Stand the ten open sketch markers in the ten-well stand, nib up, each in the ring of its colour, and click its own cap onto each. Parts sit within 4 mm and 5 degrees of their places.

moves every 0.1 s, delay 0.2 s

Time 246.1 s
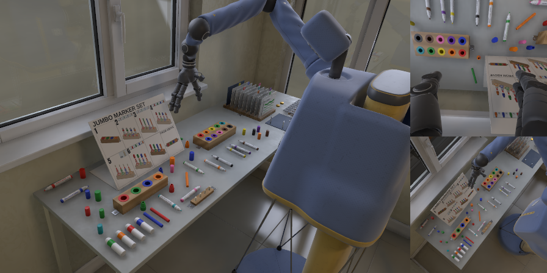C529 R491650596499600500438499421152t500408677i515590678m485590678e581536653

R500499499
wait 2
Re498500502
R500499498
Re496498503
Re496498503
Re496496503
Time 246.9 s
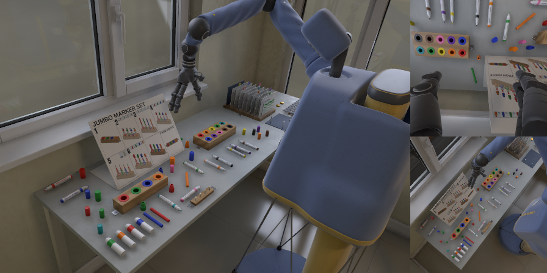C529 R491650596500600500438499421152t500408677i515590678m485590678e580535653

R501501499e496497504
Re495496504
Re495496504
Re494495504
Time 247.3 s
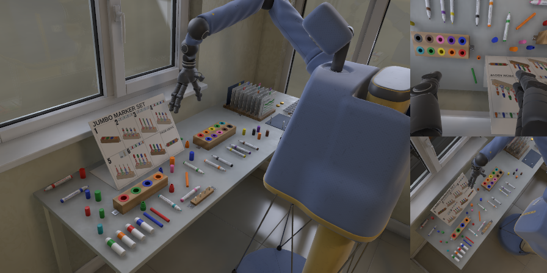C529 R491650596500600500438499421152t500408677i515590678m485590678e578532654

Re493494504
Re493494504
Re493494504
Re493494504
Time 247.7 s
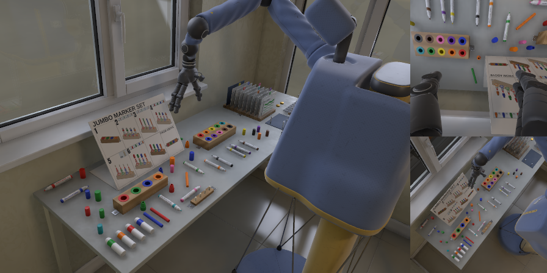C529 R491650596500600500438499421152t500408677i515590678m485590678e576529656

Re493494504
Re493494504
Re493494504
Re493494504
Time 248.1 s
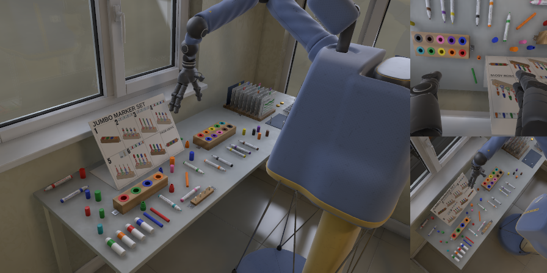C529 R491650596500600500438499421152t500408677i515590678m485590678e573525657

Re493494503
Re493494503
Re493494503
R501499498e493494503
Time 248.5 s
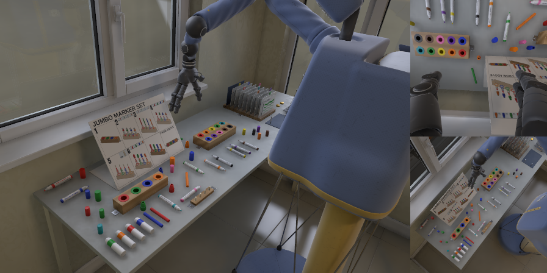C529 R491650596500600500438499421152t500408677i515590678m485590678e570522658

Re493494503
Re493494503
R500498499e494494503
Re494495502
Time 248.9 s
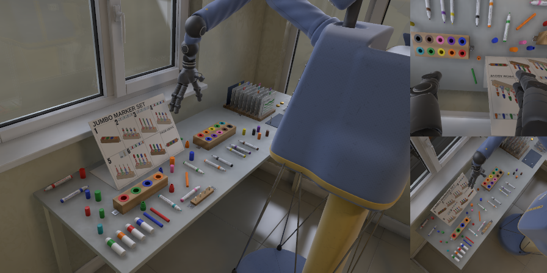C529 R491650596500600499438499422152t500408677i515590678m485590678e567518659

Re494495502
Re494494502
Re494494502
Re495495501
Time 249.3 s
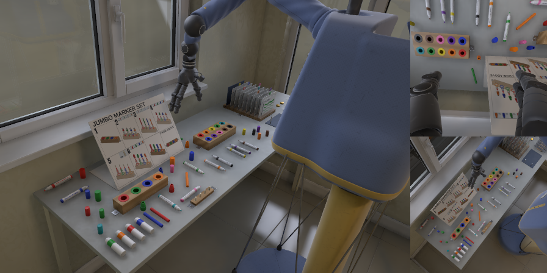C529 R491650596500600499438499422152t500408677i515590678m485590678e564515659

Re496497501
Re497498502
Re497498502
Re497498501
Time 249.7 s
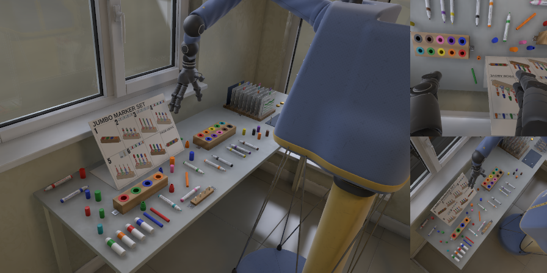C529 R491650596500600499438499422152t500408677i515590678m485590678e562512659

R501498499
Re499500501
hold
hold
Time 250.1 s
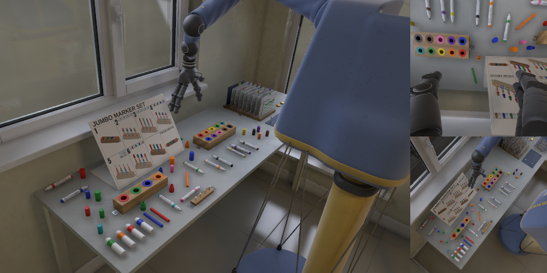C529 R491650596500600499438499422152t500408677i515590678m485590678e562511660

R500499498
hold
hold
hold
B500502502
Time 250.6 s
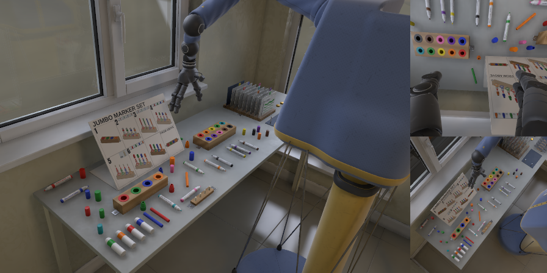C529 R491650596499600499438499422152t500408677i515590678m485590678e561511660

B501510508
B502523517
B502536527
B502546536
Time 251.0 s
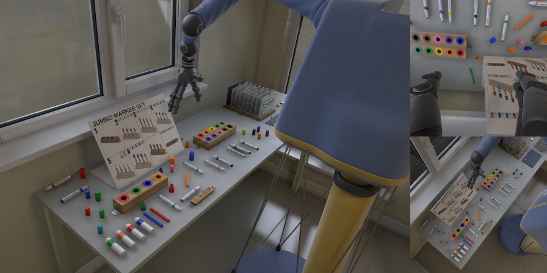C529 R486650590499600499440498420152t500408677i515590678m485590678e554511654

B503554542
B503560546
B502564550
B502565551
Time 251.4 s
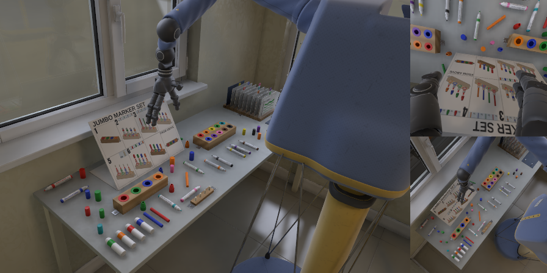C529 R461650554500600499450499413152t500408677i515590678m485590678e521511627

B503562548
B503557544
B502550539
B502540532
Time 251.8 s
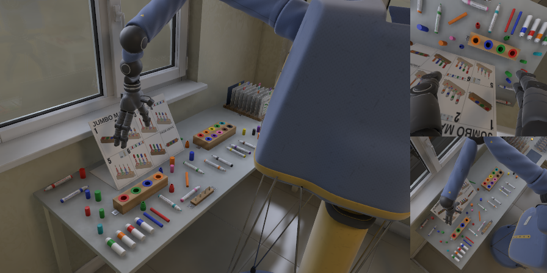C529 R439650509500600499463499407152t500408677i515590678m485590678e488511591

B502529523
B501516512
hold
hold
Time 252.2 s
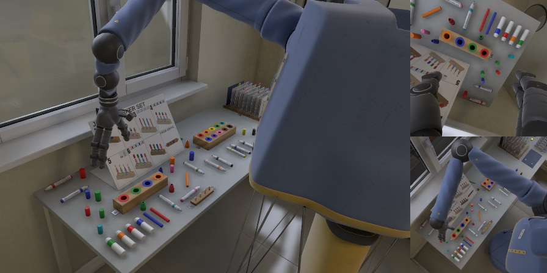C529 R430650486500600500469500405152t500408677i515590678m485590678e474511571

hold
hold
hold
hold
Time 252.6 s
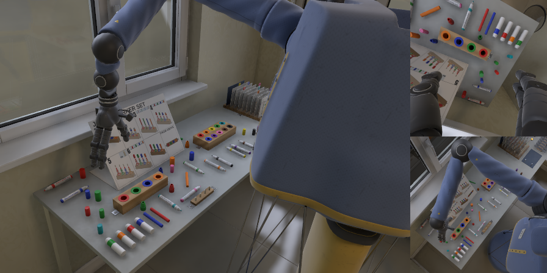C529 R430650487500600499469499405152t500408677i515590678m485590678e474511571

hold
hold
hold
hold
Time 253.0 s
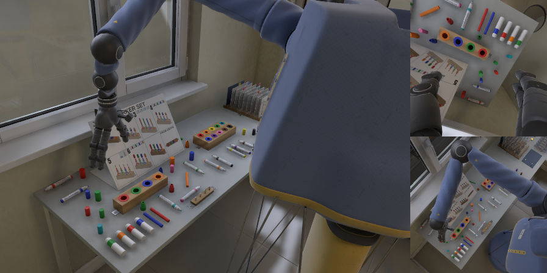C529 R430650487500600499469499405152t500408677i515590678m485590678e474511571

hold
hold
hold
R501499498
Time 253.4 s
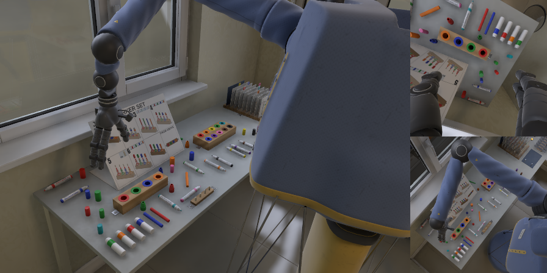C529 R430650487500600499469499405152t500408677i515590678m485590678e474511571

hold
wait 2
R500500499501500500500t500504500i500496500m500496500
R498501498502500500500t500512500i500488500m500488500
R495504497503501499500
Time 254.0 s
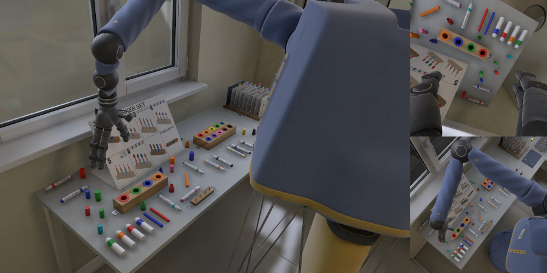C529 R430650487500600500469500405152t500409677i515589678m485589678e474511570

R492507497504503499500t500510499i500490499m500490499
R489511497504504500500t500508499i500490499m500490499
R486512498505505500500t500507500i500489500m500489500
R483513500505505500500t500506500i500488500m500488500
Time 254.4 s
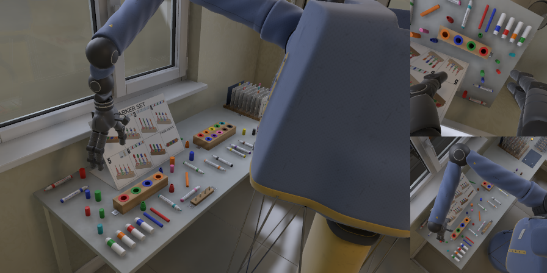C529 R427653486501600504466504406129t500423676i515574678m485574678e470513564

R480514502505505500500t500506500i500487500m500487500
R478515504504506500500t500507500i500488500m500488500e489511480
R475514505504506500500t500508500i500488500m500488500e489513480
R473513507504505501500t500508500i500488500m500488500e490514482
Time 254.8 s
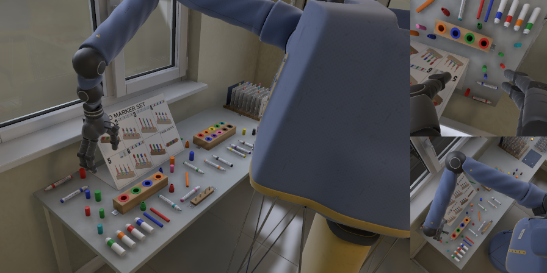C529 R417661488503599511457511410103t500432677i515558678m485558678e465517556

R473514509504505501500t500509500i500488496m500488496
R472513510504504501500t500509500i500488491m500488491
R471512511504504501500t500510500i500487484m500487484
R471512512504504501500t500510500i500488486m500488486
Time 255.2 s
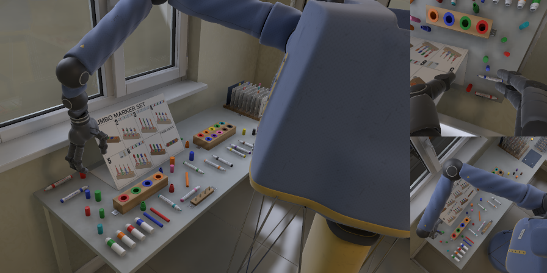C529 R406666492504599516452516414080t500441677i515544674m485544674e461523548

R470511512504504501500t500511494i500489491m500489491e491516478
R471510512504503501500t500512489i500490497m500490497e491515476
R472510513504503501500t500512485i500494499m500494499e492517478
R473510512503503501500t500513487i500495500m500495500e493518480
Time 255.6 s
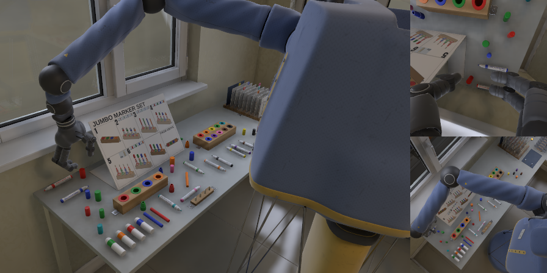C529 R393672497505598521447520418051t500456671i515530660m485530660e458529540

R475509512503503501500t500510492i500497500m500497500
R477508511503503501500t500507497i500497500m500497500
R479508510503503501500t500505500
R480507508503502502500t500505500
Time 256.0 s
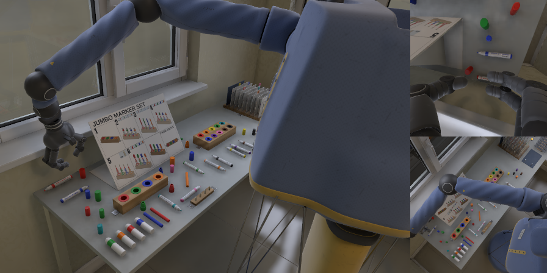C529 R381677503506597524443524421033t500469658i515524660m485524660e455536532

R483507508503501501500
R486506506503500501500t500504499i500498499m500498499
R490505504t500500499i500499500m500499500
R494504502502500501500t500501500i500501500m500501500e498519492
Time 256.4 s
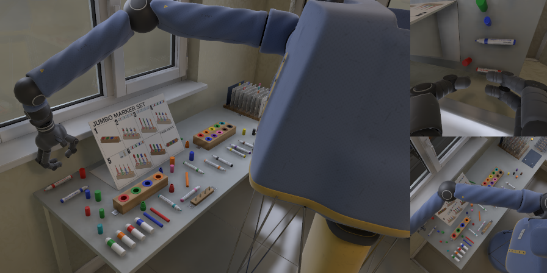C529 R373680507506596528441526423026t500474658i515523660m485523660e453543525

R498502502i500501500m500501500e499519494
R500501500501500500500e498513495
hold
hold
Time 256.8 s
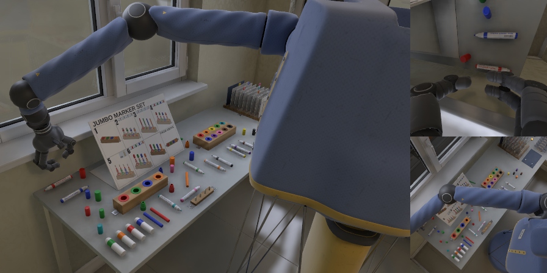C529 R371681509506595529441527424026t500475658i515523660m485523660e453547524

hold
hold
R501500499
hold
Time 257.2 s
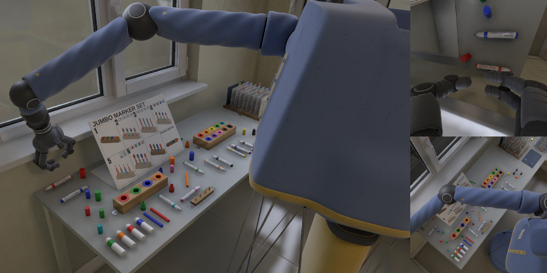C529 R371682508506595530441527424026t500475658i515523660m485523660e453547524

hold
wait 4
R502497498
hold
hold
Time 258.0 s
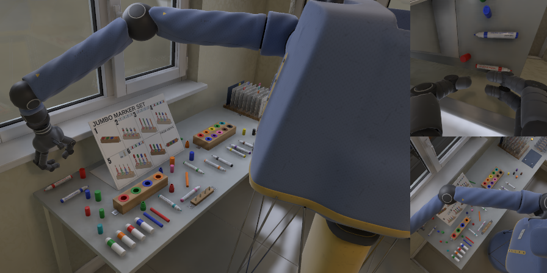C529 R371682508506595530441527424026t500475658i515523660m485523660e453547524

hold
R500509500
R499521501
R498535503
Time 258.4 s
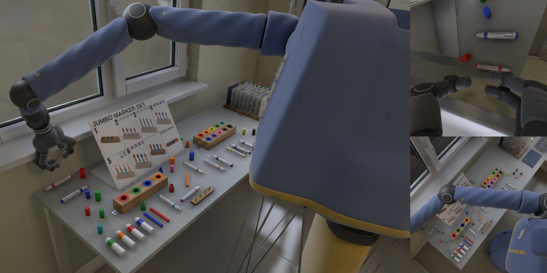C529 R371685508506595530441527424026t500475658i515523660m485523660e453548524

R497542504e502548487
R498542504e503550487
R499534503
R499523501
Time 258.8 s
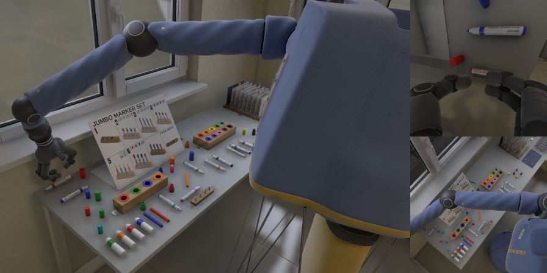C529 R370702510507595529441527424026t500475658i515523660m485523660e454565520

R500513500500499501500
R502506498500495501500e502514501
R504501496500490500500
R507501494500483500500m500501501
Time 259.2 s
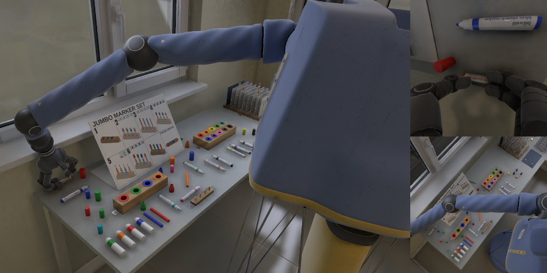C529 R369707510504595530445527421025t500475658i515523660m485523659e454571518

R509501491500478500500i500500501e500492517
R509501490501476500500e502496519
R508501489501476499500i500501501e503497515
R507501491501480499500e502501511
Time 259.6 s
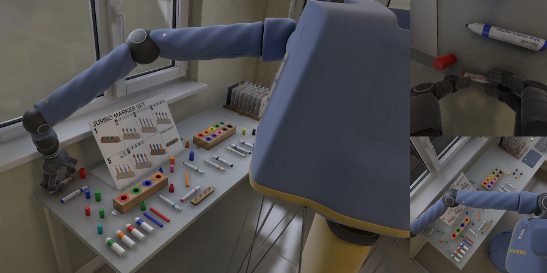C529 R371707507496595530467527409025t500475658i515523660m485522660e455567528

R506502492500485499500e502506509
R504502495500492499500e502507504
R503501498501497500500m500503501e501508500
Rm500503502e500506496
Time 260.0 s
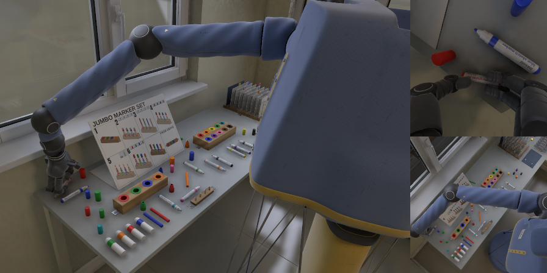C529 R373707505490596528488526404025t500475658i515523660m485522659e456566534

hold
Ri500502501m500503502
Rt500499500
R502499499t500493500i500510500m500511501
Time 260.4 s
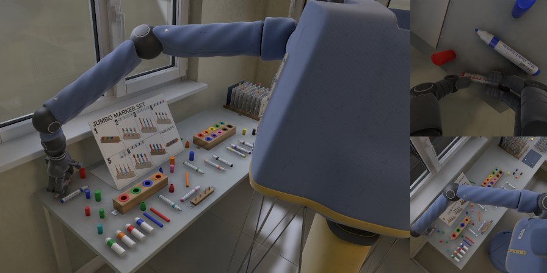C529 R373707505489596528488526404025t500475658i515523660m485523660e456566534

R502494498i500511500m500512501
R502485498501501500500i500510500m500512501
R501476498499504501500i500504500m500505500
R501473496496513502500i500499500m500498499
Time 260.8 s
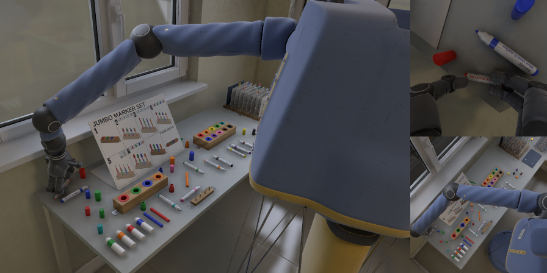C529 R373705504490595528488527404042t500469658i515533660m485533661e456564535

R501478492492524503500i500497500m500496499
R500488488488534504500i500497500m500496499
R498497486486542504500e505521510
R498505484486545502500e505527504
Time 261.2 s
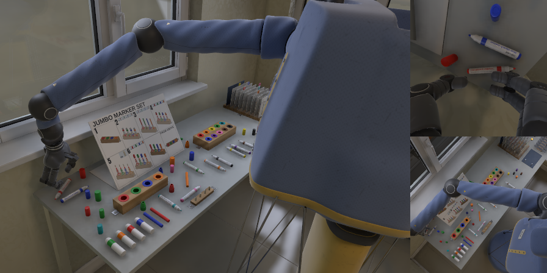C529 R373696501494598518449512415041t500468658i515531660m485532660e457563542

R498509485487544501500e504531501
R499512488490536500500e505529500
R500509492493525499500
R501506495496514499500
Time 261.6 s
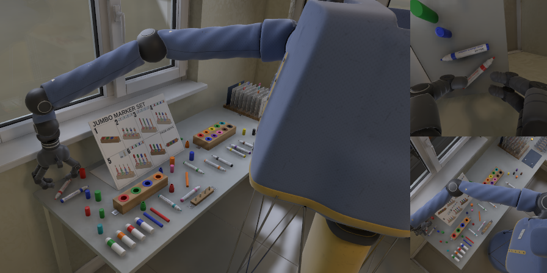C529 R372700495499600504412501453040t500468658i515531660m485531660e460574544

R500501498498506500500
hold
hold
hold
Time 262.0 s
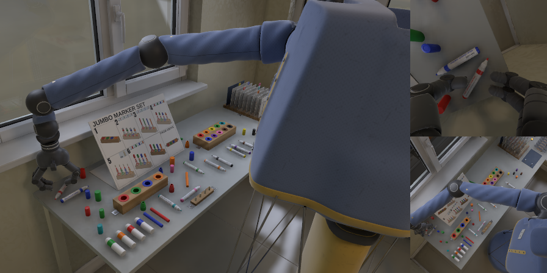C529 R372701494500600500406500465040t500468658i515531660m485531660e460577544

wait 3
R501504498500498500500
R501510496500497500500
R501516495500497500500
R500517496
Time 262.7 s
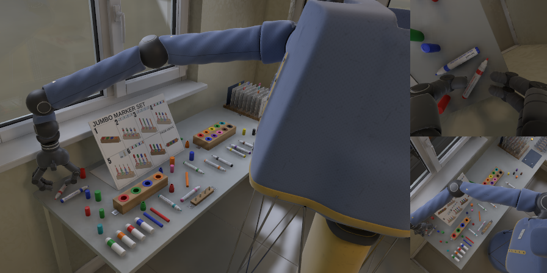C529 R372703494500600500407500463040t500468658i515531660m485531660e460578543

R501515498501499501500
R501510499
R501504499
hold
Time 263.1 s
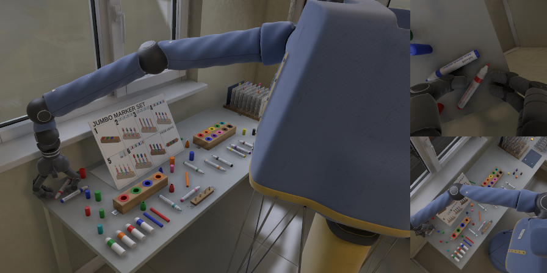C529 R372710493500600500408500461040t500468658i515531660m485531660e460582540

R502501500
hold
R502500500500500499500t500504500i500496500m500496500
Rt500505500
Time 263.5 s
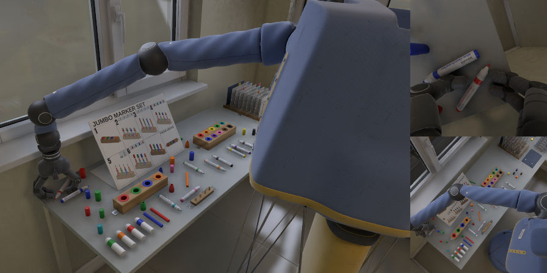C529 R372710493499600500408499461040t500468658i515530660m485531660e461583541

R501501499i500496500m500495500
Rt500503500i500496501m500496501
R502500499i500496501m500496501
Rt500502501i500496501m500496501
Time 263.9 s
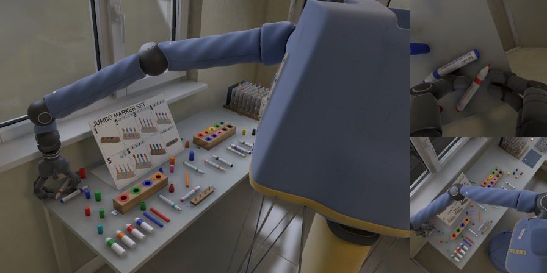C529 R372711493500600500408500461031t500472658i515527659m485526659e460583540

Rt500503500i500495500m500495500
Rt500504500i500495500m500495500
Ri500495500m500495500
Rt500503500i500496500m500496500
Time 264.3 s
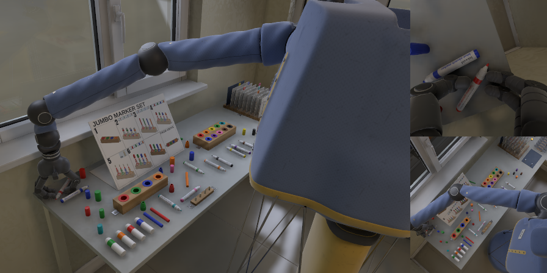C529 R372710493500600500408500461024t500475659i515522660m485521660e460583540

Rt500503500i500496500m500496500
Rt500504500i500496500m500496500
Ri500496501m500496501
Rt500501501i500496501m500496501
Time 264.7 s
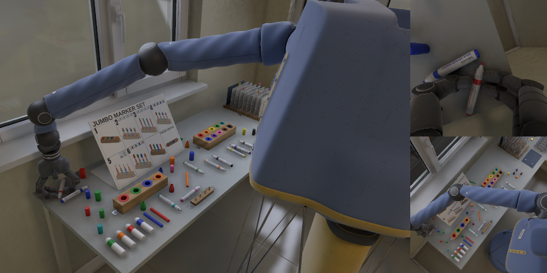C529 R372711493500600500408500461015t500479658i515517659m485516659e460583540

Rt500500499i500501500m500501500
Rt500503498i500499499m500499499
Rt500505497i500497498m500498498
Rt500506497m500497498
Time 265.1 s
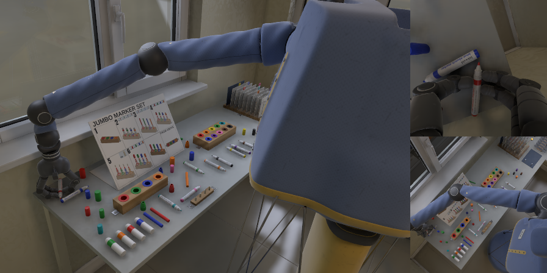C529 R372711493500600500408500461013t500480658i515515659m485515659e460583540

Rt500506498i500495499m500496499
hold
Rm500495499
Ri500495498
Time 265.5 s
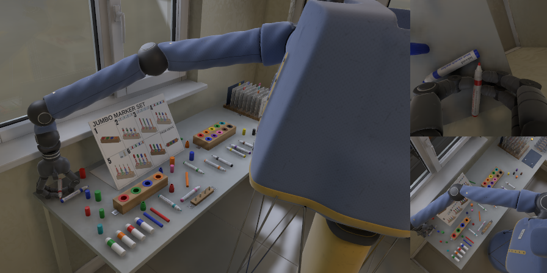C529 R372711493500600500408500461011t500481658i515515659m485514659e460583540

hold
hold
R502496499
R502490499
R504481497
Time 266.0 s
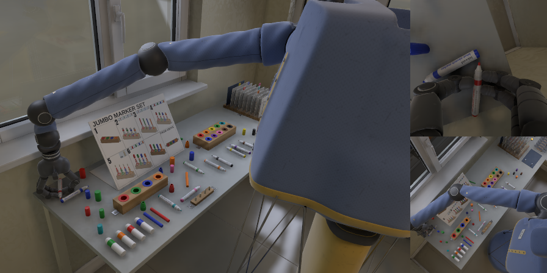C529 R372710493500600500408500461010t500481658i515514659m485514660e460583540

R508474494e499486508
R519472487500500501500e501484517
R532473480e506491524
R543477479499500504500e512500536
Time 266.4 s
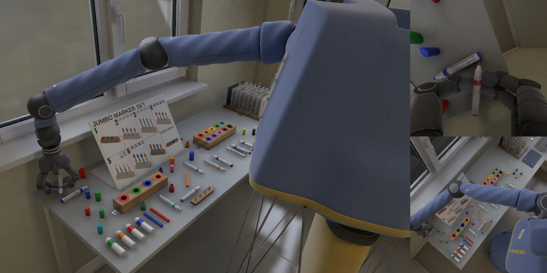C529 R376701490499600500408499461010t500481658i515514659m485514660e461576547

R548479479499500507500
R550479484498499510500
R551479489498499513500e525507548
R552481496498500516500e531510553
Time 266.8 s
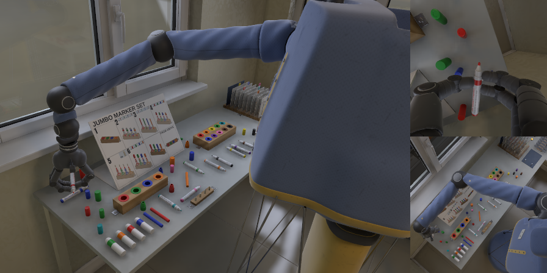C529 R397690482485599498409486460010t500481658i515514659m485514660e468575565

R553482502497499518500
R554481508496499521500
R554481514496499523500
R551483517497498522500e553514557
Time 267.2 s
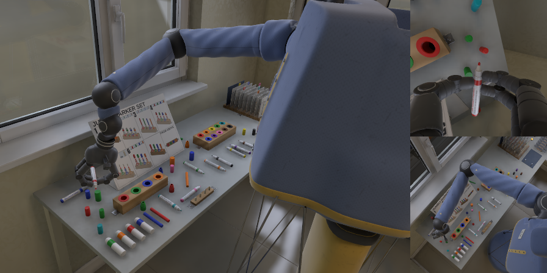C529 R416683483462592495416463460010t500481658i515514659m485514660e482578588

R539488516498498518500e549513546
R526492513498499513500
R519495511499500510500
R518495510499499509500e545517531
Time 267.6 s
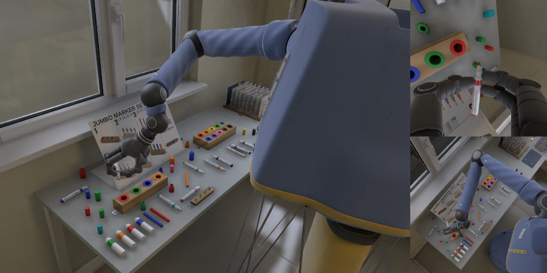C529 R433677490439579491430441461010t500481658i515514659m485514660e501583607

R519495510498499509500e557525534
R518494511498499510500e564528533
R516494511499499509500e560526527
R514495511499499509500e556524521
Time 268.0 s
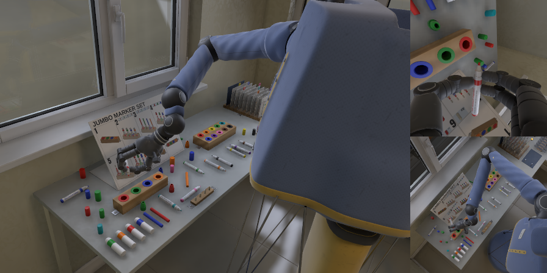C529 R441674496428569489439431462010t500481658i515514659m485514660e521593619

R513496509499499509500e552524517
R512496511499499509500e549525512
R512496511499499508500e548526508
R512496512499499509500e544524505
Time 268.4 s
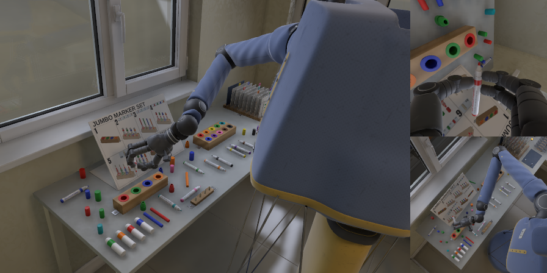C529 R446673500423562487446425462010t500481658i515514659m485514660e541602625

R514496513499499510500
R520495520499499513500
R526494526498499516500
R530493533497500518500
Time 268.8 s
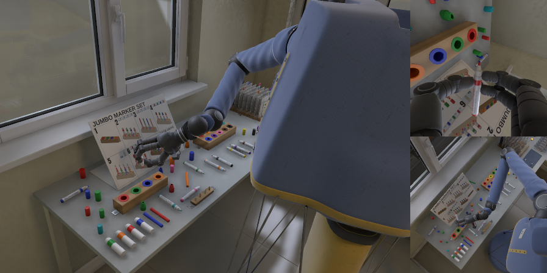C529 R452671506416552485457418463010t500481658i515514659m485514660e558610628

R534492540493502519500e564492514
R537492547488502520500e563481515
R538493551483503519500e560475515
R537494552479503515500e553473512
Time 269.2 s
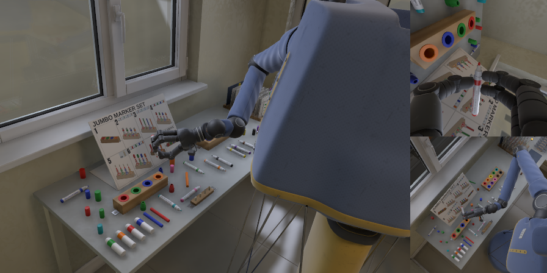C529 R468666526404523482481405476010t500481658i515514659m485514660e585607634

R536495552475502511500e546470510
R533495553472501508500e540468509
R532496555469501503500e537465508
R532497555467501498500
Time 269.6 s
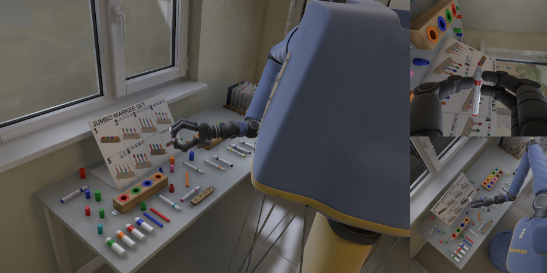C529 R482663549402503480494401514010t500481658i515514659m485514660e605594639

R530498554465501495500
R528498553464501494500
R526500551464500493500
R524502549464500493500
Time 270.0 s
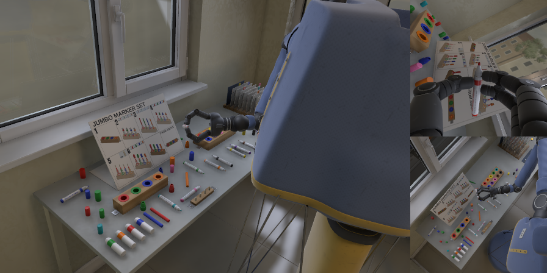C529 R493663570402500480488418556010t500481658i515514659m485514660e619579641

R522505547463501493500
R520508545463501493500
R518511543465501493500
R516518538468501493500
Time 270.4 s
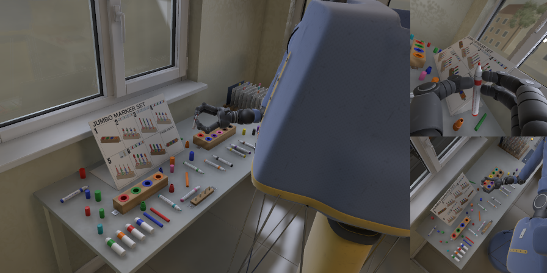C529 R503665591402500479481461590010t500481658i515514659m485514660e627569641

R514522530473501494500
R508519517484501497500e490515500
R503513506494501499500i500496499m500495497
R500505501
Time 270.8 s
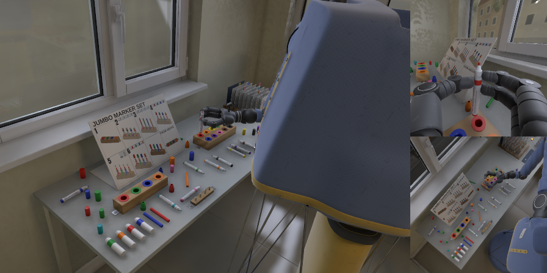C529 R508674604402500479479499598010t500481658i515514659m485514660e626571641

hold
hold
hold
hold
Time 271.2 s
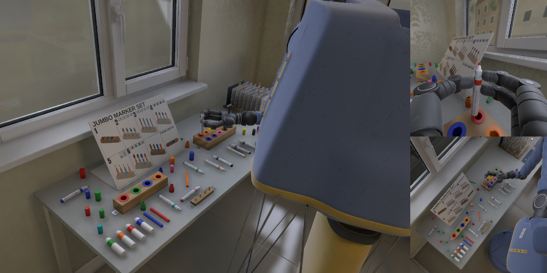C529 R508676605402500480480500598010t500481658i515514660m485513659e625573641

hold
R499499498
hold
R500498499
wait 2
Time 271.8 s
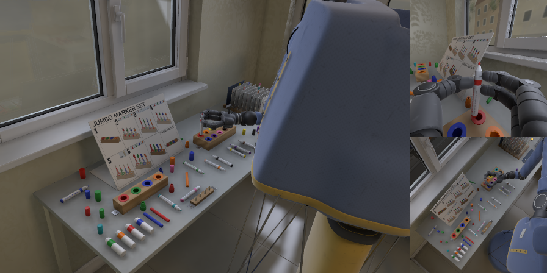C529 R508676605402500480480500598010t500481658i515514660m485513659e625573641

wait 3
R500499500500500501500
R500499502
R500501503501500502500
R500503503
R500508501501500501500
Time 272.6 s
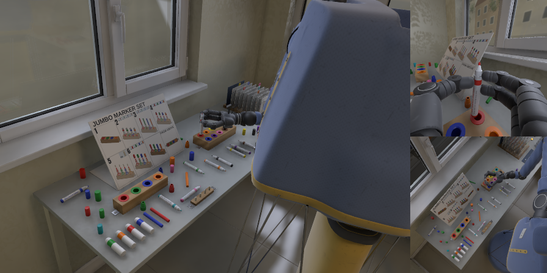C529 R508676606402499480480499598010t500481658i515514660m485513659e624574641

R501512500
R501516498
R500518498
R500515498
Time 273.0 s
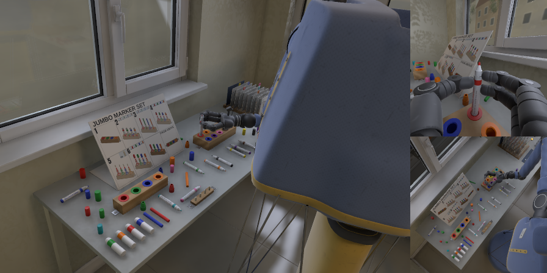C529 R508681607402498480480498598010t500481658i515514660m485514659e622580640

R500511499
R501504499
hold
hold
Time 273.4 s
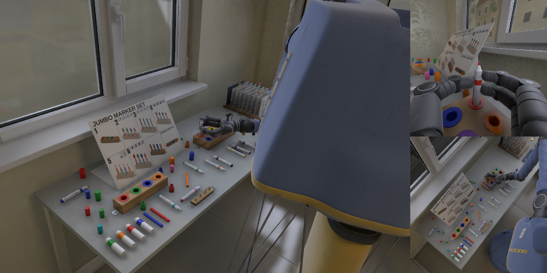C529 R508687607402498480480498598010t500481658i515514660m485514659e619584639

R500499499
Rt500504498m500497499
Rt500501499i500499499m500499499
Rt500499500i500501500m500501500
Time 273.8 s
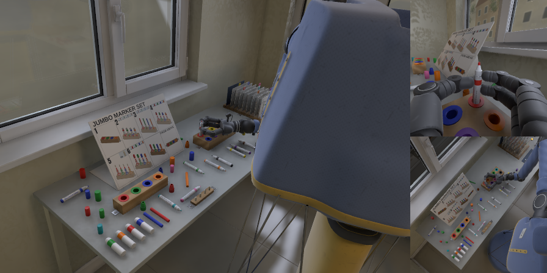C529 R508687607402498480480498598010t500481659i515514660m485514659e619585639

Rt500498500i500502500m500502500
Rt500497500i500504500m500503500
Rt500496500i500504500m500504500
Rt500495500i500507500m500507500
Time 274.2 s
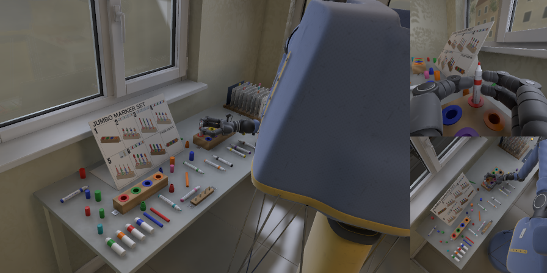C529 R508687607402498480480498598014t500479659i515516660m485515660e619584639

Rt500497500
Rt500499500m500505500
hold
hold
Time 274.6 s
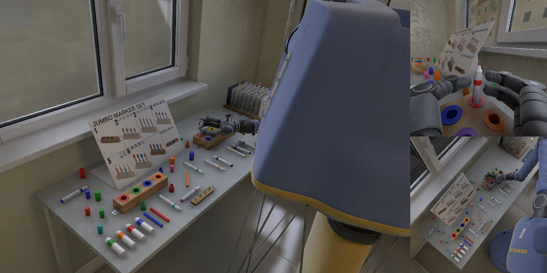C529 R508687607402498480480498598025t500474659i515522660m485522660e619584639

hold
hold
R505496499
R510494500501500500500
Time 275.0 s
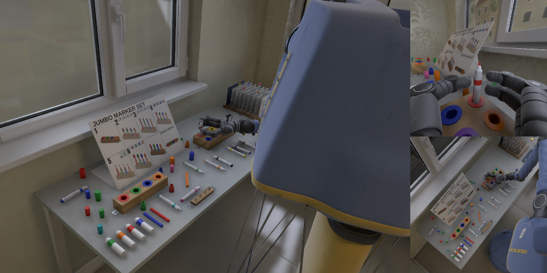C529 R508687607402498480480498598026t500475659i515523660m485524660e619584639

R518490500504500501500
R524486497508500501500
R522484486516501498500
R514482473524501495500
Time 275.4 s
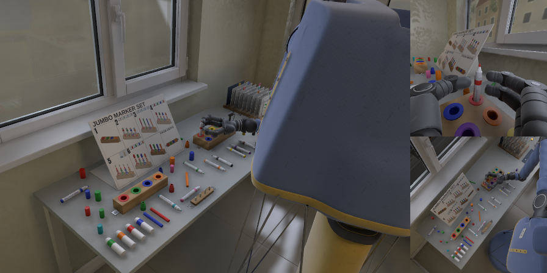C529 R513685607402498480480494598026t500475659i515523660m485524660e623580640

R498482460528500491500
R484484452529500486500
R474485447528498483500
R469486445527496482500
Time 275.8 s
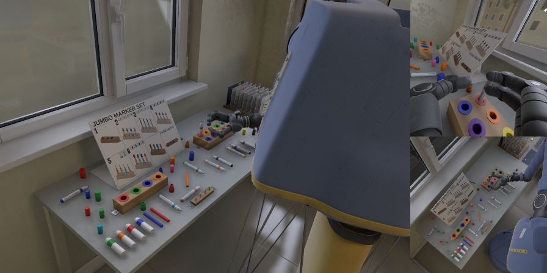C529 R514678592403518486479458588026t500475659i515523660m485524660e630565641

R466488446525494481500
R464489447524493481500
R462489448523491481500
R462490450521491481500e463522506
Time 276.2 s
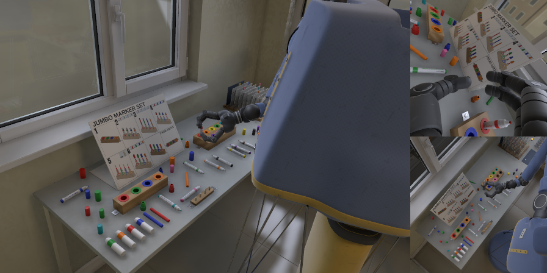C529 R500674570412547492460436566026t500475659i515523660m485524660e628564641

R469492461516492484500e462518506
R474493469513493487500e462515505
R479494475510494490500e461511503
R482495477508494491500
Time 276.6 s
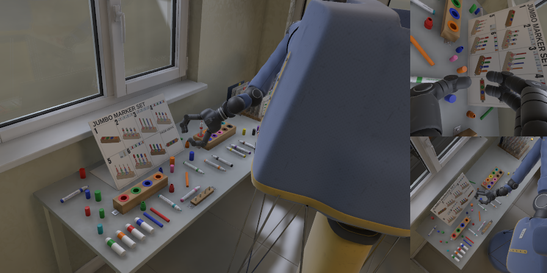C529 R488672554424565496441433546026t500475659i515523660m485524660e612574643

R482496478508494491500
R483497480507495491500
R483497482507495491500
R484498482507495491500
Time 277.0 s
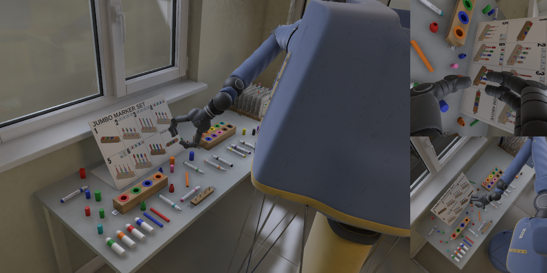C529 R481670545433574499430436532026t500475659i515523660m485524660e591578644

R484498482507496492500
R483498482507496491500
R481498480507494490500
R479498479507494489500
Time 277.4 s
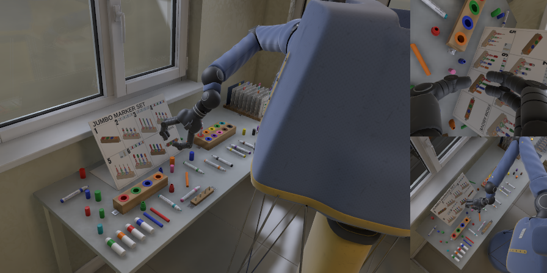C529 R473670537441581502421442518026t500475659i515523660m485524660e560579639

R479498478508494489500
R479498476508493489500
R475498473508492487500
R470498470509490485500
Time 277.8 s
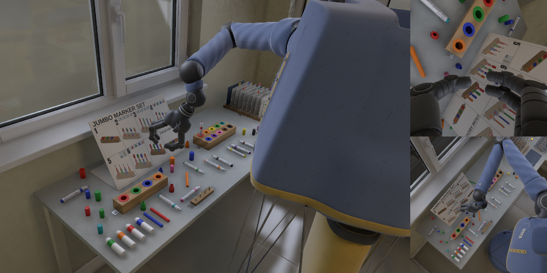C529 R464669530451587505413450505026t500475659i515523660m485524660e527574628

R466499468509488484500
R463500467509487483500e438483452
R460500466509485483500e439473448
R457500466508484483500e443470444
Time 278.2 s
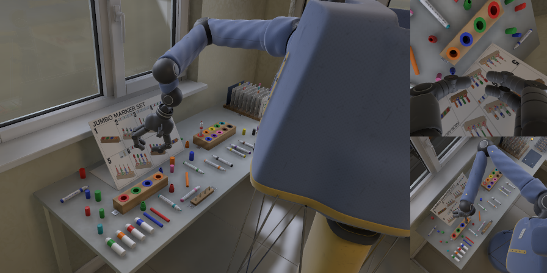C529 R451669518468594509406470485026t500475659i515523660m485524660e498568608

R456501468507483482500e450475443
R454502470506483482500e456481442
R454504474504483483500e461483441
R452504477503483484500e464486438
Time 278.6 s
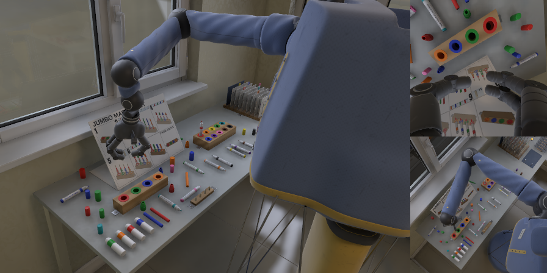C529 R433671504491598516408498460026t500475659i515523660m485524660e475556582

R452508482502482485500e469493438
R450510487501482487500e473494437
R450513495500482490500e476488438
R451517503499483493500
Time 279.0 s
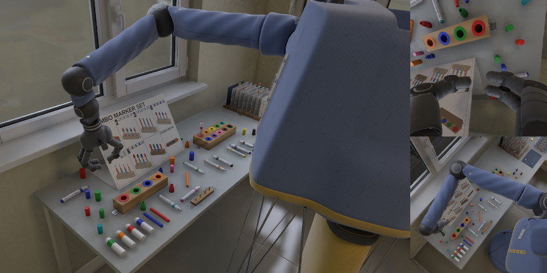C529 R410675495513597521427523436026t500475659i515523660m485524660e461551555

R460513508499487496500
R475511509499492499500e492486468
R488505507500496501500
hold
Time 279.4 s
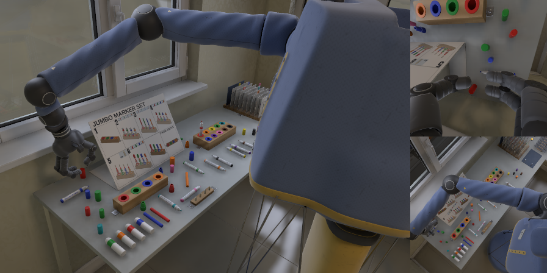C529 R394681497518596522442528424026t500475659i515523660m485524660e455548536

hold
hold
hold
hold
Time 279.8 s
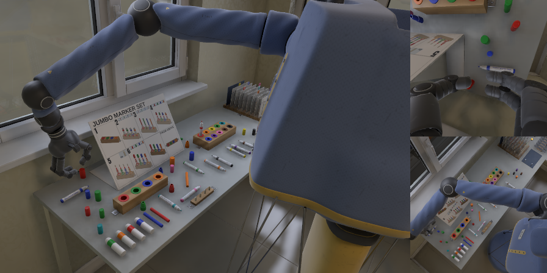C529 R392681498516596522444528422026t500475659i515523660m485524660e455546535

hold
R502499498
hold
hold
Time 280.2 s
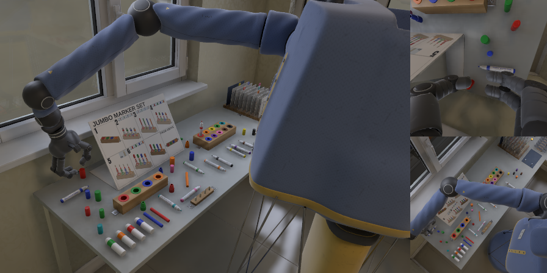C529 R392682498516596522444528422026t500475659i515523660m485524660e455546535

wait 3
R501499499
hold
hold
R500509500
R500522500500499500500
R501535500
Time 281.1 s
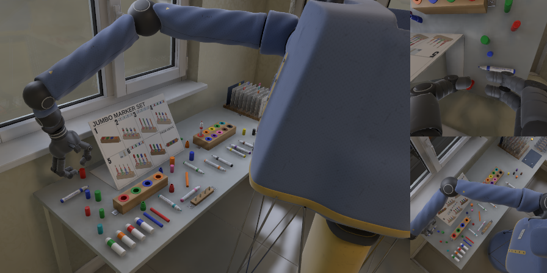C529 R392682498516596522443528422026t500475659i515523660m485524660e455547535

R500542500
R500542500e500533486
R500535500e501526487
R501523500
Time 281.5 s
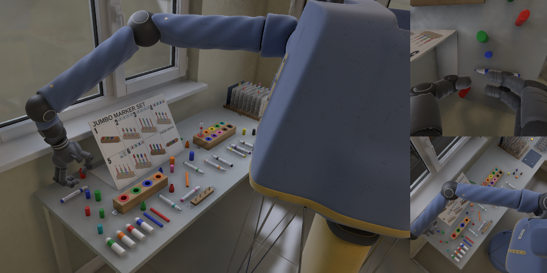C529 R392698499517596522444528422026t500475659i515523660m485524660e455560530

R501514499
R499506500
R496502503m500501501
R492502507i500502501
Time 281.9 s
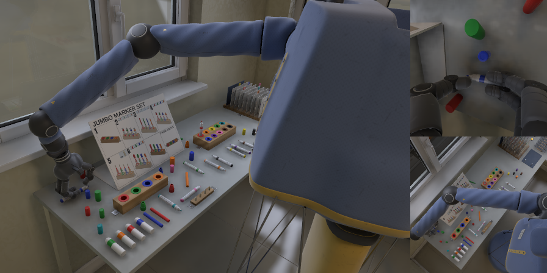C529 R391707499516596522444527422025t500475659i515522659m485523659e455564529

R488502509
R487501509m500501501
R488501509i500503502
R490501508m500502501
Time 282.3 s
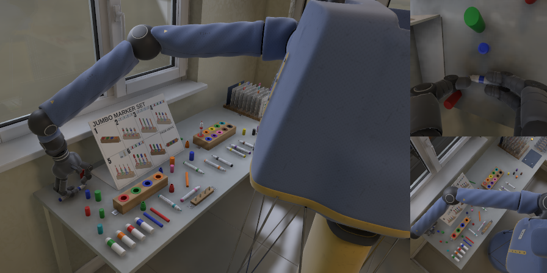C529 R387707502515596521444526421025t500475659i515522659m485523659e455566527

R494501506i500503502m500502501
R498501504i500503502
R500501502
Ri500503502
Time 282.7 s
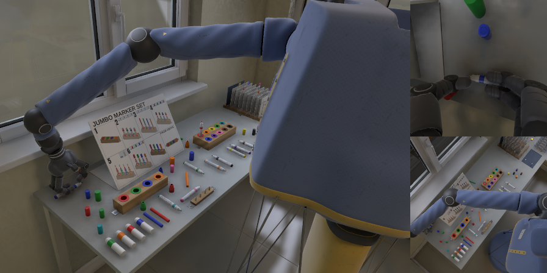C529 R383707504515597521444526421026t500475659i515523660m485523660e455567526

Rm500501501
hold
hold
R502498500501500499500i500502501
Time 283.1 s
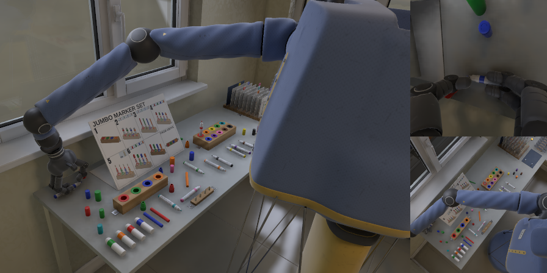C529 R383707505515596522444526421026t500475659i515524661m485523660e455567525

R502493500500498499500
R502486500498491498500
R501480499496483498500i500499499
R501481498492472497500m500499499
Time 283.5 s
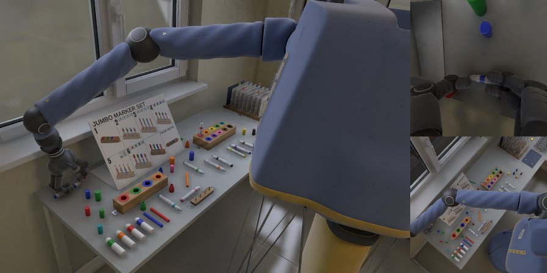C529 R383705505515597521449526418027t500475659i515525661m485524661e454564527

R501487497490463497500e503485520
R500491497489458497500e505495524
R500495496489457498500e506497524
R499497496489456499500
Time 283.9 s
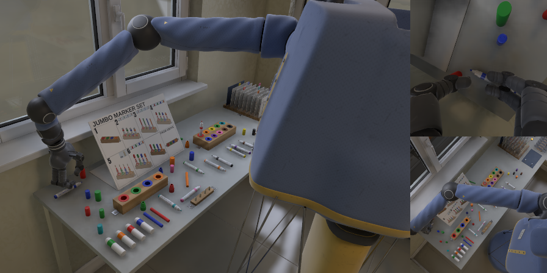C529 R383700504511598516489517402027t500475659i515524660m485524660e456556537

R500500496490456500500
R501502496491457501500e507503521
R501504496492460502500e507515524
R501506498495470503500e506514518
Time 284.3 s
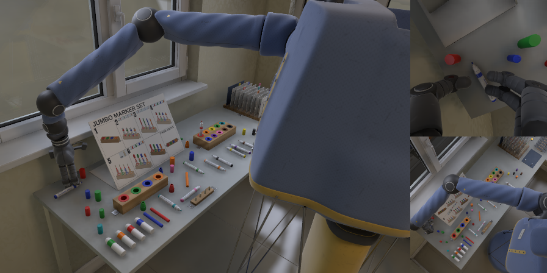C529 R383699502504600505558502419027t500475659i515524660m485524660e458553545

R500505498497480502500e504510508
R500502498498490501500
hold
R501498499
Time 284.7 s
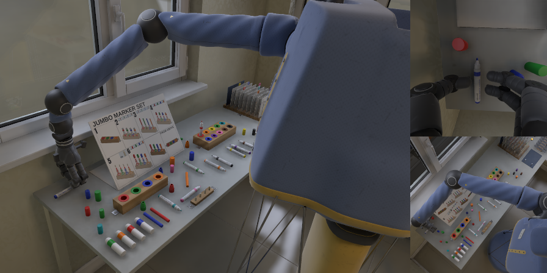C529 R382702502500600500581500441027t500475659i515524660m485524660e460556551

hold
hold
hold
hold
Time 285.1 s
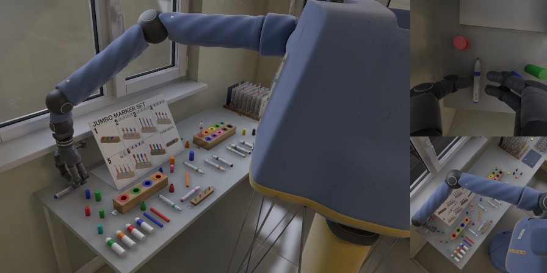C529 R383702502500600500581500442027t500475659i515524660m485524660e460556552

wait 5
R500503499500499500500
R499509499
R499515499500499500500
R500517499
R501515498
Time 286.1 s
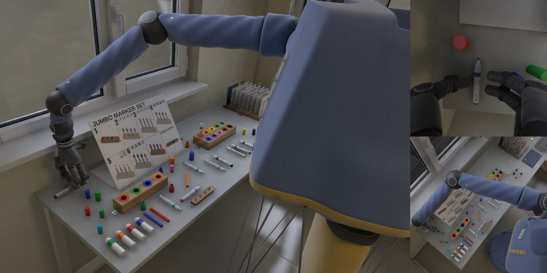C529 R382704502500600499582499442027t500475659i515524660m485524660e460559550

R501509499
R501504499
hold
R501499499i500499500
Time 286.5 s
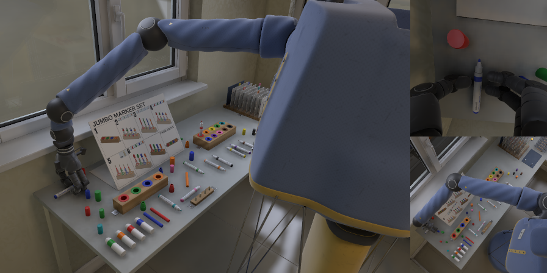C529 R382710502500600499582499443027t500475659i515524660m485524660e459563549

hold
Rt500504500i500496500m500496500
Rt500505500i500495500m500495500
Ri500495500m500495500
Rt500503500i500495500m500495500
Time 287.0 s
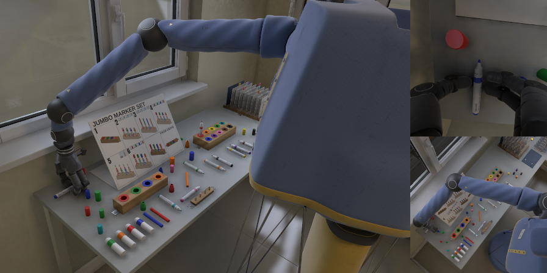C529 R382711502500600499582500443019t500478658i515520660m485520660e459563549

Rt500503500i500495500m500495500
Rt500503500i500495500m500495500
Rt500500501i500495500m500495500
Rt500500499i500499499m500499499
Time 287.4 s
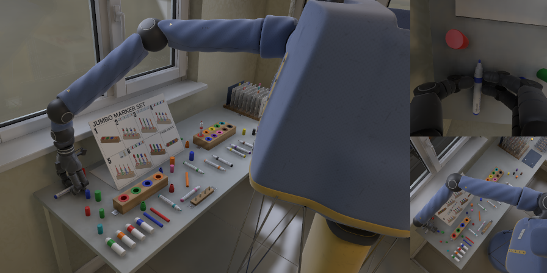C529 R382710501500600499582500443013t500481659i515516660m485516660e459563549

Rt500503497i500498498m500498498
Rt500506496i500497497m500497497
hold
Rt500506498i500496498m500496498
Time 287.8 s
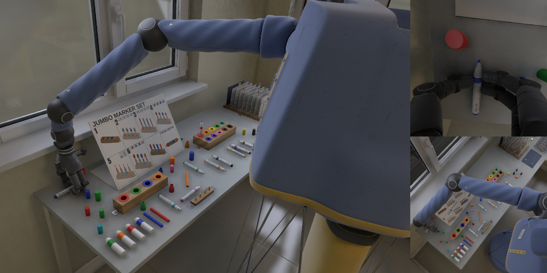C529 R382711502500600499582499443011t500481658i515515659m485515659e459563549

hold
hold
R501494499
R503487497
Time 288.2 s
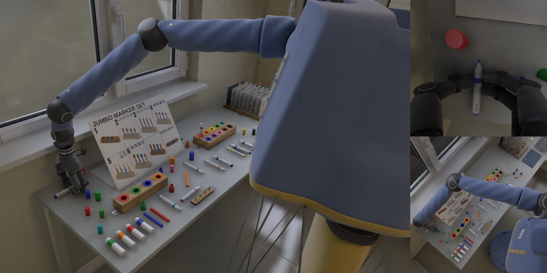C529 R382711501500600499582500443011t500482658i515515659m485515659e459563549

R511477492501503500500
R520469487501507501500
R531462481499511502500
R541460480498514504500
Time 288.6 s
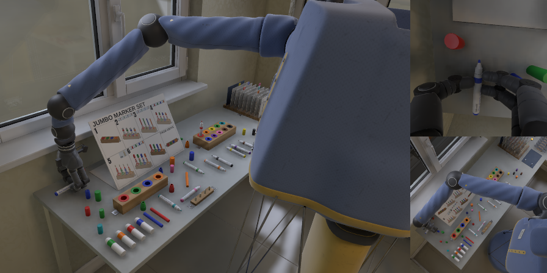C529 R386702499499600500579501439010t500482658i515515659m485515659e461557554

R546459482497517508500
R549461486496520511500
R551463491494522514500
R553466496491524516500e531489551
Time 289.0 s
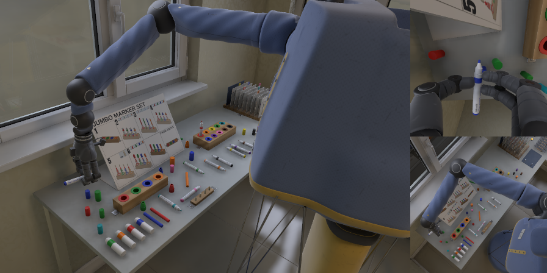C529 R405685492487599498561506421010t500482658i515515659m485515659e469548573

R553469502488525518500e537494554
R552472507486525519500e541506556
R549477511483524519500e550519559
R545482514482522518500e555527558
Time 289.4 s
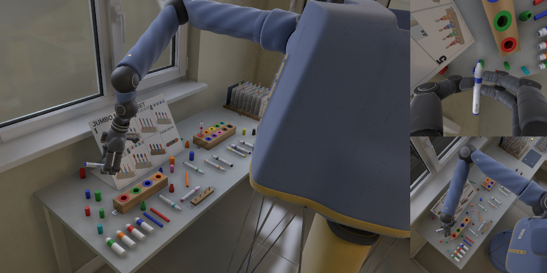C529 R426671492459591492527504404010t500482658i515515659m485515659e484546595

R538487516483518516500e557525553
R531491514485514513500
R527492513486512511500
R525495512487510510500
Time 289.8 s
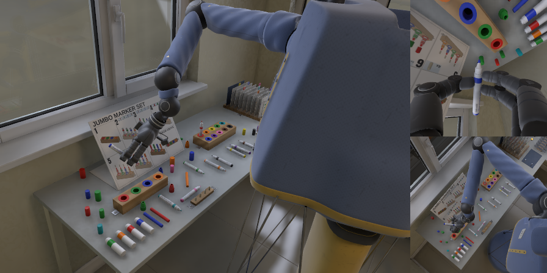C529 R442664499437576486501483402010t500482658i515515659m485515659e505555616

R521496511488508509500
R518496512489507509500
R516496512489506509500
R516496512489506509500e567542517
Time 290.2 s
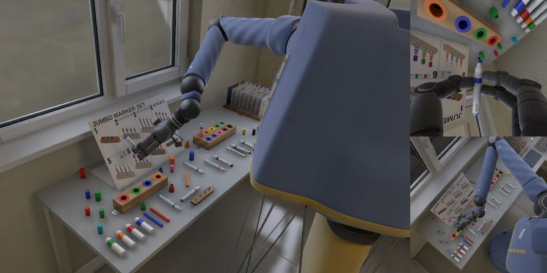C529 R451662504426565483491465407010t500482658i515515659m485515659e532573631

R517497515488507509500
R519498517486507509500
R520499519485507510500
R522498521483507511500
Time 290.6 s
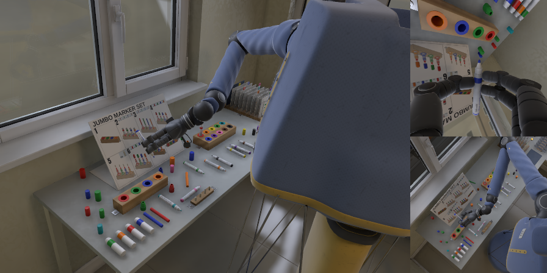C529 R458660510418554480486448416010t500482658i515515659m485515659e557588636

R528499528478508513500
R535500536471509514500e568500508
R539501543467508514500e566489508
R539502546465506512500e559483506
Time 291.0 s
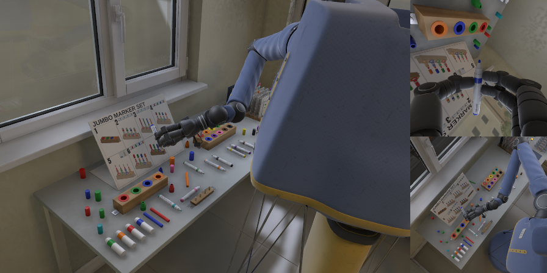C529 R471658524408530475488418445010t500482658i515515659m485515659e583593639

R540504549464505509500e552481504
R539505550463503506500e543481502
R538507551462502502500e538479502
R537507552462501497500e535478500
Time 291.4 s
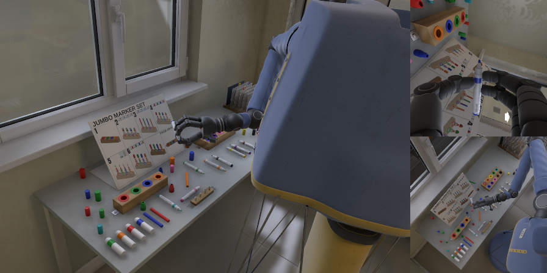C529 R485659543404508472495401489010t500482658i515515659m485515659e605585642

R535508551463501494500e532476501
R532508550465500491500
R529509548465500490500
R528510547464501489500
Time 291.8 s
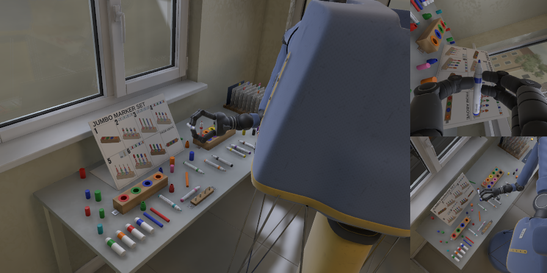C529 R500662565404500471487410543010t500482658i515515659m485515659e619574642

R526510545464501489500
R524511543464501489500
R522512541464501490500
R519514536463501489500
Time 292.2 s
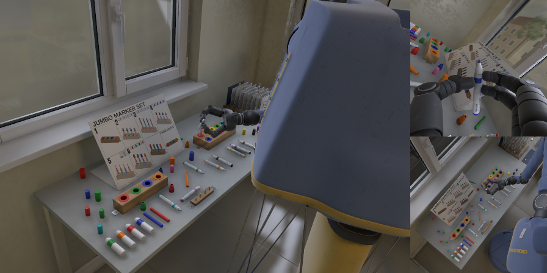C529 R511667585404500471475448581010t500482658i515515659m485515659e627567641

R515515529465501490500
R509513517475501493500
R504509507487501496500
R501504500495501498500
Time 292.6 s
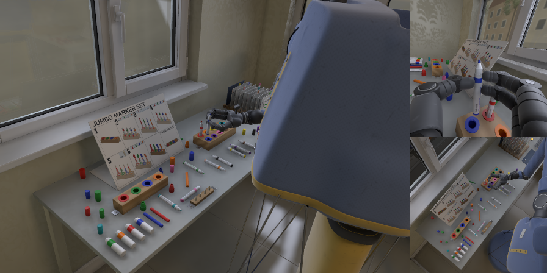C529 R517674598404500471471497596010t500482658i515515659m485515659e627568641

hold
R500498498
hold
R500498499500500500500
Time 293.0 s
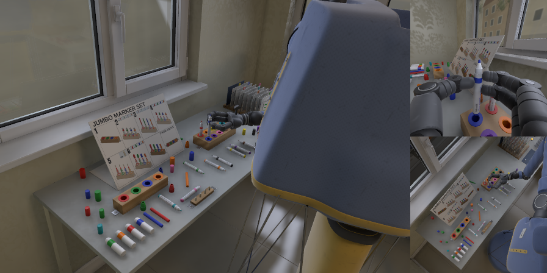C529 R517675598404500471471500596010t500482658i515515659m485515659e627569641

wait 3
R501501499
R501503499
R501506499
R501509499
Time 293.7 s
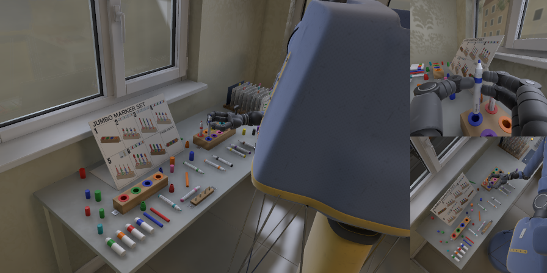C529 R517676598404500471471500596010t500482658i515515659m485515659e626570641

R501512499
R500514498
R500516498
R501518499
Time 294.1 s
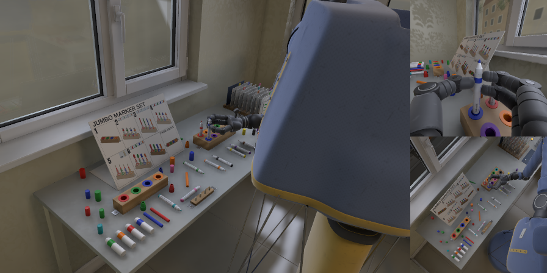C529 R517681598404500471471500596010t500482658i515515659m485515659e623575641

R501516498e495518497
R501511498e499514497
R501505499
hold
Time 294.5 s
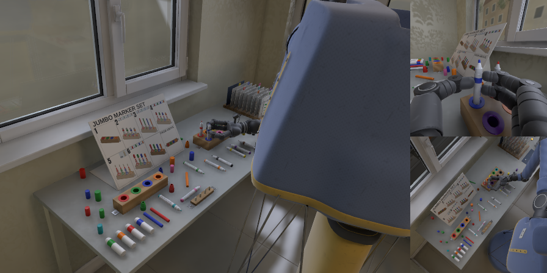C529 R518688598404500471471500596010t500482658i515515659m485515659e621582640

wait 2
Rt500503499i500498499m500498499
Rt500499500i500499500m500499500
Rt500498500i500501500m500502500
Rt500497500i500503500m500503500
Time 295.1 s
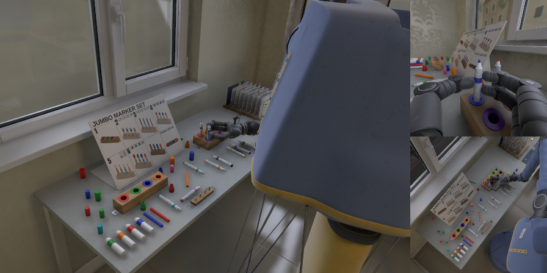C529 R518689598404500471471500596011t500481658i515515660m485515660e621582640

Rt500497500i500504500m500504500
Rt500495500i500507500m500506500
Rm500506500
Rt500498500
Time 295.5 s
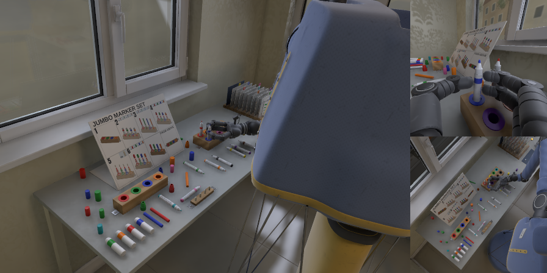C529 R518689598404500471471500596021t500476658i515520660m485520660e621582640

hold
hold
hold
hold
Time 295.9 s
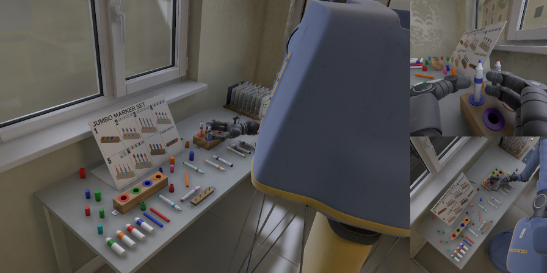C529 R518689598404500471471500596026t500475658i515523660m485523660e621582640

R504496500
R509494501
R516490502503501499500
R521487502507501497500
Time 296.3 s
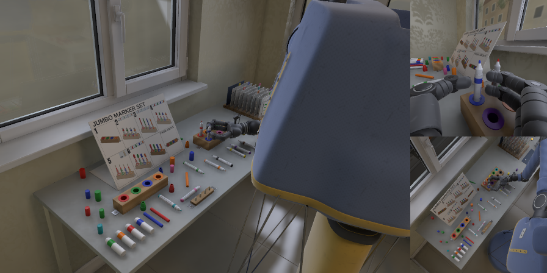C529 R519688599404500471471500596026t500475658i515523660m485524660e622581640

R521485499515501494500
R518487493522500490500
R513490486528499488500
R509494480531497486500
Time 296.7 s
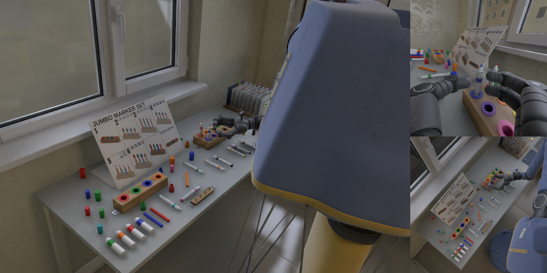C529 R528683598405518476472479594026t500475658i515523660m485524660e631565640

R506497476532494484500
R506499475531491483500
R505501473530489483500
R503503472530486483500
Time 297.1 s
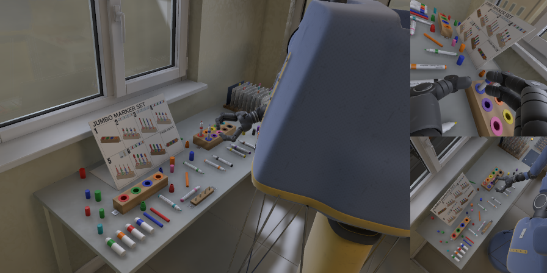C529 R530683590412544482460450576026t500475658i515523660m485524660e641547638

R501505471529484482500
R500506471527482481500
R499506471526480480500
R499507471524479480500
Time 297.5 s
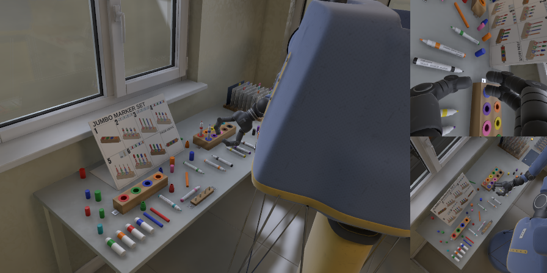C529 R532687576433573491429439534026t500475658i515523660m485524660e642543638

R498506474520479482500
R498506478515481484500
R498506480513483485500
R498506482511484486500
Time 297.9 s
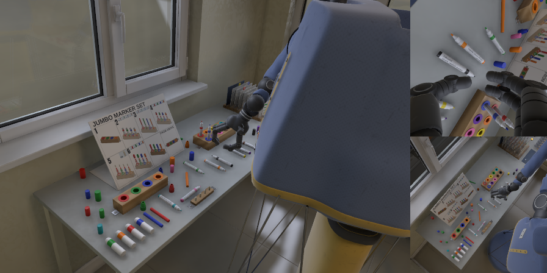C529 R532690567452588497412452498026t500475658i515523660m485524660e635552640

R497506484510485486500
R497506484509485487500
R497506484508485487500
R498506483507484485500
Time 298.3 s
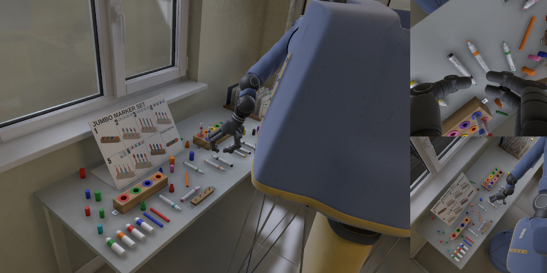C529 R532694560471596502410473466026t500475658i515523660m485524660e620568643

R498506484507484484500e426544498
R498507485507484485500e425539493
R498506488506487488500
R499504491504491490500
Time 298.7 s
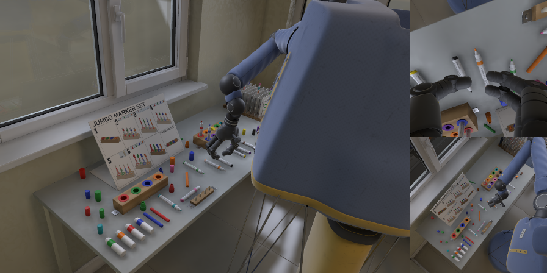C529 R531696555486599506417492445026t500475658i515523660m485524660e593585642

R500503493503492491500
R500504493502493492500e465503495
R500504493502493492500e460493497
R499503494502492492500e458488497
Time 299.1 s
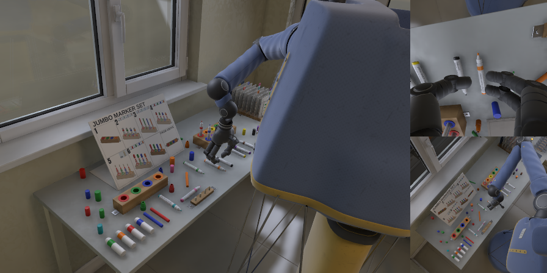C529 R531698552497600509425504434026t500475658i515523660m485524660e576591639

R499502494502492492500e459487496
R499502494502491492500e460488494
R500502495501491492500e466489493
R501502497501495495500e482493497
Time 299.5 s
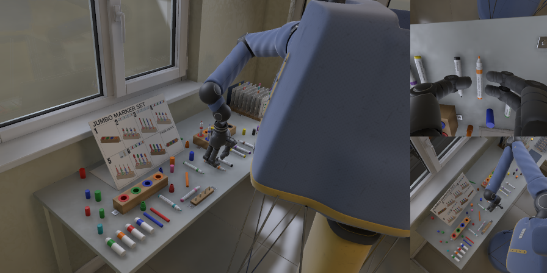C529 R531700550506599512435513425026t500475658i515523660m485524660e557586637

hold
hold
hold
hold
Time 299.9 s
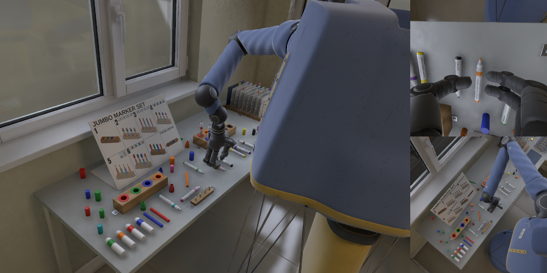C529 R531701550510599513439517423026t500475658i515523660m485524660e551585635

hold
hold
R500491499e499488503
R500483499e493476504
R500474498e488466504
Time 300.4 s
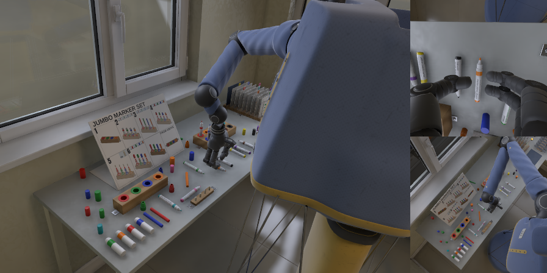C529 R531700550510599513439517423026t500475658i515523660m485524660e550583635

R501469499e487460503
R500471499e489461503
R500478499e492467502
R501488499e497481501
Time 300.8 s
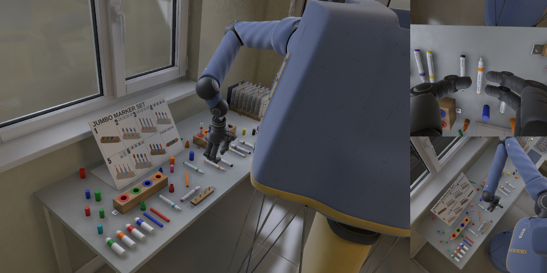C529 R531690550510599513439516423026t500475658i515523660m485524660e543568636

hold
hold
hold
R500498498
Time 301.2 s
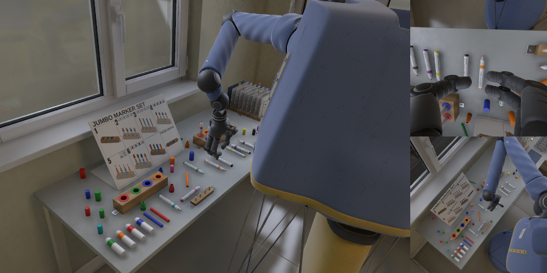C529 R531686550510599513439517423026t500475658i515523660m485524660e541563636

hold
hold
hold
R501497499
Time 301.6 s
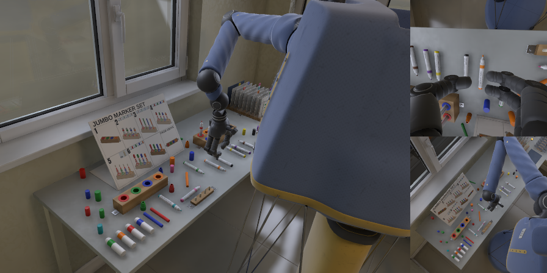C529 R531685550510599513439517423026t500475658i515523660m485524660e540563636

R501491499e507491503
R500482499e506482502
R500475498e506476502
R501472498e507475503
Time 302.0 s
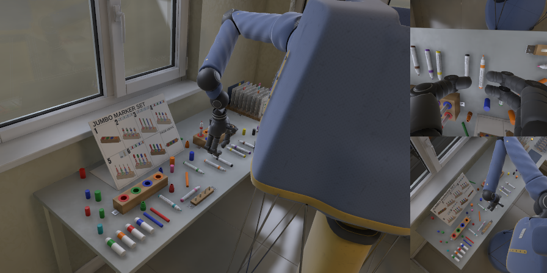C529 R531682550510599513439517423026t500475658i515523660m485524660e540559636

R501472499e508474504
R501477499e507478503
R501480499e506481502
R500482498e506483502
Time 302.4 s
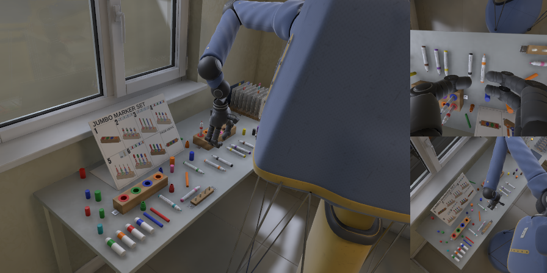C529 R531671550510599513439517423026t500475658i515523660m485524660e540549636

R500485498e506484502
hold
hold
hold
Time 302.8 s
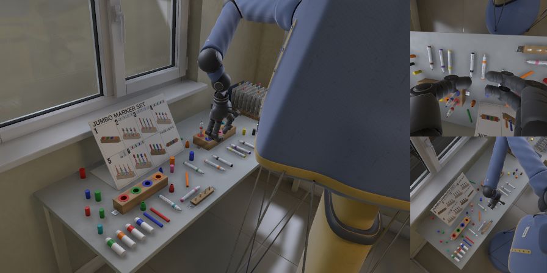C529 R531665550510599513439517423026t500475658i515523660m485524660e540543636

hold
hold
R501508498e501498501
R501520498e500506499
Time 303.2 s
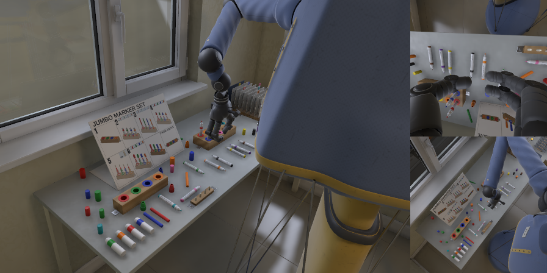C529 R531665550510599513439517423026t500475658i515523660m485524660e540543636

R500536498e502520498
R500550498500499500500e505533497
R501557499e506536496
R502556499e507533496
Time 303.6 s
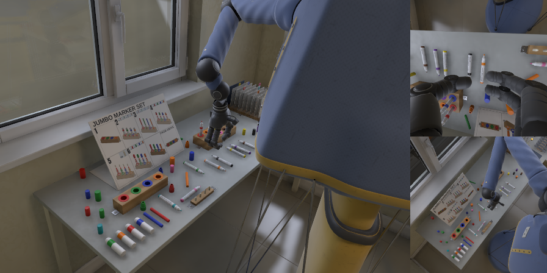C529 R531680550511598514439517422026t500475658i515523660m485524660e537551633

R501542498e508525497
R501526498
R501512498
hold
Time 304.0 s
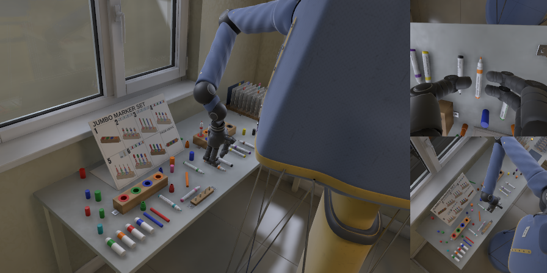C529 R531699550511598514440518422026t500475658i515523660m485524660e537563631

hold
hold
hold
hold
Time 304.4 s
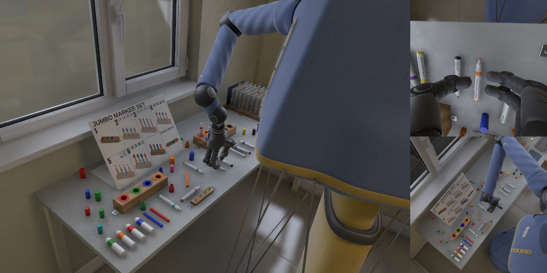C529 R531700549510599513439517422026t500475658i515523660m485524660e538563631

hold
R500491499
R500483499
R500474499
R500468498
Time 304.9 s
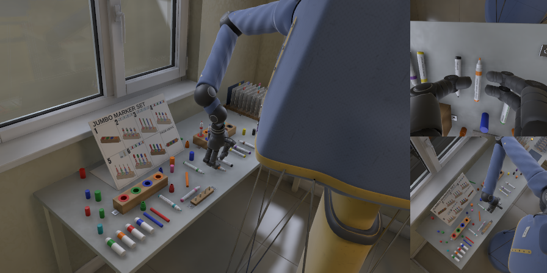C529 R531698550510599513439517422026t500475658i515523660m485524660e539562632

R501471498e501481505
R501479499
R500489499
hold
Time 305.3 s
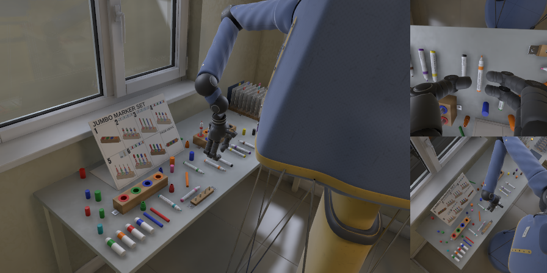C529 R531686549510599513439516422026t500475658i515523660m485524660e538555633

hold
hold
hold
hold
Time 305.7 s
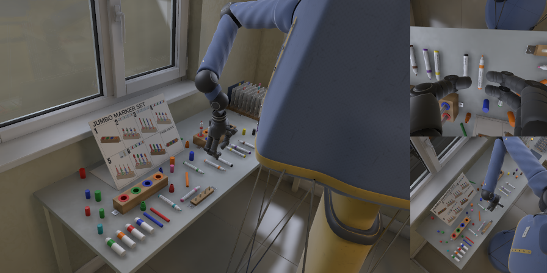C529 R531685550510599513439517422026t500475658i515523660m485524660e538554633

R501502499
R501507499
R502520499
R501531499
R501530499
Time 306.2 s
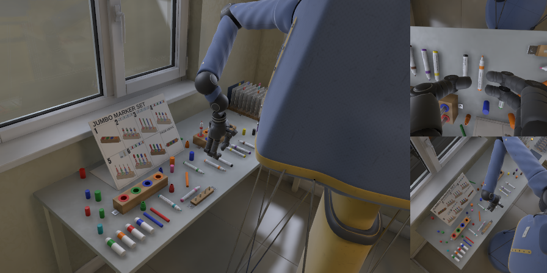C529 R531692550511599513439517422026t500475658i515523660m485524660e538557633

R501522498
R501511498e503504500
Re503498502
hold
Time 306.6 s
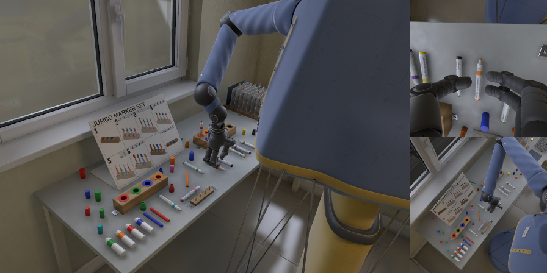C529 R531700550511599513440517422026t500475658i515523660m485524660e538564631

hold
hold
hold
hold
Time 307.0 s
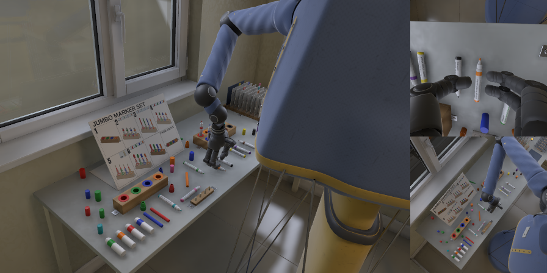C529 R531700550510599513439517422026t500475658i515523660m485524660e538563631

R500492499
R500483499
R500474499
R500469498
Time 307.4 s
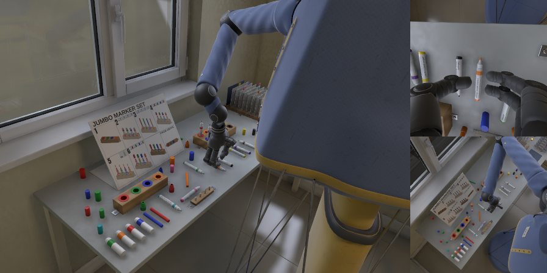C529 R531697550510599513439517422026t500475658i515523660m485524660e539561632

R501471498
R500479499
R500489499
hold
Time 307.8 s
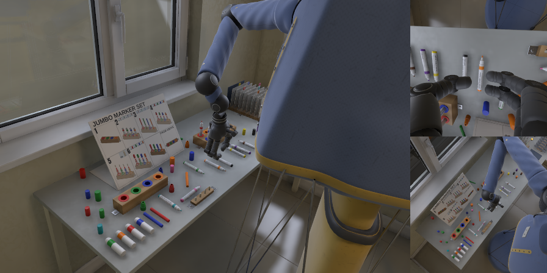C529 R531686549510599513439516422026t500475658i515523660m485524660e539555633

hold
hold
hold
hold
hold
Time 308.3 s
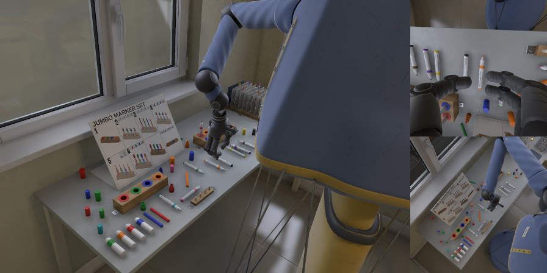C529 R531685550510599513439517422026t500475658i515523660m485524660e539555633

R501502499
R501507499
R501520499e503510499
R501531499e502516497
R501531498
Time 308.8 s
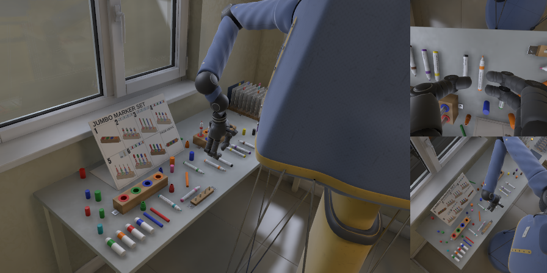C529 R531690550510599513439517422026t500475658i515523660m485524660e539557633

R500523498
R501511499
R501502499
hold
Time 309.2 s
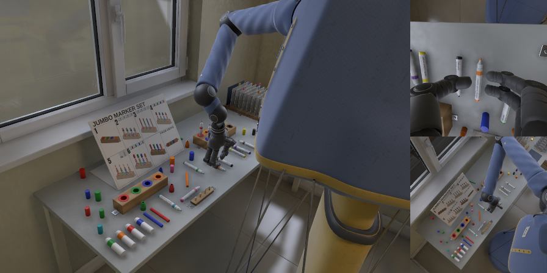C529 R531700550511599513439517422026t500475658i515523660m485524660e538564631

R500499498500501500500
R500499499
hold
hold
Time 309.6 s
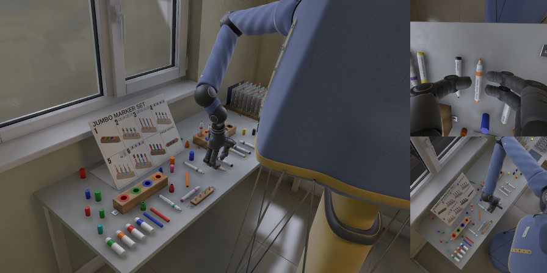C529 R531701550511599513439517423026t500475658i515523660m485524660e539564631

hold
hold
R501491498
R500483498
R500474498
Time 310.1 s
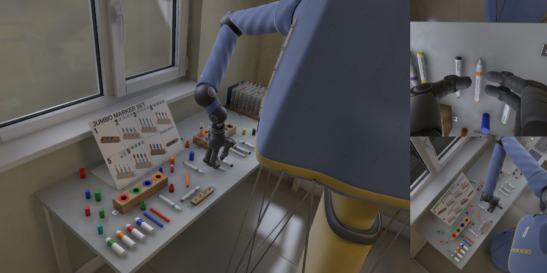C529 R531699550511599513439517423026t500475658i515523660m485524660e539563631

R500468499e503480506
R501471499e502480505
R500479499
R500489499
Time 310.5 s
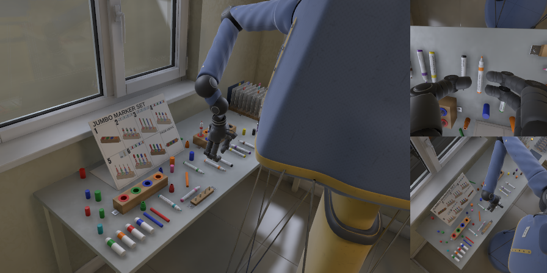C529 R531688550510599513439516423026t500475658i515523660m485524660e539556633

hold
hold
R501499498
hold
hold
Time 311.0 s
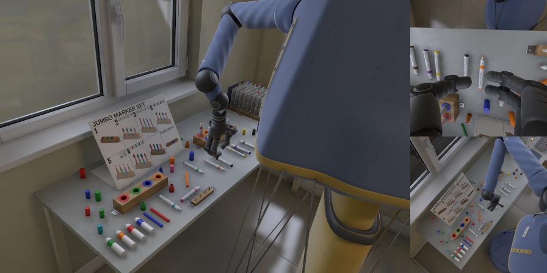C529 R531685550511599513439517423026t500475658i515523660m485524660e539554633

hold
hold
R501502499
R500508499
R500520499
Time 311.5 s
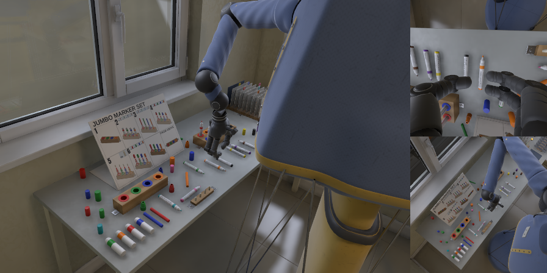C529 R531686550511599513439517423026t500475658i515523660m485524660e538555633

R500531498
R501531498
R500523499e504511499
R500511499
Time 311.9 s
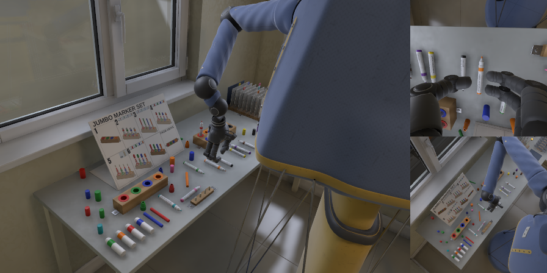C529 R531696550511598513439517423026t500475658i515523660m485524660e538562631

hold
hold
hold
hold
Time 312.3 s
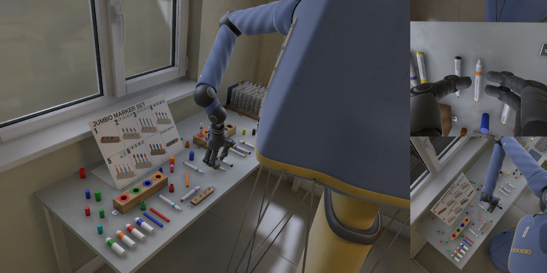C529 R531701550511599513439517423026t500475658i515523660m485524660e538563631

hold
hold
R500491498
R501483498
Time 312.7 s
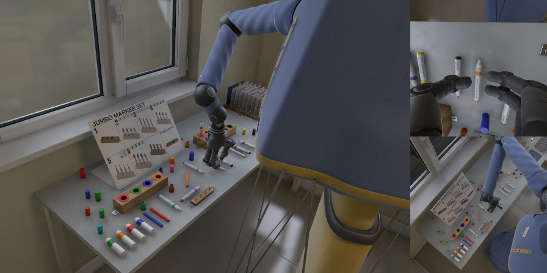C529 R531701550511599513439517423026t500475658i515523660m485524660e538563631

R500474499
R500469499
R500471498
R501479499
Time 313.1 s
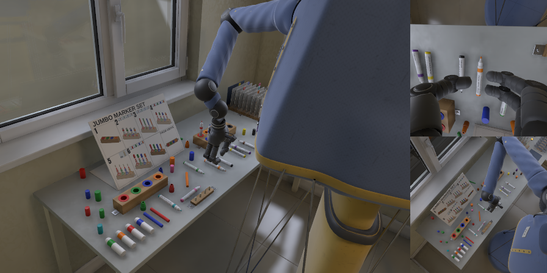C529 R531691550510599513439516423026t500475658i515523660m485524660e539558633

R501489499
hold
hold
hold
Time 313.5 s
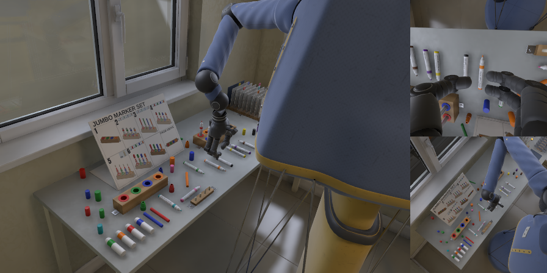C529 R531686550510599513439517423026t500475658i515523660m485524660e539555633

hold
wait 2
R500505498e502501501
R500512498e502505500
R501520499e504511499
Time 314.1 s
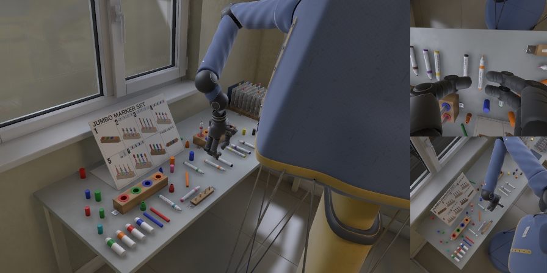C529 R531686550511599513439517423026t500475658i515523660m485524660e538555633

R501526499e506515499
R501530499e506518498
R501529499e506517498
R501527499e507515499
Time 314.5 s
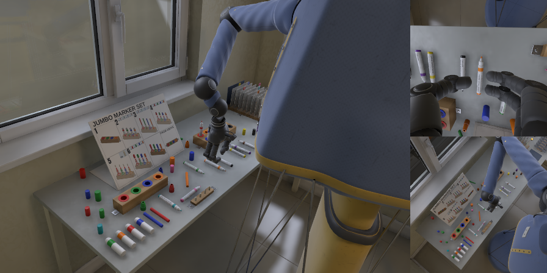C529 R531696550511598513439517423026t500475658i515523660m485524660e538562631

R500524499e507513499
R501517499
R501511499
R500505499
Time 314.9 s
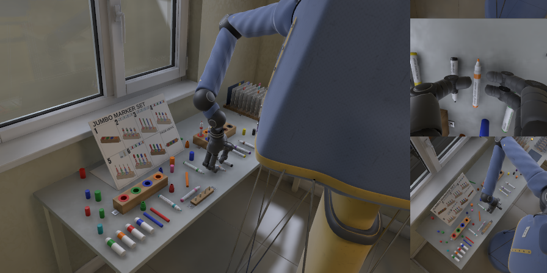C529 R531708550511598513439517423026t500475658i515523660m485524660e538568630

hold
Ri500501501m500501501
hold
Rt500506500i500497501m500497501
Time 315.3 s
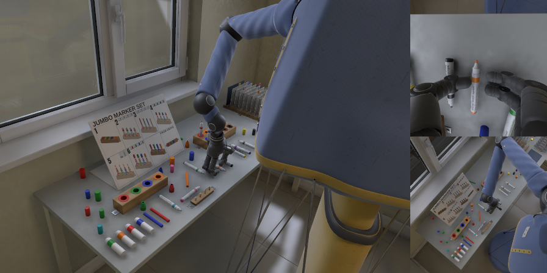C529 R531710550511599513439517423025t500475658i515523659m485523659e539569630

R501500499i500496501m500496501
Ri500496501
Rt500503501i500496501m500496501
Ri500496501m500496501
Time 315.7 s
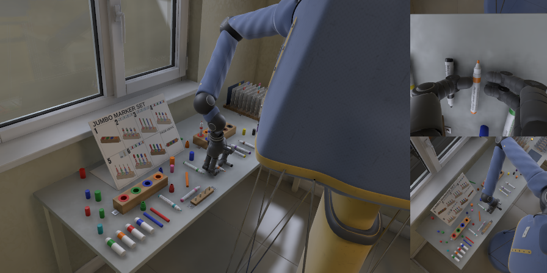C529 R530710549510599513439517423017t500480658i515520660m485520659e539569630

Rt500503500i500495500m500496500
Rt500498499i500501500m500495500
Rt500500499i500499500m500500501
Rt500502498i500498499m500499499
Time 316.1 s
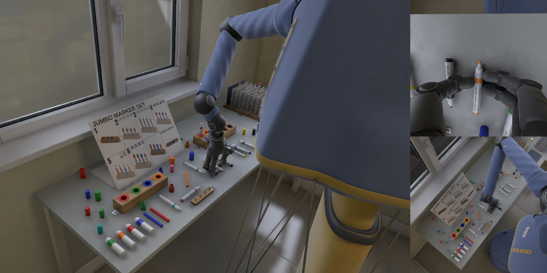C529 R531710550510599513439517423011t500482659i515515660m485515660e539569630

Rt500506498i500496499m500499499
Rt500507497i500496498m500498498
Rm500497499
Ri500496499m500496499
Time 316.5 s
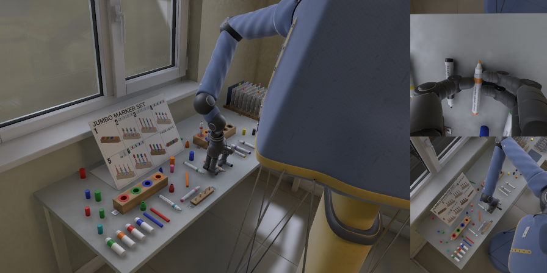C529 R531710550511599513439517423010t500482658i515515659m485515659e539569630

R501500499
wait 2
R501494499
R501488500500502502500
R500479503500508507500t500505498i500495498m500495498
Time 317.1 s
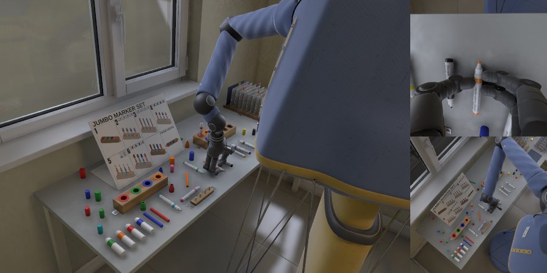C529 R531710550511599513439517423009t500483658i515515660m485515659e539569630

R501472507499514512500e542477521
R502473510498517514500e556473526
R501478512496518515500e570475524
R500481513496519515500
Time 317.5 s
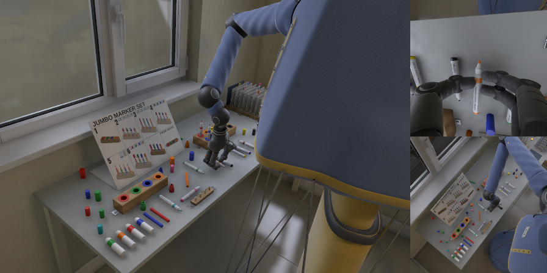C529 R531701552500599511427508432008t500483658i515514660m485514660e554561637

R501483514495518514500
R501485515494517514500
R500486516494516514500
R500486517493516514500
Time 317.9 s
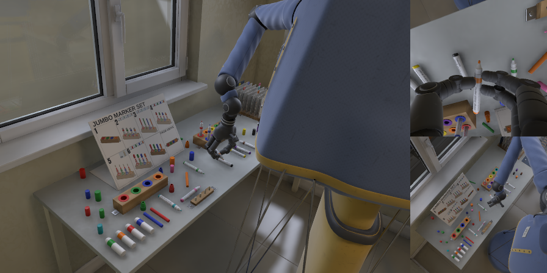C529 R530693559481598507411485458008t500483658i515514660m485514660e585553644

R499485519491517515500
R498484522489519517500
R498484526487520518500
R498483531484522521500
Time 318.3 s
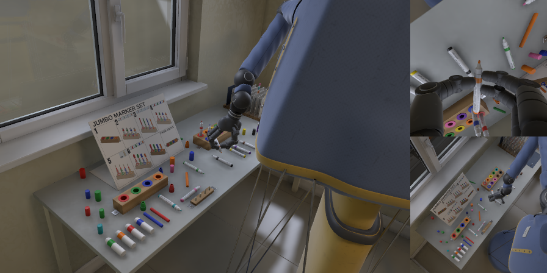C529 R529687567463593502408463485008t500483658i515514660m485514660e616544644

R498482534481524522500
R498483536479523523500
R497485536477522522500
R496486537475520522500
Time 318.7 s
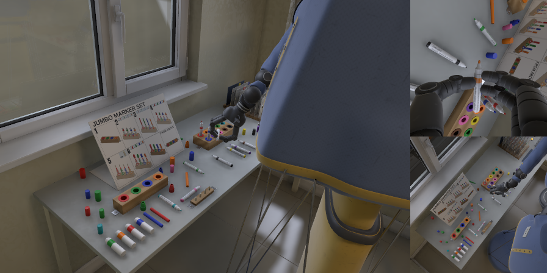C529 R527680579441581497421443522008t500483658i515514660m485514660e637534639

R496487536473517521500
R495489534472515521500
R494491533471513520500
R493493532470511519500
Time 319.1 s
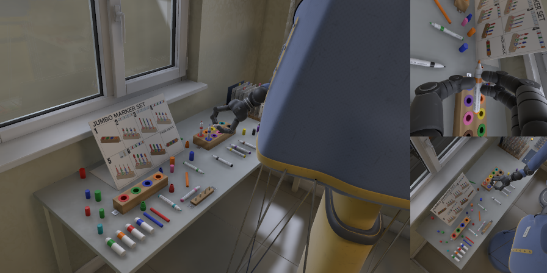C529 R525674595419557491451440563008t500483658i515514660m485514660e640533638

R491495530470509518500
R489497526469506518500e448544510
R488501522470504518500e438553508
R486505516473502516500
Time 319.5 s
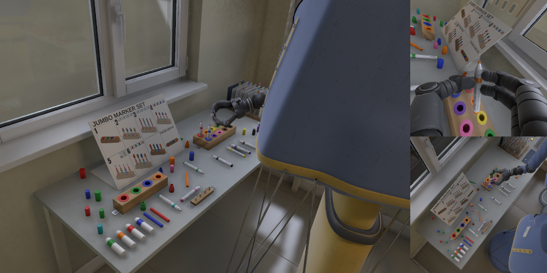C529 R521671609405529485475466591008t500483658i515514660m485514660e627544642

R488510508478500512500
R492509502486500508500e474544494
R497506498493500505500e489530494
R500503497e495517496
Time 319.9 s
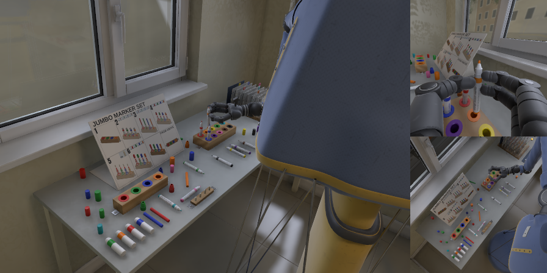C529 R516673616402504480480497598008t500483658i515514660m485514660e610563641

Re496509498
Rt500505498i500494497
hold
hold
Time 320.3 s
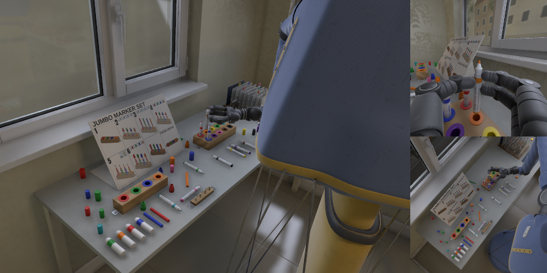C529 R516674616402500480480500598008t500483658i515514660m485514660e609566641

hold
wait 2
R501500499
R502502500499501500500e504508497
R502504500e503508497
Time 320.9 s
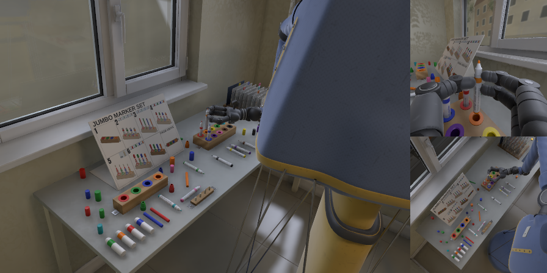C529 R516675616402500480480500598008t500483659i515513660m485514660e609567641

R503506500e501510497
R501508499e500512496
R500508499e501512496
R500506499e501511496
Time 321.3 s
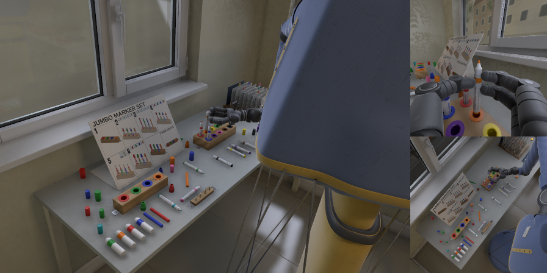C529 R516678616402500480480501598008t500483659i515513660m485514660e611570639

R501504499e502508497
R501501499
hold
hold
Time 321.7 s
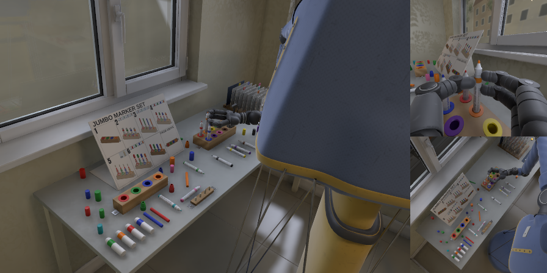C529 R516680616402500481481501598008t500483659i515513660m485514660e611572638

Rm500495497
hold
R501500499
R501504499
R500509498e502513495
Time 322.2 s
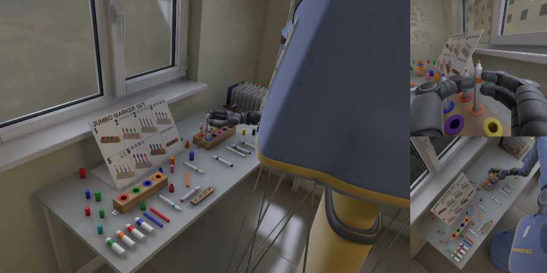C529 R516681616402500481481501598008t500483659i515513660m485514659e611573638

R500513498e505517493
R502514499e504518493
R501511499e503515494
R500506499e501509496
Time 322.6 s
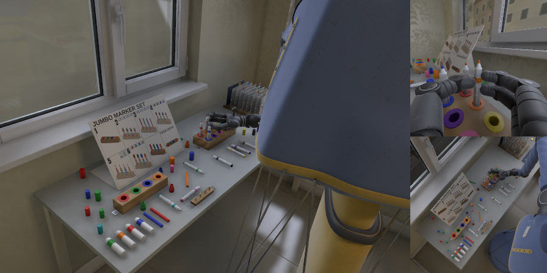C529 R516686616402500480480501598008t500483659i515513660m485514659e613578636

Re501505497
hold
hold
hold
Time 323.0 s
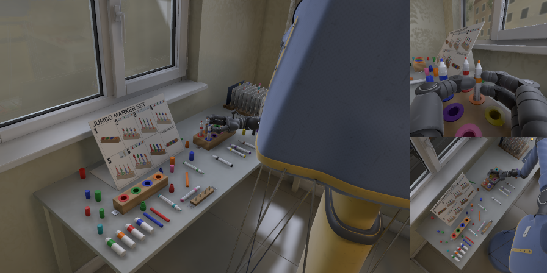C529 R516688616402500480480501598008t500483659i515513660m485514659e613580635

R501499499t500503499i500498499m500497499
Rt500500501i500499500m500499500
Rt500498500i500502500m500502500
Rt500497500i500503500m500503500
Rt500496499i500504500m500504500
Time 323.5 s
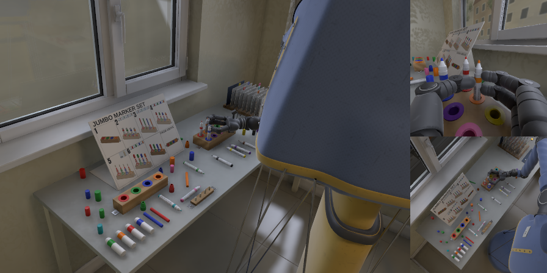C529 R516688616402500481481501598009t500482660i515514660m485514660e613580635

Rt500493499i500508500m500508500
Rt500495499i500507500
Rt500497500
Ri500503500
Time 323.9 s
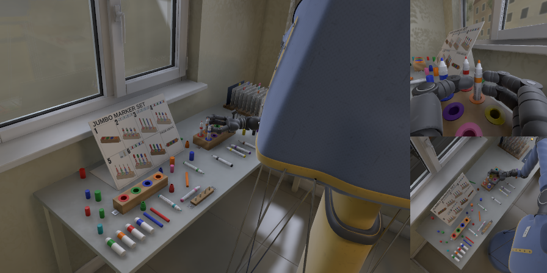C529 R516688616402500481481501598021t500477658i515519660m485520660e613580635

hold
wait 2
R504496499
R509493500e508497500
R516490502504500499500e517491501
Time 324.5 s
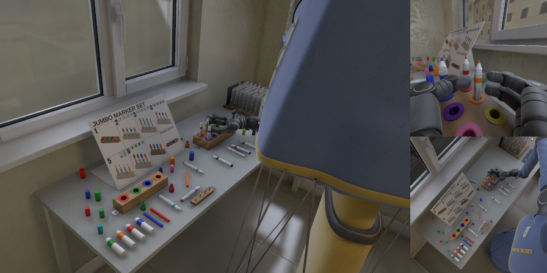C529 R517688616402500481481501598026t500475659i515524660m485523660e614580635

R522488502510500499500e522483502
R522487501522500497500e526472504
R518488499532499496500e524463506
R514490496538497495500
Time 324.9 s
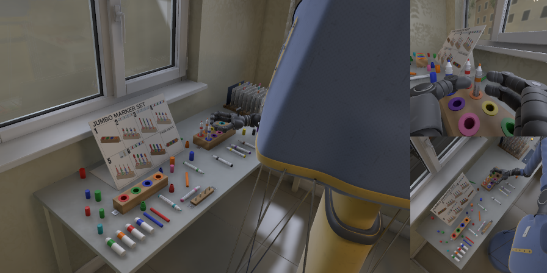C529 R525683618402507482481479596026t500475659i515524660m485523660e623571637

R511492494540495494500
R510495493541493493500
R510496493541492493500
R511497492541490493500
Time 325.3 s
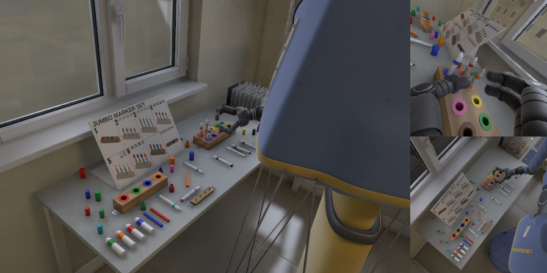C529 R529682616404523485473436572026t500475659i515524660m485523660e629554639

R510498491541487492500
R509499491541484491500
R509500490542482490500
R509500490541480490500
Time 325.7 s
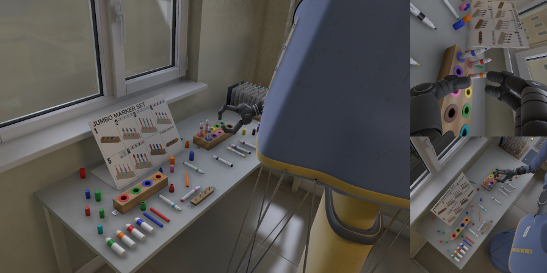C529 R533682613410542489457411518026t500475659i515524660m485523660e634541640

R509501490540478489500
R509501490539475489500
R508502488538473488500
R507502489537472488500
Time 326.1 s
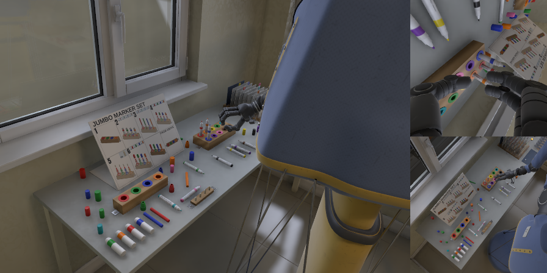C529 R537684609420560494450428452026t500475659i515524660m485523660e637530640

R507503489535470487500
R507503489533468487500
R506503488531466486500
R507504489529465486500e502498499
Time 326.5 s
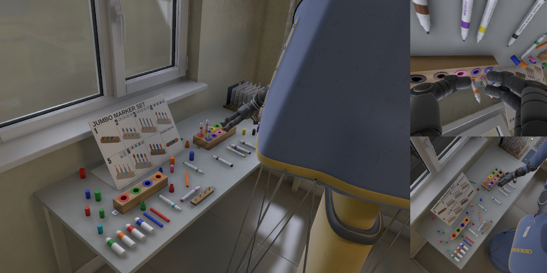C529 R541686604435576498473475407026t500475659i515524660m485523660e638525639

R507504489528464485500e502500500
R505504489526462485500
R505505489524461484500
R505505489522460483500
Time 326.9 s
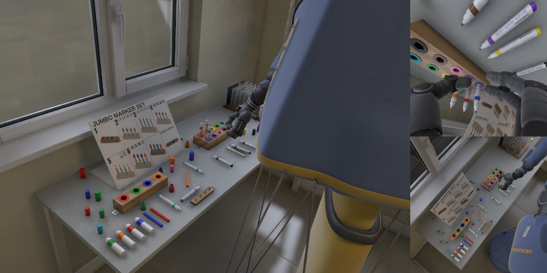C529 R544689600452588503525517405026t500475659i515524660m485523660e638525639

R505505488520459482500
R504505489517458482500
R504506489515457482500
R504507489513456481500
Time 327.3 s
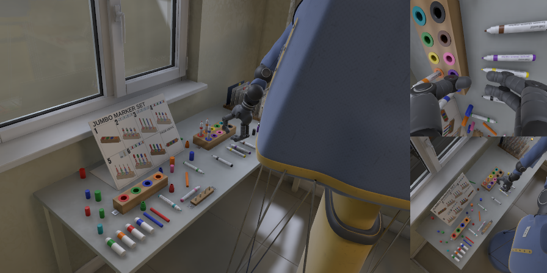C529 R547692596471595508579528445026t500475659i515524660m485523660e634532640

R503507489511456480500
R503507490508456480500e469538503
R502507490506455479500
R501508491504456479500
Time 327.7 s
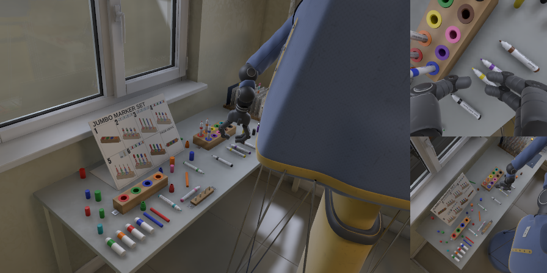C529 R549695592491599512599507510026t500475659i515524660m485523660e624546642

R502508492502458479500
R501506493500465482500e462532498
R500504495500476486500e468522499
R500502497500486491500
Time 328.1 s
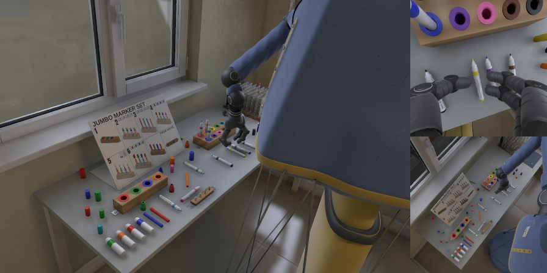C529 R550699590510598516574482565026t500475659i515524660m485523660e609561642

R501501497
hold
hold
hold
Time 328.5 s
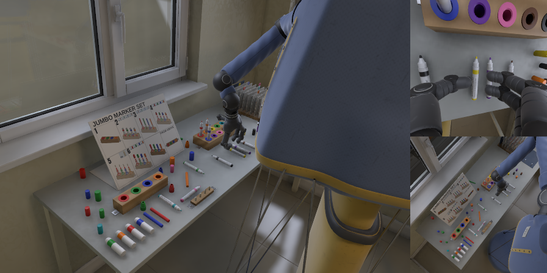C529 R550699590515597518563476574026t500475659i515524660m485523660e603565642

hold
hold
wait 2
R500504499
R500510499
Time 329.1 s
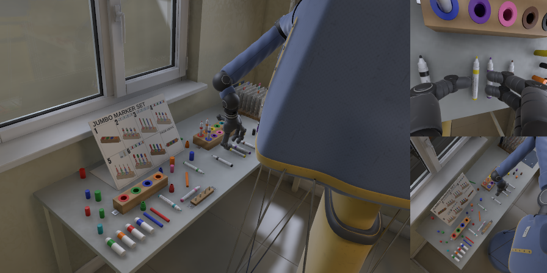C529 R550700590516597518563476574026t500475659i515524660m485523660e603565641

R500516498
R500518498
R500515499
R500510499
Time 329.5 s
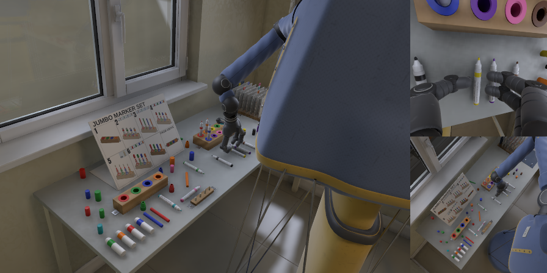C529 R550706589516597518563476574026t500475659i515524660m485523660e602569641

hold
R501500498
hold
hold
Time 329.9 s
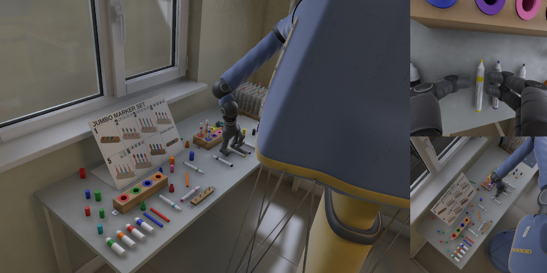C529 R550709589515597518564476574025t500475658i515524660m485523660e602570640

R498500496500500501500t500501500
R496501493498500502500t500503499i500498499m500499499
R495502491497500502500t500505499i500497499m500497499
R494502491496500504500t500504499i500496499m500496499
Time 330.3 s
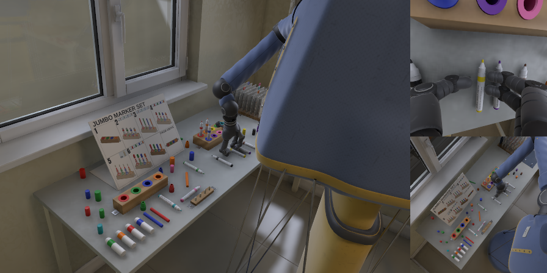C529 R549709588514598516564479574023t500478658i515524660m485523659e602569640

R493502491494500506500t500500501i500499500m500499500
R494502491492500507500t500499501i500499500m500499500
R495502492491500507500t500500501i500499500m500499500
R496501493492500507500i500498500m500498500
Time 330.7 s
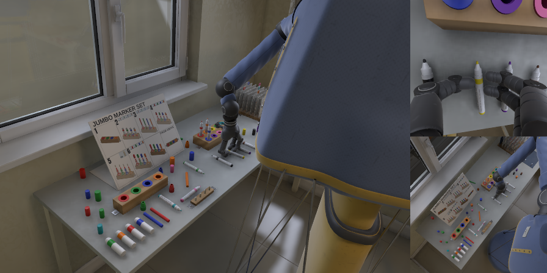C529 R546710585507599508565490575016t500482656i515521659m485521659e607566641

R497500496495500505500t500500501i500497500m500497500
Rt500501500i500497500m500497500
R500500498
Rt500501500
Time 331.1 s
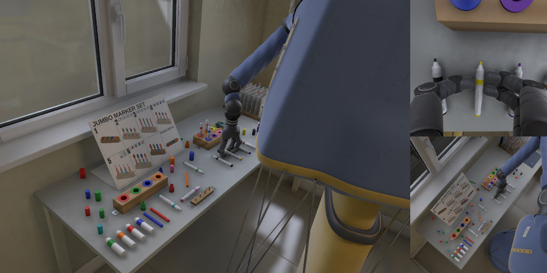C529 R544711583500600501565499576013t500483656i515518658m485518659e612562641

hold
Rt500503500i500498500m500497500
Rt500503499
Rt500504499i500497500
Rm500496499
Ri500496499
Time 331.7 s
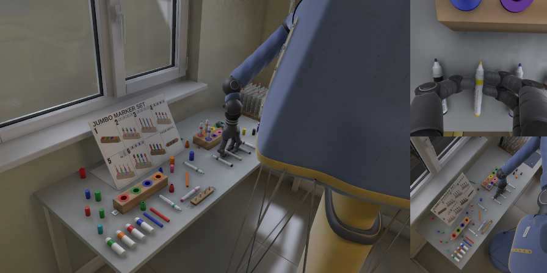C529 R544711583500600500565500576011t500484657i515518659m485518659e612562641

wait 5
R500496498500501501500
R500491499500503501500
R500483500500511503500
R500477502500521506500
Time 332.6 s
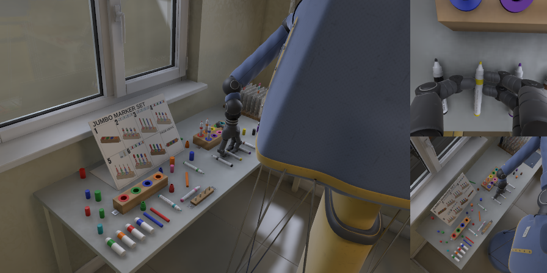C529 R544710583500600500566500575011t500484657i515517659m485517659e613560642

R500475504498532510500
R499477506496540512500
R498480508494544513500
R496481509492545513500t500505498i500497499
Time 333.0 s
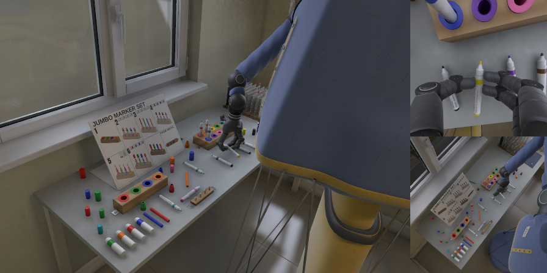C529 R543700585487599500591512539011t500484657i515517659m485517659e623549642

R496483510490545514500
R496484511489544514500
R496484512486543514500
R494485512484542514500
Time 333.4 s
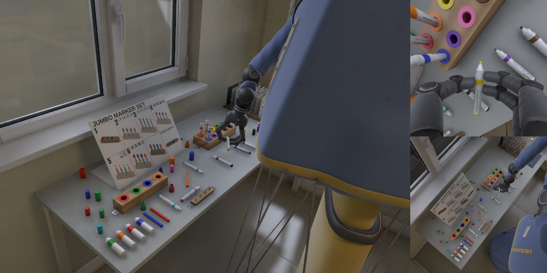C529 R541694589471596501594528481011t500484657i515517659m485517659e631536641

R495486513482541514500
R495487513481541514500
R495487513479540515500
R495488513476539515500e508494497
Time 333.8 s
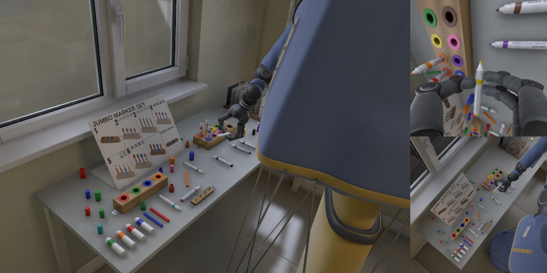C529 R538687595454589501557531424011t500484657i515517659m485517659e636527640

R495489513474537515500
R494489513473536514500
R495490513472535514500
R494490513470534515500
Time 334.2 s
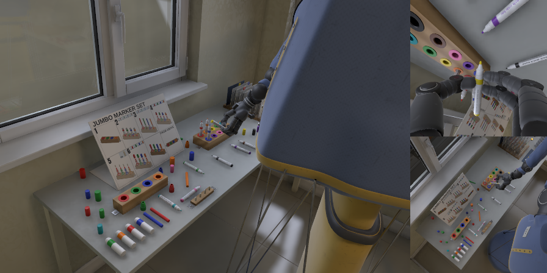C529 R535683601438578501501503400011t500484657i515517659m485517659e638525639

R495491513469532514500
R494491513467530514500
R493491513465529515500
R493491512464527515500
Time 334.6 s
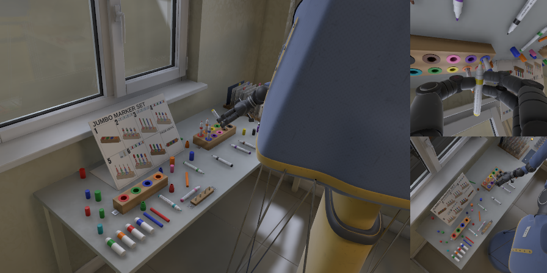C529 R532678608423563502456449426011t500484657i515517659m485517659e638527639

R494492512463526515500
R495494512462524515500
R494494512461522515500
R493494512460520515500
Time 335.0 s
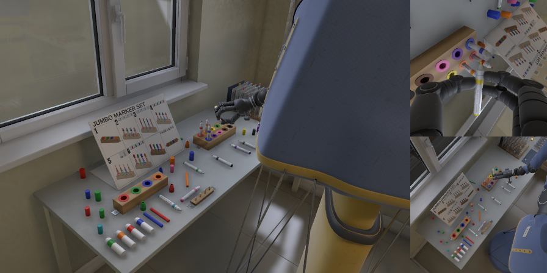C529 R529675613413549503452416476011t500484657i515517659m485517659e636534640

R494495511459518514500
R494496511459516514500
R495496511459514514500
R495497509459512515500e487534499
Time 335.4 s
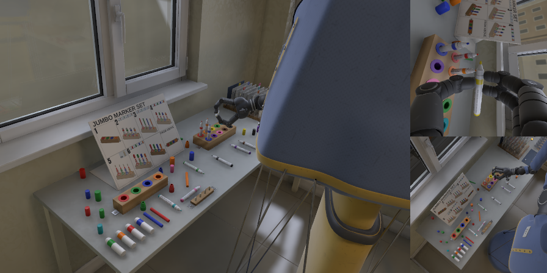C529 R526672619405532504472413541011t500484657i515518659m485517659e633543640

R495498508459510515500
R494500507458509515500
R497504506460507513500
R497506504464504513500
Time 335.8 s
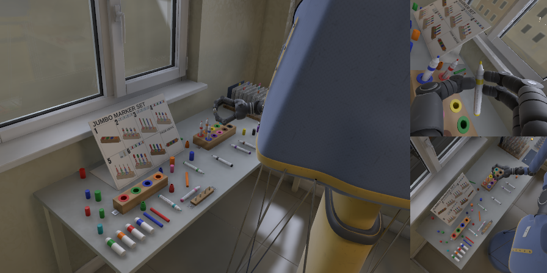C529 R524671623401514504497452587011t500484657i515518659m485517659e628556639

R499506501474502510500
R499506500485502506500
R500503499494501502500
R500501498
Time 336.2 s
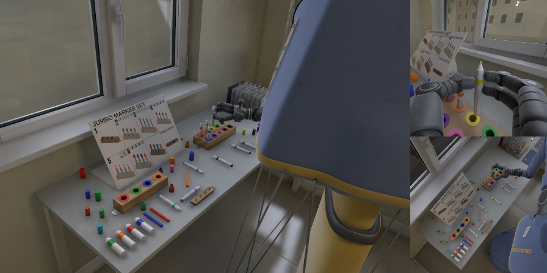C529 R523674625400501505505496600011t500484657i515517659m485517659e626568637

R501499499500501500500
hold
hold
hold
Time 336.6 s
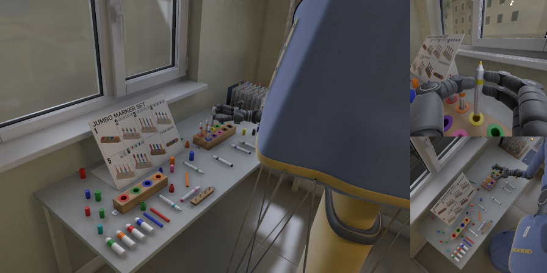C529 R522675625400500506506500600011t500484657i515517659m485517659e625570637

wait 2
R500500499
R500503499e502504498
R500506498e504508496
R501508498500499500500e503509496
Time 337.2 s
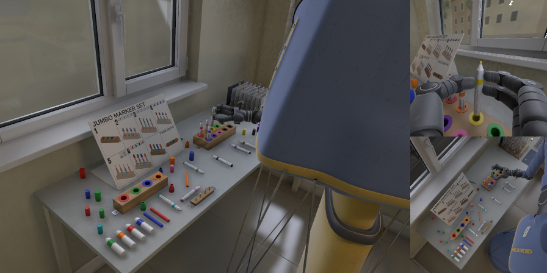C529 R522676625400500506506500600011t500484657i515517659m485517659e626570636

R501510499e503512495
R500513499500500500500e505516493
R501517498e506519491
R501518498e505520491
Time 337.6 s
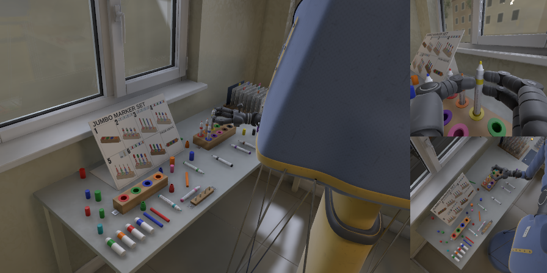C529 R522682625400500505505500600011t500484657i515518659m485517659e627575634

R501514498e504518492
R501509499e505513493
R500504499
R500501499
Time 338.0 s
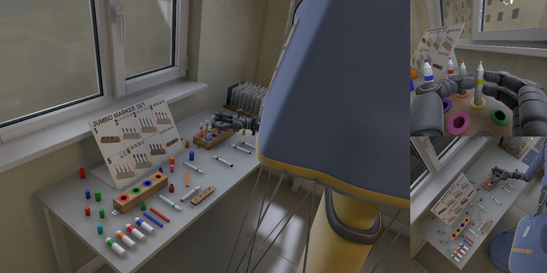C529 R522688625400500505505500600011t500484657i515518659m485517659e630581631

hold
hold
Rt500504498i500497500m500497499
Rt500501499i500499500m500499500
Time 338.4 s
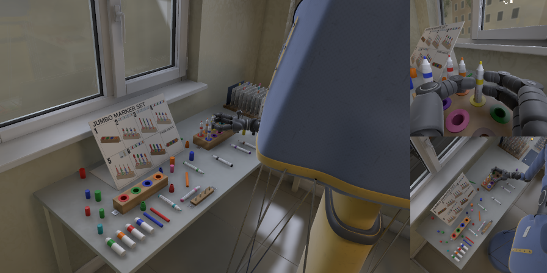C529 R522688625400500506506500600011t500484657i515518659m485517659e630582631

Rt500499500i500501500m500501500
Rt500498500i500502499m500502500
Rt500497500i500503500m500503500
Rt500496500i500504500m500504500
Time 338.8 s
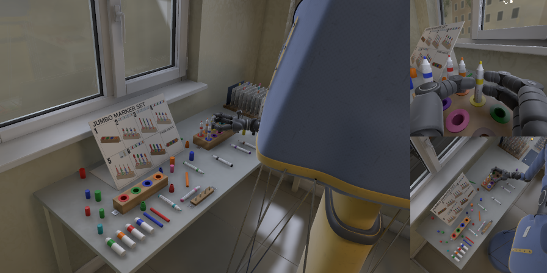C529 R522688625400500506506500600014t500482658i515519659m485519660e630582631

Rt500494500i500504500m500504500
Rt500495501
Rt500496501
hold
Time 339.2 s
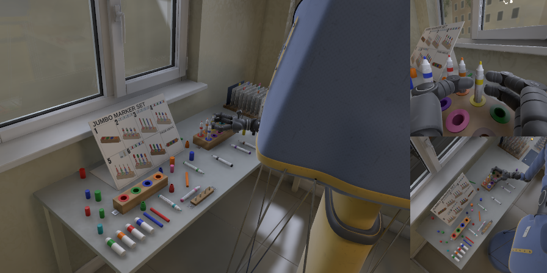C529 R522688625400500506506500600023t500477658i515523660m485523660e630582631

hold
hold
R505496498t500496500i500504500m500504500
R510494498t500493500i500507500m500507500e508496499
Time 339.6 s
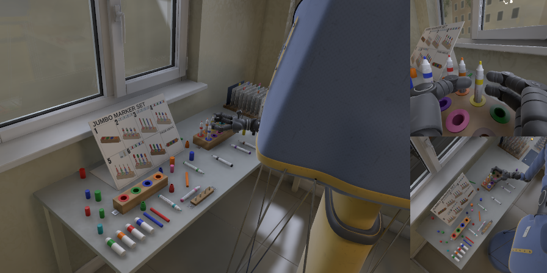C529 R522688625400500506506500600026t500475659i515523659m485523660e630582631

R516490496504500498500e513488501
R519488492509499495500e514478504
R515487484518498489500
R510489475527496484500
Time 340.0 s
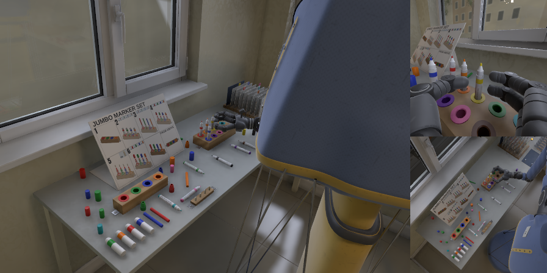C529 R529684623400506506505490599039t500469658i515530660m485530660e634576632

R506493466532493482500
R504497460533490480500
R502499455534488479500
R502501452534485479500
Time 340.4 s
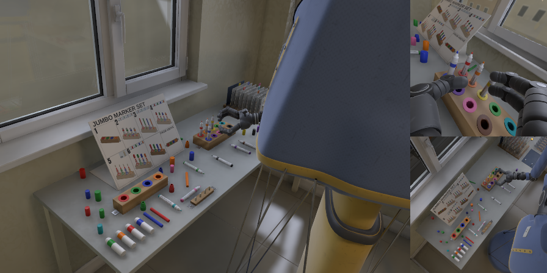C529 R531683609405530505487447584039t500468659i515530660m485530660e635558637

R500503450532482479500
R497504450532480478500
R494505450531477478500
R492506450530475478500
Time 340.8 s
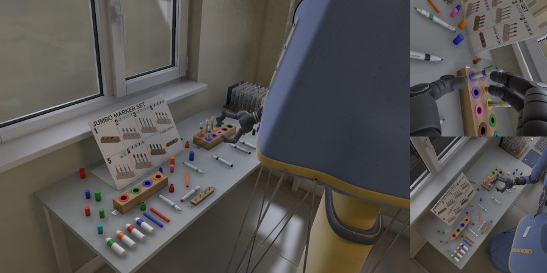C529 R531685590415553504455425549039t500468659i515530660m485530660e635550639

R488507453527473478500
R486508455525471478500
R485507461521472480500
R485506468517475483500
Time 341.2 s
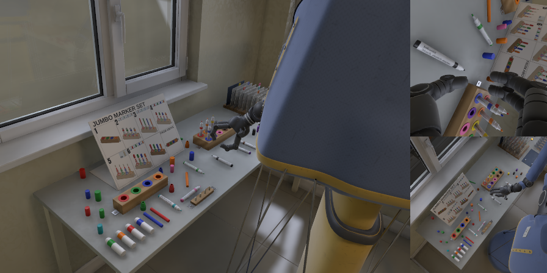C529 R527690570435576502424435494039t500468659i515530660m485530660e632554639

R485506472514477484500
R486506476511478486500
R486505480508480487500
R487505482507482488500e466524500
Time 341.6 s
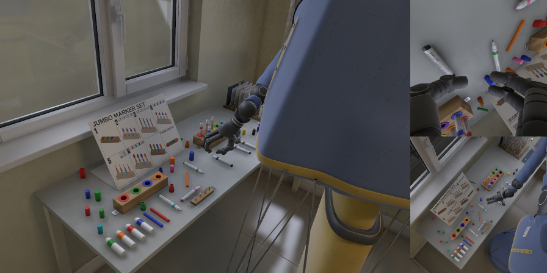C529 R522693558453588502421459454039t500468659i515530660m485530660e624565638

R487505482507482488500e459529498
R486505483506481487500
R485506484506480487500
R484507485506479487500
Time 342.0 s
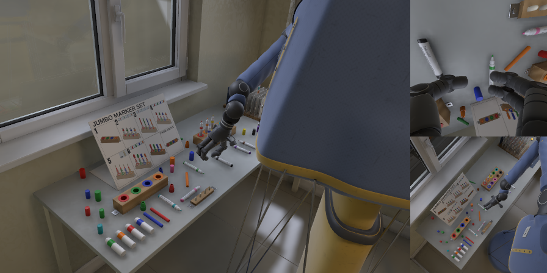C529 R517696550468595500433477429039t500468659i515530660m485530660e608578637

R484508484505477485500
R483509483505472482500
R484508485504473483500e428522483
R489506490502480486500e443505490
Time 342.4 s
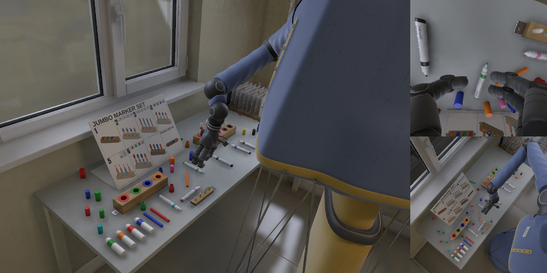C529 R510700543489599499466496406039t500468659i515530660m485530660e583592631

R495503495501488491500e464496496
hold
hold
R500499499
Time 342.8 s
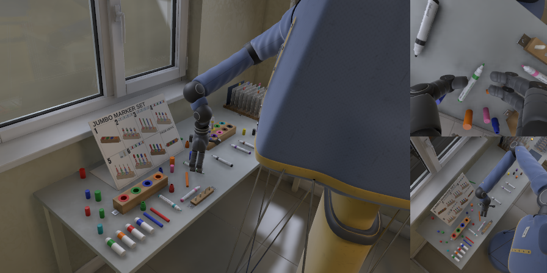C529 R508702542500600500480500402039t500468659i515530660m485530660e567593628

hold
hold
R500499498
R500499498
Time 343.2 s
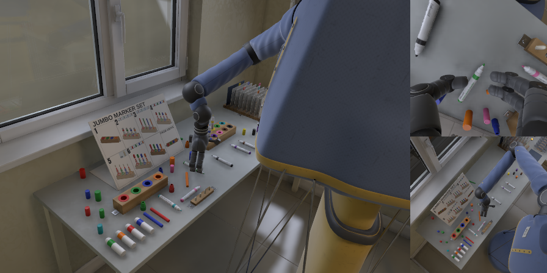C529 R508702542500600500480500402039t500468659i515530660m485530660e566593628

hold
hold
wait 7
R501504500e502497502
R501509501e500495503
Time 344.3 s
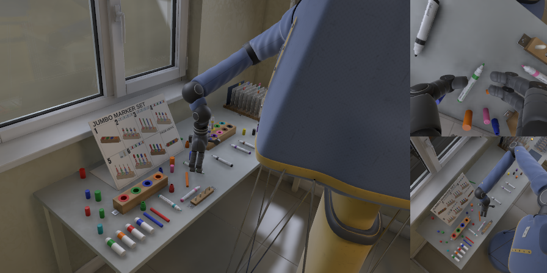C529 R508702541500600500480500402039t500468659i515530660m485530660e566593628

R501514501e499494503
R501516500e501498501
R501514500e503501500
R501509499
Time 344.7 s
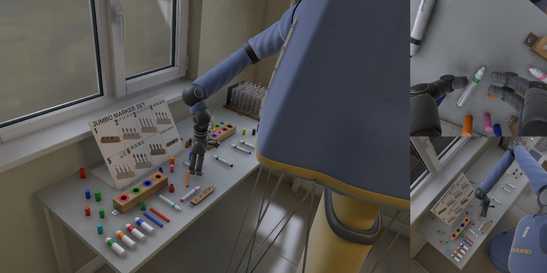C529 R508708542500600500480500402039t500468659i515530660m485530660e565592628

R501504499
hold
Ri500500501m500501501
hold
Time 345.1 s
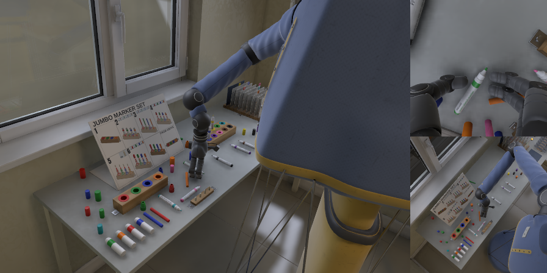C529 R508710542500600500480500402039t500468658i515530659m485530659e565593628

Rt500506500i500497501m500497501
Ri500496501m500496501
Ri500495500
Ri500495500m500495500
Rt500502500i500495500m500495500
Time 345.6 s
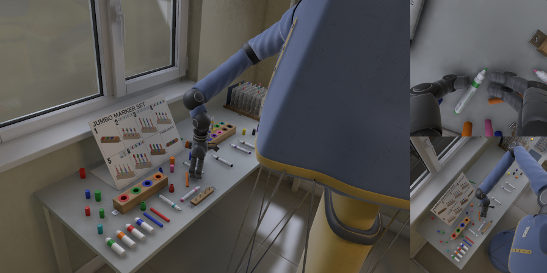C529 R508710542500600500480500402031t500474658i515527660m485527660e565593628

Ri500495500
Rt500502501i500496501m500496501
Rt500503501i500496501m500496501
Rt500503500i500495500m500496500
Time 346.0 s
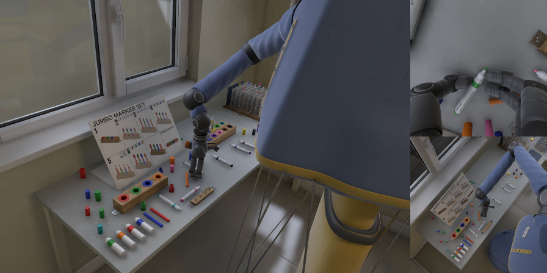C529 R508710542500600500480500402024t500475658i515521660m485522659e565593628

Rt500504500i500495500m500495500
Rt500504500i500495500m500495500
Rt500504500i500495500
Rt500504500i500495500m500496500
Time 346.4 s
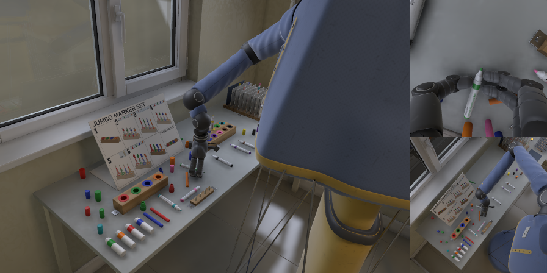C529 R508710542500600500480500402015t500479658i515516660m485517660e565593628

Rt500499500i500499500m500500501
Rt500501498i500499499m500499499
Rt500504497i500497498m500497498
Rt500506497
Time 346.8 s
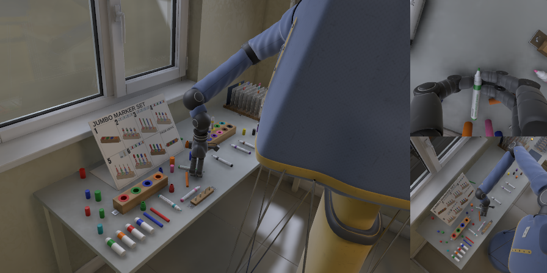C529 R508710542500600500480500402012t500480658i515514660m485515659e565593628

Rt500505498m500497499
Rt500505498i500496499m500496499
Rt500505498
Rm500495499
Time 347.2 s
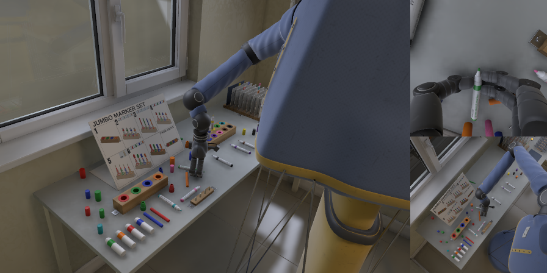C529 R508710542500600500480500402010t500481658i515514659m485514659e565593628

R500499499t500506498i500495498
R500495500500501500500
R501490500501503502500
R504484503501510506500
R509480506500518510500
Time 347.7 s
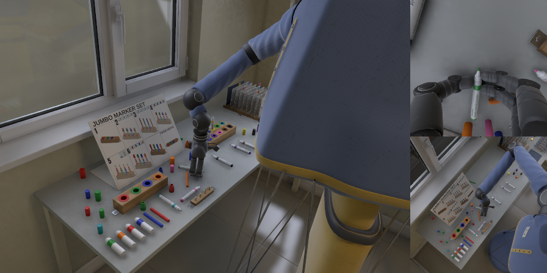C529 R508709542500600500479500402010t500481658i515514660m485514660e566592629

R515480513499526514500
R518482517498530517500
R518484519497528517500
R516485518496524515500
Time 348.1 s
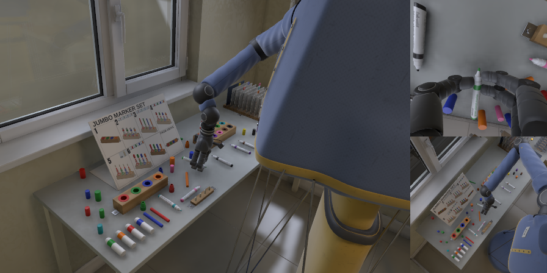C529 R513701548481598503447492416010t500481658i515514660m485514660e586585635

R514487517495521513500
R513488517494519513500
R513487518494519514500
R513487520493519514500
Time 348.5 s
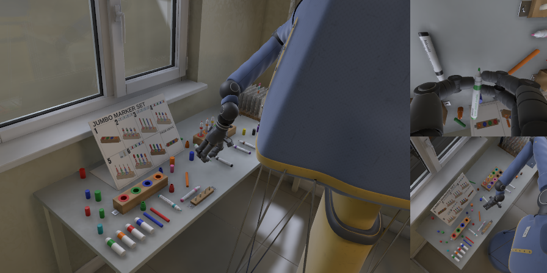C529 R518696555466594505427477435010t500481658i515514660m485514660e609572639

R513487521492519514500
R513487524491520515500
R515486529489523517500
R516484534486525520500
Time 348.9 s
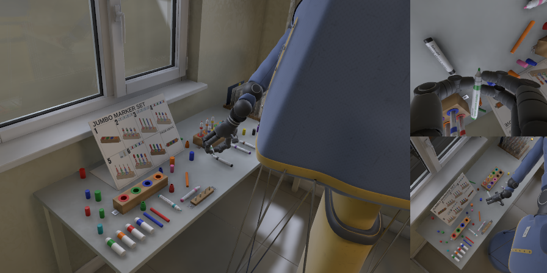C529 R523691563452587507418458461010t500481658i515514660m485514660e624559640

R516482541483527523500
R515480546479529525500
R513481550476528526500
R510481551474527526500
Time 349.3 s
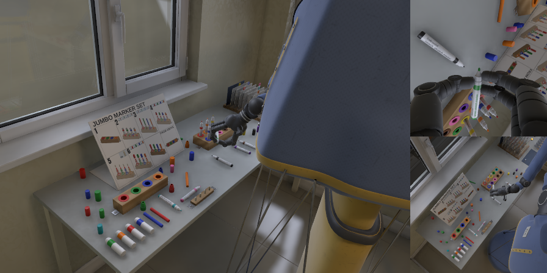C529 R529683582430570510431429512010t500481658i515514660m485514660e632547640

R508482553472525526500
R505484553471522527500
R502485552470520527500
R500487550469518527500
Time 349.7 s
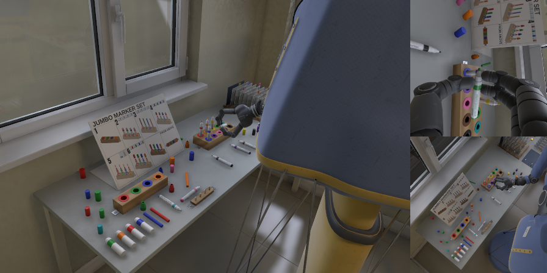C529 R532676605412546515472427562010t500481658i515514660m485514660e635543640

R499489548468515526500
R498492544469512526500e494535496
R497496537470510525500e493542494
R497501528471508524500e492548492
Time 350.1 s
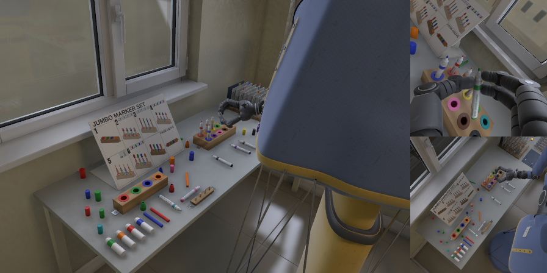C529 R531671623404523518507456590010t500481658i515514660m485514660e634552639

R499505518478506518500e497543490
R499505508487503512500i500495499m500495497e503533490
R501504502495502506500e506520492
hold
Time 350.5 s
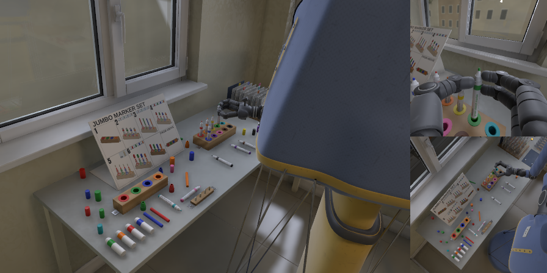C529 R530672635402501522522498598010t500481659i515514660m485514660e633567635

hold
R500499499500501500500
hold
hold
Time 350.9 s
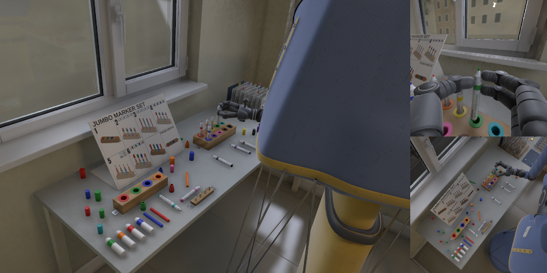C529 R530673635403500523523500597010t500481659i515514661m485514659e634569634

hold
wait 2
R500499499502499501500e505508496
R501501500504499503500e508513493
R502505500e508516492
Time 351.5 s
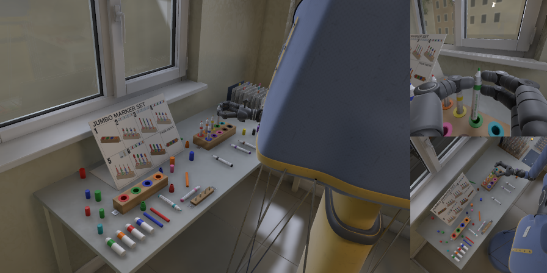C529 R530673635403500524524500597010t500481659i515514661m485514659e634570634

R501506500502500501500e506514493
R501507499e505512494
R501504499e505509495
R501501498
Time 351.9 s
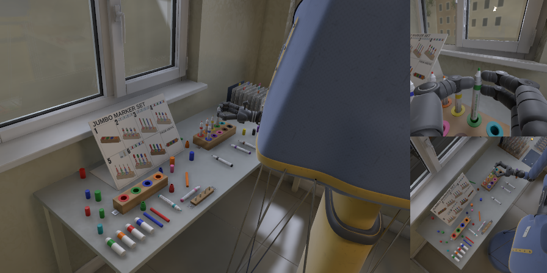C529 R530676636403496523523496597010t500481659i515513661m485514659e637575631

hold
R500499499
hold
hold
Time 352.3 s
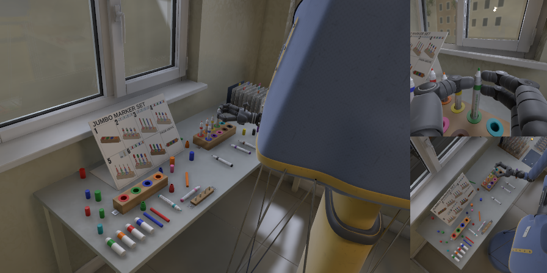C529 R530677635403496523523496597010t500481659i515513660m485514659e638576631

hold
R501502498
R501506498e504511494
R500511499e507516491
R501514499e509518489
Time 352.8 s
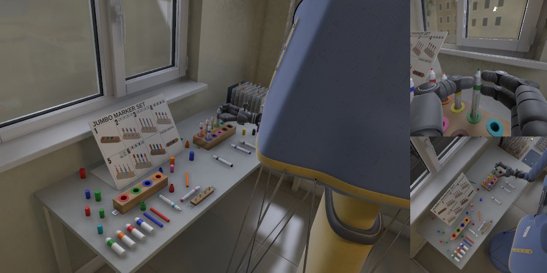C529 R530678635403496523523496597010t500481659i515513660m485514659e639577630

R501512499e509518489
R501509498i500495497m500496498e508513491
R501504499e503506496
hold
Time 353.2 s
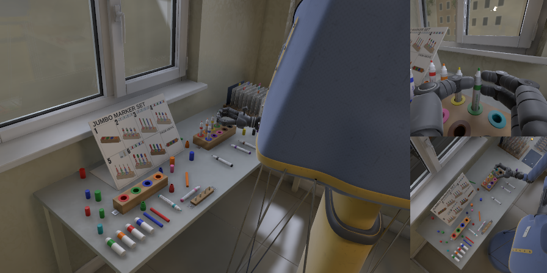C529 R530684635403496523523496597010t500481659i515513660m485514659e642583626

hold
hold
Rt500504498i500496498m500497499
Rt500501499i500499499m500499499
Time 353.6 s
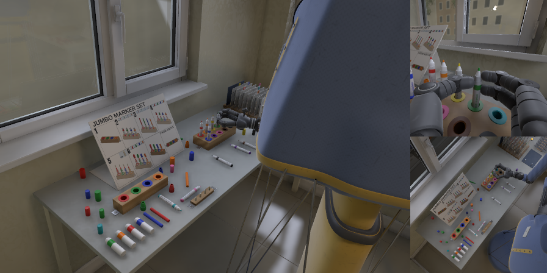C529 R530684636403496523523496597010t500481659i515513660m485514660e642583626

Rt500499500i500501500m500501500
Rt500498500i500502500m500502500
Rt500497500i500503500m500503500
Rt500496500i500504500m500504500
Rt500495500i500508500m500507500
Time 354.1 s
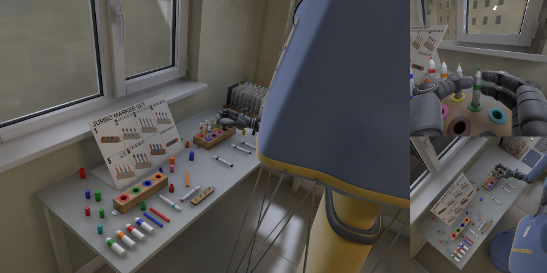C529 R530684636403497523523496597014t500479659i515515660m485516660e642583626

Rt500497500
Rm500505500
hold
hold
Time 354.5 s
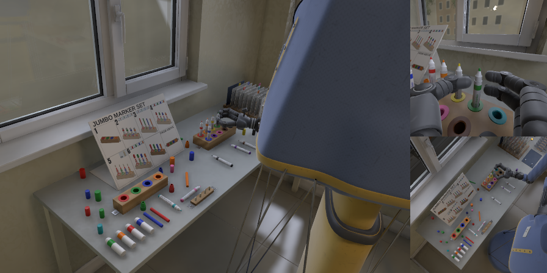C529 R530684636403497523523496597025t500475659i515523660m485522660e642583626

hold
hold
hold
R504496498
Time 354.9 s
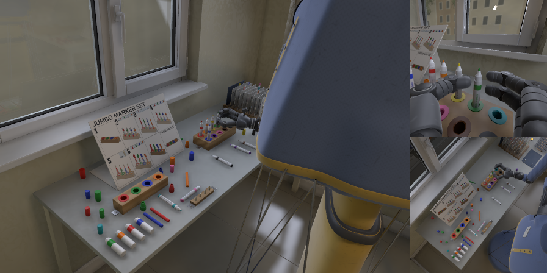C529 R530684636403497523523496597026t500474659i515523660m485524660e642583626

R509494496501500500500e507498498
R515491495505500498500e512492498
R518489494510500495500e514485500
R515489494519499490500e510476505
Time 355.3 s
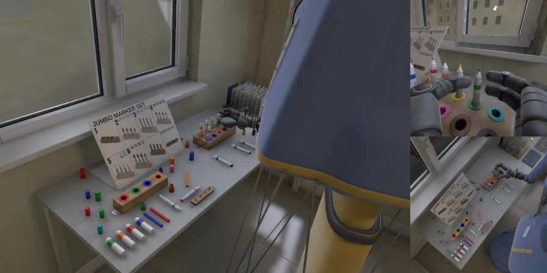C529 R534683635403497523523493597026t500474659i515523660m485524660e645581626

R510491494528498486500
R506492494535496482500
R504496493538494480500
R504497492540492479500
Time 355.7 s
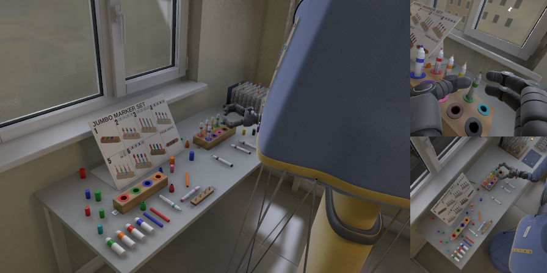C529 R539680632403508522515453587026t500474659i515523660m485524660e646568630

R505499490541490479500
R505499489542488479500
R506500488541486478500
R506501488540484478500
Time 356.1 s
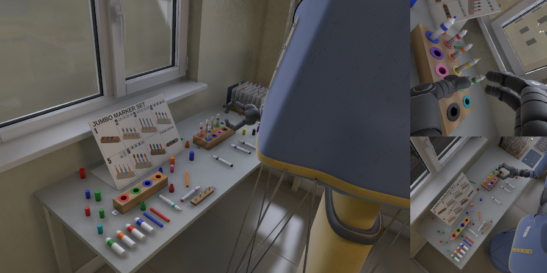C529 R541680628406528519481409537026t500474659i515523660m485524660e642555635

R506501488540482479500
R506502488539480479500
R506502488538478479500
R506503487538476478500
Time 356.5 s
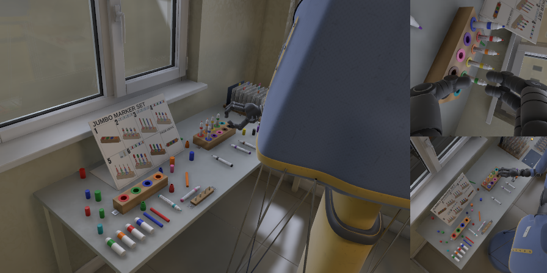C529 R543682624412544517453413481026t500474659i515523660m485524660e637542639

R506503487538473478500
R506503487536471479500
R506504487534470479500
R506504487533468479500
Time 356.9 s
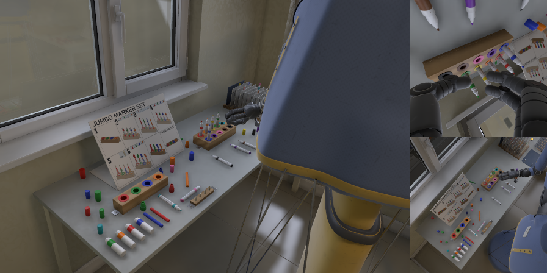C529 R546685618424563515454464419026t500474659i515523660m485524660e633532641

R506504487531466479500
R506505487529465480500
R506505486527464480500
R506505487526462480500
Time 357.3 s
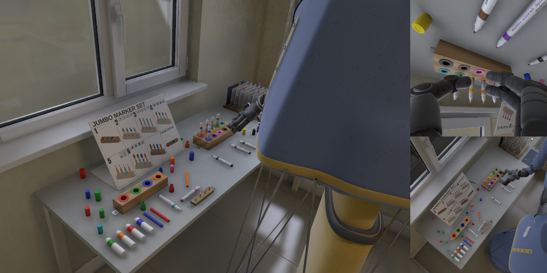C529 R548688613436576513491510401026t500474659i515523660m485524660e629524642

R505505486524461480500
R506506486521460480500
R506506487519459481500
R505506488518458481500
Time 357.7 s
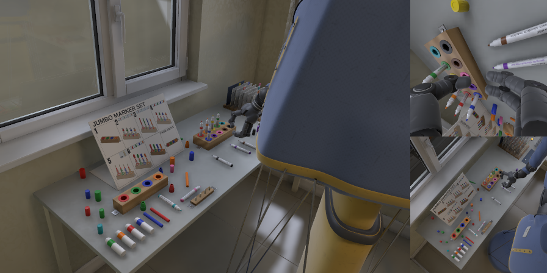C529 R551692607455588511558539429026t500474659i515523660m485524660e627520642

R504507487516457481500
R504507487513457481500
R504507488510456481500
R504507488509455481500
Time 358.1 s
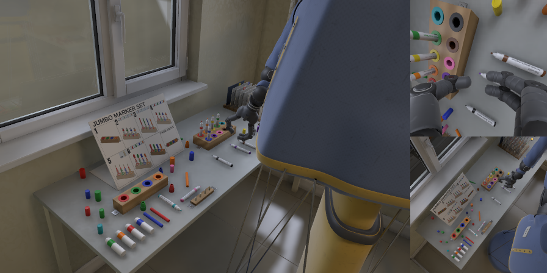C529 R554695603471595510593531480026t500475659i515523660m485524660e627524642

R504507489507455481500
R503507490504456482500
R502508491501457483500
R501507492500462484500
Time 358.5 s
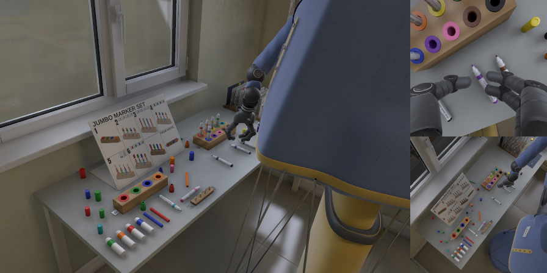C529 R556698599490599508588505546026t500475659i515523660m485524660e631539641

R500505495500472488500
R499503496499482492500
R499501497499492496500
hold
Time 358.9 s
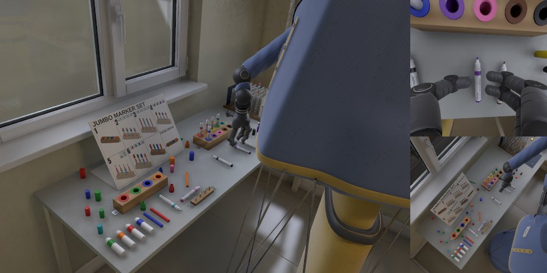C529 R557701597504600507559492580026t500475659i515523660m485524660e632556638

hold
R500499498
hold
hold
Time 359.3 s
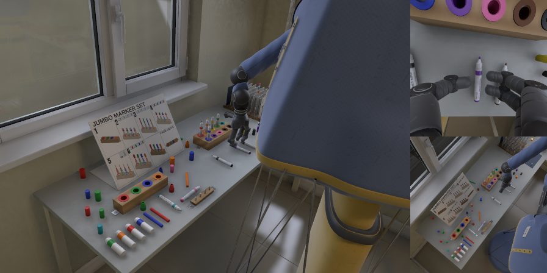C529 R556701597505600507558491581026t500475659i515523660m485524660e632558638

hold
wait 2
R500504499
R500510499
R501516499
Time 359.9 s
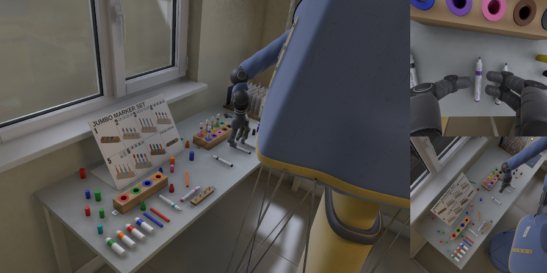C529 R556702597505600507558491581026t500475659i515523660m485524660e632559637

R501518499
R501515498
R501509498
R500504499
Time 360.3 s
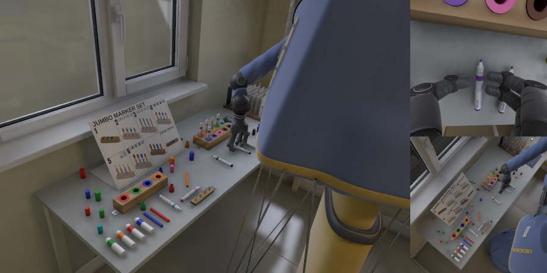C529 R556709597505600507558491581026t500475659i515523660m485524660e633565636

R501502499
hold
hold
Rt500505501i500495499m500495500
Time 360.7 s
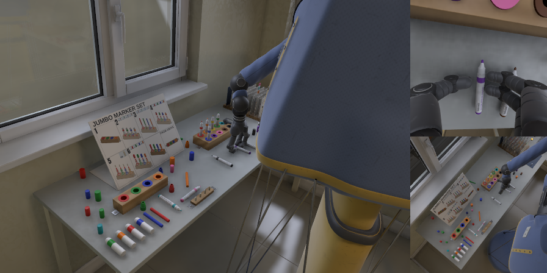C529 R556710597505600507558492581025t500476657i515523660m485524660e633566636

hold
Ri500495500
Rt500502501i500495500m500495500
Ri500496500m500495500
Rt500497502i500495500m500495500
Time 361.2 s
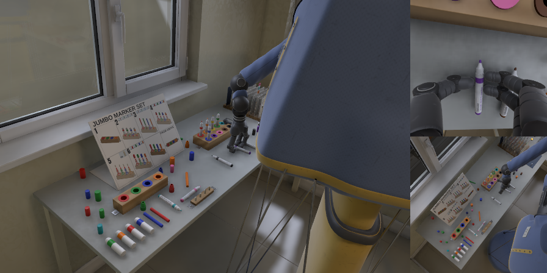C529 R556710597505600507558492581015t500481657i515518660m485519660e633566636

R501501499i500499500m500501500
Rt500500501i500499499m500499499
Rt500503500i500498499m500498499
Rt500504499i500497498m500495498
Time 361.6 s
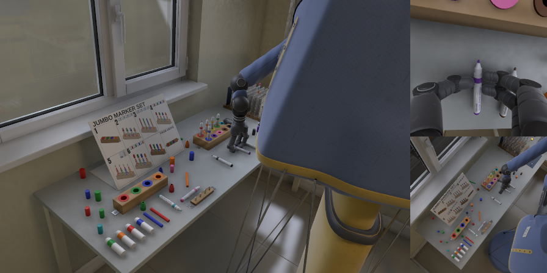C529 R556710597505600507558492581013t500480657i515515660m485516660e633566636

Rm500496498
Rt500504499i500495498m500495498
hold
hold
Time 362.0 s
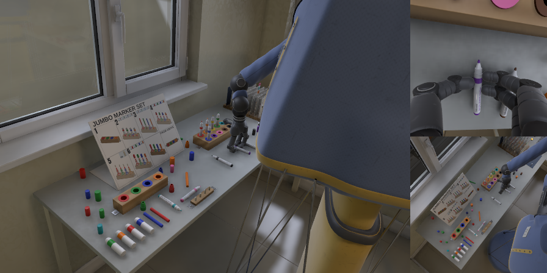C529 R556710597505600507558491581011t500482656i515515659m485515659e633566635

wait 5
R501496499501501500500
R501491499501504501500
R500486499501512504500
R499483500500521508500t500506498
R498484501499533512500
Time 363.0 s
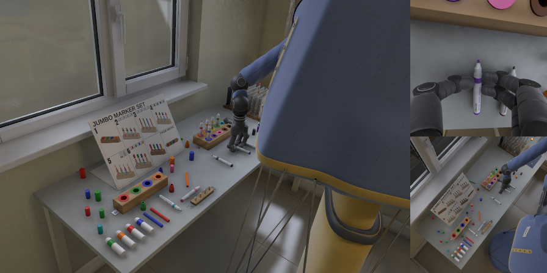C529 R556708597503600507565492576011t500481657i515514659m485515659e633562636

R497485502498541515500
R495486502495545516500
R494486502493545517500
R493486502491545517500
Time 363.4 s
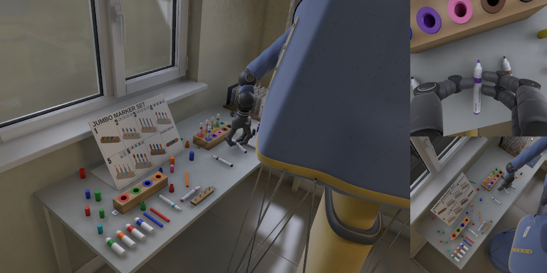C529 R555702598490599507592507538010t500482658i515514659m485515659e633542640

R493486503489545517500
R492486503486544516500
R492486503484543516500
R492486503483542516500
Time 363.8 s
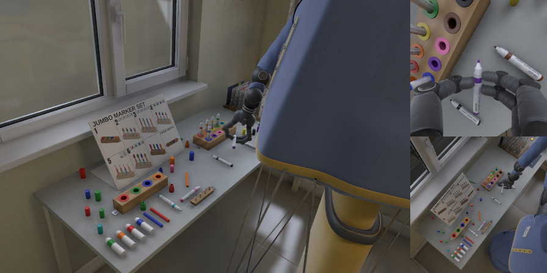C529 R551697599471596505591529471010t500482658i515514659m485515660e628527642

R492486502481542516500
R492486502478541516500
R492487503476540516500
R491487503475538516500
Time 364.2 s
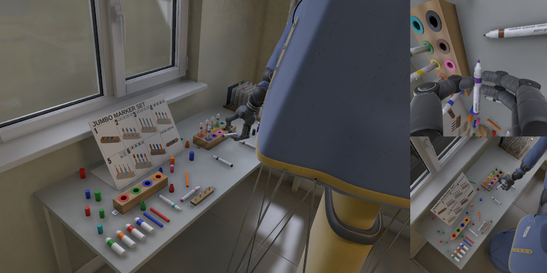C529 R547691600453588503548529417010t500482658i515514659m485515660e626522642

R491488502473537515500
R491488502471535515500
R491488502470534515500
R491488503468532514500
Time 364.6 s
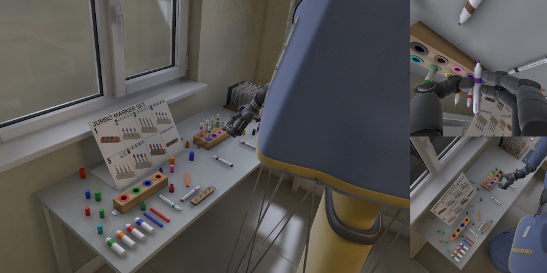C529 R542686602437577502491495401010t500482658i515514659m485515660e628523642

R490489503466531514500
R491489502465529514500
R491489502464528514500
R491490503462526514500
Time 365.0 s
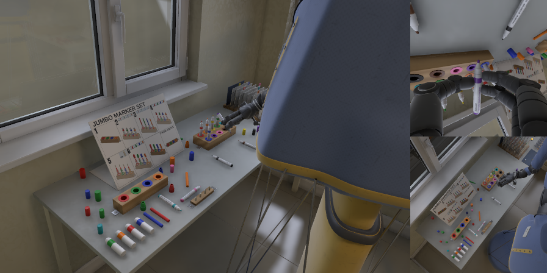C529 R537681604421561500453440436010t500482658i515514659m485515660e631529641

R491491501461524514500
R491491502460522514500
R490491502459520514500
R491491502458518513500
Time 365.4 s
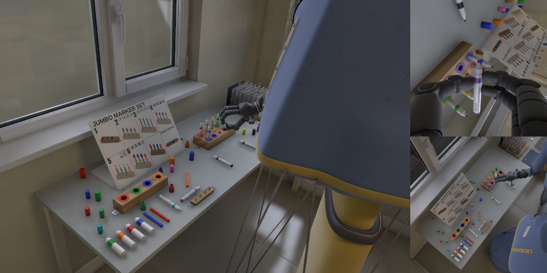C529 R534677605412547499454412490010t500482658i515514659m485515660e635538640

R491492502457516513500t500506496i500496499m500496499
R492494501456513513500
R492495502456511513500
R493497502455509512500
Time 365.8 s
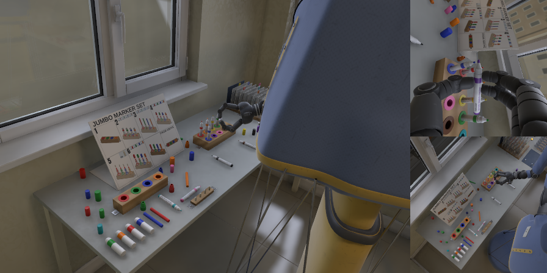C529 R529673607404528498476421556010t500482658i515514660m485515660e639549637

R494499501455507512500
R495502500459505511500
R497505499465503510500
R498506499477502507500
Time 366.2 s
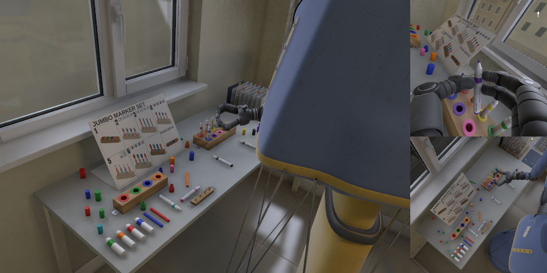C529 R526672608400509497494470595010t500482657i515515660m485515660e644564632

R500505499488501503500
R500502499495501501500
hold
R500499499
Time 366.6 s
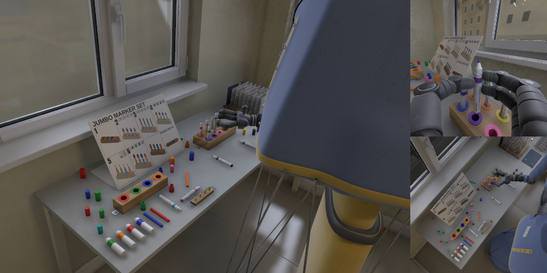C529 R525674608400500497497500600010t500482657i515515660m485515660e646572628

R500499499501500500500
hold
hold
hold
hold
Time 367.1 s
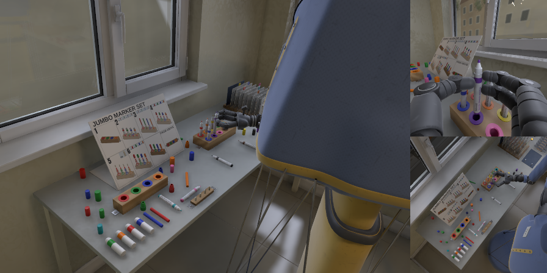C529 R525675608400500498498500600010t500482657i515515660m485515660e647572628

R500500500499500500500
R500502500498499499500
R500505500
R500508500499500499500
R500511499
R500514498
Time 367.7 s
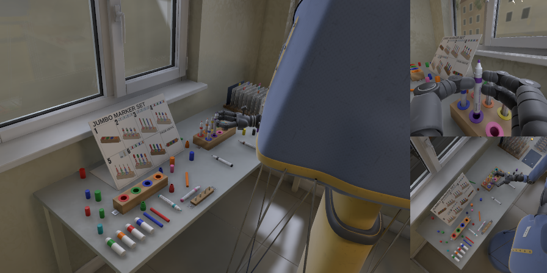C529 R525677608400501497497502600010t500482657i515515660m485515660e647574628

R501517499
R501518499
R501516499
R500511498
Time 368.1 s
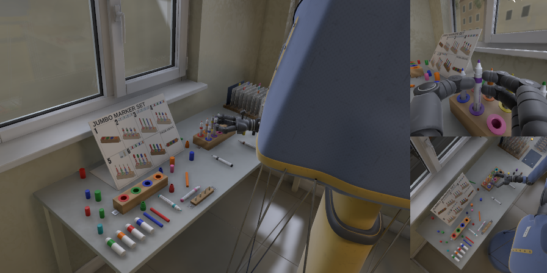C529 R525684608400501497497502600010t500482657i515515660m485515660e648581624

R500505498
R500500499
hold
hold
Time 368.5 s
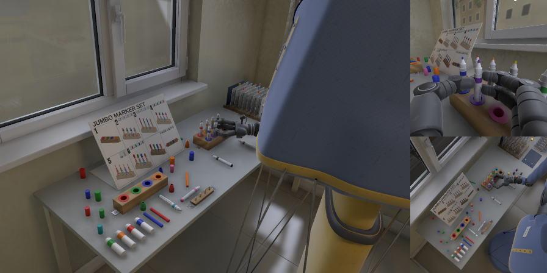C529 R525688608400501497497502600010t500482657i515515660m485515660e648584623

Rt500502499i500497499m500497499
Rt500499500i500499500m500499500
Rt500498500i500502500m500502500
Rt500498500i500503500m500503500
Rt500497500i500505500m500504500
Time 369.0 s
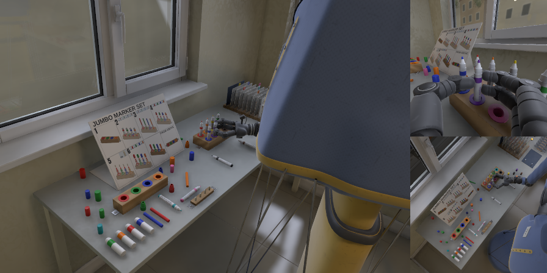C529 R525688608400502497497502600012t500481657i515515661m485516661e648584623

Rt500494500i500508500m500507500
Rt500496501
Ri500504499
Rt500499501
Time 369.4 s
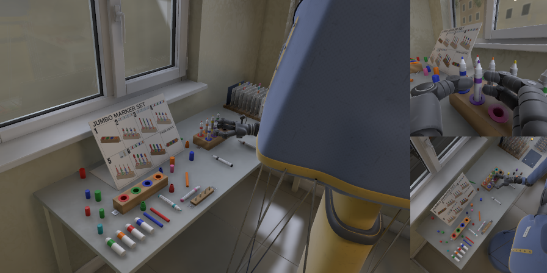C529 R525688608400502497497502600022t500476657i515521661m485521661e648584623

hold
hold
hold
R501498499
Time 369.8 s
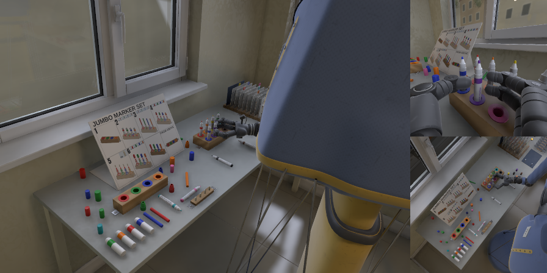C529 R525688608400502497497502600026t500475658i515524660m485524661e648584623

R504497499
R509494499
R515490498503500499500
R520486496506500496500
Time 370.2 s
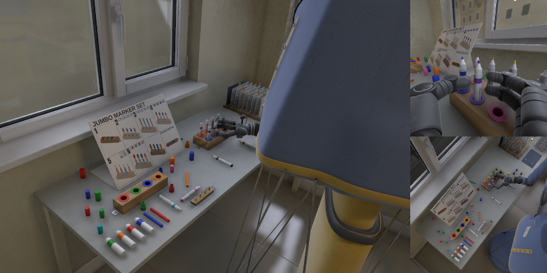C529 R526688608400502497497502600026t500475658i515524660m485524661e648583623

R517484489513499491500
R511483482521498486500
R503485473526497482500
R497487466529495479500
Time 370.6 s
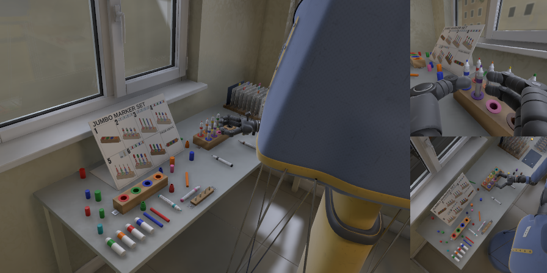C529 R533683606401511498496488599026t500475658i515524660m485524661e647566630

R492490460529492478500
R489491457528489478500
R487492454527486478500
R486493452526484477500
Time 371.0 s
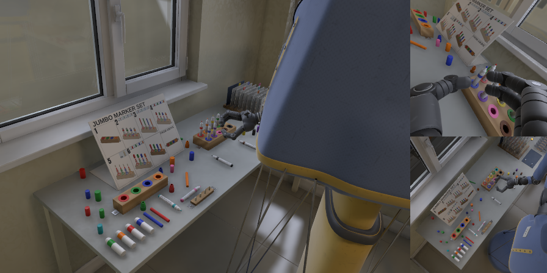C529 R532679591409541502480452585026t500475658i515524660m485524661e640550637

R484495451525482477500
R483495452523481477500
R485496458519482480500
R487497464515484483500
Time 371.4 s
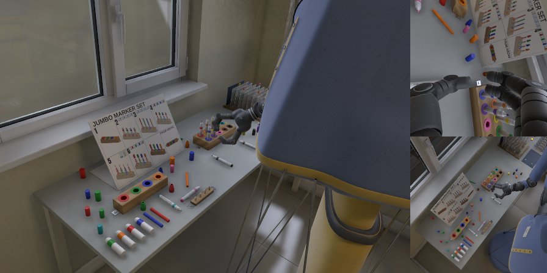C529 R526678571426568504445437554026t500475658i515524660m485524661e638552637

R488498468512486485500
R490498476509489488500
R493499483505492491500
R495500487503493493500
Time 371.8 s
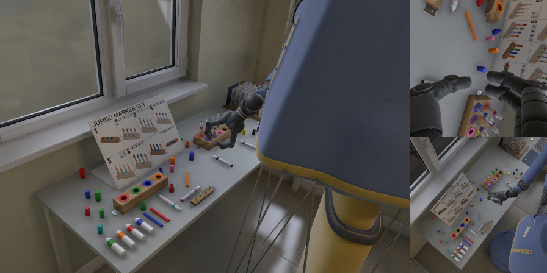C529 R521677556444582506421444525026t500475658i515524660m485524661e636565635

R496500487503494494500
R496499487503494494500
R496499486503494493500
R496500487504494493500
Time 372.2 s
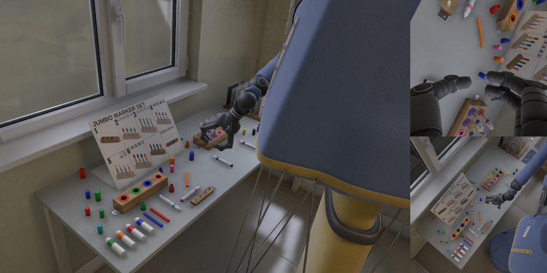C529 R519677550452587506413451512026t500475658i515524660m485524661e630573634

R495500487504494493500
R496500490503496494500
R497500493502497496500
R499501494501498496500
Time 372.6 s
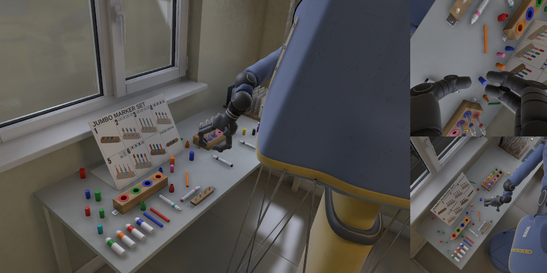C529 R517677545458590507410457502026t500475658i515524660m485524661e619585632

R500500494501498496500
R499499495501498497500
R498500494501498497500
R498500493501498497500
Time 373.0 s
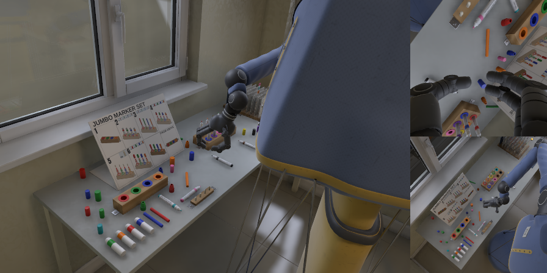C529 R516678543462592507408462498026t500475658i515524660m485524661e611591631

R498499493502498497500
R499499494502498497500
R498499494501497497500e479505498
R499499494501497497500e478502499
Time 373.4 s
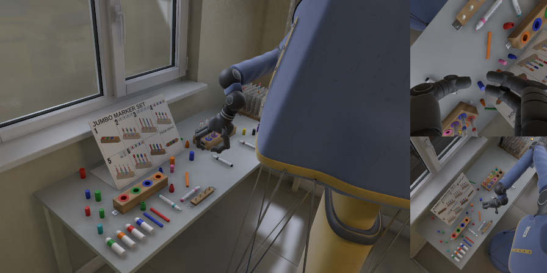C529 R515678541464593508407465494026t500475658i515524660m485524661e602596629

R498499494502498497500e477504500
R498498493502498497500e474500501
R497498491501497497500e471492504
R497498491501497497500e467485507
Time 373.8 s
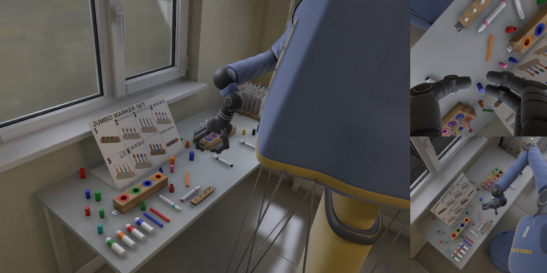C529 R515678540467594508406468490026t500475658i515524660m485524661e591598628

R499499494502498497500e466481509
R499498496502498497500e467477509
R499498494501498497500e468478506
R499498493501497497500e470480504
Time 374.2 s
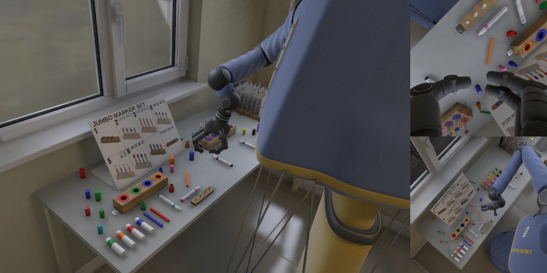C529 R514678537470595508405471486026t500475658i515524660m485524661e575592630

R499499493501497497500e471481503
R498498495502497497500e469480502
R497498493502496496500e461478498
R496499489502494494500e454477495
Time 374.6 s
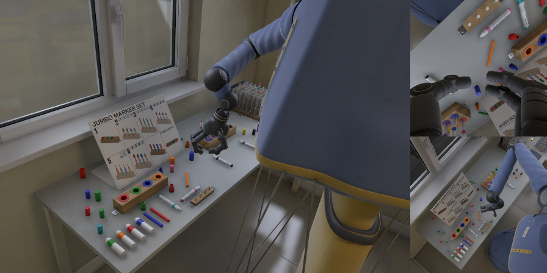C529 R513678535473596509405475481026t500475658i515524660m485524661e559584631

R495499487502493492500e451478491
R495499486502492492500e454479489
R495499486502492493500e458480488
R496499487503492493500e460484486
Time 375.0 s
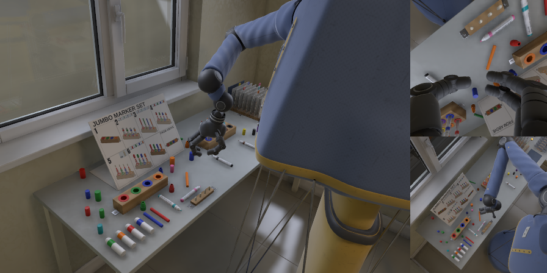C529 R511678531480598509405484472026t500475658i515524660m485524661e537576627

R496499487503493493500e463486486
R493500482502489489500e460486480
R489501474502482484500e449485470
R486502468502478480500e440482461
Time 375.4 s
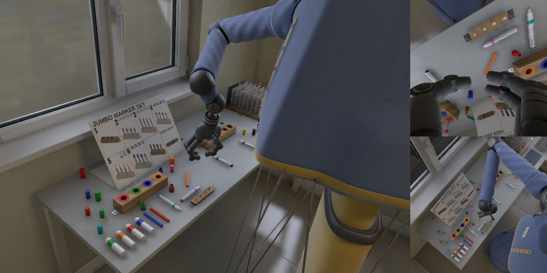C529 R510679526489599511408494460026t500475658i515524660m485524661e518570618

R487503468501476478500e438472457
R488504472499476478500e442463456
R492503481498481482500e457466465
R496502490498488488500e474474478
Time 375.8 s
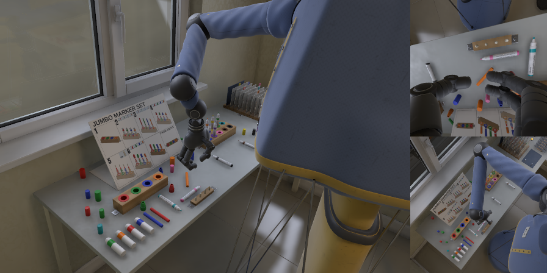C529 R504681513517598515433522430026t500475658i515524660m485524661e491558599

R499500496498494494500e490487491
Re499495500
hold
R500499499500500500500
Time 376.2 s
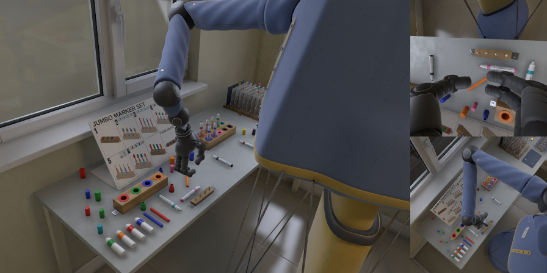C529 R504682511526595515444528422026t500475658i515524660m485524661e484552592

hold
hold
R501499498
hold
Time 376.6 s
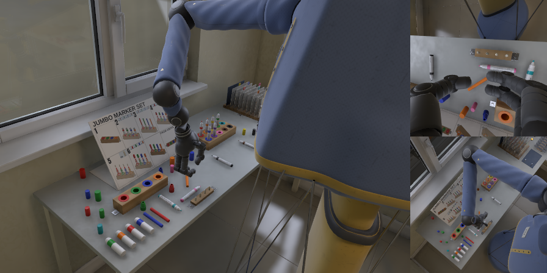C529 R503682511526595515444528422026t500475658i515524660m485524661e483551592

hold
hold
R502510498e498501497
R503522497e497508494
R504534497e499520492
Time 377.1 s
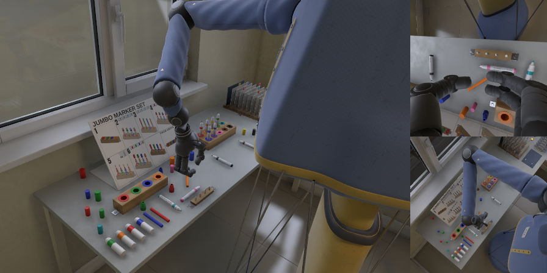C529 R504684510526595515444527422026t500475658i515524660m485524661e483552591

R505541496
R506541497
R505534497
R504524498
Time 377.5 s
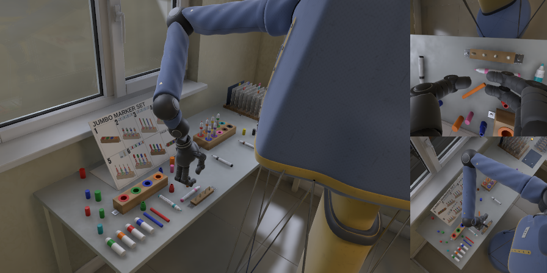C529 R505698509526595515444528422026t500475658i515524660m485524661e483563587

R503515498500499501500
R504506501
R506502506500499500500i500501501m500501500
R510502512e506498509
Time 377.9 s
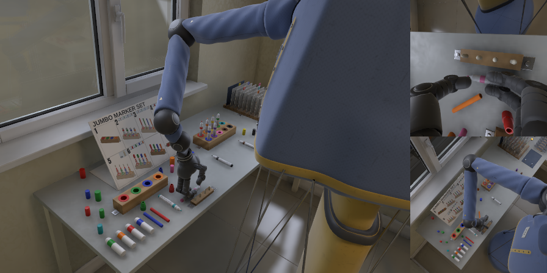C529 R506707509526595515445527421025t500475658i515523659m485523660e484568586

R512501515501499499500
R512501517501498499500i500501502
R513501517
R513501516502498499500m500501501
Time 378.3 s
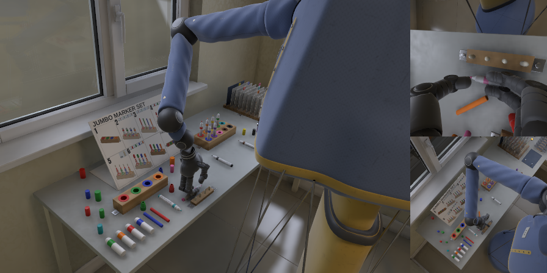C529 R510707515525596514446526420026t500475658i515523659m485523660e488567592

R513501516
R513501517501499499500
R513502517501498499500
R513501517e508496510
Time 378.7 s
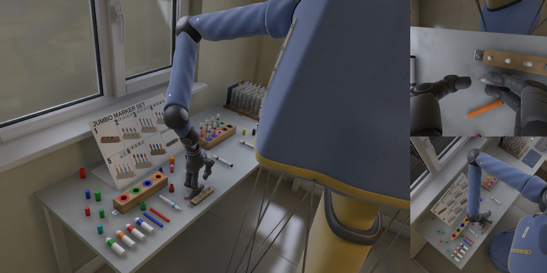C529 R514707521525596515448526419026t500475658i515523660m485523660e493566598

R513501517502499499500m500501501
R513501517502498499500
R513501516e518506515
R513501517502499499500
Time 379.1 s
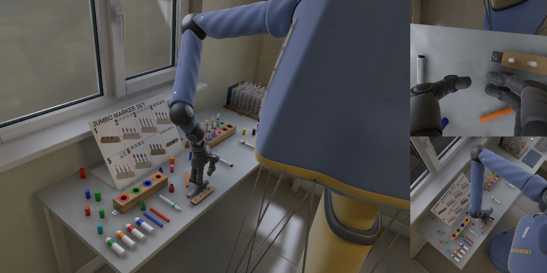C529 R519707528524596515449526418026t500475658i515524660m485524660e498564604

R513501517502498499500
R512499516
R512499514i500500499e522503517
R510499511500499500500m500499499e526507518
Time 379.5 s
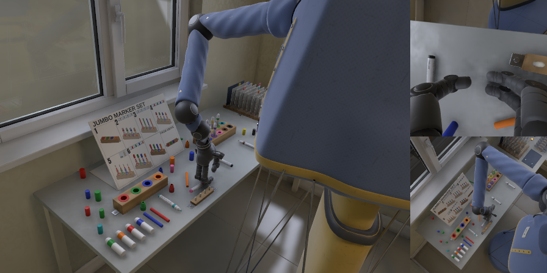C529 R525708536524595517452527417027t500475658i515524661m485524661e505565610

R507499508e522507514
R503498504e512503507
Re505500503
hold
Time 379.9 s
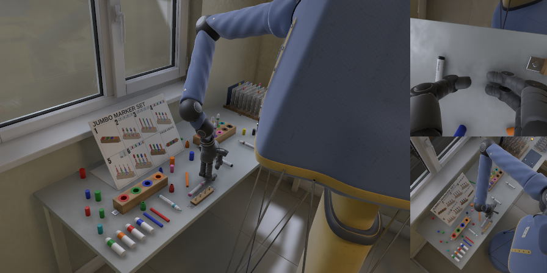C529 R527708540524595517453527416027t500475658i515524660m485524660e513567615

hold
R501495499500499500500
R500490500500498500500
R499485499497491500500
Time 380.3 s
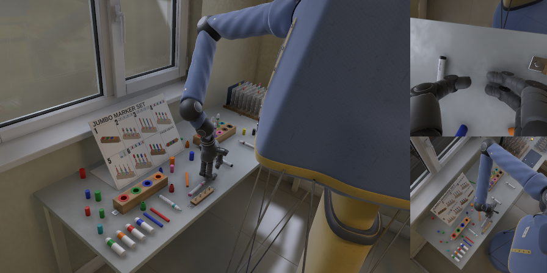C529 R527708540524595517453527416026t500475658i515524660m485524660e513567615

R498482497494483500500
R497483494491473500500
R497487492488464500500
R497492490488460501500e513490511
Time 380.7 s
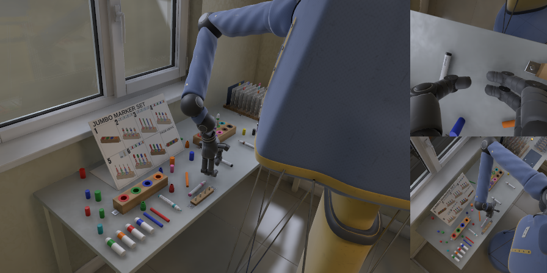C529 R526701540520597515475520405026t500475658i515524660m485524660e515562618

R496495490489460502500e512491510
R496497490490460502500e514494510
R496499490491460503500e518497512
R496502490492461504500e519499513
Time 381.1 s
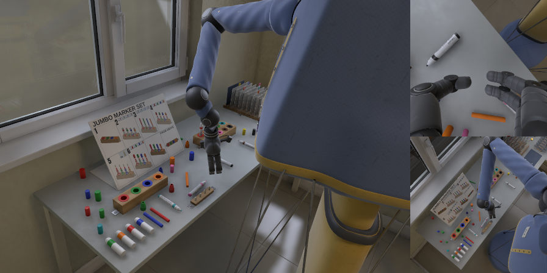C529 R524699536512599509526506404026t500475658i515524660m485524660e518559622

R497505491493462504500e520501513
R498505493494468504500e526506513
R500505495496476503500e531512514
R501503497498486503500e528511512
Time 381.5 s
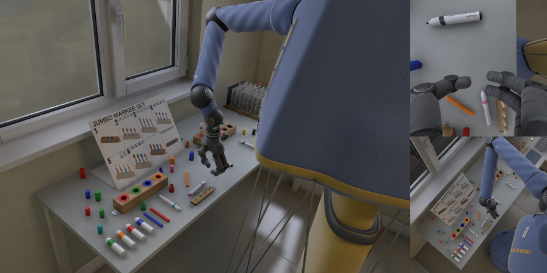C529 R522700532503600503574499433026t500475658i515524660m485524660e525560625

hold
hold
hold
hold
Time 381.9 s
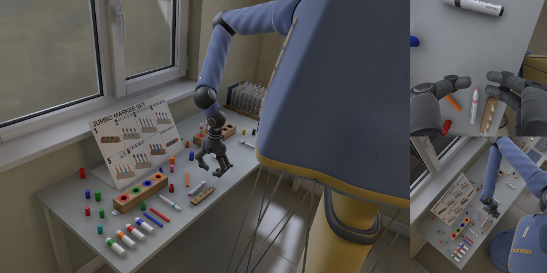C529 R522702532500600501585500447026t500475658i515524660m485524660e530563627

hold
hold
R499495497499495500500e514503507
R496489494497488500500e522505509
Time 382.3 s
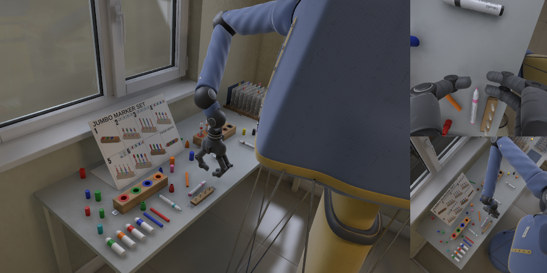C529 R522701532500600500585500447026t500475658i515524660m485524660e531563627

R491482488495477501500
R484476481494467503500
R478473473493459505500
R474473468492456506500e491484500
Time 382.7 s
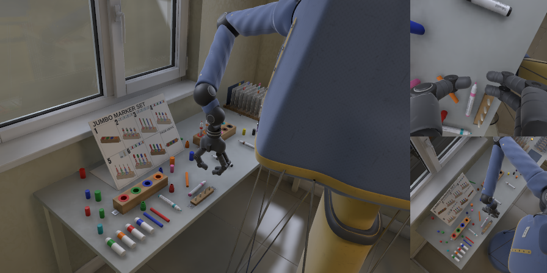C529 R519696528499600495595499470026t500475658i515524660m485524660e534562629

R472475466492454508500e490485500
R473478468492454509500e492488499
R476484470492456511500e497492500
R479489475493460511500
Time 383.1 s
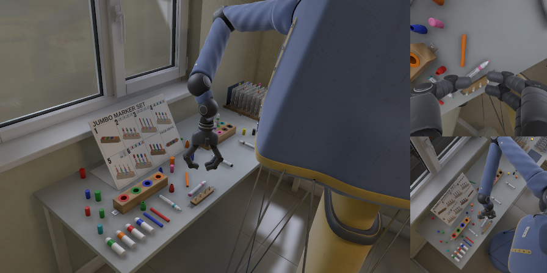C529 R508685515496598483594510534026t500475658i515524660m485524660e527556627

R487495483495469509500
R493498490496480506500
R498500495497491504500
hold
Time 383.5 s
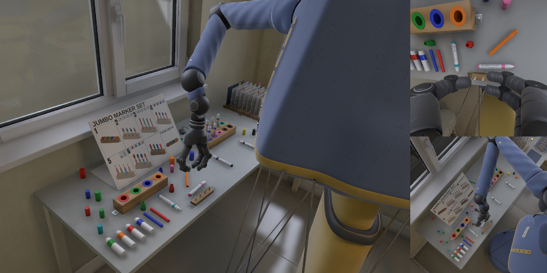C529 R500682506495596473562525575026t500475658i515524660m485524660e526556627

hold
hold
hold
hold
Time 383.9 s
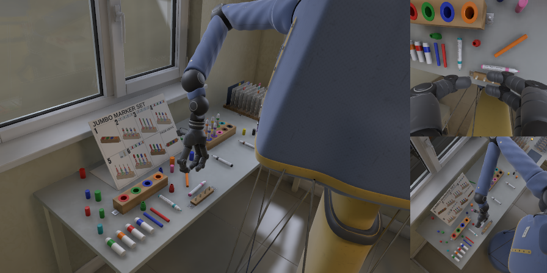C529 R500682505494595470558528577026t500475658i515524660m485524660e527556627

R500499499
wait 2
R502509498
R503521497
R505534496501499500500e501523495
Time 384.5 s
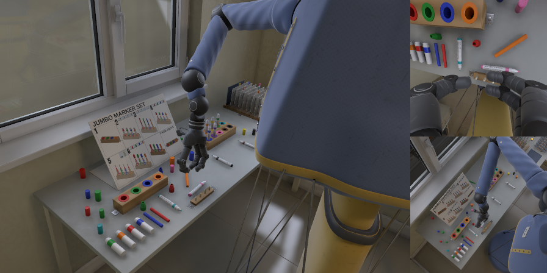C529 R500683505494595470558528577026t500475658i515524660m485524660e528557627

R506541496e501526493
R506541496e504526495
R505534497e506522496
R504523497e505515498
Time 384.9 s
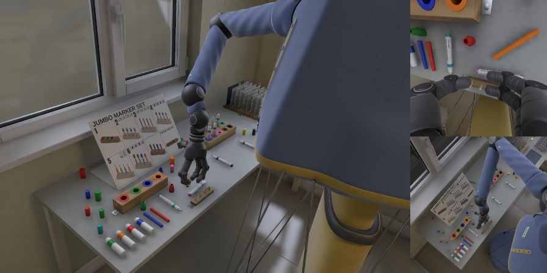C529 R502700504495596471557527578026t500475658i515524660m485524660e527568624

R503513498
R503506502
R505502505
R508501509m500501501
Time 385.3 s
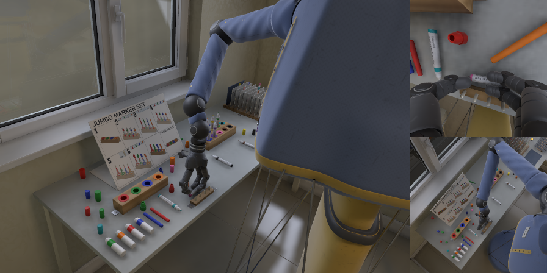C529 R503707504494596471557527578025t500475658i515523659m485522659e528572623

R511501513499500500500i500501501
R512501514m500502502
R512500514m500503502
R512501514
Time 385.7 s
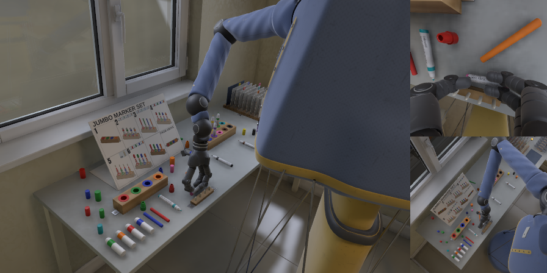C529 R506707509495596471557527578025t500475658i515522659m485522659e534571626

R512501514
R512501515i500502502m500504502
R511501514i500503502e522493511
R511500514e522492511
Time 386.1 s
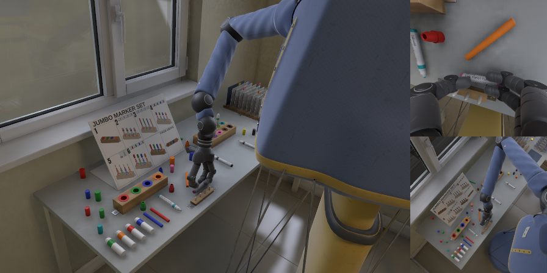C529 R511707516495596471557526578025t500475658i515522659m485522660e542569631

R511500514m500504502
R510501511i500503502m500505502
R508501507e522502507
R505501503
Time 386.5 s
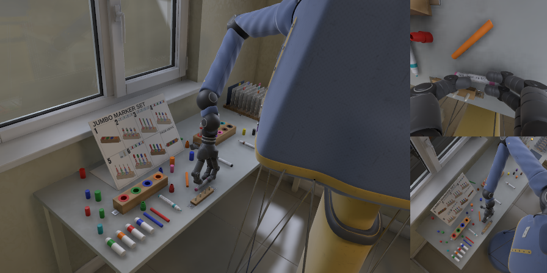C529 R515707522494596471557527578025t500475658i515523660m485522660e549566634

R503501501i500504501
Rm500505502
hold
Ri500504502
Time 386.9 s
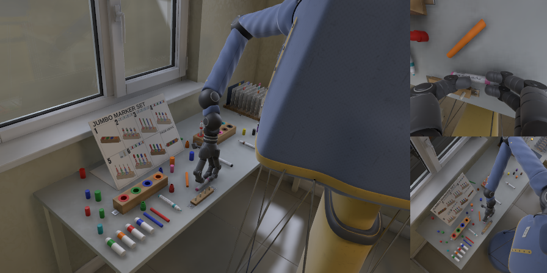C529 R516707523494596471557527578026t500475658i515523660m485523660e552567635

Ri500504502
Rm500504503
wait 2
R500498499
R500494499
R500489500500506499500i500503502
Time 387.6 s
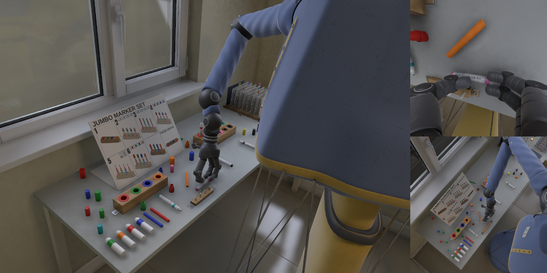C529 R516706523494596471557527578028t500475658i515525661m485525661e552567635

R500483501502514496500i500500501m500499500
R502482502504523493500i500497499m500497498e508500503
R504485503505532490500e519516501
R507490505506538490500e521523499
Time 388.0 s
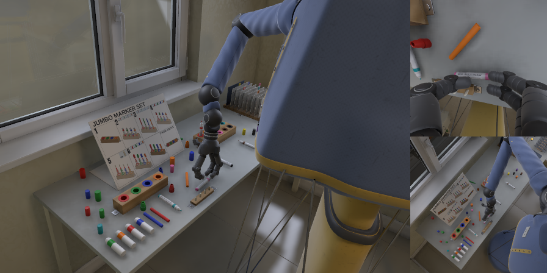C529 R516700524495597476577519561028t500475658i515525661m485525661e554566636

R507494506507539491500i500499499m500499499e515523497
R506496506507538492500e503516495
R506499505507538493500e493510495
R506500505507538494500e488506494
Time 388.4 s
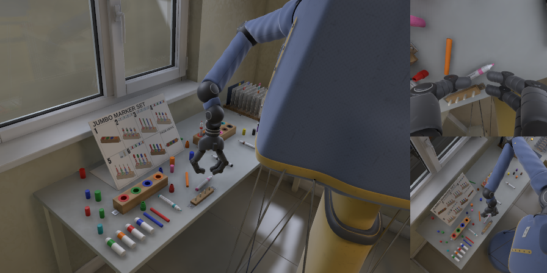C529 R519698527497599485598506517027t500475658i515524660m485524660e559575635

R506502505508538495500
R505504505508537496500
R504506503507530497500
R503505501505521498500
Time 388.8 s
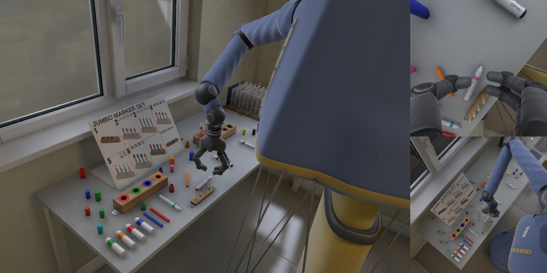C529 R521700530499600496592499462027t500475658i515524660m485524660e553578632

R502503500503512499500
hold
hold
hold
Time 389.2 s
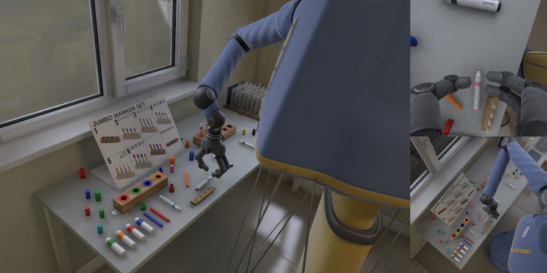C529 R522702531500600500582500443027t500475658i515524660m485524660e550581629

hold
hold
R499495497499500499500
R497491495498500497500
R493491491496500494500
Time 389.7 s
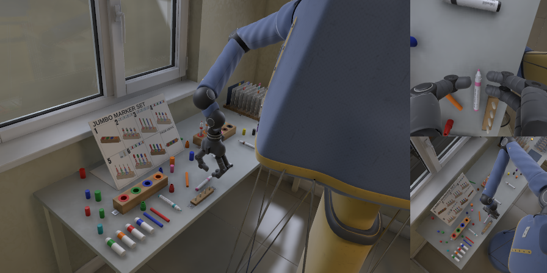C529 R521701531501600499583499444027t500475658i515524660m485524660e550581629

R490495487494499491500
R491500488495499491500e485498496
R494504490496500494500e490500496
R497503494498500497500
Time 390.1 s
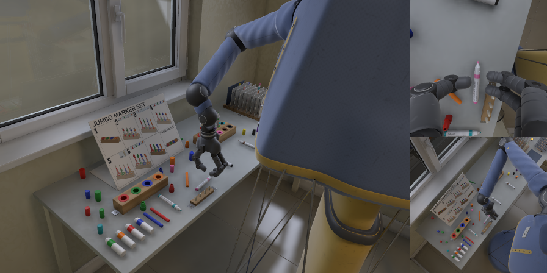C529 R518700526513599492582485445026t500475658i515524660m485524660e544580628

hold
hold
hold
hold
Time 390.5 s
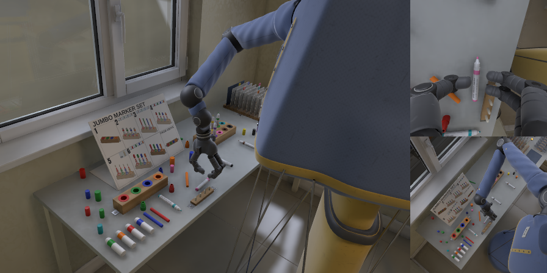C529 R518700525514599491582483445026t500475658i515524660m485524660e542580627

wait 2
R500505499
R501511500
R501515500
R501517499
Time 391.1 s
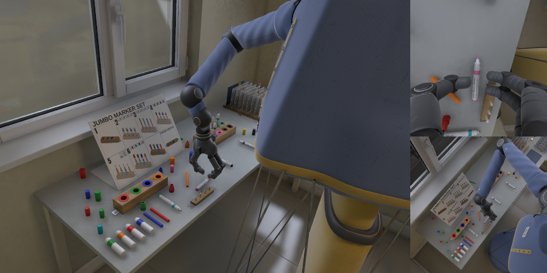C529 R517702525514599491582483445026t500475658i515524660m485524660e542581626

R500515499
R500510499
hold
hold
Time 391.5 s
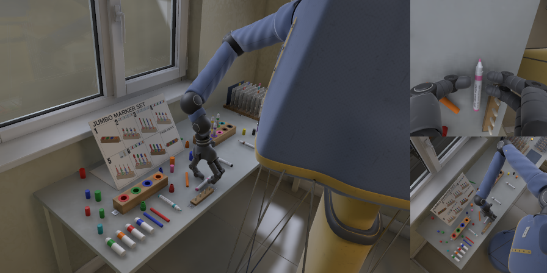C529 R517709525514599491582483445026t500475658i515524660m485524660e543585625

hold
Rt500503501i500496500m500496500
R501500499t500501500i500499499m500499499
Rt500502499i500497499m500497499
Rt500504498i500496498m500496498
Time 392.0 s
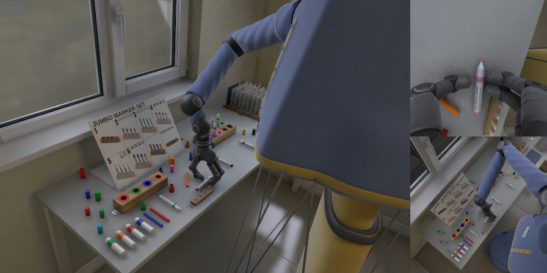C529 R517709525514599491582483445023t500476658i515522660m485523660e543585625

Rt500505499i500495499
Rt500504499m500496499
Rt500503499i500497499
Rt500503500i500498500m500497500
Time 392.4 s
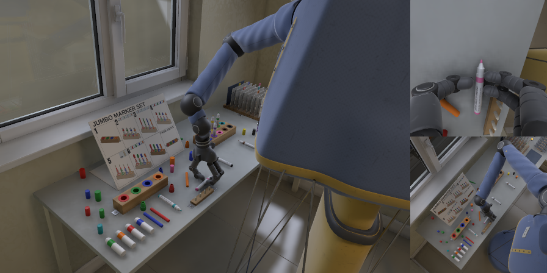C529 R517710525514599491582483445014t500481657i515518658m485518658e543585625

Rt500497502i500503502m500502502
R498499500501500501500i500503502
R495499503502500502500t500496503
R493500504503500505500t500498501
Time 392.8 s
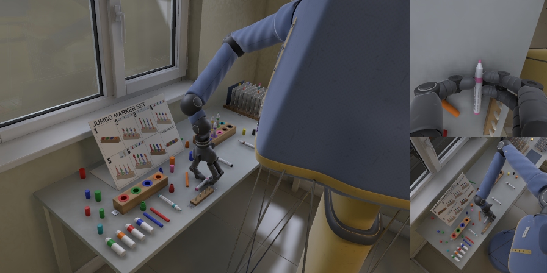C529 R517710526514599491582484445015t500480658i515518660m485518659e543585625

R492501505504500507500
R493501504505500508500
R494501503506500508500t500498501
R497501501504500505500
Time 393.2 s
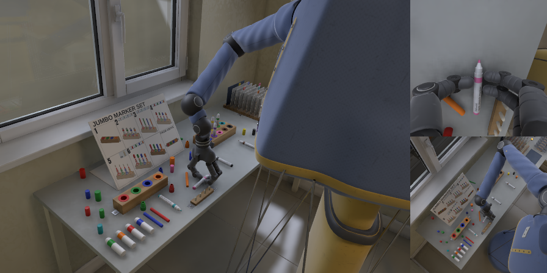C529 R514710528506600495583492445017t500480658i515519660m485519660e544585625

Rt500498502
hold
hold
hold
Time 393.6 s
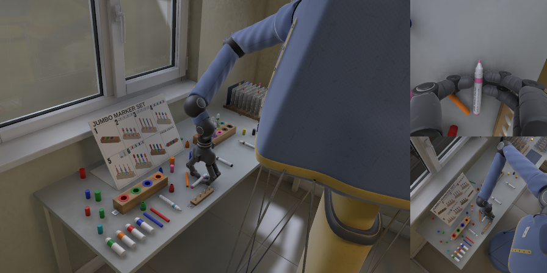C529 R512710529500600500583500444018t500479658i515519660m485519660e544586625

hold
Rt500500501i500499500m500499500
R501500499500500500500t500504500i500495500m500496500
hold
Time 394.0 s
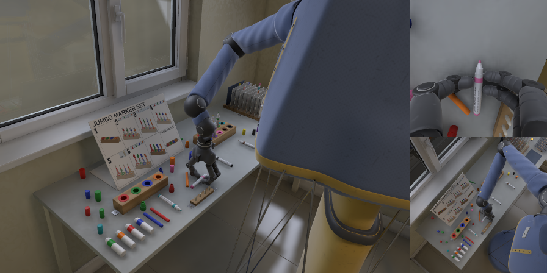C529 R512710529500600500583500444017t500479658i515519660m485519660e544586625

Rt500504500i500495500m500496500
Rt500499500i500500499m500501500
R501500499t500502499i500499499m500499499
Rt500504497i500497498m500497498
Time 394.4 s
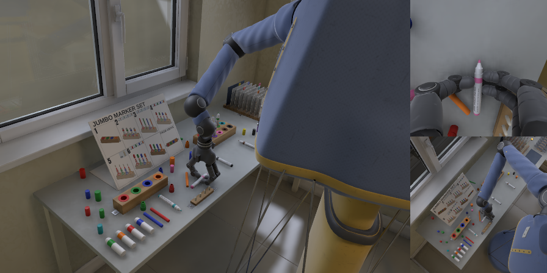C529 R512710529500600500583500444012t500482659i515516660m485517660e544586625

Ri500496498m500496498
Rt500505498i500495499m500495499
Ri500496499m500496499
hold
Rt500505498i500495498m500496499
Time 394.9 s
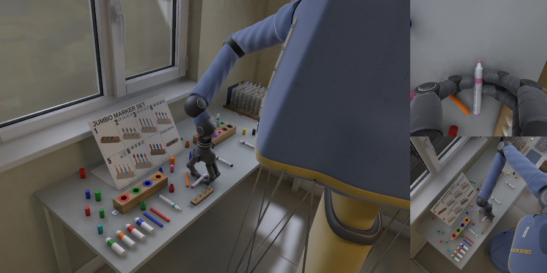C529 R512710529500600500583500444011t500482658i515515660m485516659e544586625

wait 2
R500496499
R500492499
R501483499
R501475499e497485505
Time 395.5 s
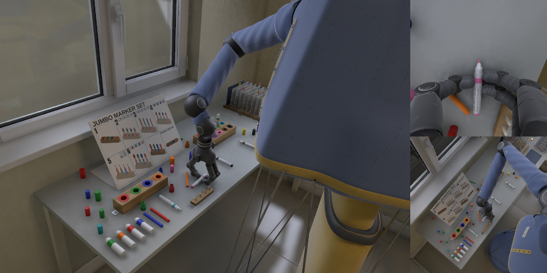C529 R512710529500600500583500444011t500482658i515515660m485516660e544585625

R500471499501503501500
R500471500501506502500
R503475504500515506500
R505479510499526510500
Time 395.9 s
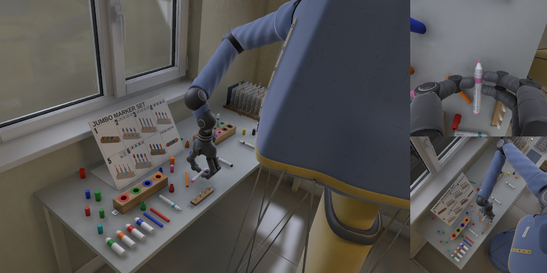C529 R512700529499600500581501442011t500482658i515515660m485516660e543579627

R509484516497533513500e553482524
R510487520495536514500e567479526
R510489521493535514500e581480523
R510490521492532513500e587480519
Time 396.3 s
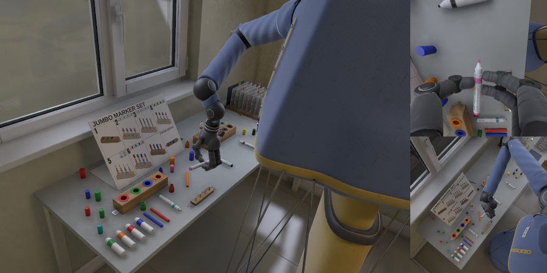C529 R514692534484599500552509415011t500482658i515515660m485516660e561573636

R509490521492529513500e586477514
R508491522491527512500
R508491522490526512500
R508491522490525512500
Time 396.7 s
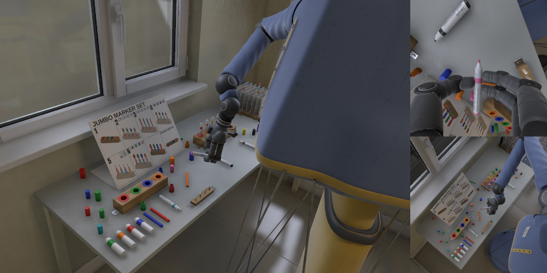C529 R518688544467595501506503400011t500482658i515515660m485516660e593565642

R508490523488525513500
R509490526486527514500
R510490529484529515500
R512490533480531517500
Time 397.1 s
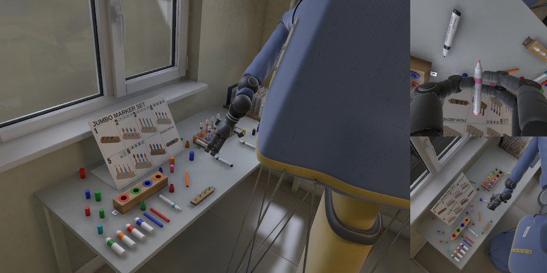C529 R521684554453588501469485406011t500482658i515515660m485516660e616555642

R513489537477533519500
R513488538474533519500
R513489538472532519500
R513490538470530519500
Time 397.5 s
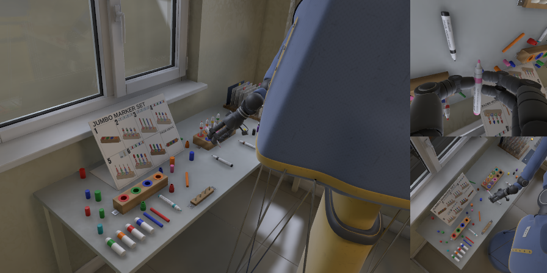C529 R525679568435576502439449439011t500482658i515515660m485516660e629544641

R512491538468528519500i500496499m500495498
R511491537467526518500
R511492537465524518500
R510493535464522519500
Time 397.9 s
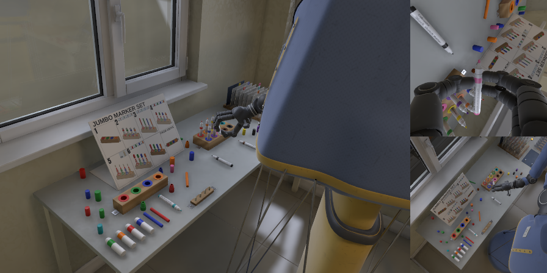C529 R530674587417555503445417506011t500482658i515515660m485515660e634539640

R509494533464519518500
R508495532464517518500
R506496530464515518500e490527500
R504498527464512517500e486530500
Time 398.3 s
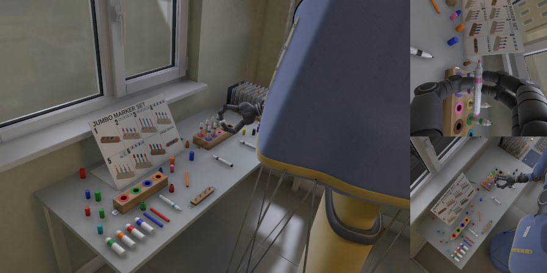C529 R533671602406534504476426563011t500482658i515515660m485515660e633544640

R501499524464510517500
R500501520467508515500
R499502511477505511500
R499502505487503507500
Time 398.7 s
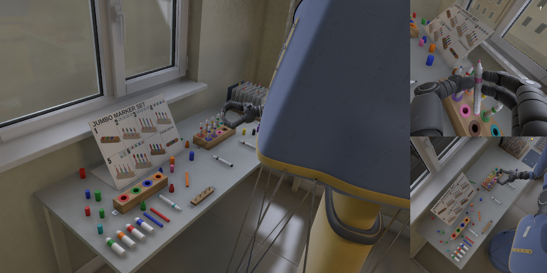C529 R534671612401516504498462592011t500482658i515515660m485515660e628556639

R499503503491502505500
R499503502491501505500e503518495
R498502503491501505500e509517493
R499502503490502504500e512517492
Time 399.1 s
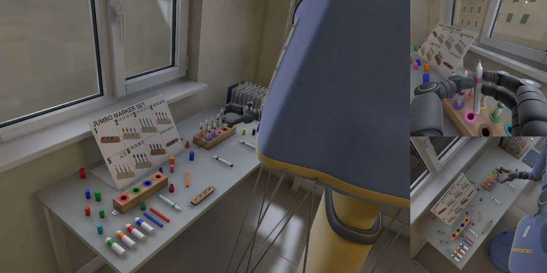C529 R533672616400507505504483598011t500482658i515515660m485515660e627563638

R499503502491501504500
R499505501493501504500e507517493
R499503501495501503500e506513494
R501502499
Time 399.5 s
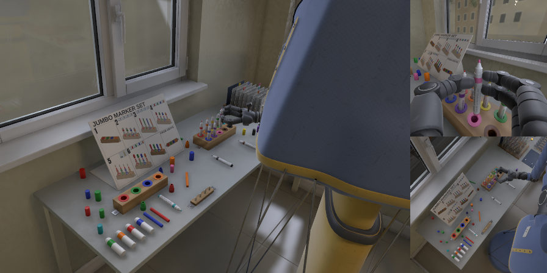C529 R532674617400501505505497600011t500482658i515515660m485515660e631569635

hold
hold
hold
hold
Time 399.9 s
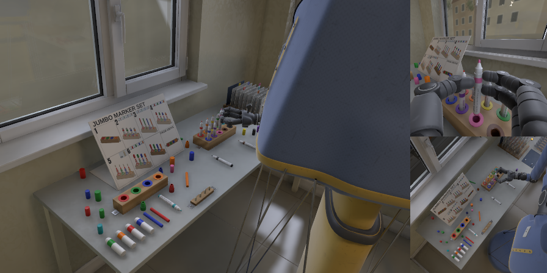C529 R532675618400500506506500600011t500482658i515515660m485515660e632570635

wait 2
R501500499
R502503500500500501500e504508496
R502506500e504512495
R502509499e503512495
R500511498e505515493
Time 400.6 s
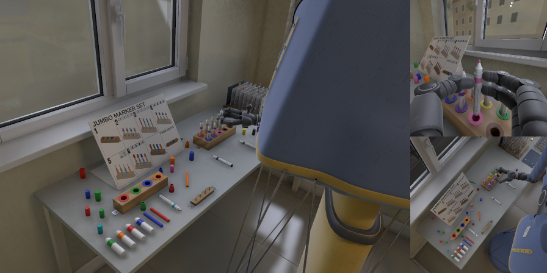C529 R533676618400499506506500600011t500482658i515515660m485515660e633572634

R500513498e507517491
R501516498499500500500e508519490
R501518499e508521489
R501517499e507519490
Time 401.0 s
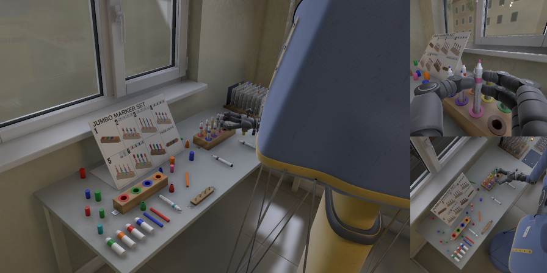C529 R532683618400499506506501600011t500482658i515515660m485515660e635578630

R501511499e505514492
R500505499e503508495
hold
hold
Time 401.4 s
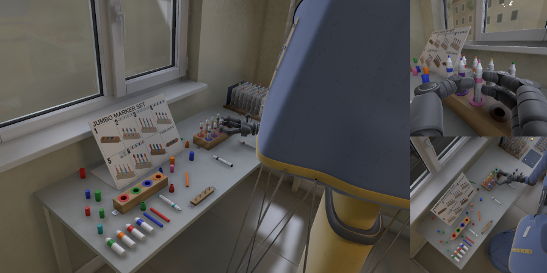C529 R533688618400499506506501600011t500482658i515515660m485515660e638584627

hold
Rt500503499i500498499m500498499
Rt500500499i500499500m500499500
Rt500498500i500502500m500502500
Rt500497500i500503500m500503500
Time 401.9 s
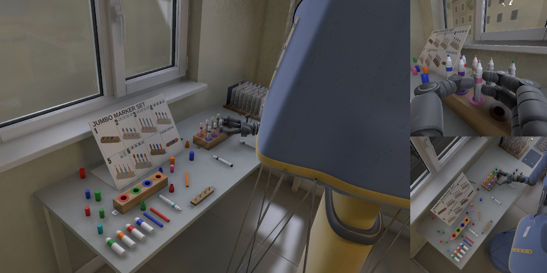C529 R533689618400499506506501600011t500482659i515515660m485515660e638584627

Rt500497500i500504500m500504500
Rt500494500i500507500m500506500
Rt500496500
Rm500504500
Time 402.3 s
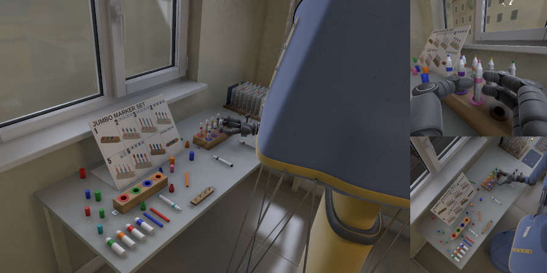C529 R533688618400499506506501600018t500478659i515518660m485519660e638584627

hold
hold
hold
hold
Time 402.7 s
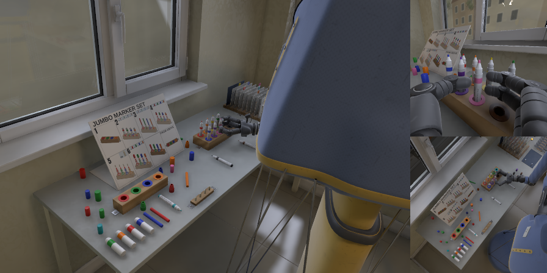C529 R533688618400499506506501600026t500475659i515523660m485523660e638584627

R505497498
R510494497e508498498
R515490494501500500500e513493498
R518487488503500498500e514487500
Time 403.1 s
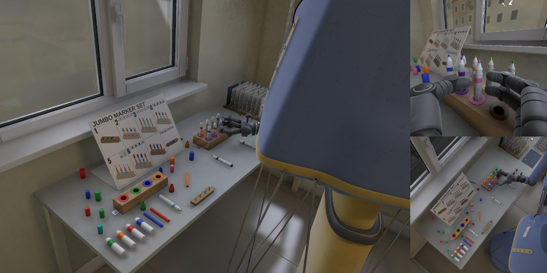C529 R535687617400499506506501600026t500475659i515523660m485523660e639583627

R512486474510499494500
R503488461516498489500
R492492453522496485500
R485496449527494482500
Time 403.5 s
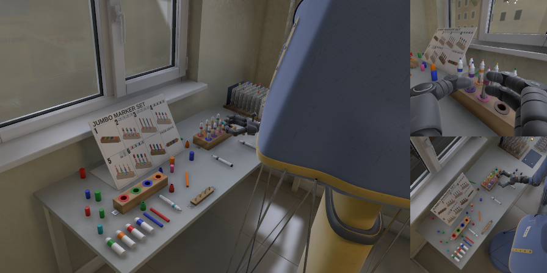C529 R539683608400507506505487599026t500475659i515524660m485524660e642573630

R480499445530492480500
R478500443530489478500
R477502441529486477500
R476502441528484477500
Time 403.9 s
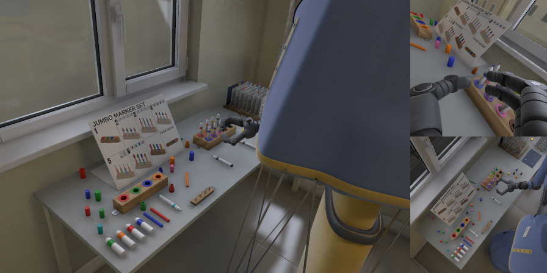C529 R530684582407537505483445582026t500475659i515524660m485524660e640565633

R475503442527483478500
R474504442525481478500
R474505442523479479500e482528497
R473505443522477479500
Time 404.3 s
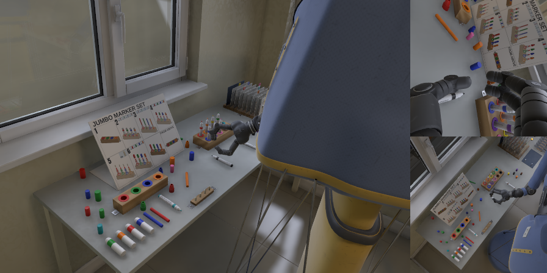C529 R521686561420560504451431552026t500475659i515524660m485524660e636571633

R475504448519478480500
R479503454515480483500
R481504460512482485500
R486503470508487489500
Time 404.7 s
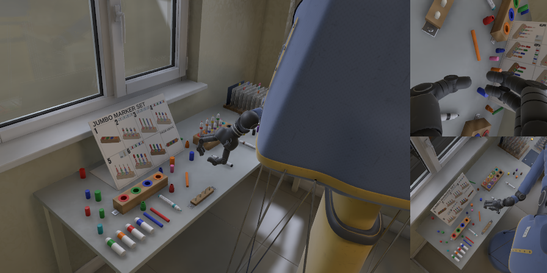C529 R511690536441580502420441509026t500475659i515524660m485524660e626589629

R491502479505491492500
R494502483504492493500
R494502484503493494500e470505502
R494502484503493494500e465505502
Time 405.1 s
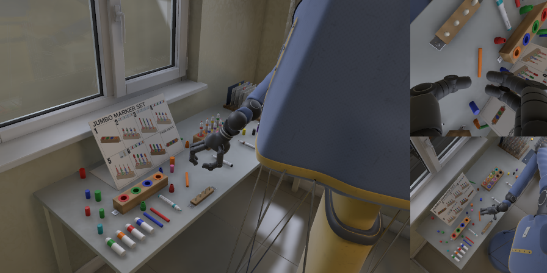C529 R507691528449586502414449493026t500475659i515524660m485524660e614598627

R493502484503493494500e459507500
R493502485503493494500e453508498
R494503484503493493500e445511495
R493503484503492493500e438512491
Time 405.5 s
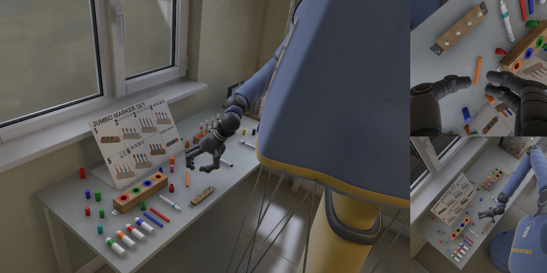C529 R504692521456590501412457480026t500475659i515524660m485524660e597602626

R493503484503492492500e434511489
R493504484503492492500e433508486
R492503483503492492500e435506483
R492503483504492492500e441508480
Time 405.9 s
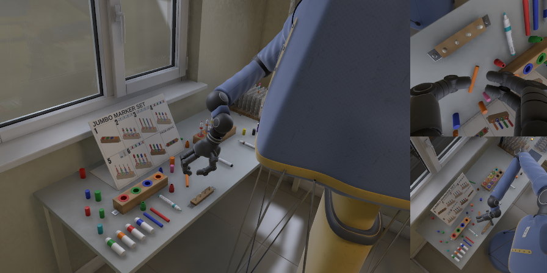C529 R501693514464593500412466467026t500475659i515524660m485524660e572607621

R492503483504493492500e446507479
R492504480503491491500
R490505476503489490500e441497477
R489505474503488490500e432484478
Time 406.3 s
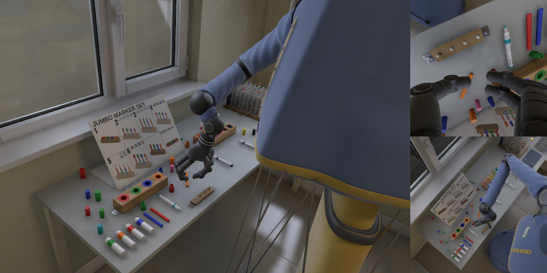C529 R497694508472596500414475455026t500475659i515524660m485524660e550610612

R487504474504487490500e431478478
R486505472503486489500e435477474
R483508463502483487500e429473466
R481510458501482486500e427469460
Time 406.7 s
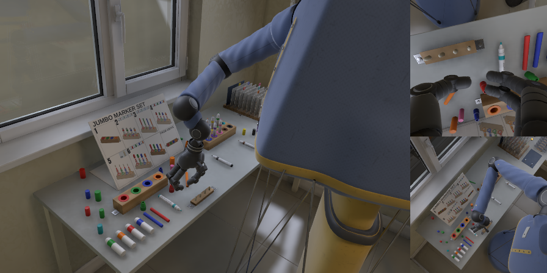C529 R492697497485599500423489438026t500475659i515524660m485524660e521603601

R484508465501486489500e443472466
R490506477500492494500e465479478
R496503489e486489492
Re498496501
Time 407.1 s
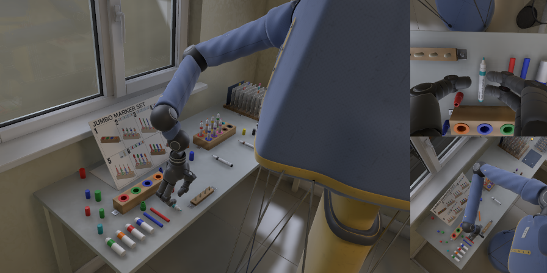C529 R486702483499600501437500423026t500475659i515524660m485524660e496592586

hold
hold
hold
hold
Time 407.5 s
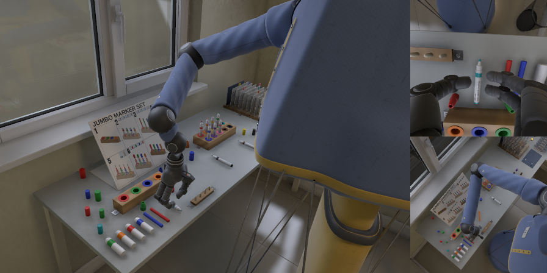C529 R486702483500600500436500423026t500475659i515524660m485524660e495591586

hold
R501500498
hold
hold
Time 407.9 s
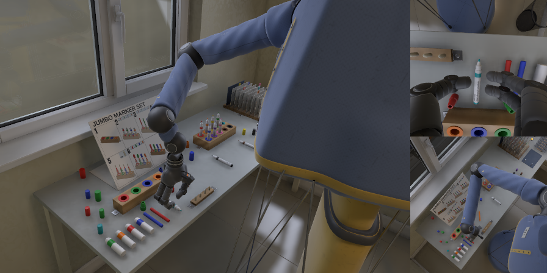C529 R486702482500600500436500423026t500475659i515524660m485524660e495591586

hold
R500499499
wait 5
R501498500
hold
hold
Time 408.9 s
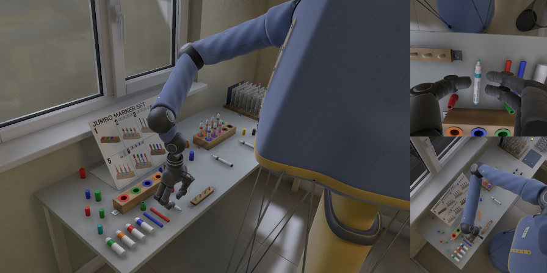C529 R485702483500600500436500423026t500475659i515524660m485524660e495591586

hold
R501504500e500497502
R500510501e498495501
R500514501e496493500
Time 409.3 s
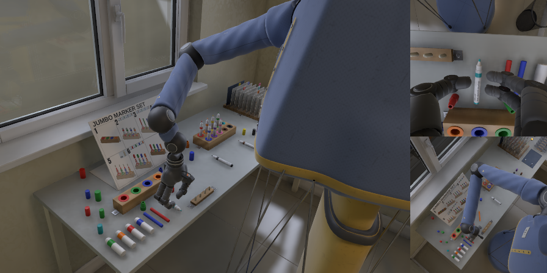C529 R486703483500600500436500423026t500475659i515524660m485524660e495591586

R500516501e499498501
R500513501
R501509500
R501504499
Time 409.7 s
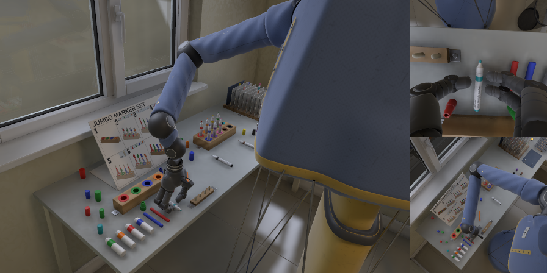C529 R485709484500600500436500423026t500475659i515524660m485524660e494590585

hold
R501500499
hold
Rt500506500i500496500m500496500
Rt500507500i500495500m500495500
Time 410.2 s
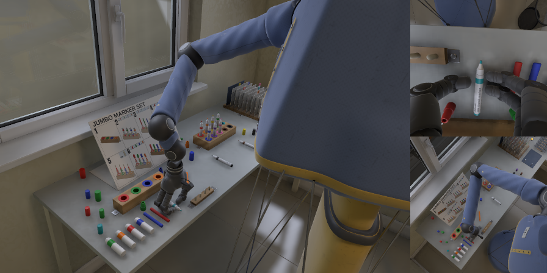C529 R485710484500600500436500423026t500475659i515523660m485523660e494591585

hold
Rt500503500i500495500m500495500
Rt500502500i500496500m500496500
Rt500502500i500496500m500496500
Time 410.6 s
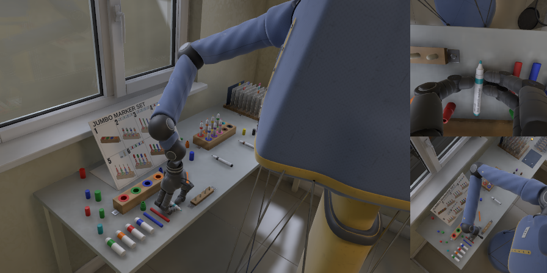C529 R485710484500600500436500423014t500481658i515518660m485518660e494591585

Rt500499499i500501500m500501500
Rt500501498i500499499m500499499
Rt500504497i500497498m500497498
hold
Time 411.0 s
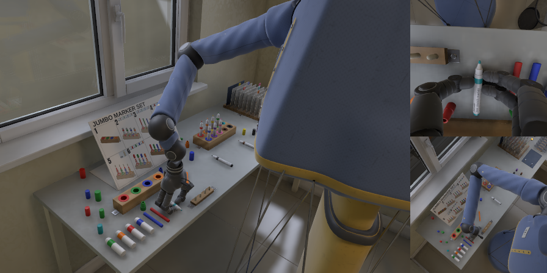C529 R485710484500600500436500423013t500481658i515517659m485517659e494591585

Rt500505498i500496499m500496499
Rm500496499
Ri500496499
Rm500496499
hold
R501498499t500505498i500496498m500495498
R501494499e497492501
R502488501500501500500e492482502
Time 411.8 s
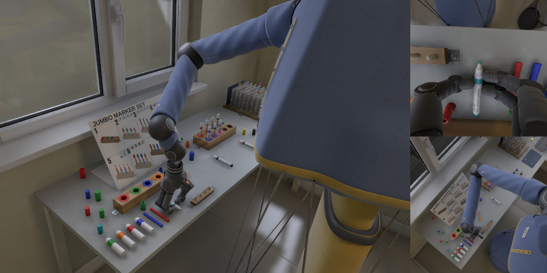C529 R485710484500600500436500423011t500482658i515516659m485516659e494591585

R506478508500503501500e492472509
R513471517501506503500e501474520
R521468529501512508500e518480534
R530471538500518512500e533487543
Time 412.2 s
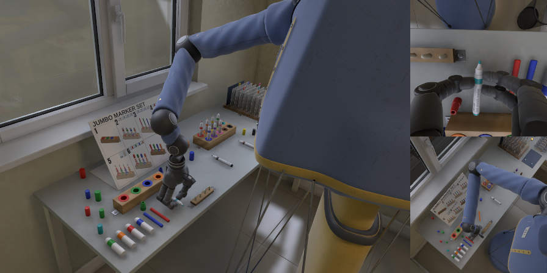C529 R489701489496600501431498428011t500482658i515516659m485516659e492582589

R534475545499523516500e546492550
R534479546498525517500e553495549
R529484540498522515500e545488543
R522488532497518513500e539479536
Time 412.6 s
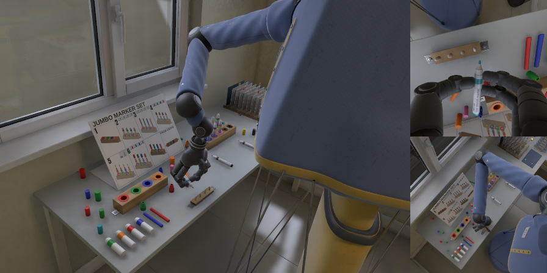C529 R500691506477597502415481450011t500482658i515516659m485515659e509577608

R518490527497516511500e542478537
R516492522497513509500e552483538
R512494515498508506500e556492534
R508495509498505504500e558498530
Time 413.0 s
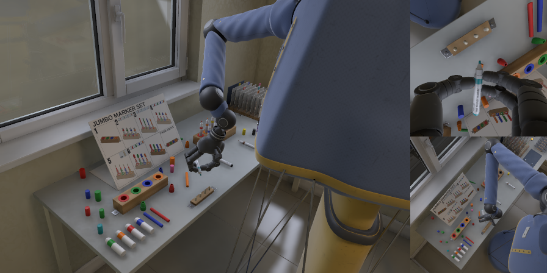C529 R508687519462592505410465473011t500482658i515516659m485515659e525570622

R506496505498504503500e563504527
R504495505498504504500e570505525
R504495503497504504500e571504522
R503494504497504504500e570506517
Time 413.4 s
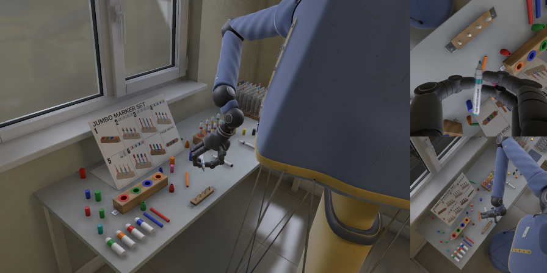C529 R512687524457590506411459482011t500482658i515516659m485515659e548571632

R502493506498503504500e565508512
R501494507498503504500e557508508
R501495508498504505500
R501496509498504505500
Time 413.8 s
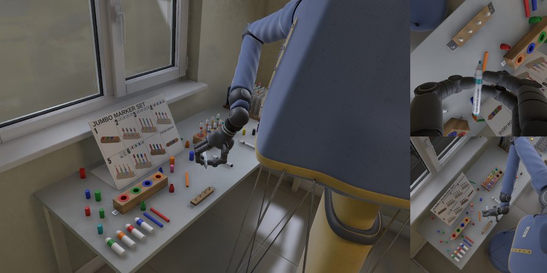C529 R514685527455589507411456488011t500482658i515516659m485515659e571575637

R503496511498504505500e540509500
R505495515497506507500
R509494520496509509500
R512494524495510510500
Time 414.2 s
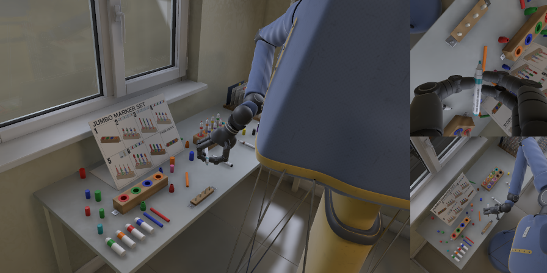C529 R516683533449586507414449498011t500482658i515516659m485515659e586579637

R512494525495510511500
R514493531493513513500
R518491542489518517500e545471506
R522489552486520520500e548459507
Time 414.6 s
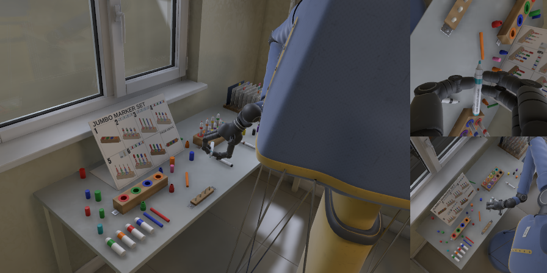C529 R521681547437577509425437520011t500482658i515516659m485515659e603576638

R522489556484520521500e544458505
R521490556482519521500e537461503
R519491557481518521500e529468501
R517492558480517521500
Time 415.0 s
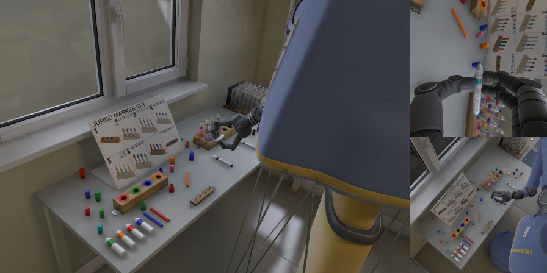C529 R529677568422561512452428551011t500482658i515516659m485515659e621560640

R515493558480516521500
R514493559479514521500
R512493559478513521500
R509494551481510518500
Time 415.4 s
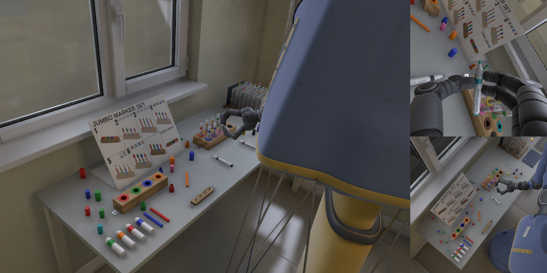C529 R535673594410540516488440579011t500482658i515516659m485515659e628552640

R506496535487507513500
R503498523492505509500
R502499517493504507500
R502498517493504506500e493509500
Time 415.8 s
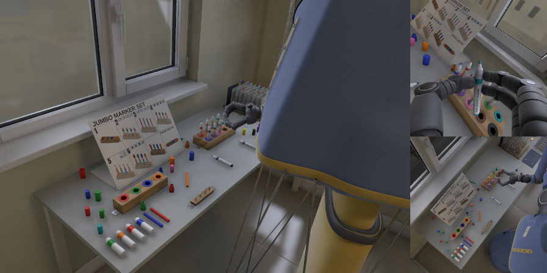C529 R538671613405523518508460591011t500482658i515516659m485515659e629553640

R502498518493504506500e494508500
R501498517493503507500e501509498
R502499515494502506500e508509496
R502499514495502505500e509507496
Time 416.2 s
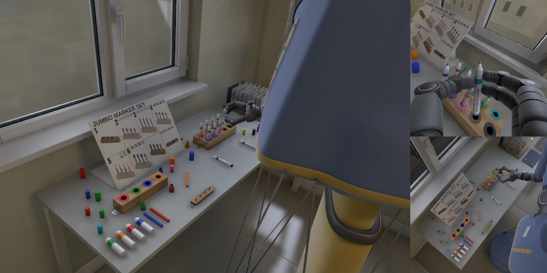C529 R538671620404517520514470594011t500482658i515516659m485515659e628556640

R502498513495502505500e509507496
R501498513495502504500e508507496
R501499512495502504500e508507496
R501499513495502505500e509509495
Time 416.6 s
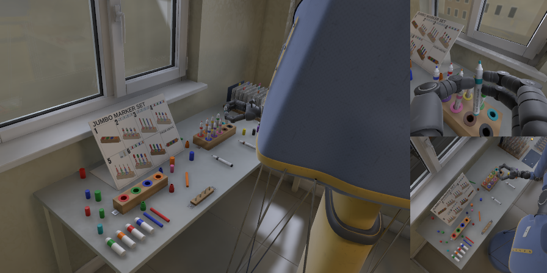C529 R539671626403512521518479596011t500482658i515516659m485515659e632558638

R502499513495502505500e509509495
R502499513495502505500e509509495
R500500517495501505500e510511494
R498504528493502507500e507518493
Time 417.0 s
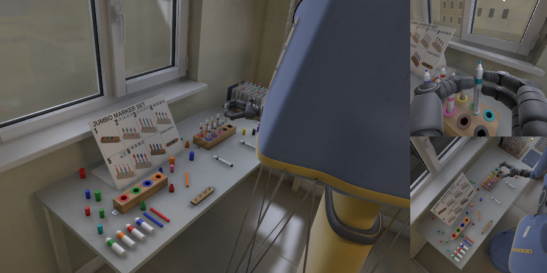C529 R539671632403507522521488597011t500482658i515516659m485515659e635561636

R497507533492502507500e506522492
R496508523495501505500e504519493
R498506511e503513495
R499502503500501500500t500504499i500495499e502507497
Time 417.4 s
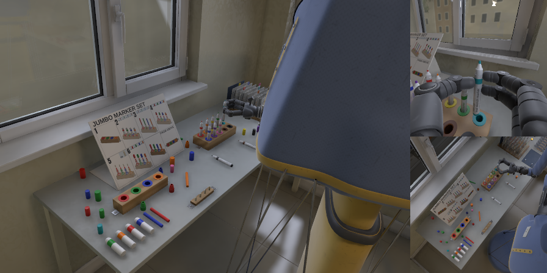C529 R537674644403500523523500597011t500482658i515516659m485515659e638567633

hold
hold
hold
Rt500506498i500495498m500495498
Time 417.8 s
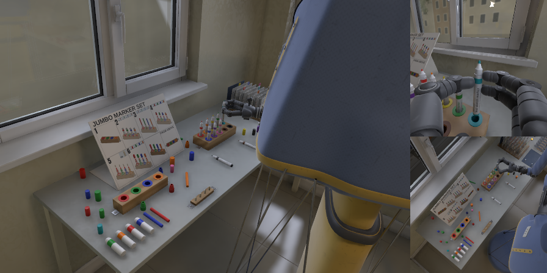C529 R537674645403500523523500597011t500482659i515515660m485515659e639568633

hold
hold
hold
hold
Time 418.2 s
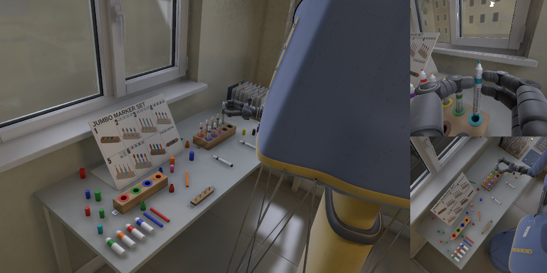C529 R537674645403500523523500597010t500482659i515515660m485515660e639568633

hold
hold
R500498498
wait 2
R500500499500500501500
R501503499
R502506498499500501500e507514493
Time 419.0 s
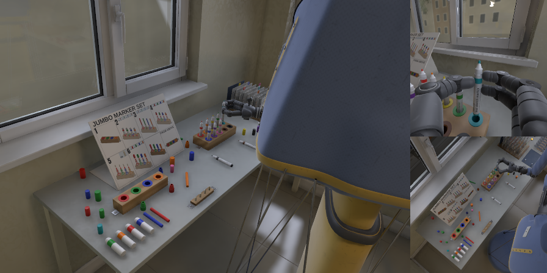C529 R537675645403500523523500597010t500482659i515515660m485515660e639569633

R502508499e508515492
R501510499e508517491
R500513499e508519490
R501517498e511523487
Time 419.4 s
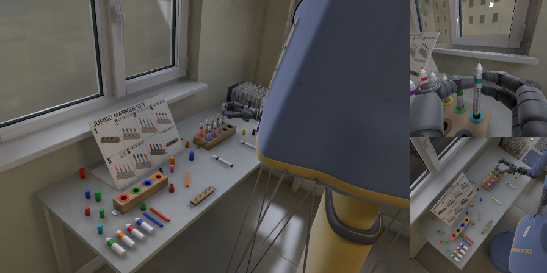C529 R537678645403499523523501597010t500482659i515515660m485515660e641574630

R501518498e511524486
R501515499e509521487
R500510499500500500500e506516490
R500504499
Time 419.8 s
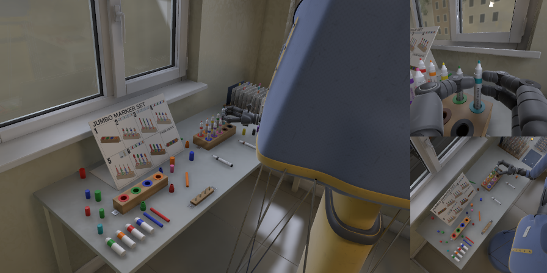C529 R537686645403499523523501597010t500482659i515515660m485515660e646582625

R500500498
hold
hold
Rt500503498i500498499m500497499
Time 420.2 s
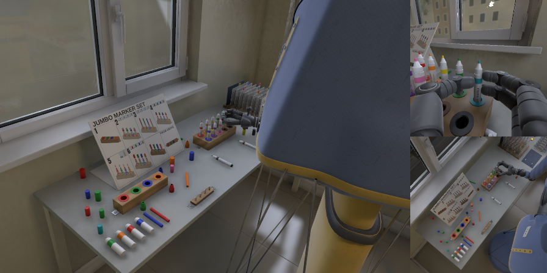C529 R537688645403499523523501597010t500482659i515515660m485515660e646583624

Rt500500499i500499500m500499500
Rt500498500i500502500m500501500
Rt500497500i500503500m500503500
Rt500496500i500504500m500504500
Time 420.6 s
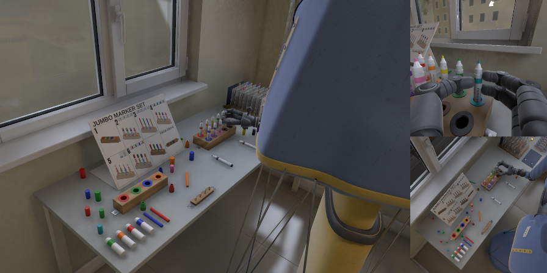C529 R537688645403499523523501597012t500481659i515515660m485516660e646583624

Rt500494500i500507500m500507500
Rt500496500
hold
Rt500500499
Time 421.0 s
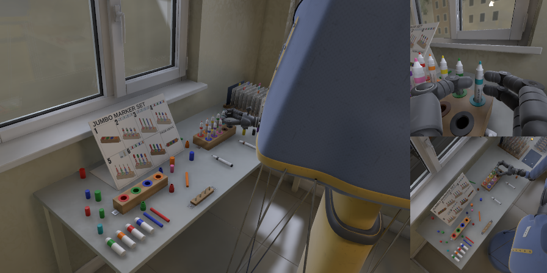C529 R537688645403499523523501597024t500475659i515522660m485522660e646583624

hold
hold
hold
hold
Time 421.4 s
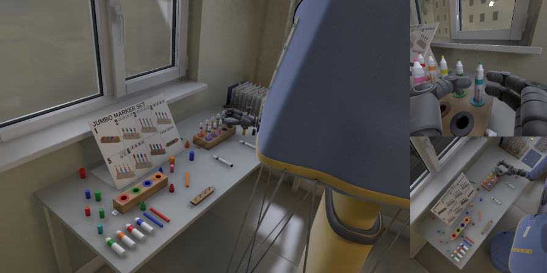C529 R537688645403499523523501597026t500475658i515523660m485524660e646583624

R504497498
R509494497501500500500e508499497
R516490495505500498500e513491498
R521488493510499495500e514484500
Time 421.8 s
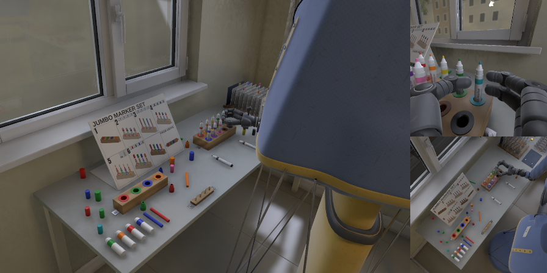C529 R539687644403499523523500597026t500475658i515523660m485524660e648582624

R519488494518498491500e509477505
R515489494525497487500
R512492493531496484500
R510493492536494482500
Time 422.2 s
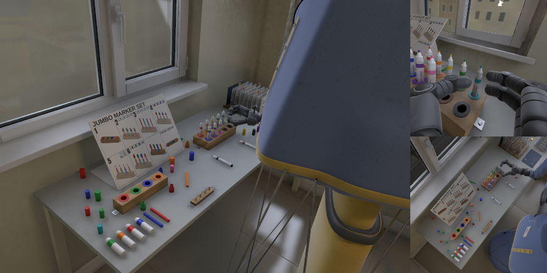C529 R547683642403506522519473594026t500475658i515523660m485524660e651571627

R510495491538492482500
R508496492535491483500
R507498492532491484500
R507498492532489484500
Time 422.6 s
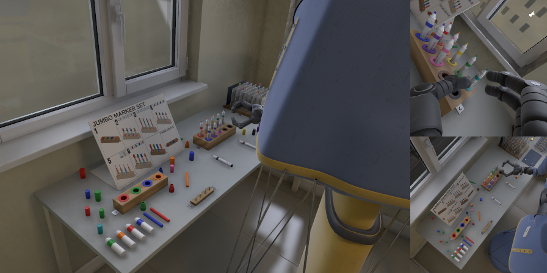C529 R551682639404521520498427568026t500475658i515523660m485524660e646557633

R508499490536486482500
R508499489539484480500
R507500489539482480500
R508501489539479480500
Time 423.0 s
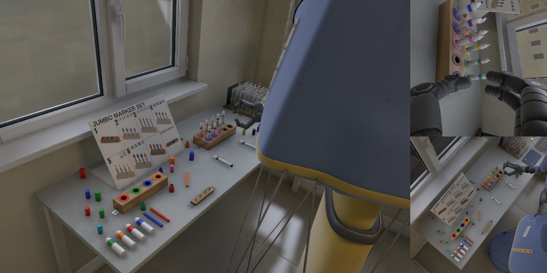C529 R554683634409538517463408511026t500475658i515523660m485524660e640545637

R507502489539477480500
R507502488538475480500
R507502488537473480500
R507502488536471481500
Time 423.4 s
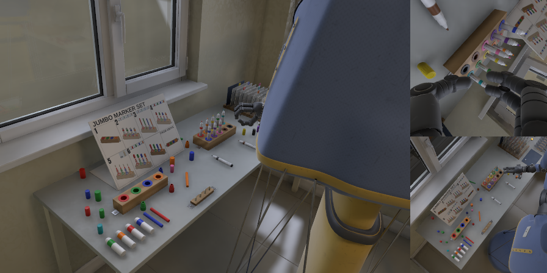C529 R557684630416553514447429454026t500475658i515523660m485524660e633533641

R507503488534469481500
R506504488533468481500
R506504489531467482500
R506504488529465482500
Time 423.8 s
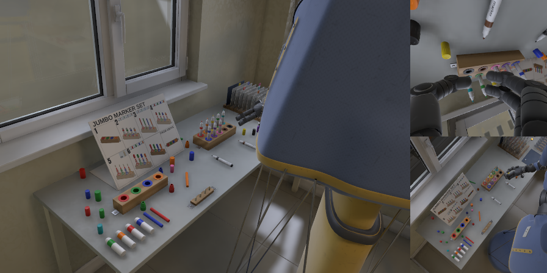C529 R560687625428568512466479408026t500475658i515523660m485524660e626523642

R506504488528463482500
R505504488526462482500
R505504489525461482500
R505505489523460483500
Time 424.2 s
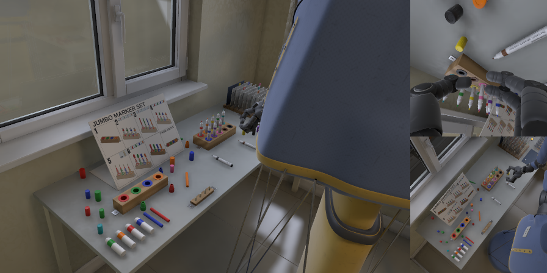C529 R563690620444582508526527407026t500475658i515523660m485524660e620515643

R506506488520459483500
R505506489518458483500
R504505489516457484500
R504506490514456484500
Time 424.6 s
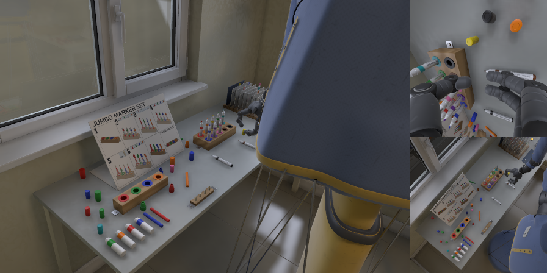C529 R565693616459591506574538444026t500475658i515523660m485524660e614511644

R504506490512455484500e486499502
R503506490510456485500e486504502
R503506490508455485500e486508502
R502507491505455485500e495513502
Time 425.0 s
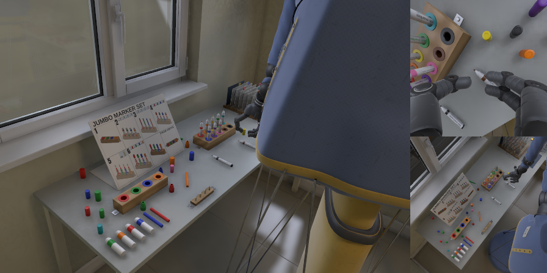C529 R567697612477597503597523510026t500475658i515523660m485524660e609510644

R502506493503456486500e510519501
R501506495501461488500e517522501
R501504496500472491500e521525499
R501502498500483494500e524522498
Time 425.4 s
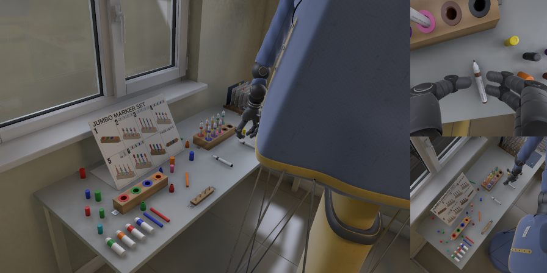C529 R568700609495600501573503568026t500475658i515523660m485524660e610517645

R500500498500492497500
hold
hold
hold
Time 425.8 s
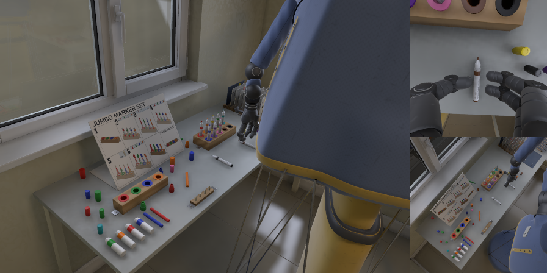C529 R568701609501600500562499579026t500475658i515523660m485524660e616522645

hold
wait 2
R500505498e519515497
R500511497e534530494
R501516496e545542489
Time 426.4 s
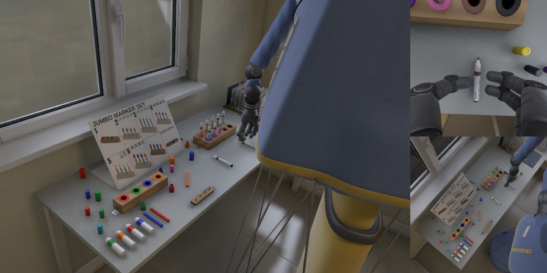C529 R568701609501600500562499579026t500475658i515523660m485524660e618524644

R501519497500500500500e546546485
R501517497e538541487
R498513497e528533489
R500507497500500500500e515519493
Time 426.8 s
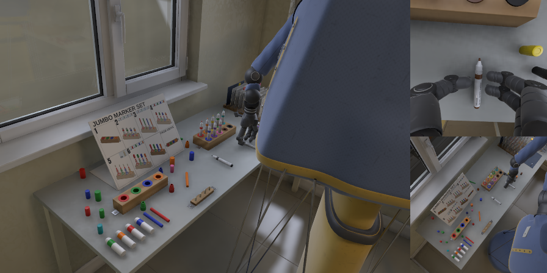C529 R568709608500600500562500579026t500475658i515523660m485524660e634541640

hold
Rt500499501
Ri500501501
Rt500504501i500497501m500496501
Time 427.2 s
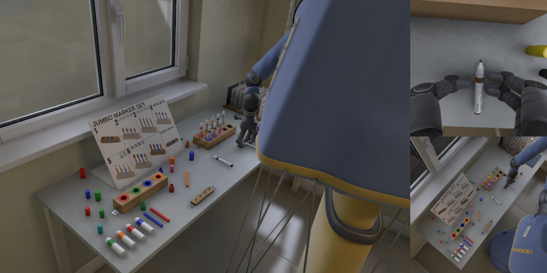C529 R568711608500600500562500579025t500476658i515523659m485524660e637544638

Ri500496501
Rm500496501
Rt500503501i500496501m500495501
Ri500496501
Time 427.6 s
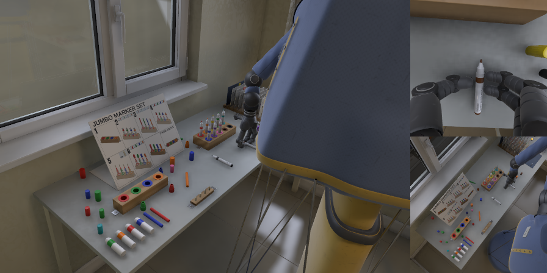C529 R568711608500600500562500579018t500479658i515520659m485520660e637544639

Rt500502500i500496500m500495500
Rt500503500i500495500m500495500
Rt500498500i500499500m500499500
Rt500501500
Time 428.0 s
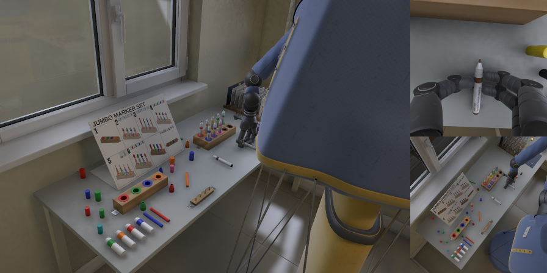C529 R568711608500600500562500579013t500481658i515516660m485516660e637544639

R501502499t500503499i500498499m500498499
Rt500505498i500497499m500497499
hold
Rt500505498i500496499m500496499
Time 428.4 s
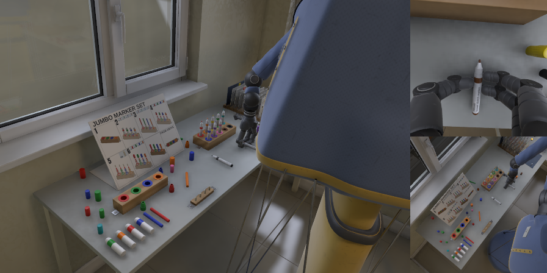C529 R568711608500600500562500579011t500482657i515516659m485515659e637545638

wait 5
R501497499
R501492499500503501500
R500488499500510503500
R499485500500516505500i500495498m500495498e461455514
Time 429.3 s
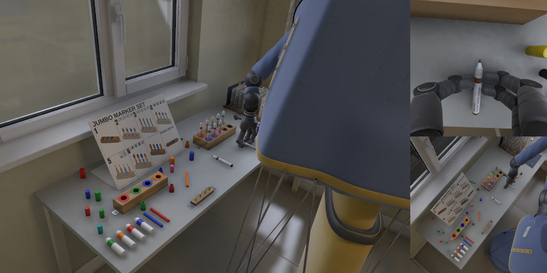C529 R568710608500600500562500578011t500482657i515516659m485515660e635542639

R499485501499524507500
R497485502497535510500
R497486503495542512500
R496486504493545514500
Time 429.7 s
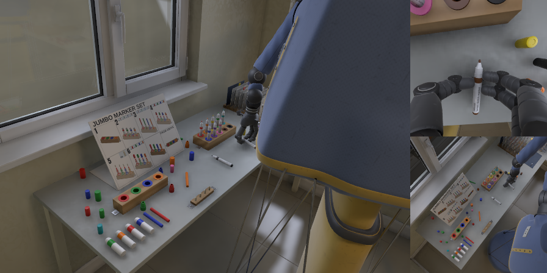C529 R567704609490600500586509550011t500482658i515515659m485515660e619523644

R496487504491545514500
R495487504489544513500
R493486504486544513500
R492486504484543513500
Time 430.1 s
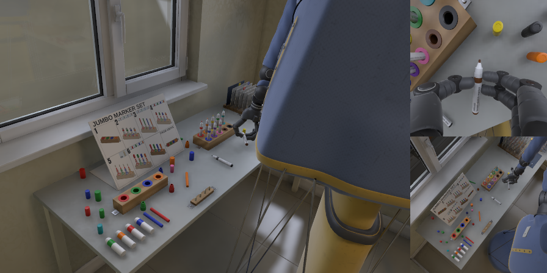C529 R564699611471596499595528484011t500482658i515515659m485515660e616514644

R493487505483542513500
R493487505481541513500
R493487504479540513500
R492487504477539513500
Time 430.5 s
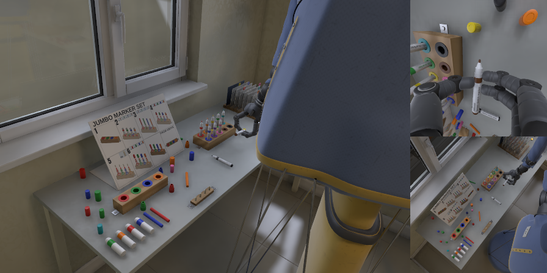C529 R561694613456590499566531432011t500482658i515515659m485515660e618512643

R492487505475537513500
R492488505473536512500
R491488505472535512500
R491488505470534512500
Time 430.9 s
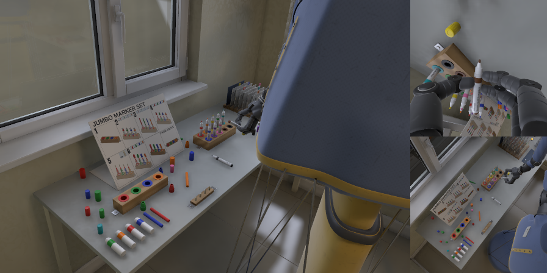C529 R557688616439579498512506401011t500482658i515515659m485515660e622514643

R492488505468533513500
R492488505467531513500
R492489505466530512500
R492489504464528512500
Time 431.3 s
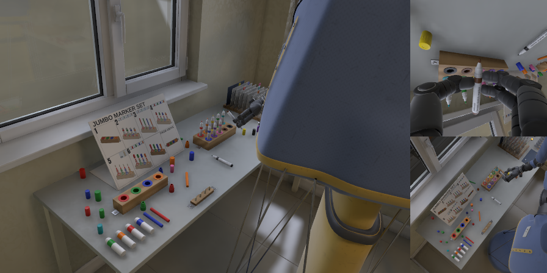C529 R553683618425567497467460415011t500482658i515515659m485515660e627520642

R491489505463526512500
R492490504461524512500
R492490505460523512500
R491491504460521512500
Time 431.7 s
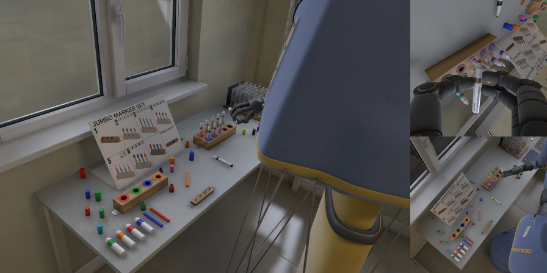C529 R549678621414552497452419466011t500482658i515515659m485515660e631528641

R491491504459519512500
R492492504457517512500
R493493504457515512500
R493494504457513512500
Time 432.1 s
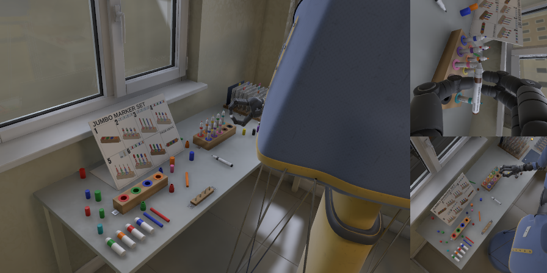C529 R545674624406534497466412533011t500482658i515515659m485515660e636538640

R493495503456511512500
R493497503456509512500
R495500502458506511500
R496503501462504510500e518542484
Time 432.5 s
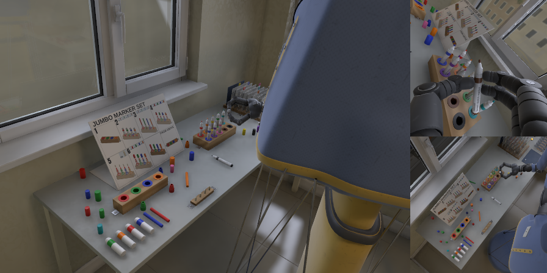C529 R541672626401516497489448585011t500482658i515515659m485515660e641552636

R497506500470503508500e521539482
R500506499482502505500e517530485
R500503499491501503500e510519490
R500501499
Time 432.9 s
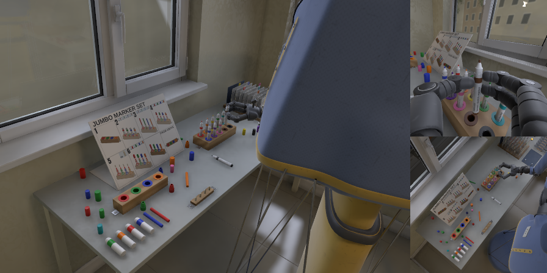C529 R540674627400502497497496600011t500482658i515515659m485515660e648565630

hold
hold
hold
hold
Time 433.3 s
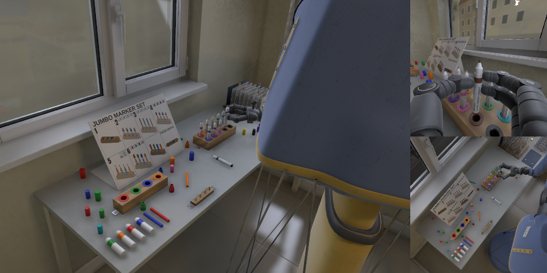C529 R540675627400500498498500600011t500482658i515515659m485515660e649567629

hold
R500501500501500499500
R500503500e505505496
R500506500501499499500e509508493
R501509499
R501511499501500500500
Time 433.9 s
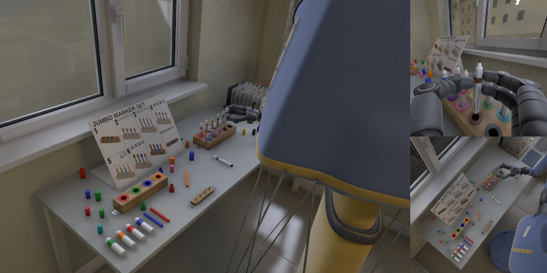C529 R540677627400501497497499600011t500482658i515515659m485515660e650568628

R500513499
R500517499
R500519499
R500516499
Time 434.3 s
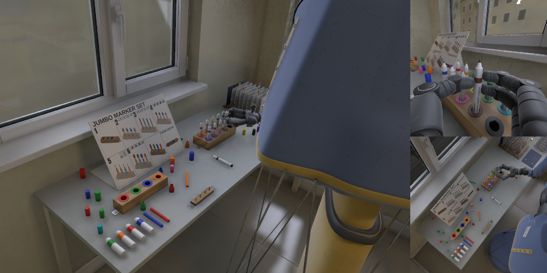C529 R540684627400501497497498600011t500482658i515515659m485515660e652575625

R500511498500500499500
R500505499
R500501499t500505499m500494497
hold
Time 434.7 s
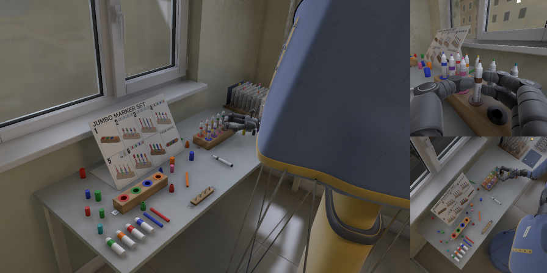C529 R540689627400501497497498600011t500482658i515515659m485515660e653580622

hold
Rt500504498i500497499m500496498
Rt500502499i500499500m500499500
Rt500499499i500501500m500501500
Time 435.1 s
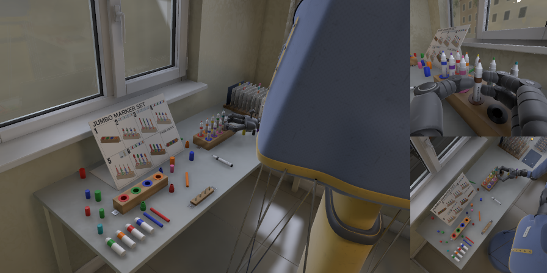C529 R540689627400502497497498600011t500481659i515515659m485514659e653580622

Rt500498499i500503500m500503500
Rt500497499i500504500m500504500
Rt500496500i500505500m500505500
Rt500496500i500506500m500507500
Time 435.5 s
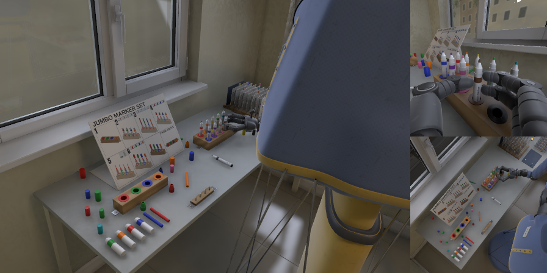C529 R540689627400502497497498600016t500479658i515517659m485517660e653580622

hold
hold
hold
hold
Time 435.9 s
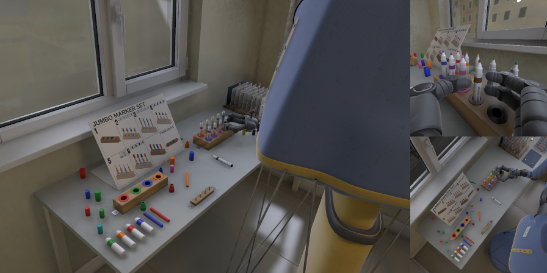C529 R540689627400502497497498600026t500475658i515523660m485523660e653580622

hold
hold
R504496499
R509494499501500500500e507499497
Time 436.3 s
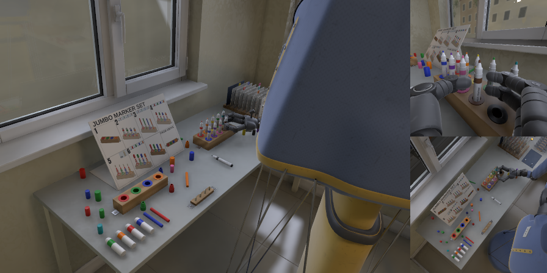C529 R540689627400502497497498600026t500475658i515523660m485524660e653580622

R516491499504500499500e511492498
R521488498509500498500e507483503
R518486496521499495500e497472512
R512488494532497493500e485466519
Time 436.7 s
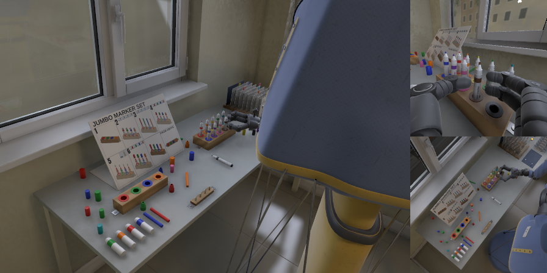C529 R546686627400504497497492600026t500475658i515523660m485524660e655574623

R507491491538495491500e481465520
R503493489540493490500
R501495486541491490500
R500497484541489490500
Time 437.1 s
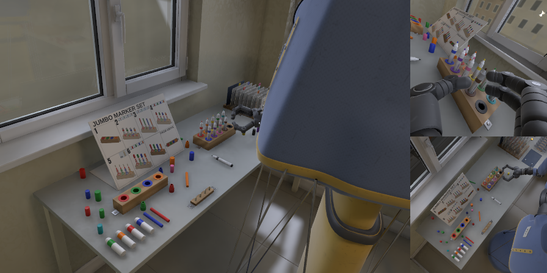C529 R549682624402518497487444582026t500475658i515523660m485524660e648558632

R499498483541488489500
R497499483541486489500
R496499482541483489500
R496500482540481489500
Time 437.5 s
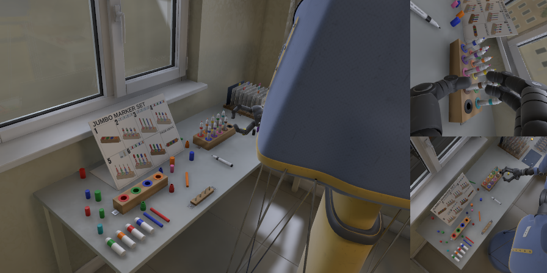C529 R549683617406535498466411532026t500475658i515523660m485524660e641546637

R496501481540480489500
R495502480540478488500
R494502480539475488500
R494502479538473488500
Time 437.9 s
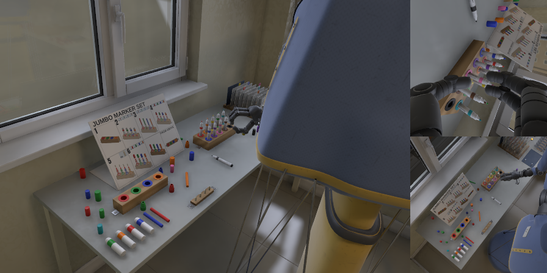C529 R547684609414551498452419466026t500475658i515523660m485524660e634536640

R494503479537472488500
R493503479535470488500
R493503479533468488500
R493504479532467487500
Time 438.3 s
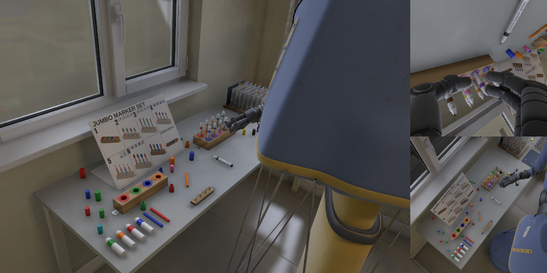C529 R544687601425566498467460414026t500475658i515523660m485524660e630530642

R493505479531466487500
R492504479529464488500
R492504479527462488500
R492505479525461487500
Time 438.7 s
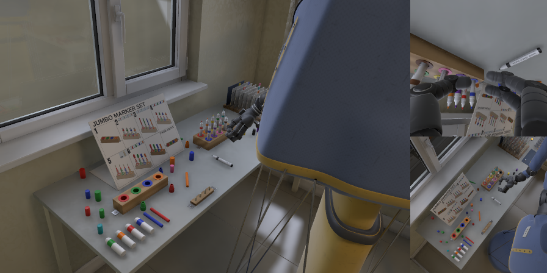C529 R541690592439579499512508401026t500475658i515523660m485524660e629529642

R491506479523461487500
R492506479521460487500
R492506480519459487500
R492506480517459488500
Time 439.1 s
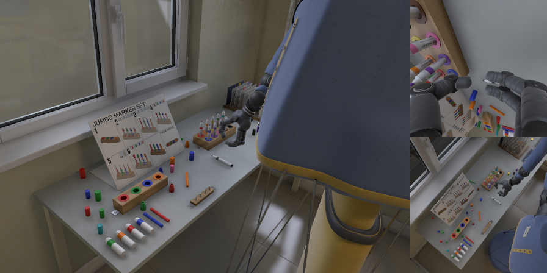C529 R538693583458591499572533439026t500475658i515523660m485524660e632537641

R492506481515460488500e512553489
R492505483512462488500
R493505484510464489500
R493506485508464489500
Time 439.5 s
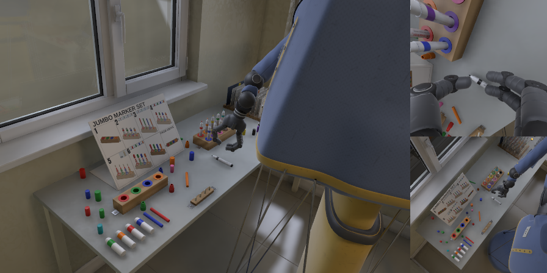C529 R536696576472596499596528490026t500475658i515523660m485524660e636558637

R494507485507463489500
R494507486506462488500
R494507487505461488500
R495506489503464489500
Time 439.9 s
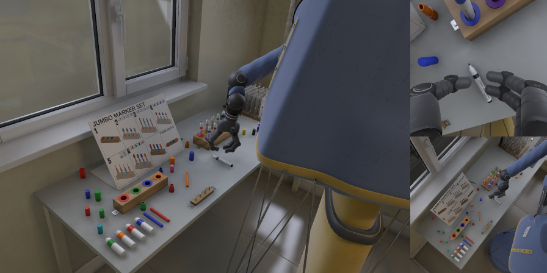C529 R533699570489599500585510552026t500475658i515523660m485524660e630580632

R497504493501474491500e470520498
R499502496501485494500e477505503
R501501497500494497500
hold
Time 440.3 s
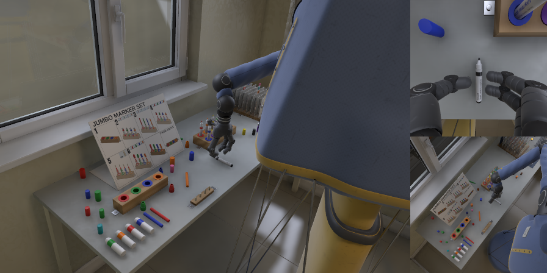C529 R532701569499600500563500578026t500475658i515523660m485524660e618591630

hold
hold
R500499499
hold
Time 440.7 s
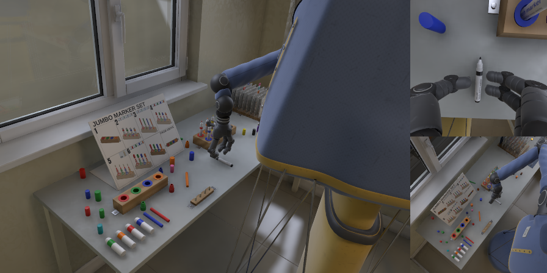C529 R532702568500600500563500578026t500475658i515523660m485524660e617591630

R500499499
hold
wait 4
R501504499
R502510499
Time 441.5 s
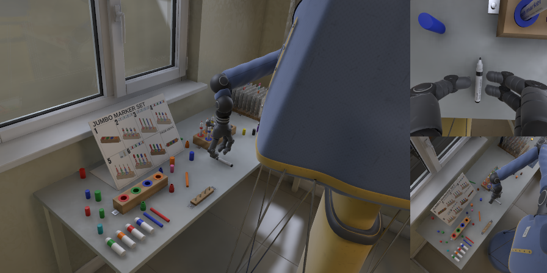C529 R532702568500600500563500578026t500475658i515523660m485524660e617591630

R502515499
R501517499
R500515499
R501509499
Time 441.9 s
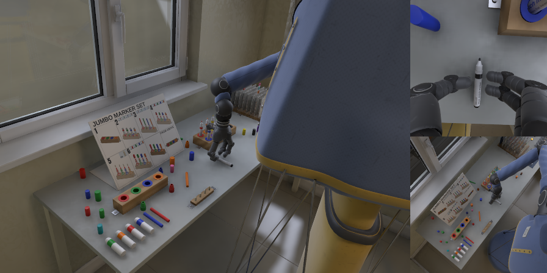C529 R532708569500600500563500577026t500475658i515523660m485524660e618593628

R501504499
R501501499501500500500i500500501
Rt500500501m500500501
Ri500501501
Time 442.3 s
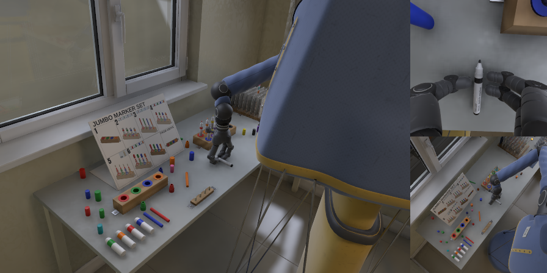C529 R532710569500600500563500577026t500475658i515523659m485524659e618595628

Rt500504501i500497501m500497501
Rt500505501i500496501m500496501
Rm500495501
Rt500503500i500496500m500495500
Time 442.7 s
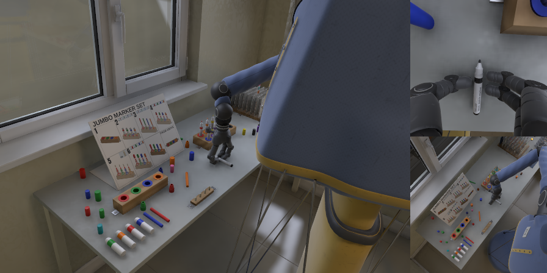C529 R532710569500600500563500577021t500478658i515521660m485522660e618595628

Rt500502500i500495500m500495500
Rt500502500m500495500
Rt500503501i500496501m500496501
Rt500499500i500501500m500501500
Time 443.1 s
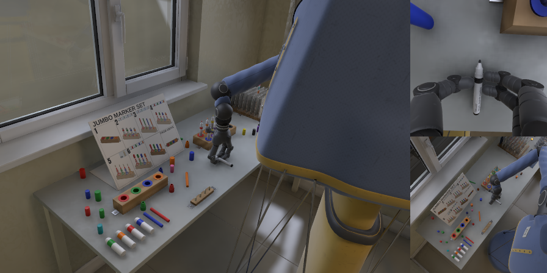C529 R532710569500600500563500577013t500481658i515516659m485516660e618595628

Rt500501499i500499499m500499499
Rt500503498i500497498m500497498
Rt500504499
Rt500505499i500496499m500496499
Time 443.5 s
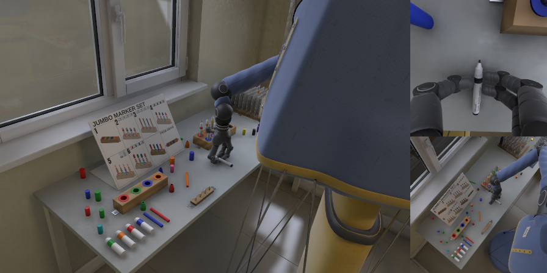C529 R532711569500600500563500577011t500482657i515516659m485515659e618595628

hold
Ri500496499m500496499
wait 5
R500497498500501500500
R500492499500503501500
R501486501500511504500
R503483503500522506500t500505498i500495499m500495498
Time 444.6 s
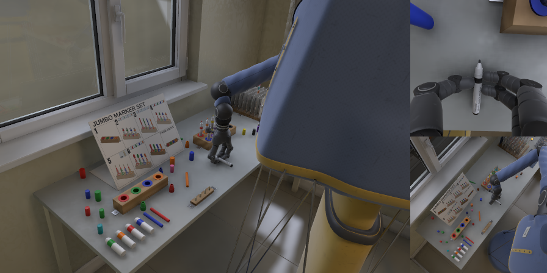C529 R532709569500600500565500576011t500482658i515516659m485515660e618594628

R505484506499533509500
R506486509497540512500
R507486512495542513500
R507486514494541513500
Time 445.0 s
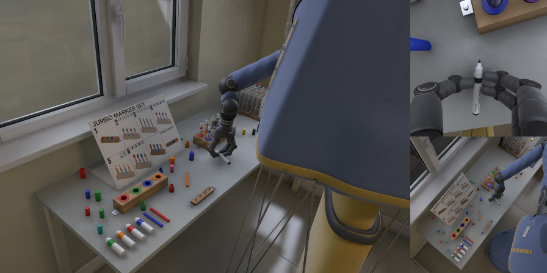C529 R534703572488599501591511541011t500482658i515515660m485515660e628581632

R507487516492541514500
R507487517491541514500
R508486518489541514500
R509485519486541515500
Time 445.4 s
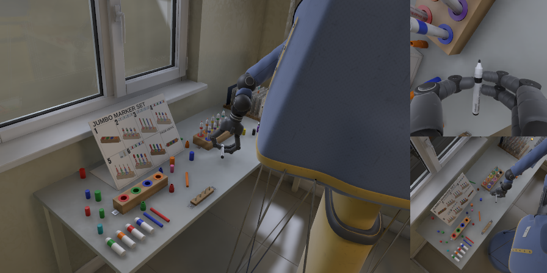C529 R536698578471596503594529480011t500482658i515515660m485515660e635557637

R509485520484542516500
R509485521482542516500
R509486522480541516500
R509486522478539516500
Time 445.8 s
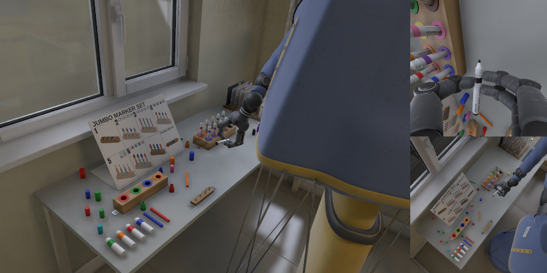C529 R539691588452587504549531419011t500482658i515515660m485515660e632536641

R509486522476538517500
R509486522474538517500
R510487521473536516500
R509488522471535516500
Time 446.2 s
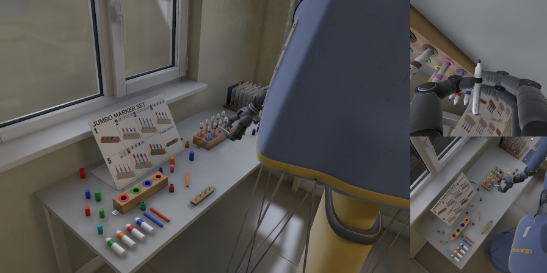C529 R542686598436576505492500400011t500482658i515515660m485515660e628527642

R508488521470534517500
R509488521468532517500
R509489521467530517500
R507489521465529517500
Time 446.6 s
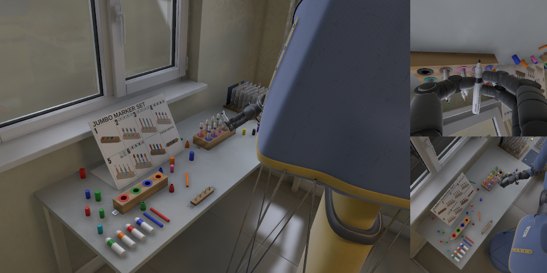C529 R545681607424565507456457421011t500482658i515515660m485515660e629527642

R507490521464527517500
R506490520464525517500
R506491519463523517500
R505491519462521518500i500495497
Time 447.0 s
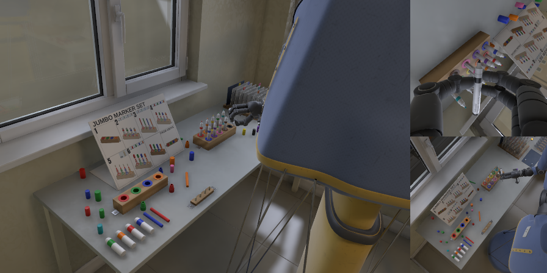C529 R548676617412547509452414484011t500482658i515515660m485515660e632531641

R505492519462519517500
R505493518462517517500
R503494517462515517500
R502495516461514517500
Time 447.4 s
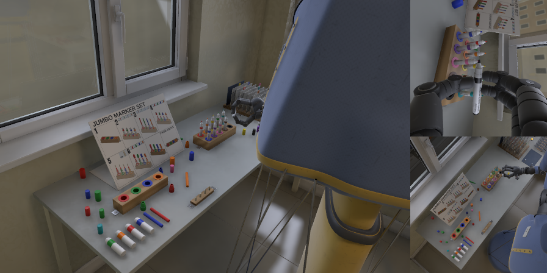C529 R549673626405530510477414545011t500482658i515515660m485515660e637539639

R501496515461512517500
R500498514460510517500
R499499513460508517500
R497503510462506516500e522538483
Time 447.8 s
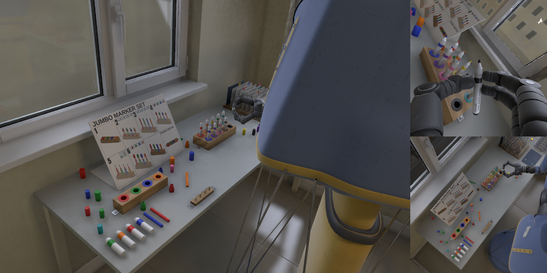C529 R549671632402516512502446584011t500482658i515515660m485515660e643551636

R495507507465505515500e529541477
R497507505475504511500e527535478
R498506502486502506500e518524484
Re510513491
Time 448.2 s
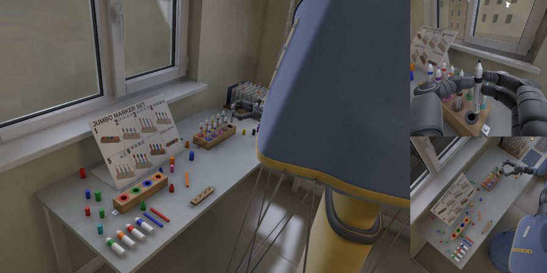C529 R548673636401501514514494599011t500482658i515515660m485515660e652565628

R499500499
R499499499500500500500
R500499499
hold
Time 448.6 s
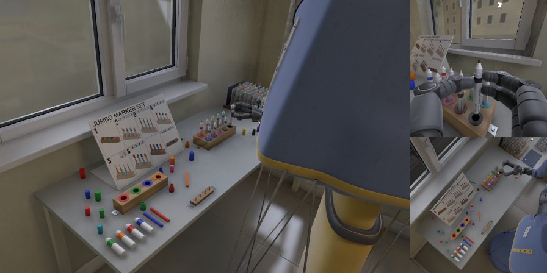C529 R547675636401500515515500599011t500482658i515515660m485515660e655568626

hold
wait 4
R499501499
R499503500e506508494
R500506500e509511491
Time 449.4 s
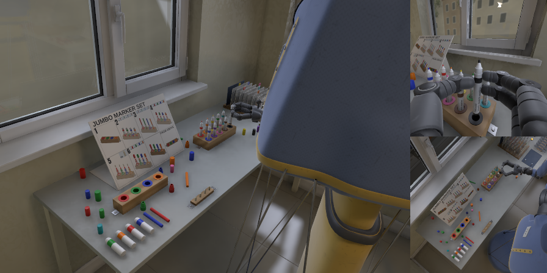C529 R547675636401500515515500599011t500482658i515515660m485515660e655568626

R501508499e511514489
R500511498e512517487
R500514498e514520484
R500516499e517523480
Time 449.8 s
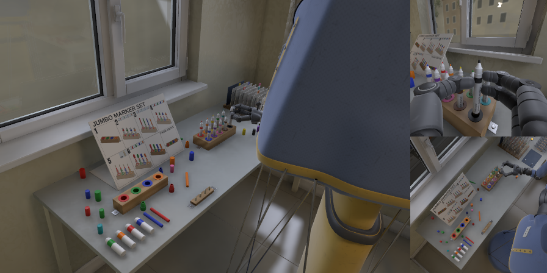C529 R547679637401500514514500599011t500482658i515515660m485515660e659573622

R501518499e517524479
R501516499e511521483
R500511499
R499505499
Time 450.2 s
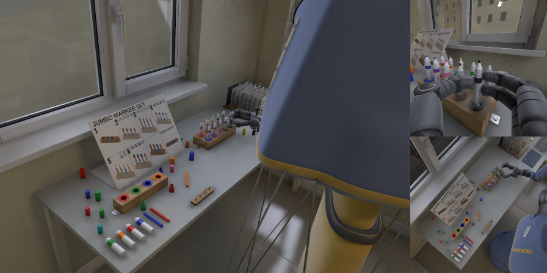C529 R547687637401500514514500599011t500482658i515515660m485515660e665582614

hold
hold
hold
hold
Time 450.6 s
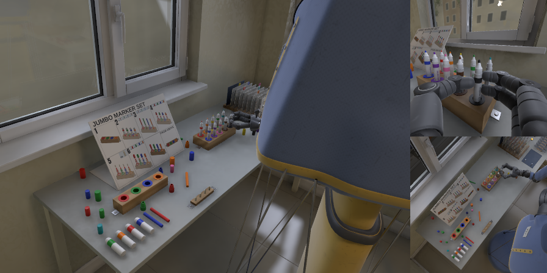C529 R547688637401500515515500599011t500482658i515515660m485515660e665583613

R500498499499500500500t500504498i500496498m500497499
Rt500501499i500499499m500499499
Rt500499500i500501500m500501500
Rt500498500i500502500m500502500
Rt500497500i500503500m500503500
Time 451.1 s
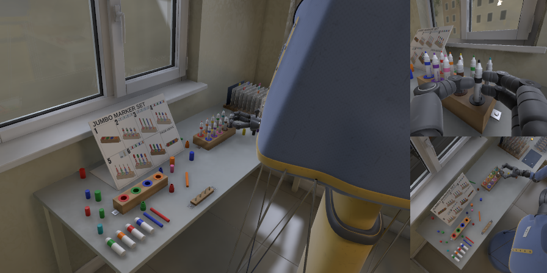C529 R547688637401500515515501599012t500481658i515515660m485516660e665583614

Rt500496500i500504500m500504500
Rt500495500i500506500m500506500
Rt500497500i500505500
Ri500504500
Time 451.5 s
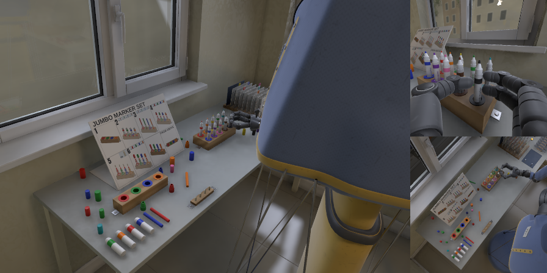C529 R547688637401500515515501599019t500477658i515519660m485519660e665583614

hold
R501498499m500501500
R506496499
R511493498
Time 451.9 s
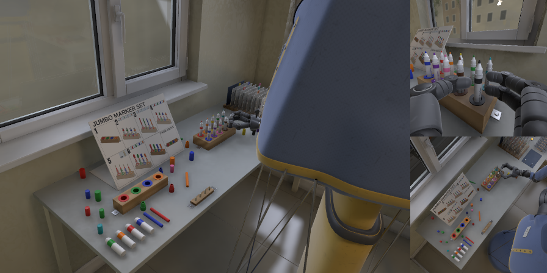C529 R547688637401500515515501599026t500475658i515523660m485523660e665583614

R514492497
R513492497
R509494497
hold
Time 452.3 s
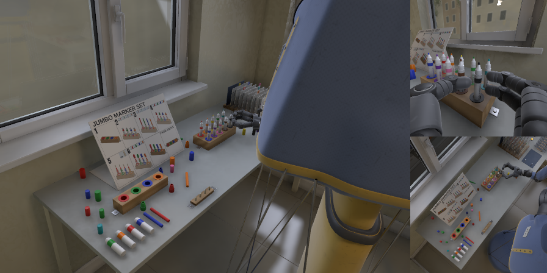C529 R552686636401500515515501599026t500475658i515524660m485524660e667579614

hold
hold
Rt500497503i500503503m500503503
Rt500487512i500517513m500517513
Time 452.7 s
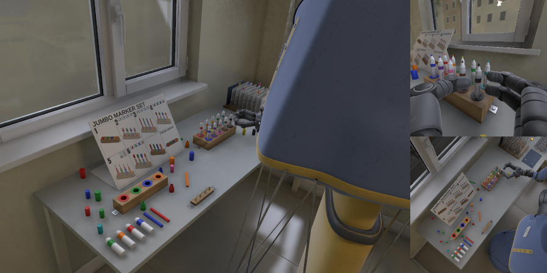C529 R553685636401500515515501599026t500475658i515524660m485524660e667579614

Rt500459521i500541520m500541520
Rt500446516i500551515m500551515
Rt500450506i500545506m500544506
Rt500472498m500525499
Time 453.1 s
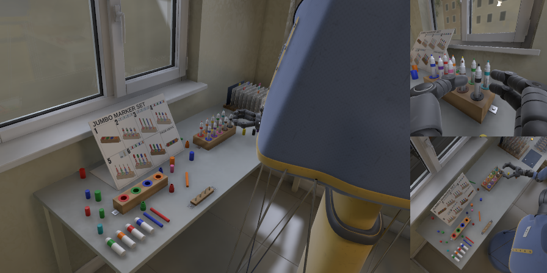C529 R553685636401500515515501599099t500439679i515560680m485560680e667579614

Rt500486497i500515497m500516497
Ri500507498
hold
R500497499t500509500i500492500m500491500
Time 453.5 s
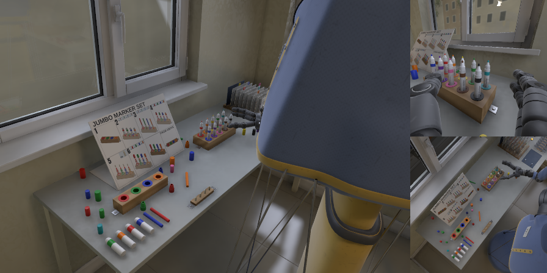C529 R553685636401500515515501599152t500409677i515588678m485589678e667579614

R500493499t500512500i500488500m500488500
R502487499t500511500i500489500m500489500
R504480498t500509499i500490499m500490499
R505474494t500507500i500489500m500489500
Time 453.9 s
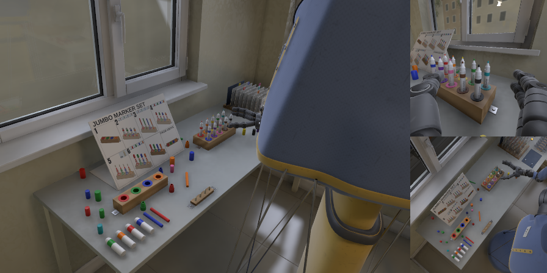C529 R554684636401500515515501599139t500418677i515579679m485580679e667576616

R506470487501500500500t500506500i500489500m500489500e493475514
R502471477t500506500i500488500m500488500
R493475466t500507500i500489500m500489500
R484482459t500507500i500488500m500489500
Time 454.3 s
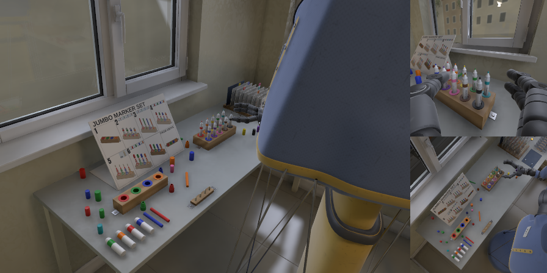C529 R556673632401501515515500599118t500427677i515567678m485567678e664564622

R475488457t500508500i500488500m500488500
R470494457t500509500i500488500m500488500
R467497458t500509500i500488500m500488500
R466499459t500509500i500488500m500488500
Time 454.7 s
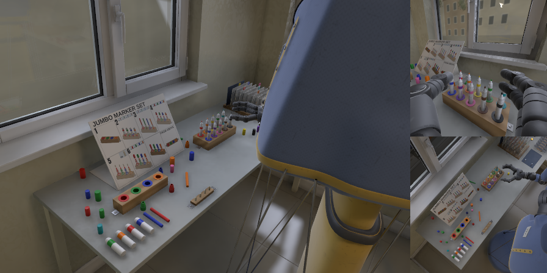C529 R547666613401500516516500599091t500437677i515551678m485551678e664564622

R465500459t500509500i500488500m500488500
R465501459t500509500i500488500m500488500e500526490
R464502460500499498500t500511500i500488500m500488500
R464503461500499496500t500511500i500488500m500487500
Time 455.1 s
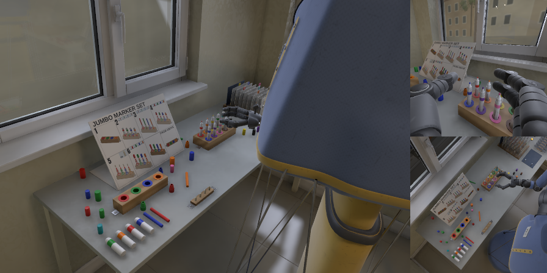C529 R534666598401500516516500599070t500447677i515539678m485539678e666576617

R464503460500498493500t500512500i500488500m500487500
R464502460500498491500t500513500i500494500m500494500
R463502460500498489500t500513500i500494500m500494500
R463503460500498488500t500513500
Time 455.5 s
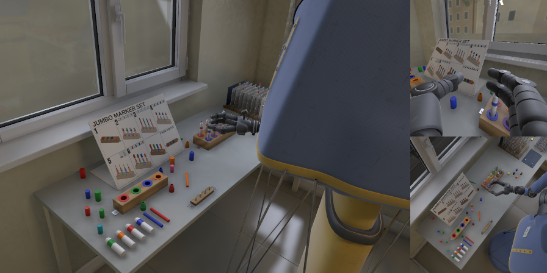C529 R519668581401506515515499599042t500460677i515525678m485524678e664586613

R463503461500498488500t500502499i500498499m500498499e485522497
R464504461500498488500t500504498i500496499m500496499e483526495
R463504460500498487500t500502500i500499500m500499500
R463503461500498487500t500507499i500497499m500497499
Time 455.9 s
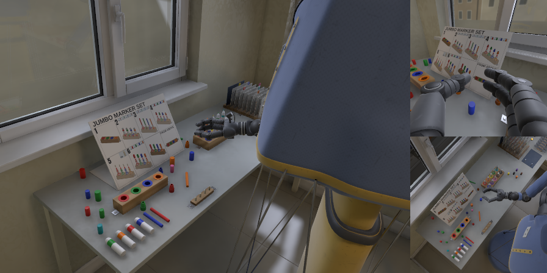C529 R503669565404522514514496599027t500471677i515521678m485521678e659598609

R463503461500498486500t500509498i500495498m500495498
R464503461500499486500t500502500i500501500m500501500
R463502461499499486500t500500501i500501500m500501500e465541482
R463503461499499486500i500504502m500504502e459540482
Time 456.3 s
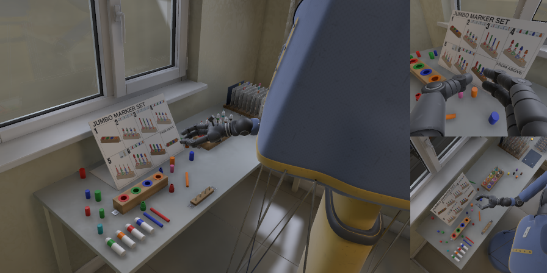C529 R486672546410542514512493599015t500479675i515517676m485517677e650618599

R463503461500498486500i500502501e454541478
R464504461500498486500m500502501e451542474
R463503461500499485500e445540472
R463503461499499485500e440536470
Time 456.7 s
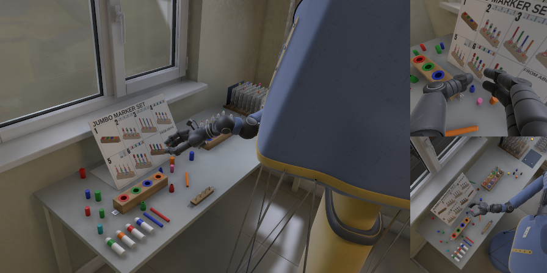C529 R472674532419557512509491599020t500477677i515520678m485520678e631638586

R463503460499499485500e438532469
R464504460500499485500e439531463
R464503461500499485500e442530451
R464504459500499485500
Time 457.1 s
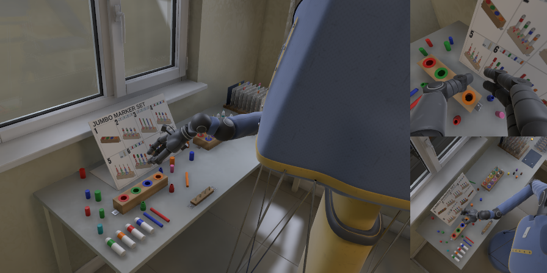C529 R456678516433573511506491599020t500477677i515520678m485521678e603652573

R464504459499499485500
R464505458499499484500
R465506458499500484500
R463506461500500484500
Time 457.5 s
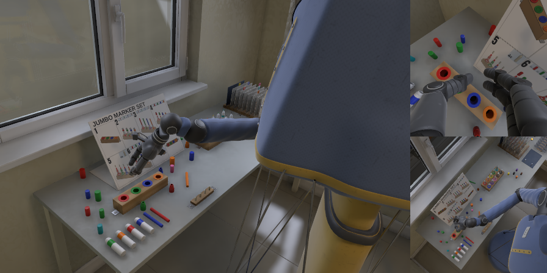C529 R441681500451586510503490599020t500478677i515520678m485521678e578662549

R463507462499500484500
R463508462499500484500
R464509462500499484500
R465511464500499484500
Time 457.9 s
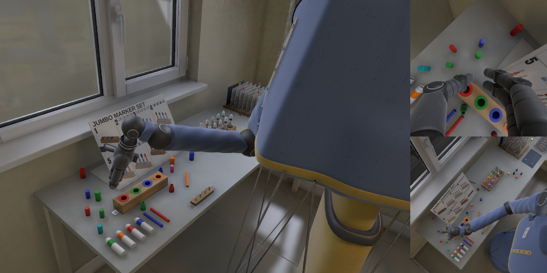C529 R425685484473596509501490600020t500478677i515520678m485521678e552662525

R468514467500500485500
R475514473500500489500
R484511482500500494500
R492507491499500498500
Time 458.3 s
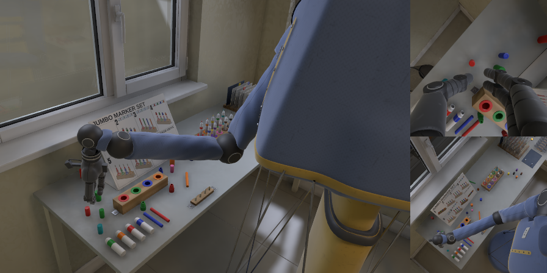C529 R411691469496600509498491600020t500478677i515520678m485521678e530655506

R497502496
hold
hold
hold
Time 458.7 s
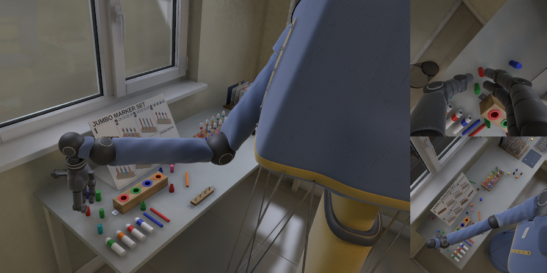C529 R408694465500600508497492600020t500478677i515520678m485521678e528654503

hold
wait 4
R501498499
hold
hold
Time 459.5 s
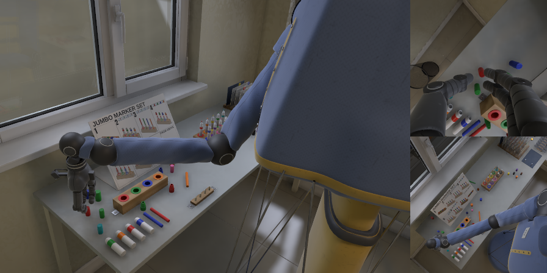C529 R408694465500600508497492600020t500478677i515520678m485521678e528654503

hold
R501503501
R501509503
R501514504
R500516502
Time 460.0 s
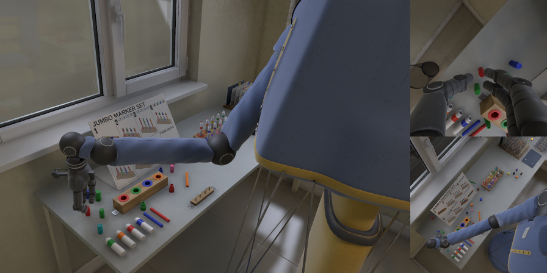C529 R408695466500600508497492600020t500478677i515520678m485521678e529654503

R501514501
R501509499
R501504499
hold
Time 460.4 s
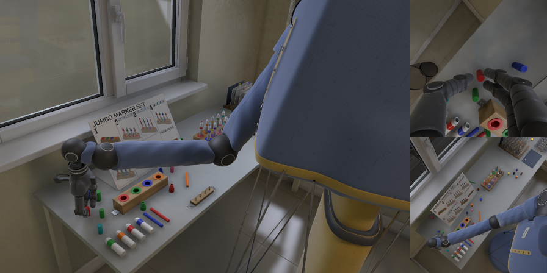C529 R408701467500600508497492600020t500478677i515520678m485521678e530655502

hold
hold
Rt500505500i500495500m500494500
hold
Rt500505500i500495500m500494500
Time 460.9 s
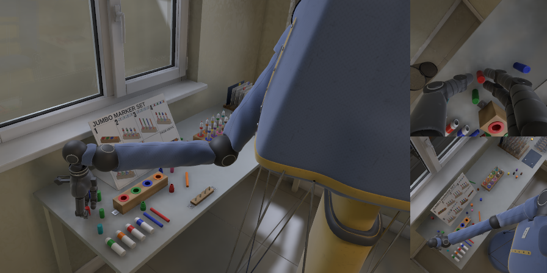C529 R408702467500600508497492600019t500478677i515519678m485520678e530655502

Rt500505500i500495500m500494500
Rt500505500i500495500m500494500
Rt500501500i500499500m500494500
Rt500501499i500498499m500499499
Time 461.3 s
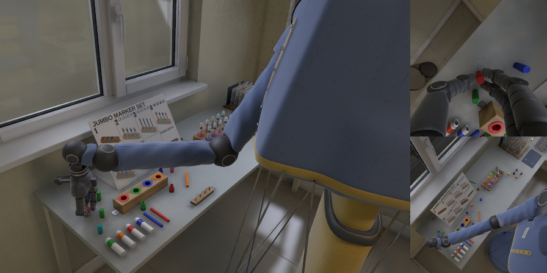C529 R408702467500600508497492600007t500484677i515514679m485512679e530655502

Rt500504498i500496498m500498498
Rt500506498
Rt500504499
Rm500499500
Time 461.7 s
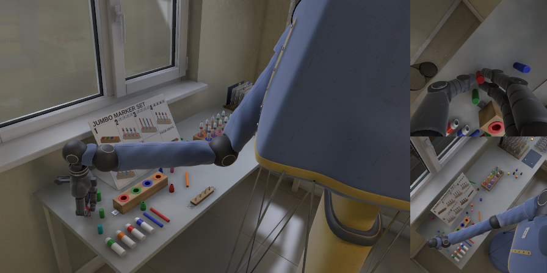C529 R408702467500600508497492600005t500485676i515514678m485510677e530655502

hold
hold
R500492499t500506498i500494498m500497499
R501483498t500509496i500492497m500495498
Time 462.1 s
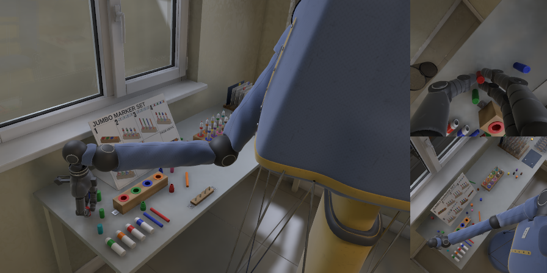C529 R408702467500600508497492600005t500485677i515514678m485510678e530655502

R502471493t500509496i500491497
R504463488t500509496m500495498
R505465486i500490496m500495498
R504474488t500510496i500489496m500494498
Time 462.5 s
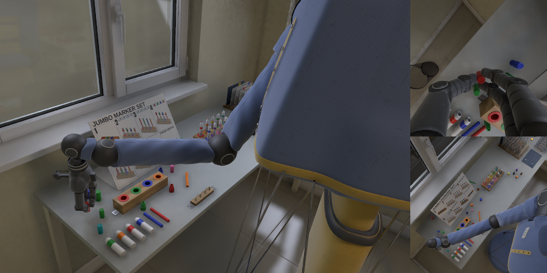C529 R409690464499600508497492600002t500486676i515514678m485509677e528654503

R503486493501500499500t500512495i500488495m500493497
Rt500510496i500489496m500495498
Rt500508497i500490496m500499500
R500499499
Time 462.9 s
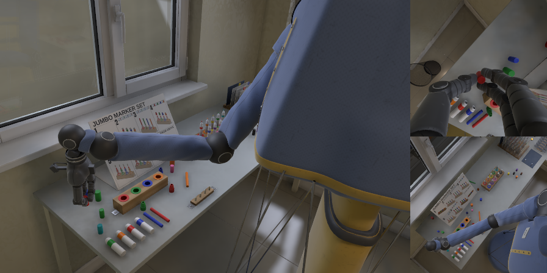C529 R410685462500600509497491600000t500487676i515514678m485506676e526653504

hold
hold
hold
R499498500
R498496502501499500500
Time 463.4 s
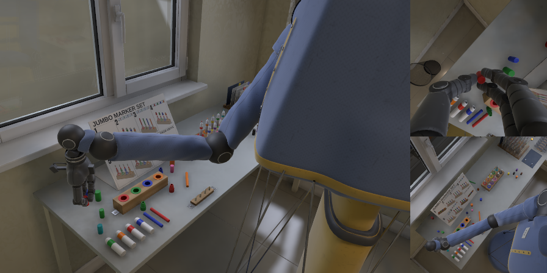C529 R410685462500600509497491600001t500487676i515514678m485507677e526653504

R496495503502498501500
R494493505502498501500e495497501
R491491507503497501500e492496502
R489488508504495501500
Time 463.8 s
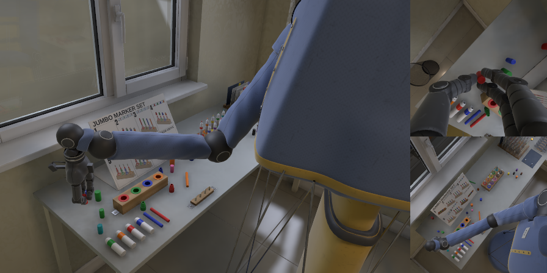C529 R408683463499599511495489599001t500487676i515514678m485507677e524652505

R488486509505494502500
R487483510506492503500
R486480511508488504500e486491515
R487479510510485505500e489492517
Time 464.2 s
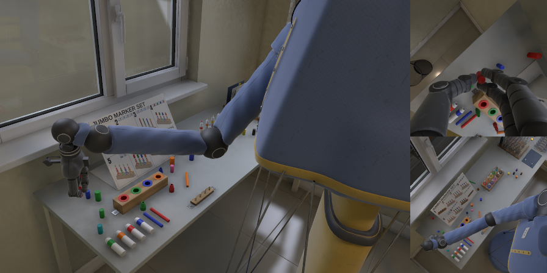C529 R403677468495598518487482597001t500487676i515514678m485507677e519649509

R491479508511483506500i500489496m500501500e493494521
R498483505510481507500e500498523
R501484504509481507500e505501523
R502482504508481507500i500488495m500499500e507502521
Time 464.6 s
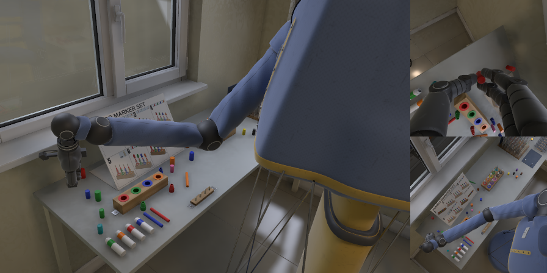C529 R398669472478593531463463585001t500487676i515514678m485507677e516646518

R502480504507481507500e508502518
R502482504505483506500t500509496e511504515
R502486506504484505500t500508497m500500501e513505512
R502489507503485505500t500509496m500499500e514507508
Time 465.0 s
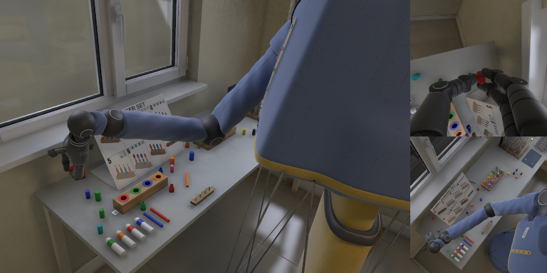C529 R399662474462587532448452571001t500487676i515514678m485507677e520647527

R503492508503487505500t500508497m500500499e515507508
R505494508502488504500e515507508
R506494508502488504500m500501500e514506508
R507496509502488504500e514505509
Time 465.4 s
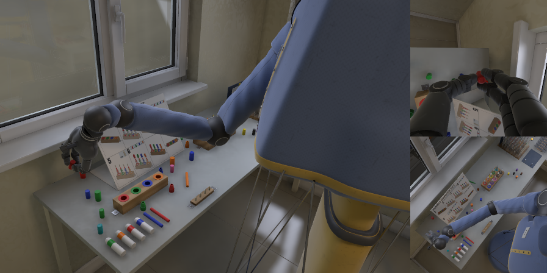C529 R399658478450582527439445557001t500487676i515514678m485507677e526650531

R508497509501489504500e512504512
R508497509501490504500e509501516
R510498509501490504500e506498522
R511499509501490504500t500508496m500499500e501492532
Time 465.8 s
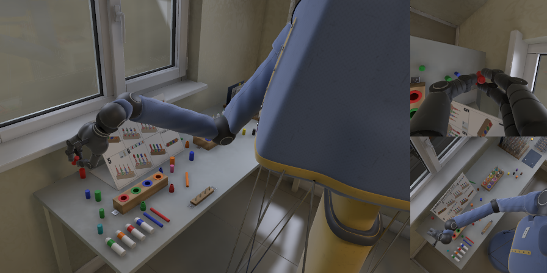C529 R402657482441578520434439545001t500487676i515514678m485508677e532652538

R510499509501491503500t500510496i500487495e497486539
R508499507500493502500t500511495i500486494m500498499e493483540
R507500505500495502500i500485493m500497499e492480539
R506500504500496501500t500511495e491477539
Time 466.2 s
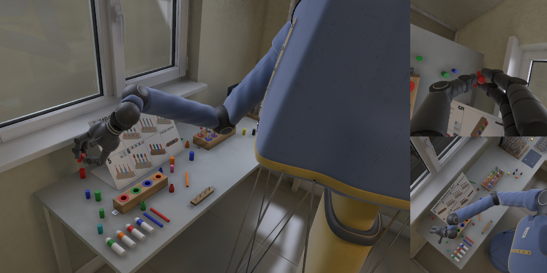C529 R407657486434574512433434534001t500487676i515514678m485507677e531645555

R506500504500496501500e491474539
R506500504500496501500e491471540
R506501504500496501500e491470538
R505500503499497501500e491469536
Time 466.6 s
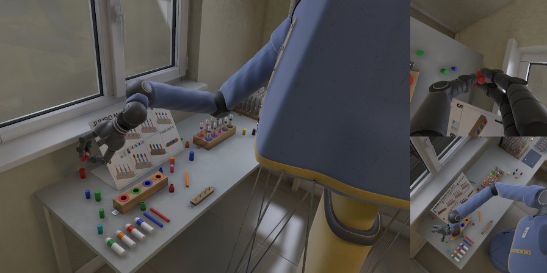C529 R409657488431572509433432530000t500487676i515514678m485507677e527634572

R506500504499497501500e493469533
R506500504500497501500e494470531
R506499503500497501500e495470529
R506500503500497501500m500499500e496472526
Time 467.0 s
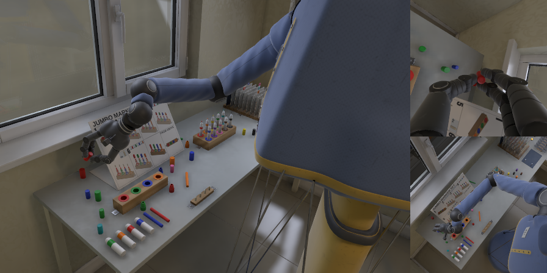C529 R411658489430571506433431528000t500487676i515514678m485507677e523622586

R506500504500497501500e498473524
R506500504500497501500e499474523
R505499503499497501500e499475521
R505500504e500478519
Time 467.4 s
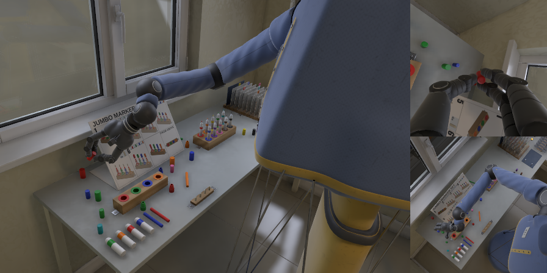C529 R413658491428570504433430525001t500487676i515514678m485507677e522611595

R506500504500498501500e501480517
R506500503500497501500e503482515
R505500502e502485514
R504499502500498501500
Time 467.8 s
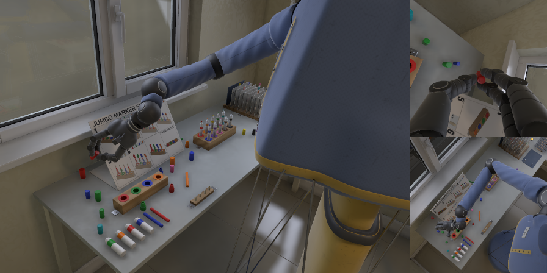C529 R416659493427569501433429523000t500487676i515514678m485507677e521603602

R504500502
R503499501500499500500
R503499501t500509496i500486494m500501500
Rt500507497i500488495
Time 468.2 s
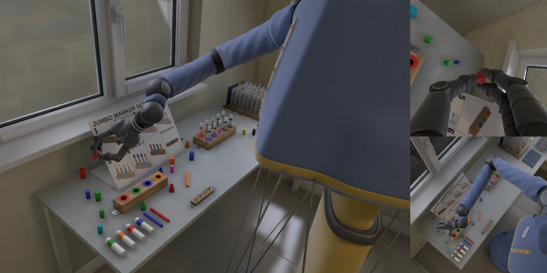C529 R417659494427568500433429522001t500487676i515514678m485507677e522600605

Re500493505
hold
hold
hold
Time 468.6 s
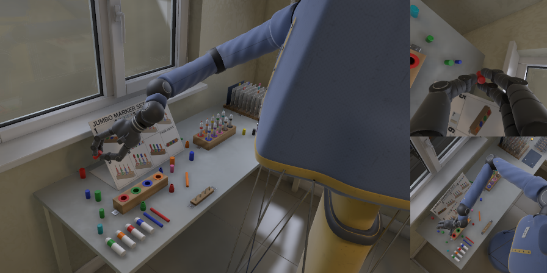C529 R417659495427568500433429522001t500487676i515514678m485507677e522599606

hold
R500498498
hold
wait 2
R507499505500500499500
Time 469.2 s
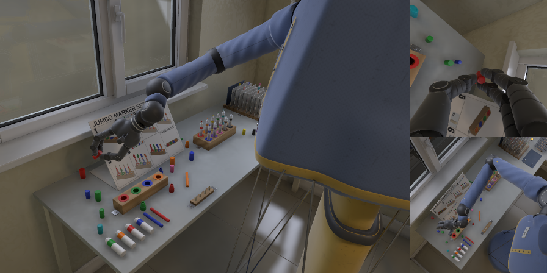C529 R417659494427568500433429522001t500487676i515514678m485507677e522599605

R514499513500500496500e510498509
R521498522500500492500e503484514
R526497529500500489500t500508496i500487494e501477515
R531498537501501487500t500510496i500486494m500499500e506478518
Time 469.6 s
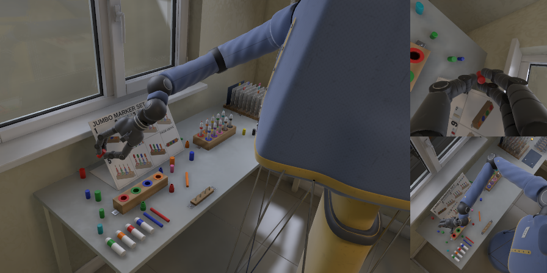C529 R423659501432573499428434522001t500487676i515514678m485507677e524597609

R536499542501501486500t500511495i500485494e513477522
R538498545501501486500t500512495m500498500e519474526
R540499546501501486500e525474527
R540499546501501487500i500484493e530476527
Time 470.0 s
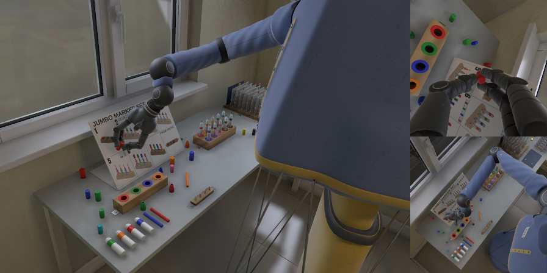C529 R437659517444583499419446522001t500487676i515514678m485507677e531587618

R539499546501501488500e535476528
R539499546500501489500
R539499546500500490500
R540499546501500491500
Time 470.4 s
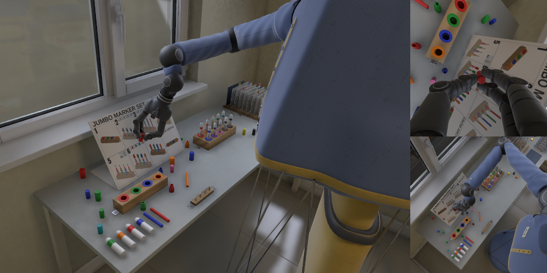C529 R454660538459591500411460523000t500488676i515514678m485507678e545577629

R539499546501500491500
R539500545500501491500e547475519
R539500545500501492500t500510496i500485494m500500499
R539500546501500492500t500509496i500486494m500501500
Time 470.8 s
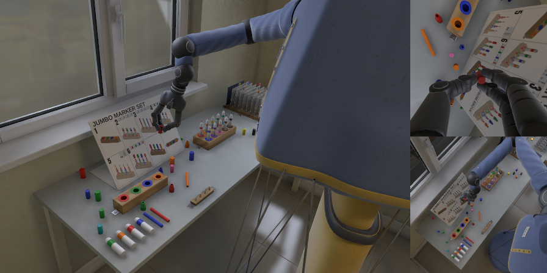C529 R473660560472596501407472523000t500488676i515514678m485507678e565568638

R538500545501500493500t500507497i500487495
R538500545500500493500
R538501545500500493500
R539501546500501493500
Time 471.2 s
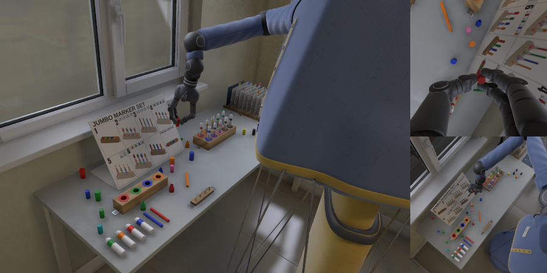C529 R489661581481598501404482523001t500487676i515514678m485508677e586558643

R539502545501501493500
R536503542501500494500
R531506537500500496500
R523507526500500497500
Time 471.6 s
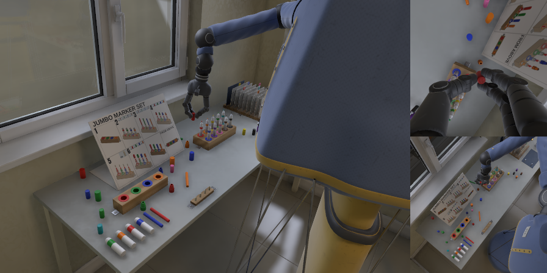C529 R505663600490600502403490523001t500487676i515514678m485508677e603549645

R514507515
R506504505t500508496
Rt500508497
hold
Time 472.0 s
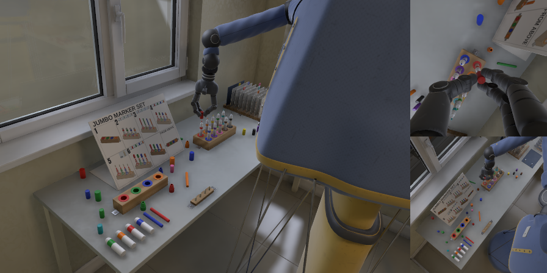C529 R510666606492600501403492523001t500487676i515514678m485508677e610546645

hold
hold
hold
hold
hold
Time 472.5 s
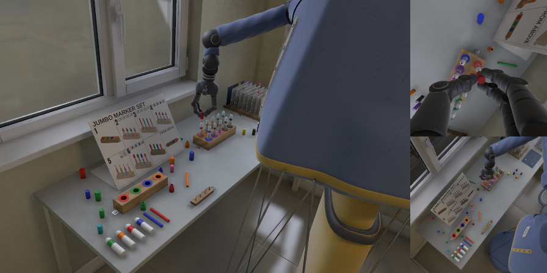C529 R510666606492600502403492523001t500487676i515514678m485508677e610546644

hold
hold
R500499499
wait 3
R500501499500500501500
R501505500499500501500
R501510500499500501500
R501514500
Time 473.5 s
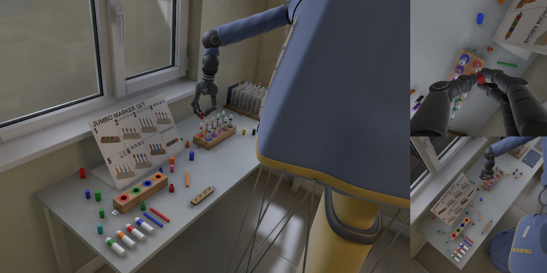C529 R510667606492600501403491523001t500487676i515514678m485508677e611546644

R501516499
R501515498e498500501
R501513498e497502500
R500511499t500508496e499503500
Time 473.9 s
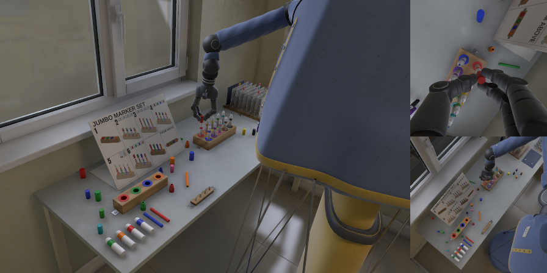C529 R510674606491600500403491523001t500487676i515514678m485508677e609547644

R502509499
R502508499t500509496
R501504499t500510496i500490497m500494497
R500498499t500511496i500489497m500493497
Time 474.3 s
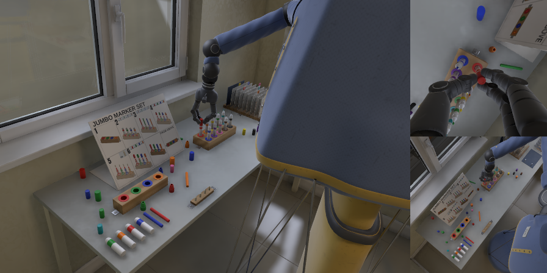C529 R510677606491600500403491523000t500488675i515513677m485507677e609548644

R500495499
R501492499i500488496
R501492498i500487495
Rt500507497i500490496m500499499
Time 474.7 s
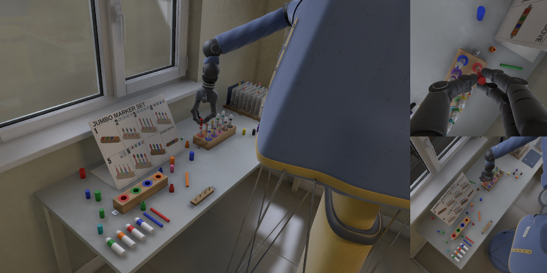C529 R510676607491600500403491523000t500488675i515514678m485506677e609548644

hold
hold
hold
hold
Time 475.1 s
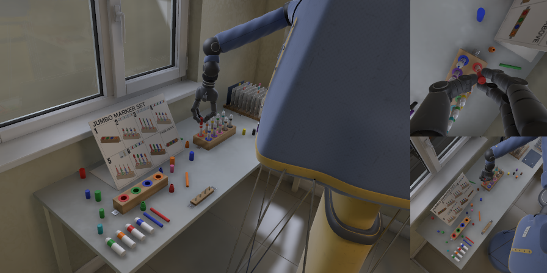C529 R510675606491600500403491523000t500488675i515515678m485507677e610547644

R499502499t500504499i500495499m500499500
R498506500t500499500i500499500m500499500
R497505500t500499500i500501500m500502500
R496501500t500498500i500503500m500504500
R497494499t500497500i500505500m500506501
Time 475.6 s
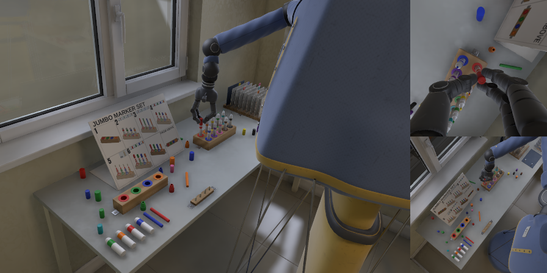C529 R510676607491600500403491523002t500486676i515515678m485506677e609548644

R498487499t500493500i500509500m500515502
R499484499t500491500i500506500m500516502
R500484499t500491500m500511501
R501489499t500497500
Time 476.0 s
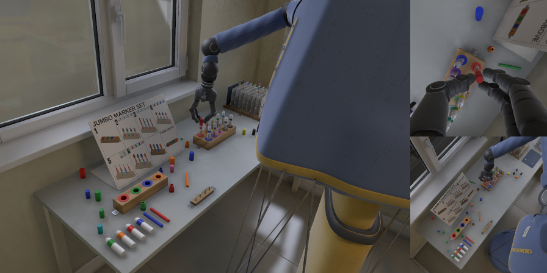C529 R509673607491600500403491523016t500480676i515521678m485515677e609547644

hold
Rt500502500
hold
hold
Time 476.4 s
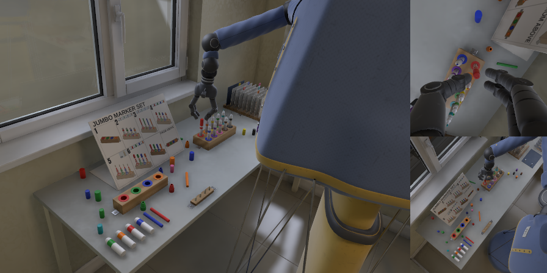C529 R509670607491600500403491523025t500475676i515523678m485523678e609546645

hold
R501494498i500499500
R503489499t500503499i500496499m500497499
R511484501500499500500t500502500i500498500m500498500
R523484503500497500500t500504499i500496499m500497499
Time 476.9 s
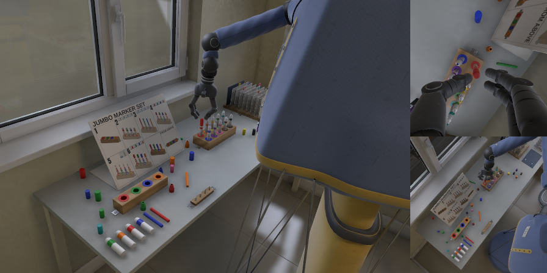C529 R509668607491600501403491523024t500476676i515522678m485523678e610546645

R540490508500496500500t500501500i500499500m500499500
R553499511500495500500t500503499i500497499m500497499
R561506513500495500500t500499501i500501501m500500501
R563510513500495500500
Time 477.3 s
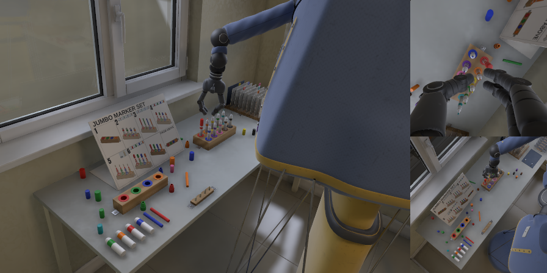C529 R527666611491600500402491517017t500479676i515519678m485520677e625536643

R562513513500495500500
R562515513500495500500i500501500e538468485
R562517513500495500500
R561518513500495500500
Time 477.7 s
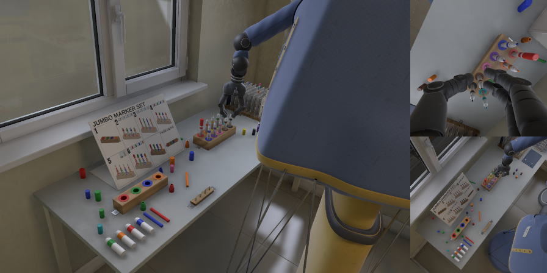C529 R554672617491600500401491509020t500478677i515520679m485521678e643521637

R560521512500495500500
R558524512501496500500
R553529510501496500500
R544531509500496500500
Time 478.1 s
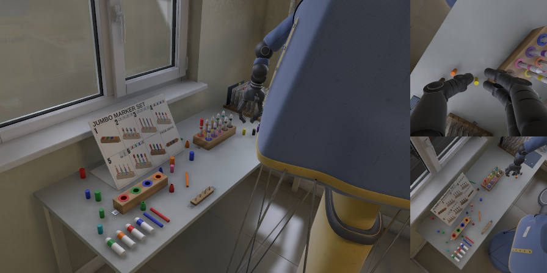C529 R576681623491600500400492503020t500478677i515521678m485521678e652510632

R531527505500496500500
R517519502
R507509500501499500500
hold
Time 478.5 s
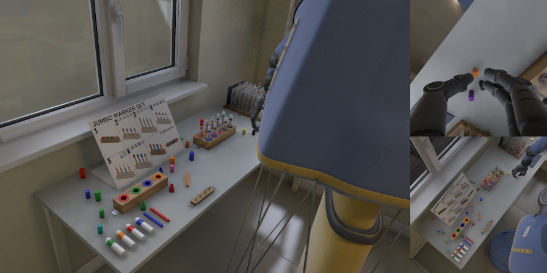C529 R590693626491600499400491498020t500478677i515521678m485521678e650511633

hold
hold
hold
hold
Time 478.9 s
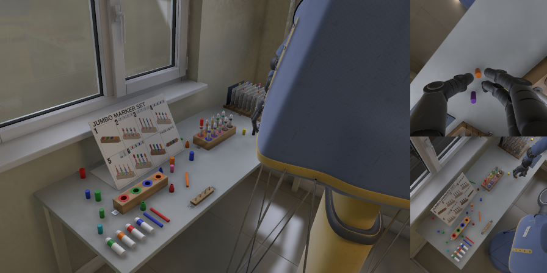C529 R590694626491600500400491498020t500478677i515521678m485521678e650511633

R500499500
hold
hold
R500499499
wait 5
R501504500
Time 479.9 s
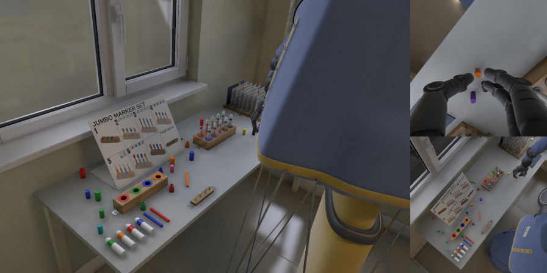C529 R590694626491600500400491498020t500478677i515521678m485521678e650511633

R502509500
R502514500
R501516500
R500514500
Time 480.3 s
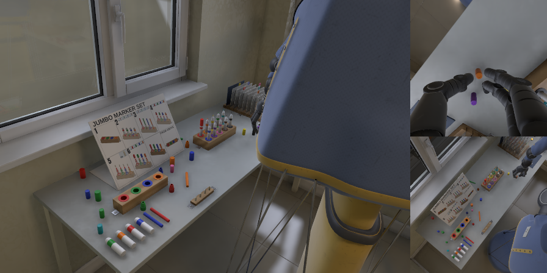C529 R591699627491600500400491498020t500478677i515521678m485521678e648514634

R501509499
R500504498
hold
hold
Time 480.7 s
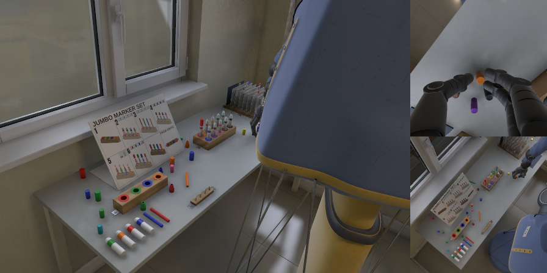C529 R590703627491600500400491498020t500478677i515521678m485521678e646518636

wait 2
Rt500504500i500495500m500495500
Rt500505500i500494500m500494500
Rt500505500i500494500m500494500
Rt500505500i500494500m500494500
Rt500505500i500494500m500494500
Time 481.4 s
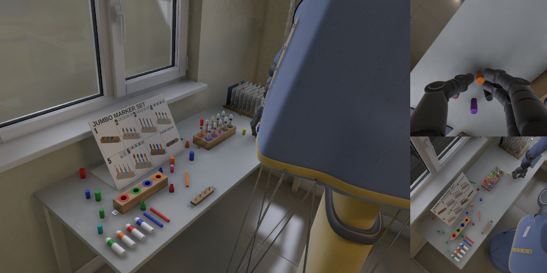C529 R590703627491600500400491498012t500481677i515517679m485516679e646518636

Rt500502500i500497500m500494500
Rm500498499
Rt500504498i500496498m500497498
Rt500506497i500495497
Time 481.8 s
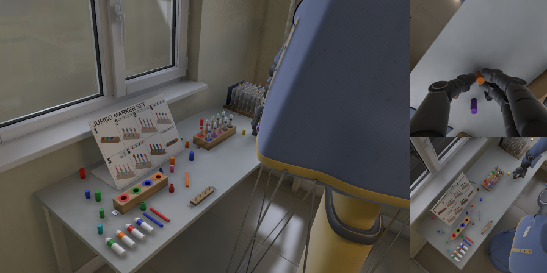C529 R590703627491600500400491498006t500484677i515513679m485511679e646518636

Rt500505498i500496498m500498499
hold
hold
R501494499t500506498i500494498m500497499
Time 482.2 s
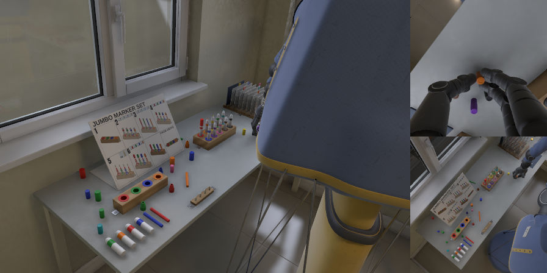C529 R590703627491600500400491498004t500485677i515513678m485511678e646518636

R500489499t500510496i500491497m500494498e507495497
R499481498
R495474497
R485468497500501500500m500494497
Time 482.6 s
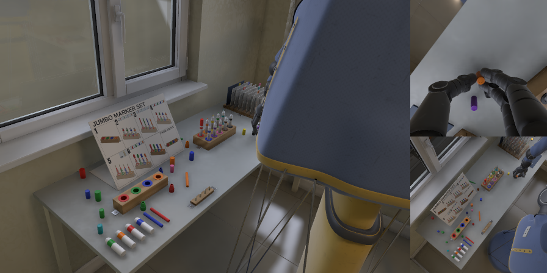C529 R590697627491600500400491498003t500486676i515513678m485510678e648515634

R474466495499503500500
R462466494500503500500t500510496i500491496m500493497
R453467493500503500500t500512495i500489496m500492497
R448469491500503499500t500513494i500488495m500491496
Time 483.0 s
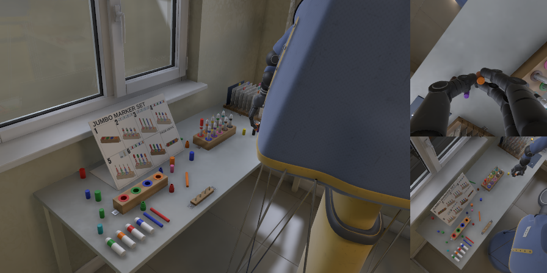C529 R580685625491600500400491501003t500486676i515512678m485509677e652510632

R447471491500503499500
R448472491500503500500
R446473491500503500500
R446475490500503500500
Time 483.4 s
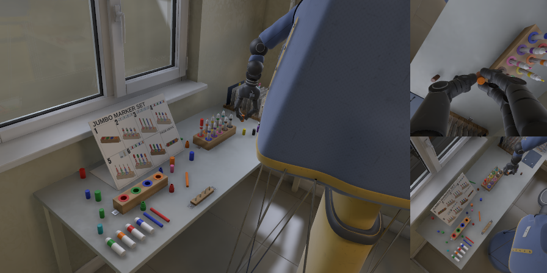C529 R555671622491600501401491506002t500486676i515512678m485509677e647515635

R445477490500504500500
R445481491500504500500
R445486491500503500500
R452497491500503500500
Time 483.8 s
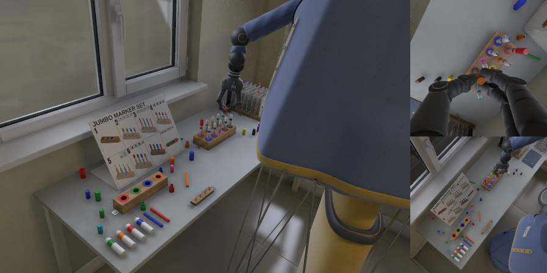C529 R535663618491600501401491510002t500486676i515512678m485509677e635527640

R463507492501503500500
R478511494501502500500t500508497i500492497m500495498
R490509497
R498504498
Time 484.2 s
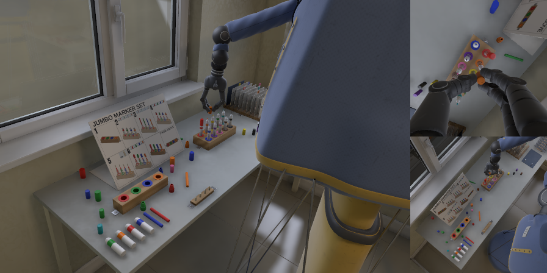C529 R518665616492600501401492514002t500486676i515512678m485509677e621539643

hold
hold
hold
hold
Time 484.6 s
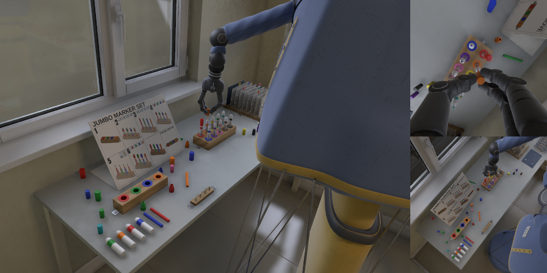C529 R517666616491600502401491514002t500486676i515512678m485509677e620540644

hold
R501499498
hold
hold
R501498499
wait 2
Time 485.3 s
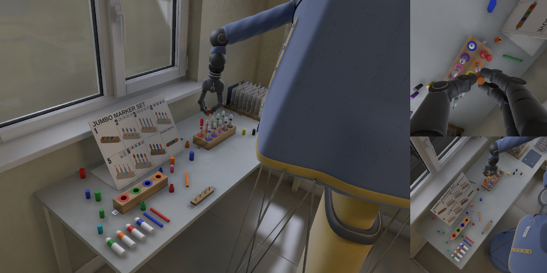C529 R518666616491600502401491514002t500486676i515512678m485509677e620540644

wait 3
R500501498499501500500
R500505498498501499500
R500511498498500499500
R500514499
R501515499
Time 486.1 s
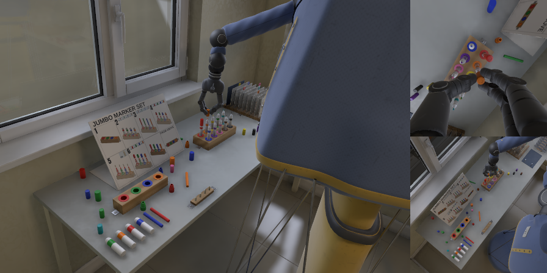C529 R517668615492600500401492515002t500486676i515512678m485509677e619541644

R501514498500500500500
R501513498e495502501
R500510499
R500507499
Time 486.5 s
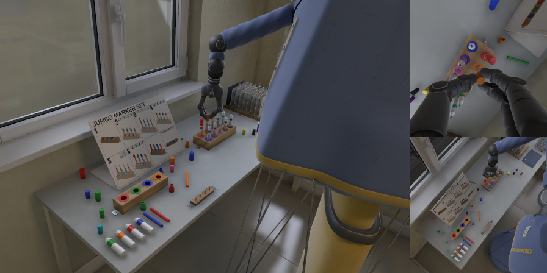C529 R518676615493600499401493515002t500486676i515512678m485509677e617543644

Rt500510496i500491497m500493498
R501501499t500511495i500490496m500492497
R501496499t500512495i500489496m500491497
R500492499
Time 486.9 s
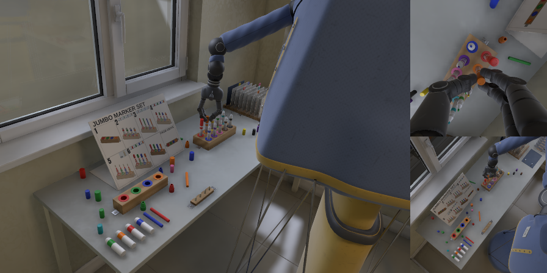C529 R517677615492600499401493515001t500487676i515512678m485509677e616543644

R500490498t500510496i500491496m500493497
R501492498t500508497i500492497m500495498
R501495498
hold
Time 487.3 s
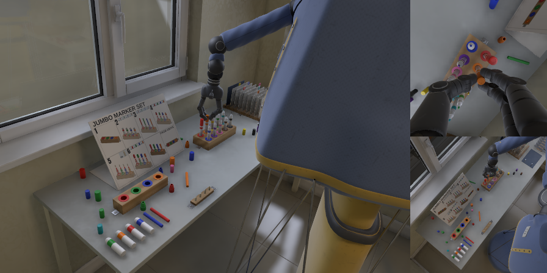C529 R517674615493600499401493515001t500487676i515512678m485509677e617542644

hold
hold
R499504499t500507497i500494497m500496498
R498507499t500500499i500501499m500503500
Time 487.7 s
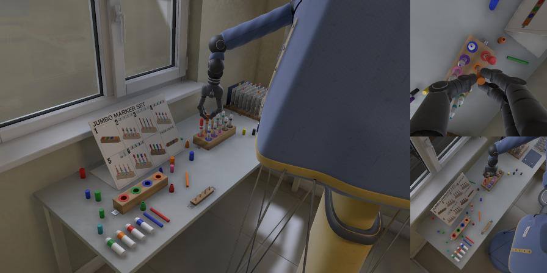C529 R517674615493600499401493515002t500486676i515512678m485509677e617542644

R497505499t500492500i500508499m500511500
R497500499t500490501i500510500m500513501
R497494499t500490501i500511501m500514501
R499487499i500506501m500507501
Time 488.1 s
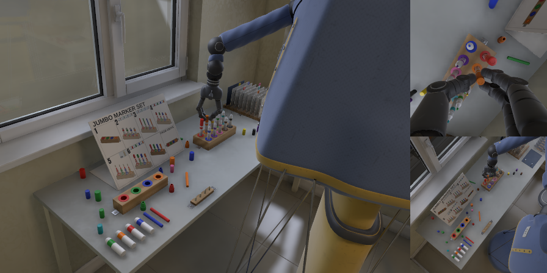C529 R516676616493600499401493515015t500480676i515518677m485517677e616544644

R501483499t500498500i500502500m500502500
R501484498
R501490499t500501500
R500496499
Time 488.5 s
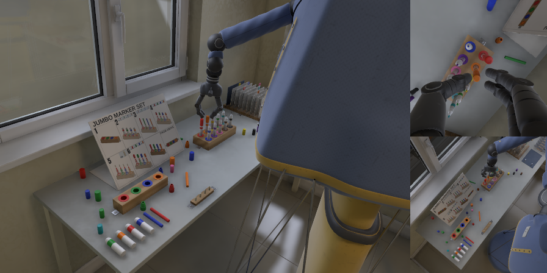C529 R516671616492600499401493515026t500475677i515523678m485524678e617542644

hold
hold
R501494499t500503500i500498500m500497500
R500489497t500504499i500498499m500497499
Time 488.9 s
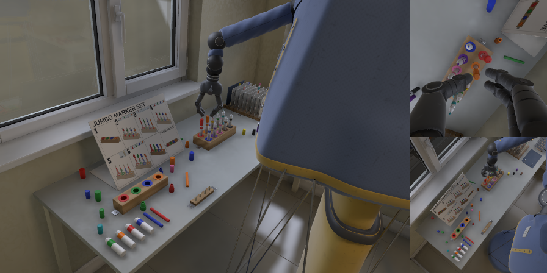C529 R516670616493600499401493515025t500476677i515523678m485523678e617542644

R496484490t500502500i500498500m500498500
R491484480t500504499i500497499m500497499
R482489466t500500501i500499500m500499500
R475496454t500499500
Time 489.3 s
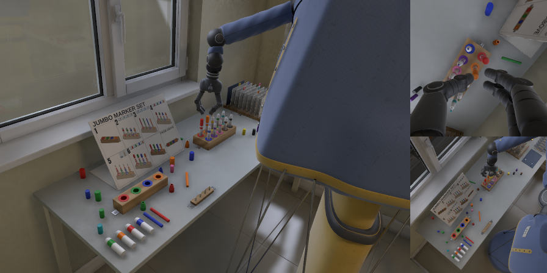C529 R514665612492600499401493515019t500479676i515521678m485521678e616542644

R472502447
R471505445t500499500i500500501
R471506444e447529496
R472506444
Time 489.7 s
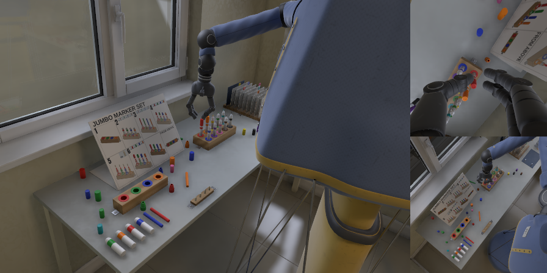C529 R502665591492600499401493515020t500478676i515520678m485520678e598553644

R472506444501500500500
R472507444
R471507444
R471507445e442526480
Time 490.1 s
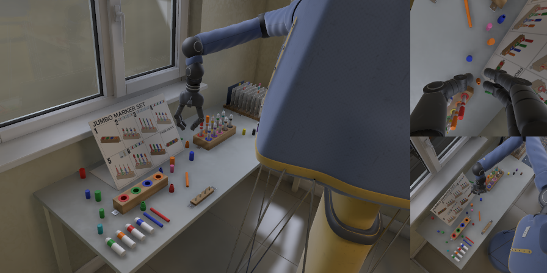C529 R490669568493600499401493515020t500478677i515520678m485520678e572567640

R472508445e442521478
R471507445501499501500e440516475
R472508445e440510473
R472507445e441506471
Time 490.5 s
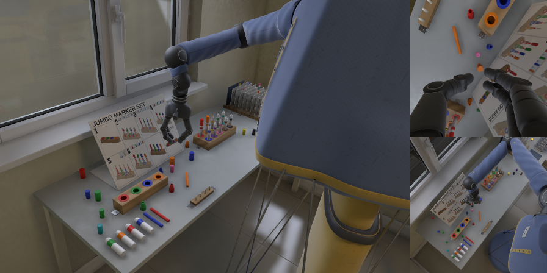C529 R478673544493600500401493515020t500478677i515520678m485520678e545577630

R472507445e439496470
R473507447e435479469
R472507447e430464465
R472508447500500501500e433466459
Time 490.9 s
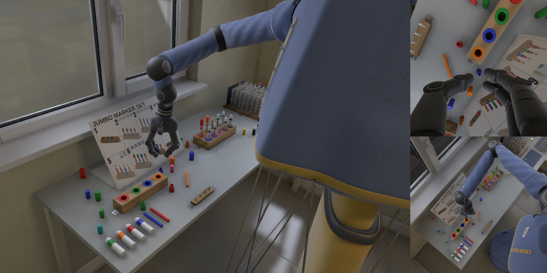C529 R464677518492600500401492515020t500478677i515520678m485520678e517574615

R473508448e447486457
R473507448e453490455
R474508447e456492452
R472508447500500501500e462501451
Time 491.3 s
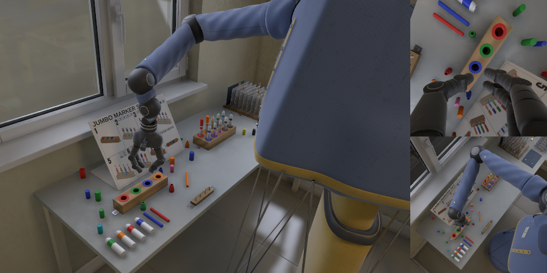C529 R453681499492600501401492515020t500478677i515520678m485520678e490565596

R472510446e469512450
R472510445e472513449
R472510445e475513448
R472510446500500501500e478512449
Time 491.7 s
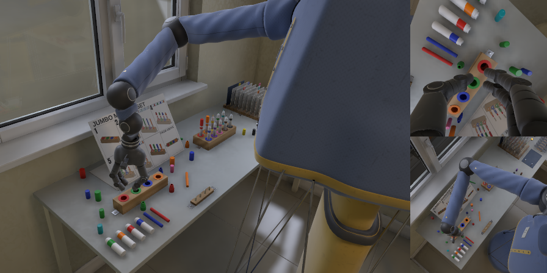C529 R439686473492600501401492515020t500478677i515520678m485520678e475567573

R473510448e480511447
R476511451e484511450
R481510461500500501500
R487508474
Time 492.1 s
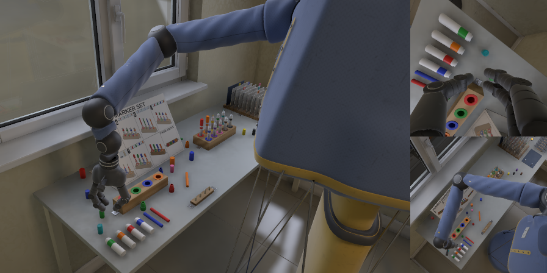C529 R429691454493600501401493515020t500478677i515520678m485520678e466571550

R494504488
hold
hold
hold
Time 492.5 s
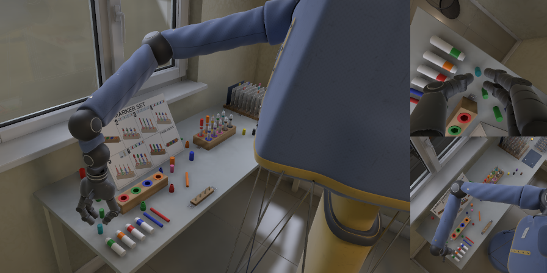C529 R425693447492600501401492515020t500478677i515520678m485520678e464573542

hold
hold
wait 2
R501504498
R502510497
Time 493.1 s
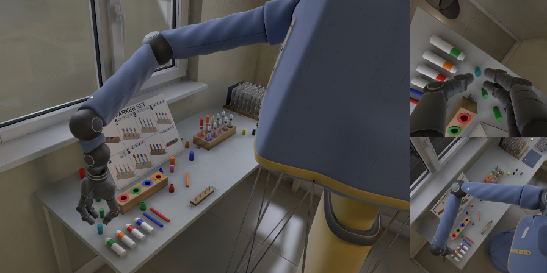C529 R425693447492600501401492515020t500478677i515520678m485520678e464573543

R502515497
R502517498
R501515499
R501510500
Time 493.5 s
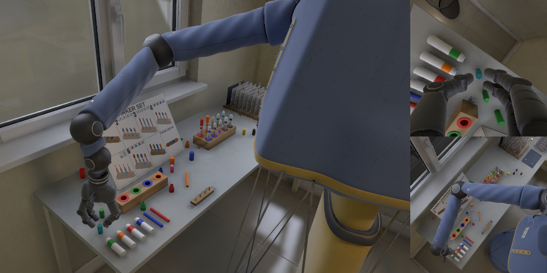C529 R426698446492600501401492515020t500478677i515520678m485520678e465577541

R501505499
R501501499
hold
hold
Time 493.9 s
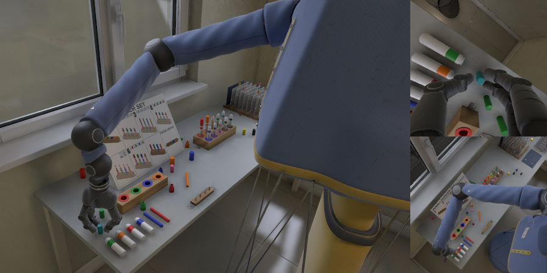C529 R426702447492600501401492515020t500478677i515520678m485520678e466579541

Rt500505500i500494500m500496501
hold
Rt500505500i500494500m500496500
Rt500505500i500494500m500494500
Rt500505500i500494500m500494500
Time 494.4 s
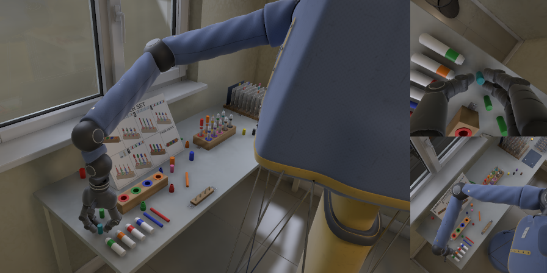C529 R426702447492600501401492515011t500483677i515515678m485517678e466579541

Rt500505500i500494500
Rt500501499i500498499m500498499
Rt500504498i500497498m500496498
Rt500505497m500495497
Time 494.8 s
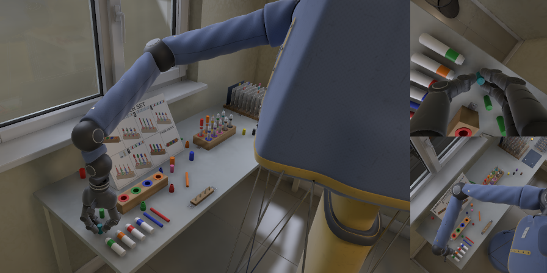C529 R426702447492600501401492515005t500485677i515511679m485514679e466579541

Rt500506497i500496498m500495498
Rt500506498
hold
hold
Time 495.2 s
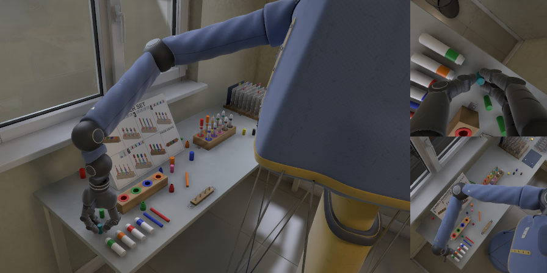C529 R426702447492600501401492515004t500485676i515511678m485513678e466579541

R501494499t500509497i500494498m500493498e498495500
R502488501t500513494i500491496m500489496e497491503
R506479509t500514494i500490496
R512473520m500488495
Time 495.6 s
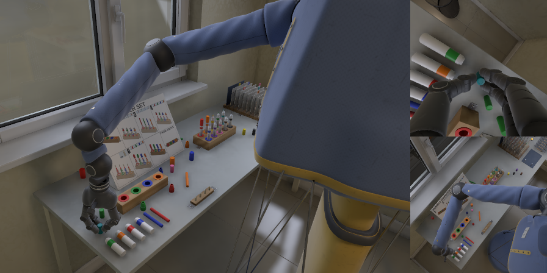C529 R426700447492600501401492515003t500486676i515510678m485513678e465577541

R520470533i500490496
R526473543e512483547
R529477549m500489496e516483550
R530480551e521485553
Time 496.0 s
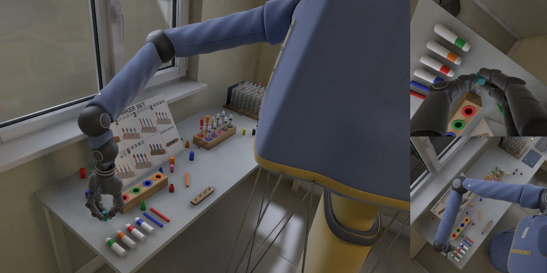C529 R432690457491600501402491515002t500487676i515510678m485513678e469570557

R531483551e525488553
R531484551e528488552
R531486551e531488551
R531486552e534486551
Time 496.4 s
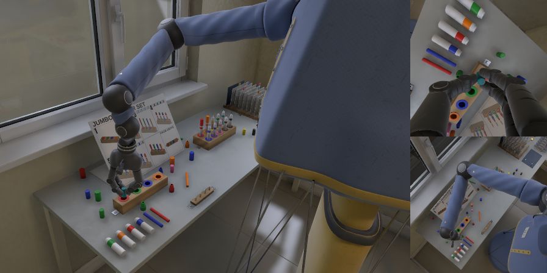C529 R447681482491600501402491515002t500487676i515510678m485513678e479564581

R531486552
R531487551
R532488552e545487548
R532488552e548485547
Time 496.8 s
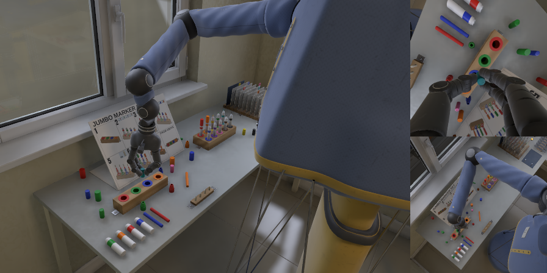C529 R458676502491600501402491515002t500487676i515510678m485513678e495559603

R531488551e552486545
R531488552e557487543
R532489552e561486541
R532490551e564487538
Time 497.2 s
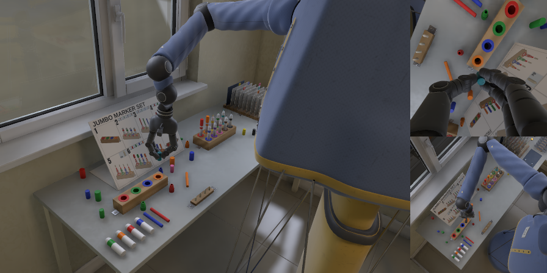C529 R471671525491600501402491515002t500487676i515510678m485513678e517552622

R531490551e567486535
R532490552e571485532
R532490552e574486528
R531490552e576486524
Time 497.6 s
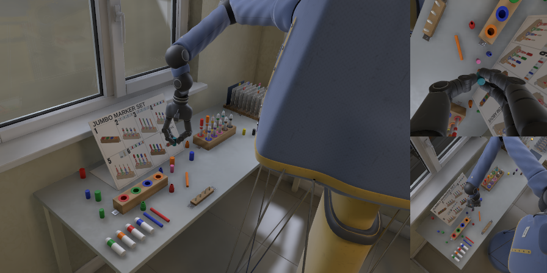C529 R485667548491600501402491515002t500487676i515510678m485513678e545546637

R531490552e576487518
R532491552500500499500e575486513
R532492552
R532492552
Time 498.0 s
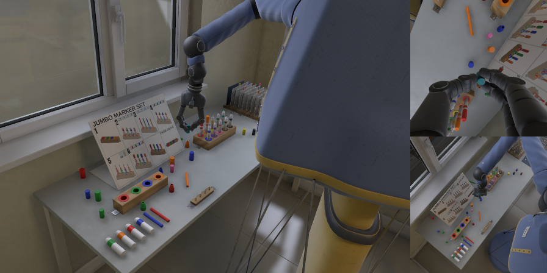C529 R498664571491600501401491515002t500487676i515510678m485513678e577540645

R532492552
R532493552
R531494553
R531495552
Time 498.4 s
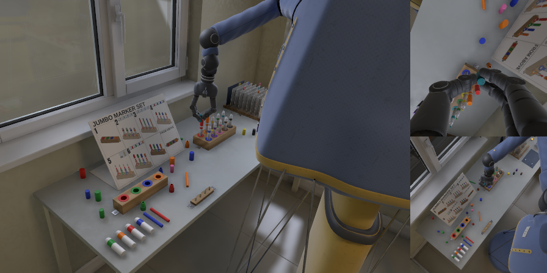C529 R513661597492600501401492515002t500487676i515510678m485513678e607536646

R531496552
R532497552
R533499552
R531501551
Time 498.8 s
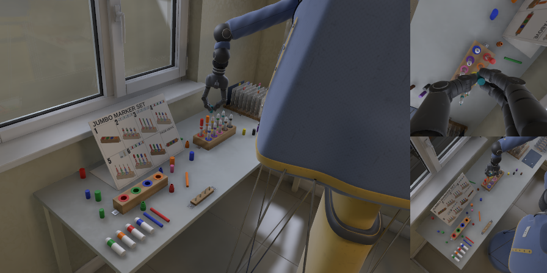C529 R525660618492600501401492515002t500487676i515510678m485513678e630532641

R528507545
R523513536
R514513522
R507509510
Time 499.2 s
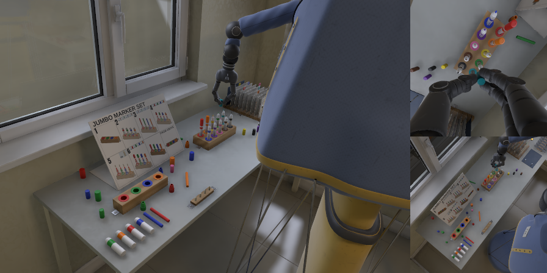C529 R538663640492600501401492514002t500487676i515510678m485513678e642530638

R502504503
R501500499
R501498498
hold
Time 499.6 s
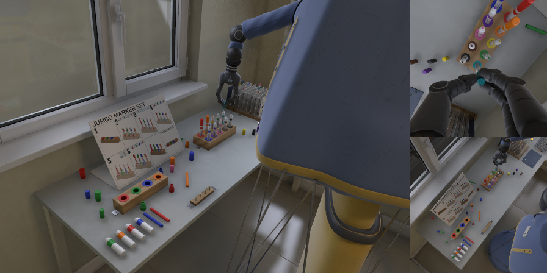C529 R540666644492600501401492515002t500487676i515510678m485513678e643530638

hold
hold
hold
hold
hold
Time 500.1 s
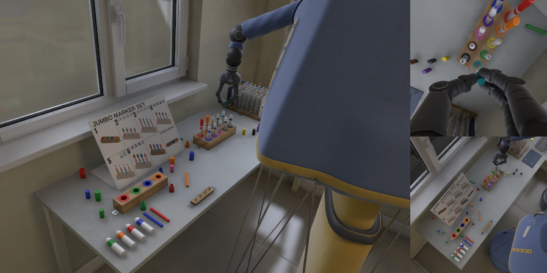C529 R540666644492600501401492515002t500487676i515510678m485513678e643530638

R500501498
R500505498501500500500
R500511498502500500500
R500514498
R501515498
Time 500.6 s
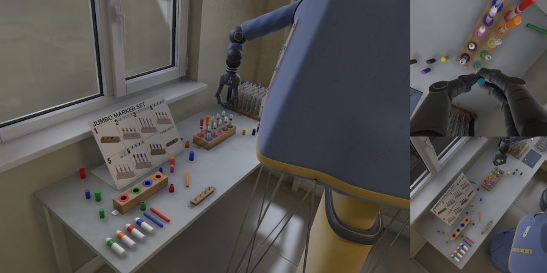C529 R540669643492600503401491514002t500487676i515510678m485513678e641530638

R500515499501500501500
R501513499
R501511499
R501508498e496505500
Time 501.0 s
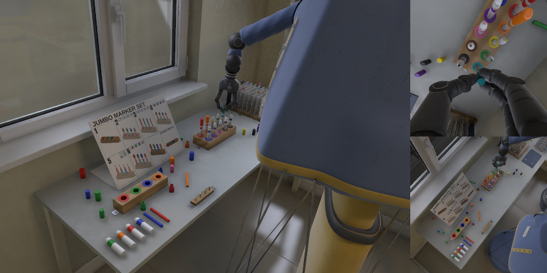C529 R540676643491600503401491514002t500487676i515510678m485513678e638531639

R501507498e497505500
R501503499e499503499
R500498499e500501500
R500494499
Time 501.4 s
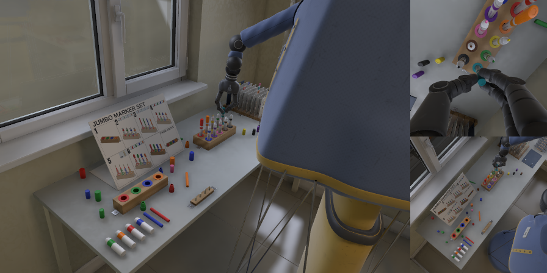C529 R540677643491600504402490515001t500488675i515509677m485513678e638532639

R501491498
R501491498
hold
hold
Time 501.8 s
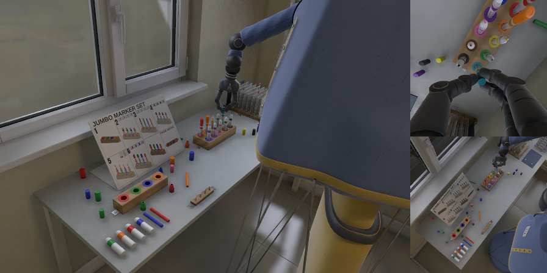C529 R540674643491600504401491514001t500488676i515510678m485513678e640532639

hold
R498503499t500511495
R497506499t500506497i500496498m500494497
R497504499t500496500i500506500m500503499
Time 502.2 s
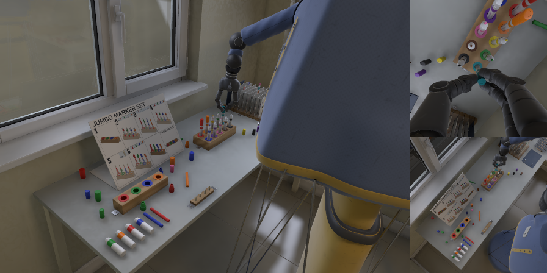C529 R539675643491600504401491514001t500488676i515510678m485513678e639532639

R496500499t500489501i500513501m500510500
R497494499t500489501i500514501m500511500
R499488499t500490501i500511501m500509501
R501484499t500496500i500504500m500504500
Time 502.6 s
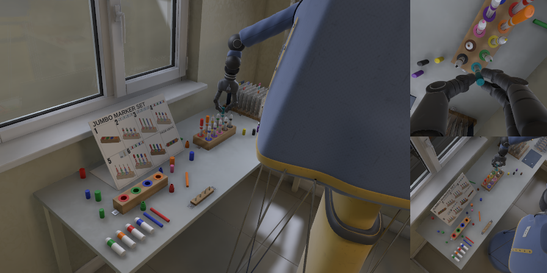C529 R538675644491600504401491514022t500477676i515521678m485521678e638532639

R501484498t500499500m500501500
R501489499t500501500
hold
R500499499
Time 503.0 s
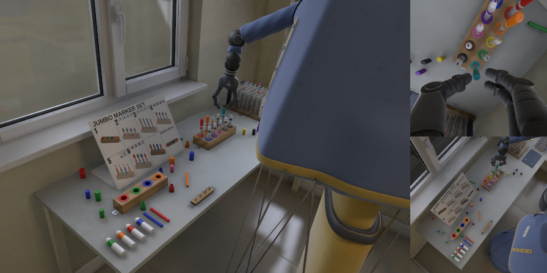C529 R538670644491600504401491514026t500475677i515523678m485523678e640531638

hold
Rt500503500i500497500m500497500
R501494498t500504499i500497499
R500488497t500502500i500498500
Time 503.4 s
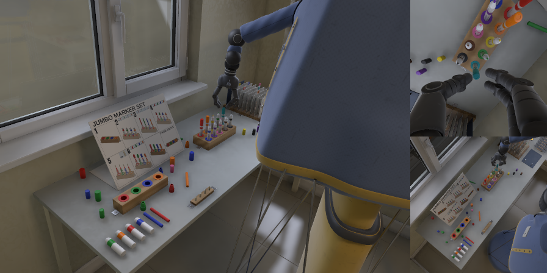C529 R538670644491600504401491514025t500476677i515523678m485523678e640531638

R494484489t500504499i500497499m500497499
R487483479t500499500i500501500m500500501
R477487466t500499500i500500501m500500501
R470493454t500499501i500501501
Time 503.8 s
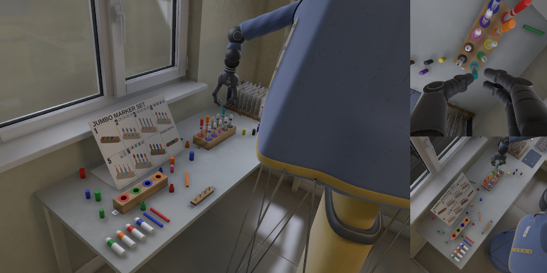C529 R534664638491600504402490514019t500479676i515520677m485520678e640531638

R466498447m500500499
R465501445m500500499
R465502445499500500500e448508511
R466502445e445506509
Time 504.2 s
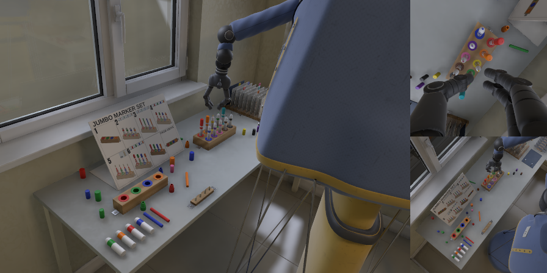C529 R522664619491600504402491514020t500478677i515521678m485520678e623534643

R465502445e441507507
R466504445e439511504
R464503445e435510501
R465503445
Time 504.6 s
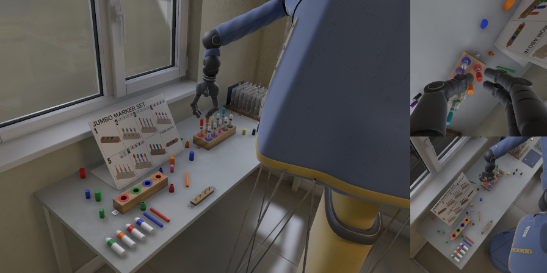C529 R505666592491600503402491515020t500478677i515521678m485521678e597538646

R465504445
R465505444e432513490
R465505444e430512485
R466504445e432512481
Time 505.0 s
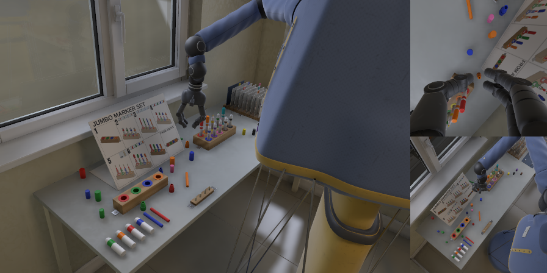C529 R491668572491600503402491515020t500478677i515521678m485521678e565543643

R466505445e434513477
R465505446e436513473
R465505446e439513470
R465506444e440513466
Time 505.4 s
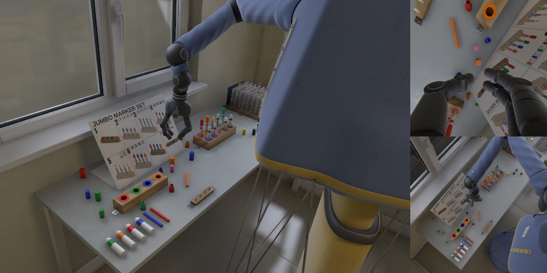C529 R476671549492600503401491515020t500478677i515521678m485521678e535548633

R466507445e444513464
R466507445e447514461
R466507446e451512460
R466507445e454512458
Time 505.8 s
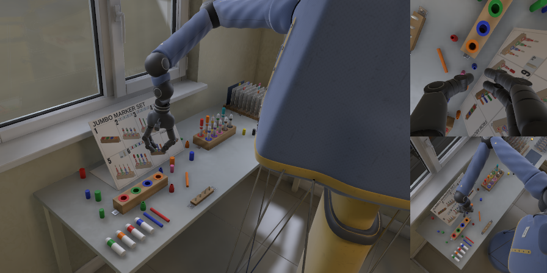C529 R461674526492600502401492515020t500478677i515521678m485521678e508553616

R466508446e458513457
R466509446e460513454
R466510446e464515453
R466510446499500501500e467514451
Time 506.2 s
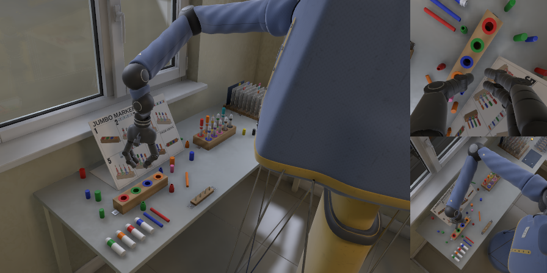C529 R444679500492600502401492515020t500478677i515521678m485521678e488558595

R466513446e470514451
R466514448e473514450
R469517451e477517450
R473519456e482516455
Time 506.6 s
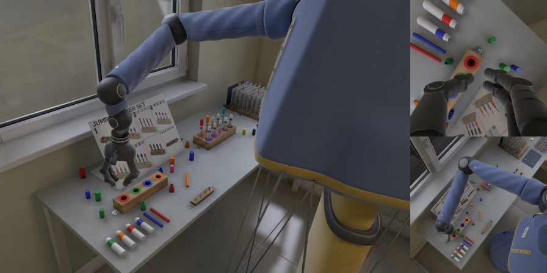C529 R431685480492600502401492515020t500478677i515521678m485521678e474564573

R481518468
R489514481
R496507492
hold
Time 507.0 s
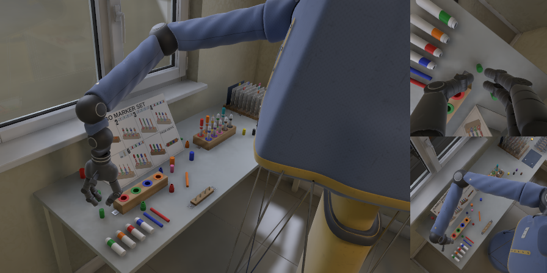C529 R422692466492600502401492515020t500478677i515521678m485521678e468570557

hold
hold
R500499499
hold
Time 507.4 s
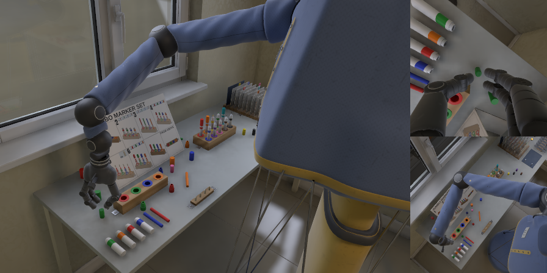C529 R422693465491600501401491515020t500478677i515521678m485521678e468570557

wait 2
R501504499
R501511499
R502516499
R501517499
R501515499
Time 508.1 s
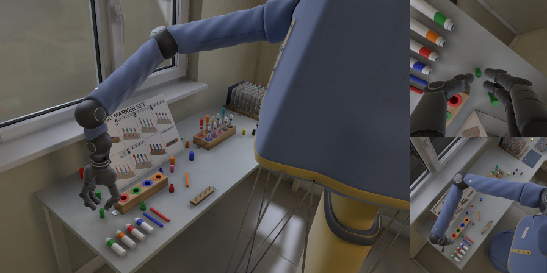C529 R422696465492600501401492515020t500478677i515521678m485521678e469573556

R501511499
hold
R501500499
R501499499
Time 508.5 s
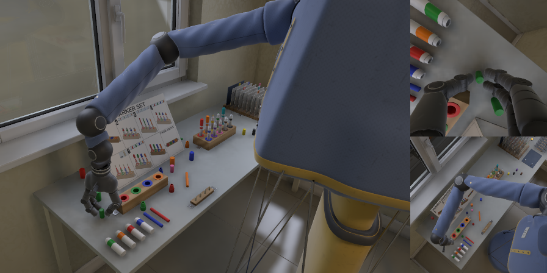C529 R422702465492600501401492515020t500478677i515521678m485521678e470576555

hold
Rt500505500i500495500m500497501
Rt500506500i500494500m500496501
Rt500506500i500494500m500495500
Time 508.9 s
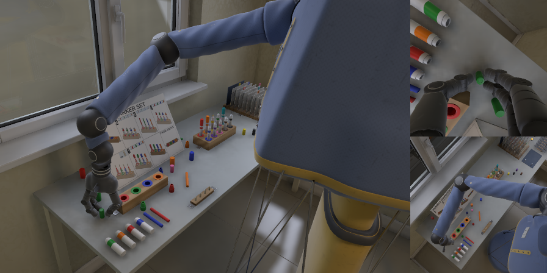C529 R422703465491600501401491515019t500479677i515520678m485520678e470576555

Rt500506500i500494500m500494500
Rt500506500i500494500m500494500
Rt500501500i500499500m500494500
Rt500502499i500497499m500498499
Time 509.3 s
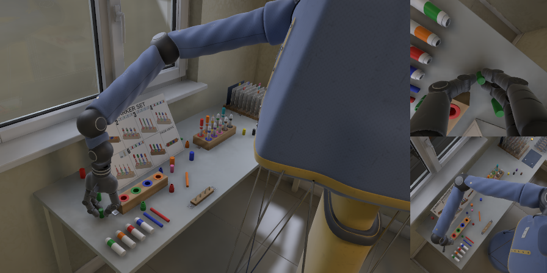C529 R422702465491600501401491515006t500486677i515514679m485514679e470576555

Rt500505498i500495498m500497498
Rt500507497
Rt500506498m500498499
hold
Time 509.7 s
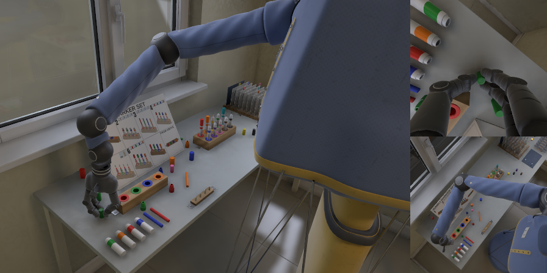C529 R422702465491600501401491515005t500486677i515514679m485513678e470576555

hold
R501494499t500507497i500493497m500495498
R502487500t500510495i500491496m500493497e498491503
R505475506t500511495e499484512
R510466514e502480521
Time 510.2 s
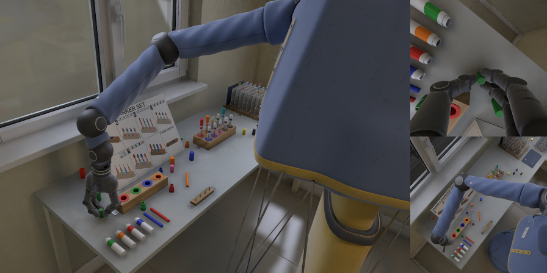C529 R422700465491600501401491515003t500487677i515513678m485513678e469575556

R519464527i500492497m500492497e509479535
R526465536t500511496i500491497m500491497e515479543
R532471544t500512494i500490496m500490496e522482550
R533476546t500513494e526484551
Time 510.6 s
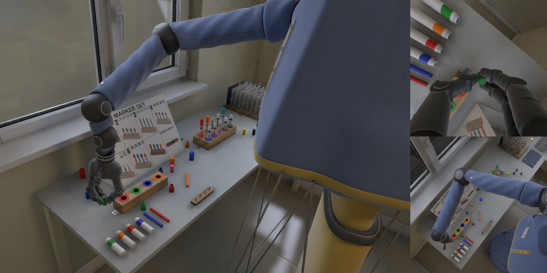C529 R428688474491600501402491515001t500488676i515511678m485513678e473565570

R535481549e530485551
R535482549e534486551
R536485550e538488550
R536487550e541490548
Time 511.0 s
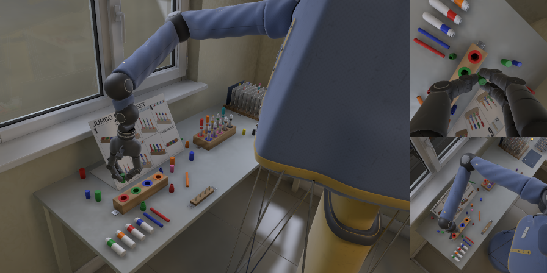C529 R444677497490600501402490515000t500489676i515509677m485513678e486558592

R536487551e545489548
R536488550e548487547
R536489550e551487544
R536490551e555488542
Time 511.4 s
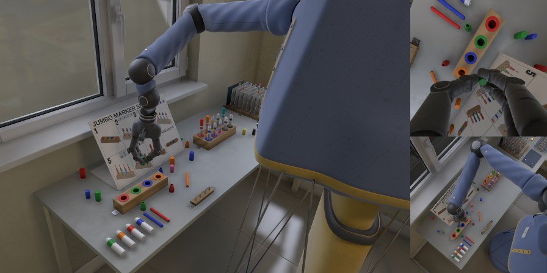C529 R459672519490600501402490515000t500490675i515506675m485514678e504553613

R535491550e559490540
R535492550500500499500t500509496i500498499m500490496e563489538
R536491551t500507497i500499500m500491497e566487534
R536491551i500500501e569487531
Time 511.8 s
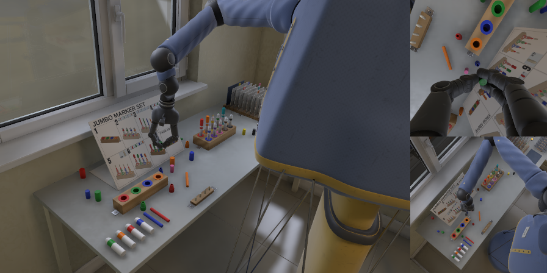C529 R472669539491600501402491515000t500490675i515505675m485514678e529548630

R535492551e571490526
R535494550e574489524
R535494551e574489518
R535493551e574487514
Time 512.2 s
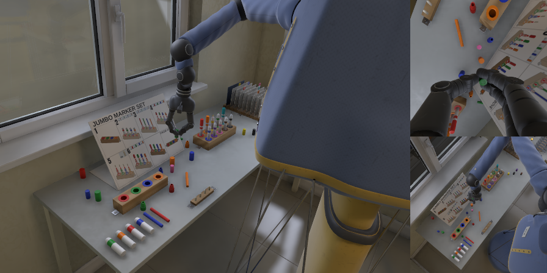C529 R487666561491600501401491515000t500490675i515504675m485515679e559543642

R535494551
R535494551
R535494552
R534495552
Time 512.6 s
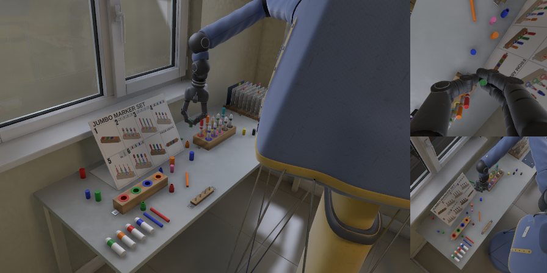C529 R502664584491600501401491515000t500490675i515504675m485515679e591538646

R534496552
R533497552
R533498552
R532499551
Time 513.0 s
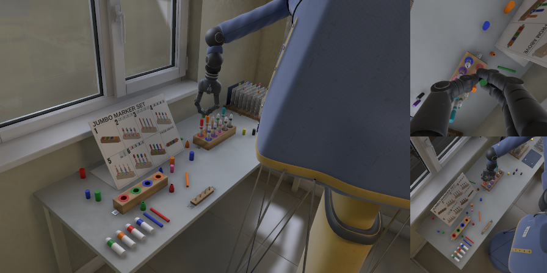C529 R516662607491600501401491515000t500490675i515504675m485515679e618534644

R529502547
R525506539
R517508526
R509506513t500508497m500490496
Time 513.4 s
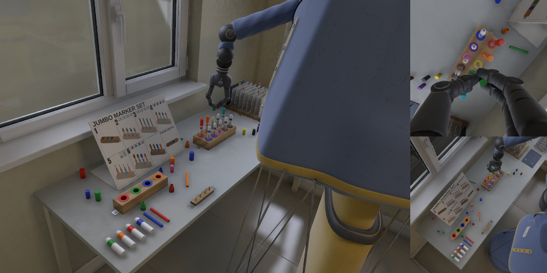C529 R529663629491600501401491515000t500490675i515504675m485515679e634532640

R503503503500500500500t500507497
hold
hold
hold
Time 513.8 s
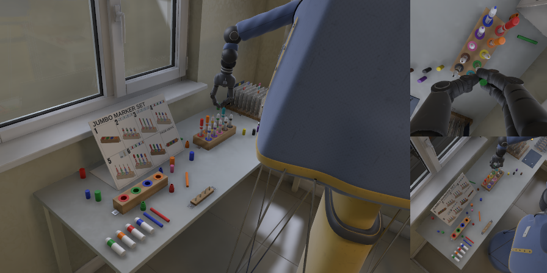C529 R533666634491600501401491515000t500490676i515504675m485515679e636531640

hold
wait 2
R501502499503500500500
R502505498506500501500
R502510496507500501500
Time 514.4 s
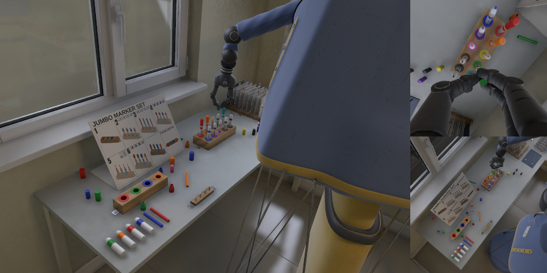C529 R533666634491600501401491515000t500490676i515504675m485515679e636531640

R502513496507500501500
R501515498
R501516499
R501514499
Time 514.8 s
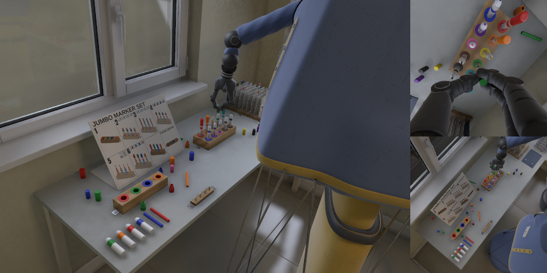C529 R533673634490599511402489514000t500490676i515504675m485515679e634532641

R501512499
R501509499
R501508499t500509497i500499500m500489497
R501503499t500510496i500498499m500488496
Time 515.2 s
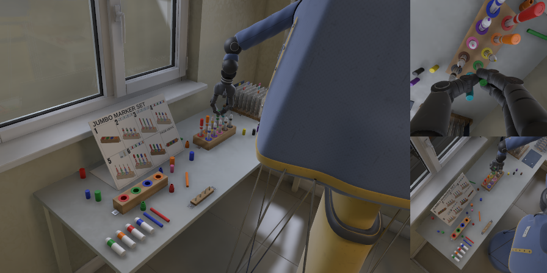C529 R533677634490599511402489514000t500491675i515504675m485514678e632533641

R501498499t500511496i500497499m500487496
R500495500
R500492499t500510495
R500492498t500508496i500498499m500488495
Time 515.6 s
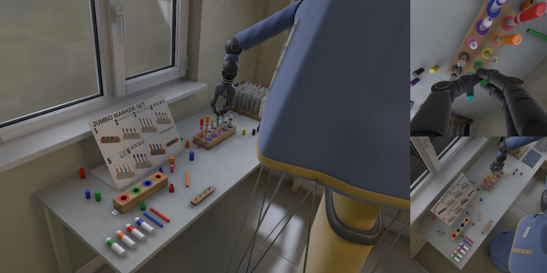C529 R533677634490599511402488514000t500491675i515504675m485515679e632533641

Rt500510495m500487495
Rt500506497i500500501m500489496
Ri500500501
Ri500499500
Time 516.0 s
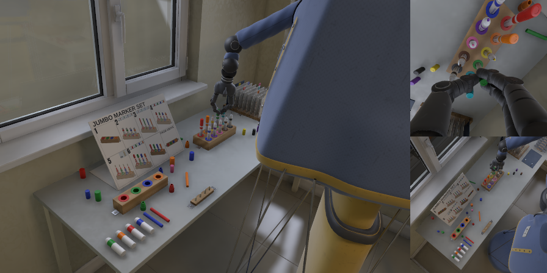C529 R533675634490599511402489514000t500491675i515504675m485515679e633533641

R500500499t500505498i500502500m500491497
R498503499t500497499i500509501m500498498
R497504499t500488501i500516503m500505499
R496502499t500485501i500519503m500508499
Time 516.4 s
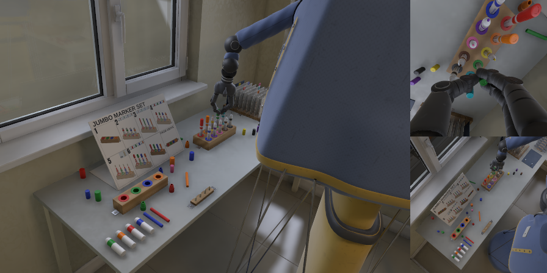C529 R533676634490599511402489514000t500490675i515504675m485515679e632533641

R497497499t500487501i500521504m500509500
R497491499t500494501i500523505m500509501
R499486500i500512502
R500483499i500501500m500501500
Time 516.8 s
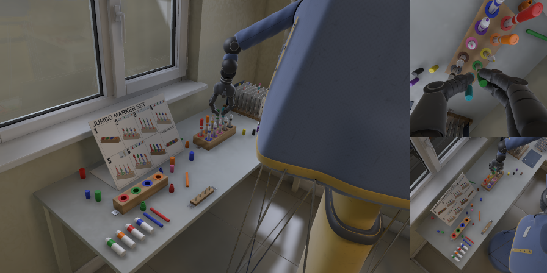C529 R532676634490599511402489514023t500476676i515520677m485522678e631533641

R500486498i500497500m500499500
R501493498i500496500m500498500
hold
hold
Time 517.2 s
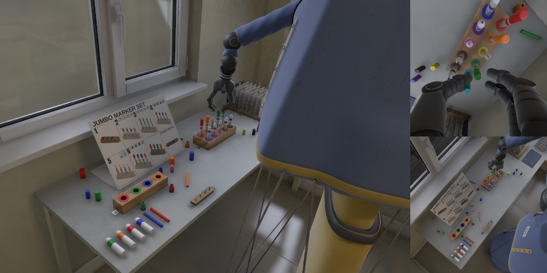C529 R532670634490599511402488514027t500475677i515524678m485524678e633532641

hold
hold
hold
hold
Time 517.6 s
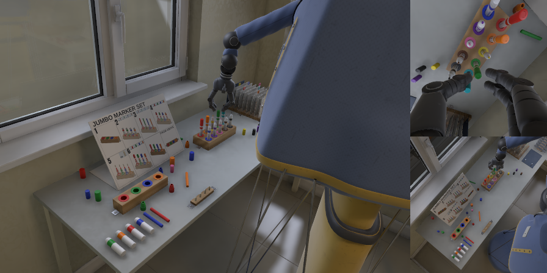C529 R532671634490599511402489514025t500475677i515523678m485523678e633532641

hold
hold
hold
hold
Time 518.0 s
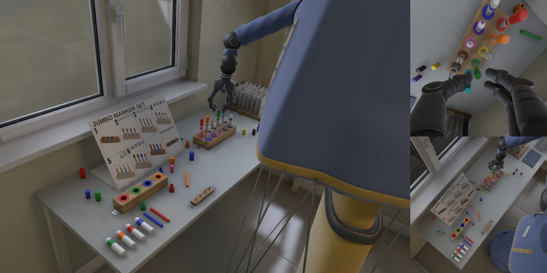C529 R532671634490599511402489514025t500475677i515523678m485523678e633532641

R501493499t500502500i500499500
R500488497t500505498i500497499m500497499
R497480491500501500500t500503500i500497500m500498500
R492476483t500505498i500496499m500496499
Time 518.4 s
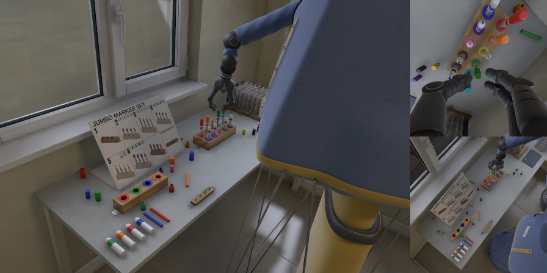C529 R532668634490599511402488514023t500477677i515522678m485523678e634532640

R483480470499502500500t500499500i500499500m500499500
R475489457499503500500
R471500449499503499500t500498501
R469507446498503499500
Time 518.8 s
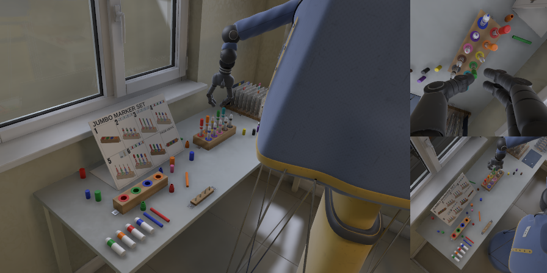C529 R527661625490599510402488516018t500479676i515520678m485520677e628533642

R470512445498502500500
R471514446499502500500e443517506
R472515446499502500500e438515503
R471516446498503500500
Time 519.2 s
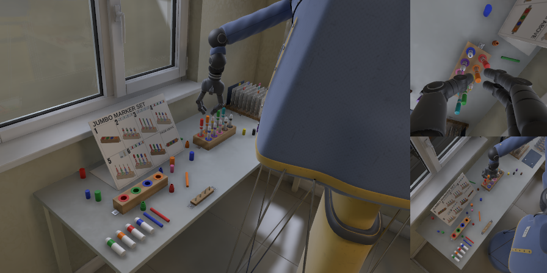C529 R514665602491599509403489520019t500478676i515520678m485520677e604540646

R471518446
R471519447499502500500
R472520447498502500500e440523489
R472520448498503500500
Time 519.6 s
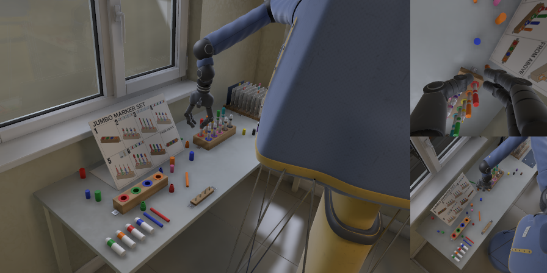C529 R499674577492599507404490524019t500478676i515520678m485520677e575550644

R472521448
R473522448499502501500
R474523450498503501500e451525477
R477523455498503500500
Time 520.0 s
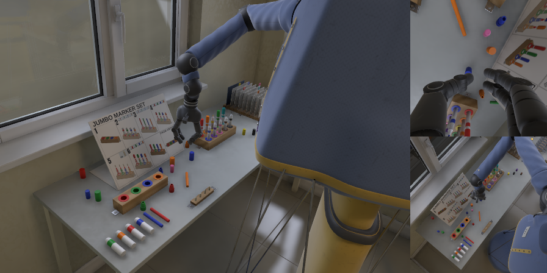C529 R489683558492600505404491527019t500478676i515520678m485520677e548561635

R482518467499502500500
R489512479499501501500
R496505491
hold
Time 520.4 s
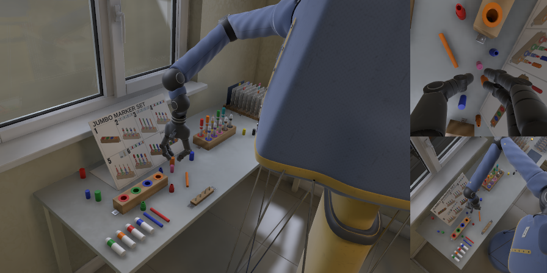C529 R479692541493600503405492531019t500478676i515520678m485520677e533569627

hold
R500499498
R500499498
hold
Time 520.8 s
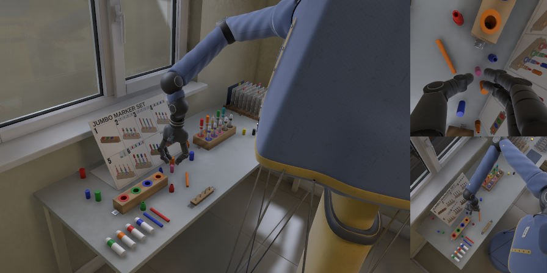C529 R479693540492600503405491531019t500478676i515520678m485520677e533570626

hold
R501503498
R502509497
R502515497
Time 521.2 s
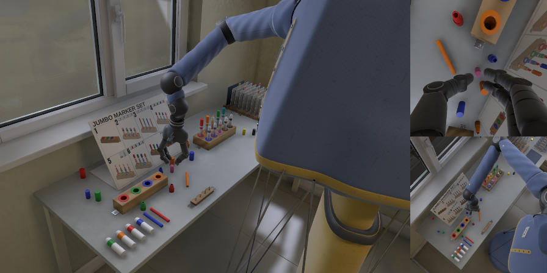C529 R479694540492600503405491531019t500478676i515520678m485520677e533570626

R501517498
R501514498e502506499
R501509499
R501504499
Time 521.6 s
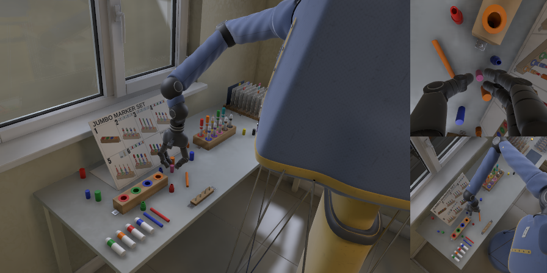C529 R479700539492600503405492531019t500478676i515520678m485520677e533574625

hold
hold
hold
Rt500505500i500496500m500496500
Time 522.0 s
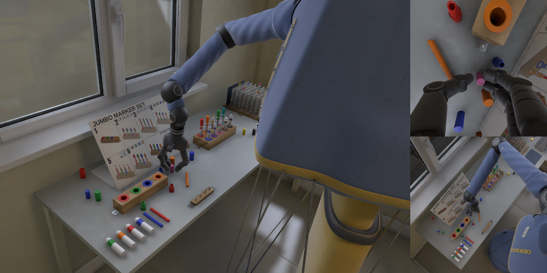C529 R479702539492600503406491532019t500478676i515520678m485520677e533575625

hold
Rt500505500
Rt500505500i500496500m500496500
Rt500505500i500496500
Rt500502500i500496500m500496500
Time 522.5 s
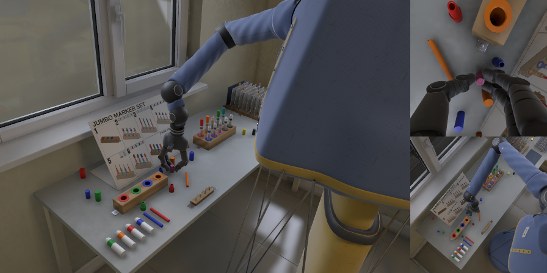C529 R479702539492600503406491532010t500484677i515516678m485516678e533575625

Rt500499500i500496500m500501500
Ri500496501
Ri500496501
Ri500495500
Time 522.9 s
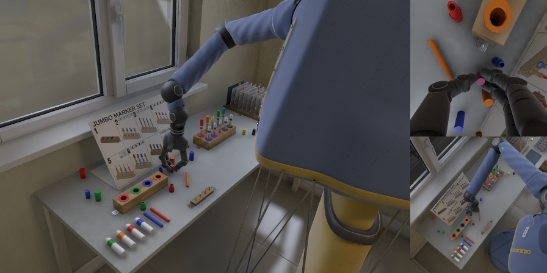C529 R479702539492600503405491532007t500484677i515511678m485516678e533575625

Rt500504499i500499499m500498500
Rm500497499
Rt500505498i500500498
Ri500498499m500497499
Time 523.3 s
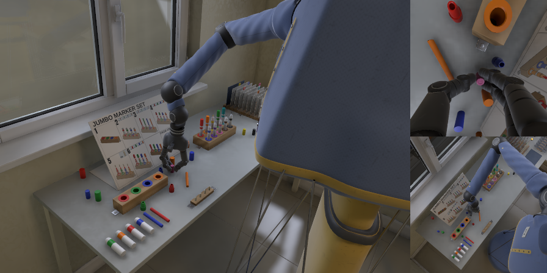C529 R479702539492600503406491532005t500485677i515510678m485516678e533575625

Rt500503499
Rm500496499
hold
R500496499t500506498i500496499m500495499
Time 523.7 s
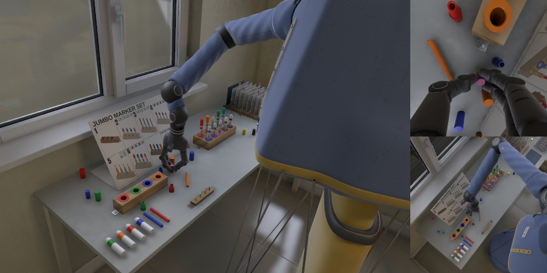C529 R479702539492600503406491532005t500486676i515509678m485516678e533575625

R500492499t500509496i500494497m500493497
R501484500t500509496m500492497
R503476502500501500500m500491497
R508470510t500508497i500497499
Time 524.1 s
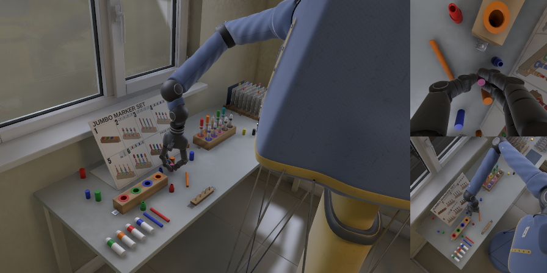C529 R479699539492600503406491532001t500487676i515507676m485516678e533573625

R516468520t500509497m500490497e524475518
R524468530500501499500t500510496i500496499m500489496
R529469538500502499500t500511495i500495498m500488495
R533472543500502500500t500512495m500487495
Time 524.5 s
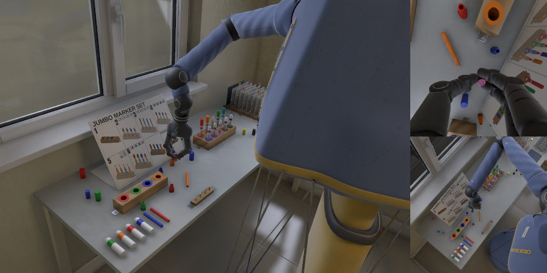C529 R485686547492600503406491533001t500488676i515506676m485516678e543564633

R534473545
R535475546500501499500i500496499e568471520
R534476545500502499500t500510496i500498500e566471514
R534476545t500511495i500497499m500486495
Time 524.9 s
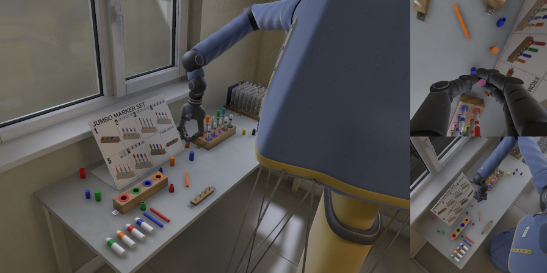C529 R501674570492600502407491535000t500488676i515505676m485516678e570552643

R535477545t500509496i500499500m500488496
R536479546501501500500t500507497i500501500m500489496
R536481547501502500500
R537484548500502499500
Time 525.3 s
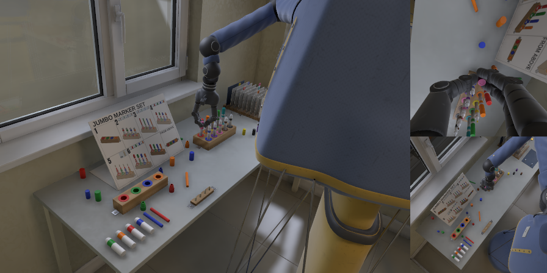C529 R514666587491600503407491536000t500488676i515505677m485516678e601541646

R536487548500502499500
R533494544500502500500
R529504537
R521510526501501500500
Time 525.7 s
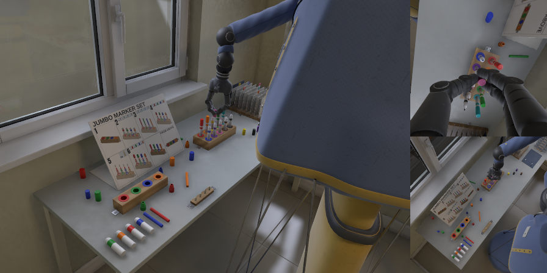C529 R529661608492600503408492539000t500488676i515506676m485516678e628533642

R512511514
R505508505t500508496m500488495
R502503500t500507497
hold
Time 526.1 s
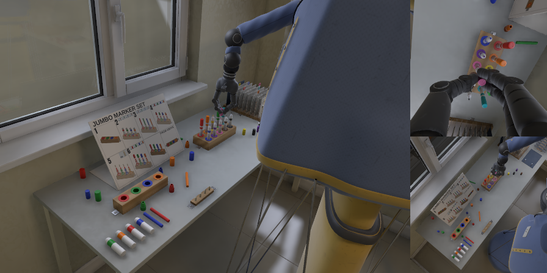C529 R535666616492600503409491540000t500488676i515506676m485516678e634531640

Ri500501501
hold
hold
hold
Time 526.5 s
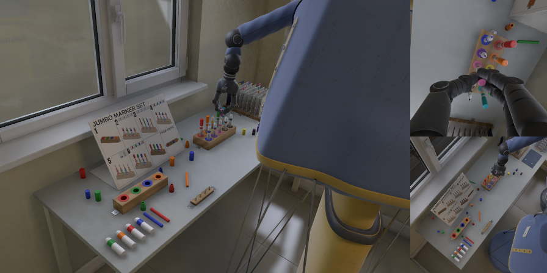C529 R536666616492600504409491540000t500488676i515506677m485516678e634531640

hold
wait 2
R500502498502500499500
R500505498504500499500
R499510498504500499500
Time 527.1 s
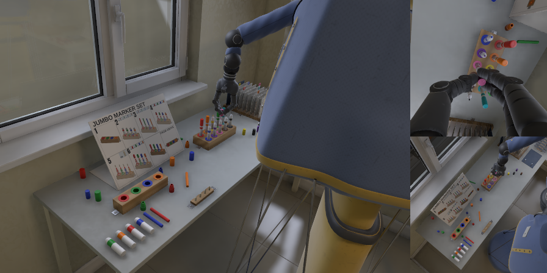C529 R535666616493600504409491540000t500488676i515506677m485516678e633532641

R500514498503500499500
R500516499502500499500
R501515499
R501514498
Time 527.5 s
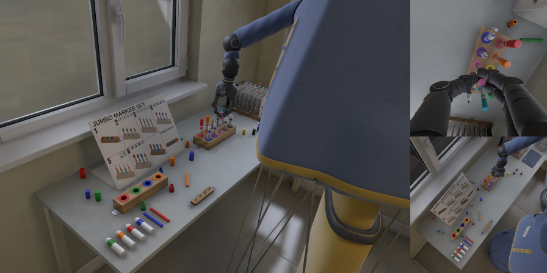C529 R535673616494599509409491539000t500488676i515506677m485516678e628534642

R501512498
R501509499
R501507499t500508497m500487495
R501503499t500510496i500495497m500490497
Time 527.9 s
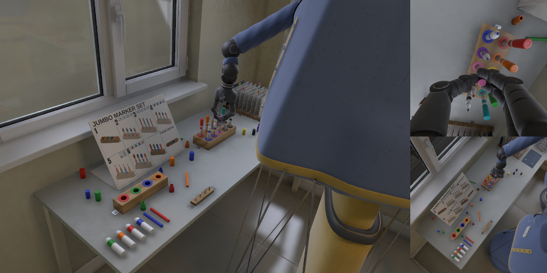C529 R535677616494599509409491539000t500489675i515506677m485516677e626535642

R500497500t500511496i500494497m500489497
R500494500
R500491499m500487496
R501492498t500506497i500499499m500490496
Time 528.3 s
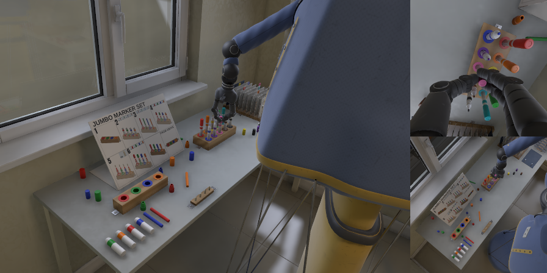C529 R535676616494599509409491539000t500490675i515505676m485517678e627535642

Rm500489496
R500497498
hold
hold
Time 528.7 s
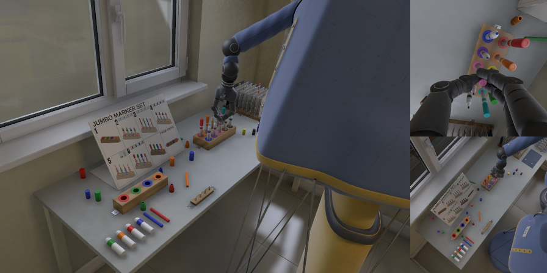C529 R535675616494599509409491539000t500489675i515504676m485517678e627535642

Ri500500501
R500500499t500503498i500500501m500495498
R499504499t500500501i500500499m500499500
R498505500t500499500i500502499m500501500
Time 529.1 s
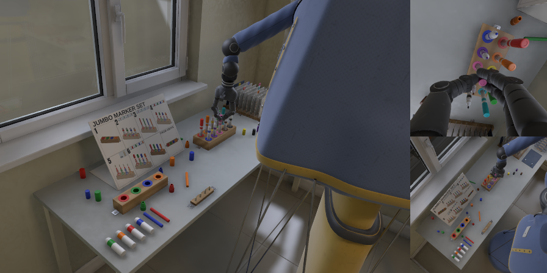C529 R535675616494599509409491539000t500489675i515505676m485517678e627535642

R497502501t500497500i500504500m500503500
R497496500t500496500i500505501m500504500
R498490500t500492500i500515502m500508500
R499485500t500490500i500519502
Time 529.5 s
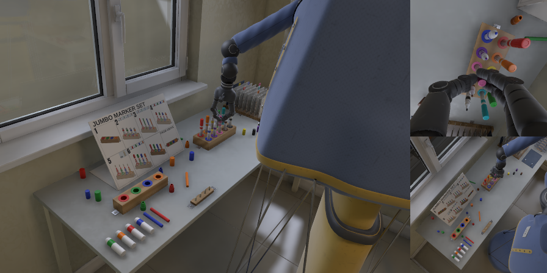C529 R534676616494599509408491539007t500484676i515507676m485520678e626535643

R500484499t500490500m500502500
R502487498t500495500i500507501
Rt500499501
hold
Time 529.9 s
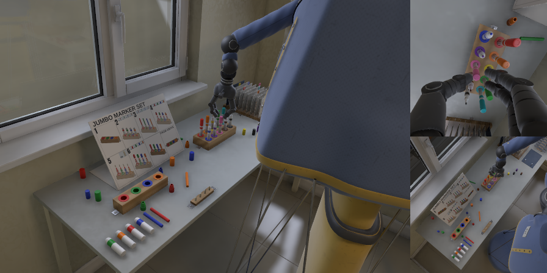C529 R534670617494599509409491539027t500474676i515523677m485524678e628534642

Rt500501500
Rt500501500
R500496498t500502499m500498499
R500492498t500506498i500497499m500495498
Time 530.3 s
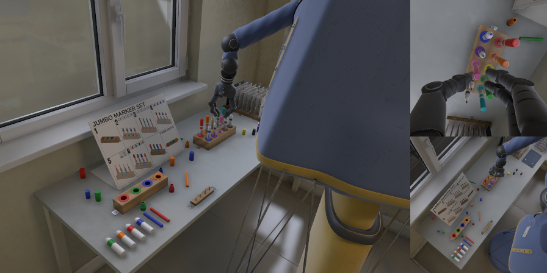C529 R534670617494599509408491539025t500475677i515523678m485523678e628534642

R505488498500502500500t500502499i500500501m500498499
R514485498500505500500t500505498i500496499m500496499
R527491497500509501500t500509497i500493498m500493498e530491491
R541502496499512501500t500499501i500499500m500501501
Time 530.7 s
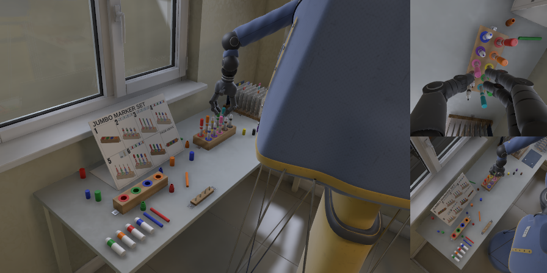C529 R537666616494599509411491544018t500480675i515521677m485520677e632532641

R549513499499514501500t500502500i500497500m500498500e542489486
R552521504499516501500t500494503i500503502m500504502e539488485
R547528512498516501500e531491488
R541533520498517501500
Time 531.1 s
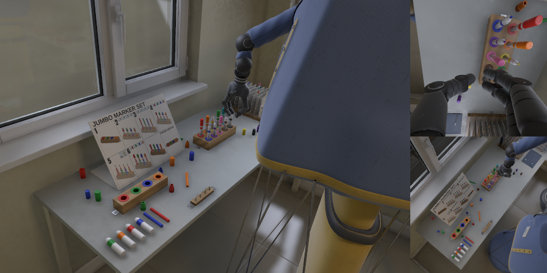C529 R558673617495599509422491562016t500480676i515519678m485519677e647528636

R531535528499518501500i500501500
R522535533499518501500
R513530529499515501500
R506521520500511501500
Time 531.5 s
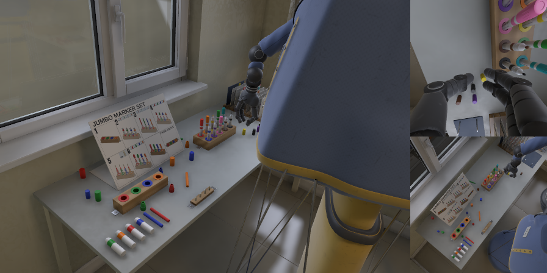C529 R569687628496600507439492579020t500478677i515520678m485520678e651526634

R502511511500507501500
R500503503
hold
hold
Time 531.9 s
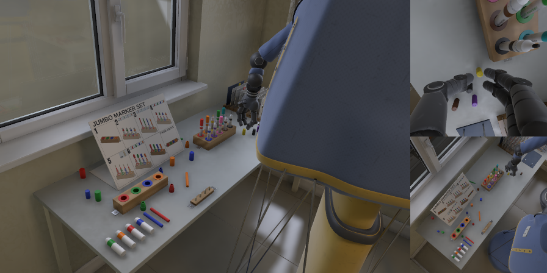C529 R570694635496600507449492585020t500478677i515521678m485520678e649527635

hold
hold
hold
R500499499
hold
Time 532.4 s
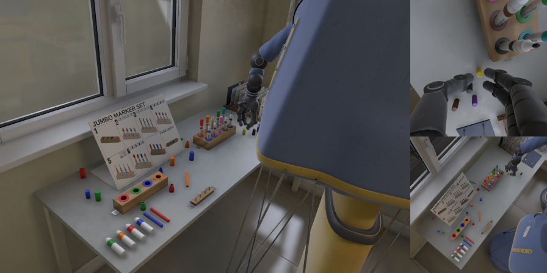C529 R570694634496600507448492585020t500478677i515521678m485520678e648527635

R500498499
hold
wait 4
R501504499
R501509499
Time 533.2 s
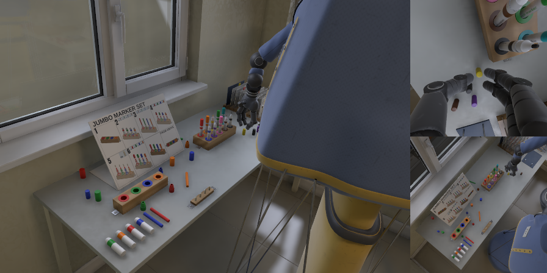C529 R570694635496600507448492585020t500478677i515521678m485520678e648527635

R501514499
R502516499
R501514499
R501509499
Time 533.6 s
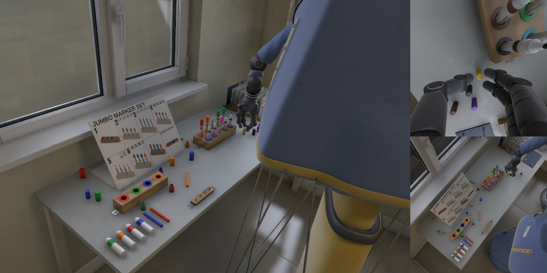C529 R570700635496600507448492585020t500478677i515521678m485520678e644530637

R501503499
hold
hold
hold
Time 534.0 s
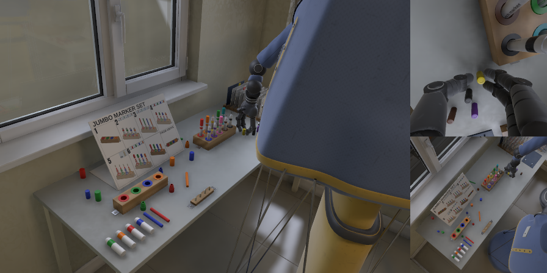C529 R570702635496600507448492585020t500478677i515521678m485520678e642530638

R500499499t500505500i500496500m500496500
Ri500495500m500495500
Rt500505500i500495500m500495500
Rt500505500i500495500m500495500
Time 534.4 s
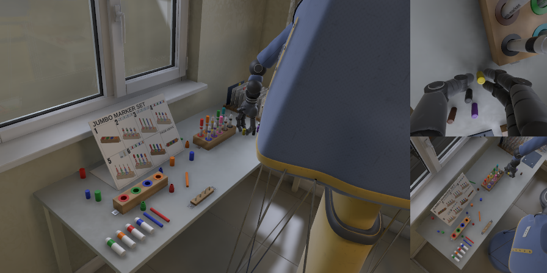C529 R570703635496600507448492585014t500481677i515518678m485518678e642531638

Rt500505500i500495500m500495500
Rt500505500i500495500m500495500
Rt500501499i500499499m500499499
Rt500504498i500497499m500498499
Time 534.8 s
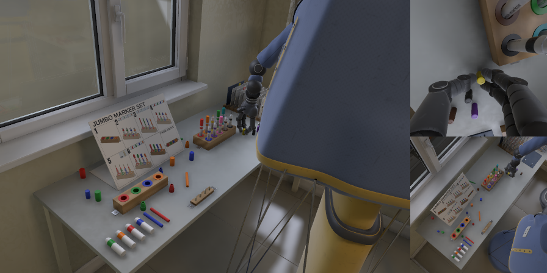C529 R570702635496600507448492585006t500485677i515514679m485513679e642531638

Rt500506497i500496498m500497498
hold
Rm500496498
Rm500496499
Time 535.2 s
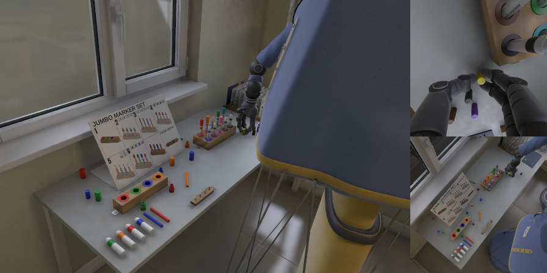C529 R570703635496600507448492585005t500486676i515514678m485513678e642531638

hold
Rt500506498i500495498m500496499
R501494499t500510496i500492497m500492497
R500488499t500513494i500489496m500490496
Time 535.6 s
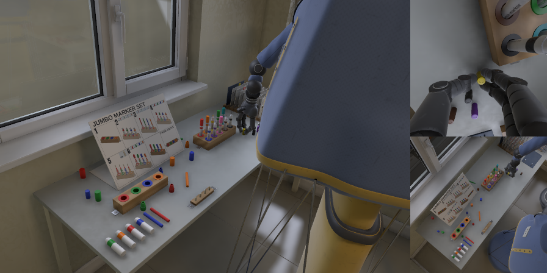C529 R570703635496600507448492585004t500486676i515514678m485513678e642531638

R500478499
R499468498m500490496e521492492
R495457497500498500500e526492489
R490450497500495500500
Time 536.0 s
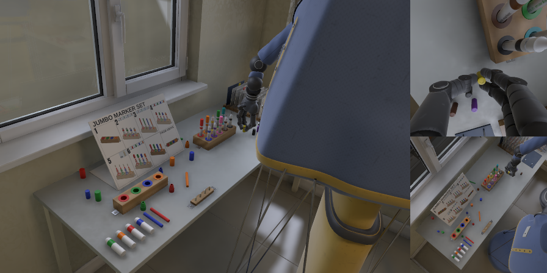C529 R570694635495600507448492585002t500487676i515513678m485512678e648527635

R480446495499490500500
R470448493499484499500
R458456491499477499500
R449465489500471499500
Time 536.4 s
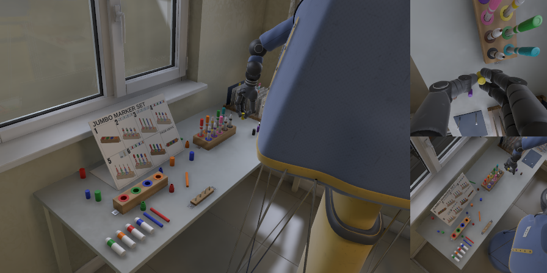C529 R562672633494600506436492577002t500487676i515513678m485512678e656524632

R442476487500467499500
R440486486500466499500
R445498487500469500500
R455506489500475500500
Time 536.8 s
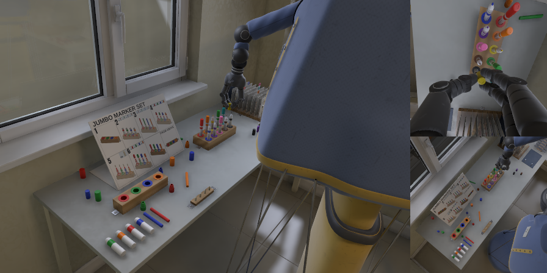C529 R539662628493600503409492540002t500487676i515513678m485512678e641528638

R471508492500484501500
R486507496500492501500
R497504498
R500500498
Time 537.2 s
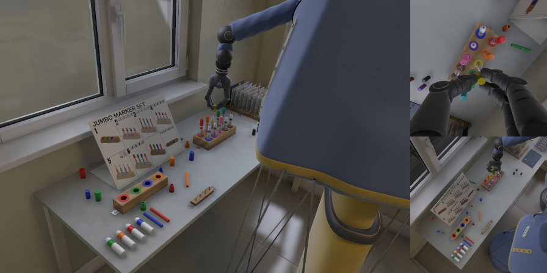C529 R525665625492600501401492515002t500487676i515513678m485512678e628533642

hold
hold
hold
hold
hold
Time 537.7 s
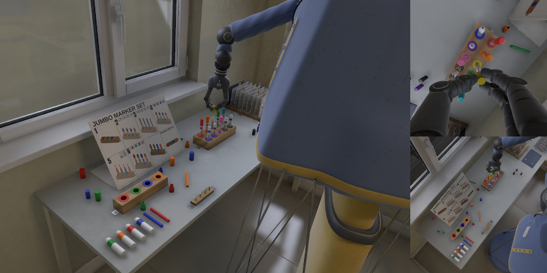C529 R525666625492600501401492515002t500487676i515513678m485512678e627533642

hold
hold
R502498498
hold
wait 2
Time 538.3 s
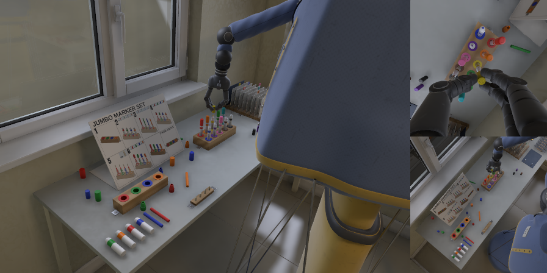C529 R525666625492600501401492515002t500487676i515513678m485512678e628533642

R501502499
R501506498499500501500
R501510498
R501514499500500501500
R500516499t500512495i500489495
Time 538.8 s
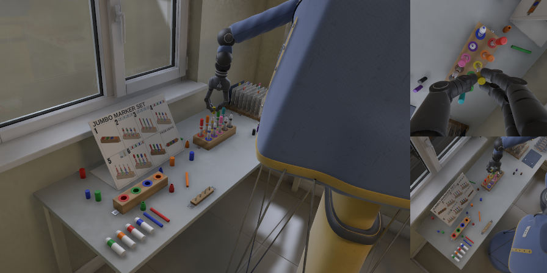C529 R526669625491600500402491515002t500487676i515513678m485512678e628533642

R500515498500500501500
R501513498
R501511499
R501509499
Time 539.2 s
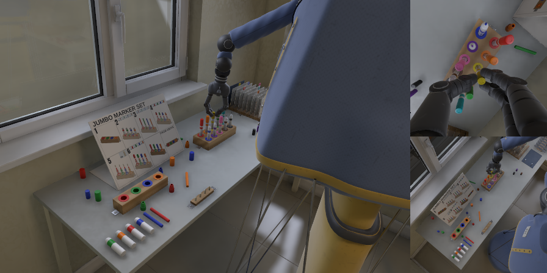C529 R525676625490600500402491515002t500487676i515512677m485512678e625535643

R501507499i500491497
R501503499
R501498499
R501494499
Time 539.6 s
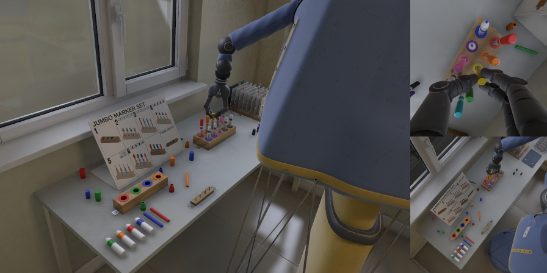C529 R526677625490599500402490515001t500488675i515513677m485511677e625535643

R501491498
R500492498
hold
hold
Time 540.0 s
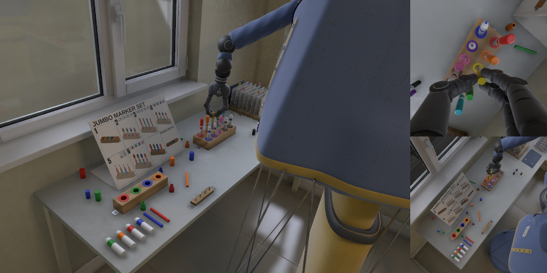C529 R525675625490600500402490515002t500488676i515513678m485512677e626535643

R501498499
hold
hold
R499502499t500507497i500494498m500495498
R498505499t500501500i500499500m500499500
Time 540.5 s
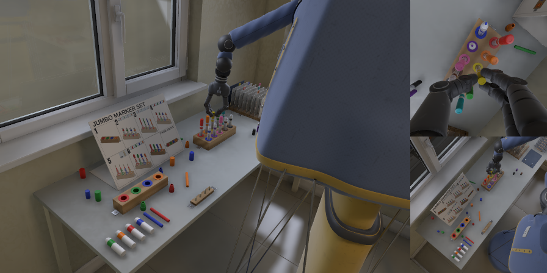C529 R525675625490600500402490515002t500488676i515513678m485512677e626535643

R497504499t500499500i500501500m500501500
R496499499t500497500i500503500m500502500
R497493499t500497500i500504500m500504500
R499487499t500493500i500508500m500508500
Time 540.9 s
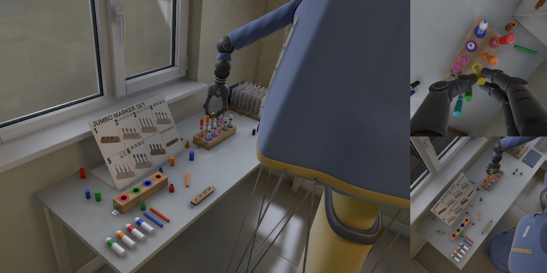C529 R524676625490600500402491515006t500485676i515514678m485513678e624536643

R500484499t500491499i500507500m500509500
R501484498
R501490498t500496500
hold
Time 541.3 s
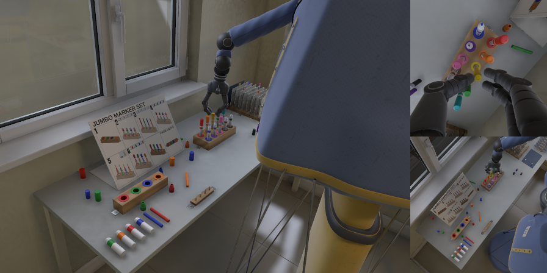C529 R524670625490600500402490515024t500475676i515522678m485522678e626534642

hold
R500498499
R500498499
R500498499
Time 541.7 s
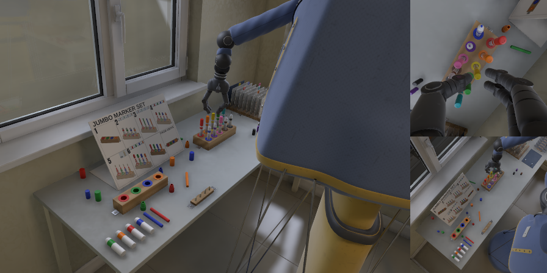C529 R524670625490600500402490515025t500475676i515523678m485523678e626534642

R499498499
hold
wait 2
R501494498i500499500
R500489497t500505499i500496499m500496499
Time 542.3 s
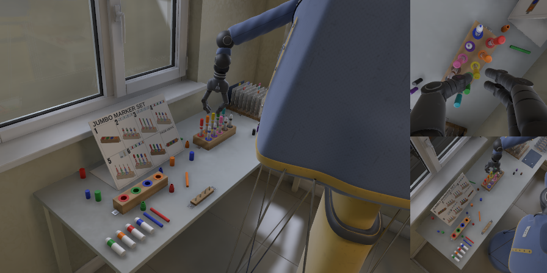C529 R524670625490600500402490515025t500475676i515523678m485523678e626534643

R494484492500497500500t500501500i500499500m500499500
R486482484500495500500t500505499i500495499m500496499
R473485472501492499500t500500501i500500501m500500501
R464492461501491499500t500503499i500497499m500498499e457510509
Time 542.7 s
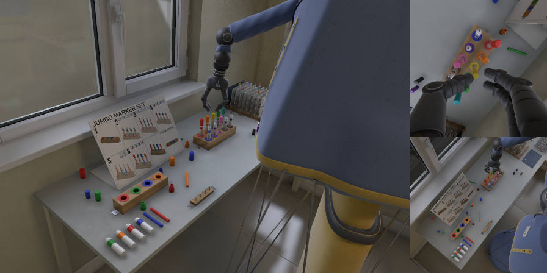C529 R521664622490599500401490511020t500478676i515520678m485521677e625534643

R459497456500491499500t500499501i500502501m500501501e448511508
R456498452500491500500i500501500e442511506
R458501450500491500500e439512503
R459501452500492500500e440514500
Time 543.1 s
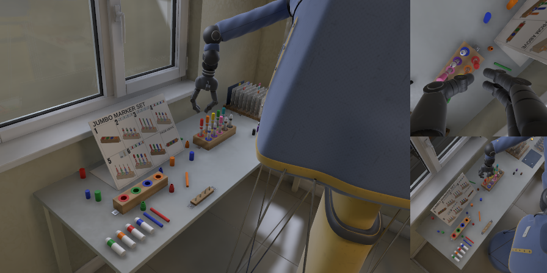C529 R504663605491600499400491498019t500478676i515520678m485521678e604539646

R461502452500492500500e441516497
R461502451500492500500e440516494
R461503451500493500500e438512491
R462503450500493500500
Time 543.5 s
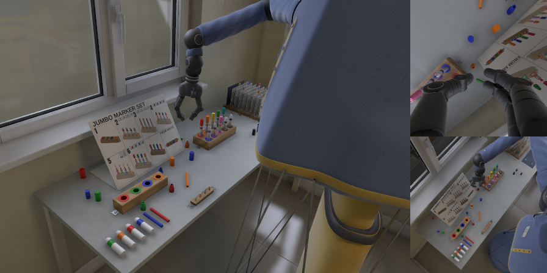C529 R485664582492600498402491485020t500478677i515520678m485521678e577545645

R463503449500493500500
R464504448500493500500
R464505448500493500500e442513479
R465505448500493501500e443512475
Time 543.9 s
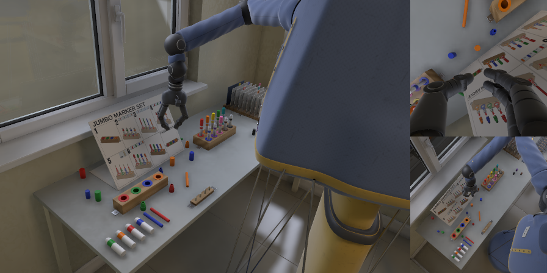C529 R469667560492600497404492475020t500478677i515520678m485521678e549551638

R466505448500493501500e445510473
R467506447500492500500e445508470
R467506447500492500500e442498466
R467507447500493501500e445497464
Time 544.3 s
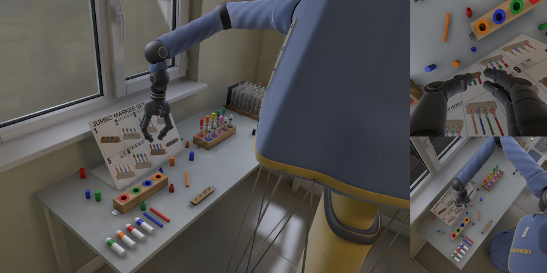C529 R455669541493600497407492465020t500478677i515520678m485521678e523555625

R467508448500493501500e451504463
R468509448500493501500e456509462
R467510449500493501500
R466511449500492501500
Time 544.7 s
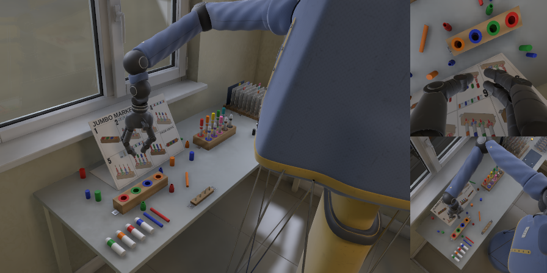C529 R439674516493600496411492454020t500478677i515520678m485521678e500555608

R465513451500492501500
R464515453500492501500e466512455
R460518459500492501500e469510455
R456520467500492501500e473511456
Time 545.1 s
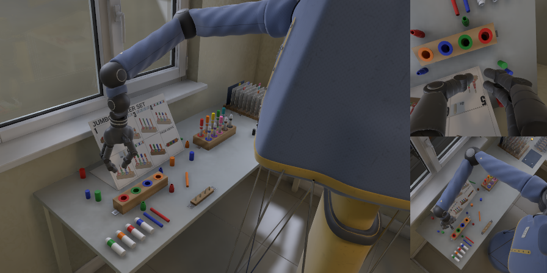C529 R426680498494600496417492445020t500478677i515520678m485521678e483561589

R455523481500492501500e480512463
R457523494499493501500
R467518503499495501500e495515483
R480511506e499513491
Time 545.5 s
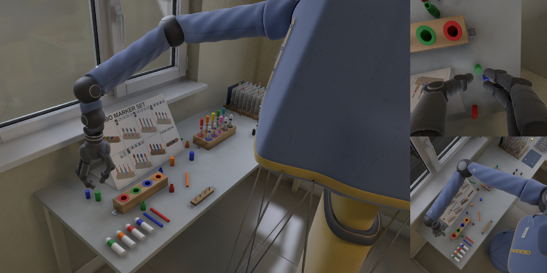C529 R405691489495600494424492435020t500478677i515520678m485521678e474565572

R491505505500499502500e501507498
Re501503500
hold
hold
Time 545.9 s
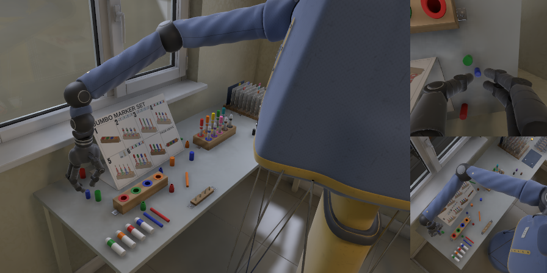C529 R401693490494600494425491434020t500478677i515520678m485521678e473568569

hold
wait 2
R502499499
hold
R501499499
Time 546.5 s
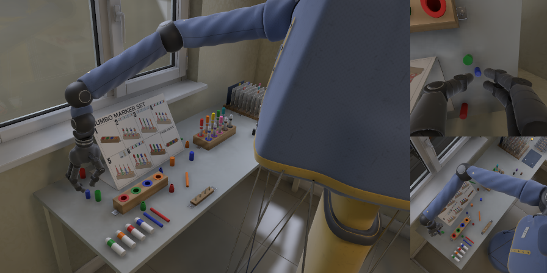C529 R401693490493600494425491434020t500478677i515520678m485521678e474568570

hold
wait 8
R501504499
R501510499
R501515499
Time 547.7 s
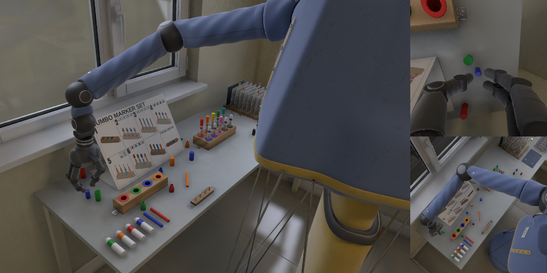C529 R401694490493600494425491434020t500478677i515520678m485521678e474568570

R500516499
R500514499
R500510499
hold
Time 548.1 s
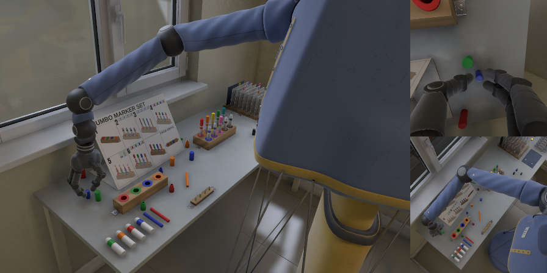C529 R401701491494600494425491434020t500478677i515520678m485521678e474573568

R502500498
hold
hold
Rt500505500i500496500m500495500
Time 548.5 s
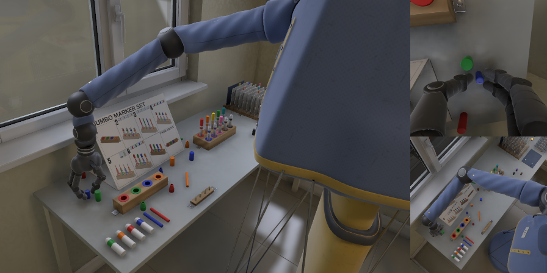C529 R401702490493600494425491434020t500478677i515520678m485521678e474574568

Ri500495500m500494500
Rt500505500m500494500
Rt500505500i500495500m500494500
Rt500505500i500495500m500494500
Rt500505500i500495500m500494500
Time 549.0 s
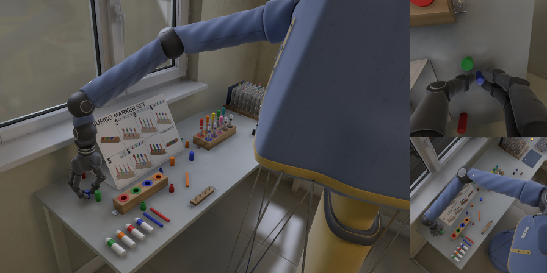C529 R401702490493600494425491434010t500483677i515516678m485515678e474574568

Rt500502499i500499499m500498499
Rt500504498i500497498m500497498
Rt500505497i500496498m500497498
Rt500506497m500496498
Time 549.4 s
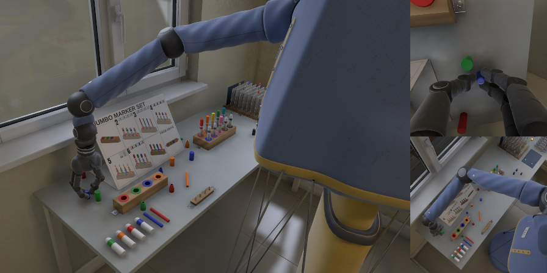C529 R401702490493600494425491434006t500485677i515514678m485512679e474574568

Rt500506498
hold
hold
R501494499t500508497i500493498m500494498
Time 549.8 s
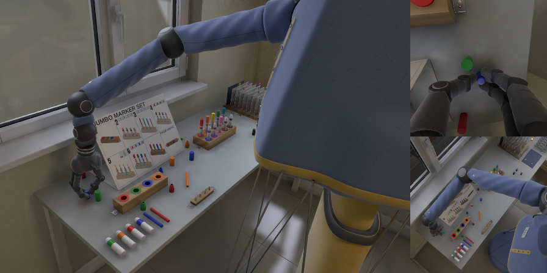C529 R401702490493600494425491434004t500486676i515514678m485512678e474574568

R503488498t500513494i500489496m500490496
R511477495
R520467493t500513494m500490496e501484513
R531461494501501500500e504481519
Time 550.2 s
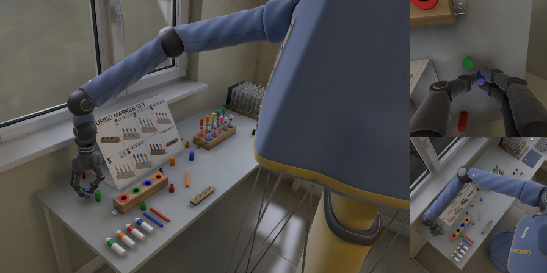C529 R402699490493600494425491434002t500487676i515513678m485511678e475571570

R541459497501502499500e509482525
R547462506500502499500e515485531
R549465514500502499500e520484537
R550471522e524486539
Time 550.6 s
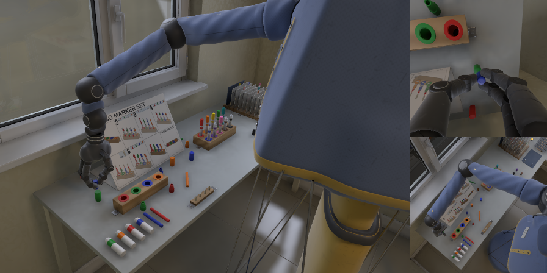C529 R416683489492600495424491436002t500487676i515513678m485510678e479563581

R550474527500502498500e527487539
R549477532e532488541
R548480535500502499500e536488542
R548483538500502499500e540489542
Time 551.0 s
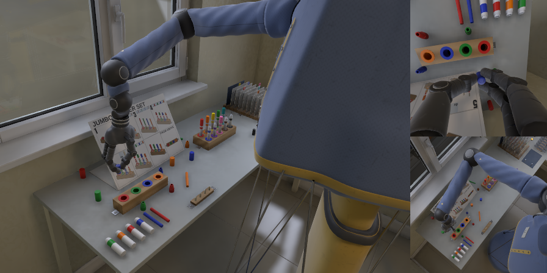C529 R440670501492600495422491438002t500487676i515513678m485510678e491557599

R547485539500502499500e544490542
R546487541500502499500e548490541
R545488542500502498500e551491539
R544489544500502498500e556489539
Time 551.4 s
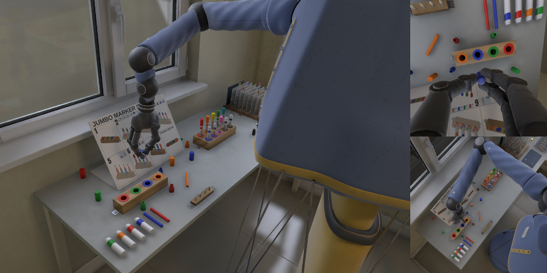C529 R460664518492600495421490440002t500487676i515513678m485510678e509552617

R544491544500502499500
R543492545501502499500
R542493546501502499500
R541494546500503499500e572489529
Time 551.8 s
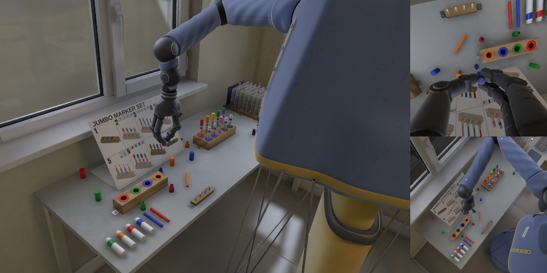C529 R476660535492600495419491442002t500487676i515513678m485510678e534548632

R540495547500503500500e575486525
R539496548500502500500
R539497548500502499500
R537499549500503499500
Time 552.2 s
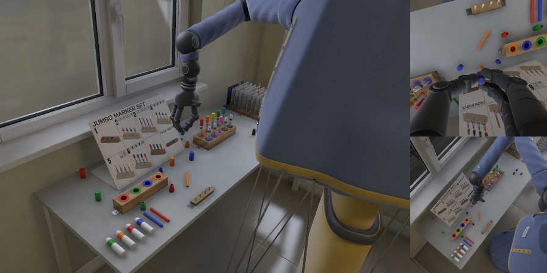C529 R493658556492600495417491445002t500487676i515513678m485510678e565543643

R536501550501504500500
R534503551501504500500
R532505551500504500500
R528510546500505500500
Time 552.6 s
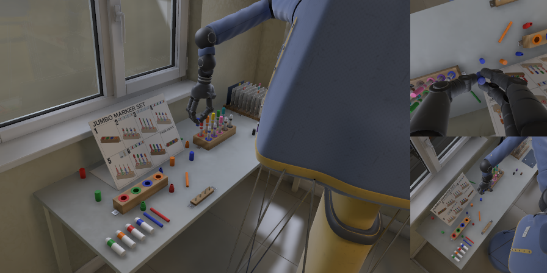C529 R511659581492600496414491450002t500487676i515513678m485510678e597539646

R522513539501505500500
R513512524501503500500
R507509512
R502505503500501500500
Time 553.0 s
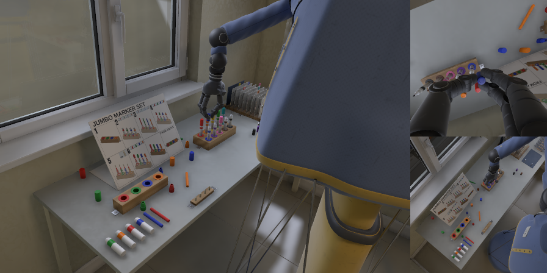C529 R519664597492600496411491455002t500487676i515513678m485510678e615537645

hold
R501498498
hold
hold
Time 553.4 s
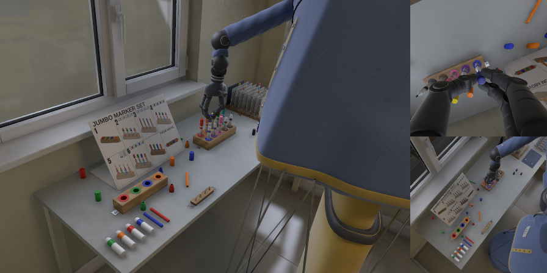C529 R520666599492600496411491456002t500487676i515513678m485510678e616537644

hold
R499499498
hold
hold
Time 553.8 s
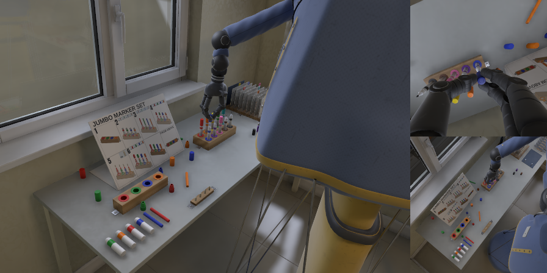C529 R520666599492600496411491456002t500487676i515513678m485510678e616537645

hold
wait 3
R501501499
R501505499499500500500
R501511498498500501500
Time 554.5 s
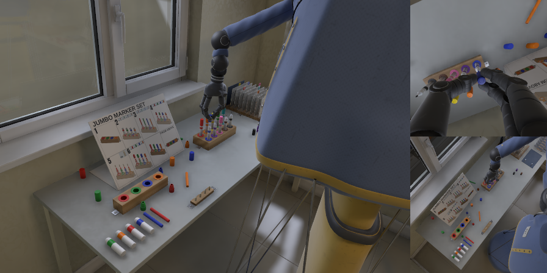C529 R520666599492600496411491456002t500487676i515513678m485510678e616537645

R501514498
R501515499
R501515499
R501514499
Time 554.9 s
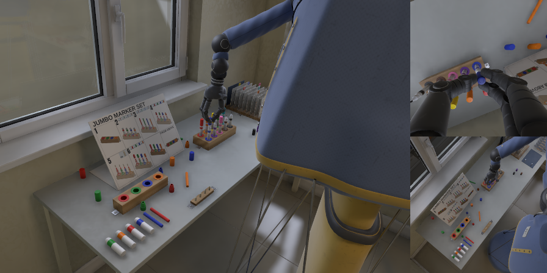C529 R520671599491599494411490456002t500487676i515513678m485510677e615538645

R502512499500500500500e496500501
R502509499
R501506499
R501502499
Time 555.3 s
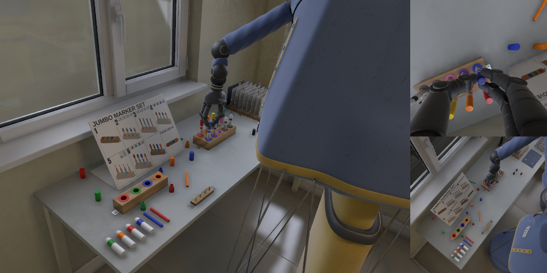C529 R520677599491599494411489456001t500488675i515513678m485510677e613539645

R501497499
R500494499
R500491499
R501491498
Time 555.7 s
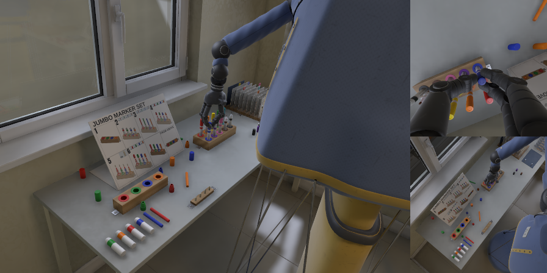C529 R520676599491599493411489456001t500488675i515513678m485510677e613539645

hold
hold
hold
R500499499
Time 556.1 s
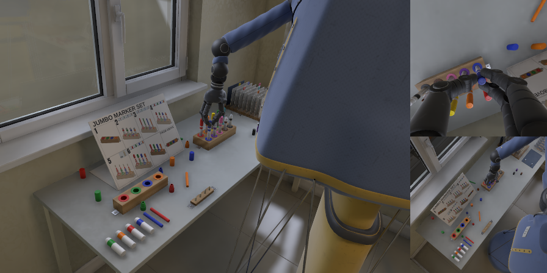C529 R521674599491599494411490456001t500488675i515513678m485510677e614538645

hold
R500501498t500510496i500492497m500493497
R499505498t500501499i500499499m500501499
R497506497t500491501i500507500m500509501
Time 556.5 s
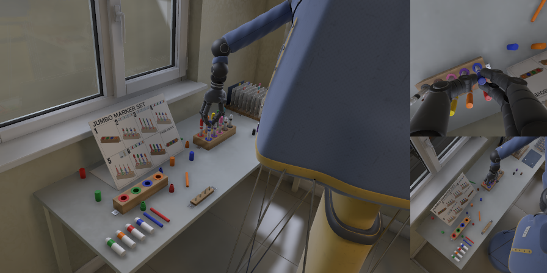C529 R520675599492599494411490456001t500488676i515513678m485510677e614538645

R497503497t500488501i500510500m500512501
R497497497t500488501i500511500m500513501
R499490498t500493500i500506500m500507500
R500484498t500498500
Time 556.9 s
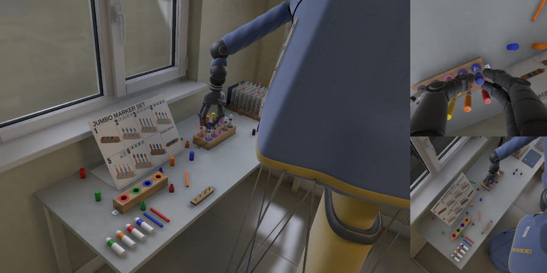C529 R519676598492599494411490456021t500477677i515521678m485521678e611539645

R501484499
R501487499t500501500
Rm500499500
hold
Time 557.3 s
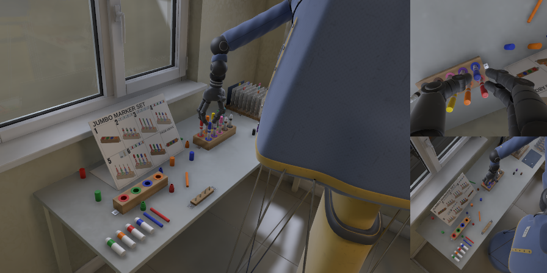C529 R519671598491599494411489456026t500475676i515523678m485524678e614538645

hold
hold
R501494498t500503500i500497500m500498500
R502489499t500503499i500499500
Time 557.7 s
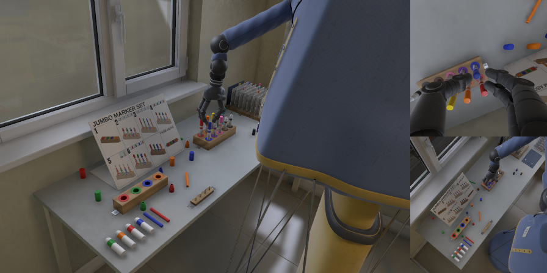C529 R519670598492599494411490456025t500475676i515523678m485523678e614538645

R508484503500497500500t500502500i500498500
R515483509500492499500t500503499i500498499m500497499
R528489518501483499500t500507497i500495498m500494498
R539497525501475499500t500501500i500499500m500499500
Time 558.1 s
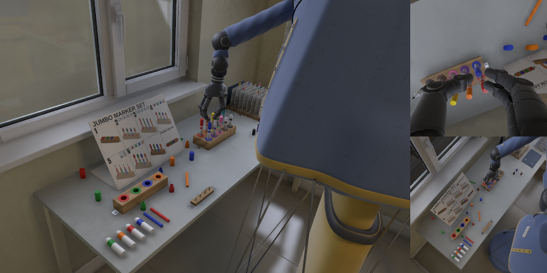C529 R523665601493599493415490448019t500479676i515521677m485520677e619536644

R546503529501470500500t500503500i500497500m500497500
R548507531501468500500t500496502i500502501m500503501
R548510531502467500500i500501501
R548512530501467500500e537491487
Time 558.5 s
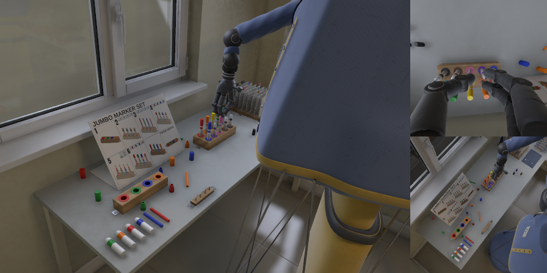C529 R540666613495600493441491420014t500481675i515519677m485518677e637531639

R547513531501467500500e534492487
R547513531501467500500e528492488
R547515531501467501500e523491489
R547517530500467500500e518492491
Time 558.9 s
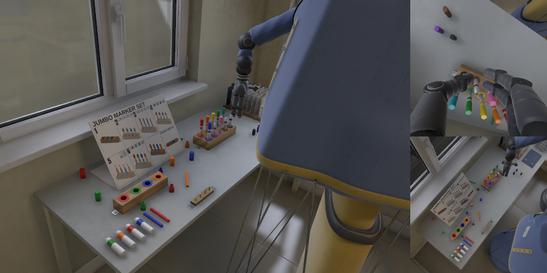C529 R563673628499600493491493401020t500478676i515521678m485520678e652527634

R546520529500468500500e514494493
R544522528500469500500
R539526525500474500500
R534528522500479500500
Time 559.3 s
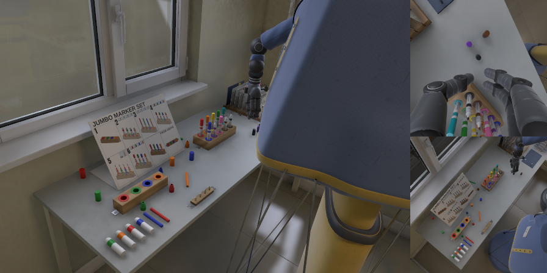C529 R580682640502600492532492406020t500478676i515521678m485520678e658524630

R523524514500487500500
R513517508501493499500
R505508502
R501501499
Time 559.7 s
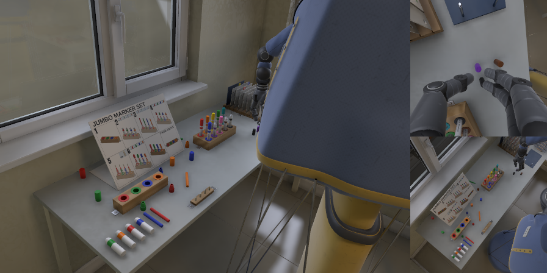C529 R590693647504600492552491415020t500478676i515521678m485520678e655524632

hold
hold
hold
hold
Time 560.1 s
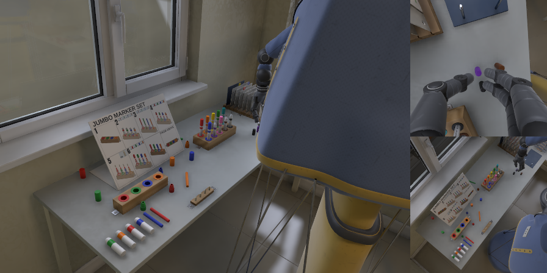C529 R591693647505600493552492415020t500478676i515521678m485520678e655524632

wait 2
R500504499
R499510499
R499515500
R500517500
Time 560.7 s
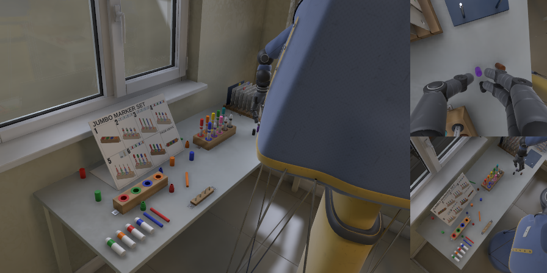C529 R590696647505600493552492415020t500478676i515521678m485520678e653525633

R501515499
R500510499
hold
R501499498
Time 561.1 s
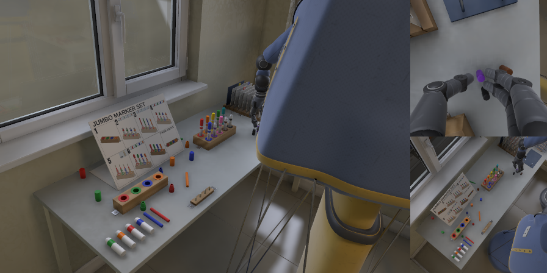C529 R590703647505600493552491415020t500478676i515521678m485520678e648528636

hold
hold
hold
hold
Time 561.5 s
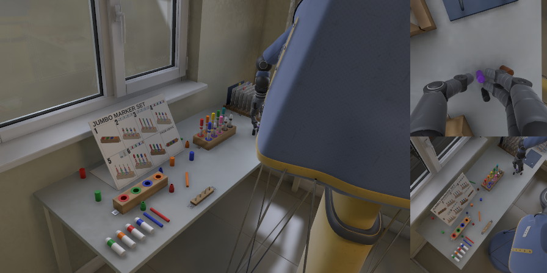C529 R590703647505600493552492415020t500478676i515521678m485520678e648528636

hold
R501499500
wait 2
R500498498
hold
Rt500504500i500495500m500496500
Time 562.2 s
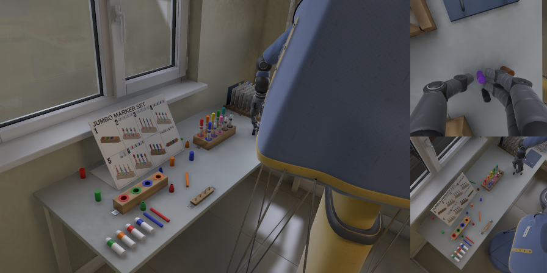C529 R590703648505600493552492415020t500478676i515521678m485520678e647528636

hold
Rt500504500i500495500
Rt500504500i500495500m500496500
Rt500504500i500495500m500496500
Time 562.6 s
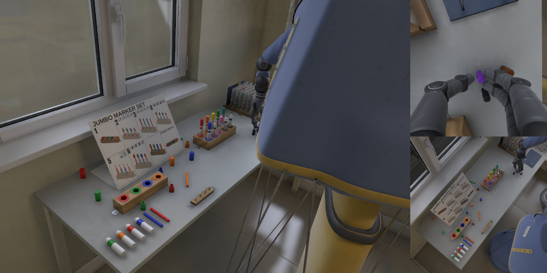C529 R590703647505600493552492415012t500482676i515516678m485517678e647528636

Rt500499500i500499500m500496500
Rt500499500m500496501
Ri500501500m500496501
Rm500495500
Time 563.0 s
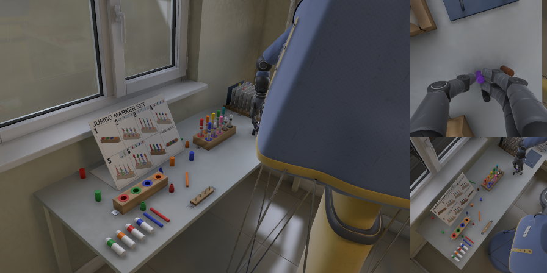C529 R590703647505600493552492415009t500483677i515515679m485513678e647528636

Rt500501499i500498499m500499499
Rt500505498i500495498m500498498
Rt500504499
Ri500497499
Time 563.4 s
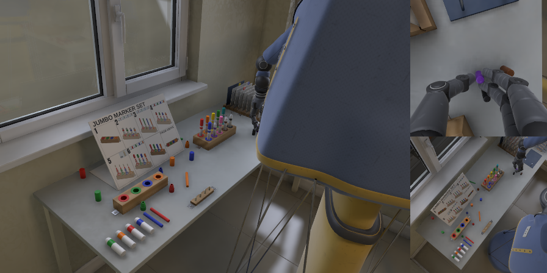C529 R590703647505600493552492415007t500482676i515515678m485510678e647528636

hold
hold
R500493499t500505498i500495498m500498499
R500486497t500508497i500492498m500496499e508499497
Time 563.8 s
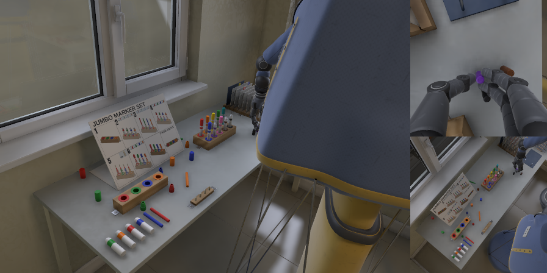C529 R590703647505600493552492415005t500484676i515514678m485509677e647528636

R496474490500498500500t500509496i500491497m500495498e515495493
R491464482500495500500e519492491
R484458470500490500500t500509496i500490496m500496498
R476459461500485500500t500510496i500489496m500495498
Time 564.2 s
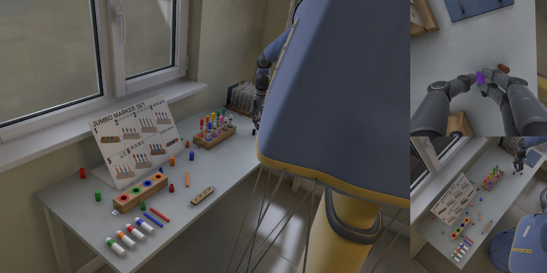C529 R589695645505600493554492416003t500485676i515514678m485507676e655525632

R467464457500481500500t500511496i500488495m500494498
R462468457499479500500
R455472460499479500500i500487495m500496499e479512511
R449475463499479500500
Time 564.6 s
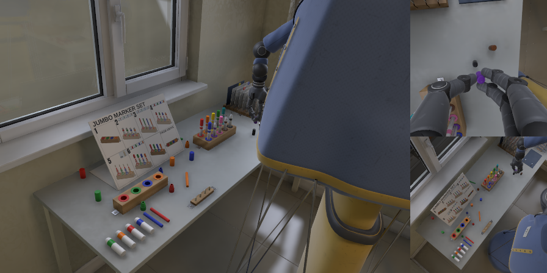C529 R578679629505600496572493431001t500486675i515514678m485505676e655523632

R444478468499479499500
R442481473499479499500
R439483478499480499500
R439486482500482500500
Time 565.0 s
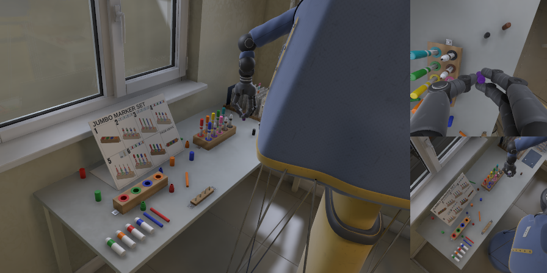C529 R556669615507600497590493456000t500487676i515514678m485504675e638530639

R443491486500485500500
R452497490500488499500
R468501493500492499500i500486494
R484503496
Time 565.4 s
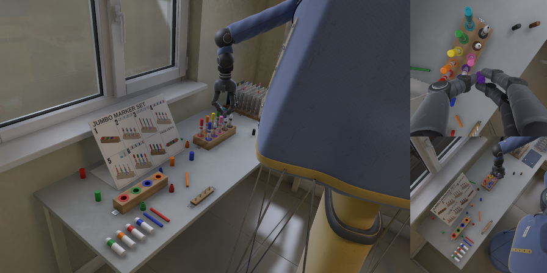C529 R531664609508600499598492480000t500487676i515514678m485504675e614537645

R496502498501499501500
hold
R501499499500500500500
hold
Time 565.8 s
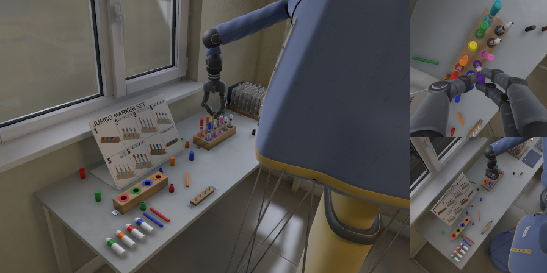C529 R525666607508600500599492485000t500486676i515514678m485504675e609539645

hold
hold
R501498498t500511495m500499500
hold
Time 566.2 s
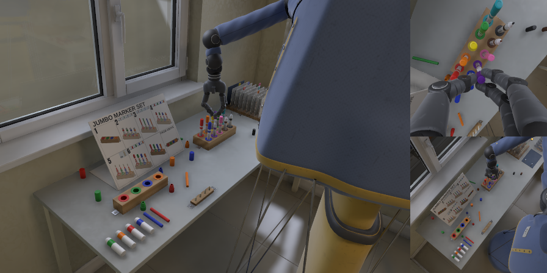C529 R525666608509600499599491485000t500486676i515514678m485504675e608539645

hold
hold
R501501499501500501500
R502505498503500501500
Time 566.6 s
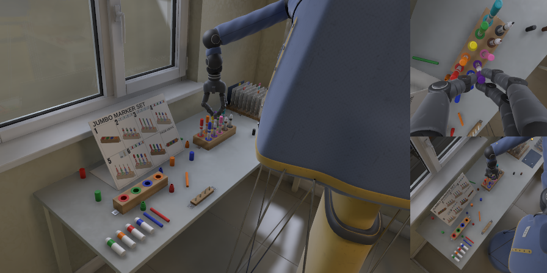C529 R525666607509600499599491485000t500487675i515514678m485504676e609539645

R503510498
R502514497502500500500e496502501
R501516498e495502501
R500515498e495502501
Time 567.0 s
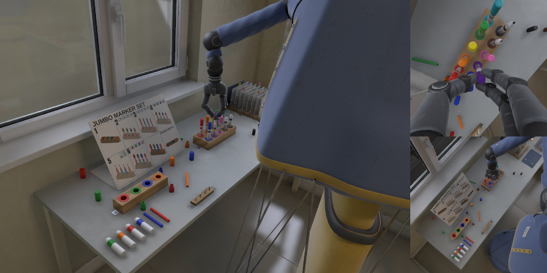C529 R525670607508600502599493485000t500487675i515514678m485504676e607540645

R501513499e498504500
R501511499
R501508498
R501505498
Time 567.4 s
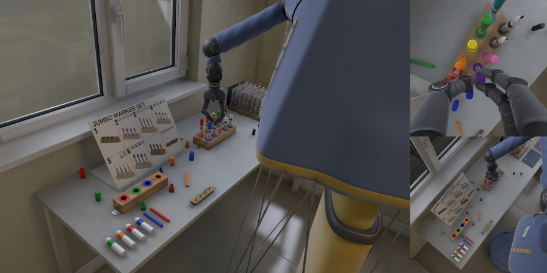C529 R525677607508600503599492485000t500487675i515514678m485504676e605542646

R501501499i500488496m500496498
R501496499
R501492499
R501490498
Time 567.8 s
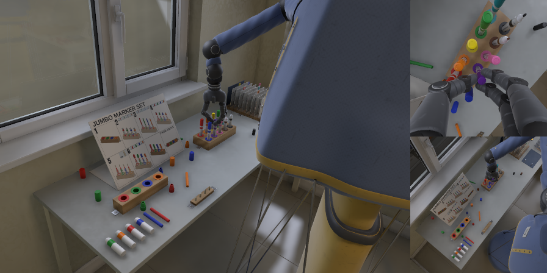C529 R525677607508600503599493485000t500488675i515514678m485503676e605542645

R501492498
hold
hold
hold
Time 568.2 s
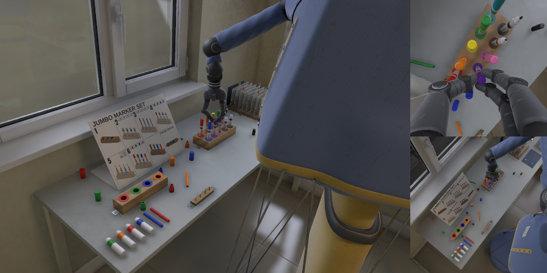C529 R525674607508600503599493485000t500488675i515515678m485503675e606541645

hold
hold
R502502498t500508497i500489496m500499499
R504505498t500500499i500497498m500507501
R505504498t500491501i500505499m500516502
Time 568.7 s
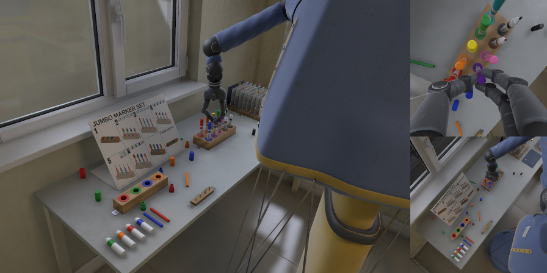C529 R526675607508600503599493485000t500488675i515515678m485503675e606541645

R504500498t500488502i500508500m500519503
R504494498t500488502i500509501m500520503
R502487498t500494501i500506501m500510501
R500484498t500498500i500502500m500503500
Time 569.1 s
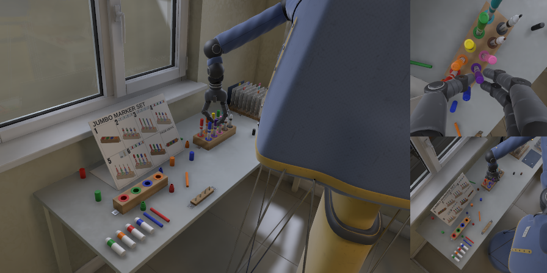C529 R527675607508600503599493485021t500477676i515521678m485521678e607541645

R500485499t500501500
R499490499m500499500
hold
hold
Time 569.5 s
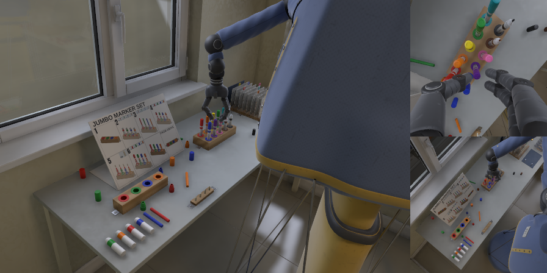C529 R527670607508600503599493485025t500475677i515523678m485524678e609540645

R501498499
hold
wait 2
R501498498
hold
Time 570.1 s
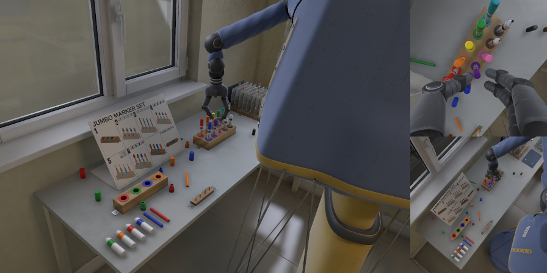C529 R527670607508600503599493485025t500476677i515523678m485523678e609540645

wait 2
R501494499t500502500i500499500m500499500
R502489499t500506498i500496499m500496499
R509485503t500502500i500499500m500499500
R518485508t500506498i500495499m500495499
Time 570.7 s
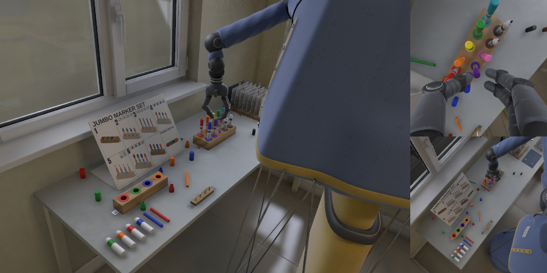C529 R527668607508600503599493485022t500478676i515522678m485522678e610539645

R532492515499500500500t500500501i500499500m500499500
R544501521t500505499i500496499m500496499
R551510526499500500500t500497501i500501501m500501501
R552515526499500500500
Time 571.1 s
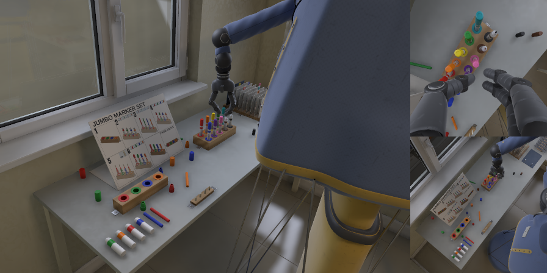C529 R540665613508600502599492485016t500481676i515519677m485519677e625534643

R552519526499500500500
R550521525
R549524525499500500500e534491488
R548527524
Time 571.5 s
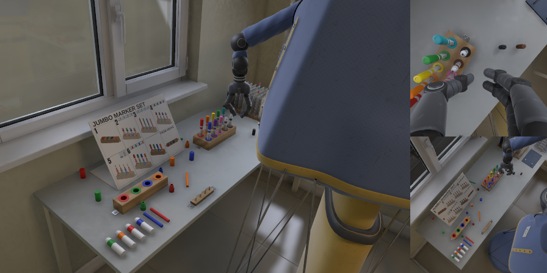C529 R564675627508600500599492485019t500479676i515520678m485520678e643528637

R541531521
R535534517500500500500
R523528511
R513519505
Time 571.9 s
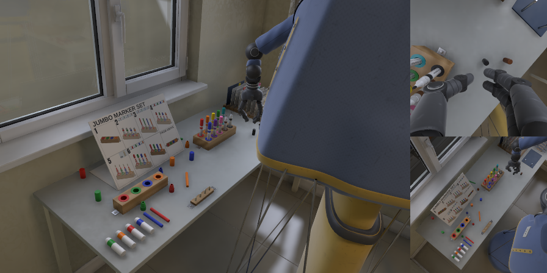C529 R579688635509600499599491485019t500478676i515520678m485520678e649526635

R505509501
hold
hold
hold
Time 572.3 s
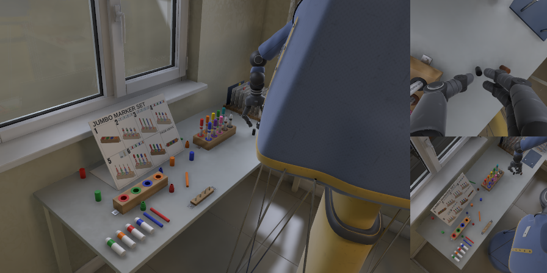C529 R582693637508600499599491485019t500478676i515520678m485520678e648526635

hold
R500499499
R499499499
hold
hold
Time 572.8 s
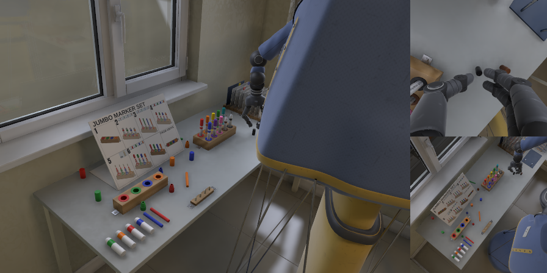C529 R582693637508600499599492485019t500478676i515520678m485520678e648526635

hold
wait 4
R501504499
R502510498
R502515498
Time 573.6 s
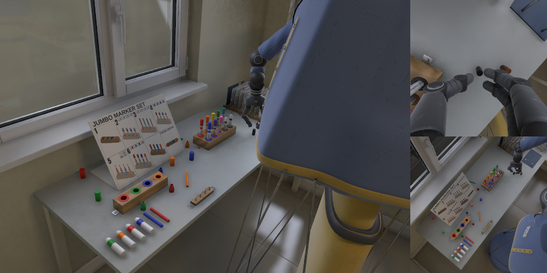C529 R582694637508600499599492485019t500478676i515520678m485520678e647527636

R502517499
R501514499
R501509499
R501504499
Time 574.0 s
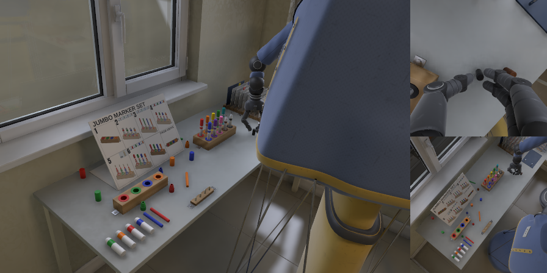C529 R582701636508600499599491485019t500478676i515520678m485520678e643529637

hold
hold
hold
Rt500504500i500495500m500495500
hold
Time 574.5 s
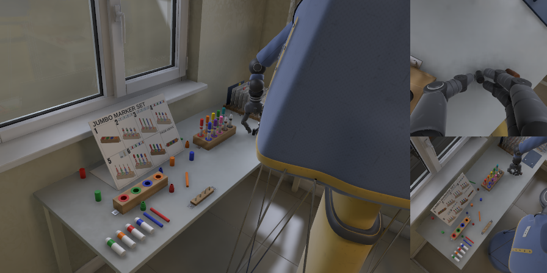C529 R583703636508600499599492485019t500478676i515520678m485520678e642530638

Rt500504500i500495500m500495500
Rt500504500i500495500m500495500
Rt500504500i500495500m500495500
Rt500499500i500499500m500495500
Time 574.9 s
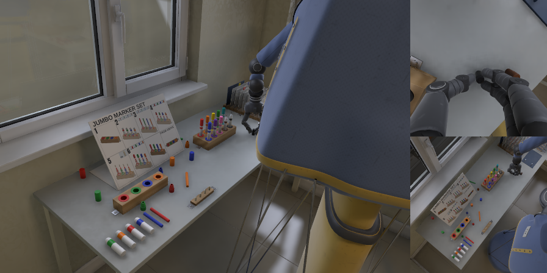C529 R583703636508600499599492485010t500483676i515515678m485515678e642530638

Rm500494500
Rt500501500i500497499m500499500
Rt500506499i500495499m500499499
Rt500507498i500494498m500498498
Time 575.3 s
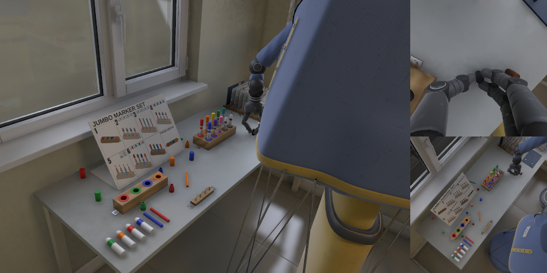C529 R583703636508600499599492485007t500482677i515514679m485509678e642530638

hold
Rm500498499
Rt500503499m500499500
Ri500494498
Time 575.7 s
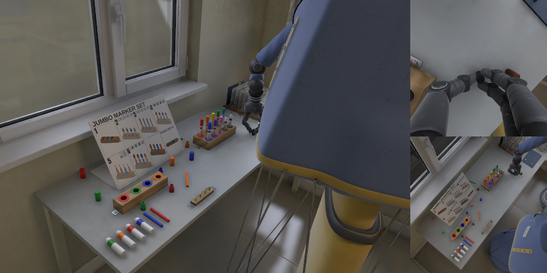C529 R583703636508600499599492485004t500485676i515514679m485509677e642530638

hold
R500496499t500506498i500492497m500498499
R500492499t500510496i500490496m500495498
R498482499
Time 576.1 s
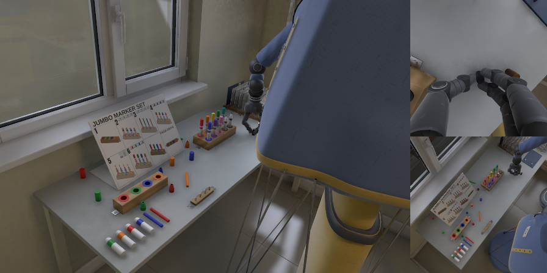C529 R582703636508600499599492485004t500484677i515513679m485509677e642530638

R496471498i500490496e516494495
R489461498i500489496m500497499e517494493
R479455498t500510496i500488496
R471455498t500512495i500487495m500496498
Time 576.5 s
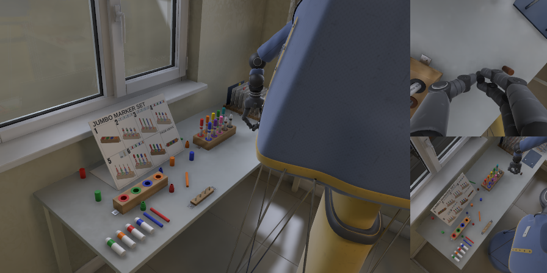C529 R580692636508600499599492485002t500485676i515513679m485507677e648527635

R463457497t500513494i500486494m500495498
R458461497
R455464498t500512495
R456471498i500485494
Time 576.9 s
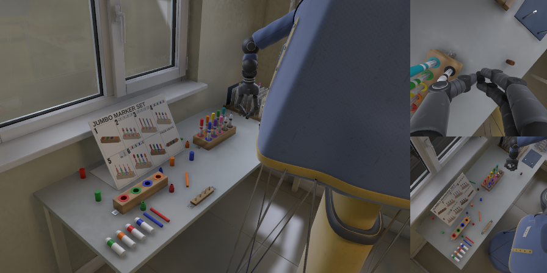C529 R566674636508600499599492485001t500486676i515513679m485506676e648526635

R459481497
R469491497
R482498498t500508497i500488495m500501500
R493501498
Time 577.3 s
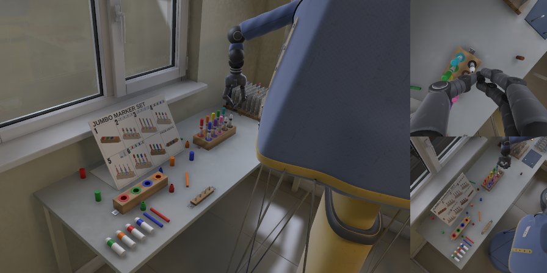C529 R549665635508600499599492485000t500486676i515513679m485505676e637530639

hold
hold
hold
hold
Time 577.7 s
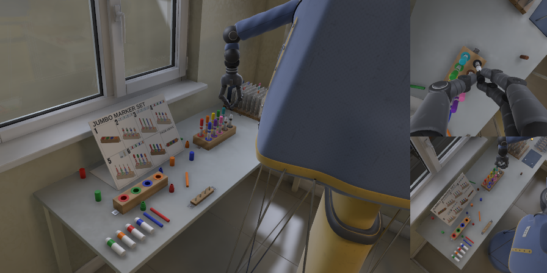C529 R547666635508600499599492485001t500486676i515513679m485506676e635530640

hold
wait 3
R502498499
hold
hold
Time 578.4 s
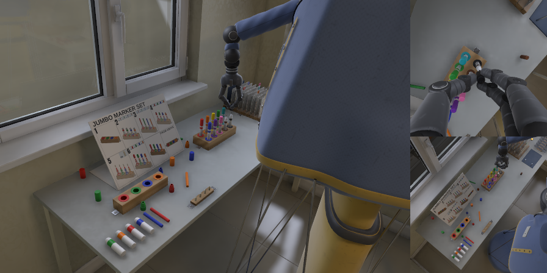C529 R547666635508600499599492485001t500486676i515513679m485507676e635530640

hold
R501502498501500500500
R501506499502500500500
R502510499503500500500
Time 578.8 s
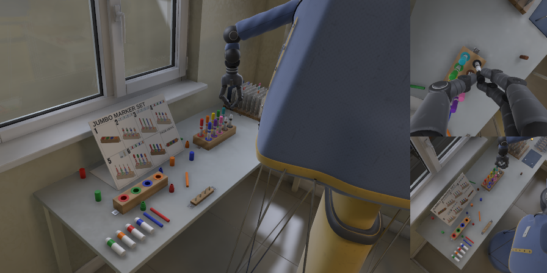C529 R548667635508600500599492485001t500486676i515513679m485507676e635530640

R502514499503500500500
R502515499
R501515499m500501501
R501514499
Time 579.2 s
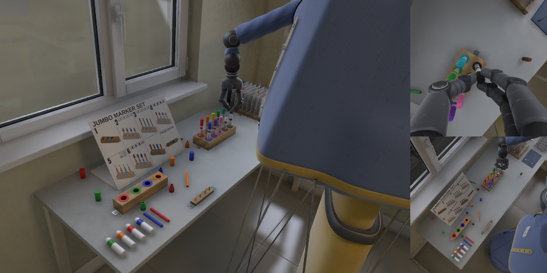C529 R548673635509600503599492485001t500486676i515513679m485507676e633532641

R500512499
R501508498
R501507498t500509496i500486494m500499500
R502502499t500510496i500485494m500498499
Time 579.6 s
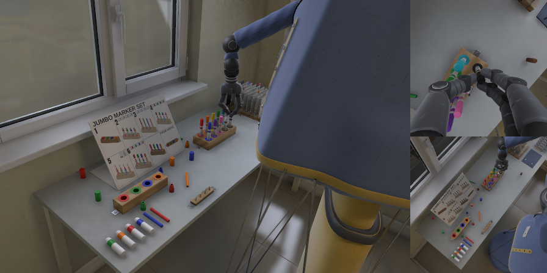C529 R548677635509600503599492485001t500487676i515513678m485507677e631533641

R502497499t500511496i500487496m500493497
R501493499
R501490498i500487495
Rt500507497i500489496m500498499
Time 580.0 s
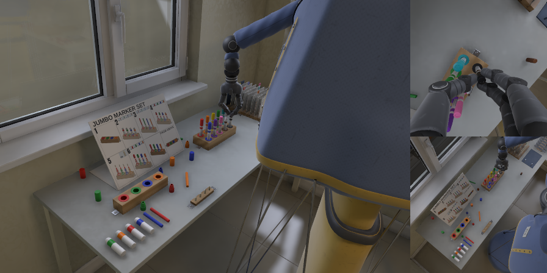C529 R548676636508600503599492485000t500488675i515514679m485506677e631533641

R500495498
hold
hold
R501499499
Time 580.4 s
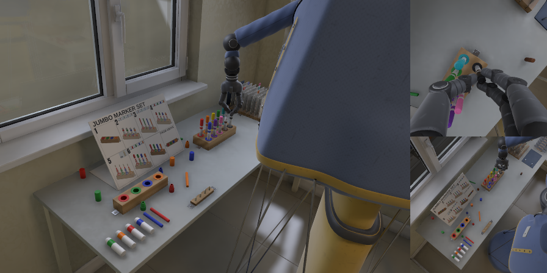C529 R548675635508600503599492485001t500487676i515514679m485507677e632532641

hold
R502500499t500504499i500494498m500499500
R503504498t500499500i500499500m500499500
R504505498t500498500i500501500m500502500
R504502498t500497500i500503500m500503500
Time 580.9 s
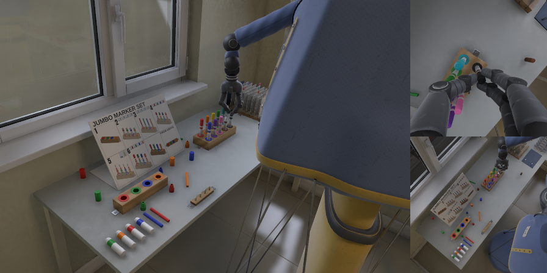C529 R548675635508600503599492485001t500487676i515515679m485507677e632532641

R504497498t500497500i500505500m500506500
R503491498t500493500i500509500m500514501
R502486499t500491500i500507499m500516501
R501483499t500491500m500511501
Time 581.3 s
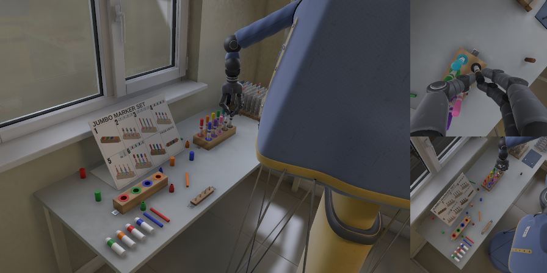C529 R549676635508600503599492485010t500481677i515518679m485510677e633532641

R501487499t500497500i500501499
R500493498t500501500
hold
hold
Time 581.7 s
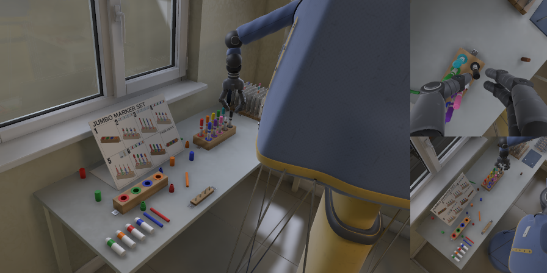C529 R550671635508600503599492485027t500474676i515523678m485522678e635530640

hold
hold
hold
hold
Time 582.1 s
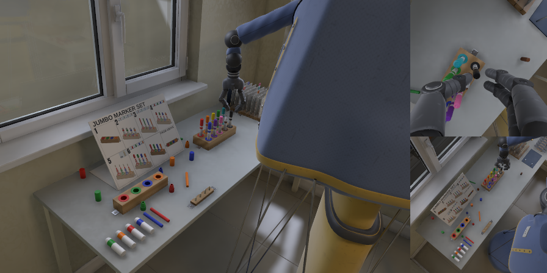C529 R550670635508600503599492485025t500476676i515523678m485522678e635531640

R501494499t500502500i500498500m500498500
R502490499m500499500
R509487499t500506498i500495499m500496499
R520489498t500502500i500499500m500499500
R536500498499500500500t500506498i500495499m500495499
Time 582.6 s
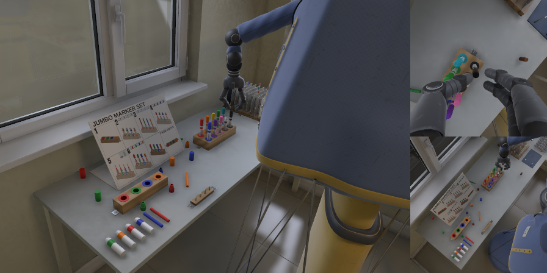C529 R552667635508600503599492485018t500479675i515520678m485520677e638529639

R547513499t500500501i500499500m500500501
R554522500499500500500t500498501i500501501m500501501e536494485
R555526499499500500500e533496485
R555529499498500501500e526493487
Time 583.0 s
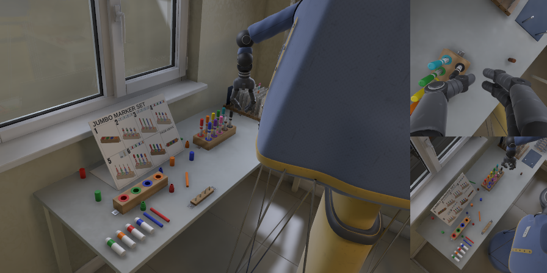C529 R569672635509600502599491485016t500480676i515518678m485519678e650525634

R554530499i500501500e521489489
R550530499e514495492
R545529499499500500500
R533523499
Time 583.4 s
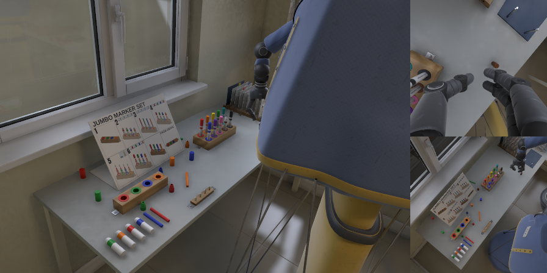C529 R594688635509600499599491485019t500479676i515520678m485520678e660521629

R521515499
R509507499
hold
hold
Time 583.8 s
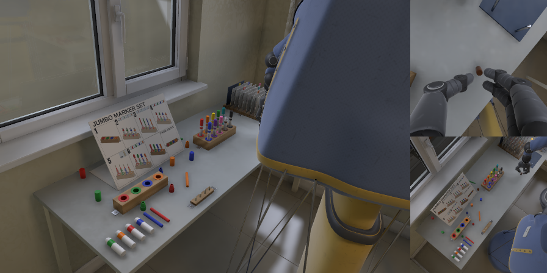C529 R602694636508600499599492486019t500478676i515520678m485520678e660521629

R500498498
hold
hold
R499499499
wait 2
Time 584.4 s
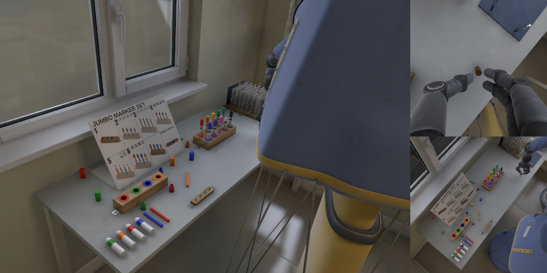C529 R601694635508600499599492486019t500478676i515520678m485520678e660521629

hold
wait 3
R500504499
R500510500
R500515500
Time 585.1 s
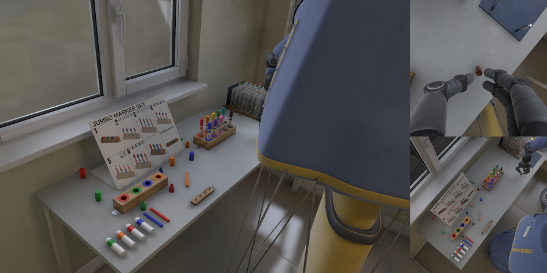C529 R601694635508600499599492486019t500478676i515520678m485520678e659521630

R501516500
R500513499
R500509499
R501504499
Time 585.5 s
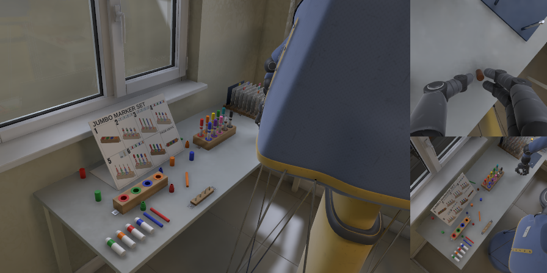C529 R601702636508600498599491486019t500478676i515520678m485520678e654524632

hold
R500498498
hold
Rt500504500i500496500m500496500
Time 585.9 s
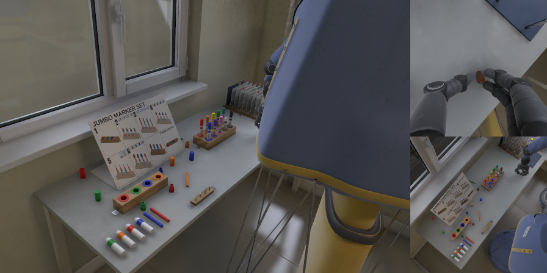C529 R601703636508600499599492485019t500478676i515520678m485520678e653525633

Ri500495500m500495500
Rt500505500i500495500m500495500
Rt500505500i500495500m500495500
Rt500504500i500495500m500495500
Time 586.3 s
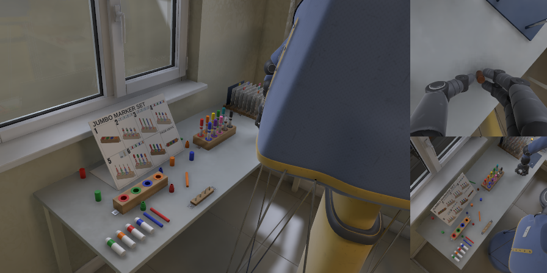C529 R601703636508600499599492485011t500482676i515516678m485516678e653525633

Rt500499500i500499500m500495500
Rt500499500m500495500
Rm500495500
Rt500505499i500496499m500499499
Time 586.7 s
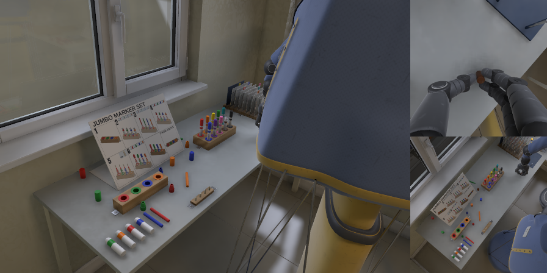C529 R601703636508600499599492485007t500483677i515515679m485511678e653525633

Ri500495499m500499499
hold
Rm500498499
hold
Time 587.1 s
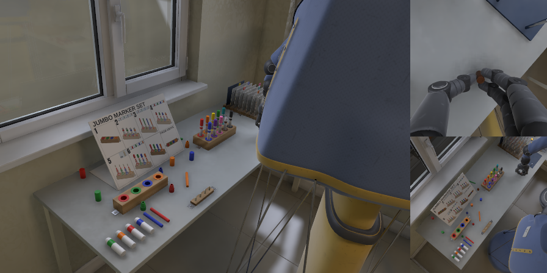C529 R601703636508600499599492485005t500485677i515514679m485510678e653525633

hold
R500494498t500506497i500494497m500496498
R499487497t500510496i500491496m500494497
R493476491e514495493
R485466484m500495498e517495491
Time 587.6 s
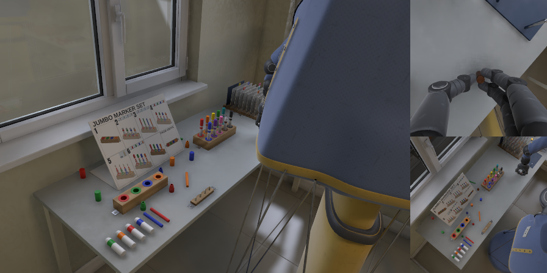C529 R601700635508600499599491486003t500485676i515514678m485509677e655523632

R473460478t500509496i500490496
R464459475t500510496i500489496
R454462479t500512495i500488495m500495498
R448465484i500487495m500494498
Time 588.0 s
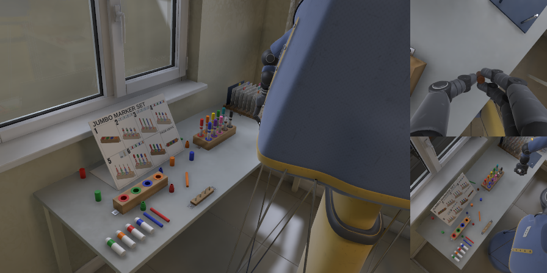C529 R591685627508600499599492486002t500486676i515514678m485507676e660521629

R443469491
R440472497m500495498
R439475501
R439478503
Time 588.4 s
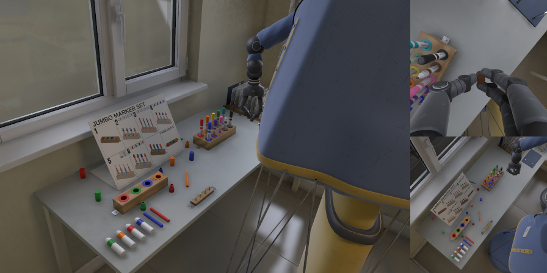C529 R568671623508600499599492486001t500487676i515514678m485506676e650525635

R444485505
R454492506
R469497504t500510495i500488495m500498499
R484501501t500508497i500489496m500499500
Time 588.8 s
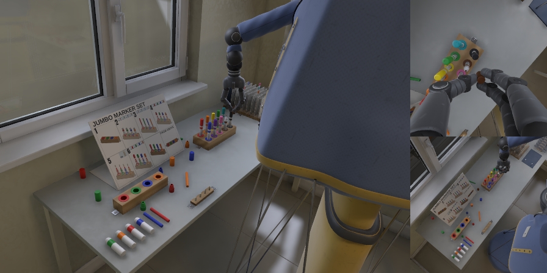C529 R545665626508600498599491486001t500487676i515514678m485506676e632532641

R495501499
Rm500499500
hold
hold
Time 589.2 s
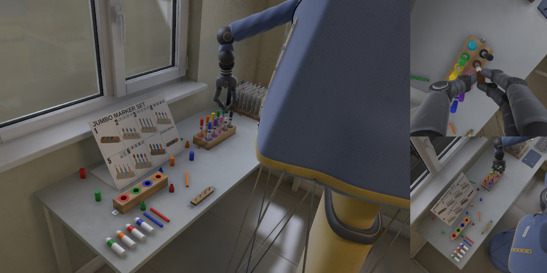C529 R540666626509600499599491486001t500486676i515514678m485507677e628533642

hold
hold
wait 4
R502499499
hold
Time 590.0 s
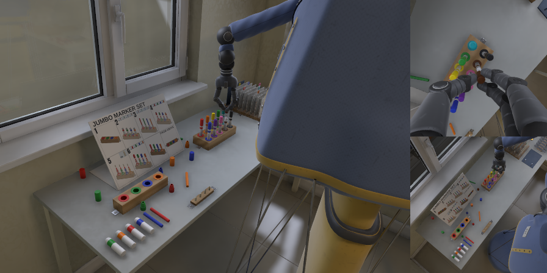C529 R540666626508600499599492486001t500486676i515514678m485507677e628533642

hold
hold
R501501498501501500500
R501505498502501500500
R501510498503500500500
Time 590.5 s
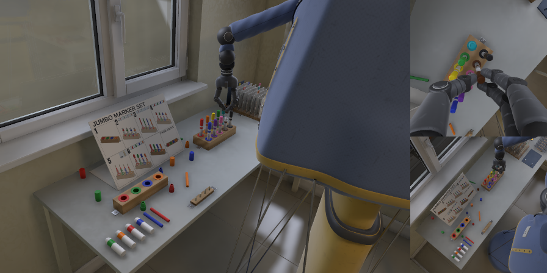C529 R540666626508600499599492485001t500486676i515514678m485507677e628533642

R501514498503500500500
R500516498
R500515499m500499500
R501513499
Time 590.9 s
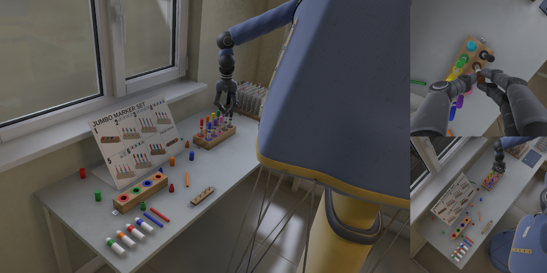C529 R540673626509600502598492484001t500486676i515514678m485507677e625535643

R501511498
R501508498
R501507499t500509496i500487495
R501502499t500510495i500486494m500498499
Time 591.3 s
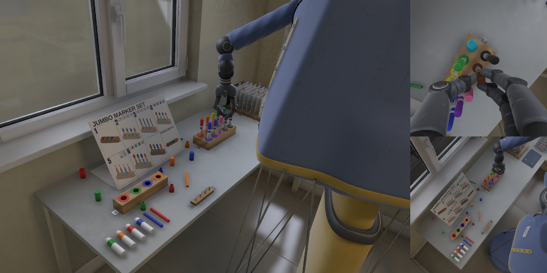C529 R540677626508600502598492484001t500487676i515514678m485507677e623536643

R502497499t500511496i500488496m500493497
R502493499
R501490498m500494497
Rt500507497i500490496m500498498
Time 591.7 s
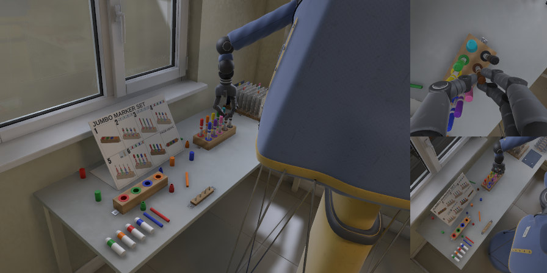C529 R540676626508600502598492484000t500488676i515514679m485506677e624536643

hold
hold
R500498499
hold
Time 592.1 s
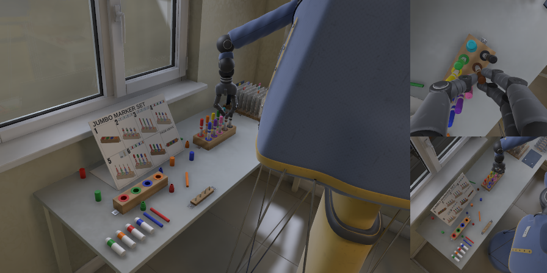C529 R540674626508600502598492484001t500488676i515515679m485507677e625535643

hold
R502502498t500505498i500493497m500498499
R504505498t500501500i500498500m500499500
R505504498t500499500i500501500m500501500
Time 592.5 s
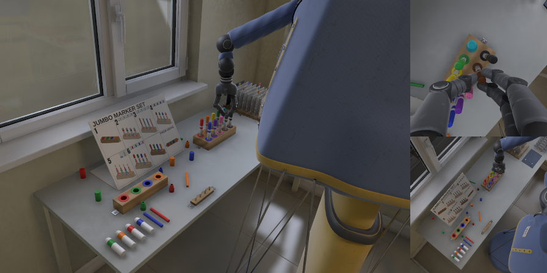C529 R541675626508600502598492484001t500488676i515515679m485507676e625536643

R505500499t500498500i500502500m500503500
R504495499t500497500i500504500m500504500
R503489499t500496500i500505500m500507501
R502484499t500491500i500507500m500515501
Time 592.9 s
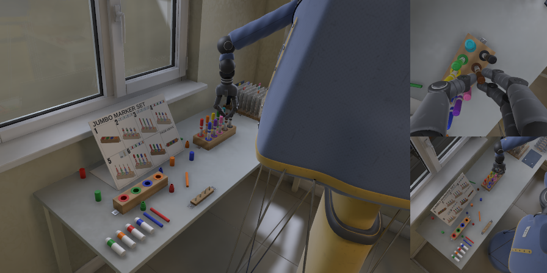C529 R541675626508600502598492485006t500484676i515517679m485509676e625535643

R502484498t500490499m500513501
R501490498t500494500m500509501
Rt500499500i500501499
hold
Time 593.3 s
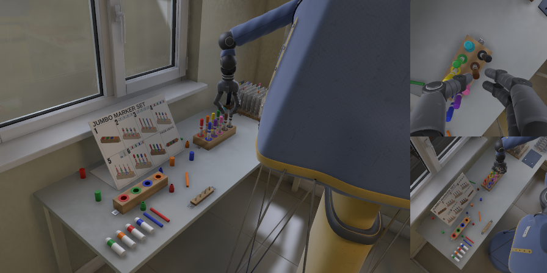C529 R542670626508600502598492484026t500474676i515523679m485522678e628534642

hold
hold
hold
hold
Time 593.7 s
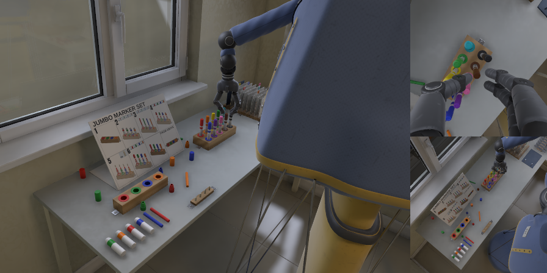C529 R542670626508600502598492484025t500475676i515523678m485523678e628534642

hold
hold
hold
hold
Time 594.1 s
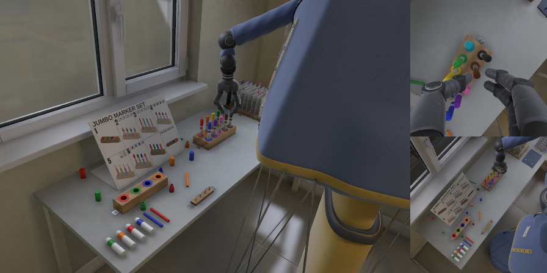C529 R542670626508600502598492484025t500475676i515523678m485523678e628534642

hold
hold
hold
hold
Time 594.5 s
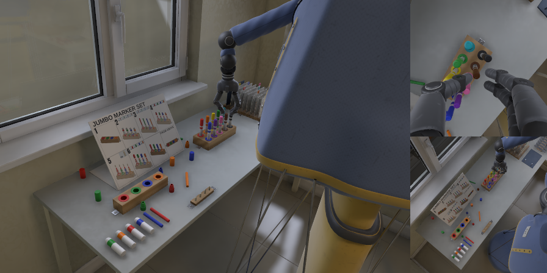C529 R542670626508600502598492484025t500475676i515523678m485523678e628534642

hold
R500494499t500494500i500506500m500506500
R500488499t500493500i500508500m500508500
R501480497
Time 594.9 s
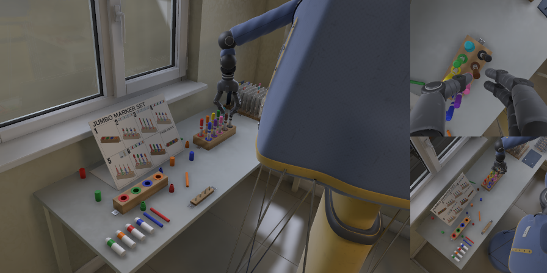C529 R542670626508600502598492484027t500474676i515524678m485524678e628534642

R504473495
R513469489
R521469483
R528473477
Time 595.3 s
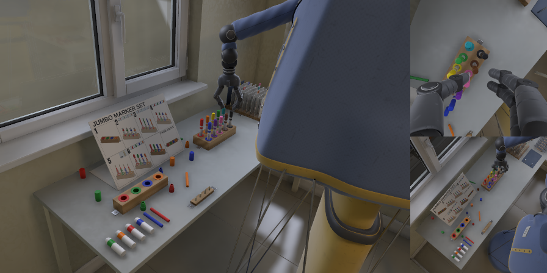C529 R544660624508600502598492485039t500468676i515531678m485531678e633530641

R530477475
R525483479
R517489485e520504493
R508495492
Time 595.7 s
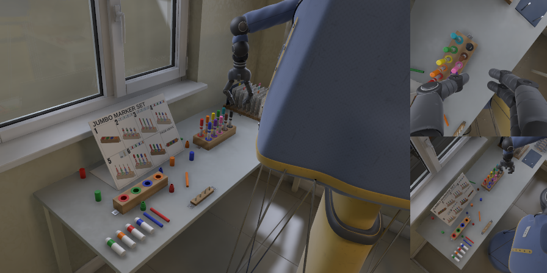C529 R556650615508600503599493485040t500468676i515531678m485531678e645525637

hold
R501498498
hold
hold
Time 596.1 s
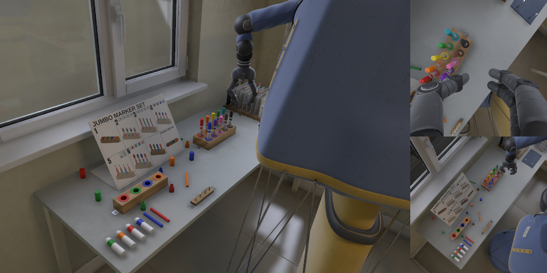C529 R558649613508600502598492485040t500468676i515531678m485531678e648527636

hold
hold
hold
hold
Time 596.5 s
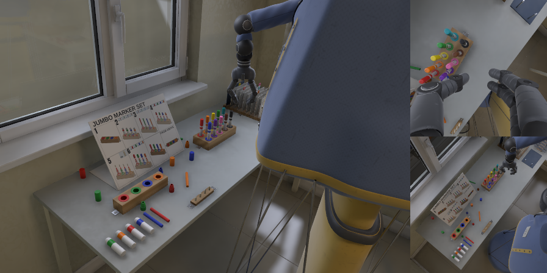C529 R558649613508600502598492484040t500468676i515531678m485531678e648527636

hold
hold
hold
hold
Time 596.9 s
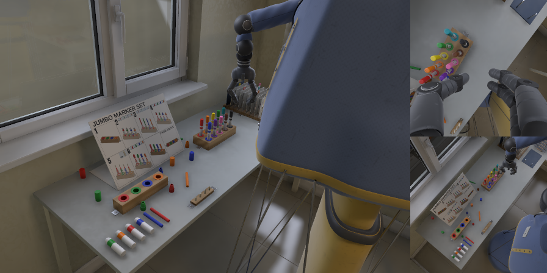C529 R558649613508600502598492485040t500468676i515531678m485531678e647527636

done
